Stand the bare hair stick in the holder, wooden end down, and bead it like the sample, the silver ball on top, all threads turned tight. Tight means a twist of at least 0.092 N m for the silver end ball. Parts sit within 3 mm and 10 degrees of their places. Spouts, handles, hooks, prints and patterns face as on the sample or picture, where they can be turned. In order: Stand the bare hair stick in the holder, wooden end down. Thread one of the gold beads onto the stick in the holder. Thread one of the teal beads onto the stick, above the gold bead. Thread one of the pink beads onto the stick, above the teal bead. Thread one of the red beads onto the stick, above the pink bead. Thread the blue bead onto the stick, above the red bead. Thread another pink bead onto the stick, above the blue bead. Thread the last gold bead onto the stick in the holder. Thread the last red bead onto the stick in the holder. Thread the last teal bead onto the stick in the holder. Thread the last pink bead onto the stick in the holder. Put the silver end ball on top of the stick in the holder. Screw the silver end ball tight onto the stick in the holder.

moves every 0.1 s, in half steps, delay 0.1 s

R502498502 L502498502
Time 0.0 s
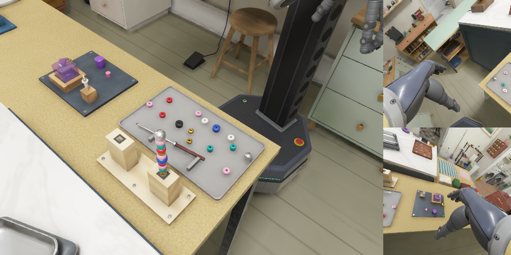C550 R458570432500599488410495457096t515488623i521606624m504606625r487607622l472604602e534575462 L571570373490599494446500584096t515512623i521394624m504394625r487393622l472396602e561581444

B503499500
B512498500
B524495500
B535493499
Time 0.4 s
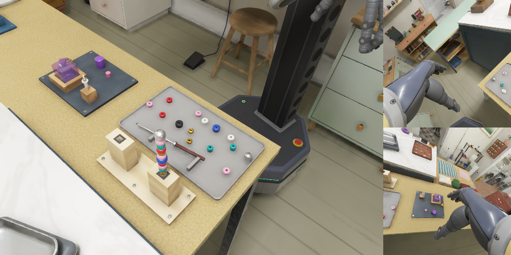C550 R457569431500599488410495457096t515488623i521606624m504606625r487607622l472604602e532575461 L570569372489599493446500584096t515512623i521394624m504394625r487393622l472396602e559581443

B543491499
B548491499
B549490500
B547491500
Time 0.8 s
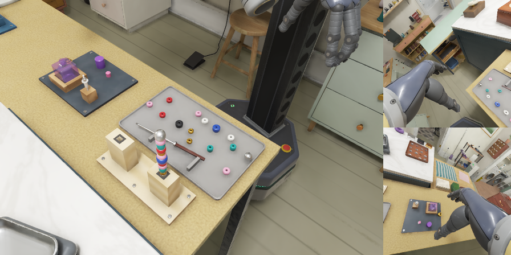C550 R437571421501599488410495457096t515488623i521606624m504606625r487607622l472604602e516575452 L550570361490599494447500585096t515512623i521394624m504394625r487393622l472396602e543581434

B542492499
B535493499
B526495500
B514497500
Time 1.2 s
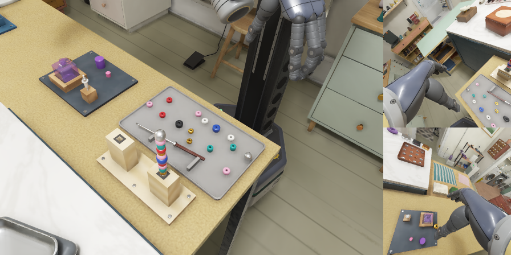C550 R422570412501599488410495457096t515488623i521606624m504606625r487607622l472604602e499575443 L535570353490599494447500585096t515512623i521394624m504394625r487393622l472396602e526581425

hold
hold
hold
hold
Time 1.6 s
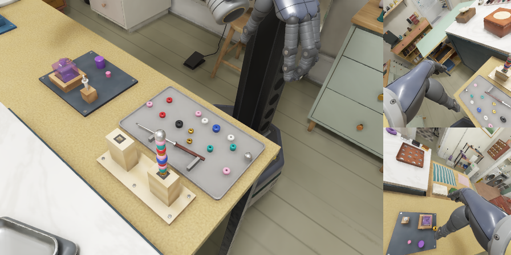C550 R421570412500599488410495457096t515488623i521606624m504606625r487607622l472604602e496575441 L534569353489599494447500585096t515512623i521394624m504394625r487393622l472396602e523581423

hold
L496502498
hold
hold
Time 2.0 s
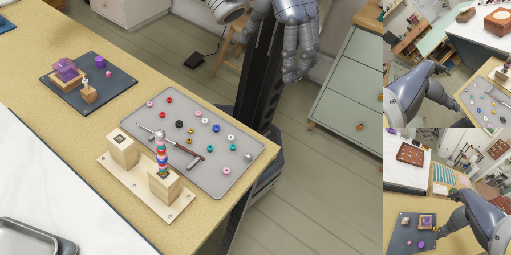C550 R420570411501599488410495457096t515488623i521606624m504606625r487607622l472604602e496575441 L533570352490599494447500585096t515512623i521394624m504394625r487393622l472396602e523581423

hold
hold
hold
Li498500500m500512501r500507501l500501500
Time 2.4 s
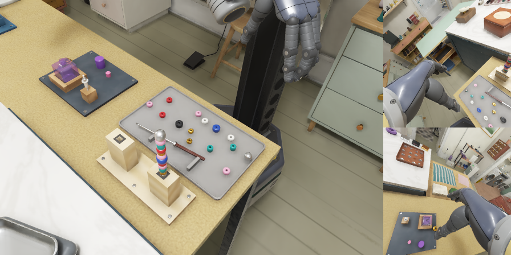C550 R421570412500599488410495457096t515488623i521606624m504606625r487607622l472604602e496575441 L533570352490599494447500585096t515512623i521394624m504394625r487393622l472396602e523581423

Li496500500m500543488r500533498l502518507
Li495500500m501558464r502561474l505549500
Lm502544455r502555453l507562474
Li498500500m502520466r504530452l505543455
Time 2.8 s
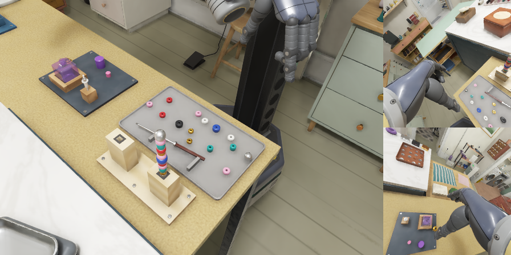C550 R420570412500599488410495457096t515488623i521606624m504606625r487607622l472604602e496575441 L533570352490599494447500585077t515512623i517395624m505447602r486444608l474432608e523581423

Lm501505485r502507473l503515461
Lm501502493l501500480
Lm500500495r500500494
L498504502500504500500t500493501i500507501l501500496
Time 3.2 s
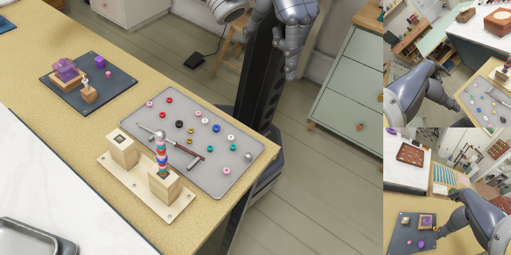C550 R420570412500599488410495457096t515488623i521606624m504606625r487607622l472604602e496575441 L533570352490599494447500585072t515512623i516395624m506457577r490460570l479461562e523581423

L492512504500510498500t500488501i500511501l500500498e509506515
L488522503500516494500t500488501i500512501e512508527
L482530505500520492500t500489498i499513492e516510533
L478534505500522494500t500489491i500514486e518510535
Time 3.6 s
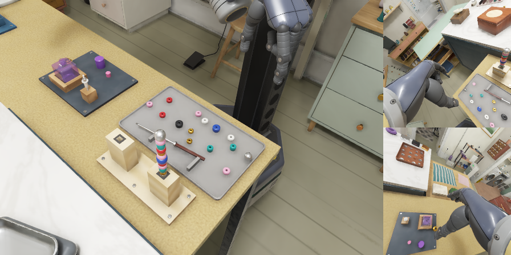C550 R421570412500599488410495457096t515488623i521606624m504606625r487607622l472604602e496575441 L531574352492600495455501589053t515500624i515407625m506456574r490460566l479461559e525582426

L478534505500524494500t501487483i501512483e520512531
L480534505500524492500t500490485i501510490e527518520
L480534505500524492500t500489490i501510496
L478534505500524494500t501489496i501510499
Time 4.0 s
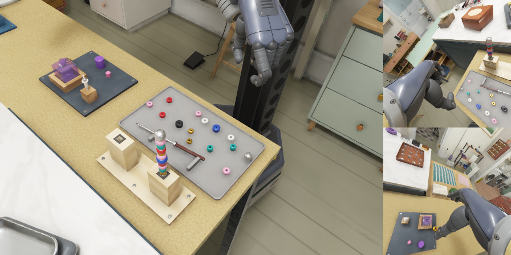C550 R420570412501599488410495457096t515488623i521606624m504606625r487607622l472604602e496575441 L526581353497600497471502596030t516485608i516424608m506456574r490460566l479461559e530586433

L478534505500524494500t502490499i501505500
L480534505500524492500t501491500i500505500
L480532505500524492500t499500500i500502499
L478532505500524494500t500497498i502510496m500500498r500499498l500500498
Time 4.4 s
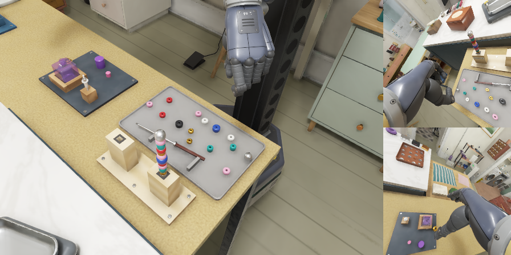C550 R420570412500599488410495457096t515488623i521606624m504606625r487607622l472604602e496575441 L521589354503600498490503599014t517473607i517433608m506456574r490460566l479461559e538591434

L478534505500524494500t500501500i500502500m500501500r500499500l501500500
L478534505500522494500t501498500m500500501r500500501l500500501
L478534505500522494500t500497499i500502500m500500501r500500501l500500501
L480534505500524492500t501488496i502511495m500500497r500500497l500500498
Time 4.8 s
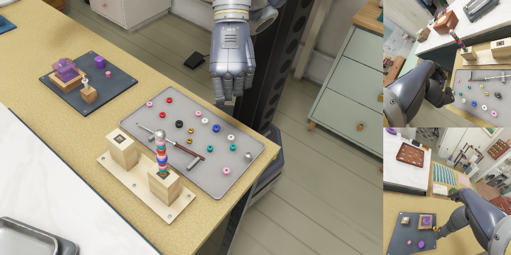C550 R420570412500599488410495457096t515488623i521606624m504606625r487607622l472604602e496575441 L516597354507600497508502600011t517472606i518436607m506457574r490460566l479461560e545595434

L482530505500522494500t500499500i500499500m500499500r500501500l501500500
L484526505500520494500t500502502m500500501r500500501l500500501
L486522503500516496500
L488518503500512496500
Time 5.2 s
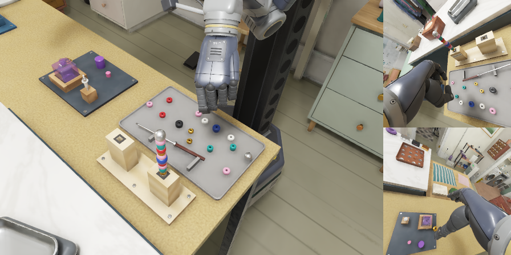C550 R420570412500599488410495457096t515488623i521606624m504606625r487607622l472604602e496575441 L512604355512599496524501597008t517469606i518437607m506456574r490460566l479461560e550597433

L492512504500510498500t500501500
L496508504
L500504502500502500500
hold
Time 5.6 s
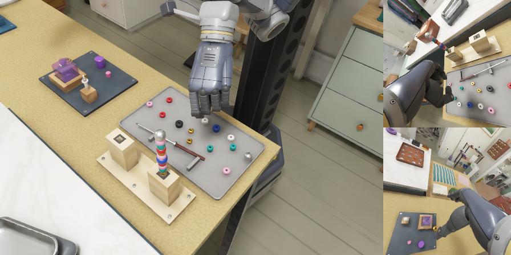C550 R420570412500599488410495457096t515488623i521606624m504606625r487607622l472604602e496575441 L510606355513599496529500596010t517470606i518435607m506457574r490460566l478461560e553598432

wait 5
L502496502
hold
hold
L502500502
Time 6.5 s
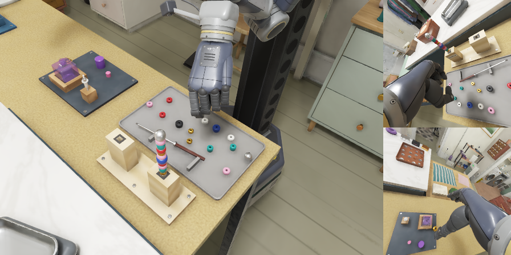C550 R420570412500599488410495457096t515488623i521606624m504606625r487607622l472604602e496575441 L510606355513599496530500595010t517470606i518435607m506457574r490460566l478461560e552598432

hold
L502500502
L498508500500502496500
L492520500499506490500e494496504
L484532497497510486500
L478540495497512482500
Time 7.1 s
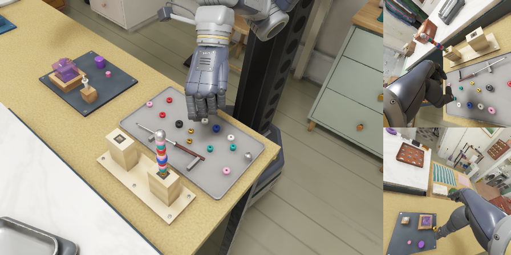C550 R421570412500599488410495457096t515488623i521606624m504606625r487607622l472604602e496575441 L509609355518598495533499595010t517470606i518435607m506457574r490460566l478461560e552598432

L476546495497512478500
L474548494497512478500
L476546495497512480500
L480540495497512482500
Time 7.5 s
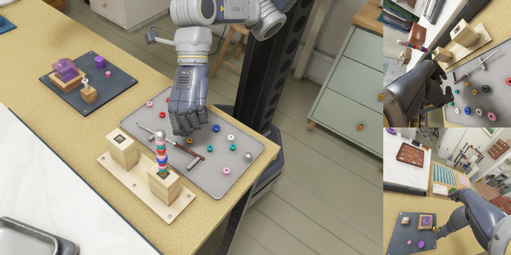C550 R420570412500599488410495457096t515488623i521606624m504606625r487607622l472604602e496575441 L504619353533594491541494591010t517470606i518435607m506457574r490460566l478461560e550597432

L482534497499510486500
L484530497499510488500
L488526497499508488500
L490522497499506490500
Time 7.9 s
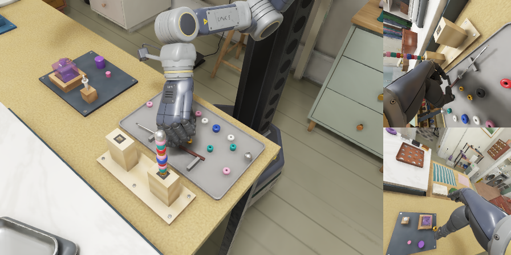C550 R420570412500599488410495457096t515488623i521606624m504606625r487607622l472604602e496575441 L500627351543589488547490588010t517470606i518435607m506457574r490460566l478461560e548597431

L492516500498504494500
L496510500498502496500
hold
L502500502500502500500
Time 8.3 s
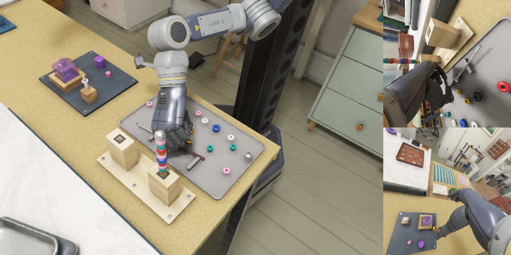C550 R420570412500599488410495457096t515488623i521606624m504606625r487607622l472604602e496575441 L498630351548587486548488587010t517470606i518435607m506457574r490460566l478461560e546596430

hold
hold
hold
L502510500t500499500i500501500
L502520502t501495498i501505498m500500498r500500498l501500498
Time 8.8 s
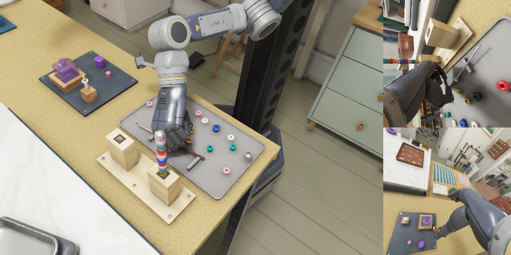C550 R420570412500599488410495457096t515488623i521606624m504606625r487607622l472604602e496575441 L498630351547587485549488586010t517470606i518435607m506457574r490460566l478461560e546596430

L502524502t500498499i500502499m500500499r500500499l501500499
L502522502t501494498i501505498m500500498r500500498l500500498
L502518500498500498500t500500501i500500501m500500501r500500501l500500501
L502512500t500497499i500504499m500500499r500500498l500500499
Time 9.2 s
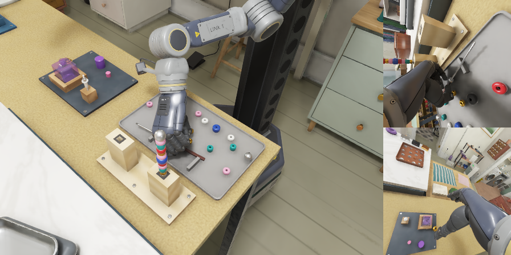C550 R420570412500599488410495457096t515488623i521606624m504606625r487607622l472604602e496575441 L498635351547587485549488586004t518467605i518439606m506457573r490460565l479461559e548597429

L500504502500500500500t499503502i499498502m500500502r500500501l500500501
L502500502
hold
hold
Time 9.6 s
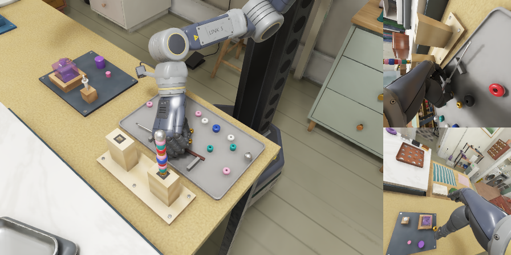C550 R420570412501599488410495457096t515488623i521606624m504606625r487607622l472604602e496575441 L498637351548586485549488586004t518467606i518439607m506457574r490460565l478461559e548597429

Lt500501500
hold
Lt500496500i500504500
Lt500495500i500505500
Li501505500
Li501505500
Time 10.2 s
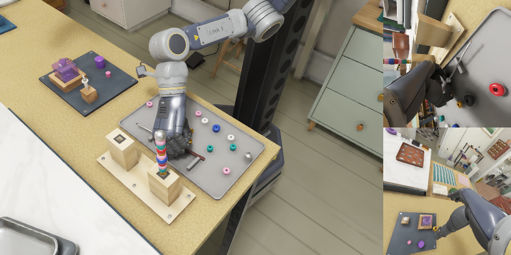C550 R420570412500599488410495457096t515488623i521606624m504606625r487607622l472604602e496575441 L499637351548586485549488586002t517466607i518441608m506457574r490460566l478461559e548597429

Lt500499500i501505500
Lt500501500i500501500
Lt500501498i500502498m500500499
Lt501498497i501503497m500500497r500500497l501500498
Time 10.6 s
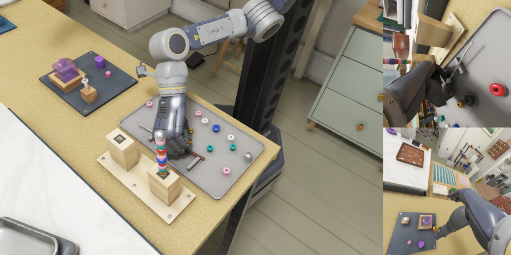C550 R420570412500599488410495457096t515488623i521606624m504606625r487607622l472604602e496575441 L498637351548586485549488586000t517464607i519444609m506457574r490460566l478461559e548597429

L502498502t501498498i500502498
L500486502t500499500i500501500m500500497r500500497l501500497
L500474500i500501500m500500497r500500497e488494507
L498466500498496506500t500499500m500500497r500499498l500500498
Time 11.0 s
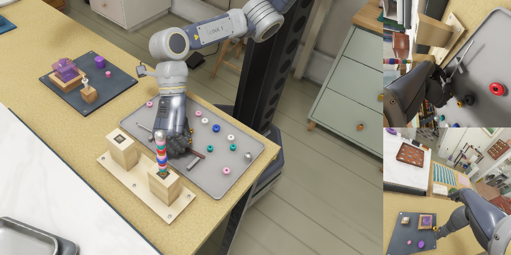C550 R420570412500599488410495457096t515488623i521606624m504606625r487607622l472604602e496575441 L498636351548586485549488586000t518464605i519445607m506457571r490460563l479461557e548597429

L494462500497492510500i500502500l500499498
L490464499495486518500t500498500m500499499
L490468499493480524500i500502499
L488470499492478526500i500503499
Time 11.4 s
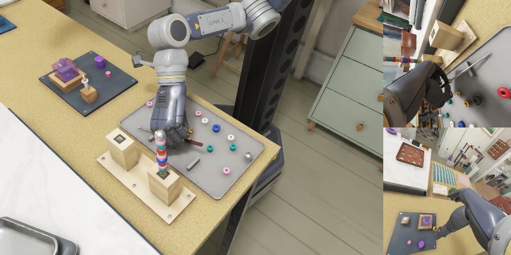C550 R420570412501599488410495457096t515488623i521606624m504606625r487607622l472604602e496575441 L497629351542590486544493589000t517464606i519445608m506457568r490459561l479460555e546596431

L486470499492476528500
L484472497490476527500
L484472499490478527500
L484472499492478528500
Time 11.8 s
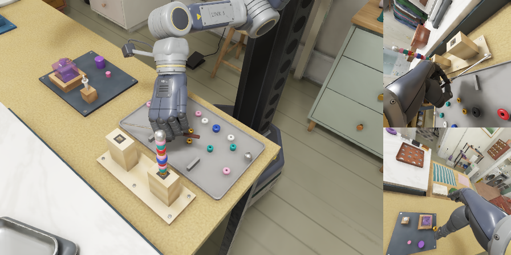C550 R420570412500599488410495457096t515488623i521606624m504606625r487607622l472604602e496575441 L493623350526596486528507596000t517464606i519446608m507456568r490459561l479460555e545595432

L486472499492478528500
L486472499492478528500
L486472499490476527500
L484474499490476527500
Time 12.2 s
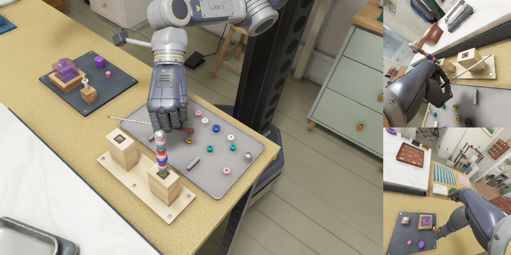C550 R420570412501599488410495457096t515488623i521606624m504606625r487607622l472604602e496575441 L488617350508598482509517598000t517464606i519446608m507456568r490459561l479460555e545595433

L484474501492478526500e487490511
L486472501492478526500e487490513
L486474501492478528500
L484474501492478528500
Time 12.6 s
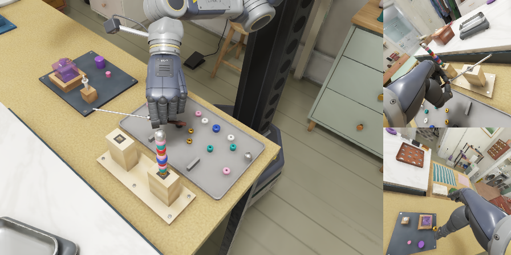C550 R420570412500599488410495457096t515488623i521606624m504606625r487607622l472604602e496575441 L484611349492597476487523596000t517464606i519446608m507456568r490459561l479460555e543593435

L484474499490478527500
L484474499490476527500
L484474501492476528500
L484474501492478528500
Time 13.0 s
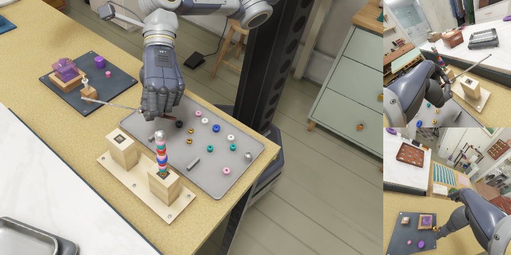C550 R420570412500599488410495457096t515488623i521606624m504606625r487607622l472604602e496575441 L480605348477591466465525590000t517464606i519446608m507456568r490459561l479460555e541592437

L482474499492478528500
L482474497492478528500
L482478497490476527500
L482482495490476527500
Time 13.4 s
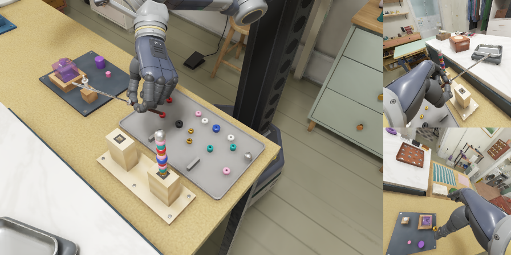C550 R420570412500599488410495457096t515488623i521606624m504606625r487607622l472604602e496575441 L475599347465583456446521581000t517464606i519446608m507456568r490459561l479460555e538590437

L482484493492478528500
L485490491492480526500
L486494493493482524500
L489496491495482522500
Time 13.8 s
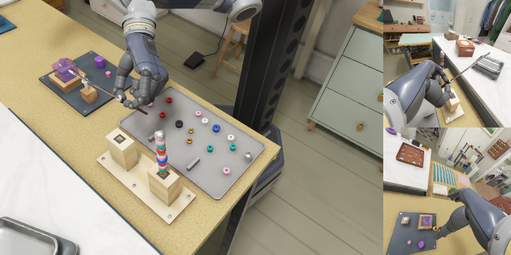C550 R420570412501599488410495457096t515488623i521606624m504606625r487607622l472604602e496575441 L470596345458572444429513569000t517464606i519446608m507456568r490459561l479460555e534588436

L491498491495484518500
L491500491495488516500
L493500492495490514500
L494500494497490512500
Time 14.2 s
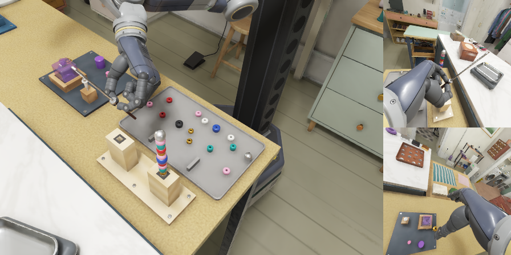C550 R420570412501599488410495457096t515488623i521606624m504606625r487607622l472604602e496575441 L468595343456563436420506560000t517464606i519446608m507456568r490459561l479460555e531586435

L496500494497492510500
L496500496498494508500
L498500498498496506500e497502486
hold
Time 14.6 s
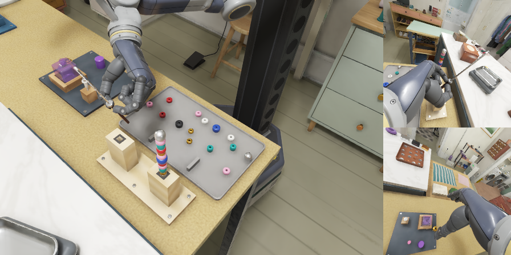C550 R420570412501599488410495457096t515488623i521606624m504606625r487607622l472604602e496575441 L466595341456558432416501555000t517464606i519446608m507456568r490459561l479460555e529585433

hold
hold
hold
hold
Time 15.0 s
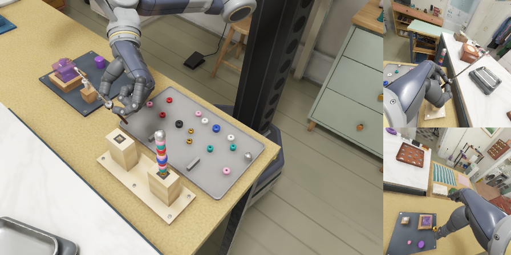C550 R420570412501599488410495457096t515488623i521606624m504606625r487607622l472604602e496575441 L466596341456557431416500554000t517464606i519446608m507456568r490459561l479460555e529585432

L502500500498500504500
L502502500494502506500
L502502500489504509500
L502502498487506513500
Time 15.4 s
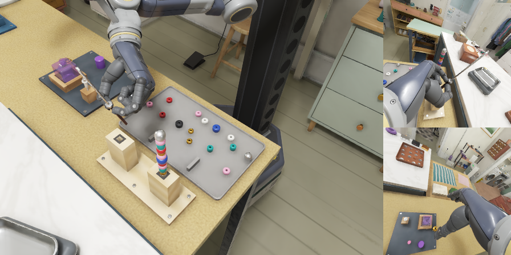C550 R420570412501599488410495457096t515488623i521606624m504606625r487607622l472604602e496575441 L466596341454555430416499555000t517464606i519446608m507456568r490459561l479460555e531586432

L502502498485506515500
L502502498485506515500
L500502498485504513500
L500502500487504513500
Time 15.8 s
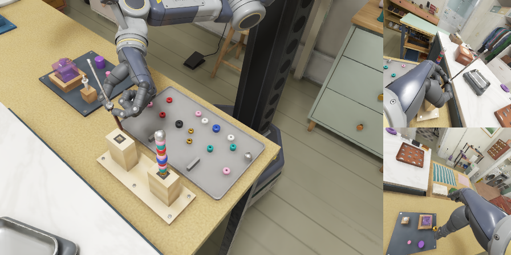C550 R420570412501599488410495457096t515488623i521606624m504606625r487607622l472604602e496575441 L465596340446542427419497558000t517464606i519446608m507456568r490459561l479460555e537591431

L502502498491504511500
L502500498492502507500
L502500500494502506500
L502502500496502504500
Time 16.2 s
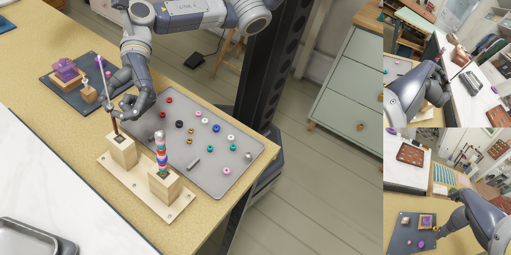C550 R420570412501599488410495457096t515488623i521606624m504606625r487607622l472604602e496575441 L465596339441531425421496561000t517464606i519446608m507456568r490459561l479460555e540593430

hold
hold
hold
hold
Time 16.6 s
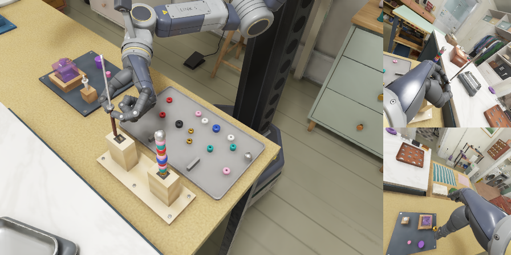C550 R420570412501599488410495457096t515488623i521606624m504606625r487607622l472604602e496575441 L465597339440529425421496561000t517464606i519446608m507456568r490459561l479460555e541594429

hold
L504500504
L506502506
L508504506
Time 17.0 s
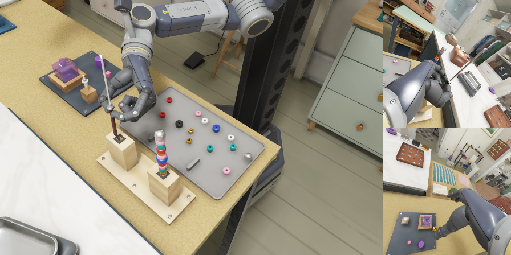C550 R420570412501599488410495457096t515488623i521606624m504606625r487607622l472604602e496575441 L465597339440529425421496561000t517464606i519446608m507456568r490459561l479460555e542594430

L508506504
L506510504
L504512504
L502512502
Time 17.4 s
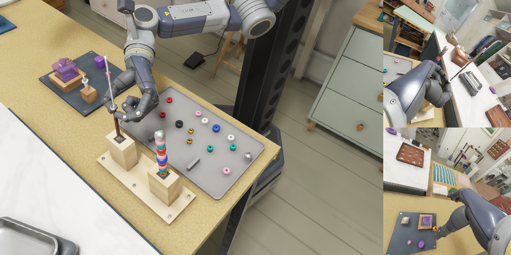C550 R420570412501599488410495457096t515488623i521606624m504606625r487607622l472604602e496575441 L466598340440529425421496561000t517464606i519446608m507456568r490459561l479460555e543595430

L502512500
L502510500
L500510502
L500512500
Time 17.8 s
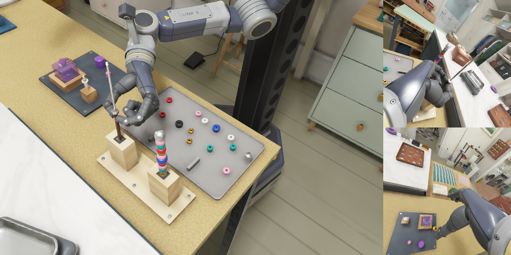C550 R420570412501599488410495457096t515488623i521606624m504606625r487607622l472604602e496575441 L466601340440529425421496561000t517464606i519446608m507456568r490459561l479460555e544595429

L502512500
L502510500
L500508500
L500504500
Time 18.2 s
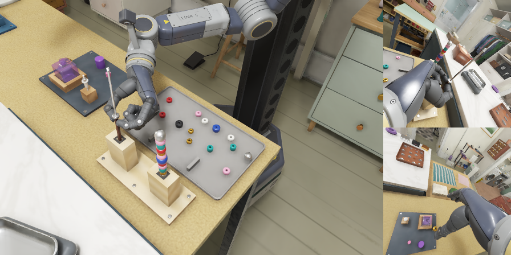C550 R420570412501599488410495457096t515488623i521606624m504606625r487607622l472604602e496575441 L466604340440529425421496561000t517464606i519446608m507456568r490459561l479460555e544595429

L502500502
hold
hold
L502504500
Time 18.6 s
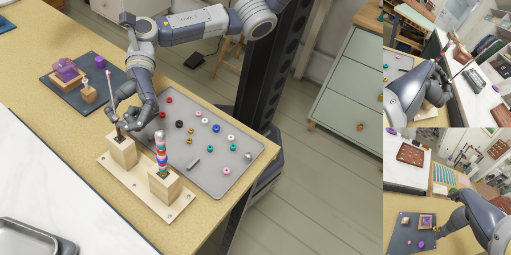C550 R420570412501599488410495457096t515488623i521606624m504606625r487607622l472604602e496575441 L466605340440529425421496561000t517464606i519446608m507456568r490459561l479460555e544595429

L500510500502500498500
L500514500504500496500
L502516502506500496500
L502516502508500493500
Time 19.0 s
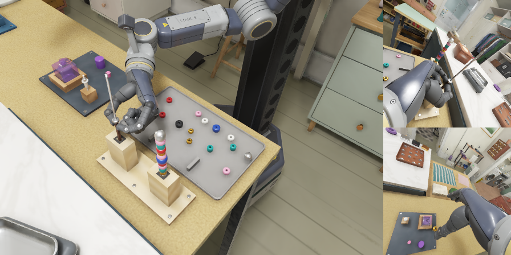C550 R420570412500599488410495457096t515488623i521606624m504606625r487607622l472604602e496575441 L466607340441531426421496561000t517464606i519446608m507456568r490459561l479460555e543595428

L500516502513502491500
L502516500515502489500
L502514500515500487500
L502512500515500489500e479486509
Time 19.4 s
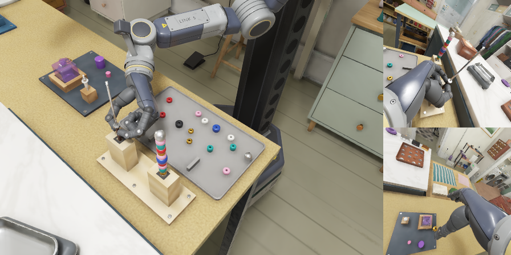C550 R420570412501599488410495457096t515488623i521606624m504606625r487607622l472604602e496575441 L466611340442541429421495562000t517464606i519446608m507456568r490459561l479460555e542594429

L502510502515500489500
L502506502513502491500
L502504502508500495500
L504502502504500496500
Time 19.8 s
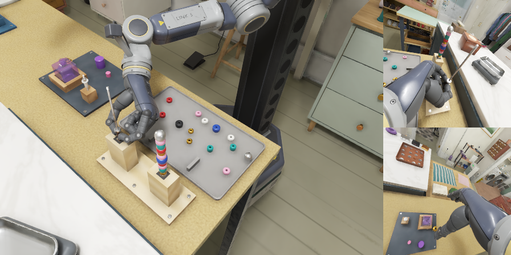C550 R420570412501599488410495457096t515488623i521606624m504606625r487607622l472604602e496575441 L465614340446553435421495561000t517464606i519446609m507456568r490459561l479460555e538592430

hold
Lt501498499i501503497
Lt501497499i501504497m500500499r500500499
Lt501498499i501503498
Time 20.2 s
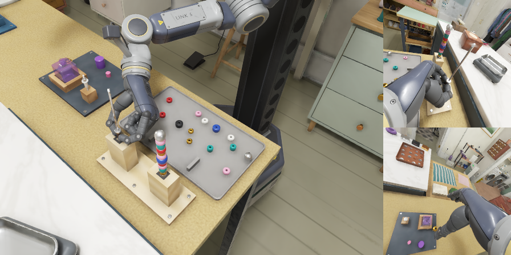C550 R420570412501599488410495457096t515488623i521606624m504606625r487607622l472604602e496575441 L466615340447555436421495562000t517464606i519446608m507456568r490459561l479460555e538592430

Lt500499500i500501500
Lt500501500i500499500m500500501r500500501
Lt500503500i500498500m500500501
Lt500504501i499496500
Lt500505501i499495500
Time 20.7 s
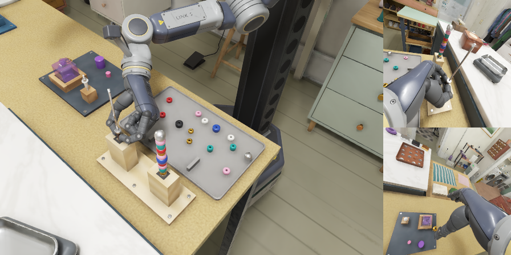C550 R420570412500599488410495457096t515488623i521606624m504606625r487607622l472604602e496575441 L466615341447555436421495561001t517466606i519444609m507456568r491459561l479460554e538592430

Lt500506500i499491500m500500503r500500502l500500502
Li499493499m500501503l500502503
Lt500501499m500500504
Lm500500503r499500502l500501503
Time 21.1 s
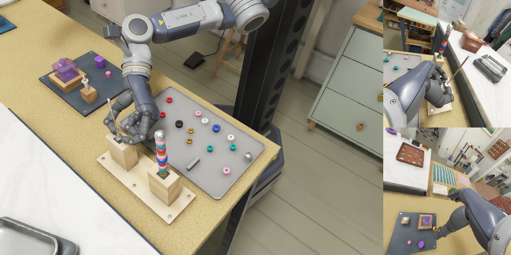C550 R420570412501599488410495457096t515488623i521606624m504606625r487607622l472604602e496575441 L466615341447555436421495561011t517472607i518436608m507456571r491459562l479460556e538592430

hold
Lm500500502r500500502
hold
Lr500501501
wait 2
L504498504
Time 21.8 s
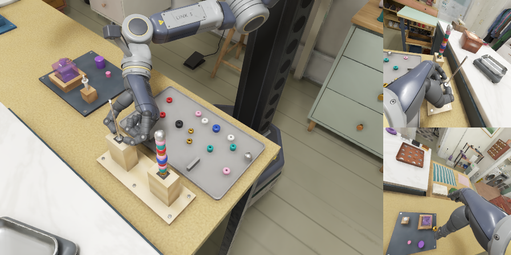C550 R420570412501599488410495457096t515488623i521606624m504606625r487607622l472604602e496575441 L466615341447555436421495561011t517471606i517434608m507456574r490460566l478461559e538592430

L511496513
L523494523
L536496532502500498500
L548500537506502492500
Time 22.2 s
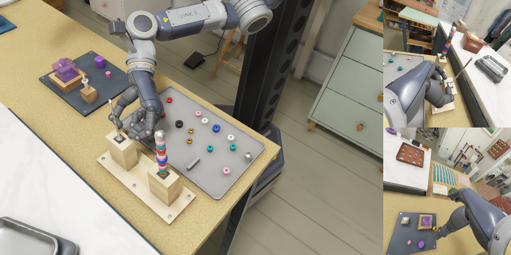C550 R420570412501599488410495457096t515488623i521606624m504606625r487607622l472604602e496575441 L469614344447555436421495561011t517471606i517434608m507456574r490460566l478461559e541593432

L556512530515506485500
L563526520521508479500
L565532514524510475500
L565532514526510476500
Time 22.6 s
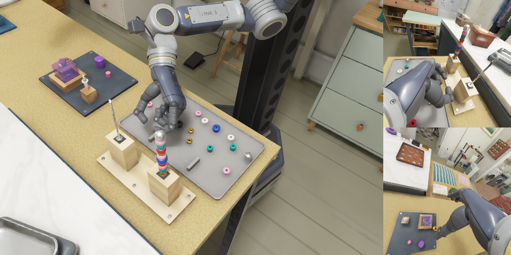C550 R420570412501599488410495457096t515488623i521606624m504606625r487607622l472604602e496575441 L481619351451569446424497565011t517471606i517434608m507456574r490460566l478461559e551597433

L561530514523508477500
L557528514521508477500
L549526513519508479500
L543524511517506483500
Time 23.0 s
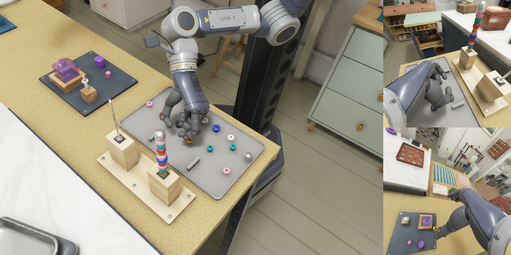C550 R420570412501599488410495457096t515488623i521606624m504606625r487607622l472604602e496575441 L495626354461584463428498569011t517471606i517434608m507456574r490460566l478461559e560600431

L536524508515504487500
L528526506513504489500
L518530505
L510530503
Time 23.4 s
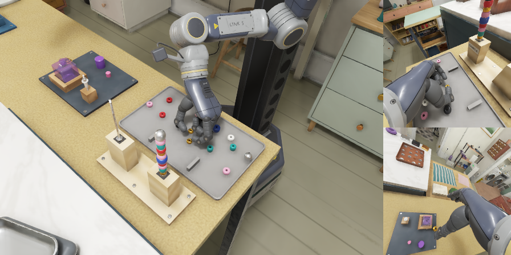C550 R420570412500599488410495457096t515488623i521606624m504606625r487607622l472604602e496575441 L502632356469591473430497572011t517471606i517434608m507456574r490460566l478461559e565602429

L504524502e502500504
L500518502
L500510502
hold
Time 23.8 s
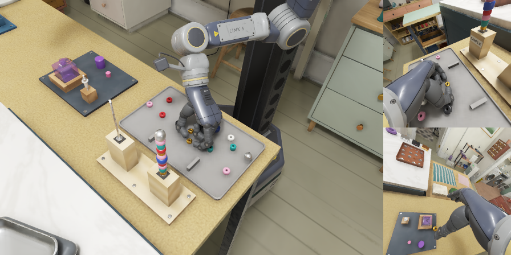C550 R421570412500599488410495457096t515488623i521606624m504606625r487607622l472604602e496575441 L502637357469591473430497572011t517471606i517434608m507456574r490460566l478461559e567602429

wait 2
Lt500495500i500505500
hold
Li501505500
Li501505500
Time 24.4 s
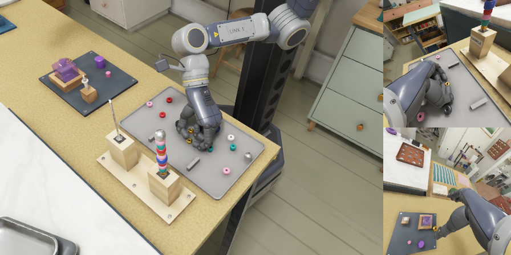C550 R420570412500599488410495457096t515488623i521606624m504606625r487607622l472604602e496575441 L502637356469591473430497572006t517468606i518438608m507456574r490460566l478461559e567602429

Li500505500
Lt500499500i500505500
Lt500502500i500501500
Lt501498499i501502498m500500498r500500499l501500499
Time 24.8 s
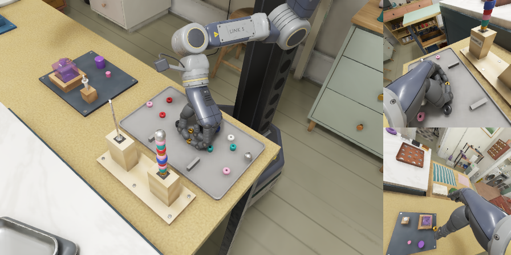C550 R420570412500599488410495457096t515488623i521606624m504606625r487607622l472604602e496575441 L502637356469591473430497572003t517467607i518442609m507456574r490460566l478461559e567602429

Lt501498498m500500497r500500497l501500497
Lt501496498i501504498m500500497
Lt500497499m500500497r500500497
Lm500500497r500500497l500499498
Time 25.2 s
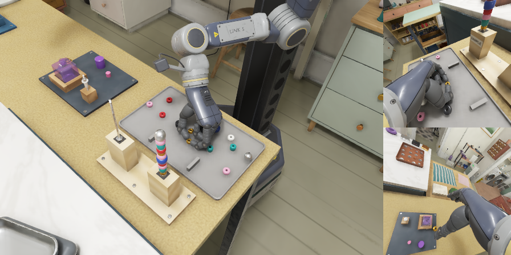C550 R420570412500599488410495457096t515488623i521606624m504606625r487607622l472604602e496575441 L502637356469591473430497572002t518467606i519442608m507456572r490460563l479461557e567602429

Lm500500497
L502492502i500504498m500500497r500499498l500499498
L500478502
L494462500500502500500
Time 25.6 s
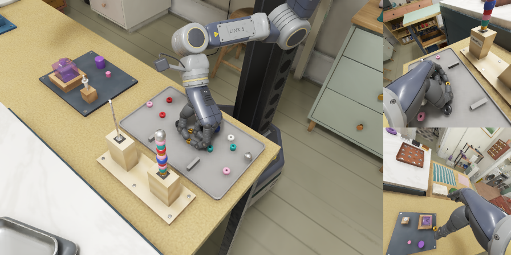C550 R420570412500599488410495457096t515488623i521606624m504606625r487607622l472604602e496575441 L502637356469591473430497572002t518467607i519443608m507456568r490460560l479460555e567602429

L486448495500506498500m500500499r500499499
L475434490500512500500
L463422484500518500500
L455416481500520500500
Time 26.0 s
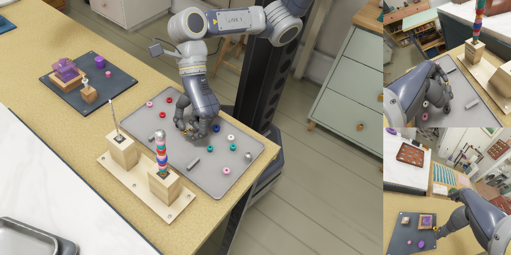C550 R421570412500599488410495457096t515488623i521606624m504606625r487607622l472604602e496575441 L499626355468591475434497575002t518467607i518443608m507456566r490459559l479460554e560600431

L453412481498520500500
L453412481498522500500
L455414481500522502500
L459420481500518502500
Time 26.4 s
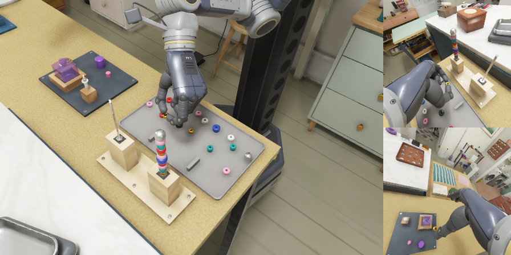C550 R420570412500599488410495457096t515488623i521606624m504606625r487607622l472604602e496575441 L488607351465592480447497584002t518467607i518443608m507456566r490459559l479460554e544595432

L461428484498516500500
L463440486498516500500e444464493
L467450488500514502500
L469464488500512502500
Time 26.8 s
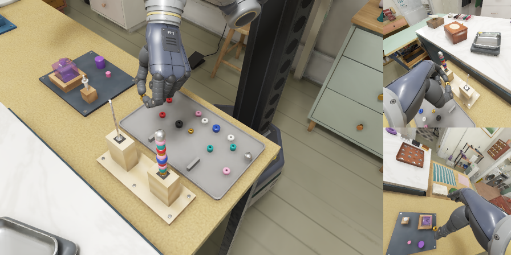C550 R420570412501599488410495457096t515488623i521606624m504606625r487607622l472604602e496575441 L479591347462591485458498591002t518467607i518443608m507456566r490459559l479460554e531587430

L469478488500510500500
L471492490500508500500
L478498495500506502500
L488502497498504502500
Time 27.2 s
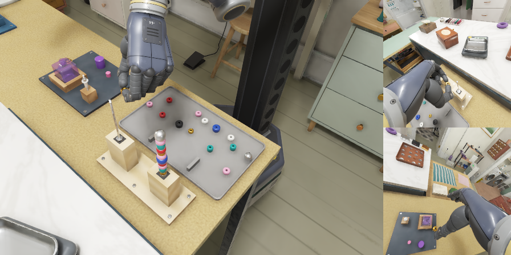C550 R420570412500599488410495457096t515488623i521606624m504606625r487607622l472604602e496575441 L472586344461592489465497594002t518467607i518443608m507456566r490459559l479460554e524582427

hold
hold
hold
Lt499497498
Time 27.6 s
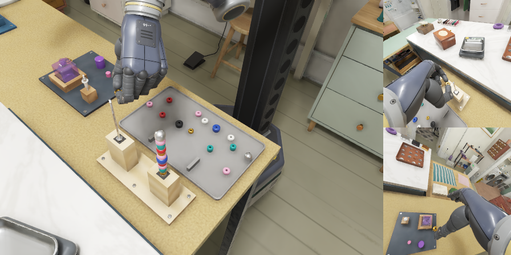C550 R420570412500599488410495457096t515488623i521606624m504606625r487607622l472604602e496575441 L470587343461591489467498594002t518467607i518443608m507456566r490459559l479460554e524582427

hold
L502498500
hold
hold
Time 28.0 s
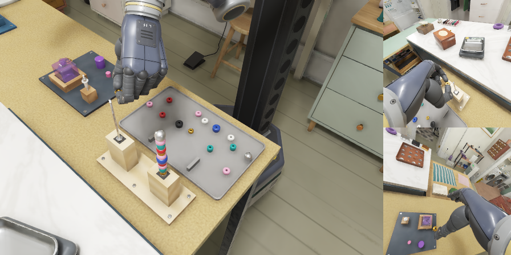C550 R420570412501599488410495457096t515488623i521606624m504606625r487607622l472604602e496575441 L470587343461591489467498594002t517467607i518443608m507456566r490459559l479460554e524582427

L496498500
L492498498e497496486
L490498495e497500482
L492500496e497500482
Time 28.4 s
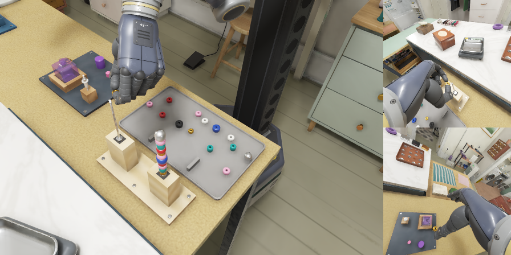C550 R420570412500599488410495457096t515488623i521606624m504606625r487607622l472604602e496575441 L469586343461591488467498594002t517467607i518443608m507456566r490459559l479460554e524581426

L492500496
L492500498
L496500500
L498500500
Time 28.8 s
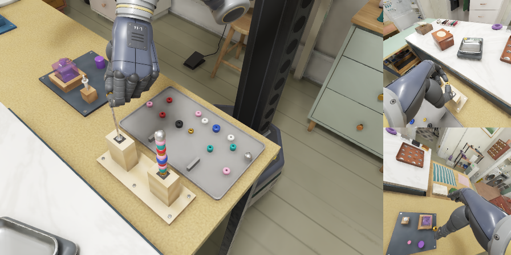C550 R420570412500599488410495457096t515488623i521606624m504606625r487607622l472604602e496575441 L467587341461591489467498594002t517467607i518443608m507456566r490459559l479460554e523581423

L500504500
L502506500
L502508502
L502510502
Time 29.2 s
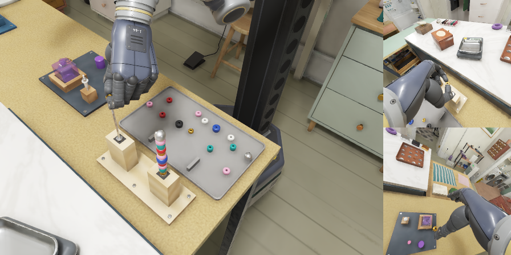C550 R420570412500599488410495457096t515488623i521606624m504606625r487607622l472604602e496575441 L466588341461591488467498594002t517467607i518443608m507456566r490459559l479460554e523582423

L502516502
L502524500
L502538500
L502548500
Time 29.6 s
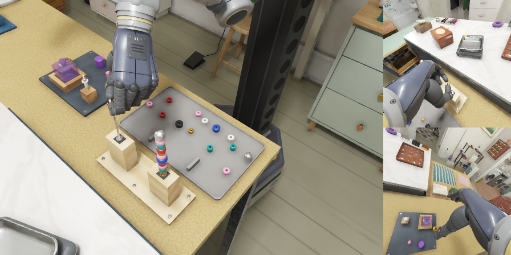C550 R420570412501599488410495457096t515488623i521606624m504606625r487607622l472604602e496575441 L466593341460591489467498594002t517467607i518443608m507456566r490459559l479460554e525583423

L502554502
L502554502
L502550502
L502546502
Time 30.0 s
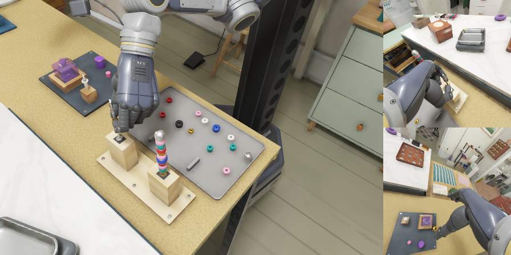C550 R420570412501599488410495457096t515488623i521606624m504606625r487607622l472604602e496575441 L466605341461591489467498594002t517467607i518443608m507456566r490459559l479460554e530587424

L502538502
L502530500
L502522500
L502516500
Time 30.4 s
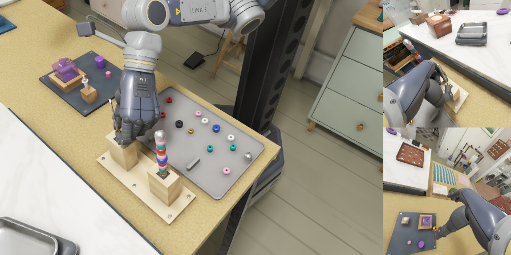C550 R420570412500599488410495457096t515488623i521606624m504606625r487607622l472604602e496575441 L466613341461591489467498594002t517467607i518443608m507456566r490459559l479460554e534590424

L502508502
hold
hold
Li501503499
Lt500499500i500501500
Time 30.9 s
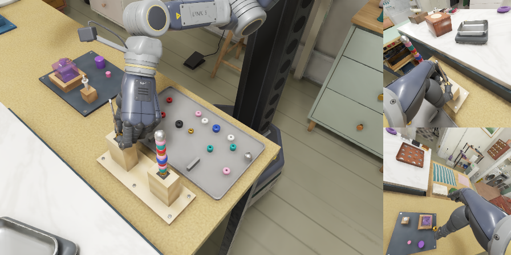C550 R420570412501599488410495457096t515488623i521606624m504606625r487607622l472604602e496575441 L466615341460591489467498594002t517467607i518443608m507456566r490459559l479460554e535591424

Lt500501500i500499500
Lt500503500i499498499
Lt500504500i499496500
Lt500505500i499492500m500500503r500500502l500500502
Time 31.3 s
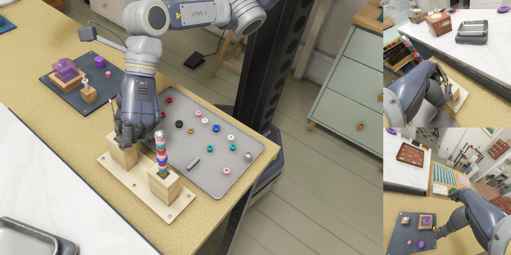C550 R420570412501599488410495457096t515488623i521606624m504606625r487607622l472604602e496575441 L466615341461591489467498594004t517468607i518442608m507456566r490459559l479460554e535591424

Lt500503500m500500505r500500503l500500503
Lm500500506r500500504l500500503
Lm500500505
Lr500500502l500500502
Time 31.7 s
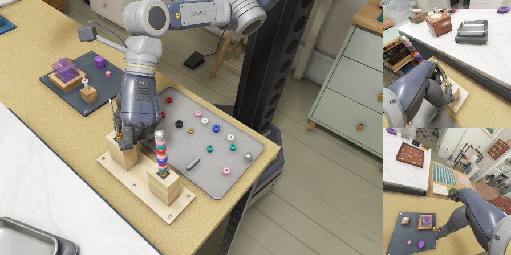C550 R420570412501599488410495457096t515488623i521606624m504606625r487607622l472604602e496575441 L466614341460591489467498594012t517472607i517434608m507456571r490459562l478460556e535591424

L504498502r500500502
L518496507
L533494512r500501501
L551496515500506500500r500501501l501501501
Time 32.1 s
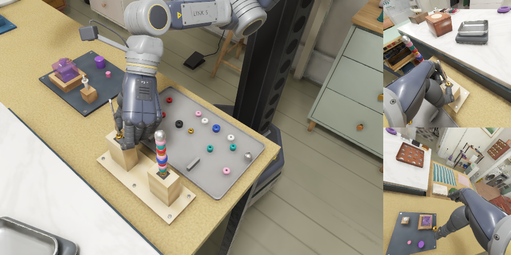C550 R420570412501599488410495457096t515488623i521606624m504606625r487607622l472604602e496575441 L468614342460591489467498594012t517472607i517434608m507456574r490459565l478460558e536591424

L565502516502512502500
L577518515502522506500
L583530511500532508500
L586534509500536508500
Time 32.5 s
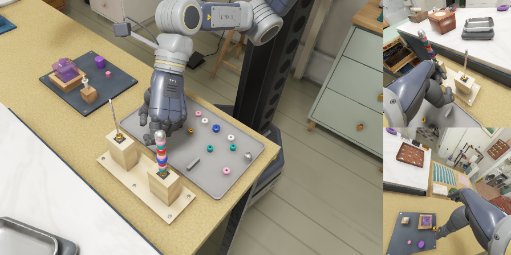C550 R420570412501599488410495457096t515488623i521606624m504606625r487607622l472604602e496575441 L481616345458590493476497597012t517472607i517434608m507456574r490460566l479461559e550598425

L583534511502536508500
L577532511502536508500
L571530510500532508500
L566528510500528508500e615482483
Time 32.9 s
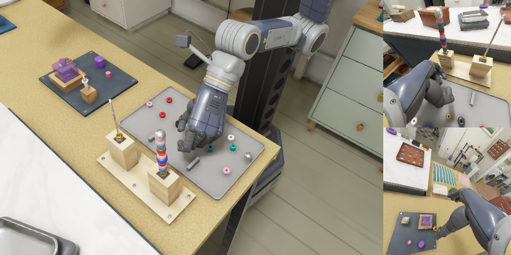C550 R421570412501599488410495457096t515488623i521606624m504606625r487607622l472604602e496575441 L498623348452588505504496600012t517472607i517434608m507456574r490460566l479461559e581603422

L560526510502526506500e599476484
L548526509502522506500
L536526508502518504500
L522530505500510502500
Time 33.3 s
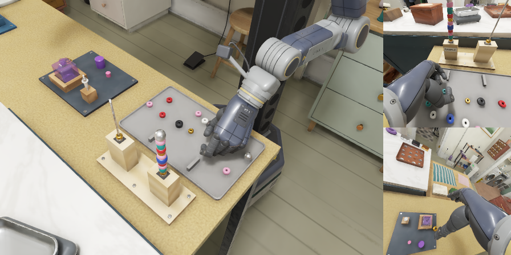C550 R421570411500599488410495457096t515488623i521606624m504606625r487607622l472604602e496575441 L511629350450585514523497597012t517472607i517434608m507456574r490460566l479461559e603598419

L510532503
L504528502
L500518504
L500508504
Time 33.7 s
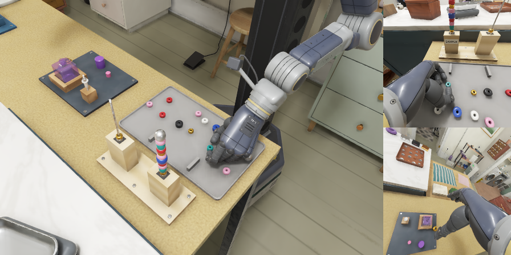C550 R421570411500599488410495457096t515488623i521606624m504606625r487607622l472604602e496575441 L514636351450585517528497596012t517472607i517434608m507456574r490460566l479461559e608596418

hold
hold
Lt500495500i501506500
hold
Li501506500
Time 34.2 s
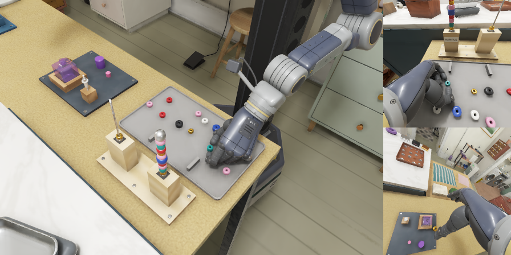C550 R421570411500599488410495457096t515488623i521606624m504606625r487607622l472604602e496575441 L514637351450585517527497596011t517471607i517435608m507456574r490460566l479461559e608596418

Lt500498500i500506500
Li500506500
Lt500502499i500501499
Lt501499498i501502497m500500498r500500498l500500498
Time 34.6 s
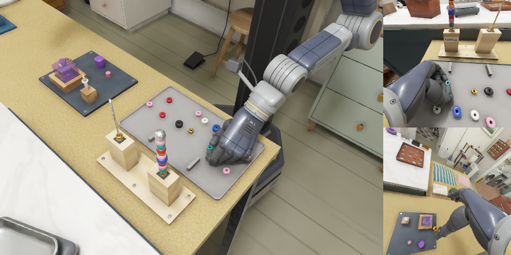C550 R421570411500599488410495457096t515488623i521606624m504606625r487607622l472604602e496575441 L514637351450585517527497596004t517468607i518442609m507456574r490460566l479461559e608596418

Lm500500497r500500497
Lt500496499i500503499l500500497
Lm500500497r500500497
Lm500500497r500500497l501499498
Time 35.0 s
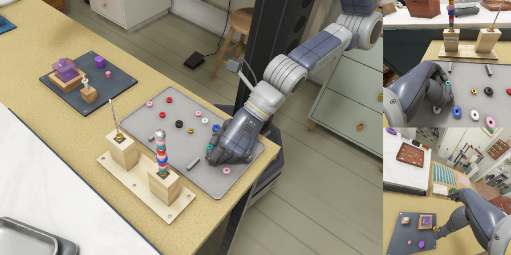C550 R421570411500599488410495457096t515488623i521606624m504606625r487607622l472604602e496575441 L514637351450585517528497596003t518467606i519442607m507456571r490460563l479461557e608596418

Lt500498499m500500497l501499498
Li501504498m500500497r500499498l500499498
L500492502
L500480500t500499499
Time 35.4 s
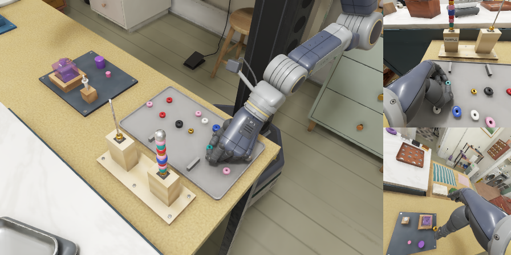C550 R421570411500599488410495457096t515488623i521606624m504606625r487607622l472604602e496575441 L514637351450585517527497596003t518467606i518442608m507456568r490460560l479460554e608596418

L494464500500496500500i500503498
L480450501500492500500m500500501
L464438500500486500500l500500501
L450430497500480500500r499500501
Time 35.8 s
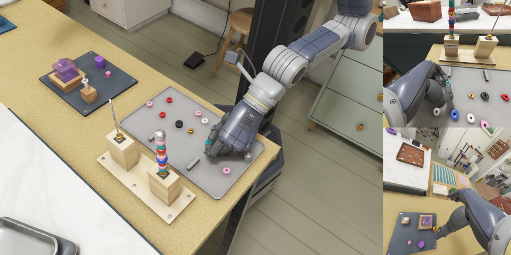C550 R421570411500599488410495457096t515488623i521606624m504606625r487607622l472604602e496575441 L512630350449585515525497597003t518467606i518442608m507456567r490459560l479460554e604598419

L440424494500478500500
L436420494500476500500
L436420494500474500500
L436422496500474500500e350488525
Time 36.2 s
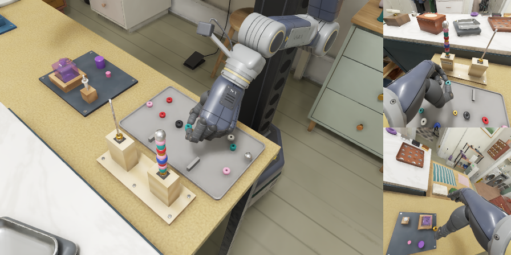C550 R421570411500599488410495457096t515488623i521606624m504606625r487607622l472604602e496575441 L499614348447585507508497600003t518467606i518442608m507456567r490459561l478460555e580603422

L438422496498476500500
L440424496498476498500
L444428493500476500500
L446436493500480500500
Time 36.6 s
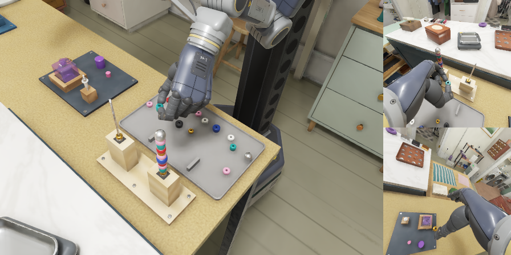C550 R420570412500599488410495457096t515488623i521606624m504606625r487607622l472604602e496575441 L486597346447585497489497599003t518467606i518442608m507456567r490459561l478460555e550598426

L450452491498482500500
L450468491498482500500
L454482491500486500500
L461492490500488500500
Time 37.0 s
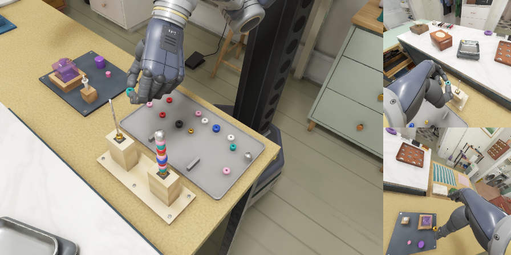C550 R420570412500599488410495457096t515488623i521606624m504606625r487607622l472604602e496575441 L474586344449585489475497597003t518467606i518442608m507456567r490459561l478460555e533589426

L469500490500492502500
L478502495498494502500
L488500497t499500499
hold
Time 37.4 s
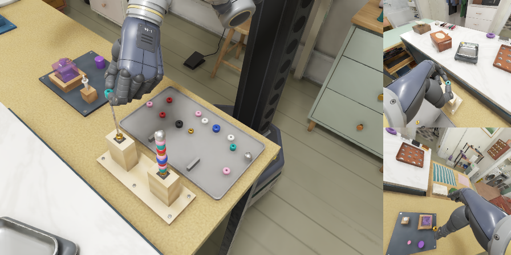C550 R420570412501599488410495457096t515488623i521606624m504606625r487607622l472604602e496575441 L467586341449585485468497595003t518467606i518442608m507456567r490459561l478460555e527585425

hold
hold
L504500502
L506500502
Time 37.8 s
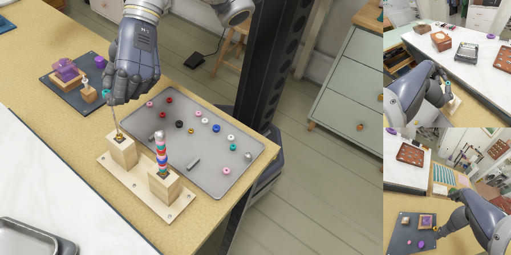C550 R420570412500599488410495457096t515488623i521606624m504606625r487607622l472604602e496575441 L466586341449585485468498595003t517467606i518442608m507456567r490459561l478460555e527585425

L506504502
L504506502
L504506502
L502506502
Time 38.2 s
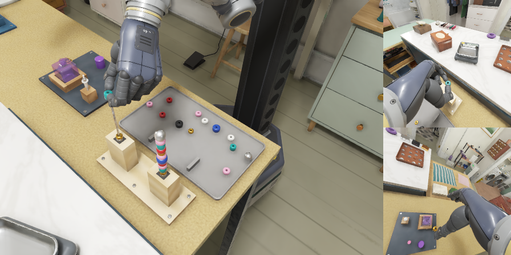C550 R420570412501599488410495457096t515488623i521606624m504606625r487607622l472604602e496575441 L466587341449585485468497595003t517467606i518442608m507456567r490459561l478460555e528585425

L502508502
L502510502
L502518500
L502530500
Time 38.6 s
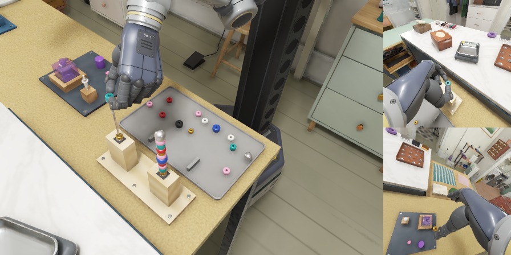C550 R420570412501599488410495457096t515488623i521606624m504606625r487607622l472604602e496575441 L467589341449585485468498595003t517467606i518442608m507456567r490459561l478460555e529586425

L502546502
L500556502
L502560502
L502556500e518512505
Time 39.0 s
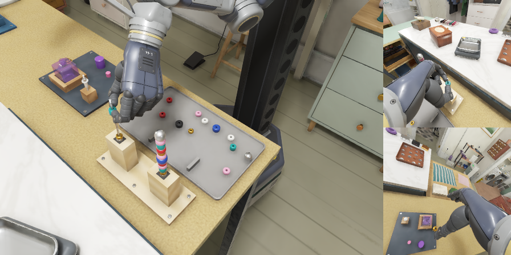C550 R420570412501599488410495457096t515488623i521606624m504606625r487607622l472604602e496575441 L466598341449585485468498595003t517467606i518442608m507456567r490459561l478460555e534590426

L502548500e514508505
L502538502
L502530502
L500520502
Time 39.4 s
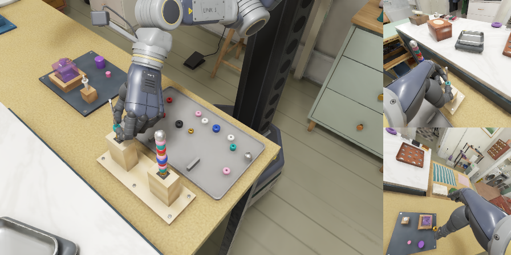C550 R420570412500599488410495457096t515488623i521606624m504606625r487607622l472604602e496575441 L466609341449585485468497595003t517467606i518442608m507456567r490459561l478460555e538592426

L500508502
L502502502
hold
hold
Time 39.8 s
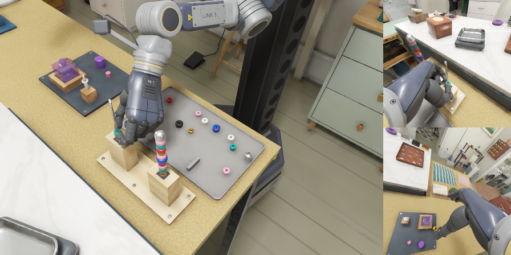C550 R420570412500599488410495457096t515488623i521606624m504606625r487607622l472604602e496575441 L466612341449585485468497595003t517467606i518442608m507456567r490459561l478460555e539593426

hold
Li500501500
Lt500501500i500499500
Lt500503500i500498500
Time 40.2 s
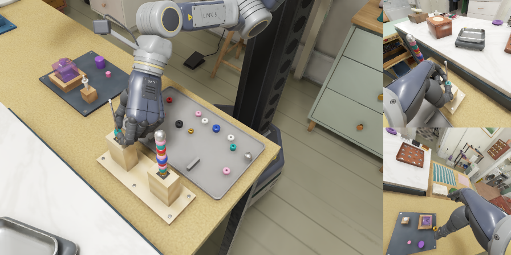C550 R420570412501599488410495457096t515488623i521606624m504606625r487607622l472604602e496575441 L466612341449585485468497595003t517467606i518442608m507456567r490459561l478460555e539593426

Lt500504502i500496500
Lt500505501i500495500
Lt500502500i499494500m500500503r500500502l500500502
Lm500500505
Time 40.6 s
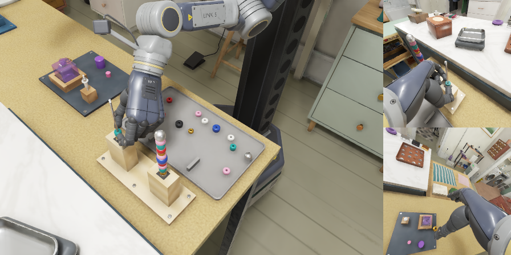C550 R420570412501599488410495457096t515488623i521606624m504606625r487607622l472604602e496575441 L466612341449585485468497595010t517472607i518438608m507456568r490459561l478460555e539593426

Lm499500505r500499503
Lr500500502l500500502
Lm500500502r500500502
hold
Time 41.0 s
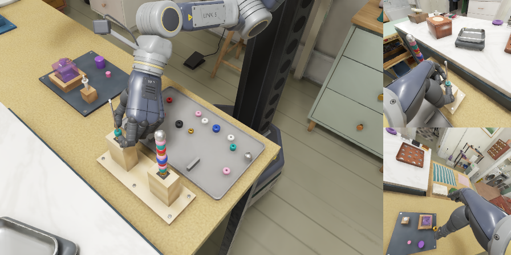C550 R420570412501599488410495457096t515488623i521606624m504606625r487607622l472604602e496575441 L466612341449585485468497595012t518472606i517434608m506456573r490459564l478460558e539593426

L504498502m500500501r500500502
L516496505l501501501
L529494510r500501501
L545494511500502500500
L560498508500506498500
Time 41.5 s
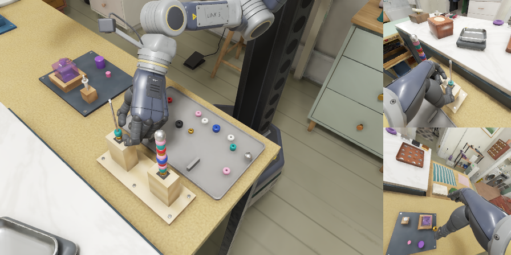C550 R420570412501599488410495457096t515488623i521606624m504606625r487607622l472604602e496575441 L469612342449585485468497595012t518472606i517434608m506457574r490459566l478460559e542594427

L574512499500516496500
L585526489500526494500
L589532481500532492500
L589534479500534492500
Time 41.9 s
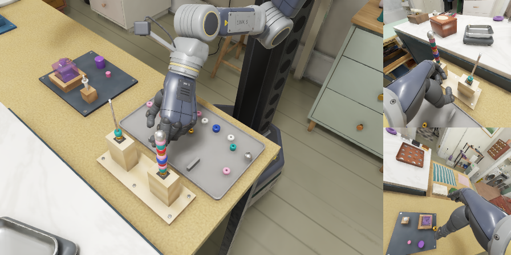C550 R420570412501599488410495457096t515488623i521606624m504606625r487607622l472604602e496575441 L484615343450586491479498598012t518472606i517434608m506457574r490460566l478461559e557600425

L587534483500534494500
L583534485500532494500
L577530485500528494500
L571528486500526494500
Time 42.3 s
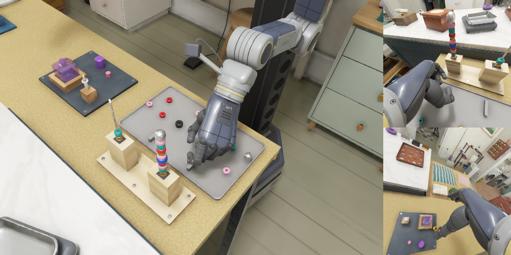C550 R421570411500599488410495457096t515488623i521606624m504606625r487607622l472604602e496575441 L504622339454589503504498600012t518472606i517434608m506457574r490460566l478461559e575603423

L563526490500524494500
L555524491500522494500
L543524493500518496500
L530528496500512498500
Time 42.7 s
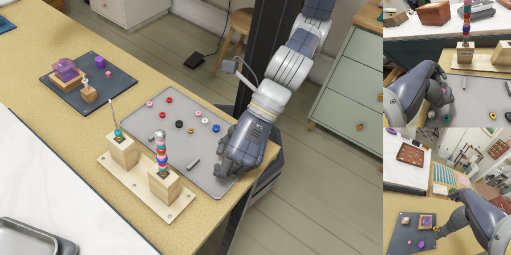C550 R421570411500599488410495457096t515488623i521606624m504606625r487607622l472604602e496575441 L518628337460591511522497598012t518472606i517434608m506457574r490460566l478461559e580603423

L518530499500506498500
L508528500
L502522502
L500514504
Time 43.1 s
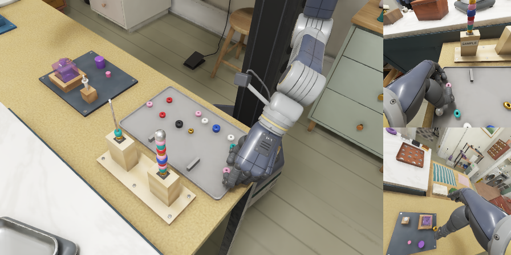C550 R421570411500599488410495457096t515488623i521606624m504606625r487607622l472604602e496575441 L523635336462591514527497596012t518472606i517434608m506457574r490460566l478461559e582603424

L500508504
hold
hold
hold
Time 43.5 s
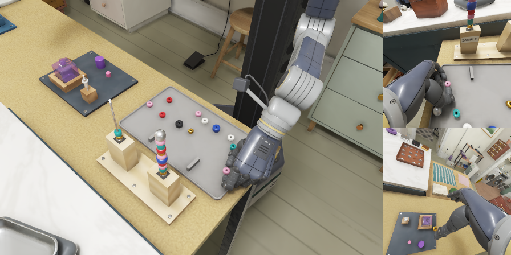C550 R421570411500599488410495457096t515488623i521606624m504606625r487607622l472604602e496575441 L523637336462591514527497596012t518472606i517434608m506457574r490460566l478461559e583603424

Lt500495500i501505500
hold
Li501505500
Li500505500
Lt500499500i500505500
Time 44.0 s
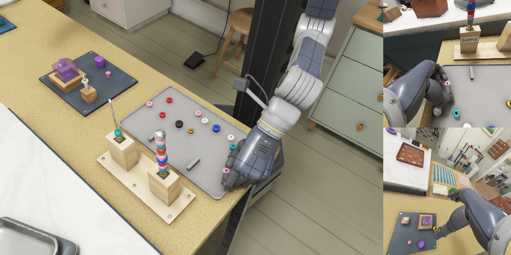C550 R421570411500599488410495457096t515488623i521606624m504606625r487607622l472604602e496575441 L523637336462591514527497596005t518468606i518439608m506457574r490460566l478461559e583603424

Lt500498500i500503500
Lt500500499i500502498
Lt500499498m500500497r500500497l501500498
hold
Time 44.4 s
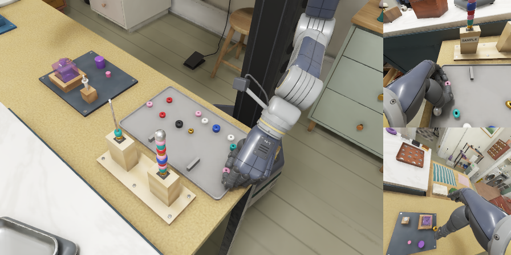C550 R421570412500599488410495457096t515488623i521606624m504606625r487607622l472604602e496575441 L523637336462591514527497596004t517468606i518441608m506457574r490460566l478461559e583603424

Lt500496499i500504499m500500497r500500497l501500497
Lt500497499m500500497r500500497
Lm500500497l500500498
Lt500498499i501503499r500499498l500499498
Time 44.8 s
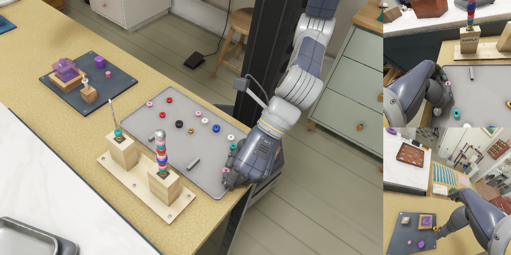C550 R421570412500599488410495457096t515488623i521606624m504606625r487607622l472604602e496575441 L523637336462591514527497596004t518467606i518441608m506456570r490460562l479461556e583603424

L500492502
L500478502
L490462503500496500500
L475450509500492500500
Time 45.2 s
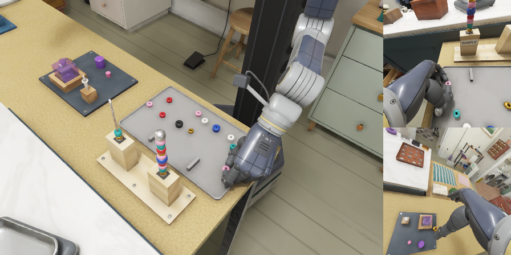C550 R421570411500599488410495457096t515488623i521606624m504606625r487607622l472604602e496575441 L522634336462591514527497596004t518467607i519441608m506457568r490459561l479460554e582603424

L455438513500486500500
L439430516500480500500
L429426518500476500500
L427424520500476500500e406490504
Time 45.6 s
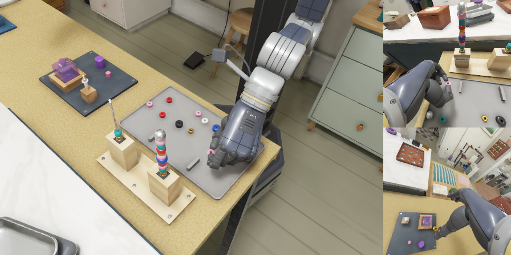C550 R421570411500599488410495457096t515488623i521606624m504606625r487607622l472604602e496575441 L511620338460591509515497599004t518467607i519441608m506457568r490459561l479460554e575603422

L425422519500476500500
L425424519500476500500
L427426518498476500500
L431426518498476498500
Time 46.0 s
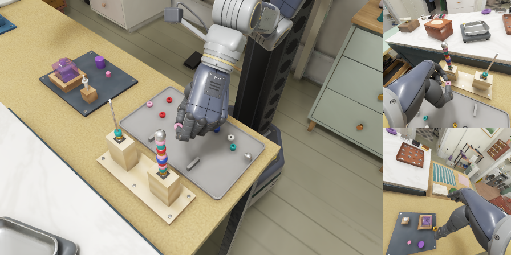C550 R420570412500599488410495457096t515488623i521606624m504606625r487607622l472604602e496575441 L494604341459591501496497600004t518467607i519441608m506457568r490459561l479460554e553599423

L433430516500478498500
L437438514500480500500
L443450509498482500500
L446466503498484500500
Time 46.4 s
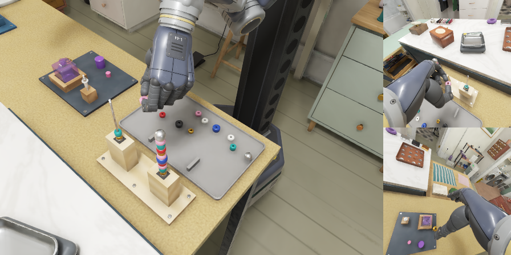C550 R420570412500599488410495457096t515488623i521606624m504606625r487607622l472604602e496575441 L480589344460591494480497598004t518467607i519441608m506457568r490459561l479460554e534590424

L450482495500486500500
L456494491500488500500
L466500492500490502500
L476500495500494502500
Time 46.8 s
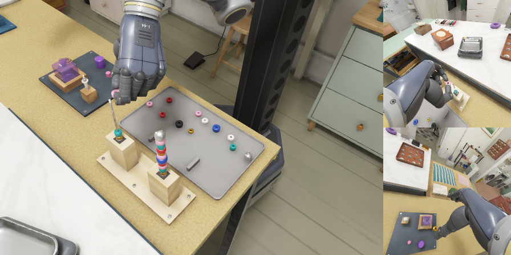C550 R420570412500599488410495457096t515488623i521606624m504606625r487607622l472604602e496575441 L469586342461592490470497595004t518467607i519441608m506457568r490459561l479460554e525583423

L486500497
L496500500500498500500
hold
hold
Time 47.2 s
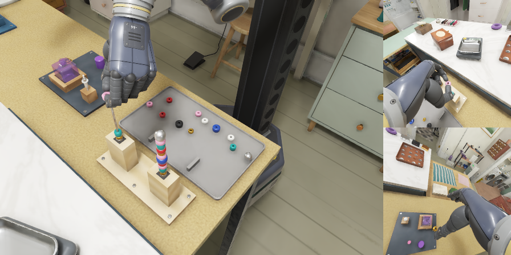C550 R420570412500599488410495457096t515488623i521606624m504606625r487607622l472604602e496575441 L466586341461591489467497594004t518467607i519441608m506457568r490459561l479460554e523581423

L504498500
L506500500
L506502502
L506502502
L504504502
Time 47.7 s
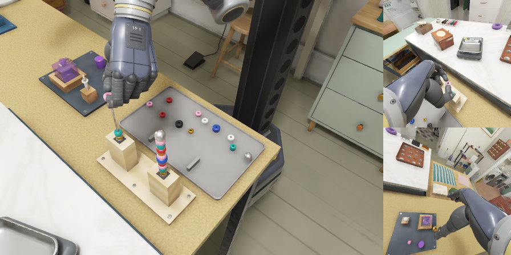C550 R420570412501599488410495457096t515488623i521606624m504606625r487607622l472604602e496575441 L467587341461591489467497594004t518467607i519441608m506457568r490459561l479460554e523581423

L502506502
L502508502
L502510500
L502516500
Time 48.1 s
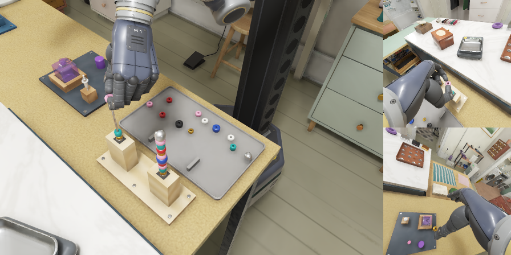C550 R420570412501599488410495457096t515488623i521606624m504606625r487607622l472604602e496575441 L467588341461591489467497594004t518467607i519441608m506457568r490459561l479460554e524582423

L502526500
L502540502e514512507
L502548502
L500550500
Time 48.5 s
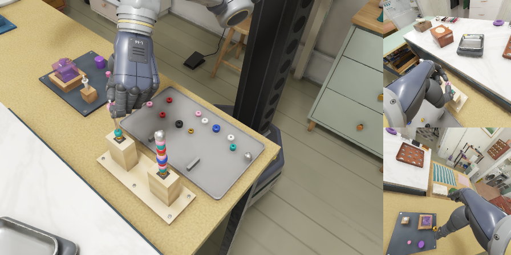C550 R420570412501599488410495457096t515488623i521606624m504606625r487607622l472604602e496575441 L467594341461591489467497594004t518467607i519441608m506457568r490459561l479460554e526584424

L500548500
L502542500
L502532502
L502522502
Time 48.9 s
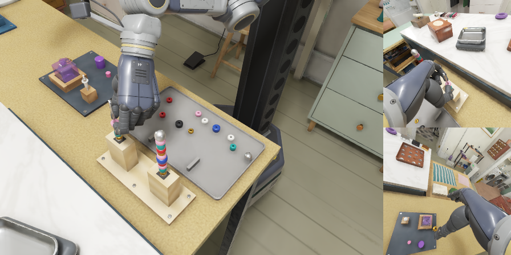C550 R420570412501599488410495457096t515488623i521606624m504606625r487607622l472604602e496575441 L467605341461591489467497594004t518467607i519441608m506457568r490459561l479460554e530587424

L502516502
L502510502
hold
hold
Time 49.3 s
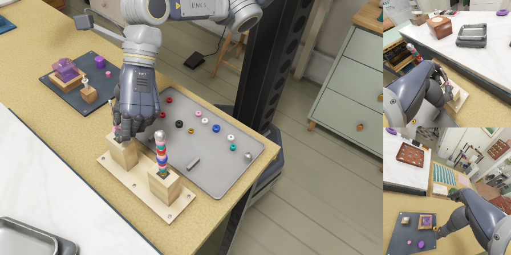C550 R420570412500599488410495457096t515488623i521606624m504606625r487607622l472604602e496575441 L467609341461591489467497594003t518467607i519441608m506457568r490459561l479460554e532589424

hold
Li500502499
Lt500499500i500501500
Lt500501500i500499500
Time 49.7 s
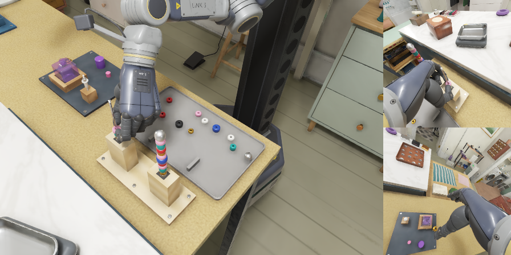C550 R420570412500599488410495457096t515488623i521606624m504606625r487607622l472604602e496575441 L467609341461591489467497594003t518467607i519441608m506457568r490459561l479460554e532589424

Lt500503500i500498500
Lt500505501i500496500
Lt500506501i499493500m500500502r500500501l500500501
Lt500503500m500500504r500500502l500501502
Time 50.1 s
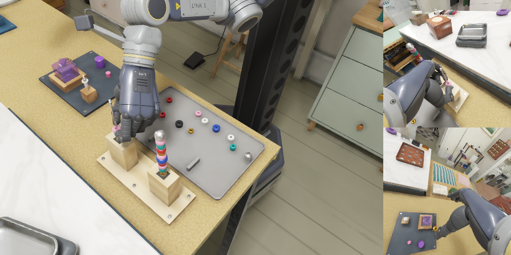C550 R420570412501599488410495457096t515488623i521606624m504606625r487607622l472604602e496575441 L467609341461591489467497594009t518471607i519439608m506457568r490459561l479460554e532589424

Lm500500504l500501504
Lm500500504r500500502l501501503
Lr500500502l501501502
L504498502r500500502l500500502
L518498505r500500502
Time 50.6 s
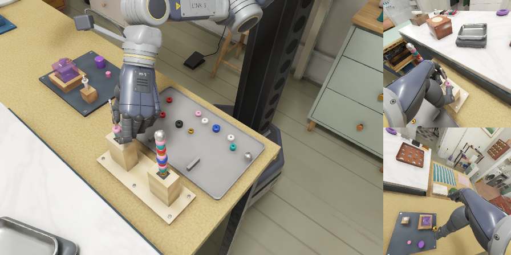C550 R420570412500599488410495457096t515488623i521606624m504606625r487607622l472604602e496575441 L467609341461591489467497594013t518473607i518434608m506457574r490459563l479461558e532589424

L531500512r500500502l500500501
L544508529498498502500
L551518545498494504500
L544534565498492506500
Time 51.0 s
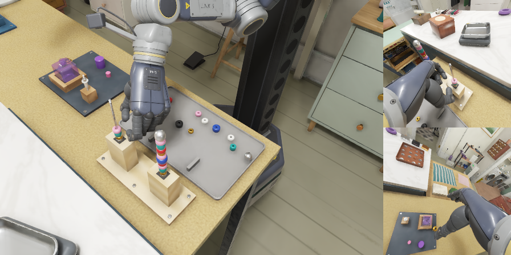C550 R420570412501599488410495457096t515488623i521606624m504606625r487607622l472604602e496575441 L472610344460591489467497594013t518473607i518434608m506457574r490460566l478461560e538592426

L533548580498488508500
L529552582496488508500
L525550578496488508500
L524544572498488508500
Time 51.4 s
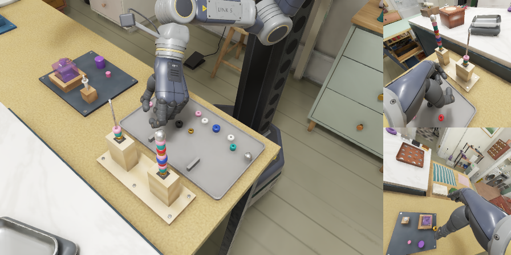C550 R421570412501599488410495457096t515488623i521606624m504606625r487607622l472604602e496575441 L480619360456588483460498591013t518473607i518434608m506457574r490460566l479461560e557600430

L520540563498490508500
L517538551498492506500
L514538541500494504500
L509536525
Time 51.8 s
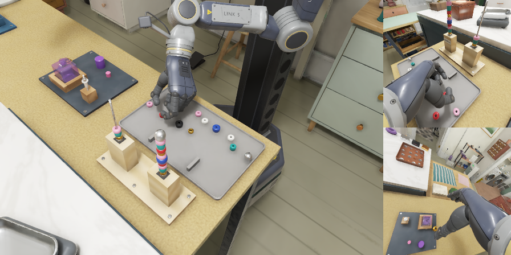C550 R420570412501599488410495457096t515488623i521606624m504606625r487607622l472604602e496575441 L484628374453585477453498588013t518473607i518434608m506457574r490460566l479461560e570603427

L505534512
L502526504
L502518502
hold
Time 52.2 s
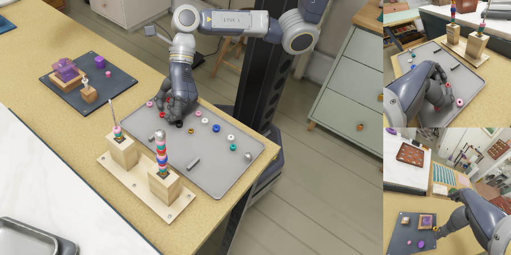C550 R420570412500599488410495457096t515488623i521606624m504606625r487607622l472604602e496575441 L485636377453585476452497587013t518473607i518434608m506457574r490460566l479461560e573603425

L500502502
hold
hold
L502498500
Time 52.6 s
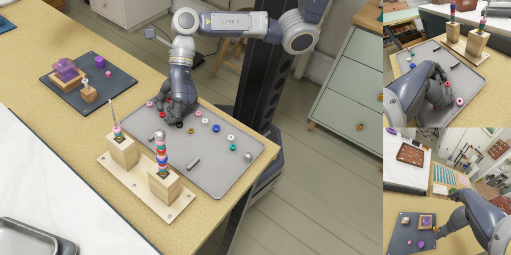C550 R420570412500599488410495457096t515488623i521606624m504606625r487607622l472604602e496575441 L485637377453585477452497588013t518473607i518434608m506457574r490460566l479461560e573603425

hold
Lt500495500i500505500
hold
Lt500495500i501506500
Li501506500
Li501506500
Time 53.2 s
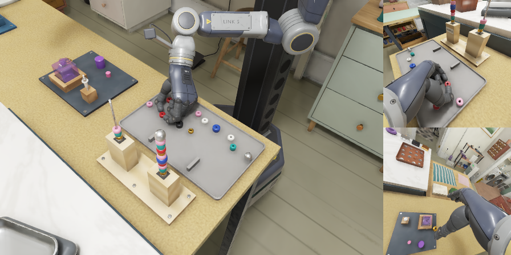C550 R420570412500599488410495457096t515488623i521606624m504606625r487607622l472604602e496575441 L485637377453585477452497587006t518469607i518438608m506457574r490460566l479461560e573603425

Lt500498500i500506500
Lt500500498i500502498
Lt500498497i500502497m500500497r500500497l501500498
Ll501500497
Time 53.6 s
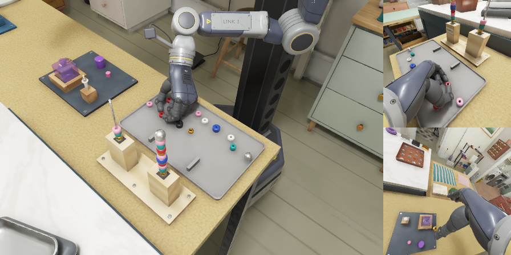C550 R421570412500599488410495457096t515488623i521606624m504606625r487607622l472604602e496575441 L485637377453585476452497587004t518469608i518443609m506457574r490460566l479461560e573603425

Lt500496499i501504499m500500497r500500497
Lm500500497r500500497l500500497
Lt500498499m500500497
Lr500499498l500499498
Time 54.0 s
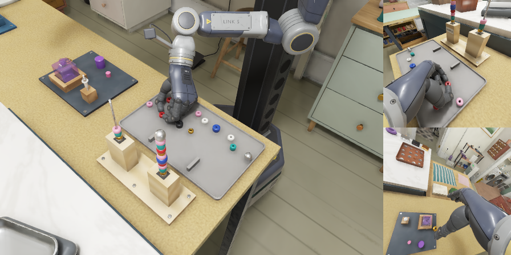C550 R420570412500599488410495457096t515488623i521606624m504606625r487607622l472604602e496575441 L485637377453585476452497587004t518468607i519442608m506457570r490460562l479461557e573603425

L502498500
L502488500
L500474498
L496458492
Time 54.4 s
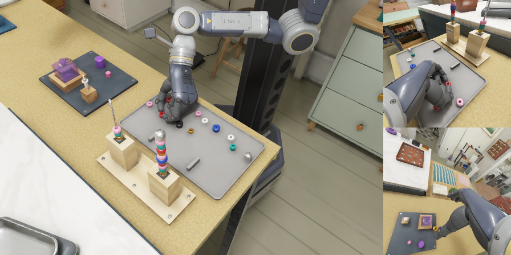C550 R420570412501599488410495457096t515488623i521606624m504606625r487607622l472604602e496575441 L485636377453585477452497587004t518468607i519442609m506457568r490459560l479460555e573603425

L495446480500502500500
L492436465500506500500e471494522
L487428453500506500500e458492525
L485422449498506500500e445488523
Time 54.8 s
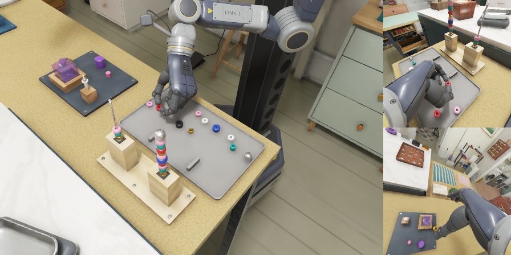C550 R420570412500599488410495457096t515488623i521606624m504606625r487607622l472604602e496575441 L483625372452585478454497588004t518468607i519442609m506457568r490459560l479460555e569602428

L485420445498506500500
L485420445500508502500
L487420445500508502500
L487422449498506500500
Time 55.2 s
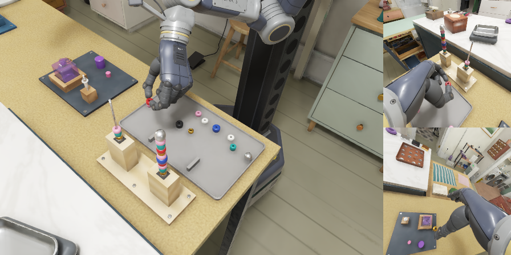C550 R420570412500599488410495457096t515488623i521606624m504606625r487607622l472604602e496575441 L480608360451585480458497591004t518468607i519442609m506457568r490459560l479460555e555599431

L487426451498506500500
L487436455498506500500
L482446461500506500500
L474460466500506502500
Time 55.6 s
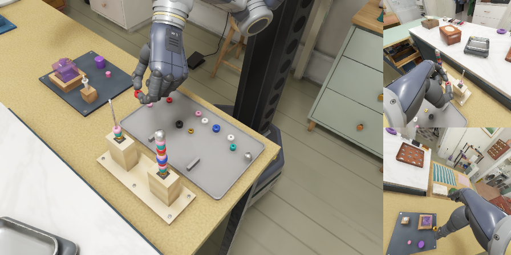C550 R420570412500599488410495457096t515488623i521606624m504606625r487607622l472604602e496575441 L477592349450585482463497593004t518468607i519442609m506457568r490459560l479460555e539592430

L468476472
L465490482498504500500
L469498488
L476500493
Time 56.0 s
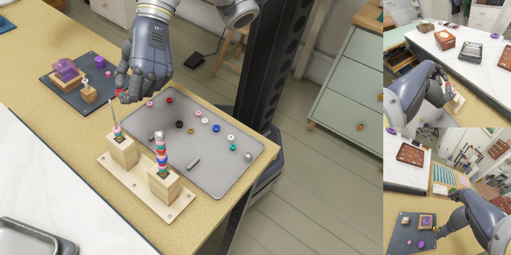C550 R420570412500599488410495457096t515488623i521606624m504606625r487607622l472604602e496575441 L470586343450585484466497594004t518468607i519442609m506457568r490459560l479460555e530587426

L484500497500502502500
L494500500
L500500500
hold
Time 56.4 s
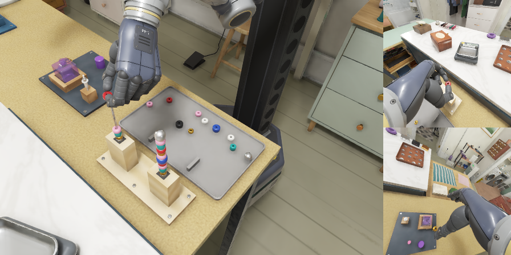C550 R420570412501599488410495457096t515488623i521606624m504606625r487607622l472604602e496575441 L466586341449585485467497595004t518468607i519442609m506457568r490459560l479460555e528585425

hold
L504500502
L506502502
L506504502
L504506500
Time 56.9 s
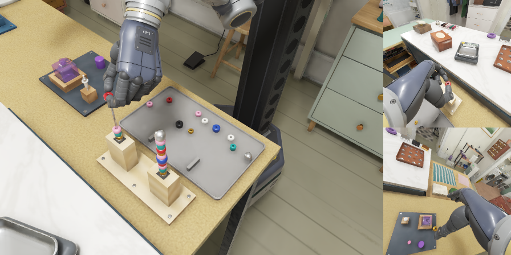C550 R420570412501599488410495457096t515488623i521606624m504606625r487607622l472604602e496575441 L466587341449585485467497595004t518468607i519442609m506457568r490459560l479460555e528585425

L502508500
L500510502
L500516502
L502524502
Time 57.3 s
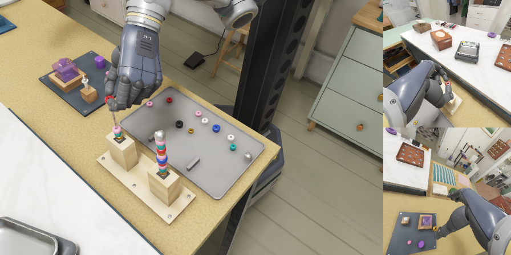C550 R420570412501599488410495457096t515488623i521606624m504606625r487607622l472604602e496575441 L466589341449585485468497595004t518468607i519442609m506457568r490459560l479460555e529586425

L502534500
L502542500
L502546502e516512505
L502542502
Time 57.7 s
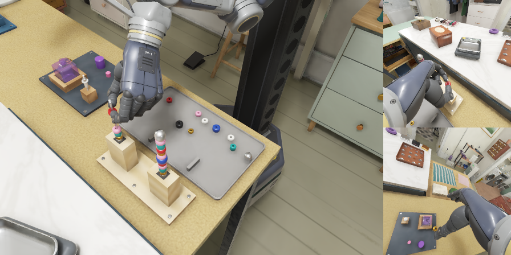C550 R420570412500599488410495457096t515488623i521606624m504606625r487607622l472604602e496575441 L466598341449585485467497594004t518468607i519442609m506457568r490459560l479460555e533589425

L502536502
L502528500
L502520500
L502514502
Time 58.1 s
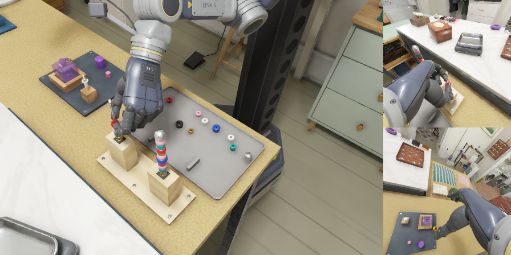C550 R420570412501599488410495457096t515488623i521606624m504606625r487607622l472604602e496575441 L466605341449585485467497595004t518468607i519442609m506457568r490459560l479460555e536591426

L500508502
hold
hold
hold
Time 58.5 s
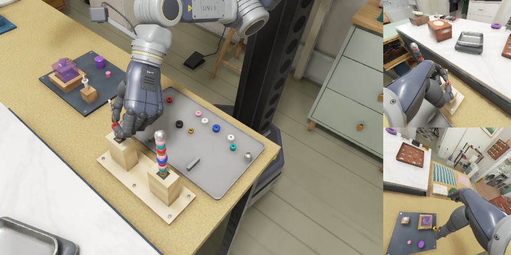C550 R421570412500599488410495457096t515488623i521606624m504606625r487607622l472604602e496575441 L466607341449585485467497595004t518468607i519442609m506457568r490459560l479460555e537592426

Lt499499499
Lt500499500i500502499
Lt500501500i500499500
Lt500502500i500498500
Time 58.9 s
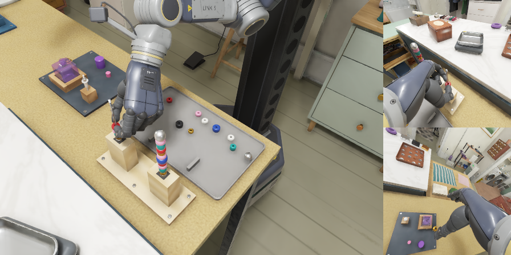C550 R420570412500599488410495457096t515488623i521606624m504606625r487607622l472604602e496575441 L466607341449585485467497595004t518468607i519442609m506457568r490459560l479460555e537592426

Lt500504501i500496500
Lt500505500i499494500
Lt500505499i499491499m500500503r500500502l500500502
Lt499503499m500500504r500501504l500500503
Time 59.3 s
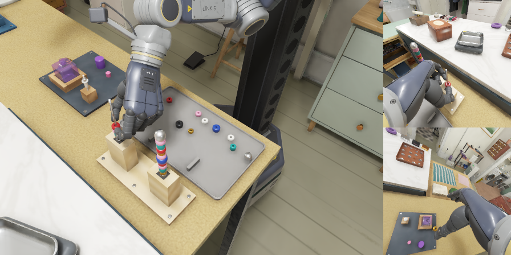C550 R420570412501599488410495457096t515488623i521606624m504606625r487607622l472604602e496575441 L466607341449585485467497595011t518473607i518437609m506457568r490459560l479460555e537592426

Li499496499m500500505r500501504
Lt499500500l500500502
Lr500500502
L504498502i500501500l500500501
Lm500500501
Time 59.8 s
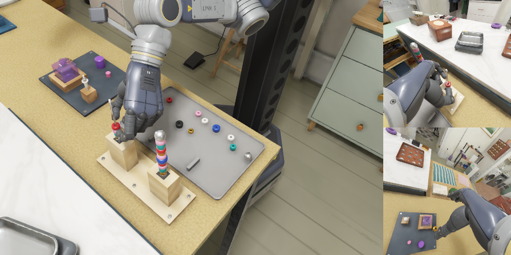C550 R420570412500599488410495457096t515488623i521606624m504606625r487607622l472604602e496575441 L466607341449585485467497595016t517475607i517431608m506457574r490460565l478460558e537592426

L514498505l500501501
L525500510
L543502515
L559506522500500498500
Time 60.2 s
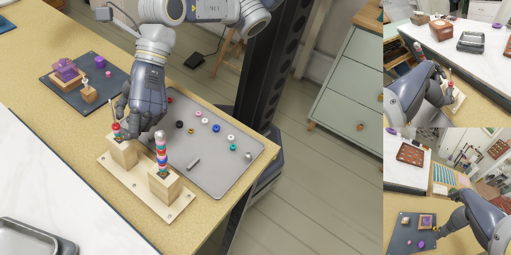C550 R420570412501599488410495457096t515488623i521606624m504606625r487607622l472604602e496575441 L469607342449585485467497595015t517475607i517432608m506457574r490460566l478461559e539593426

L570518528502500494500
L576532535502500492500
L578540537503500490500
L580542539505500488500
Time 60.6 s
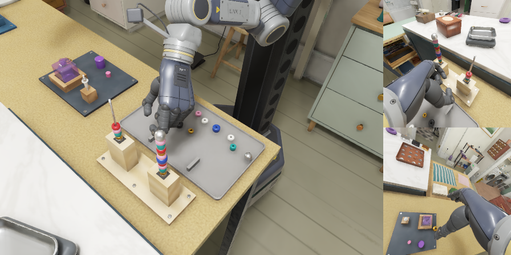C550 R421570412501599488410495457096t515488623i521606624m504606625r487607622l472604602e496575441 L483611348452587486467498594015t517475607i517432608m506457574r490460566l478461559e554600427

L580540539505500488500
L578540539505500490500
L572538536505500490500
L568534532503500490500
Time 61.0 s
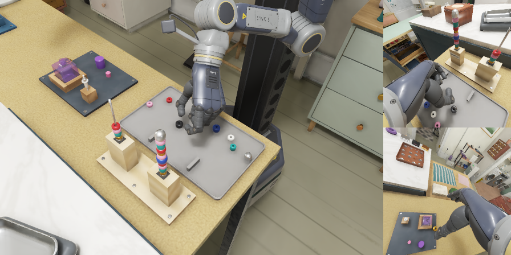C550 R420570412501599488410495457096t515488623i521606624m504606625r487607622l472604602e496575441 L500620357459590488467497594015t517475607i517432608m506457574r490460566l478461559e578603421

L560532530502502492500
L554528529504502492500e569480456
L545528525502500492500
L533530518502500494500
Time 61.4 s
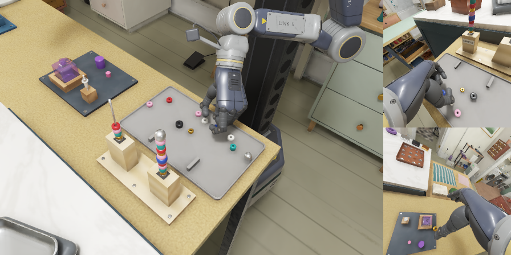C550 R421570412500599488410495457096t515488623i521606624m504606625r487607622l472604602e496575441 L514628364464593490467497595015t517475607i517432608m506457574r490460566l478461559e598600411

L519532509
L508530504
L504526504
L502518502
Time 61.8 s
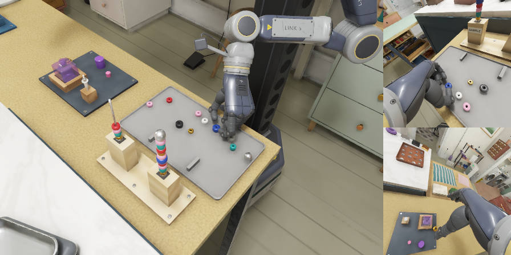C550 R421570411500599488410495457096t515488623i521606624m504606625r487607622l472604602e496575441 L519634366467594491467497594015t517475607i517432608m506457574r490460566l478461559e604597408

L500508502
hold
hold
Lt500497500i500502500
Lt501495500i501505500
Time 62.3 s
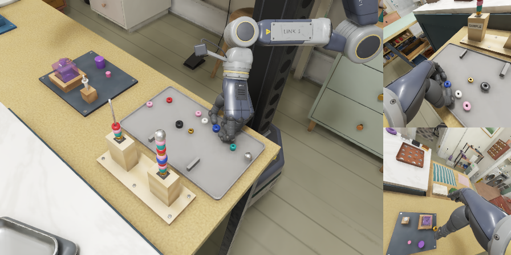C550 R421570411500599488410495457096t515488623i521606624m504606625r487607622l472604602e496575441 L519637366467594491467497594015t517475607i517432608m506457574r490460566l478461559e605597408

hold
Lt500497500i500505500
Lt500498500i500505500
Lt500498500i500505500
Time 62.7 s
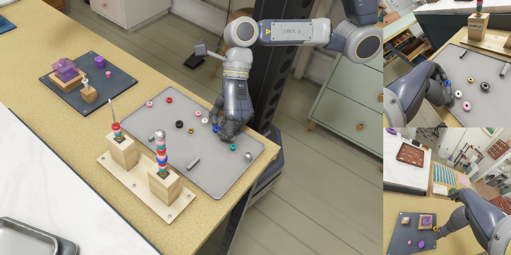C550 R421570411500599488410495457096t515488623i521606624m504606625r487607622l472604602e496575441 L519637366467594491467497594008t518470607i518437608m506457574r490460566l478461559e605597408

Lt500502499i500501499
Lt500499498i500502498m500500498r500500498l501500499
Lm500500497r500500497l501499497
Lt500497499i500502499m500500497
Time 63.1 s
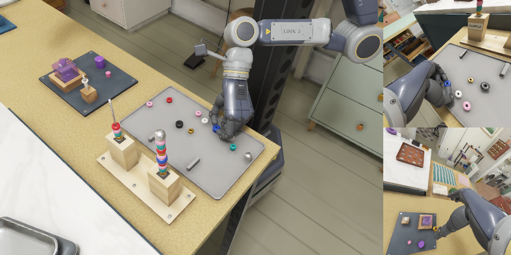C550 R421570411500599488410495457096t515488623i521606624m504606625r487607622l472604602e496575441 L519637366467594491467497594008t517471606i518440607m506457574r490460565l478461559e605597408

Lm500500497r500500497l500500497
Li500503499m500500497r500500497l500500498
Lm500500497l500500498
Lm500500497r499499498l500499498
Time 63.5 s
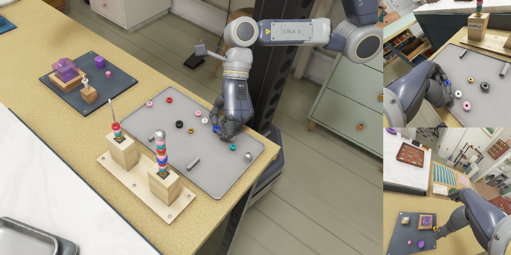C550 R421570412500599488410495457096t515488623i521606624m504606625r487607622l472604602e496575441 L519637366467594491467497594006t518469606i518439608m507457570r491460561l479461555e605597408

L500488502
L498474500
L486458495
L471444488
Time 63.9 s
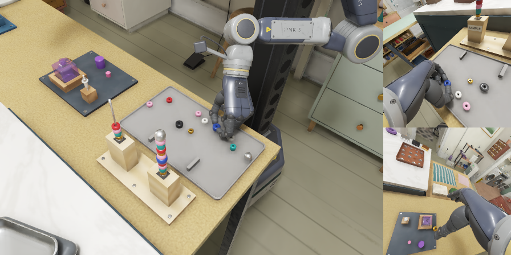C550 R421570411500599488410495457096t515488623i521606624m504606625r487607622l472604602e496575441 L518634366467594491467497594006t518469606i518439608m507457567r490459560l478460554e604597409

L453434479
L440428472
L434428472
L434426470
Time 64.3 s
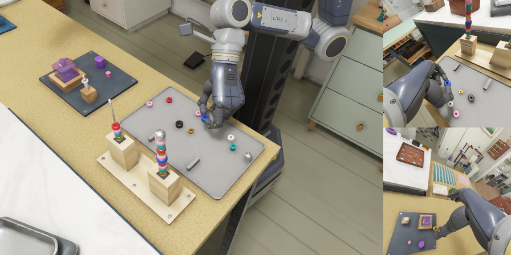C550 R421570411500599488410495457096t515488623i521606624m504606625r487607622l472604602e496575441 L509621361467594492467497595006t518469606i518439608m507457567r490459560l478460554e584603419

L432424470
L432422468e354458533
L432424468e369448516
L434426470
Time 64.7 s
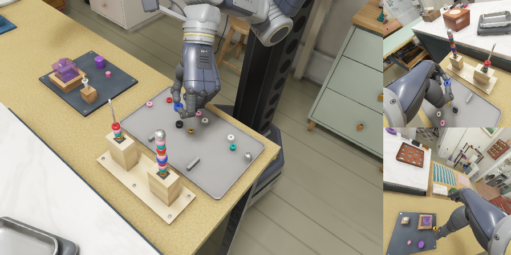C550 R420570412500599488410495457096t515488623i521606624m504606625r487607622l472604602e496575441 L494605354467594492467497594006t518469606i518439608m507457567r490459560l478460554e551598429

L438430472
L443438474
L445454477
L447470479
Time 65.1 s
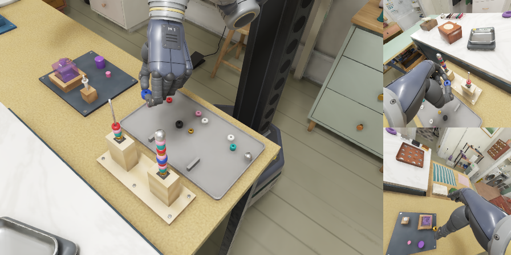C550 R420570412500599488410495457096t515488623i521606624m504606625r487607622l472604602e496575441 L480590347467594492467497594006t518469606i518439608m507457567r490459560l478460554e529586427

L453484483
L461496488e481484479
L470500492
L480502495
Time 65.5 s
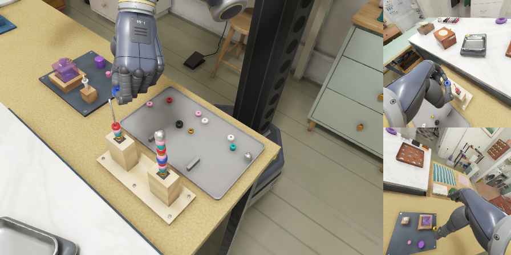C550 R420570412501599488410495457096t515488623i521606624m504606625r487607622l472604602e496575441 L469586342467594491467497594006t518469606i518439608m507457567r490459560l478460554e522579423

L490500497
L498500500
hold
hold
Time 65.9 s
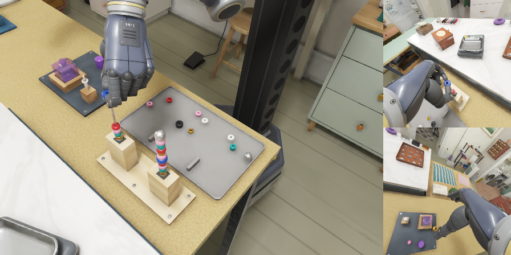C550 R420570412500599488410495457096t515488623i521606624m504606625r487607622l472604602e496575441 L466586341467594491467497594006t518469606i518439608m507457567r490459560l478460554e520578421

L504502502
L504504502
L504506502
L502506500
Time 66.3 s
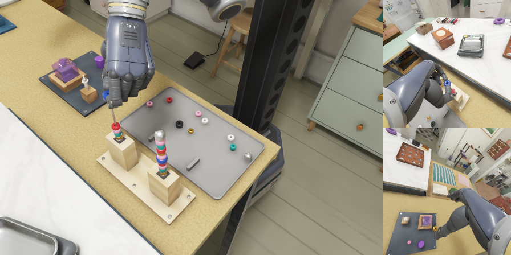C550 R420570412501599488410495457096t515488623i521606624m504606625r487607622l472604602e496575441 L466587342467594491467497594006t518469606i518439608m507457567r490459560l478460554e521579421

L502508500
L502510500
L502518502
L502528502
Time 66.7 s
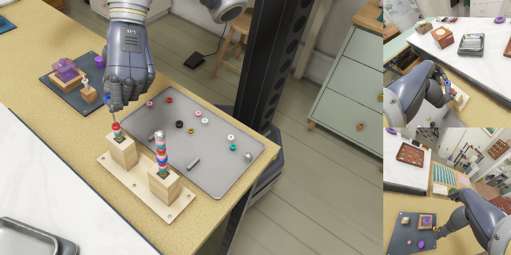C550 R420570412501599488410495457096t515488623i521606624m504606625r487607622l472604602e496575441 L466589341467594491467497594006t518469606i518439608m507457567r490459560l478460554e522580422

L502540502
L502546500
L502544500
L502538502t501499500i501504498m500499499r500499499
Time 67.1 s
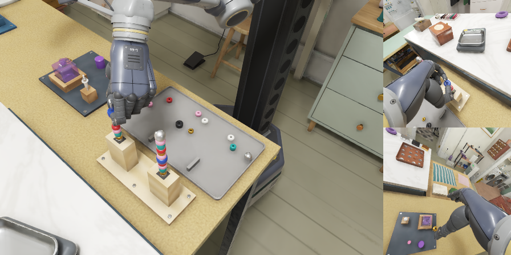C550 R420570412501599488410495457096t515488623i521606624m504606625r487607622l472604602e496575441 L466599341467594491467497594006t518469606i518439608m507457567r490459560l478460554e525583422

L502528502
L502518502
L502510502
hold
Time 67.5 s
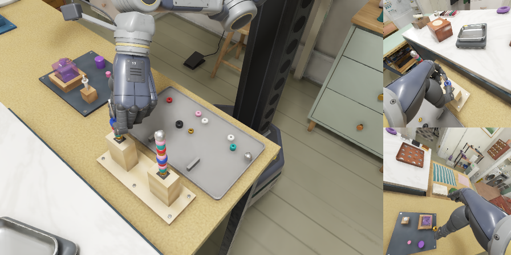C550 R420570412501599488410495457096t515488623i521606624m504606625r487607622l472604602e496575441 L466604341467594491467497594007t519469607i518439607m507456566r490458559l478460554e528586422

hold
hold
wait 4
Lt499499499i500503499
Lt499500500i500501500
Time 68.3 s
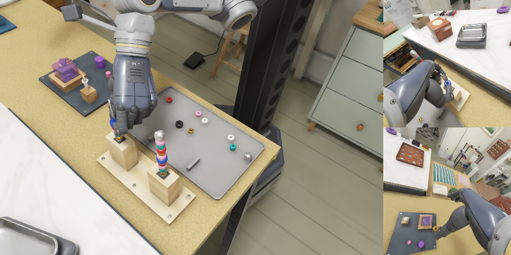C550 R420570412501599488410495457096t515488623i521606624m504606625r487607622l472604602e496575441 L466604342467594491467497594007t519469607i518439607m507456566r490458559l478460554e528586422

Lt500501500i500499500
Lt500503500i500498500
Lt500504501i500496500
Lt500504500
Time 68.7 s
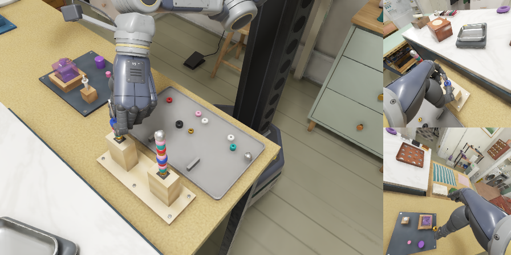C550 R420570412501599488410495457096t515488623i521606624m504606625r487607622l472604602e496575441 L466604342467594491467497594009t519471607i518438608m507456566r490458559l478460554e528586422

Lt500501500i500497500m500500503r500500502l500500502
Lt499500499i499498500m500501505
Lm500500506
Lm500500505r500500502l500500502
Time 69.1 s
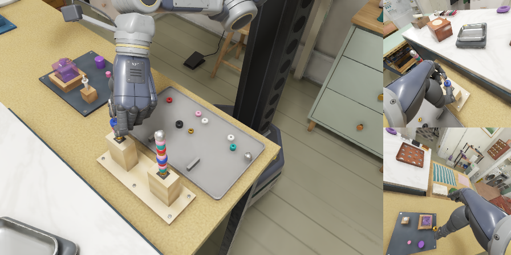C550 R420570412501599488410495457096t515488623i521606624m504606625r487607622l472604602e496575441 L466605342467594491467497594013t518473607i518434608m507456570r490458561l478460555e528586422

L506498502
L518498505r500500502
L531500512r500500502l500500502
L541504523500504502500m500500501r500500502
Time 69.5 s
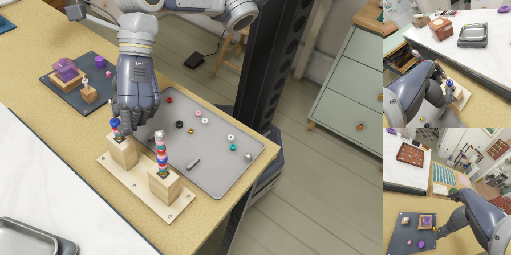C550 R420570412501599488410495457096t515488623i521606624m504606625r487607622l472604602e496575441 L469604342467594491467497594013t518473606i517434608m507456574r490458563l478460557e529586423

L540510531500512502500r500500502
L528518540502522504500l501501501
L513526547502530506500r500501501
L505532552502534508500
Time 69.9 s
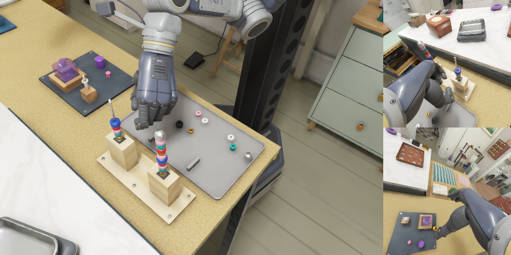C550 R421570412501599488410495457096t515488623i521606624m504606625r487607622l472604602e496575441 L475608350464593496479496598013t518473606i517434608m507456574r490458565l478460559e539593426

L503532554502536508500r500501501
L505532552502536508500l500500501
L505532552502534508500
L505532552502534508500
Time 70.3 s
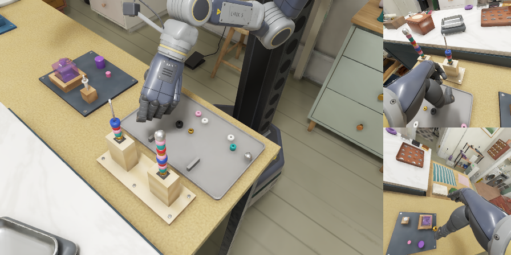C550 R420570412501599488410495457096t515488623i521606624m504606625r487607622l472604602e496575441 L475615362459591507506495600013t518473606i517434608m507456574r490460566l478461560e555600426

L505532552502534508500
L503532552502534508500
L503530552502534508500
L503528548502532508500
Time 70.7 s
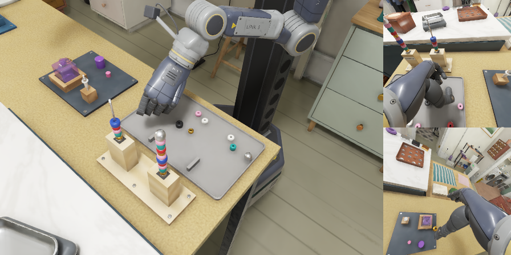C550 R421570412501599488410495457096t515488623i521606624m504606625r487607622l472604602e496575441 L475622374457588519532496595013t518473606i517434608m507456574r490460566l478461560e571603423

L503526544502530506500
L502524540502526506500
L502524534502522506500
L502524526502518504500
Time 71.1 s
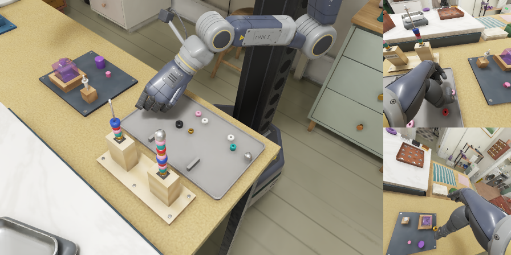C550 R421570412500599488410495457096t515488623i521606624m504606625r487607622l472604602e496575441 L475628383457586529551497586013t518473606i517434608m507456574r490460566l478461560e582603420

L503526520502514502500
L501528512500508502500
L502528506
L502524504
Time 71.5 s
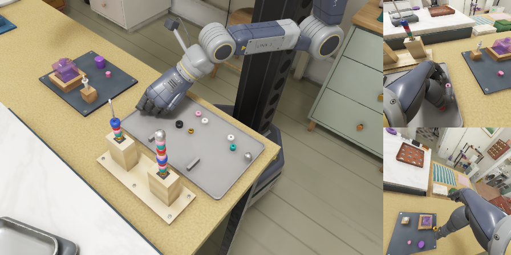C550 R421570412500599488410495457096t515488623i521606624m504606625r487607622l472604602e496575441 L476634387458585533559498581013t518473606i517434608m507456574r490460566l478461560e585603419

L502516502
L500508500
hold
hold
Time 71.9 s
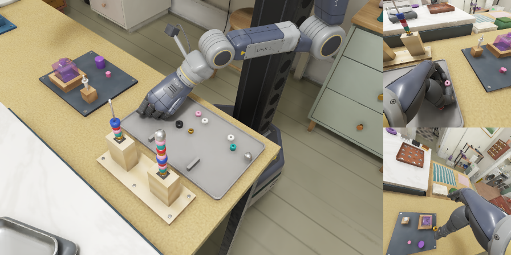C550 R421570412500599488410495457096t515488623i521606624m504606625r487607622l472604602e496575441 L475637387458585533559498581013t518473606i517434608m507456574r490460566l478461560e586603419

L502498502t500499500i500501500
Lt500495500i501505500
hold
Li501505500
Lt500498500i500505500
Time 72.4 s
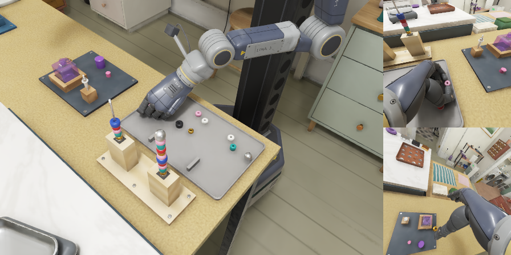C550 R421570412500599488410495457096t515488623i521606624m504606625r487607622l472604602e496575441 L476637387458585533559498581007t518469606i518438608m507456574r490460566l478461560e586603419

Li500505500
Lt500498500i500505500
Lt500500499i500501499l501500499
Lt500498498i500502498m500500497r500500497l501500498
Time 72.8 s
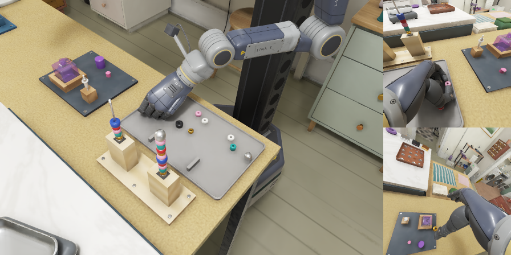C550 R421570412500599488410495457096t515488623i521606624m504606625r487607622l472604602e496575441 L476637387458585533559498581004t518468607i518442609m507456574r490460566l478461560e586603419

Ll501500497
Lt500496499i501504499m500500497r500500497
Lt500498500i501504499m500500497r500500497l500500498
Lm500500497l500500498
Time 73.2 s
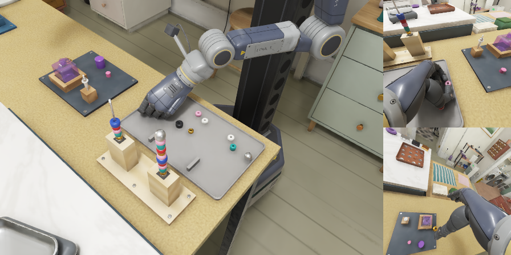C550 R421570412500599488410495457096t515488623i521606624m504606625r487607622l472604602e496575441 L476637387458585533559498581004t518467606i518441608m507456571r490460563l479461557e586603419

Lt500498499r500499498l500499498
L502492502
L500480500
L500464492500496500500
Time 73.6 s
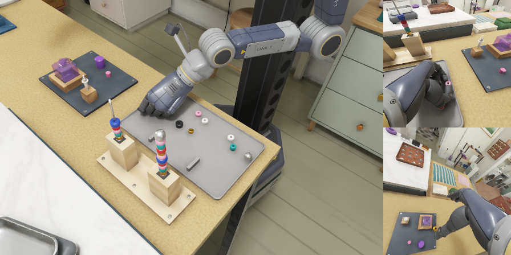C550 R420570412500599488410495457096t515488623i521606624m504606625r487607622l472604602e496575441 L476636387458585533559497581004t518468607i519442608m507456569r490459561l479460555e586603419

L501452482500488500500
L502444468500480500500
L501438454500472500500
L501434446500468500500
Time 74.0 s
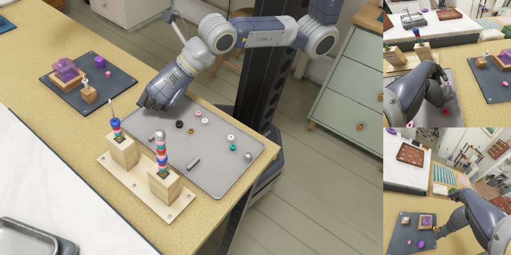C550 R421570412500599488410495457096t515488623i521606624m504606625r487607622l472604602e496575441 L476625381455585528549497587004t518468607i519442608m507456569r490459561l479460555e583603420

L502432442500466500500
L502430442500464500500e422494525
L502430442498464500500
L499432444498466500500
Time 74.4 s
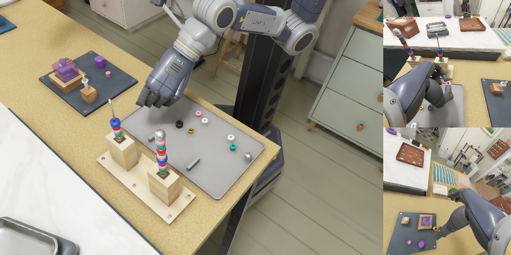C550 R421570411500599488410495457096t515488623i521606624m504606625r487607622l472604602e496575441 L476610367449585516525497597004t518468607i519442608m507456569r490459561l479460555e570603424

L500430440500464500500
L501432444500466500500
L501434446498468500500
L497442450498470500500
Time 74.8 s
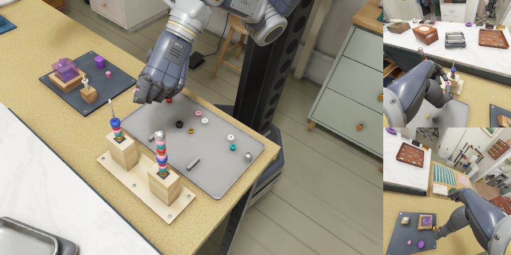C550 R420570412500599488410495457096t515488623i521606624m504606625r487607622l472604602e496575441 L476595354447585502499497600004t518468607i519442608m507456569r490459561l479460555e550598427

L491454457500472500500
L482468469500476500500
L475480476498478500500
L471490482498482500500
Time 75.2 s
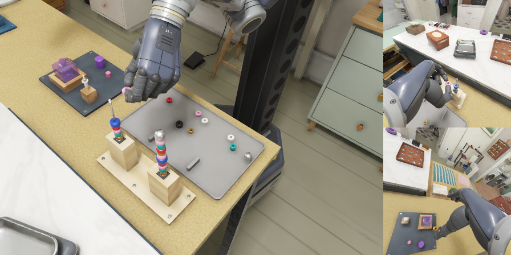C550 R420570412500599488410495457096t515488623i521606624m504606625r487607622l472604602e496575441 L473587345448585491479497598004t518468607i519442608m507456569r490459561l479460555e535590426

L471498490500486500500
L476502493500488500500
L482500495500492500500
L490500497500496500500
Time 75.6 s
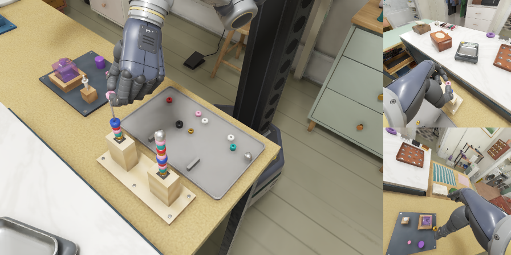C550 R420570412500599488410495457096t515488623i521606624m504606625r487607622l472604602e496575441 L467586341449585486469497595004t518468607i519442608m507456569r490459561l479460555e529586425

hold
hold
L502498502
L504498502
L506500502
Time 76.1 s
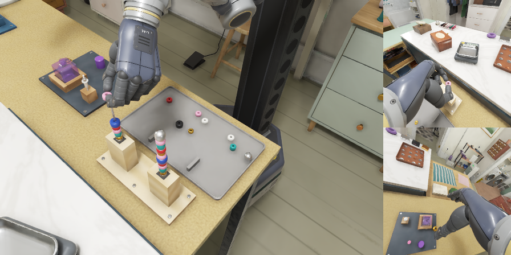C550 R420570412500599488410495457096t515488623i521606624m504606625r487607622l472604602e496575441 L466586341450585485468497595004t518468607i519442608m507456569r490459561l479460555e528585424

hold
L504502502
L502504502
L502506502
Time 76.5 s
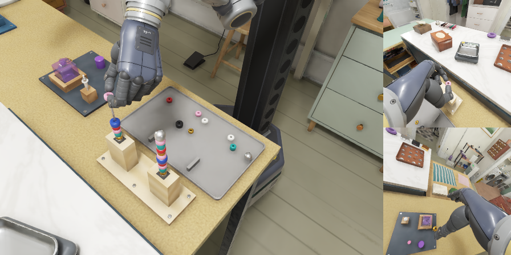C550 R420570412501599488410495457096t515488623i521606624m504606625r487607622l472604602e496575441 L467587341450585485468497595004t518468607i519442608m507456569r490459561l479460555e528586425

L502508502
L502510502
L502516500
L502524500
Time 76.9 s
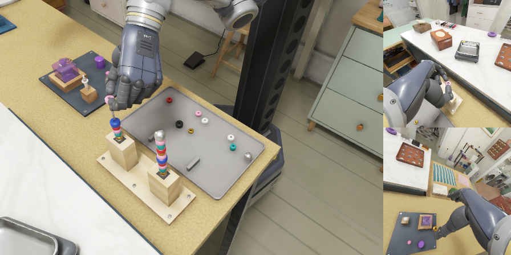C550 R420570412501599488410495457096t515488623i521606624m504606625r487607622l472604602e496575441 L467589341450585485468497595004t518468607i519442608m507456569r490459561l479460555e529586425

L500532500
L500536502
L502536502
L502530500
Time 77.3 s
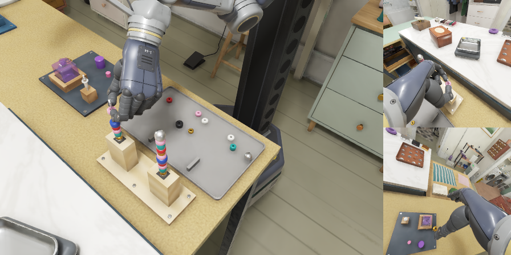C550 R420570412501599488410495457096t515488623i521606624m504606625r487607622l472604602e496575441 L466597341450585485468497595004t518468607i519442608m507456569r490459561l479460555e533589425

L502522500
L502514502
L500506502
hold
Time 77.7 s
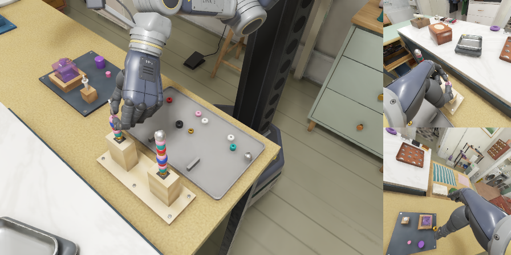C550 R420570412500599488410495457096t515488623i521606624m504606625r487607622l472604602e496575441 L466601341450585485468497595004t518467607i519442608m507456569r490459561l479460555e535591425

L502500502
hold
Li500502499
Lt500499500i500501500
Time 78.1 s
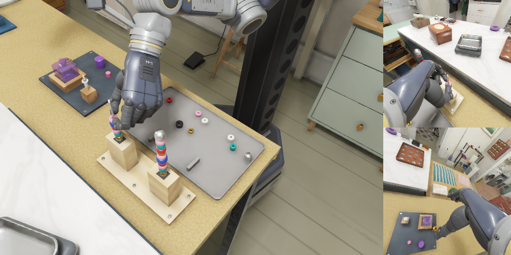C550 R420570412500599488410495457096t515488623i521606624m504606625r487607622l472604602e496575441 L466601341450585485468497595004t518467607i519442608m507456569r490459561l479460555e535591425

Lt500501500i500499500
Lt500503500i500498500
Lt500505501i500496500
Lt500504500i499493500m500500501r500500501l500500501
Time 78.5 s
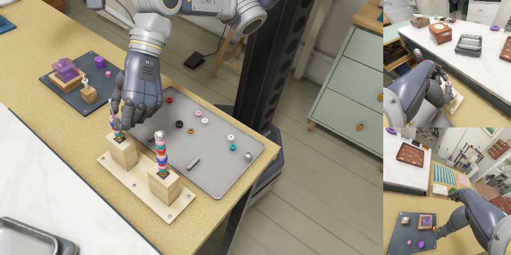C550 R420570412501599488410495457096t515488623i521606624m504606625r487607622l472604602e496575441 L466602341450585485468497595006t518469607i519440608m507456569r490459561l479460555e535591425

Lt500501500m500500503r500500502l500501502
Lt500500499i499497499m500500504r500501504l500502503
Lm500500504
Ll500500502
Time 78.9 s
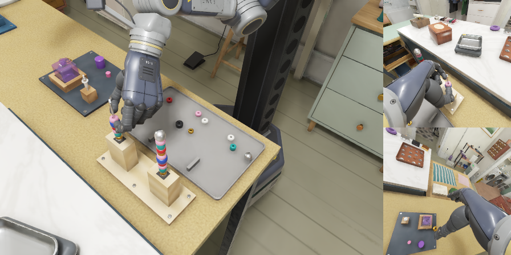C550 R420570412501599488410495457096t515488623i521606624m504606625r487607622l472604602e496575441 L466601341450585485468497595012t518472607i518434608m507456572r490460564l478461557e535591425

L506498502r500500502
L516498505l501500501
L529500510
L545506519
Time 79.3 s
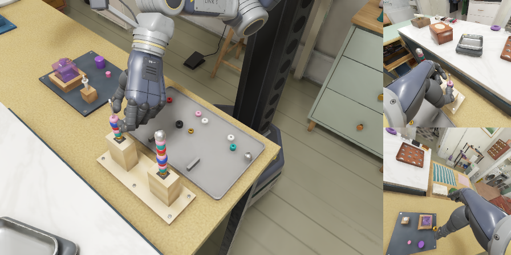C550 R420570412501599488410495457096t515488623i521606624m504606625r487607622l472604602e496575441 L468601342450585485468497595012t518472606i517435607m507456573r490460566l479461559e536591425

L559516526e555528515
L564536534
L564554540m500500501
L564562542
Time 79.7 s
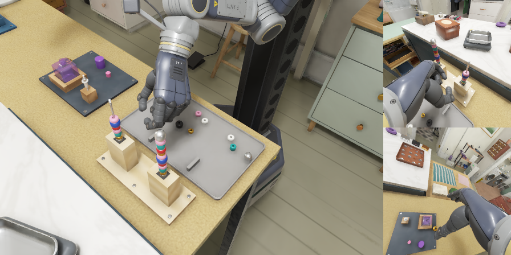C550 R420570412501599488410495457096t515488623i521606624m504606625r487607622l472604602e496575441 L481607349449585485468498595012t518472606i517434607m507456574r490460566l479461559e549598428

L564562542500498500500
L560556540
L554552537
L548548533
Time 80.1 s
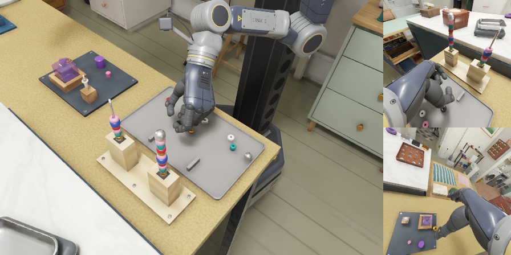C550 R421570412501599488410495457096t515488623i521606624m504606625r487607622l472604602e496575441 L493620357449585484467498594012t518472606i517434607m507456574r490460566l479461559e576603423

L542544531
L532542526
L525538518
L513534511
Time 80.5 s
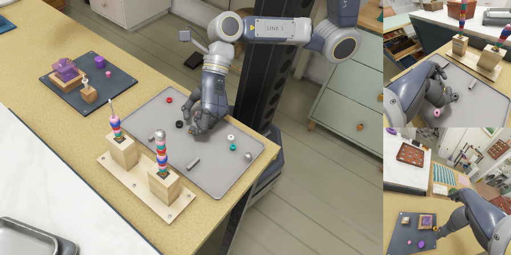C550 R421570411500599488410495457096t515488623i521606624m504606625r487607622l472604602e496575441 L502630363449585484467498594012t518472606i517434607m507456574r490460566l479461559e594601413

L506530506
L502524502
L500516502
L502508502
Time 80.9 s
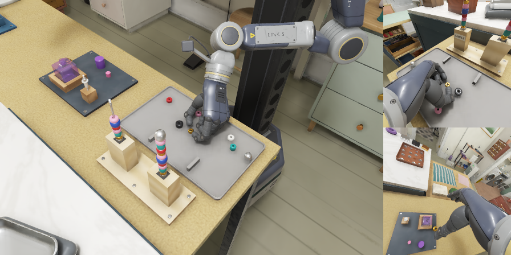C550 R421570411500599488410495457096t515488623i521606624m504606625r487607622l472604602e496575441 L503637364449585485467497594012t518472606i517434607m507456574r490460566l479461559e597600411

hold
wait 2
Lt500495500i501505500
hold
hold
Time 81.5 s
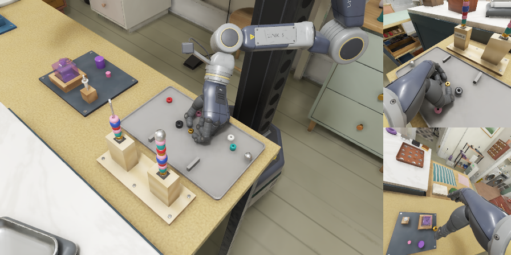C550 R421570412500599488410495457096t515488623i521606624m504606625r487607622l472604602e496575441 L503637364450585485467497594010t518471606i518435607m507456574r490460566l479461559e597600411

Lt500498500i500505500
hold
Lt499498500i500505500
Lt499497500i500502500
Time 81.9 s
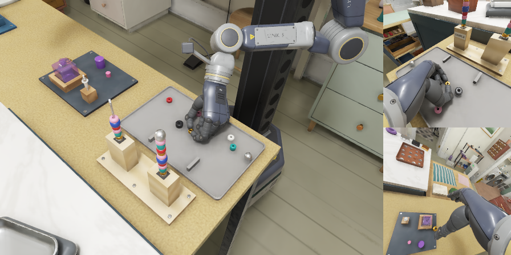C550 R421570412500599488410495457096t515488623i521606624m504606625r487607622l472604602e496575441 L503637364450585485467497594003t518467607i518442608m507456574r490460566l479461559e597600411

Lt500500499i500502499m499500499
Lt501499498i501503498m500500497r500500497l500499498
Ll500500497
Lt500496499i500504499m500500497r500500497
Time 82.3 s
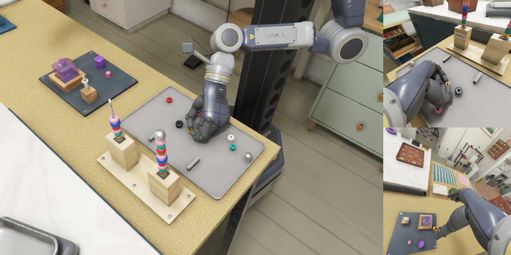C550 R421570412500599488410495457096t515488623i521606624m504606625r487607622l472604602e496575441 L503637364450585485467497594003t518467606i518443608m506456573r490460565l479461559e597600411

Lm500500497r500500497l500500498
Lm500500497l500499498
Lt500497498i501503498m500500497r500499498
hold
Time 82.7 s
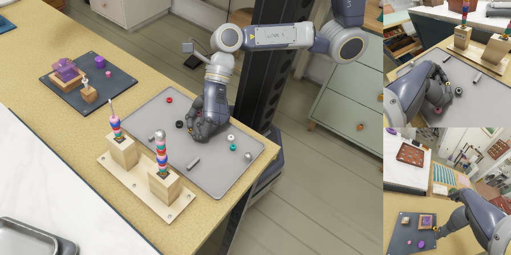C550 R421570412500599488410495457096t515488623i521606624m504606625r487607622l472604602e496575441 L503637364450585485467497594002t518467607i518443608m507456569r491460561l479461555e597600411

L500494502
L500482500m500500499r499499498l500499499
L496464498
L486450493
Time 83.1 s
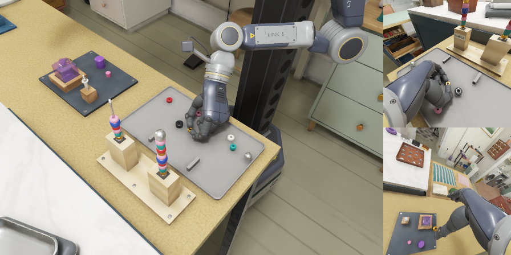C550 R421570412500599488410495457096t515488623i521606624m504606625r487607622l472604602e496575441 L503636364450585485467497594002t518467607i519443608m507456567r490459560l479460554e597600411

L475440484
L465430476
L458424471
L454420469
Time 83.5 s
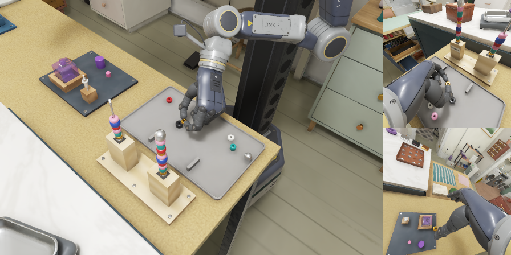C550 R421570412500599488410495457096t515488623i521606624m504606625r487607622l472604602e496575441 L498623360450585485467497594002t518467607i519443608m507456567r490459559l478459554e586603418

L454418469e376490554
L456418469e375478544
L456422471e382468527
L458424471e391462511
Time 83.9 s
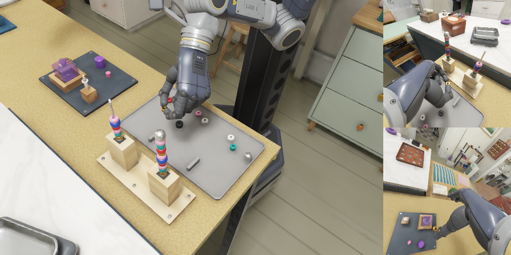C550 R420570412500599488410495457096t515488623i521606624m504606625r487607622l472604602e496575441 L487605353450585485467497594002t518467607i519443608m507456567r490459559l478459554e559601428

L458430473e406460502
L459438475e420460495
L461452478e434464490
L459470479e451470489
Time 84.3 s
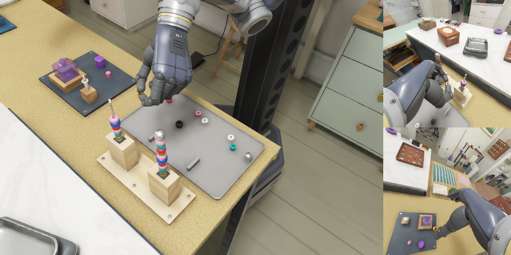C550 R420570412500599488410495457096t515488623i521606624m504606625r487607622l472604602e496575441 L478590347450585485467497594002t518467607i519443608m507456567r490459559l478459554e538592429

L459484483e463476490
L465494488500500502500e474480492
L472500492
L480500495
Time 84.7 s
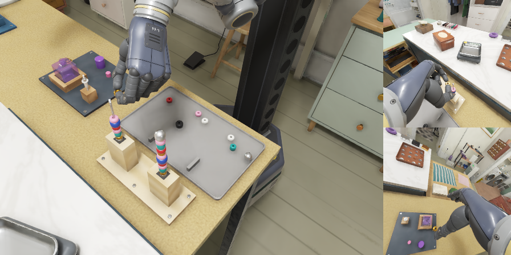C550 R420570412500599488410495457096t515488623i521606624m504606625r487607622l472604602e496575441 L469586342450585485467497594002t518467607i519443608m507456567r490459559l478459554e529586426

L488500497
hold
hold
hold
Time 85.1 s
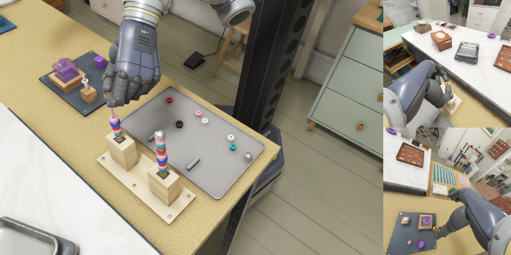C550 R420570412500599488410495457096t515488623i521606624m504606625r487607622l472604602e496575441 L466587341449585485467497594002t518467607i519443608m507456567r490459559l478459554e527585425

L504500502
L504502502
L504506502
L502506502
L502508502
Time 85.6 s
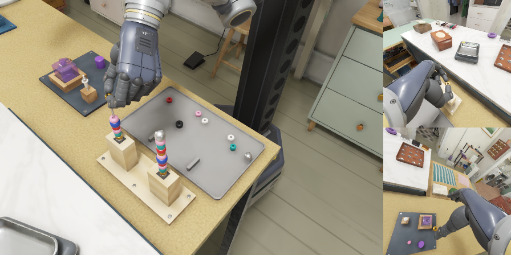C550 R420570412501599488410495457096t515488623i521606624m504606625r487607622l472604602e496575441 L466588341449585485467497594002t518467607i519443608m507456567r490459559l478459554e528585426

L502510500
L502520500
L502528500
L502534502
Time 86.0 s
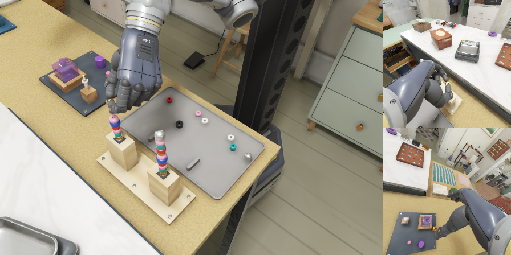C550 R420570412501599488410495457096t515488623i521606624m504606625r487607622l472604602e496575441 L466591341449585485467497594002t518467607i519443608m507456567r490459559l478459554e529586426

L502536502
L502530502
L502520500
L502510500
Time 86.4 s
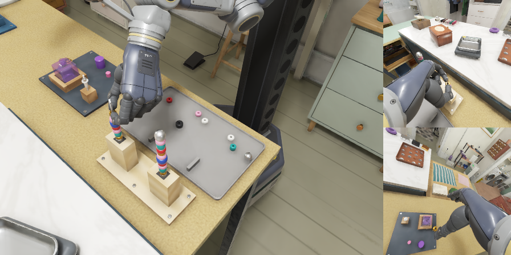C550 R420570412500599488410495457096t515488623i521606624m504606625r487607622l472604602e496575441 L466598341449585485467497594002t518467607i519443608m507456567r490459559l478459554e533589426

hold
hold
hold
Lt500499500i500502499
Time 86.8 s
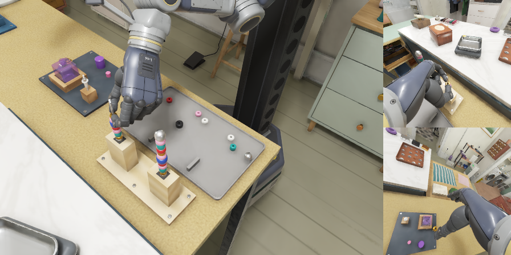C550 R420570412500599488410495457096t515488623i521606624m504606625r487607622l472604602e496575441 L466599341449585485467497594002t518467607i519443608m507456567r490459559l478459554e534589426

Lt501500500i500501500
Lt500502500i500498500
Lt500503501i500497500
Lt500505500i500494500
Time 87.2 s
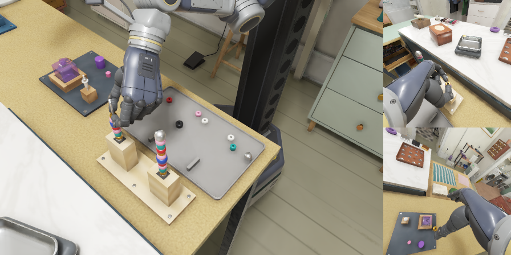C550 R420570412501599488410495457096t515488623i521606624m504606625r487607622l472604602e496575441 L466599341449585485467497594004t518468607i519442608m507456567r490459559l478459554e534589426

Lt499505500i499492500m500500504r500501503l500501502
Lt499503499m500500505r500502503l500501504
Lm500500506r500502503l500500503
Lr500501503l500500502
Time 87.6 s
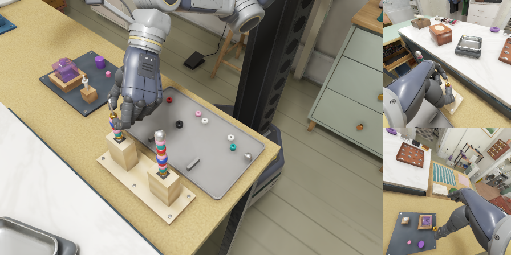C550 R420570412500599488410495457096t515488623i521606624m504606625r487607622l472604602e496575441 L466599341449585485467497594013t517473607i518434608m507456571r490460562l478460556e534589426

Ll501500502
Lm500500501
Lr500499502
L510498505l500501501
L523498509
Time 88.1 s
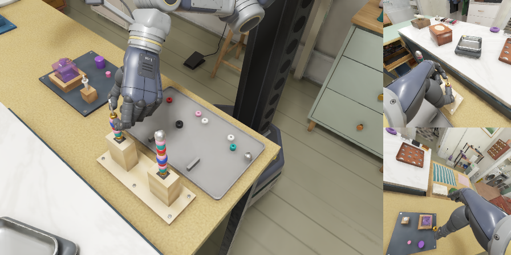C550 R420570412501599488410495457096t515488623i521606624m504606625r487607622l472604602e496575441 L466599341449585485467497594013t517473606i518433608m507456574r490460565l479460559e534589426

L537502518500502500500
L546510529500504500500
L547522547500506500500
L536540566500510500500
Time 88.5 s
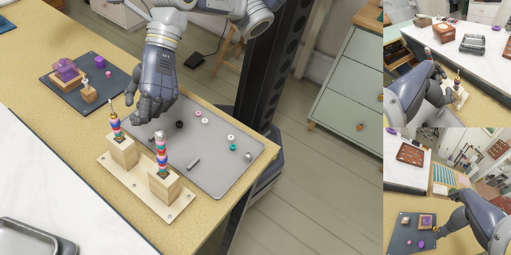C550 R420570412501599488410495457096t515488623i521606624m504606625r487607622l472604602e496575441 L474601346449585486469497595013t517473606i518433608m507456574r490460566l478461559e541594428

L529550578500512500500
L527554582500512500500
L527554582500514500500
L527554580500514500500
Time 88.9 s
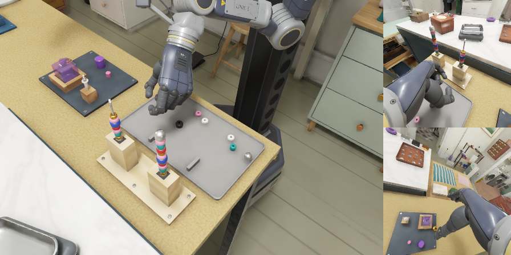C550 R420570412501599488410495457096t515488623i521606624m504606625r487607622l472604602e496575441 L480612364448585490477498597013t517473606i518433608m507456574r490460566l478461559e563601428

L525550576502514500500
L524546572502512500500
L520542565500510500500
L518538559500510498500
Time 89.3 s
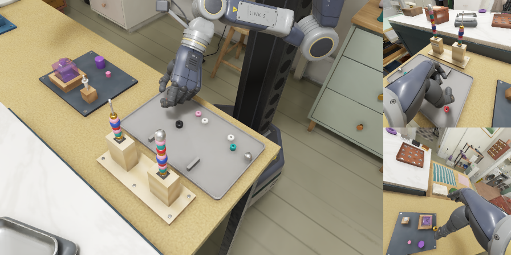C550 R421570412500599488410495457096t515488623i521606624m504606625r487607622l472604602e496575441 L485623380447584495487498599013t517473606i518433608m507456574r490460566l478461559e583603418

L517536549500508498500
L514536539502506500500
L508536527502506500500
L503534514
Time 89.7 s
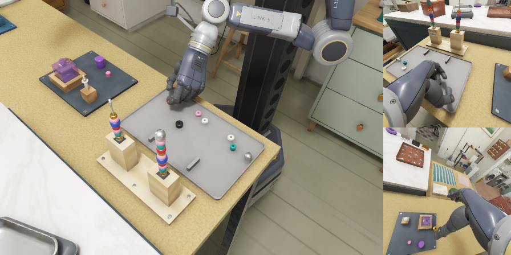C550 R421570412500599488410495457096t515488623i521606624m504606625r487607622l472604602e496575441 L488631390447585498492497600013t517473606i518433608m507456574r490460566l478461559e590601411

L502526504
L502520502
L502512502
hold
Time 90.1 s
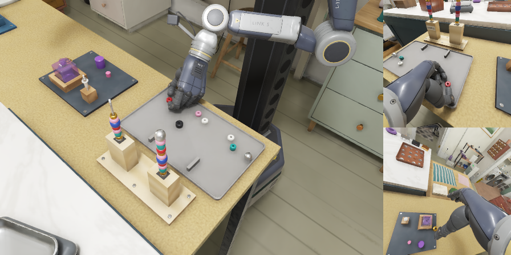C550 R420570412500599488410495457096t515488623i521606624m504606625r487607622l472604602e496575441 L488637391447585499493497600013t517473606i518433608m507456574r490460566l478461559e592601410

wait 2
Lt500495500i500505500
hold
Li500505500
Li501506500
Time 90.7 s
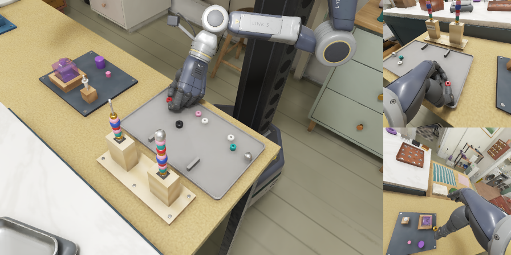C550 R421570412500599488410495457096t515488623i521606624m504606625r487607622l472604602e496575441 L488637391447585499493497600008t517469606i518437608m507456574r490460566l478461559e592601410

Lt500499500i501506500
Lt500498500i501506500
Lt500501499i500501498
Lt500498498i500502497m500500498r500500498l501500498
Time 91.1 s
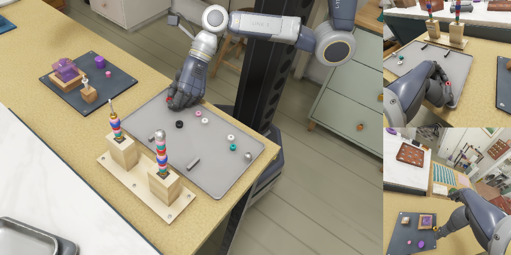C550 R421570412500599488410495457096t515488623i521606624m504606625r487607622l472604602e496575441 L488637391447585499493497600004t517468607i519442609m507456574r490460566l478461559e592601410

Lm500500497r500500497
Lt501496499i501503499m500500497l501500497
Lt500497499m500500497r500500497
Lm500500497r500500497l500500498
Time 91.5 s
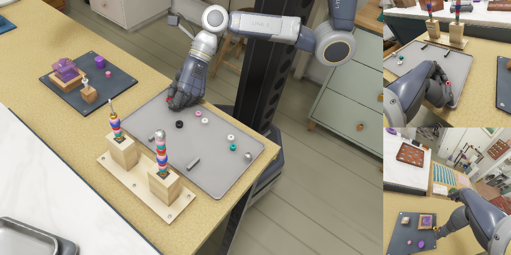C550 R420570412500599488410495457096t515488623i521606624m504606625r487607622l472604602e496575441 L488637391447585499493497600004t518468606i518441608m507456571r490460563l479461557e592601410

Li500504499m500500497l500499498
L500492500
L500480500m500500498r500499499l500499498
L498464492500498500500
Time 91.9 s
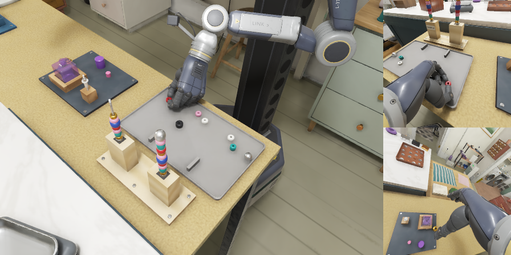C550 R421570412500599488410495457096t515488623i521606624m504606625r487607622l472604602e496575441 L488637391447585499493497600004t518467607i518441609m507456568r490460560l479460555e591601410

L493448476500496500500i501505498r500499499
L489438457500494500500r500499499
L483432443498492500500i501504498r500499500l500500501
L480428433498490500500m500500501
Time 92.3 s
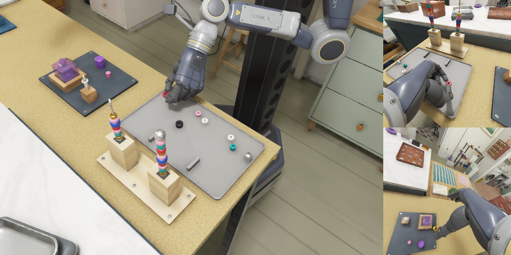C550 R421570412500599488410495457096t515488623i521606624m504606625r487607622l472604602e496575441 L487626385447585498491497600003t518467607i518442609m507456566r490459559l478459553e588602414

L480424429500488500500r500500501
L480424429500488502500e402496562
L480426431498490502500e390486555
L480426433498490500500e385474539
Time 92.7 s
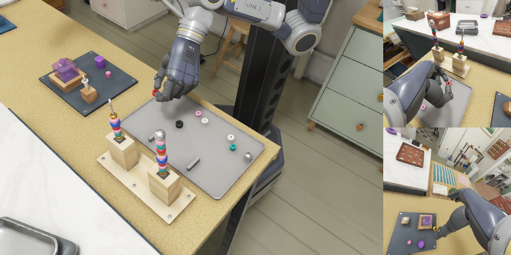C550 R420570412500599488410495457096t515488623i521606624m504606625r487607622l472604602e496575441 L483610369447585493482497598003t518467607i518442609m507456567r490459560l478459554e570603426

L482426429498488500500e384464521
L482430435498490500500
L482438441500492500500
L477448448500492502500
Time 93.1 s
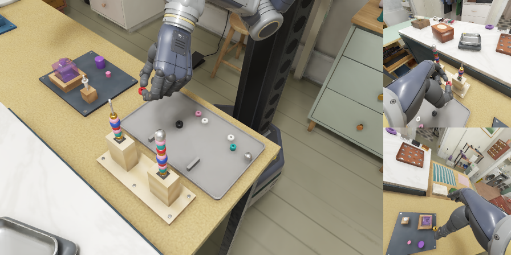C550 R420570412500599488410495457096t515488623i521606624m504606625r487607622l472604602e496575441 L478594354448585489475497597003t518467607i518442609m507456567r490459560l478459554e545595431

L469464458498492502500
L464480470498492500500
L463492480
L469498488498496502500
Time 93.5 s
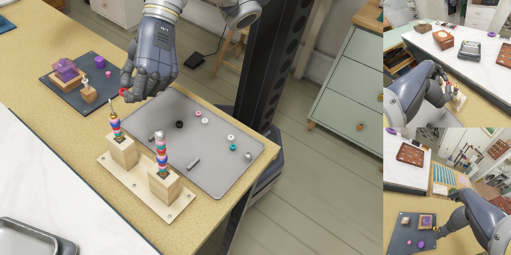C550 R420570412500599488410495457096t515488623i521606624m504606625r487607622l472604602e496575441 L472586344449585486470497595003t518467607i518442609m507456567r490459560l478459554e531587427

L476500495
L486500497500498502500
hold
hold
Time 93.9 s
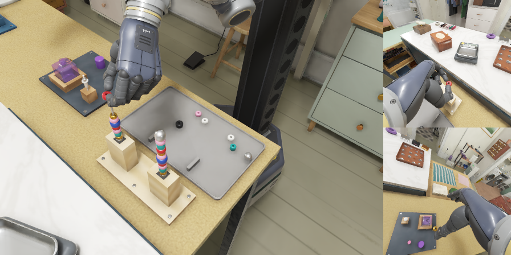C550 R420570412500599488410495457096t515488623i521606624m504606625r487607622l472604602e496575441 L466586341449585485468498595003t518467607i518442609m507456567r490459560l478459554e527585426

hold
L504498502
L508500502
hold
L506502502
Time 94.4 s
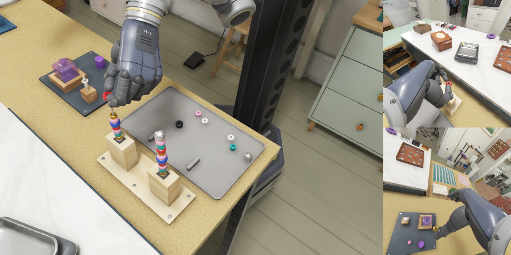C550 R420570412501599488410495457096t515488623i521606624m504606625r487607622l472604602e496575441 L467587341449584485468497595003t518467607i518442609m507456567r490459560l478459554e528585426

L504504502
L502506500
L502508500
L502510500
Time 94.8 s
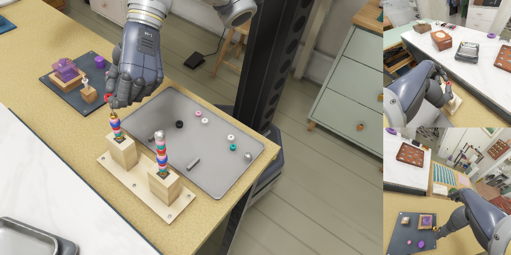C550 R420570412501599488410495457096t515488623i521606624m504606625r487607622l472604602e496575441 L467588341449584485468497595003t518467607i518442609m507456567r490459560l478459554e529586426

L502516502
L502524502
L500528500
L500528500
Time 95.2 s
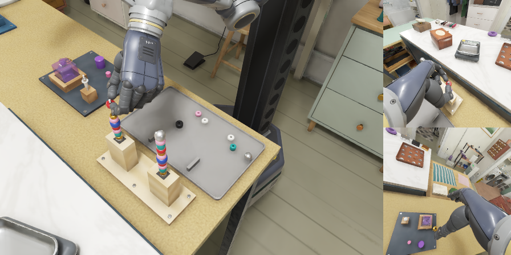C550 R420570412501599488410495457096t515488623i521606624m504606625r487607622l472604602e496575441 L467592341449584485468498595003t518467607i518442609m507456567r490459560l478459554e531587426

L500522500
L502516502
L502508502
hold
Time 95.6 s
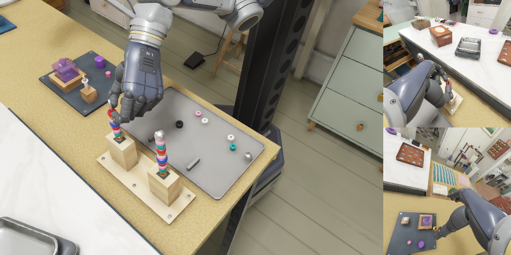C550 R420570412501599488410495457096t515488623i521606624m504606625r487607622l472604602e496575441 L467597341449584485467497595003t518467607i518442609m507456567r490459560l478459554e533589426

hold
hold
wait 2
Lt500499499i500502499
Lt500499500i500501500
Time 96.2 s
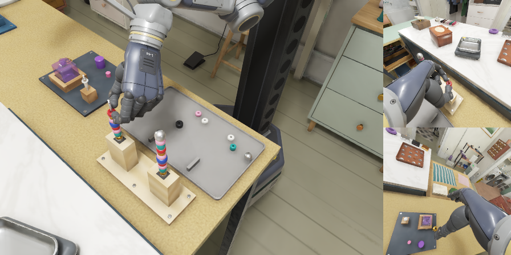C550 R420570412500599488410495457096t515488623i521606624m504606625r487607622l472604602e496575441 L467597341449584485468497595003t518467607i519442609m507456567r490459560l478459554e533589426

Lt500502500i500499500
Lt500503501i500497500
Lt500505501i500495500
Lt500504500i499493500m500500503r500500502l500500502
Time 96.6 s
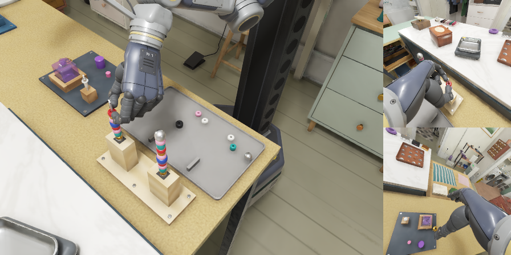C550 R420570412501599488410495457096t515488623i521606624m504606625r487607622l472604602e496575441 L466597341449584485468497595005t518469607i518441609m507456567r490459560l478459554e533589426

Lt500502499i499495499m500500505r500501504
Lm500500505r500501505
Lm500500504r500501503l500500502
Lr500500502
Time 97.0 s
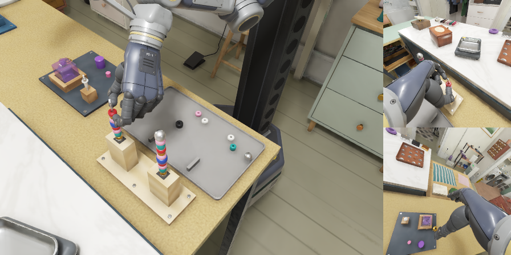C550 R420570412500599488410495457096t515488623i521606624m504606625r487607622l472604602e496575441 L466597341449584485468497595012t518472607i517434608m507456572r490460564l478460556e533589426

hold
Ll501501502
L510498505
L524498507
L539502512500498498500
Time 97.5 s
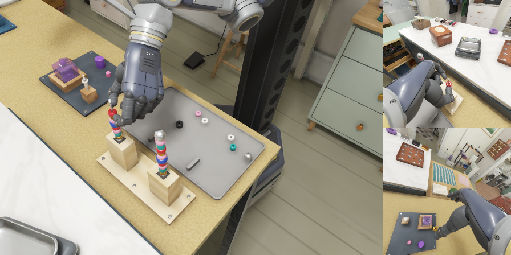C550 R420570412501599488410495457096t515488623i521606624m504606625r487607622l472604602e496575441 L467597342449584485467497595012t518472606i517434608m507457574r490460566l479460559e534589426

L553506517500492498500
L563516516500484500500
L567528514502474500500
L565536512502466498500e535514514
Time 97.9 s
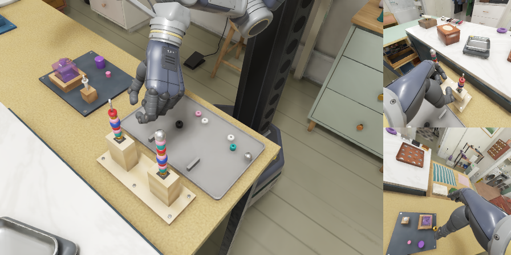C550 R420570412501599488410495457096t515488623i521606624m504606625r487607622l472604602e496575441 L478599345450585481462498592012t518472606i517434608m507457574r490460566l479461559e542594428

L566540510502462498500
L566540510502462498500
L566540510502462498500
L565540512502462496500
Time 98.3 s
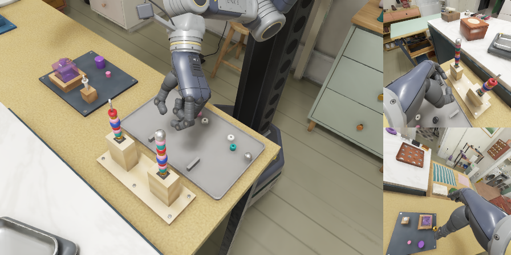C550 R420570412501599488410495457096t515488623i521606624m504606625r487607622l472604602e496575441 L492608347458585470438497578012t518472606i517434608m507457574r490460566l479461559e551598431

L565540512504462496500
L566540510504462498500
L564540510502464498500
L564540510502464498500
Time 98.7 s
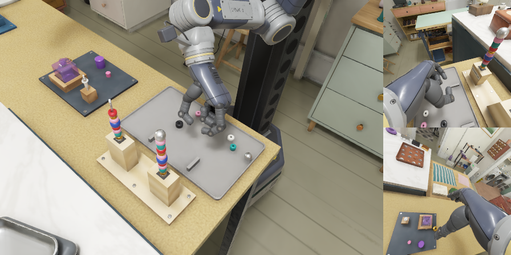C550 R420570412501599488410495457096t515488623i521606624m504606625r487607622l472604602e496575441 L507617349469587461418496557012t518472606i517434608m507457574r490460566l479461559e558600431

L560536510502466498500
L554532509502468498500
L548530507502472498500
L542528507502476498500
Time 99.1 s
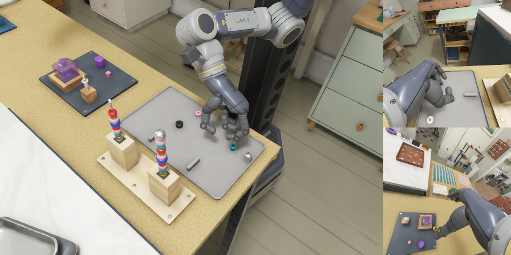C550 R421570412500599488410495457096t515488623i521606624m504606625r487607622l472604602e496575441 L520625350481587455406497534012t518472606i517434608m507457574r490460566l479461559e563601429

L534528506502480498500
L524528505502486498500
L512532503
L506530502
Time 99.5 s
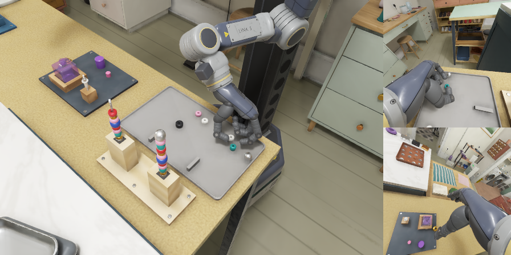C550 R421570412500599488410495457096t515488623i521606624m504606625r487607622l472604602e496575441 L528631351489588454402498520012t518472606i517434608m507457574r490460566l479461559e566602429

L504522502
L502514502
hold
hold
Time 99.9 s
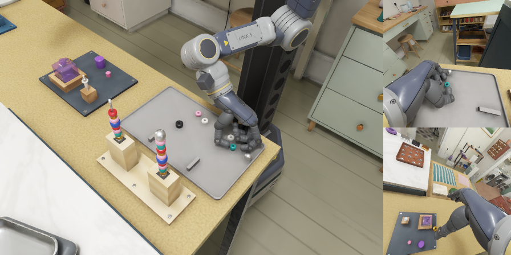C550 R421570412500599488410495457096t515488623i521606624m504606625r487607622l472604602e496575441 L528637351489588454402498519012t518472606i517434608m507457574r490460566l479461559e568602428

hold
Lt500495500i501505500
hold
Li501505500
Lt500498500i500505500
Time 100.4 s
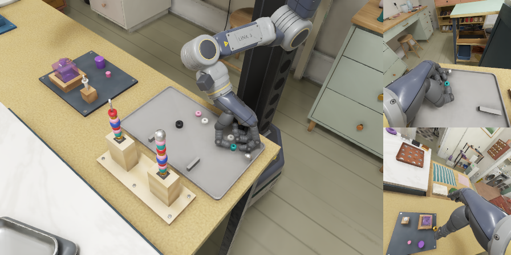C550 R421570412500599488410495457096t515488623i521606624m504606625r487607622l472604602e496575441 L528637352489588454402498519007t518469607i518438608m507457574r490460566l479461559e568602428

Li500505500
Lt500501500i500501500
Lt500500498i500501498m500500499r500500499l500500499
Lt500499498i500502498m500500497r500500497l500500497
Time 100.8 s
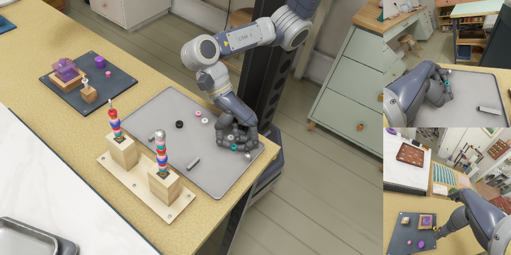C550 R421570412500599488410495457096t515488623i521606624m504606625r487607622l472604602e496575441 L528637352489588454402498519004t518468607i518441608m507457574r490460566l479461559e568602428

Lt500497499i500504499
Lm500500497r500500497
Lm500500497r500500497l500499498
Lt500497499m500500497l501499498
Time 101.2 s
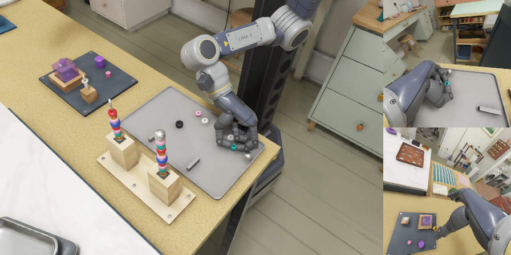C550 R420570412500599488410495457096t515488623i521606624m504606625r487607622l472604602e496575441 L528637351489588454402498519003t517467606i518442608m507456571r490460563l479461557e568602428

Lt500498499m500500497r500499498l500499498
L500494500t500499499e489498509
L500480500
L492466502500504500500m500500501
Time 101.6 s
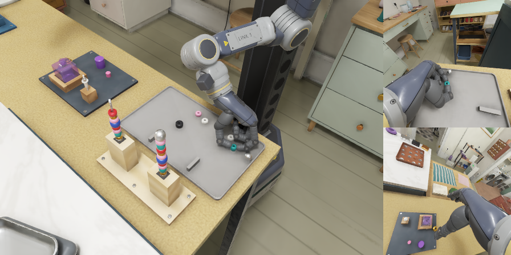C550 R421570412500599488410495457096t515488623i521606624m504606625r487607622l472604602e496575441 L528637351489588454402498519003t518467606i518442608m507456567r490459560l478459554e567602428

L478454499500512500500
L460444496500520502500
L444438495498528500500
L434436494498534500500
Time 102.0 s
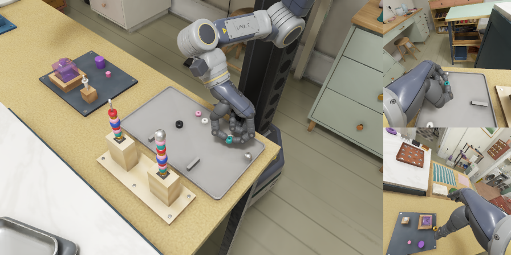C550 R421570412500599488410495457096t515488623i521606624m504606625r487607622l472604602e496575441 L523627351485589456404497527003t518467606i518442608m507456568r490459560l478459554e562601430

L430434494500538500500
L428434492500538500500
L428432492498538502500
L430434492498538502500
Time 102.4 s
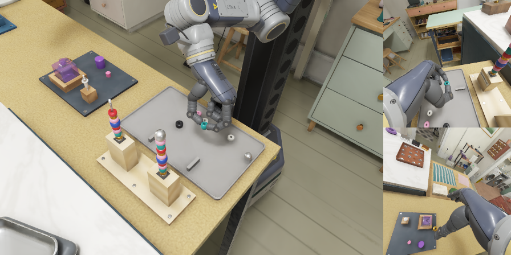C550 R420570412500599488410495457096t515488623i521606624m504606625r487607622l472604602e496575441 L507613349474589462415498552003t518467606i518442608m507456568r490459560l478459554e551598431

L430434492500536500500
L430434492500536500500i501504498
L430436492498536502500i501503498e442468498
L434440492498534502500l501500501
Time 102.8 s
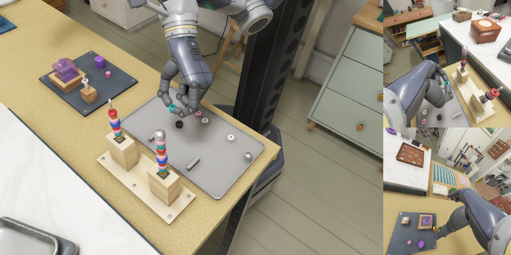C550 R420570412500599488410495457096t515488623i521606624m504606625r487607622l472604602e496575441 L491598347464589470433498574003t518467606i518442608m507456568r490459560l478459554e539592431

L440448492500532500500
L446460491500528500500t500499500
L451474489500524502500
L455488489500520502500
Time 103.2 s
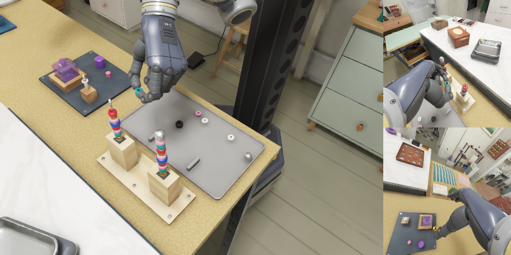C550 R420570412500599488410495457096t515488623i521606624m504606625r487607622l472604602e496575441 L477587344458589480452498588003t518467606i519442608m507456568r490459560l479459555e529585429

L461496490500518502500
L471500490500514500500
L480500493498510500500
L488500497
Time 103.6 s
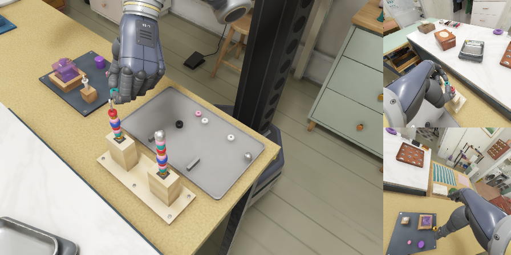C550 R420570412500599488410495457096t515488623i521606624m504606625r487607622l472604602e496575441 L468586342456589486465497594003t518467607i519442608m507456568r490459560l479459555e524582426

L496500498500502502500
hold
hold
L502500502
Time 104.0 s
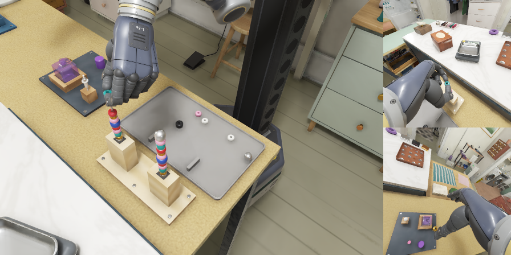C550 R420570412500599488410495457096t515488623i521606624m504606625r487607622l472604602e496575441 L466586341455588487467498595003t518467607i519442608m507456568r490459560l479459555e524582425

hold
L502502502
L502506500
L502508500
L502506500
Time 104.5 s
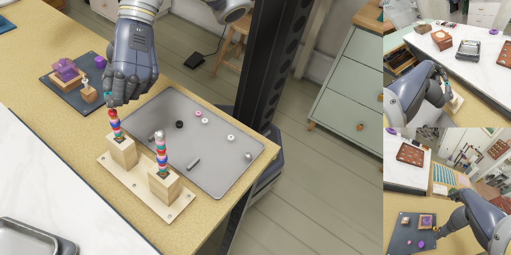C550 R420570412501599488410495457096t515488623i521606624m504606625r487607622l472604602e496575441 L466587341455588487467498594003t518467607i519442608m507456568r490459560l479459555e524582425

L502506502
L502510502
L502516502
L502518500
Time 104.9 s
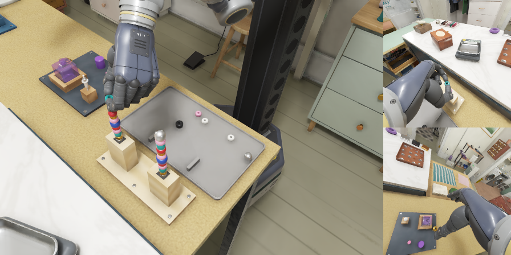C550 R420570412501599488410495457096t515488623i521606624m504606625r487607622l472604602e496575441 L466589341455588487467498594003t518467607i519442608m507456568r490459560l479459555e525583425

L502520500
L502518502
L502514502
L502508500
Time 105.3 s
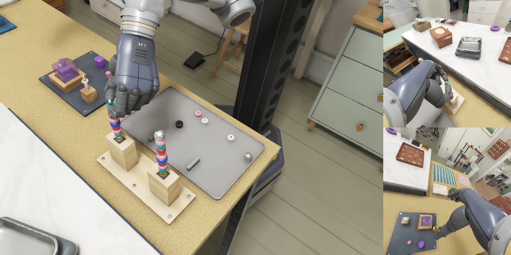C550 R420570412501599488410495457096t515488623i521606624m504606625r487607622l472604602e496575441 L466594341455588487467497594003t518467607i519442608m507456568r490459560l479459555e528585425

hold
hold
L502500502i500502499
Li500501500
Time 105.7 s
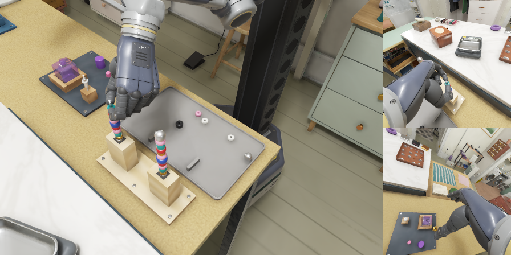C550 R420570412500599488410495457096t515488623i521606624m504606625r487607622l472604602e496575441 L466594341455588487467498594003t518467607i519442608m507456568r490459560l479459555e528586425

Lt500501500i500499500
Lt500502500i500498500
Lt500504501i500497499
Lt500505501i500496500
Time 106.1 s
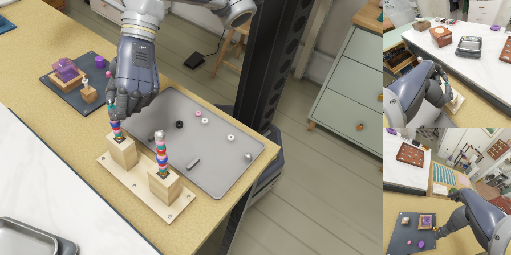C550 R420570412501599488410495457096t515488623i521606624m504606625r487607622l472604602e496575441 L466595341455588487467498594005t518468607i519440608m507456568r490459560l479459555e528586425

Lt500504500i499494500m500500503r500500502l500500502
Lt500502499m500500504r500500503l500501503
Lm499500504r499500503l500502503
Lm499500503l500501503
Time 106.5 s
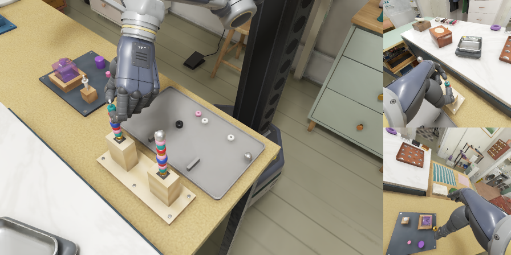C550 R420570412501599488410495457096t515488623i521606624m504606625r487607622l472604602e496575441 L466595341455588487467498594013t518473607i518434608m507456571r490459563l479460557e528586425

Lr500500502
L504498500
L506498502m500500501r500500502
L516498505r500501501
L527500510r500501501
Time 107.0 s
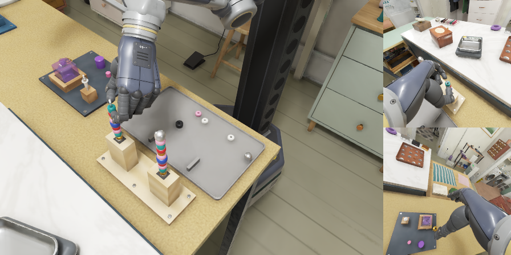C550 R420570412501599488410495457096t515488623i521606624m504606625r487607622l472604602e496575441 L467594341455588487467498594013t518473606i518434608m506457574r490459565l479461559e528586425

L541504519500496500500
L550510527500492500500
L552524535502482498500
L548536541502470498500e538516526
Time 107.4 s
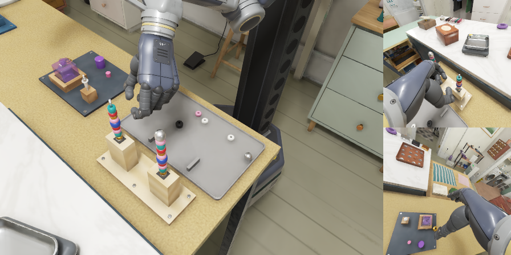C550 R420570412501599488410495457096t515488623i521606624m504606625r487607622l472604602e496575441 L476596346455588484463498593013t518473606i518434608m506457574r490460566l479461559e535590428

L545542545502464498500e536514526
L543544547502464498500
L543546547502464496500
L543546547502466496500
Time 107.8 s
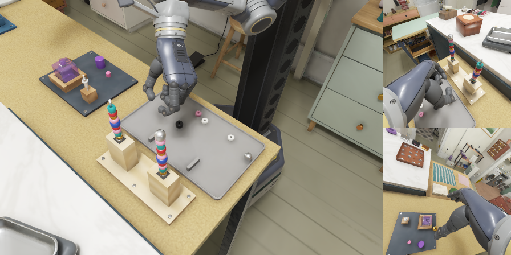C550 R420570412501599488410495457096t515488623i521606624m504606625r487607622l472604602e496575441 L485606355462589475440497580013t518473606i518434608m506457574r490460566l479461559e544594433

L543546545502466498500
L543544545502464498500
L543544547504464496500
L541542545504466498500
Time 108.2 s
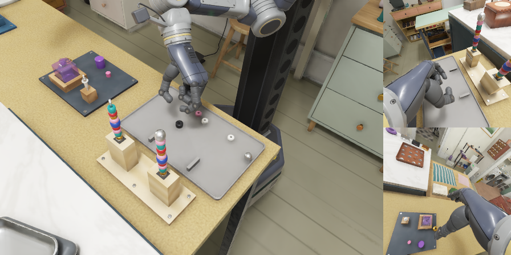C550 R421570412501599488410495457096t515488623i521606624m504606625r487607622l472604602e496575441 L495616365471590467421497561013t518473606i518434608m506457574r490460566l479461559e551597435

L540542541502468498500
L536538538502470498500
L532534534502472498500e505498514
L528530530502476498500e501494520
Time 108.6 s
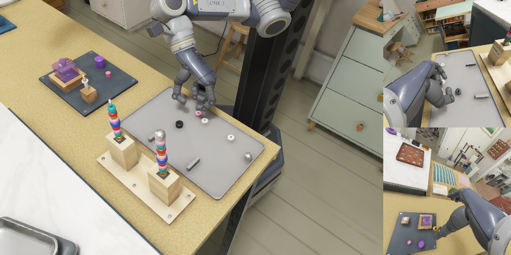C550 R420570412501599488410495457096t515488623i521606624m504606625r487607622l472604602e496575441 L503625374480591462409497540013t518473606i518434608m506457574r490460566l479461559e555598437

L522530525502480498500e499492524
L517530519502486498500e495490524
L511530511502492500500e495492522
L506530504e499496512
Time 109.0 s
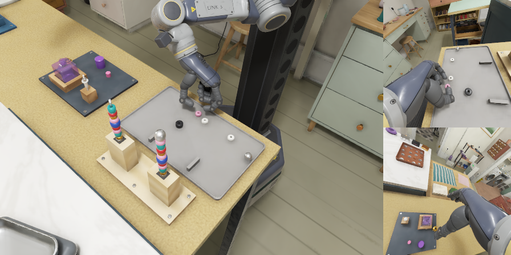C550 R420570412501599488410495457096t515488623i521606624m504606625r487607622l472604602e496575441 L508632378487591461404498528013t518473606i518434608m506457574r490460566l479461559e556597441

L502524502
L502518500
L502510500
hold
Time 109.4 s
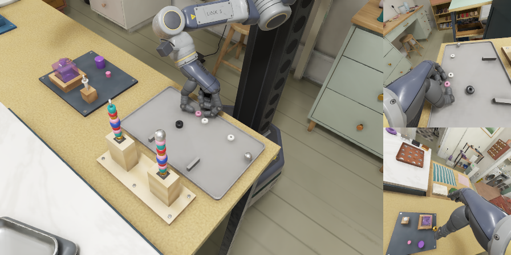C550 R420570412501599488410495457096t515488623i521606624m504606625r487607622l472604602e496575441 L508637379487591461404497527013t518473606i518434608m506457574r490460566l479461559e556596443

hold
Lt500497500i500504500
Lt500495500i500505500
Li501505500
Lt500497500i501506500
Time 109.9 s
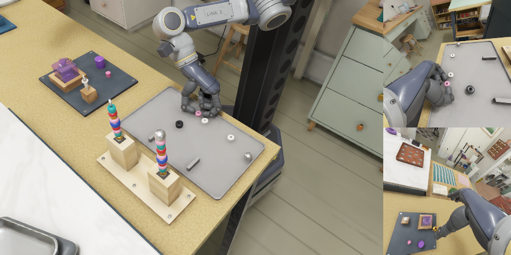C550 R420570412501599488410495457096t515488623i521606624m504606625r487607622l472604602e496575441 L508637379487591462404497527008t518470606i518437608m506457574r490460566l479461559e556596443

Lt500498500i501506500
Li500506500
Lt500501499i500501498
Lt500499498i500503497m500500498r500500498l500500498
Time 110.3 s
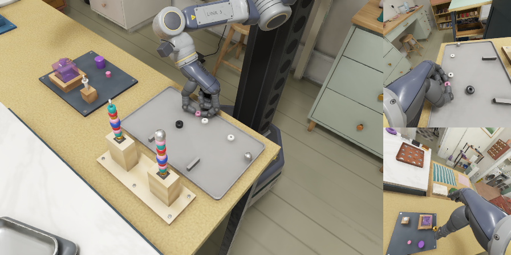C550 R420570412500599488410495457096t515488623i521606624m504606625r487607622l472604602e496575441 L508637379487591462404497527004t517468607i518442609m506457574r490460566l479461559e556596443

Lm500500497r500500497
Lt500496499m500500497r500500497l501500497
Lt500497499i500503499m500500497r500500497
Lt500498499m500500497l501499498
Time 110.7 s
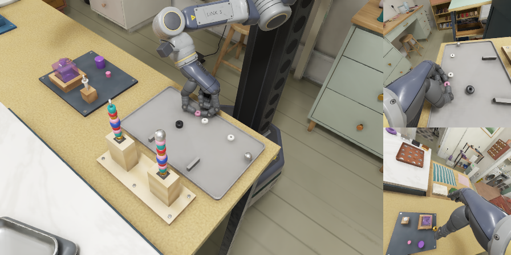C550 R420570412501599488410495457096t515488623i521606624m504606625r487607622l472604602e496575441 L508637379487591462404497527004t518468606i518442608m506457571r490460563l479461557e556596443

Lr500499498l500499498
hold
hold
L502486500
L500472498500502500500
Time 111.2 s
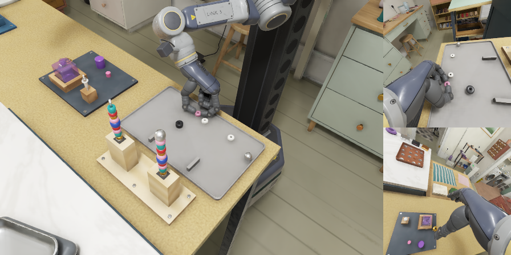C550 R420570412501599488410495457096t515488623i521606624m504606625r487607622l472604602e496575441 L508637379487591462404497527004t518468607i518441608m506457568r490459561l479460555e556596443

L491460491500508500500
L483450481500514500500
L472440468500522500500
L463436458500530500500
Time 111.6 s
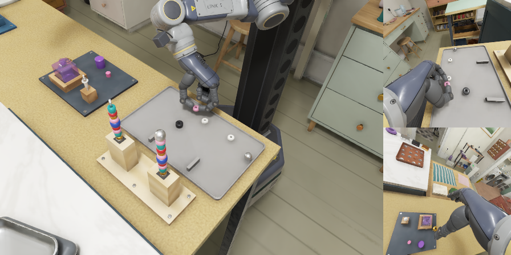C550 R420570412500599488410495457096t515488623i521606624m504606625r487607622l472604602e496575441 L506629376484591463406497533004t518468607i518441608m506457568r490459561l479460555e554596443

L457434453498534500500
L455432451498534500500
L455430451500536502500
L457432451500536502500e452478491
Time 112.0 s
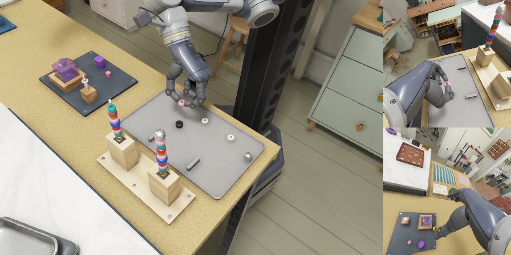C550 R420570412500599488410495457096t515488623i521606624m504606625r487607622l472604602e496575441 L496615366476592467416498554004t518468607i518441608m506457568r490459561l479460555e546593441

L457432451498536500500t500498498m500499499e448474491
L455432451498534500500i501504499r500499499
L457434453500534502500m500500499l500500499
L459438455500532502500m500500499
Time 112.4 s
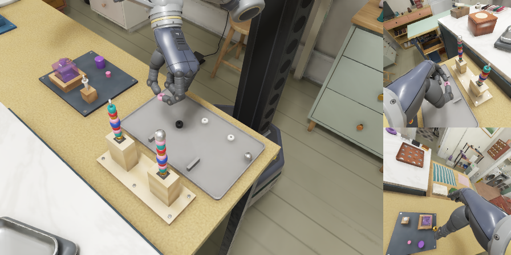C550 R420570412500599488410495457096t515488623i521606624m504606625r487607622l472604602e496575441 L486599355469592475434498575004t518468606i518441608m506456568r490459560l479460555e535588438

L460446459498530500500r499500499
L462458466498528500500e471486458
L462472474500524502500e485496451
L463486480500520502500e491498457
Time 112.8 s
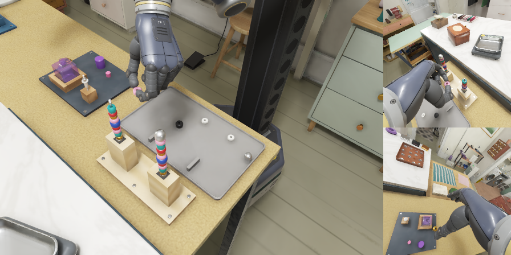C550 R420570412501599488410495457096t515488623i521606624m504606625r487607622l472604602e496575441 L476588346464592483453498588004t518467606i519441609m506456567r490459559l478460554e525582430

L467496486500516500500e490496471
L471500488500512500500e489494483
L476500493498510502500e491492491
L484500497500508502500e494494494
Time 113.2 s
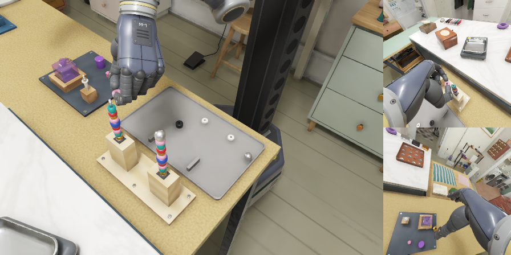C550 R421570412501599488410495457096t515488623i521606624m504606625r487607622l472604602e496575441 L469586342462592488464497593004t518467606i519441609m506456567r490459559l478460554e523581424

L494500500
hold
L502500500
hold
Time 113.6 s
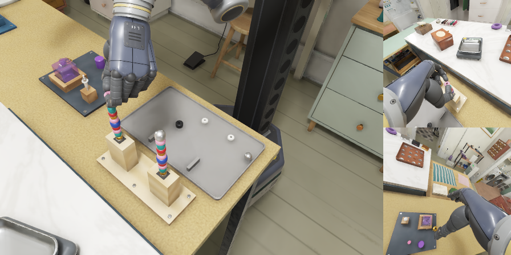C550 R420570412500599488410495457096t515488623i521606624m504606625r487607622l472604602e496575441 L466586341461591489467497595004t518467606i519441609m506456567r490459559l478460554e522580423

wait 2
L502500502
L502502502
L502504502
L502506500
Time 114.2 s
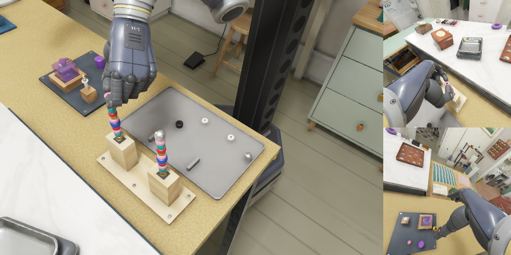C550 R420570412501599488410495457096t515488623i521606624m504606625r487607622l472604602e496575441 L466587341461591489467497594004t518467606i519441609m506456567r490459559l478460554e523581423

L502508500
L502508500
L502510502
L502512502
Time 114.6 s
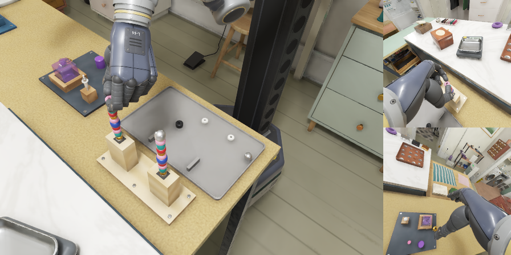C550 R420570412501599488410495457096t515488623i521606624m504606625r487607622l472604602e496575441 L466589341461591489467497594004t518467606i519441609m506456567r490459559l478460554e523581423

L502510502
L502508502
hold
L502500500
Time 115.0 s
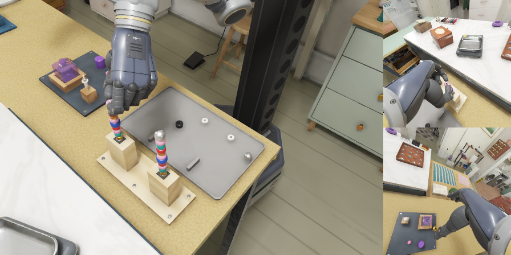C550 R420570412501599488410495457096t515488623i521606624m504606625r487607622l472604602e496575441 L466591341461591489467497594004t518467606i519441609m506456567r490459559l478460554e525582423

hold
hold
hold
hold
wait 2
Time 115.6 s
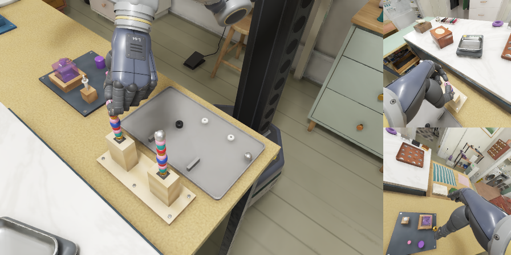C550 R420570412501599488410495457096t515488623i521606624m504606625r487607622l472604602e496575441 L466591341461591489467497594004t518467606i519441609m506456567r490459559l478460554e525583423

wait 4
Lt500499499i501505497
hold
hold
hold
Lt500499499i500502499
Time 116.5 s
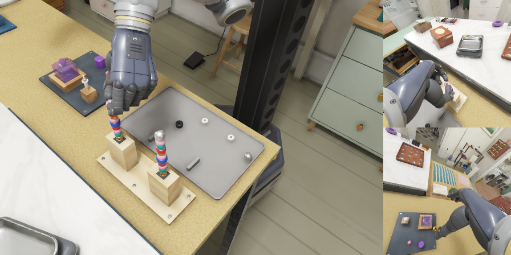C550 R420570412501599488410495457096t515488623i521606624m504606625r487607622l472604602e496575441 L466592341461591489467497594004t518468607i519442608m506456567r490459559l478460554e525583423

Lt500499500i500501500
Lt500501500i500499500
Lt500503501i500497500
Lt500505500i500495500
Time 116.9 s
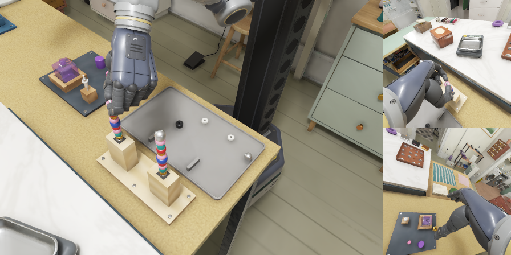C550 R420570412501599488410495457096t515488623i521606624m504606625r487607622l472604602e496575441 L466591341461591489467497594004t518468607i519441608m506456567r490459559l478460554e525583423

Lt499507500i499490500m500500503r500500502l500500502
Lt499504499m500501505l500500503
Li498495499m500500505
Lm500500504r500500502
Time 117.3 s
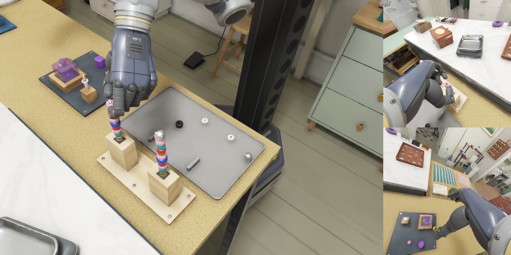C550 R420570412501599488410495457096t515488623i521606624m504606625r487607622l472604602e496575441 L466591341461591489467497594016t517475607i518432608m506456569r490459561l478460555e525583423

Ll500500502
Lm500500502r500500502
Lr500500502
L510500505r500500502l501500501
L523500509
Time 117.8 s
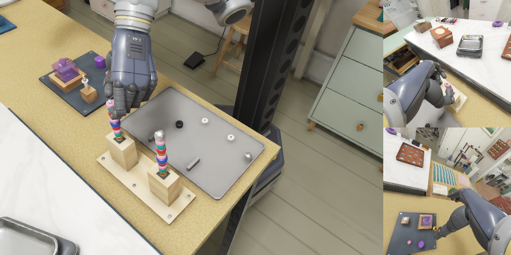C550 R420570412501599488410495457096t515488623i521606624m504606625r487607622l472604602e496575441 L466591341461591489467497594016t517475606i517431607m506456574r490459564l478460558e525583423

L537500512498502500500r500501501l501501501
L553506513498506498500r500501501
L563516512498512494500
L568530506499522490500
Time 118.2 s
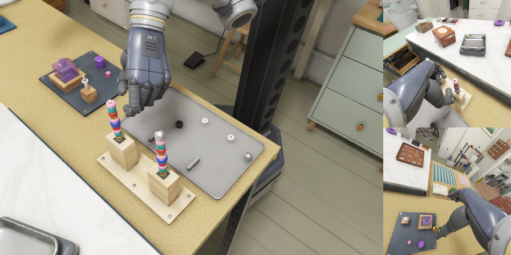C550 R420570412501599488410495457096t515488623i521606624m504606625r487607622l472604602e496575441 L473592344461592489469498595016t517475606i517431607m506456574r490459565l479461559e530587425

L568538502499530488500r500500501
L568540500497534488500
L568540500495534486500
L570540500497534486500
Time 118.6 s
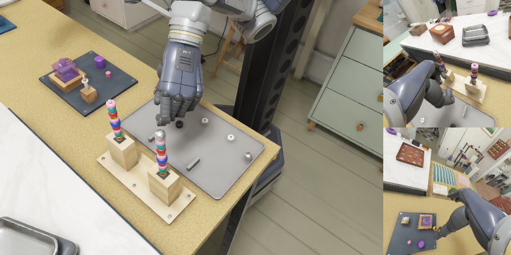C550 R420570412501599488410495457096t515488623i521606624m504606625r487607622l472604602e496575441 L488600345468594495489502599016t517475606i517431607m506456574r490460566l479461559e544596425

L570542500497532486500
L568542500497532488500
L568542502497534488500
L568540502497534486500
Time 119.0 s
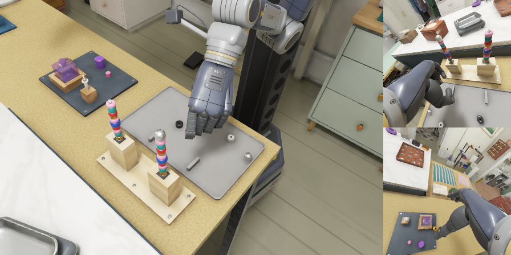C550 R421570412501599488410495457096t515488623i521606624m504606625r487607622l472604602e496575441 L504610345477597499515504599016t517475606i517431607m506456574r490460566l479461559e563602423

L570540502497532486500
L568542504497532488500
L564540502497532488500
L560536502497530488500
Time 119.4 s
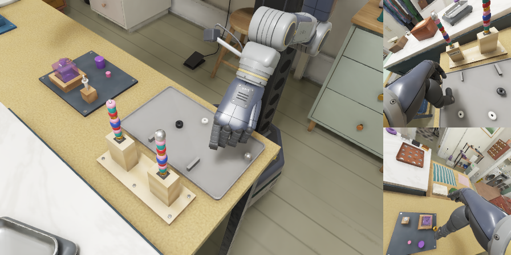C550 R421570412501599488410495457096t515488623i521606624m504606625r487607622l472604602e496575441 L519619346488599501540504592016t517475606i517431607m506456574r490460566l479461559e582603422

L554534503497526490500e564488500
L550530503497524490500e560486498
L542528503496520492500
L532530502498516494500
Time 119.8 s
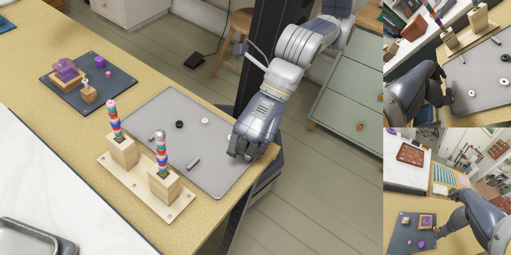C550 R421570411500599488410495457096t515488623i521606624m504606625r487607622l472604602e496575441 L531627346497600501558502581016t517475606i517431607m506456574r490460566l479461559e597600423

L522530503500512496500
L512530503
L504530502
L500522502
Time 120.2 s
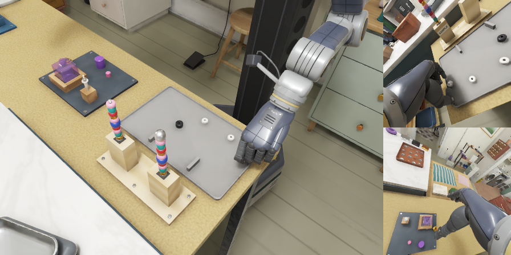C550 R421570411500599488410495457096t515488623i521606624m504606625r487607622l472604602e496575441 L537634346500600500566500575016t517475606i517431607m506456574r490460566l479461559e603598423

L502514502
hold
hold
L500498504
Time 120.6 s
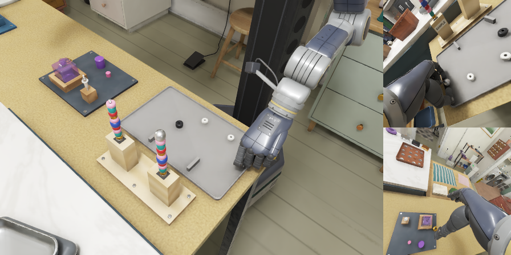C550 R421570411500599488410495457096t515488623i521606624m504606625r487607622l472604602e496575441 L537637346500600500565500576016t517475606i517431607m506456574r490460566l479461559e604598424

hold
hold
L498498500
L496498498
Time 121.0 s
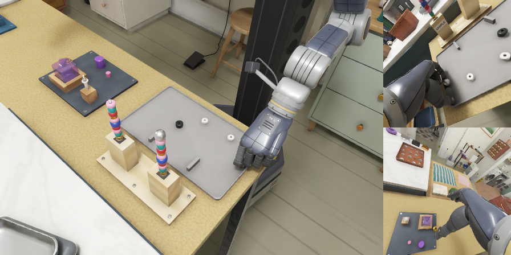C550 R421570411500599488410495457096t515488623i521606624m504606625r487607622l472604602e496575441 L537637346500600500565500576016t517475606i517431607m506456574r490460566l479461559e604598424

hold
hold
L500498502
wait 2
Lt501495500i501505500
hold
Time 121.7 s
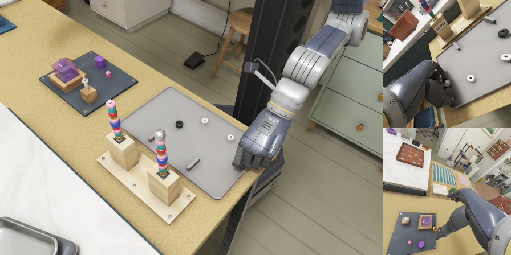C550 R421570411500599488410495457096t515488623i521606624m504606625r487607622l472604602e496575441 L536637345500600500565500576016t517475606i517431607m506456574r490460566l479461559e603598423

hold
Lt500498500i500505500
Li500505500
Lt500499500
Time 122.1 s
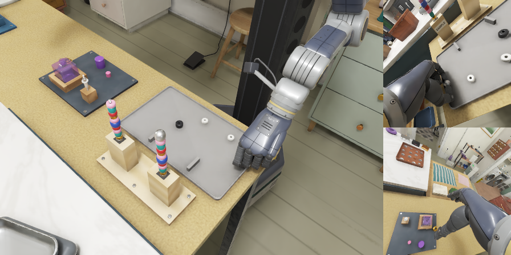C550 R421570411500599488410495457096t515488623i521606624m504606625r487607622l472604602e496575441 L536637345500600500565500576009t518470606i518436608m506456574r490460566l479461559e603598423

Lt500497500
Lt500500499r500500499
Lt500498498i501503498m500500497r500500497l500500498
Ll501500497
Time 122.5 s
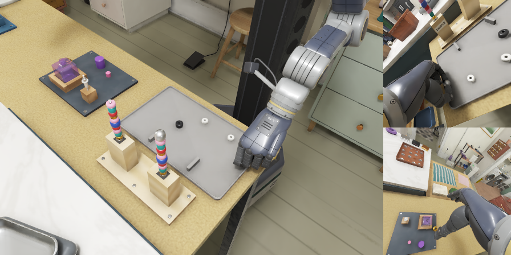C550 R421570411500599488410495457096t515488623i521606624m504606625r487607622l472604602e496575441 L536637345500600500565500576006t518469607i518439608m506456574r490460566l479461559e603598423

Lt501497499i501504498m500500497r500500497
Lm500500497r500500497l501499498
Lm500500497l500500498
L500500502m500500497r500500497l500500498
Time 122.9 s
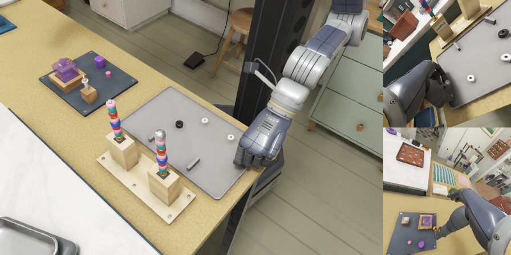C550 R421570411500599488410495457096t515488623i521606624m504606625r487607622l472604602e496575441 L536637345500600500565500576005t518468606i519440607m506456570r490460562l479460556e603598423

Lt499498499m500500497l500500498
hold
L500498502m500500497r500499498l500499498
L500486502
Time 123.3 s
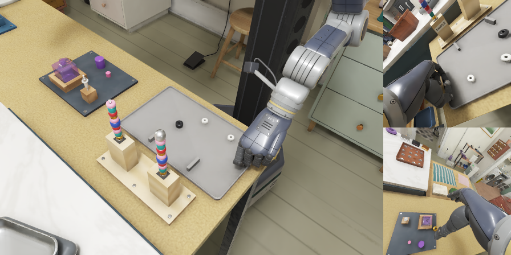C550 R421570412500599488410495457096t515488623i521606624m504606625r487607622l472604602e496575441 L536637345500600500565500576005t518468606i518439607m506456567r490460560l479460554e603598423

L496472502498498500500
L486462503498492500500t500498499m500499499r500499499
L476460505500482500500
L461458508500472500500
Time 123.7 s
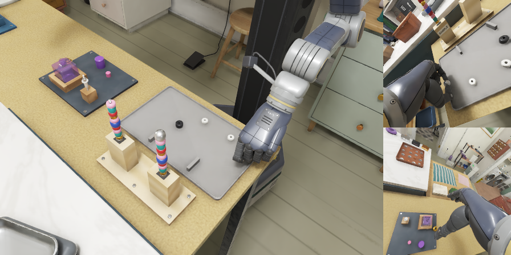C550 R421570411500599488410495457096t515488623i521606624m504606625r487607622l472604602e496575441 L535632345500600500563500577005t518468606i518439608m506456564r490459558l478459552e600599423

L449458507500466500500
L443456507500464500500
L443456507500462498500
L445456509500462498500
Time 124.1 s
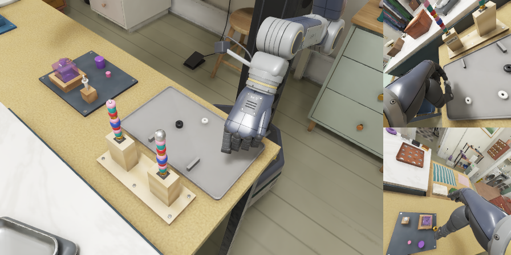C550 R421570411500599488410495457096t515488623i521606624m504606625r487607622l472604602e496575441 L524623346500600500543500590006t518468606i518439608m506455564r490458558l478459552e585603422

L445458509500462500500
L445458507498462500500
L445458507498462500500
L445456507500464500500e395470514
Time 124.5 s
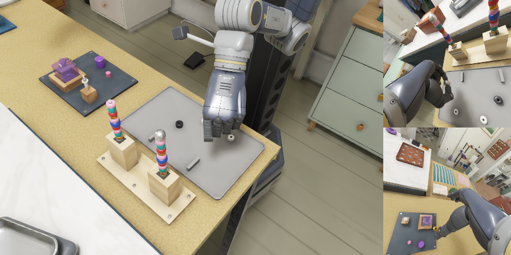C550 R421570412500599488410495457096t515488623i521606624m504606625r487607622l472604602e496575441 L512614347500600500515500599006t518468606i518439608m506455564r490458558l478459552e563602423

L445456507500464498500
L447458507500462498500
L447458507498462500500
L445458507498464500500
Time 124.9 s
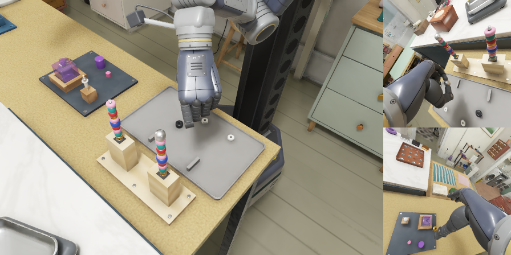C550 R420570412500599488410495457096t515488623i521606624m504606625r487607622l472604602e496575441 L500605348500600500486500599006t518468606i518439608m506455564r490458558l478459552e541594424

L446456505500464500500
L446456505500462500500
L445458507500462500500e435442478
L447460507500464500500e446446463
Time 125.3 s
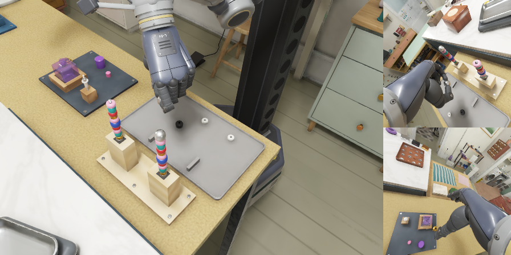C550 R420570412500599488410495457096t515488623i521606624m504606625r487607622l472604602e496575441 L487595349500600500459500591006t518468606i518439608m506455564r490458558l478459552e525582423

L452462503500464502500e448438469
L456470493500466502500e449428481
L461480490500472500500e455426483
L467488486500476500500e465436476
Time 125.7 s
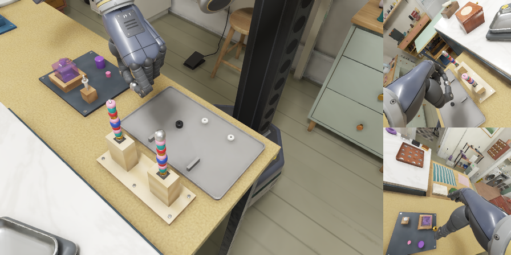C550 R420570412500599488410495457096t515488623i521606624m504606625r487607622l472604602e496575441 L476588349500600500435500576006t518468606i518439608m506455564r490458558l478459552e513569417

L473494482500478502500
L479500479500482502500
L483502481500486500500
L489500485500490500500
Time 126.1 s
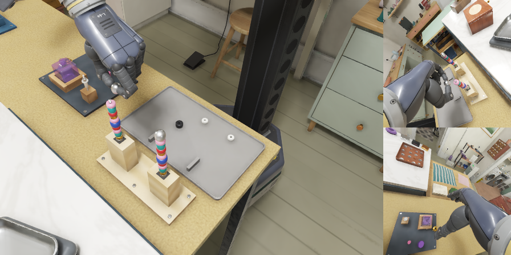C550 R420570412500599488410495457096t515488623i521606624m504606625r487607622l472604602e496575441 L469586345500600500423500564006t518468606i518439608m506455564r490458558l478459552e507557410

L495498492500492502500t501498499i500504499r500499499
L498500498
hold
hold
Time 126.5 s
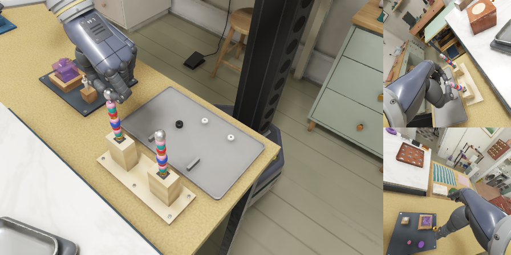C550 R420570412500599488410495457096t515488623i521606624m504606625r487607622l472604602e496575441 L467587342500600500420500559006t518468606i518440608m506455564r490458557l478459552e506552406

hold
hold
Re490506507
Re473518522
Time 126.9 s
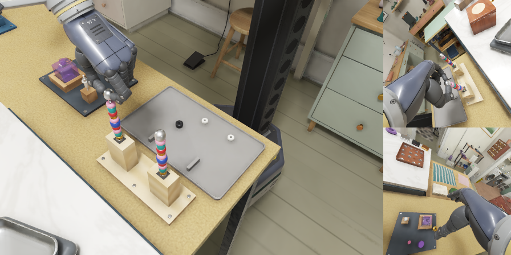C550 R420570412500599488410495457096t515488623i521606624m504606625r487607622l472604602e496575441 L467587342500600500420500560006t518468607i518440608m506455564r490458557l478459552e506552406

Re462526536
Re458524537
R502498502e458520537
Re460516538
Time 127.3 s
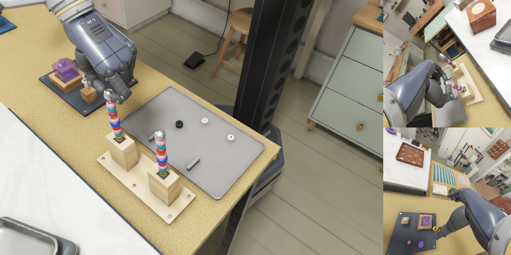C550 R420570412500599488410495457096t515488623i521606624m504606625r487607622l472604602e489579448 L467587342500600500420500560006t518468607i518440608m506455564r490458557l478459552e506552406

Re460512538
Re460512538
Re460508538
hold
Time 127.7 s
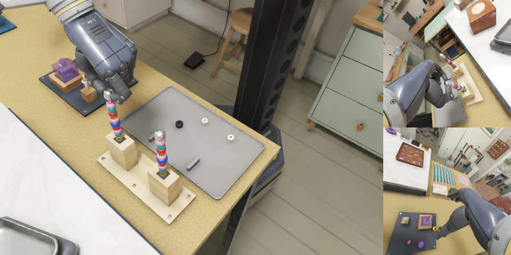C550 R421570412500599488410495457096t515488623i521606624m504606625r487607622l472604602e480583456 L467587342500600500420500560006t518468607i518440608m506455564r490458557l478459552e506552406

Re489500511
L504498500
hold
hold
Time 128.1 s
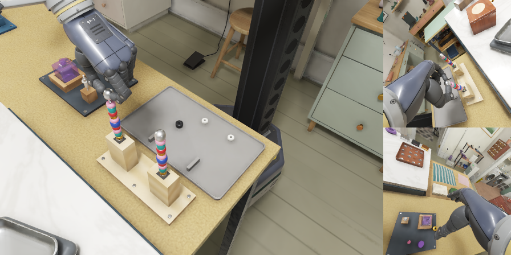C550 R420570412501599488410495457096t515488623i521606624m504606625r487607622l472604602e477583459 L467587342500600500420500560006t518468607i518440608m506455564r490458557l478459552e506552406

L502500500
L502502500t500496498i501505498l500499499
L502504500i501505497
L504504500t500495497i501507497m500500499
L504504500r499499499
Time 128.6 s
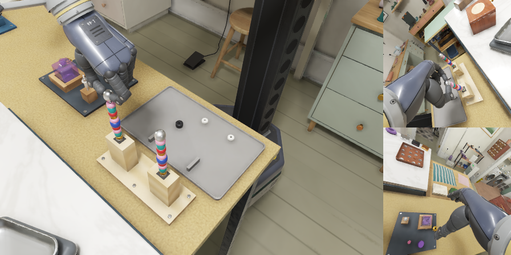C550 R420570412501599488410495457096t515488623i521606624m504606625r487607622l472604602e477583459 L467587342500600500420500560006t518468606i518440608m506455564r490457557l478458552e506552406

L504504500
L504504502t500497498i501504498
L502504502m500500502r500501502l501501501
Lm500501503l501501502
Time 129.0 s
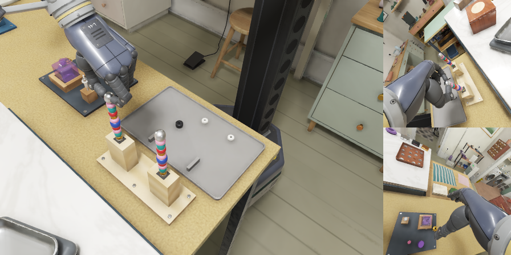C550 R420570412501599488410495457096t515488623i521606624m504606625r487607622l472604602e477583459 L467588342500600500420500560006t518468606i518440608m506455563r489457556l478458551e506553406

Lm500501503r500501503
Lt499497498
Lt499496498i500505499r501500500
L504502502500500500500t499495498i501506499m500499499r500500499l500500499
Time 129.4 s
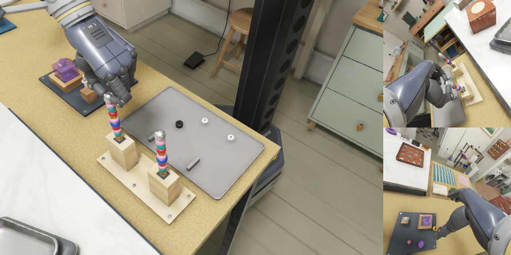C550 R420570412501599488410495457096t515488623i521606624m504606625r487607622l472604602e477583459 L467588342500600500420500560005t519468607i518440607m506456566r490458559l478459553e506553406

Li501506498m500499498r500499498l500499498
L502502502500504500500t500494497i501507498m500499498
L502504500500512500500m500500498r500499498
L504504500500520500500
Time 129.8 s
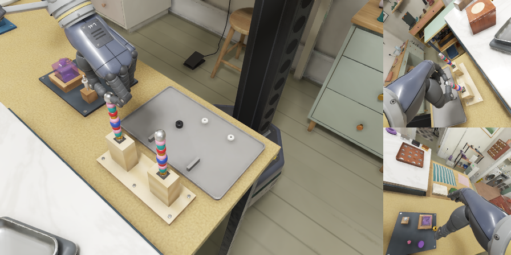C550 R420570412501599488410495457096t515488623i521606624m504606625r487607622l472604602e477583459 L467588342500600499420501560006t518468607i518440608m506455564r490457557l478458552e507553406

L504504502502538500500
L502504502502558500500
L502504500500582500500
L502506498500602500500e540574541
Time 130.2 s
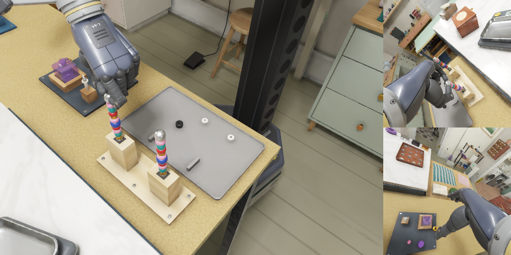C550 R420570412501599488410495457096t515488623i521606624m504606625r487607622l472604602e477583459 L467588342500600500440500580006t518468607i518440608m506455563r490457556l478458551e509561411

L502504498500612498500
L502504500500612498500
L502506500500612500500
L502506498500612500500
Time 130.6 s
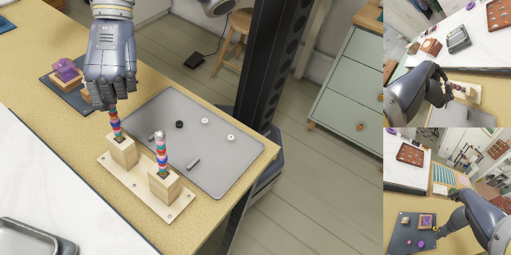C550 R421570412501599488410495457096t515488623i521606624m504606625r487607622l472604602e477583459 L467588341500600500515500599006t518468607i518440608m506455563r490457556l478458551e518575418

L500506498500612500500
L500506500502612500500
L502506500502612500500e492480437
L500504500500612500500
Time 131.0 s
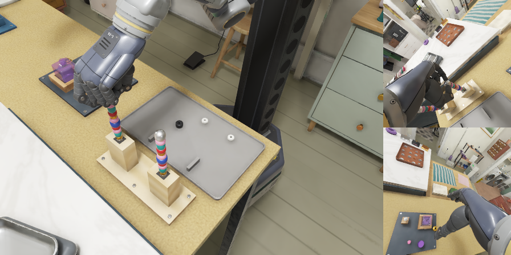C550 R421570412501599488410495457096t515488623i521606624m504606625r487607622l472604602e477583459 L466588341500600499583500555006t518468607i518440608m506455563r490457556l478458551e521578410

L500504502500612500500
L502504502502612500500
L502504502502614500500
L502504502500612500500
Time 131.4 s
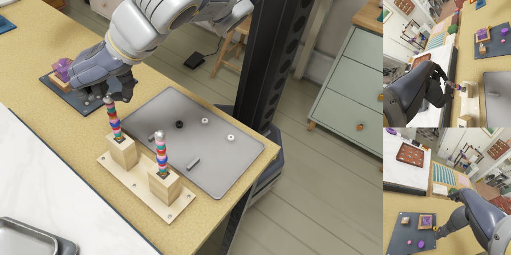C550 R420570412501599488410495457096t515488623i521606624m504606625r487607622l472604602e477583459 L465588341500600499597500475006t518468607i518440608m506455563r490457556l478458551e519570393

L504504502500600500500
L504504502502584500500
L504504502502550500500
hold
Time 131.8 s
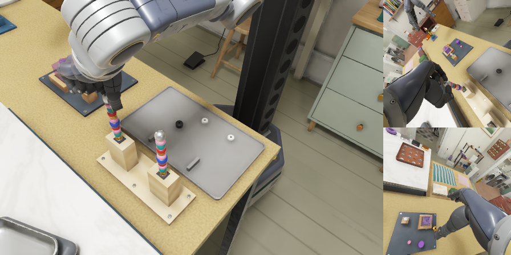C550 R421570412500599488410495457096t515488623i521606624m504606625r487607622l472604602e477583459 L465588342500600500554500416006t518468607i518440608m506455563r490457556l478458551e520554376

hold
hold
L502498502
hold
hold
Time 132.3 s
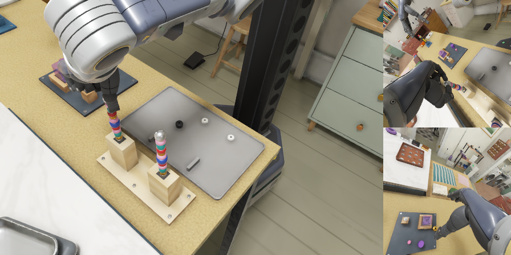C550 R421570412501599488410495457096t515488623i521606624m504606625r487607622l472604602e477583459 L465588342500600500548500412006t518468607i518440608m506455563r490457556l478458551e520552375

hold
L504502502t500496498i501504499
L502506500498496500500t500499500i500501500
L502506500498490500500t500501500i500499500
L502506500500480498500t500503500i499497500
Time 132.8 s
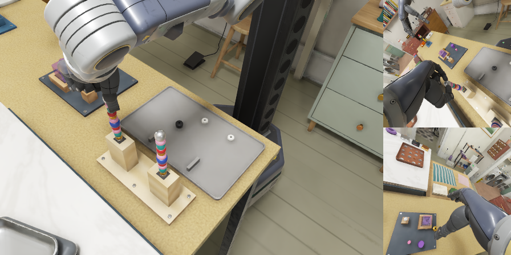C550 R421570412500599488410495457096t515488623i521606624m504606625r487607622l472604602e477583459 L465588342500600500549500413006t518468607i518440608m506455563r490457556l478458551e520553375

L502506500500462498500t500504499i500496500
R500500500 L502504500500442500500t500505501i500496501
L502500500500418500500t500502500i500496500m500500502r500501501l500501501
L504498500498400500500t499500500m500501506r500500503l500502504
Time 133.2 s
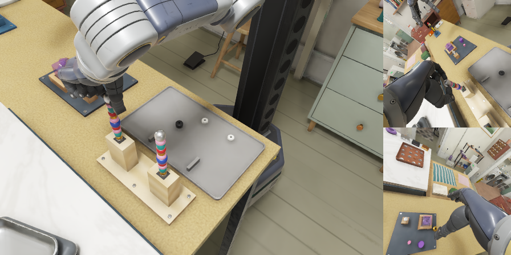C550 R420570411501599488410495457096t515488623i521606624m504606625r487607622l472604602e477583459 L465590341500600500572500430012t518473607i518436608m506455563r490457556l478458551e520561381

L506498502498392500500m500502507r500502506l500501503e505564584
L506498502500390500500m500501507r500501503l501502503
L506500500500390500500t500499500m500500505r500503504l501502503
L504500498498390500500r500502503e509532575
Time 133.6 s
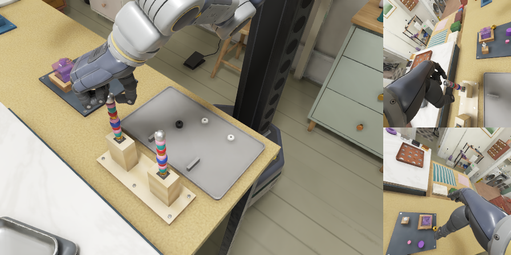C550 R421570412501599488410495457096t515488623i521606624m504606625r487607622l472604602e477583459 L466590341500600500600500502012t518473607i518434608m506457570r490459561l478460555e521575398

L504498500498390500500i500501500m500499502r500501503
L504498504500390500500r500500502l501500502
L504498504498390500500m500500501
L502498504498388500500r500500502
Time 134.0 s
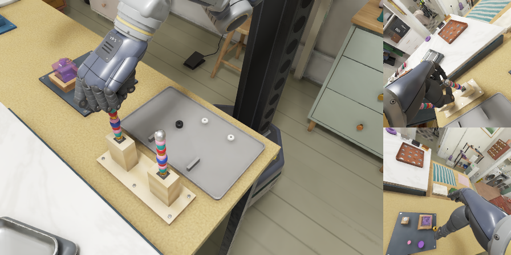C550 R420570412501599488410495457096t515488623i521606624m504606625r487607622l472604602e477583459 L467590341500600501566500576012t518472607i518434608m506456574r490460564l479462558e522580412

L500498504500388500500r500499501l500499501
L500498504500390498500
L502498504500390498500
L502498504498390500500
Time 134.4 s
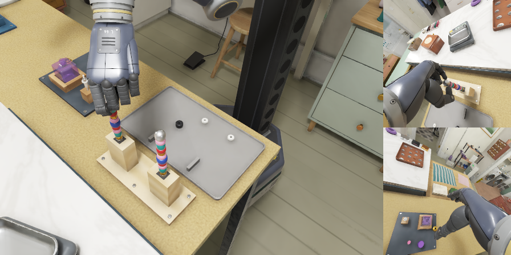C550 R420570412501599488410495457096t515488623i521606624m504606625r487607622l472604602e477583459 L467590342500600500488500599011t518472607i518434608m506457574r490460566l479461559e516573416

L502496504498400500500
L502496502500418500500
L502496502500452500500
L504498502500484500500
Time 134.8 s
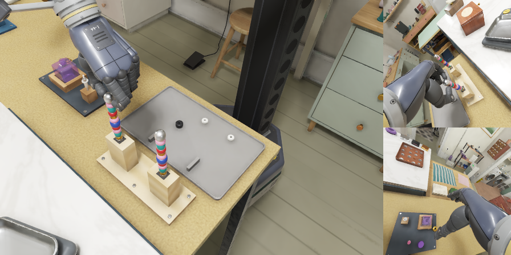C550 R420570412501599488410495457096t515488623i521606624m504606625r487607622l472604602e477583459 L467590342500600499424501565011t518472607i518434608m506457574r490459566l479461559e508556407

hold
hold
Lt500496500i500504500
L502500500500504500500t500495500i500505500
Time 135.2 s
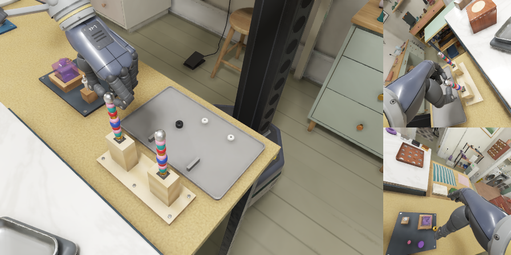C550 R420570412501599488410495457096t515488623i521606624m504606625r487607622l472604602e477583459 L467589342500600499420501559011t518472607i518434608m506457574r490459566l479461559e507554405

L502500500500512500500i501505500
L502500500500520500500
L504500500500536500500t500495496i501507496m500500499r500500499l500500499
L504500498500558500500t501487492i502514491m500500497r500500497l500500498e520552539
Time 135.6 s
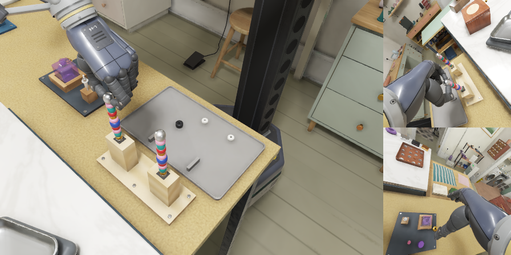C550 R420570412501599488410495457096t515488623i521606624m504606625r487607622l472604602e477583459 L467590342501600499425501566006t518468607i518438608m506457574r490459566l479461559e508557407

L504500498500582500500t502483490i503517489l501500497
L504498498500600500500t502486493i503514492m500500497r500500497
L502496498500610500500t502486494i503514493m500500497r500500497l501499497
L502496496500612500500t501488495i502513494m500500497
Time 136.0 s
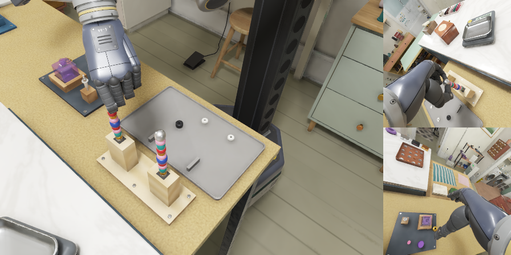C550 R420570412501599488410495457096t515488623i521606624m504606625r487607622l472604602e477583459 L467590342500600500474500597003t518466605i519440607m506457571r490460563l479461557e514571416

L502498496500610500500t501489495i502512494m500500497r500500497l500500498
L502498496500610500500t501491495i502511494m500500497r500500497l500500498
L500498498500610500500t501492496i502510495m500500497l500500498
L498498498500610500500t501493497i502509496m500500497r500499497l500499498e497492450
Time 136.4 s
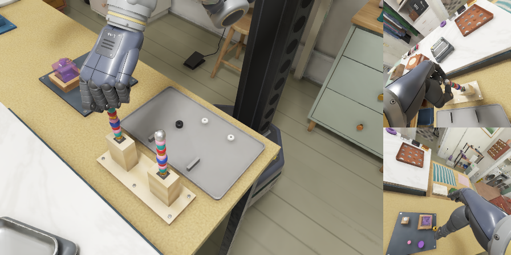C550 R420570412501599488410495457096t515488623i521606624m504606625r487607622l472604602e477583459 L467590341500600500554500584004t518467606i518440608m506457567r491460559l479461554e522580414

L498498500500610500500t500494497i501508496m500500497
L498498502502612500500t500495498m500499498l500499499
L498498502502612500500i501507497r499499499l500499499
L498498502502612500500t500496498m500499499e487442415
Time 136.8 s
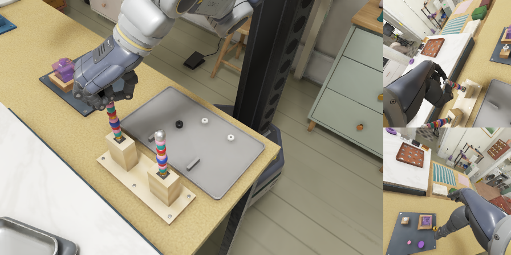C550 R420570412501599488410495457096t515488623i521606624m504606625r487607622l472604602e477583459 L466590341501600499599499516004t518467606i518440608m506456564r491459557l479459552e521576401

L500498504502612500500i501506497r499499499
L500498506502608500500r500499499l500499500
L502498504502596500500
L502498504502582500500
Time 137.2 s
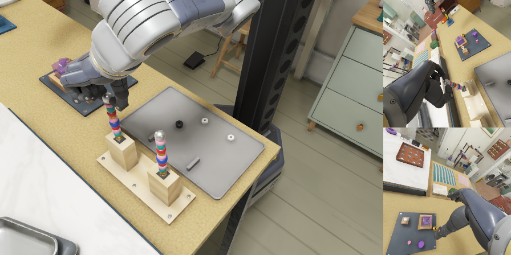C550 R420570412500599488410495457096t515488623i521606624m504606625r487607622l472604602e477583459 L465590341500600499578499438005t518467606i518440608m506455563r490458556l478458551e520563383

L504498504500550500500
L504496504500518500500
hold
hold
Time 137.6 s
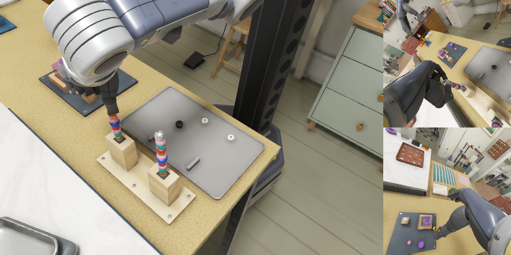C550 R420570412501599488410495457096t515488623i521606624m504606625r487607622l472604602e477583459 L465590341500600500548500412005t518467606i518440608m506455563r490457556l478458551e520552375

hold
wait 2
L502498504
hold
L504498504
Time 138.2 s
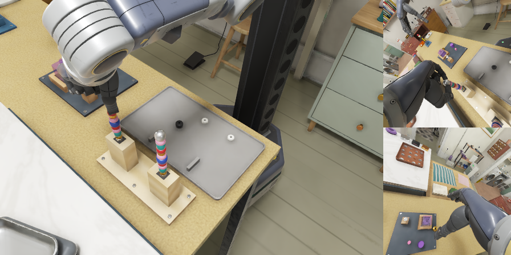C550 R420570412501599488410495457096t515488623i521606624m504606625r487607622l472604602e477583459 L465590341500600500548500412005t518467606i518440608m506455563r490457556l478458551e520552375

hold
hold
L502498502500498500500t500498499i501504498
L502498502500496500500t500499500i500501500
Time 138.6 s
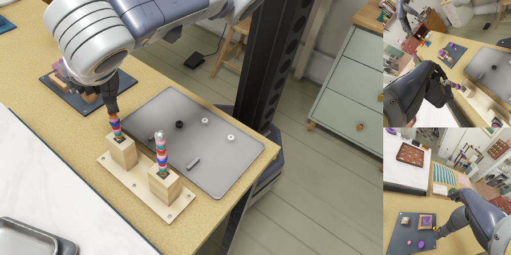C550 R420570412501599488410495457096t515488623i521606624m504606625r487607622l472604602e477583459 L465590341500600500548500412005t518467606i518440608m506455563r490457556l478458551e520553375

L502498502500490500500t500501500i500499500
L502498504500482500500t500503500i500498500
L504498502500462500500t500504501i500497499
L504498500498442500500t500504499i500497499
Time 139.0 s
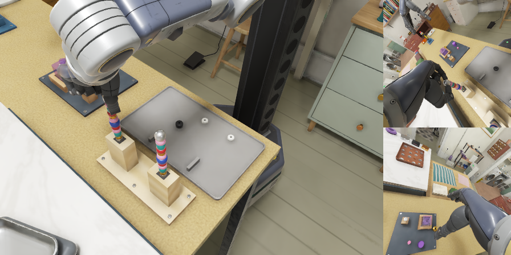C550 R420570412501599488410495457096t515488623i521606624m504606625r487607622l472604602e477583459 L465590341500600500555500416007t518469607i518438609m506455563r490457556l478458551e520555376

L504498500498418500500t500502500i500497500m500501502r500501502l500501501e498562562
L504498502500400500500m500501506r500503503l500500503
L506500500500392500500r500502506l500501504
L504498500500390500500m500500506r500501504l501502506e507552583
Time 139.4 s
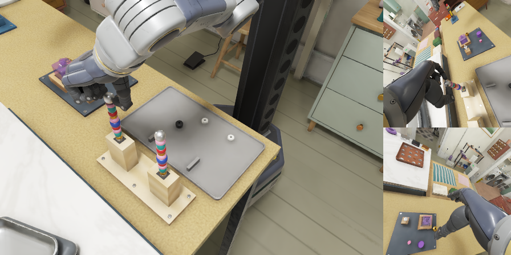C550 R420570412501599488410495457096t515488623i521606624m504606625r487607622l472604602e477583459 L465590341500600500592500461012t518472606i518435608m506456565r490459558l478458552e520569389

L504498500500390500500m500500506r500500503
L506498500498390500500t499500500r500500502l500501502
L506498500498390500500r500500502l500500502
L504498502498390500500m500500501r500500502e496504558
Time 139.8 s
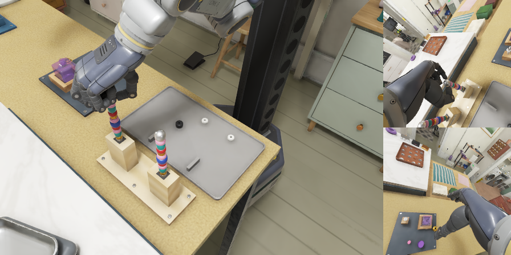C550 R420570412501599488410495457096t515488623i521606624m504606625r487607622l472604602e477583459 L467590341500600500590500543012t518472607i518434608m506457573r490460562l478460558e522579407

L502498504500390500500r500500502
L502498506500390500500r500500502
L502498504498388498500r500500502l501501501
L502498504498388498500
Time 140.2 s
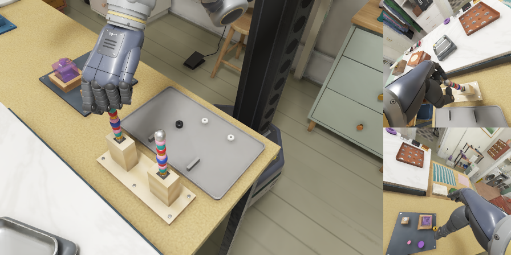C550 R420570412501599488410495457096t515488623i521606624m504606625r487607622l472604602e477583459 L467590341499600501529500596012t517472607i518434608m506457574r490460565l478460559e520578417

L502496504500390498500
L502496504500392500500
L502496504498400500500
L502496502498416500500
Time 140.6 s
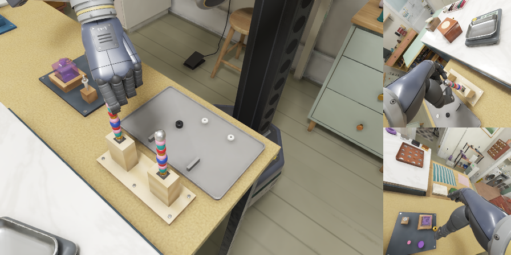C550 R420570412501599488410495457096t515488623i521606624m504606625r487607622l472604602e477583459 L467590342500600500449500586012t517472607i518434608m506457574r490460566l479461560e511565413

L502496502500452500500
L504496500500484500500
hold
hold
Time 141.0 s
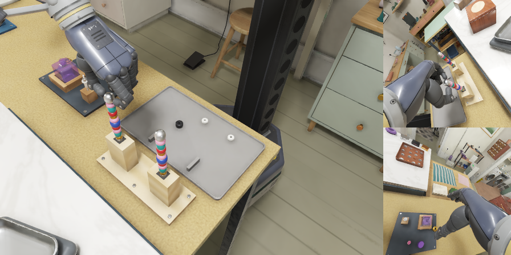C550 R420570412501599488410495457096t515488623i521606624m504606625r487607622l472604602e477583459 L467589342501600499419501559012t517472607i518434608m506457574r490460566l479461560e507554406

L502500502
hold
L502502500
L502502500
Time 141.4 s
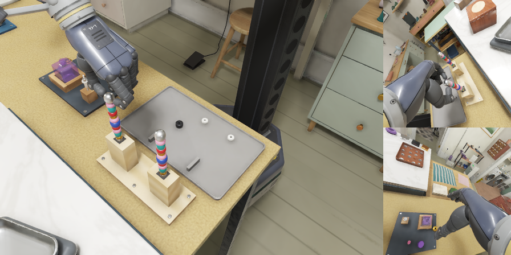C550 R420570412501599488410495457096t515488623i521606624m504606625r487607622l472604602e477583459 L467589342500600499420501559012t517472607i518434608m506457574r490460566l479461560e507554406

hold
hold
Lt500495500i500505500
L504500500500504500500
L504500500500512500500i500505500
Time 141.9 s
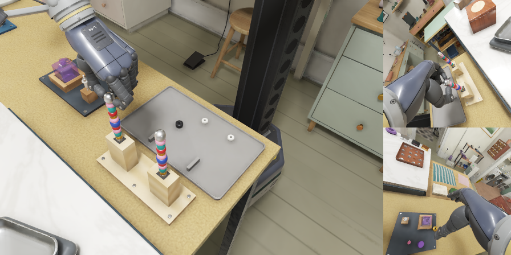C550 R420570412501599488410495457096t515488623i521606624m504606625r487607622l472604602e477583459 L467590342500600499420501560009t517470607i518437608m506457574r490460566l479461560e507554406

L504498500500520500500t500501499i500501499
L504498500500536500500t501494496i502509495m500500499r500500498l500499498
L502498500500558500500t502485492i503516490m500500497r500500497l500500497e520550537
L502498498502582500500t503481490i504518489l501500497
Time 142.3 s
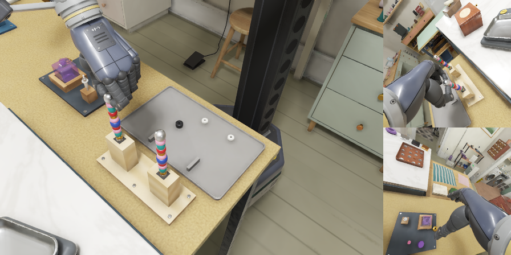C550 R420570412501599488410495457096t515488623i521606624m504606625r487607622l472604602e477583459 L467590342500600500435501576005t517468606i519440607m506457573r490460565l479461559e508559409

L504498498502600500500t502484492i501515491m500500497r500500497l501500497
L504498496500610500500t503485493i498515492m500500497r500500497
L502498496498610500500t503487495i502513494m500500497l500500498
L502498496498610500500t502489495i502512494m500500497r500500497l500500498
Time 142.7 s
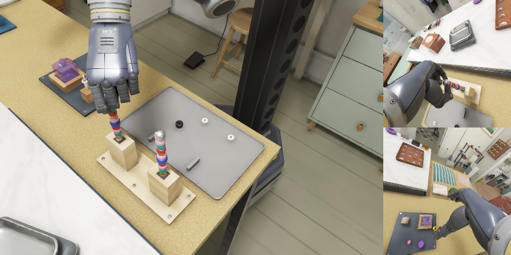C550 R420570412501599488410495457096t515488623i521606624m504606625r487607622l472604602e477583459 L467590342500600500505500600003t517466605i520441608m506456569r490460561l479461556e517574417

L500498496500610500500t502492496i498510494m500500497l500500498e517520479
L498498498500610500500t503494497i497508495m500500497r500499497l500499498
L498498500500612500500t503495498i500507496m500500497l500499498
L500498500502612500500t501496498i501506497l500499498
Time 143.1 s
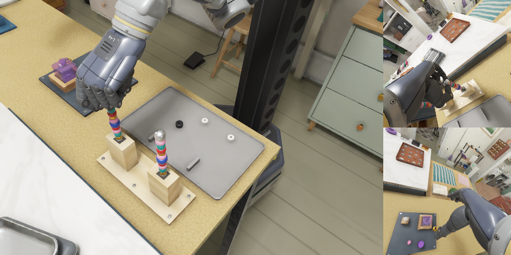C550 R420570412501599488410495457096t515488623i521606624m504606625r487607622l472604602e477583459 L466590341501600499577500563004t518467606i518440608m506456565r490460558l479460553e521579413

L498498500502612500500t500497498m500499498r499499499e487466425
L498498502502612500500i501506497l500499499
L498498504502612500500m500499499r500499499
L500498504502610500500r500499499l500499499
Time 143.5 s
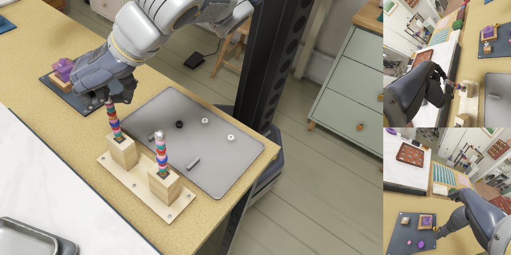C550 R420570412501599488410495457096t515488623i521606624m504606625r487607622l472604602e477583459 L466590341501600499599499485005t519467606i518440608m506455563r490459557l478459551e520574397

L500498504502608500500
L502498504502596500500i501507497r500498499
L502498506502582500500t499496498
L504498504500552500500
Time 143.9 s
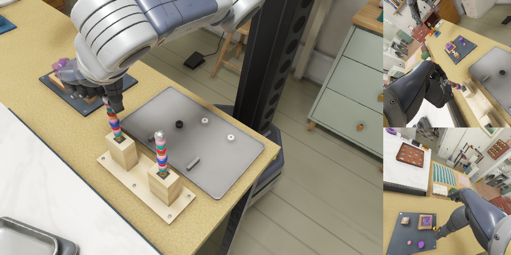C550 R420570411500599488410495457096t515488623i521606624m504606625r487607622l472604602e477583459 L465590341500600499561500421005t519467606i518440608m506455563r490457556l478458551e520559379

hold
L504498504500502500500
hold
L502498502
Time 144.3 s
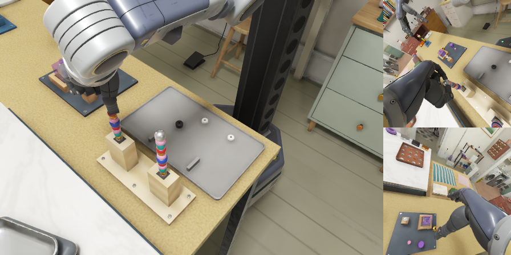C550 R420570412501599488410495457096t515488623i521606624m504606625r487607622l472604602e477584459 L465590341500600500548500412005t518467606i518440608m506455563r490457556l478458551e520553375

hold
Lt500498499i501504498
L502498502500498500500t500499500i500501500
L502498502500494500500t500501500i500499500
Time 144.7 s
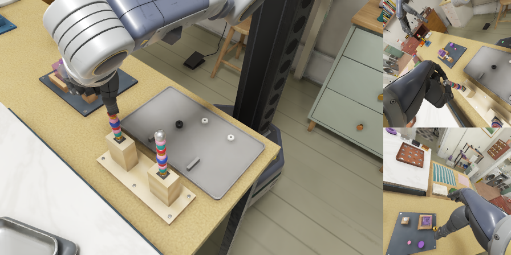C550 R420570412501599488410495457096t515488623i521606624m504606625r487607622l472604602e477583459 L465590341500600500548500412005t518467606i518439608m506455563r490457556l478458551e520552374

L502498502500486500500t500503501i500498500
L502498502500476500500t500504500i500497499e497520520
L504498502500458500500t500504500i500497499
L504500502500434500500t500502499i500497499m500501502r500501502l500501501
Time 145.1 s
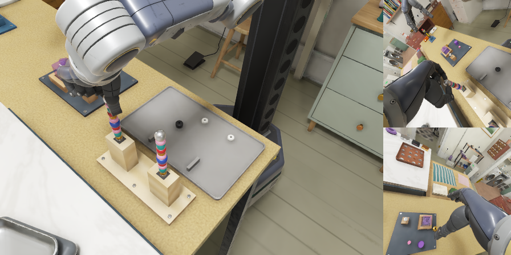C550 R420570411501599488410495457096t515488623i521606624m504606625r487607622l472604602e477583459 L465590341500600500560500420010t518471607i518436608m506455563r490457556l478458551e520555377

L504500500500410500500m500501506r500502504l500502504
L504498500498396500500t499500500m500502507r500504505l501502506e501564578
L504498500498392500500m500501507r500502506l500500504
L506498500500390500500m500500505r500500504l501500502
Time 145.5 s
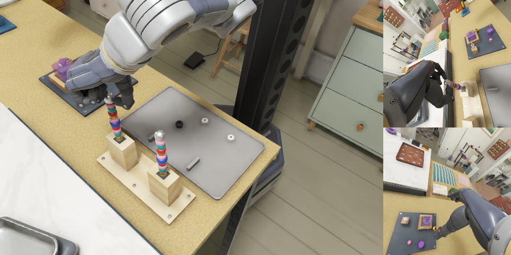C550 R420570412501599488410495457096t515488623i521606624m504606625r487607622l472604602e477583459 L466590341500600499597500478012t518472606i518434607m506457569r490460560l478460555e520569391

L506498500500390500500m500499504r500499503l500500502e509538579
L504498500500390500500r500500502
L504498502498390500500r500500502l500500502
L504498504498390500500r500500502
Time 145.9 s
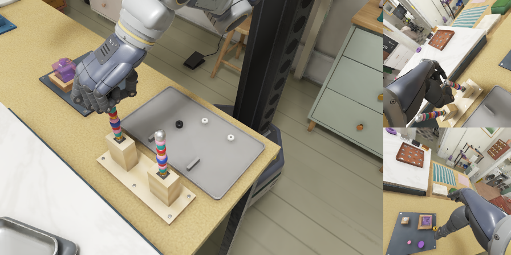C550 R420570412501599488410495457096t515488623i521606624m504606625r487607622l472604602e477583459 L467590341500600500582500557012t517472606i518434607m506456574r490460564l478460558e522578408

L504498504500390500500
L502498504500390500500l501500501
L502498504498390498500
L502498504498388498500l500501501
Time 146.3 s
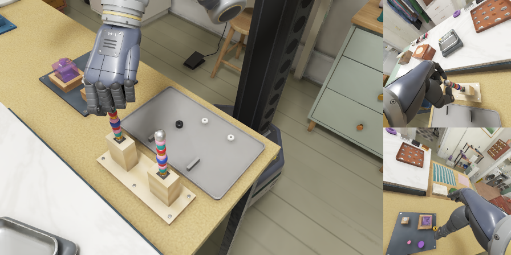C550 R420570412501599488410495457096t515488623i521606624m504606625r487607622l472604602e477583459 L467590341499600500513500599012t517472606i518434607m506456574r490460566l479460559e520577417

L502496506500388498500
L502496504500394500500
L502496502500404500500
L502496502500426500500
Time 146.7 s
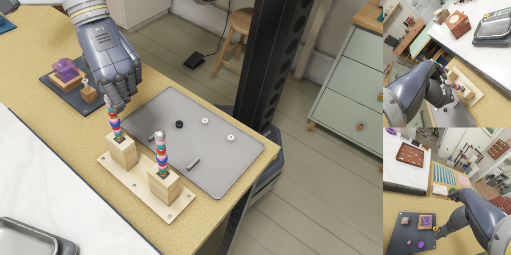C550 R420570412501599488410495457096t515488623i521606624m504606625r487607622l472604602e477583459 L467590342500600500437500578012t517472606i518434607m506456574r490460566l478461560e510563413

L502496502498462500500
hold
hold
hold
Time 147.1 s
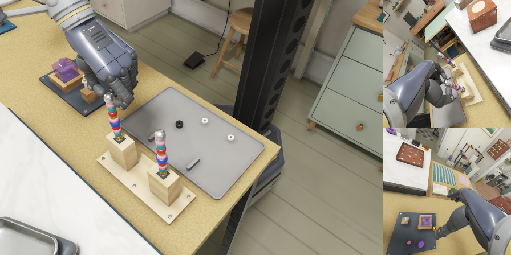C550 R420570412501599488410495457096t515488623i521606624m504606625r487607622l472604602e477583459 L467590342501600499419501559012t517472606i518434607m506456574r490460566l478461560e507554406

hold
L504500500502502500500t500498500i500502500
L504500500502504500500t500495500i500505500
L504500500500510502500
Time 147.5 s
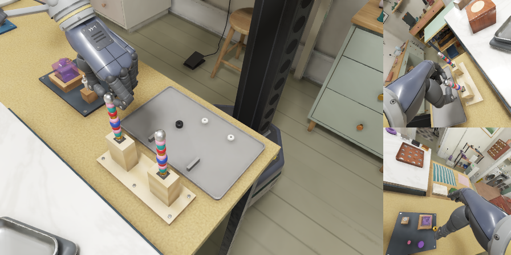C550 R420570412501599488410495457096t515488623i521606624m504606625r487607622l472604602e477583459 L467590342501600500420501560011t517471606i518435608m506456574r490460566l478461560e507554406

L502498500500520502500i500505500
L504498500500538500500t500499499i500503499e508532529
L504500500500558500500t501490494i502512493m500500498r500500498l501499498
L504500498500582500500t502481489i504518488m500500497r500500497
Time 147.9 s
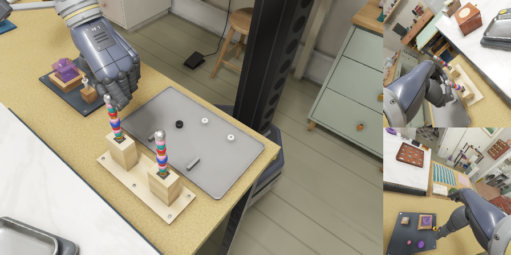C550 R420570412501599488410495457096t515488623i521606624m504606625r487607622l472604602e477583459 L467590342500600500435500576006t517469606i518439608m507456574r490460566l478461560e508559410

L502498498500600500500m500500497l501499497
L502498498498608500500t502483491i503517491m500500497r500500497
L502498496498610500500t502485493i503515492m500500497r500500497l500500498
L502498496500612500500t501487494i502514493m500500497l500500498
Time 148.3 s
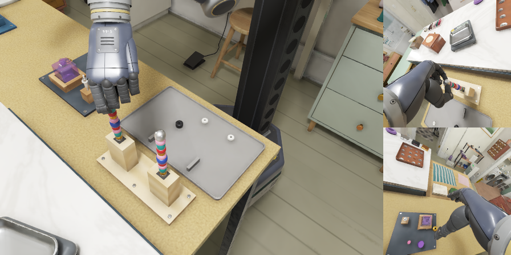C550 R420570412501599488410495457096t515488623i521606624m504606625r487607622l472604602e477583459 L467590342500600500505500600003t518466605i519440607m507456570r491459562l479460556e516574417

L500498496500612500500t501488494i501513493m500500497r499500497l500500498e515518479
L500500498500610500500t501490495i502512494m500500497l500499498
L500500498500610500500t501491496i502510495m500500497r500499497l500499498
L500500500500610500500t501492496i502509496m500500497r500499497l500499498
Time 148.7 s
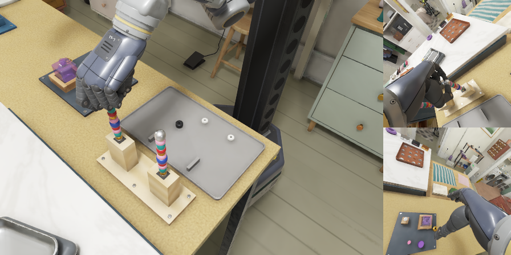C550 R420570412501599488410495457096t515488623i521606624m504606625r487607622l472604602e477583459 L466590341500600499577500563004t518467606i518440607m507456566r490460559l479459554e521579414

L498500502502612500500t501493496i502508496l500499498
L498500502502612498500t500493497m500499498r500499498l500499498e485452417
L500500502502612498500t500494497i501508496
L500498504502612500500r500498499
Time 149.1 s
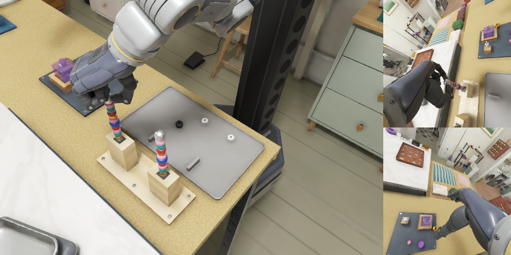C550 R420570412501599488410495457096t515488623i521606624m504606625r487607622l472604602e477583459 L466590341501600499599499485004t518467606i519440607m507456563r490458556l478458551e520573398

L500498504502608500500i501507497
L502498504502596500500i501507497
L502498504500580500500
L504498504500550500500
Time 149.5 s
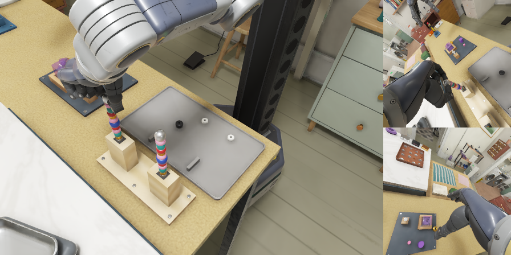C550 R420570411501599488410495457096t515488623i521606624m504606625r487607622l472604602e477583459 L465590341500600500561500421005t518467606i518440608m507455563r490457556l478458551e520559380

L504498504500520500500t499495498
hold
hold
hold
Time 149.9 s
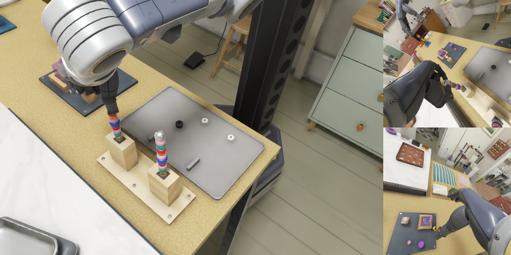C550 R420570412501599488410495457096t515488623i521606624m504606625r487607622l472604602e477583459 L465590341500600500547499412005t518467606i518440608m507455563r490457556l478458551e520552375

hold
hold
L502496502
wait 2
L504498504500498500500i501505497
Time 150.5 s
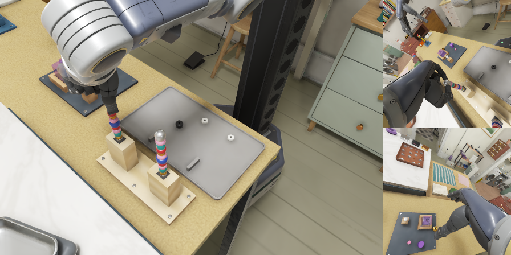C550 R420570412501599488410495457096t515488623i521606624m504606625r487607622l472604602e477583459 L465590341500600500548499412005t518467606i518440608m507455563r490457556l478458551e520552375

L504498502500494500500t500498499i500502499
L502498502500490500500t500501500i500499500
L502498502500482500500t500502500i500499500
L504498502500462502500t500504501i500498500
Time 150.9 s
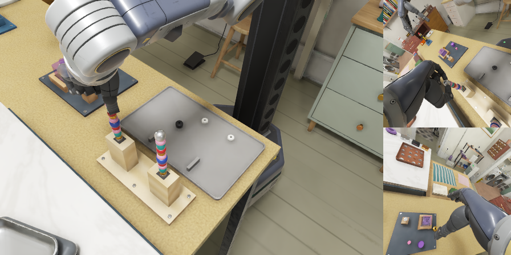C550 R420570412501599488410495457096t515488623i521606624m504606625r487607622l472604602e477583459 L465590341501600500551499414006t518468607i518439608m507455563r490457556l478458551e520553376

L504498502500442502500t500504500i500497500e495550546
L504500500500418500500
L504500500500400498500t500501499m500501505r500501502l500500502
L504498500500392500500i500499500m500501506r500502506l501502505
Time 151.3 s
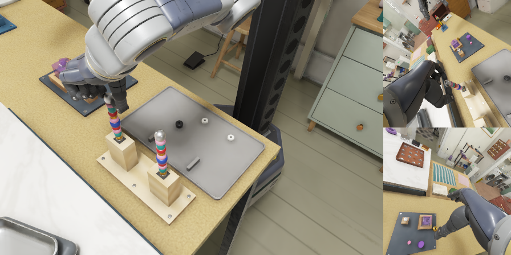C550 R420570412501599488410495457096t515488623i521606624m504606625r487607622l472604602e477583459 L465590341500600500583500444012t518472607i518435608m507455563r490457556l478458551e519564385

L504498500498390500500m500500506r500502504l501503505e505552584
L506498500498390500500m500500506r500503504l501502505
L506498502500390500500m500500505r500502504l500500503
L504498502500390500500l500500502
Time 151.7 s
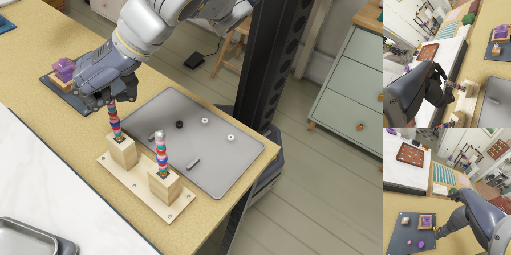C550 R420570412501599488410495457096t515488623i521606624m504606625r487607622l472604602e477583459 L466590341500600500597500523012t518472606i518435608m507456570r490459561l479461556e521576404

L504498502498390500500m500500502l500500502e498504560
L504498502498390500500r500499502
L502498504500390500500
L502498506500388498500
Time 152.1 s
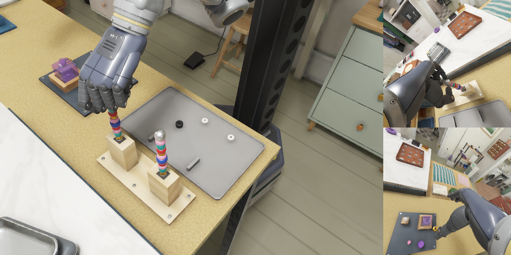C550 R420570412501599488410495457096t515488623i521606624m504606625r487607622l472604602e477583459 L467590341500600500548500588012t518472606i518435608m507456574r490461565l479461559e521579417

L502498506500388498500
L502496504498390498500
L502496502498392498500
L500496504500400500500
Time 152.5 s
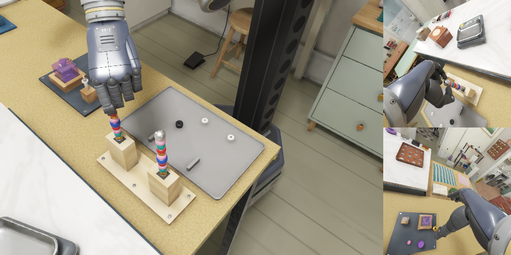C550 R420570412501599488410495457096t515488623i521606624m504606625r487607622l472604602e477583459 L467590342500600500467500595012t518472606i518435608m507456574r490460566l479460559e513569416

L502496502500416500500
L504496502498452500500
L504498502500484500500
hold
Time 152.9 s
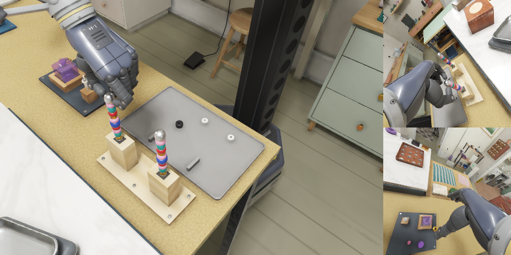C550 R420570412501599488410495457096t515488623i521606624m504606625r487607622l472604602e477583459 L467589342501600499420501560012t518472606i518435608m507456574r490460566l479460559e507554406

L504498500500500502500
hold
hold
hold
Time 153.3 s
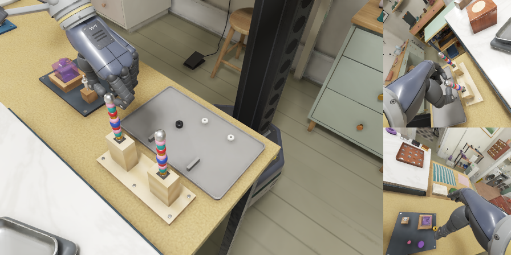C550 R420570412501599488410495457096t515488623i521606624m504606625r487607622l472604602e477583459 L467589342500600499419501559012t518472606i518435608m507456574r490460566l479460559e507553406

hold
hold
L502500500
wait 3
L504498502500502500500t500495500i500505499
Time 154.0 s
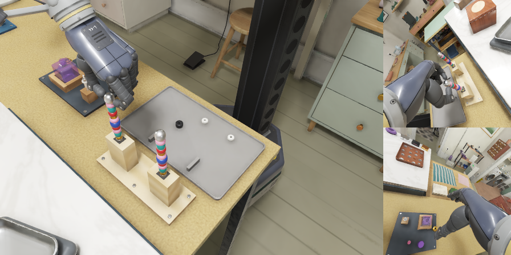C550 R420570412501599488410495457096t515488623i521606624m504606625r487607622l472604602e477583459 L467590342500600499419500559012t518472606i518435608m507456574r490460566l479460559e507553406

L504498502500504500500
L504500500500510500500i500505500
L504500500500520500500t500499500
L504500500500538500500t500494497i501508496m500500499r500500499l500500499
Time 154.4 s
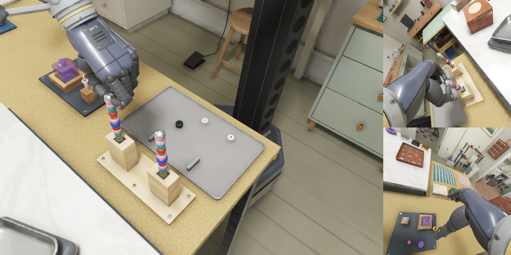C550 R420570412501599488410495457096t515488623i521606624m504606625r487607622l472604602e477583459 L467589342500600500423500564006t518469606i518439608m507456574r490460566l479460559e507555407

L504500500500558500500t501485492i503515490m500500497r500500497l500500497e518550539
L504500498500582500500t502482490i504517489l501500497
L504500498500600500500t502485492i502514491m500500497r500500497
L502500498500608500500t503486493i500515492m500500497r500500497l501499498
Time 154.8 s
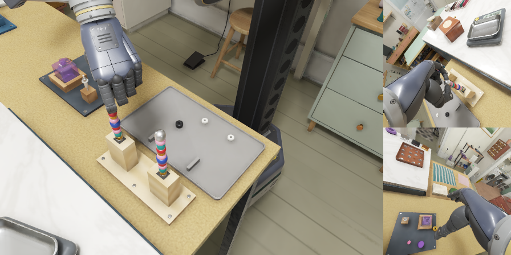C550 R420570412501599488410495457096t515488623i521606624m504606625r487607622l472604602e477583459 L467590342500600500464500593004t517467605i520440607m507456571r491460563l479460557e511566415

L502500496500610500500t502487494i502514493m500500497l500500498
L502500496500612500500t502489495i503512494m500500497r500500497l500500498
L500500496498612500500t501491496i502511495m500500497r500500497l500500498
L500502496498610500500t501492496i502509495m500500497l500499498e506506462
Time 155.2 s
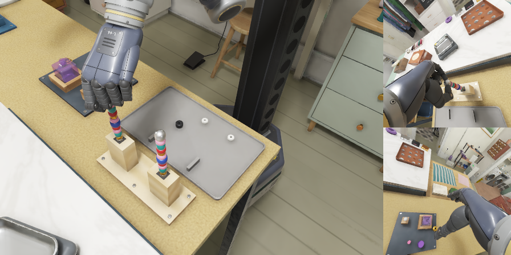C550 R420570412501599488410495457096t515488623i521606624m504606625r487607622l472604602e477583459 L467589341500600500546500589004t518467606i519440608m507456568r491460560l479460554e520577417

L500502498500610500500t501494497i500508496m500500497r499499498l500499498
L498502500502610498500t501495498i501507497m500500497l500499498
L498502500502612498500t501496498i501506497m500499498
L498502500502612500500r500499499l500499499e487456417
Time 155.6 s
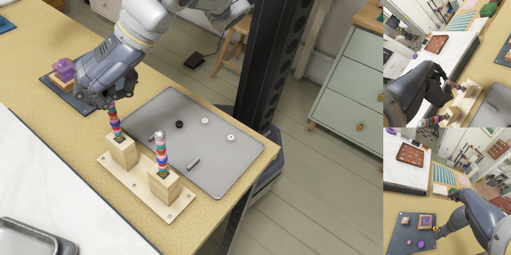C550 R420570412501599488410495457096t515488623i521606624m504606625r487607622l472604602e477583459 L466589341501600499596499527004t518467606i519440608m507456564r490459557l478459552e520577407

L500502502502612500500t500496498i500505497m500499499
L500502504502612500500t500497498r500498499
L500500504502610498500
L502500504502598498500t500496498
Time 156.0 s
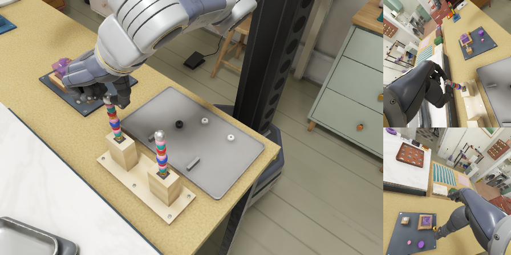C550 R420570412500599488410495457096t515488623i521606624m504606625r487607622l472604602e477583459 L465589341500600499584500446005t519467606i518440607m507455563r490458556l478458551e519566389

L504500504502582500500t500495498i501507497
L506500504500550500500
hold
L504500502500502500500
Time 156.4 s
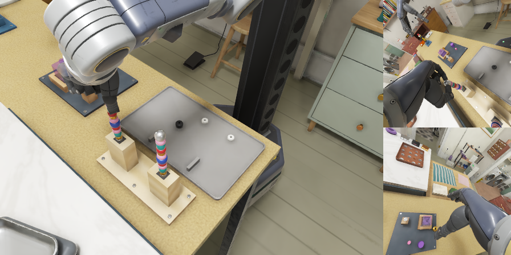C550 R420570412501599488410495457096t515488623i521606624m504606625r487607622l472604602e477583459 L465589341500600499548499412005t518467606i518440608m507455562r490457556l478458551e520552375

hold
hold
L502500502500498500500t500496498i501505498
L502500502500494500500t500498499i500502499
L502502502500488500500t500501500i500499500
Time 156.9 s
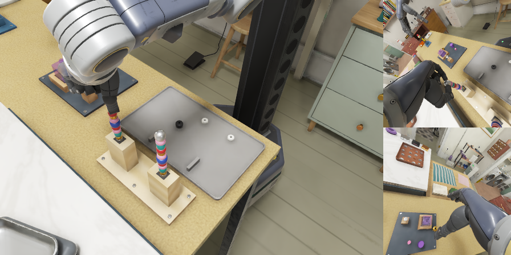C550 R420570412501599488410495457096t515488623i521606624m504606625r487607622l472604602e477583459 L465589341500600499548499412005t518467606i518440608m507455562r490457556l478458551e520552375

L504502502500480500500t500502500i500498500
L504502502500462500500t500504500i499497500
L502500500500442500500t500505502i499496500e495546544
L502500500500418500500t500503500
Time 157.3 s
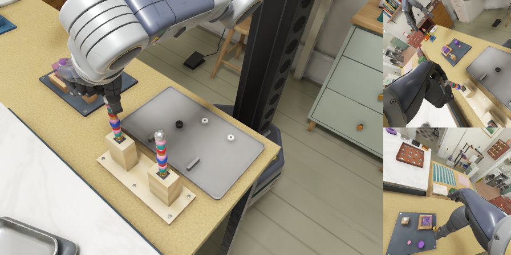C550 R420570412501599488410495457096t515488623i521606624m504606625r487607622l472604602e477583459 L465590341500600499562500422008t518469606i518438607m507455562r490457556l478458551e520558379

L504498500500398500500t500501500m500501503r500501502l500501502
L506498500500392500500i500499500m500502507r500503503
L506498500500390500500t499500500m500501508r500502506l501502505e505550584
L506498500500390500500m500501507r500501504l500501503
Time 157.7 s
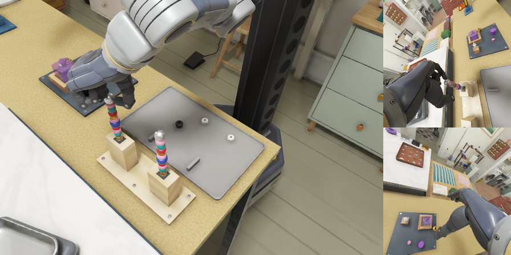C550 R420570412501599488410495457096t515488623i521606624m504606625r487607622l472604602e477583459 L466590341500600500598500481012t518472606i517435608m507456566r490459558l478459553e520571394

L506498502500390500500m499500505r500500503
L504498502498390500500r500500502l501501503
L504498502498390498500r500500502e498504560
L504498504500390498500r500500502l501501503
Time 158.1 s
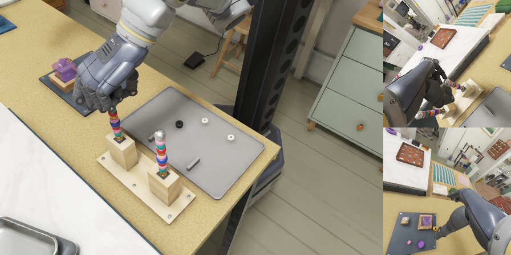C550 R420570412501599488410495457096t515488623i521606624m504606625r487607622l472604602e477583459 L467590341500600500580500561012t517472607i518434608m506457573r490460562l478460556e521579411

L502498504500390500500r500500502
L502498504498390500500r500500502
L502498504498388498500l500500501
L500498504500388498500
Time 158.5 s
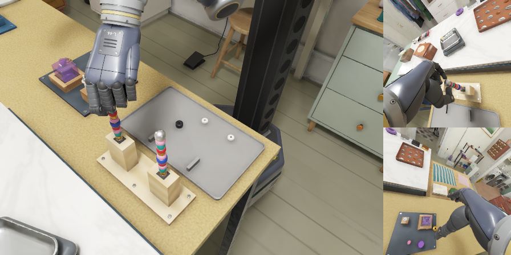C550 R420570412501599488410495457096t515488623i521606624m504606625r487607622l472604602e477583459 L467590341499600500509500600012t517472607i518434608m506457573r490460565l479461559e518575419

L500496504500392500500
L502496504498402500500
L504496502498416500500m500500501
L504496502500450500500
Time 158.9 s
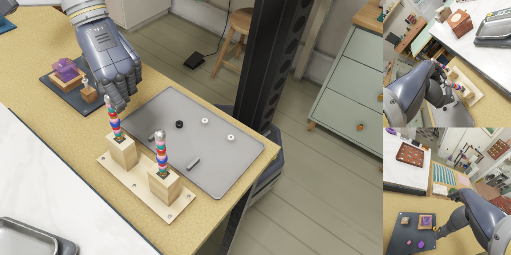C550 R420570412501599488410495457096t515488623i521606624m504606625r487607622l472604602e477583459 L467590342500600500435500576012t517472607i518434608m506457573r490460566l479461560e508560411

hold
hold
hold
L502500500500502500500t500495500i500505500
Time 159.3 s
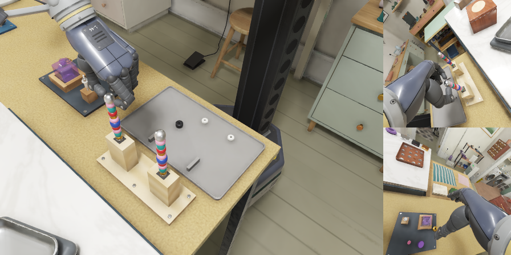C550 R420570412501599488410495457096t515488623i521606624m504606625r487607622l472604602e477583459 L467590342500600499420501559012t517472607i518434608m506457574r490460566l479461560e507553406

L502500500500504500500
L502500500500510500500i500505500
L504500500500520500500t500498500i500503500
L504500500500538500500t501494497i502508496m500499499r500500499l500500499
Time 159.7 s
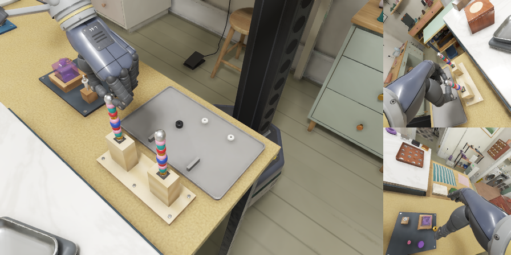C550 R420570412501599488410495457096t515488623i521606624m504606625r487607622l472604602e477583459 L467590342500600500422501562006t517469607i518438608m506457574r490460566l479461560e507554407

L504500500500558500500t502486492i503516491m500500497r500500497l501500497e518550541
L504500498500582500500t502481488i504519487
L502500498500600500500t502484491i503516490m500500497r500500497l501499497
L502500498500610500500t502485493i503516492m500500497r500500497l501500497
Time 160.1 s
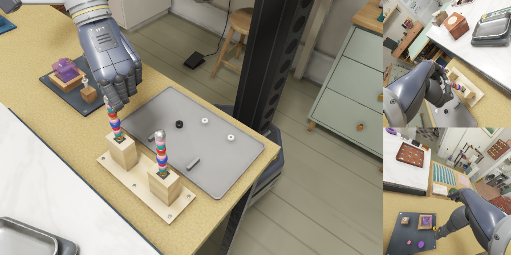C550 R420570412501599488410495457096t515488623i521606624m504606625r487607622l472604602e477583459 L467590342500600500455500589003t518467605i519440607m506457572r490460563l479461557e511566416

L502498496500612500500t501487494i502514493m500500497
L502500496500610500500t501488494i503513494m500500497r500500497l500500498
L500500498500610500500t500490495i502511495m500500497l500500498
L500500498500610500500t500492496i501510495m500500497r500499497e504504462
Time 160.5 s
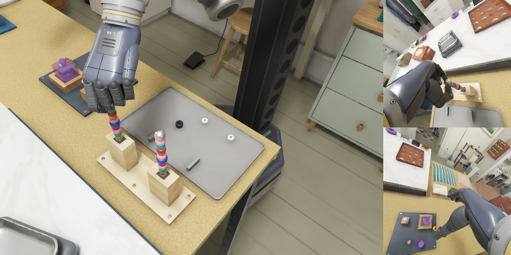C550 R420570412501599488410495457096t515488623i521606624m504606625r487607622l472604602e477583459 L467590341500600500536500593003t518467606i519440608m506457568r490460560l479461554e519577418

L498500500500610500500t501493497i499508496m501500497l500499498
L498500500502612500500t501494497i501507497
L498500500502612498500t501495497i501506497m500499498r499499499
L500500502502612500500r499499499l500499499e487456417
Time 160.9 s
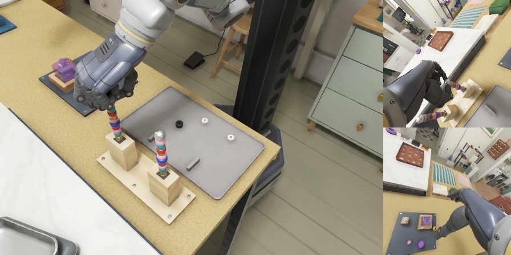C550 R420570412501599488410495457096t515488623i521606624m504606625r487607622l472604602e477583459 L466590341500600499593500536004t518467606i518440608m507457565r490459558l479460552e520577407

L500500504502612500500t500496498m500499499
L500500504500612500500m500499499r500499499l500499499
L500500504500608500500t500495498
L502498504502596500500r500498499
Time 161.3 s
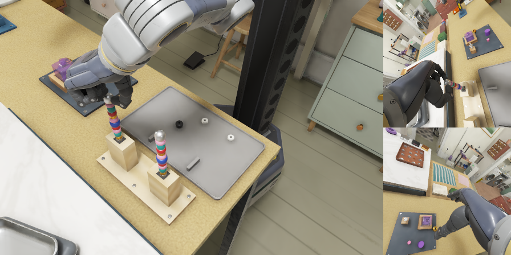C550 R420570412501599488410495457096t515488623i521606624m504606625r487607622l472604602e477584459 L465590341500600499589499454005t518467606i518440608m507455563r490458557l478459551e518566389

L504498504502582500500t500494497
L504500504500550500500i501507497
hold
hold
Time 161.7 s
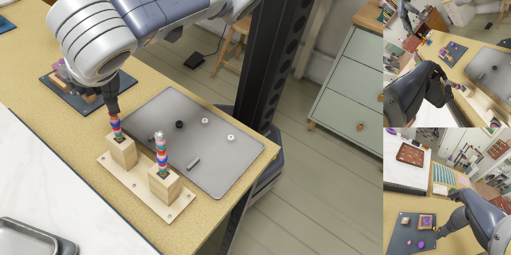C550 R420570411501599488410495457096t515488623i521606624m504606625r487607622l472604602e477584459 L465590341500600500549500413005t518467606i518440607m506455563r490457556l478459551e520552375

hold
hold
hold
L502498502500498500500t500497499i501504499
L502498502500496500500t500499500i500501500
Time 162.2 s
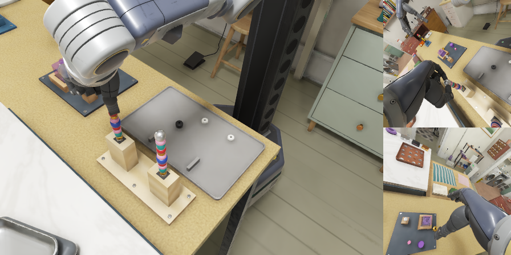C550 R420570412501599488410495457096t515488623i521606624m504606625r487607622l472604602e477584459 L465590341500600500548500412005t518467606i518440608m506455563r490457556l478459551e520552375

L502500502500490500500t500501500i500499500
L502500502500482500500t500503499i500498499
L504500502500462500500t500504501i500497499
L504500502500442500500t500504501e495548548
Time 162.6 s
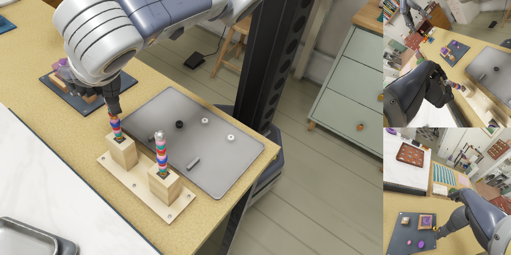C550 R420570412501599488410495457096t515488623i521606624m504606625r487607622l472604602e477584459 L465590341501600500558500419008t518470606i518438607m506455563r490457556l478459551e519554377

L504498500498418500500t500502500i500497500m500501502r500501501l500501501
L504498500498400500500i499498500m500501506r500501502l501502503
L504498500500392502500t499500499m500502507r500502506l501502505
L504498500500390502500m500501507r500501504e505550586
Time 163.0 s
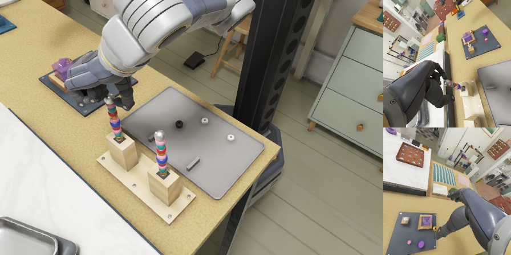C550 R420570412501599488410495457096t515488623i521606624m504606625r487607622l472604602e477583459 L466590341500600500596499471012t518472606i518435607m506456566r490458557l478460553e519568390

L506498500500390500500m500500506r500501507
L506498502500390498500r500501505l500499503
L504498502498390498500r500501503
L504498502498390500500r500500502l500500503e498506560
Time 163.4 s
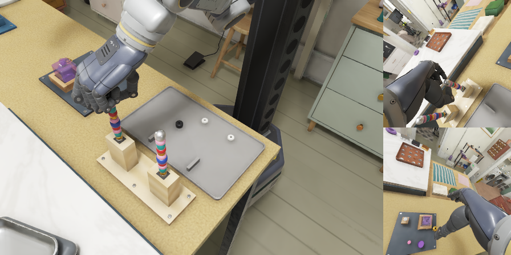C550 R420570412501599488410495457096t515488623i521606624m504606625r487607622l472604602e477583459 L467590341500600501586499552012t517472606i517434607m506457573r490460565l479460557e520577408

L504498502498390500500r500500501
L502498504498390500500
L500496504498388500500
L502496504500388498500
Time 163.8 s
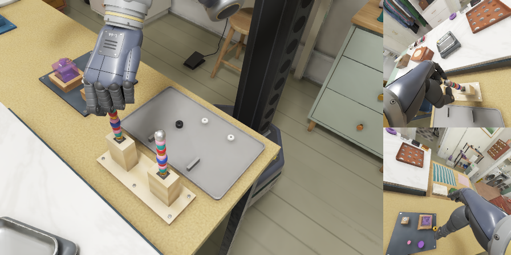C550 R420570412501599488410495457096t515488623i521606624m504606625r487607622l472604602e477583459 L467590341499600500519500598012t517472606i517434607m506457574r490460566l478461559e519577419

L502498504500390498500m500500501
L502498504500392500500
L502496504498400500500
L502496502498416500500
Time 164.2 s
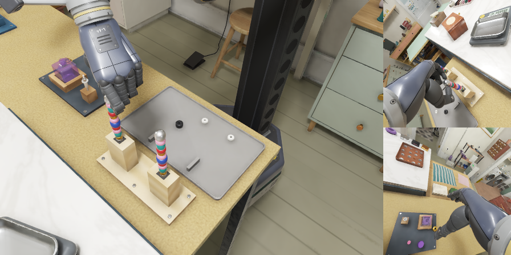C550 R420570412501599488410495457096t515488623i521606624m504606625r487607622l472604602e477583459 L467590342500600500441500581012t517472606i517434607m506457574r490460566l478461559e510564415

L502496500500452500500
L504498502500484500500
hold
hold
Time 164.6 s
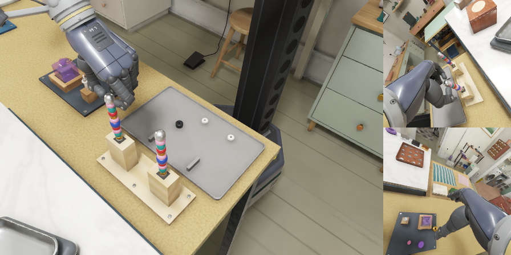C550 R420570412501599488410495457096t515488623i521606624m504606625r487607622l472604602e477583459 L467590342501600499419501559012t517472606i517434607m506457574r490460566l478461559e506553407

L502498500502502502500t500496500i500504500
L502500500502506500500t500495500
L502500500500510500500i500504500
L502498500500518500500i500504500
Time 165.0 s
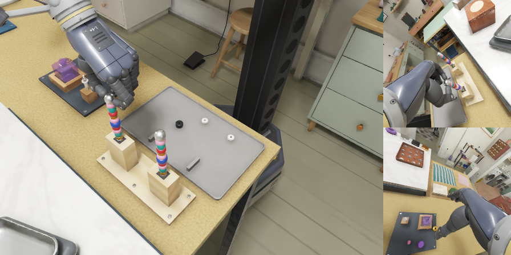C550 R420570412501599488410495457096t515488623i521606624m504606625r487607622l472604602e477583459 L467590342501600500421500562007t517469606i518437607m506457574r490460566l478461559e506554407

L504498500500538500500t501499499i501504499m500500499
L504500500500558500500t501491495i502511494m500500497r500500497l501500498e519550543
L504500500500578500500t501485492i503514491
L502500498500594500500m500500497r500500497l501500497
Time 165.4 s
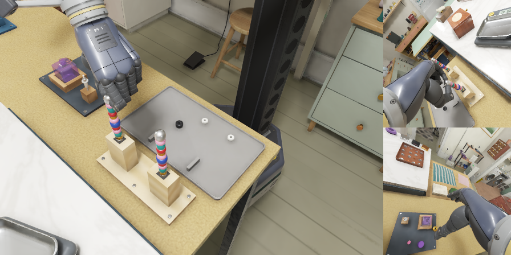C550 R420570412501599488410495457096t515488623i521606624m504606625r487607622l472604602e477583459 L467590342500600500446500584004t518468605i518440607m507457572r490460565l479461558e509561413

L502500496500602500500t501484492i503515492m500500497r500500497
L502500496500602500500m500500497r500500497l500500498
L502500496500602500500t502486493i503514493m500500497r500500497l500500498
L500502498500602500500t501488494i502513493m500500497r500500497l500499498
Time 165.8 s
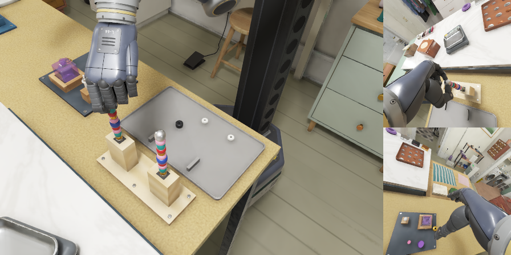C550 R420570412501599488410495457096t515488623i521606624m504606625r487607622l472604602e477583459 L467590341500600500519500598004t518467606i519440607m507457569r490460561l479461555e517574419

L500502498500602500500t501489495i500512494m500500497l500499498e510510473
L498502498500602500500t502491496i499510495m500500497r500499497l500499498
L498502500500602500500t502492496i502509496m500500497l500499498
L500502500500604500500i502508496m500499498l500499498
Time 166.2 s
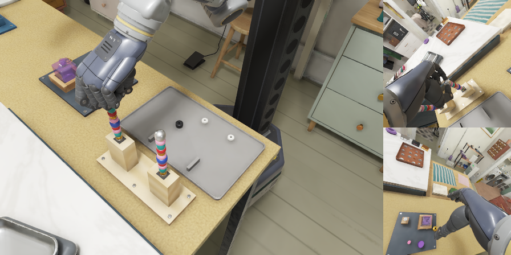C550 R420570412501599488410495457096t515488623i521606624m504606625r487607622l472604602e477583459 L466590341500600499582500557004t518467606i518440608m507456565r490459558l479459553e520578414

L498502502502604500500t500493496m500499498r499499499e487466425
L498502502502602498500t500494497i501507496m500499499
L500502504500596498500i501507497r500499499
L500500504500582500500r500499499
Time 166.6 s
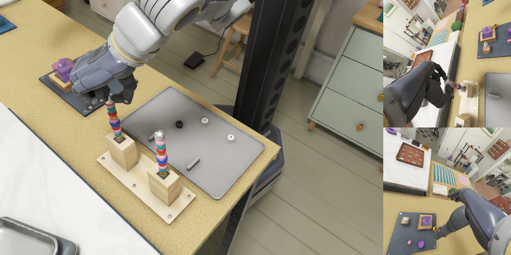C550 R420570412501599488410495457096t515488623i521606624m504606625r487607622l472604602e477583459 L466590340500600499599499484005t519467606i518440607m507455563r490458557l478459551e518572398

L502500504502548500500t499494497
L502500502502516500500
hold
hold
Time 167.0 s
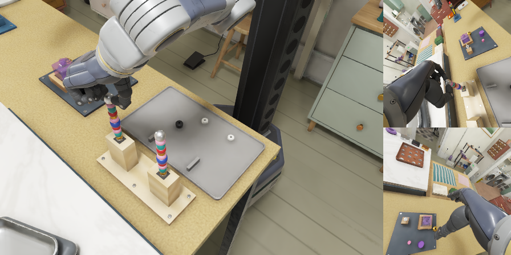C550 R420570412501599488410495457096t515488623i521606624m504606625r487607622l472604602e477583459 L466590341500600500590500456005t519467606i519440608m507455563r490458556l478459551e518566389

Lt499495498i501505498r500499500
L502502502500496498500t500498499i500502499r500499500
L502502502500490498500t500501500i500499500r500501500
L502502502500480500500t500503500i500498500r500501500
L502500502500462500500t500504501i500497500
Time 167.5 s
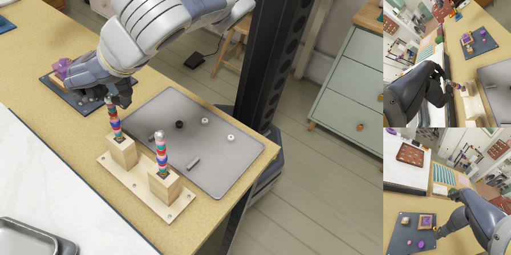C550 R420570412501599488410495457096t515488623i521606624m504606625r487607622l472604602e477583459 L466590341500600500591500459006t519468606i518439608m507455563r490457556l478459551e518567390

L504500502500442500500t500504500i500497500e499526548
L504500502498422500500
L504498502498406500500t499501500i499498500m500501504r500501502l500501502
L506498502500398500500m500501506r500501506l501502505e508530573
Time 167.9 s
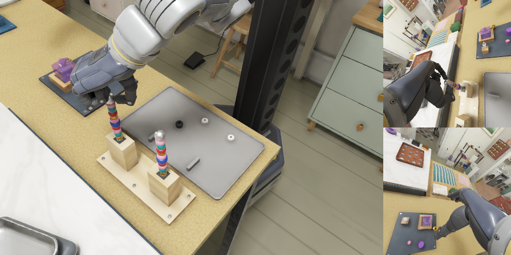C550 R420570411501599488410495457096t515488623i521606624m504606625r487607622l472604602e477583459 L466590341500600500600500500012t519472606i518436608m507455563r490458556l478459551e519573400

L506498500500398500500m500500506l500501504
L504498500498398500500t499500500m500500506
L504498502498398500500m500500505r500500502l500500502
L504498504500398500500m500500504r500500502
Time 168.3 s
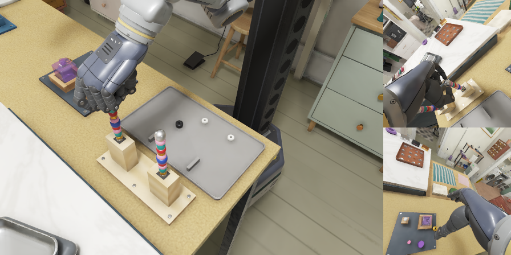C550 R420570412501599488410495457096t515488623i521606624m504606625r487607622l472604602e477583459 L467590341500600500572500570012t518472606i518434608m507456570r490459562l478460555e520578415

L502498504500398498500r500500502
L502498504500398498500r500500502l500500502
L502498504498398500500r500500502
L502498504498398500500
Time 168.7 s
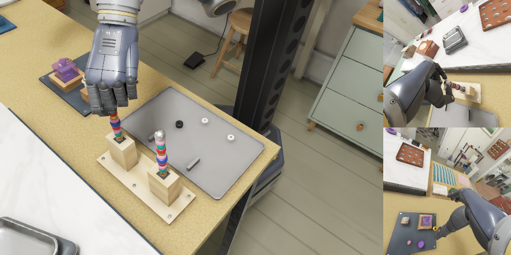C550 R420570412501599488410495457096t515488623i521606624m504606625r487607622l472604602e477583459 L467590341500600500503500600012t518472606i517434608m507456574r490459564l478460557e516574419

L502498504500398500500l501500501
L502498502500406500500
L502498502500420500500
L504498502500452500500l500501501
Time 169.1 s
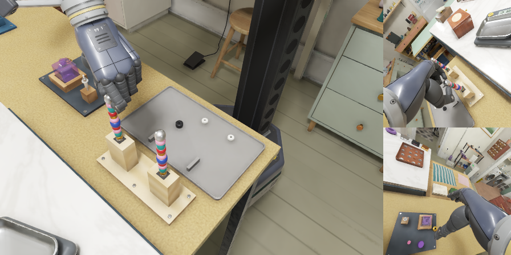C550 R420570412501599488410495457096t515488623i521606624m504606625r487607622l472604602e477583459 L467590342500600500434500575012t518472606i517434608m507456574r490459566l479460559e508559412

L504498502500482500500
hold
hold
L502500500500504502500t500496500i501504500
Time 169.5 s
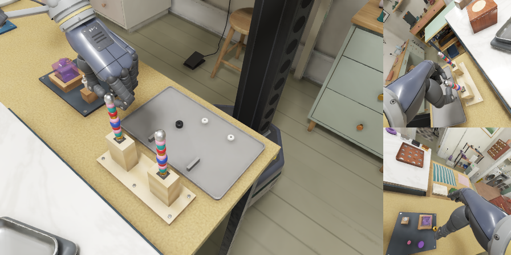C550 R420570412501599488410495457096t515488623i521606624m504606625r487607622l472604602e477583459 L467590342501600499419501559012t518472606i517434608m507456574r490459566l479461560e506553406

L502500500500506500500t500495500i501505500
L504498500500508500500e500500508
L504498500500514500500i500505500
L504500502500528500500t500498498i500504498l500500499
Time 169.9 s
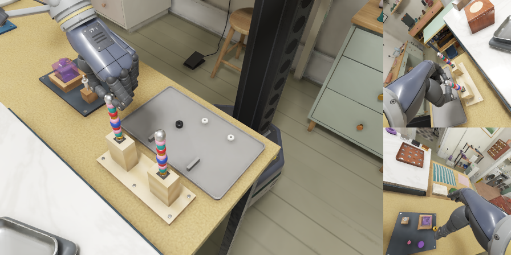C550 R420570412501599488410495457096t515488623i521606624m504606625r487607622l472604602e477583459 L467590342500600500421501562007t518469607i518438608m507456574r490459566l478461560e506554408

L504500500500544500500t501489494i502512493m500500498r500500498l501499498
L502500500500564500500t502480488i504519487m500500497r500500497l501500497
L502500498500582500500t502478487i505520486m500500497l501499497
L502500498500592500500t502477487i505522486m500500497r500500497
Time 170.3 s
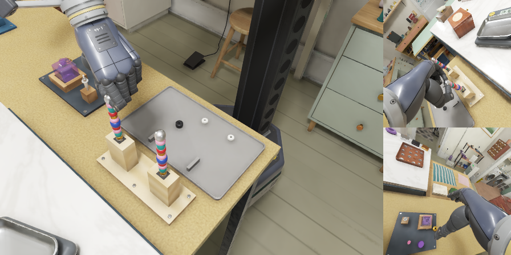C550 R420570412501599488410495457096t515488623i521606624m504606625r487607622l472604602e477583459 L467590342500600500446500584004t518467605i518440607m507456572r490459564l479461558e510562415

L502500496500594500500m500500497r500500497l501500498e532550526
L502500496500594500500m500500497l500500498
L500502496500594498500t502479487i505521486m500500497r500500497l500500498
L500502496500594498500t501480488i504519487m500500497l500500498
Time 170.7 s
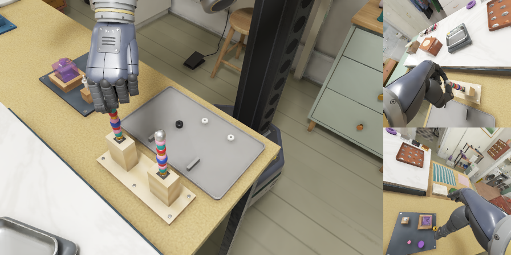C550 R420570412501599488410495457096t515488623i521606624m504606625r487607622l472604602e477583459 L467590341500600500513500599004t519467606i518441608m507456568r490459561l479461555e517574421

L500502498500594500500t501481489i504518488m500500497r500499497l500499498
L498502498500594500500t500482489m500500497l500499498
L498502498500594500500t500483490i504517489m500499498
L498502500502594500500m500499498r499499498l500499499e490480441
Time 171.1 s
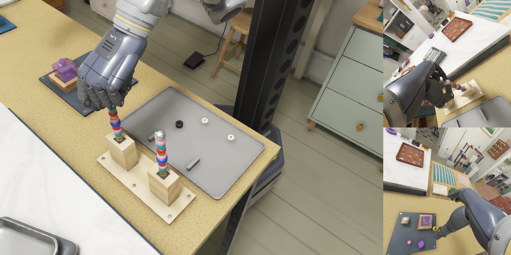C550 R420570412501599488410495457096t515488623i521606624m504606625r487607622l472604602e477583459 L467590341500600499574500567004t520467607i518441608m507456564r490459558l479460553e520577415

L498502500502594500500t499484491i503516490l500499499
L498502502502596500500r499499499
L498502502502594500500r500499499
L498500504502582500500
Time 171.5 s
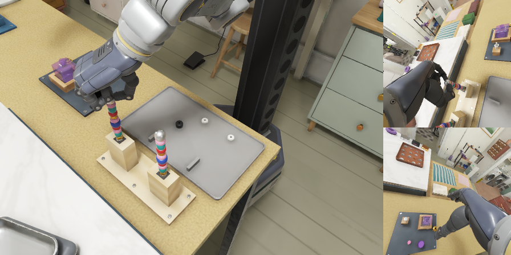C550 R420570412501599488410495457096t515488623i521606624m504606625r487607622l472604602e477583459 L466590340500600499600500503004t522467606i519441608m507455563r490458556l478458551e518573401

L500500504500566500500
L502500504500540500500
hold
Lt495485492i501515491
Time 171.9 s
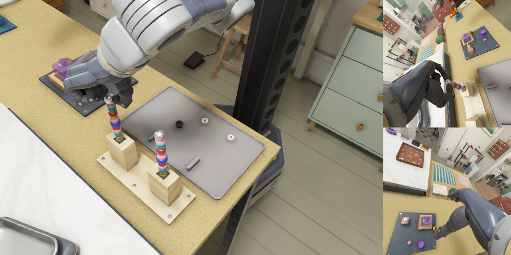C550 R420570411501599488410495457096t515488623i521606624m504606625r487607622l472604602e477583459 L466590341499600500590500457004t522467606i520441608m507455562r490457556l478458551e518566390

hold
hold
L502500504500510498500
L502500504500520498500t498479487i502520485e495480486
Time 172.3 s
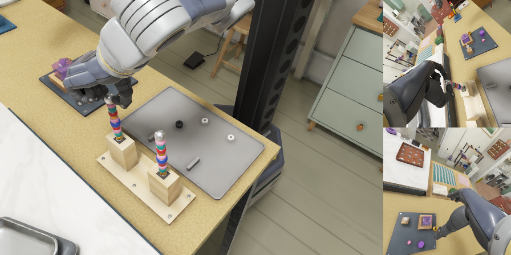C550 R420570412501599488410495457096t515488623i521606624m504606625r487607622l472604602e477583459 L466590341500600500590500456004t521467606i521441608m507455562r490457556l478458551e518566390

L502500504500538500500t498477486i502522484
L500500504500552500500t498476485i503523483
L500500504500558500500
L502500504500558500500t497476484
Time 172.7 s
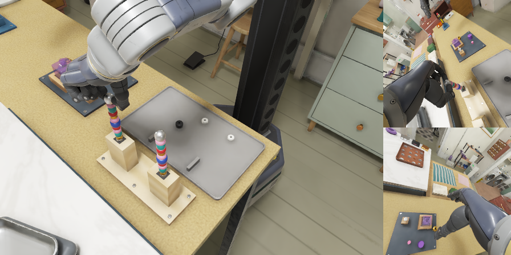C550 R420570412500599488410495457096t515488623i521606624m504606625r487607622l472604602e477583459 L465590341500600500576500435004t522467606i518441608m507455562r490457556l478458551e518560384

L502500504500546500500
L502500504500530500500i505524482
L502500504500514502500
hold
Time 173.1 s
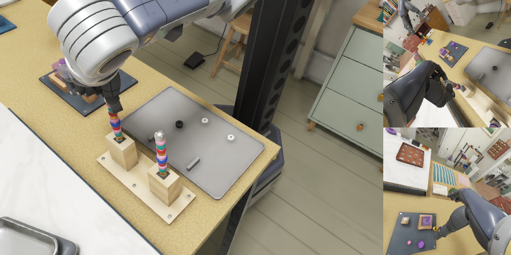C550 R420570412501599488410495457096t515488623i521606624m504606625r487607622l472604602e477583459 L465590341501600500550500413004t523466606i518441608m507455562r490457556l478458551e519552376

L502500504500502500500
hold
hold
hold
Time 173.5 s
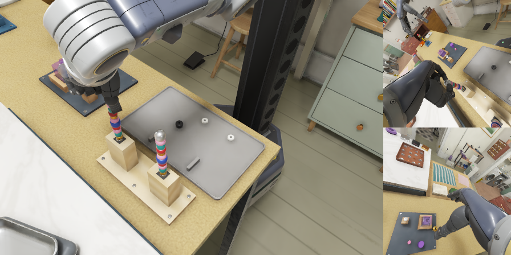C550 R420570412501599488410495457096t515488623i521606624m504606625r487607622l472604602e477583459 L465590341500600500548500412003t523466606i518441608m507455562r490457556l478458551e519551376

Lt498478486i505522484
Lt497490495i502511494
Lt500501500i500500501
Lt500502500i500498500
L504502502t499503501i500497500
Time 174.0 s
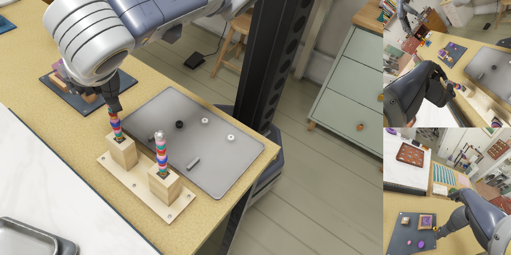C550 R420570412501599488410495457096t515488623i521606624m504606625r487607622l472604602e477583459 L465590341500600500548500412004t524467607i518441608m507455562r490457556l478458551e519551376

Lt498504500i500496499
Lt496505500i499495499m500501504r500501502l500501501
L502498502t495504500m500502507r500502506l500501503
Lt496501500m500501508r500501504l500501503
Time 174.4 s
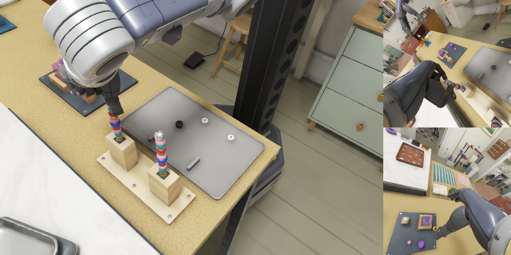C550 R420570412501599488410495457096t515488623i521606624m504606625r487607622l472604602e477583459 L465590341500600500548500412011t522472607i518436608m507455563r490458556l478459551e519551376

Lt497499500m500500506r500502504l501501506
Lm499500505r500501505l500500503
Li500501500l500500503
Lm500500502r500499503l500500502
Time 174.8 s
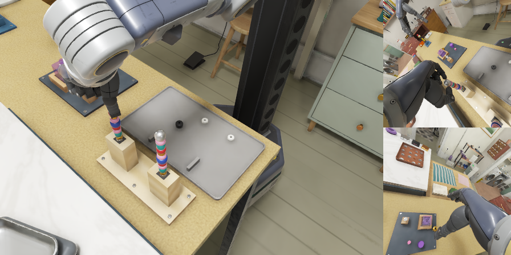C550 R420570412501599488410495457096t515488623i521606624m504606625r487607622l472604602e477583459 L465590341500600500548500412012t518472607i517434608m506457572r490460562l478460557e519551376

Lr500500502
Lr500500501
hold
L502496504l501501501
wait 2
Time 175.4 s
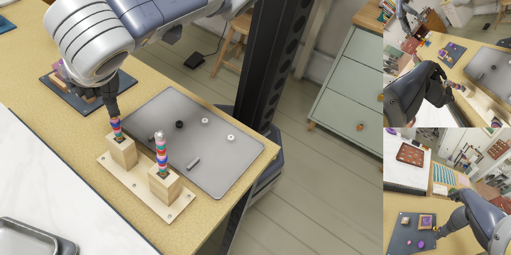C550 R420570412501599488410495457096t515488623i521606624m504606625r487607622l472604602e477583459 L465590341500600500548500412012t518472607i517434608m507457574r490460566l478460559e519551376

hold
L502486502t499503500i499497500
L504472502
L508466506500498500500i500497500
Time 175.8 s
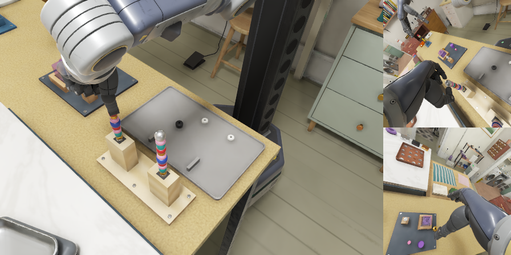C550 R420570412501599488410495457096t515488623i521606624m504606625r487607622l472604602e477583459 L465588341500600500548500412014t517473607i517433608m507457574r490460566l479461560e519551376

L509468511
L509468511500496500500e506508496
L510470503498492502500e530524474
L514478499496490502500e553534453
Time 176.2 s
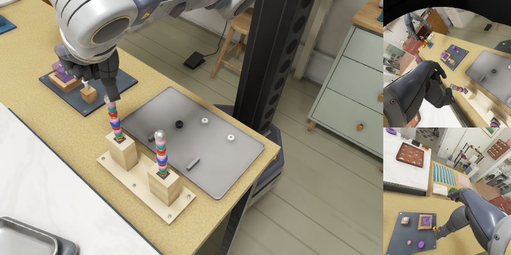C550 R420570412501599488410495457096t515488623i521606624m504606625r487607622l472604602e477583459 L466581343500600499550499414016t517475607i517431608m506457574r490460566l479461560e518551376

L515492513500492500500e565534446
L514502525504494498500e554530461
L515500523504494500500e531524484
L511494519502492500500e516518499
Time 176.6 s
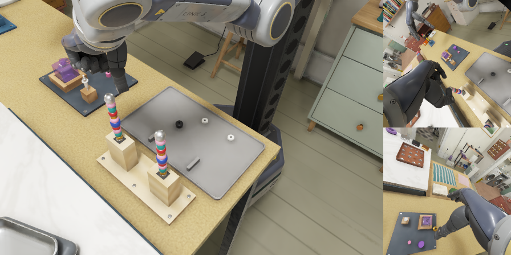C550 R421570411501599488410495457096t515488623i521606624m504606625r487607622l472604602e477583459 L469579345501600499555499417016t517475607i517431608m506457574r490460566l479461560e530559368

L511494517502492500500
L513494515500492500500
L517494517500490500500
L532490532500480500500e530542506
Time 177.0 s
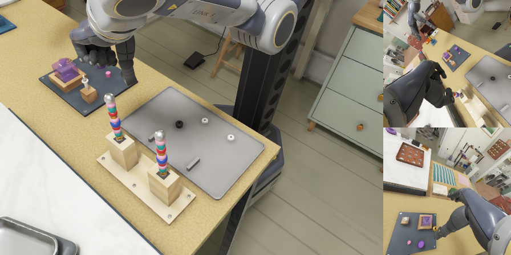C550 R420570412501599488410495457096t515488623i521606624m504606625r487607622l472604602e477583459 L471578349500600499560499420016t517475607i517431608m506457574r490460566l479461560e533564368

L545486549500470500500e548556507
L547486551500470500500e548552509
L541488545502474500500e538538508
L530492534502480500500e528526508
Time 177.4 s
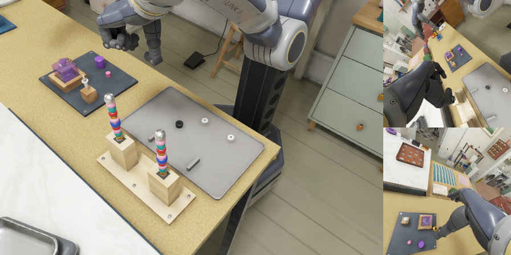C550 R421570412501599488410495457096t515488623i521606624m504606625r487607622l472604602e477583459 L480576358500600499575499434016t517475607i517431608m506457574r490460566l479461560e542574370

L519494523500486500500e518514505
L509496513
hold
hold
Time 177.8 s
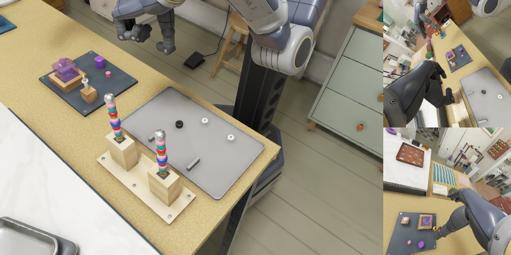C550 R420570412501599488410495457096t515488623i521606624m504606625r487607622l472604602e477583459 L483575362500600499581500441016t517475607i517431608m506457574r490460566l479461560e546579372

hold
hold
hold
hold
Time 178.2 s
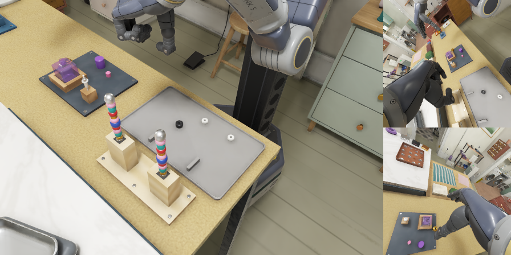C550 R420570412501599488410495457096t515488623i521606624m504606625r487607622l472604602e477583459 L483575362500600499580500441016t517475607i517431608m506457574r490460566l479461560e546579372

hold
hold
hold
hold
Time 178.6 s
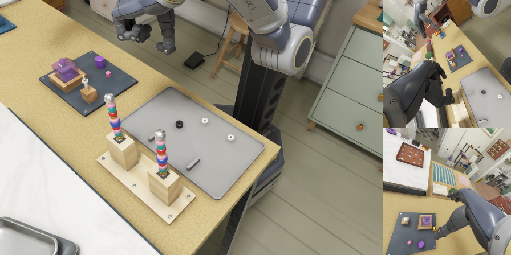C550 R420570412501599488410495457096t515488623i521606624m504606625r487607622l472604602e477583459 L483575362500600499580500441016t517475607i517431608m506457574r490460566l479461560e546579372

done
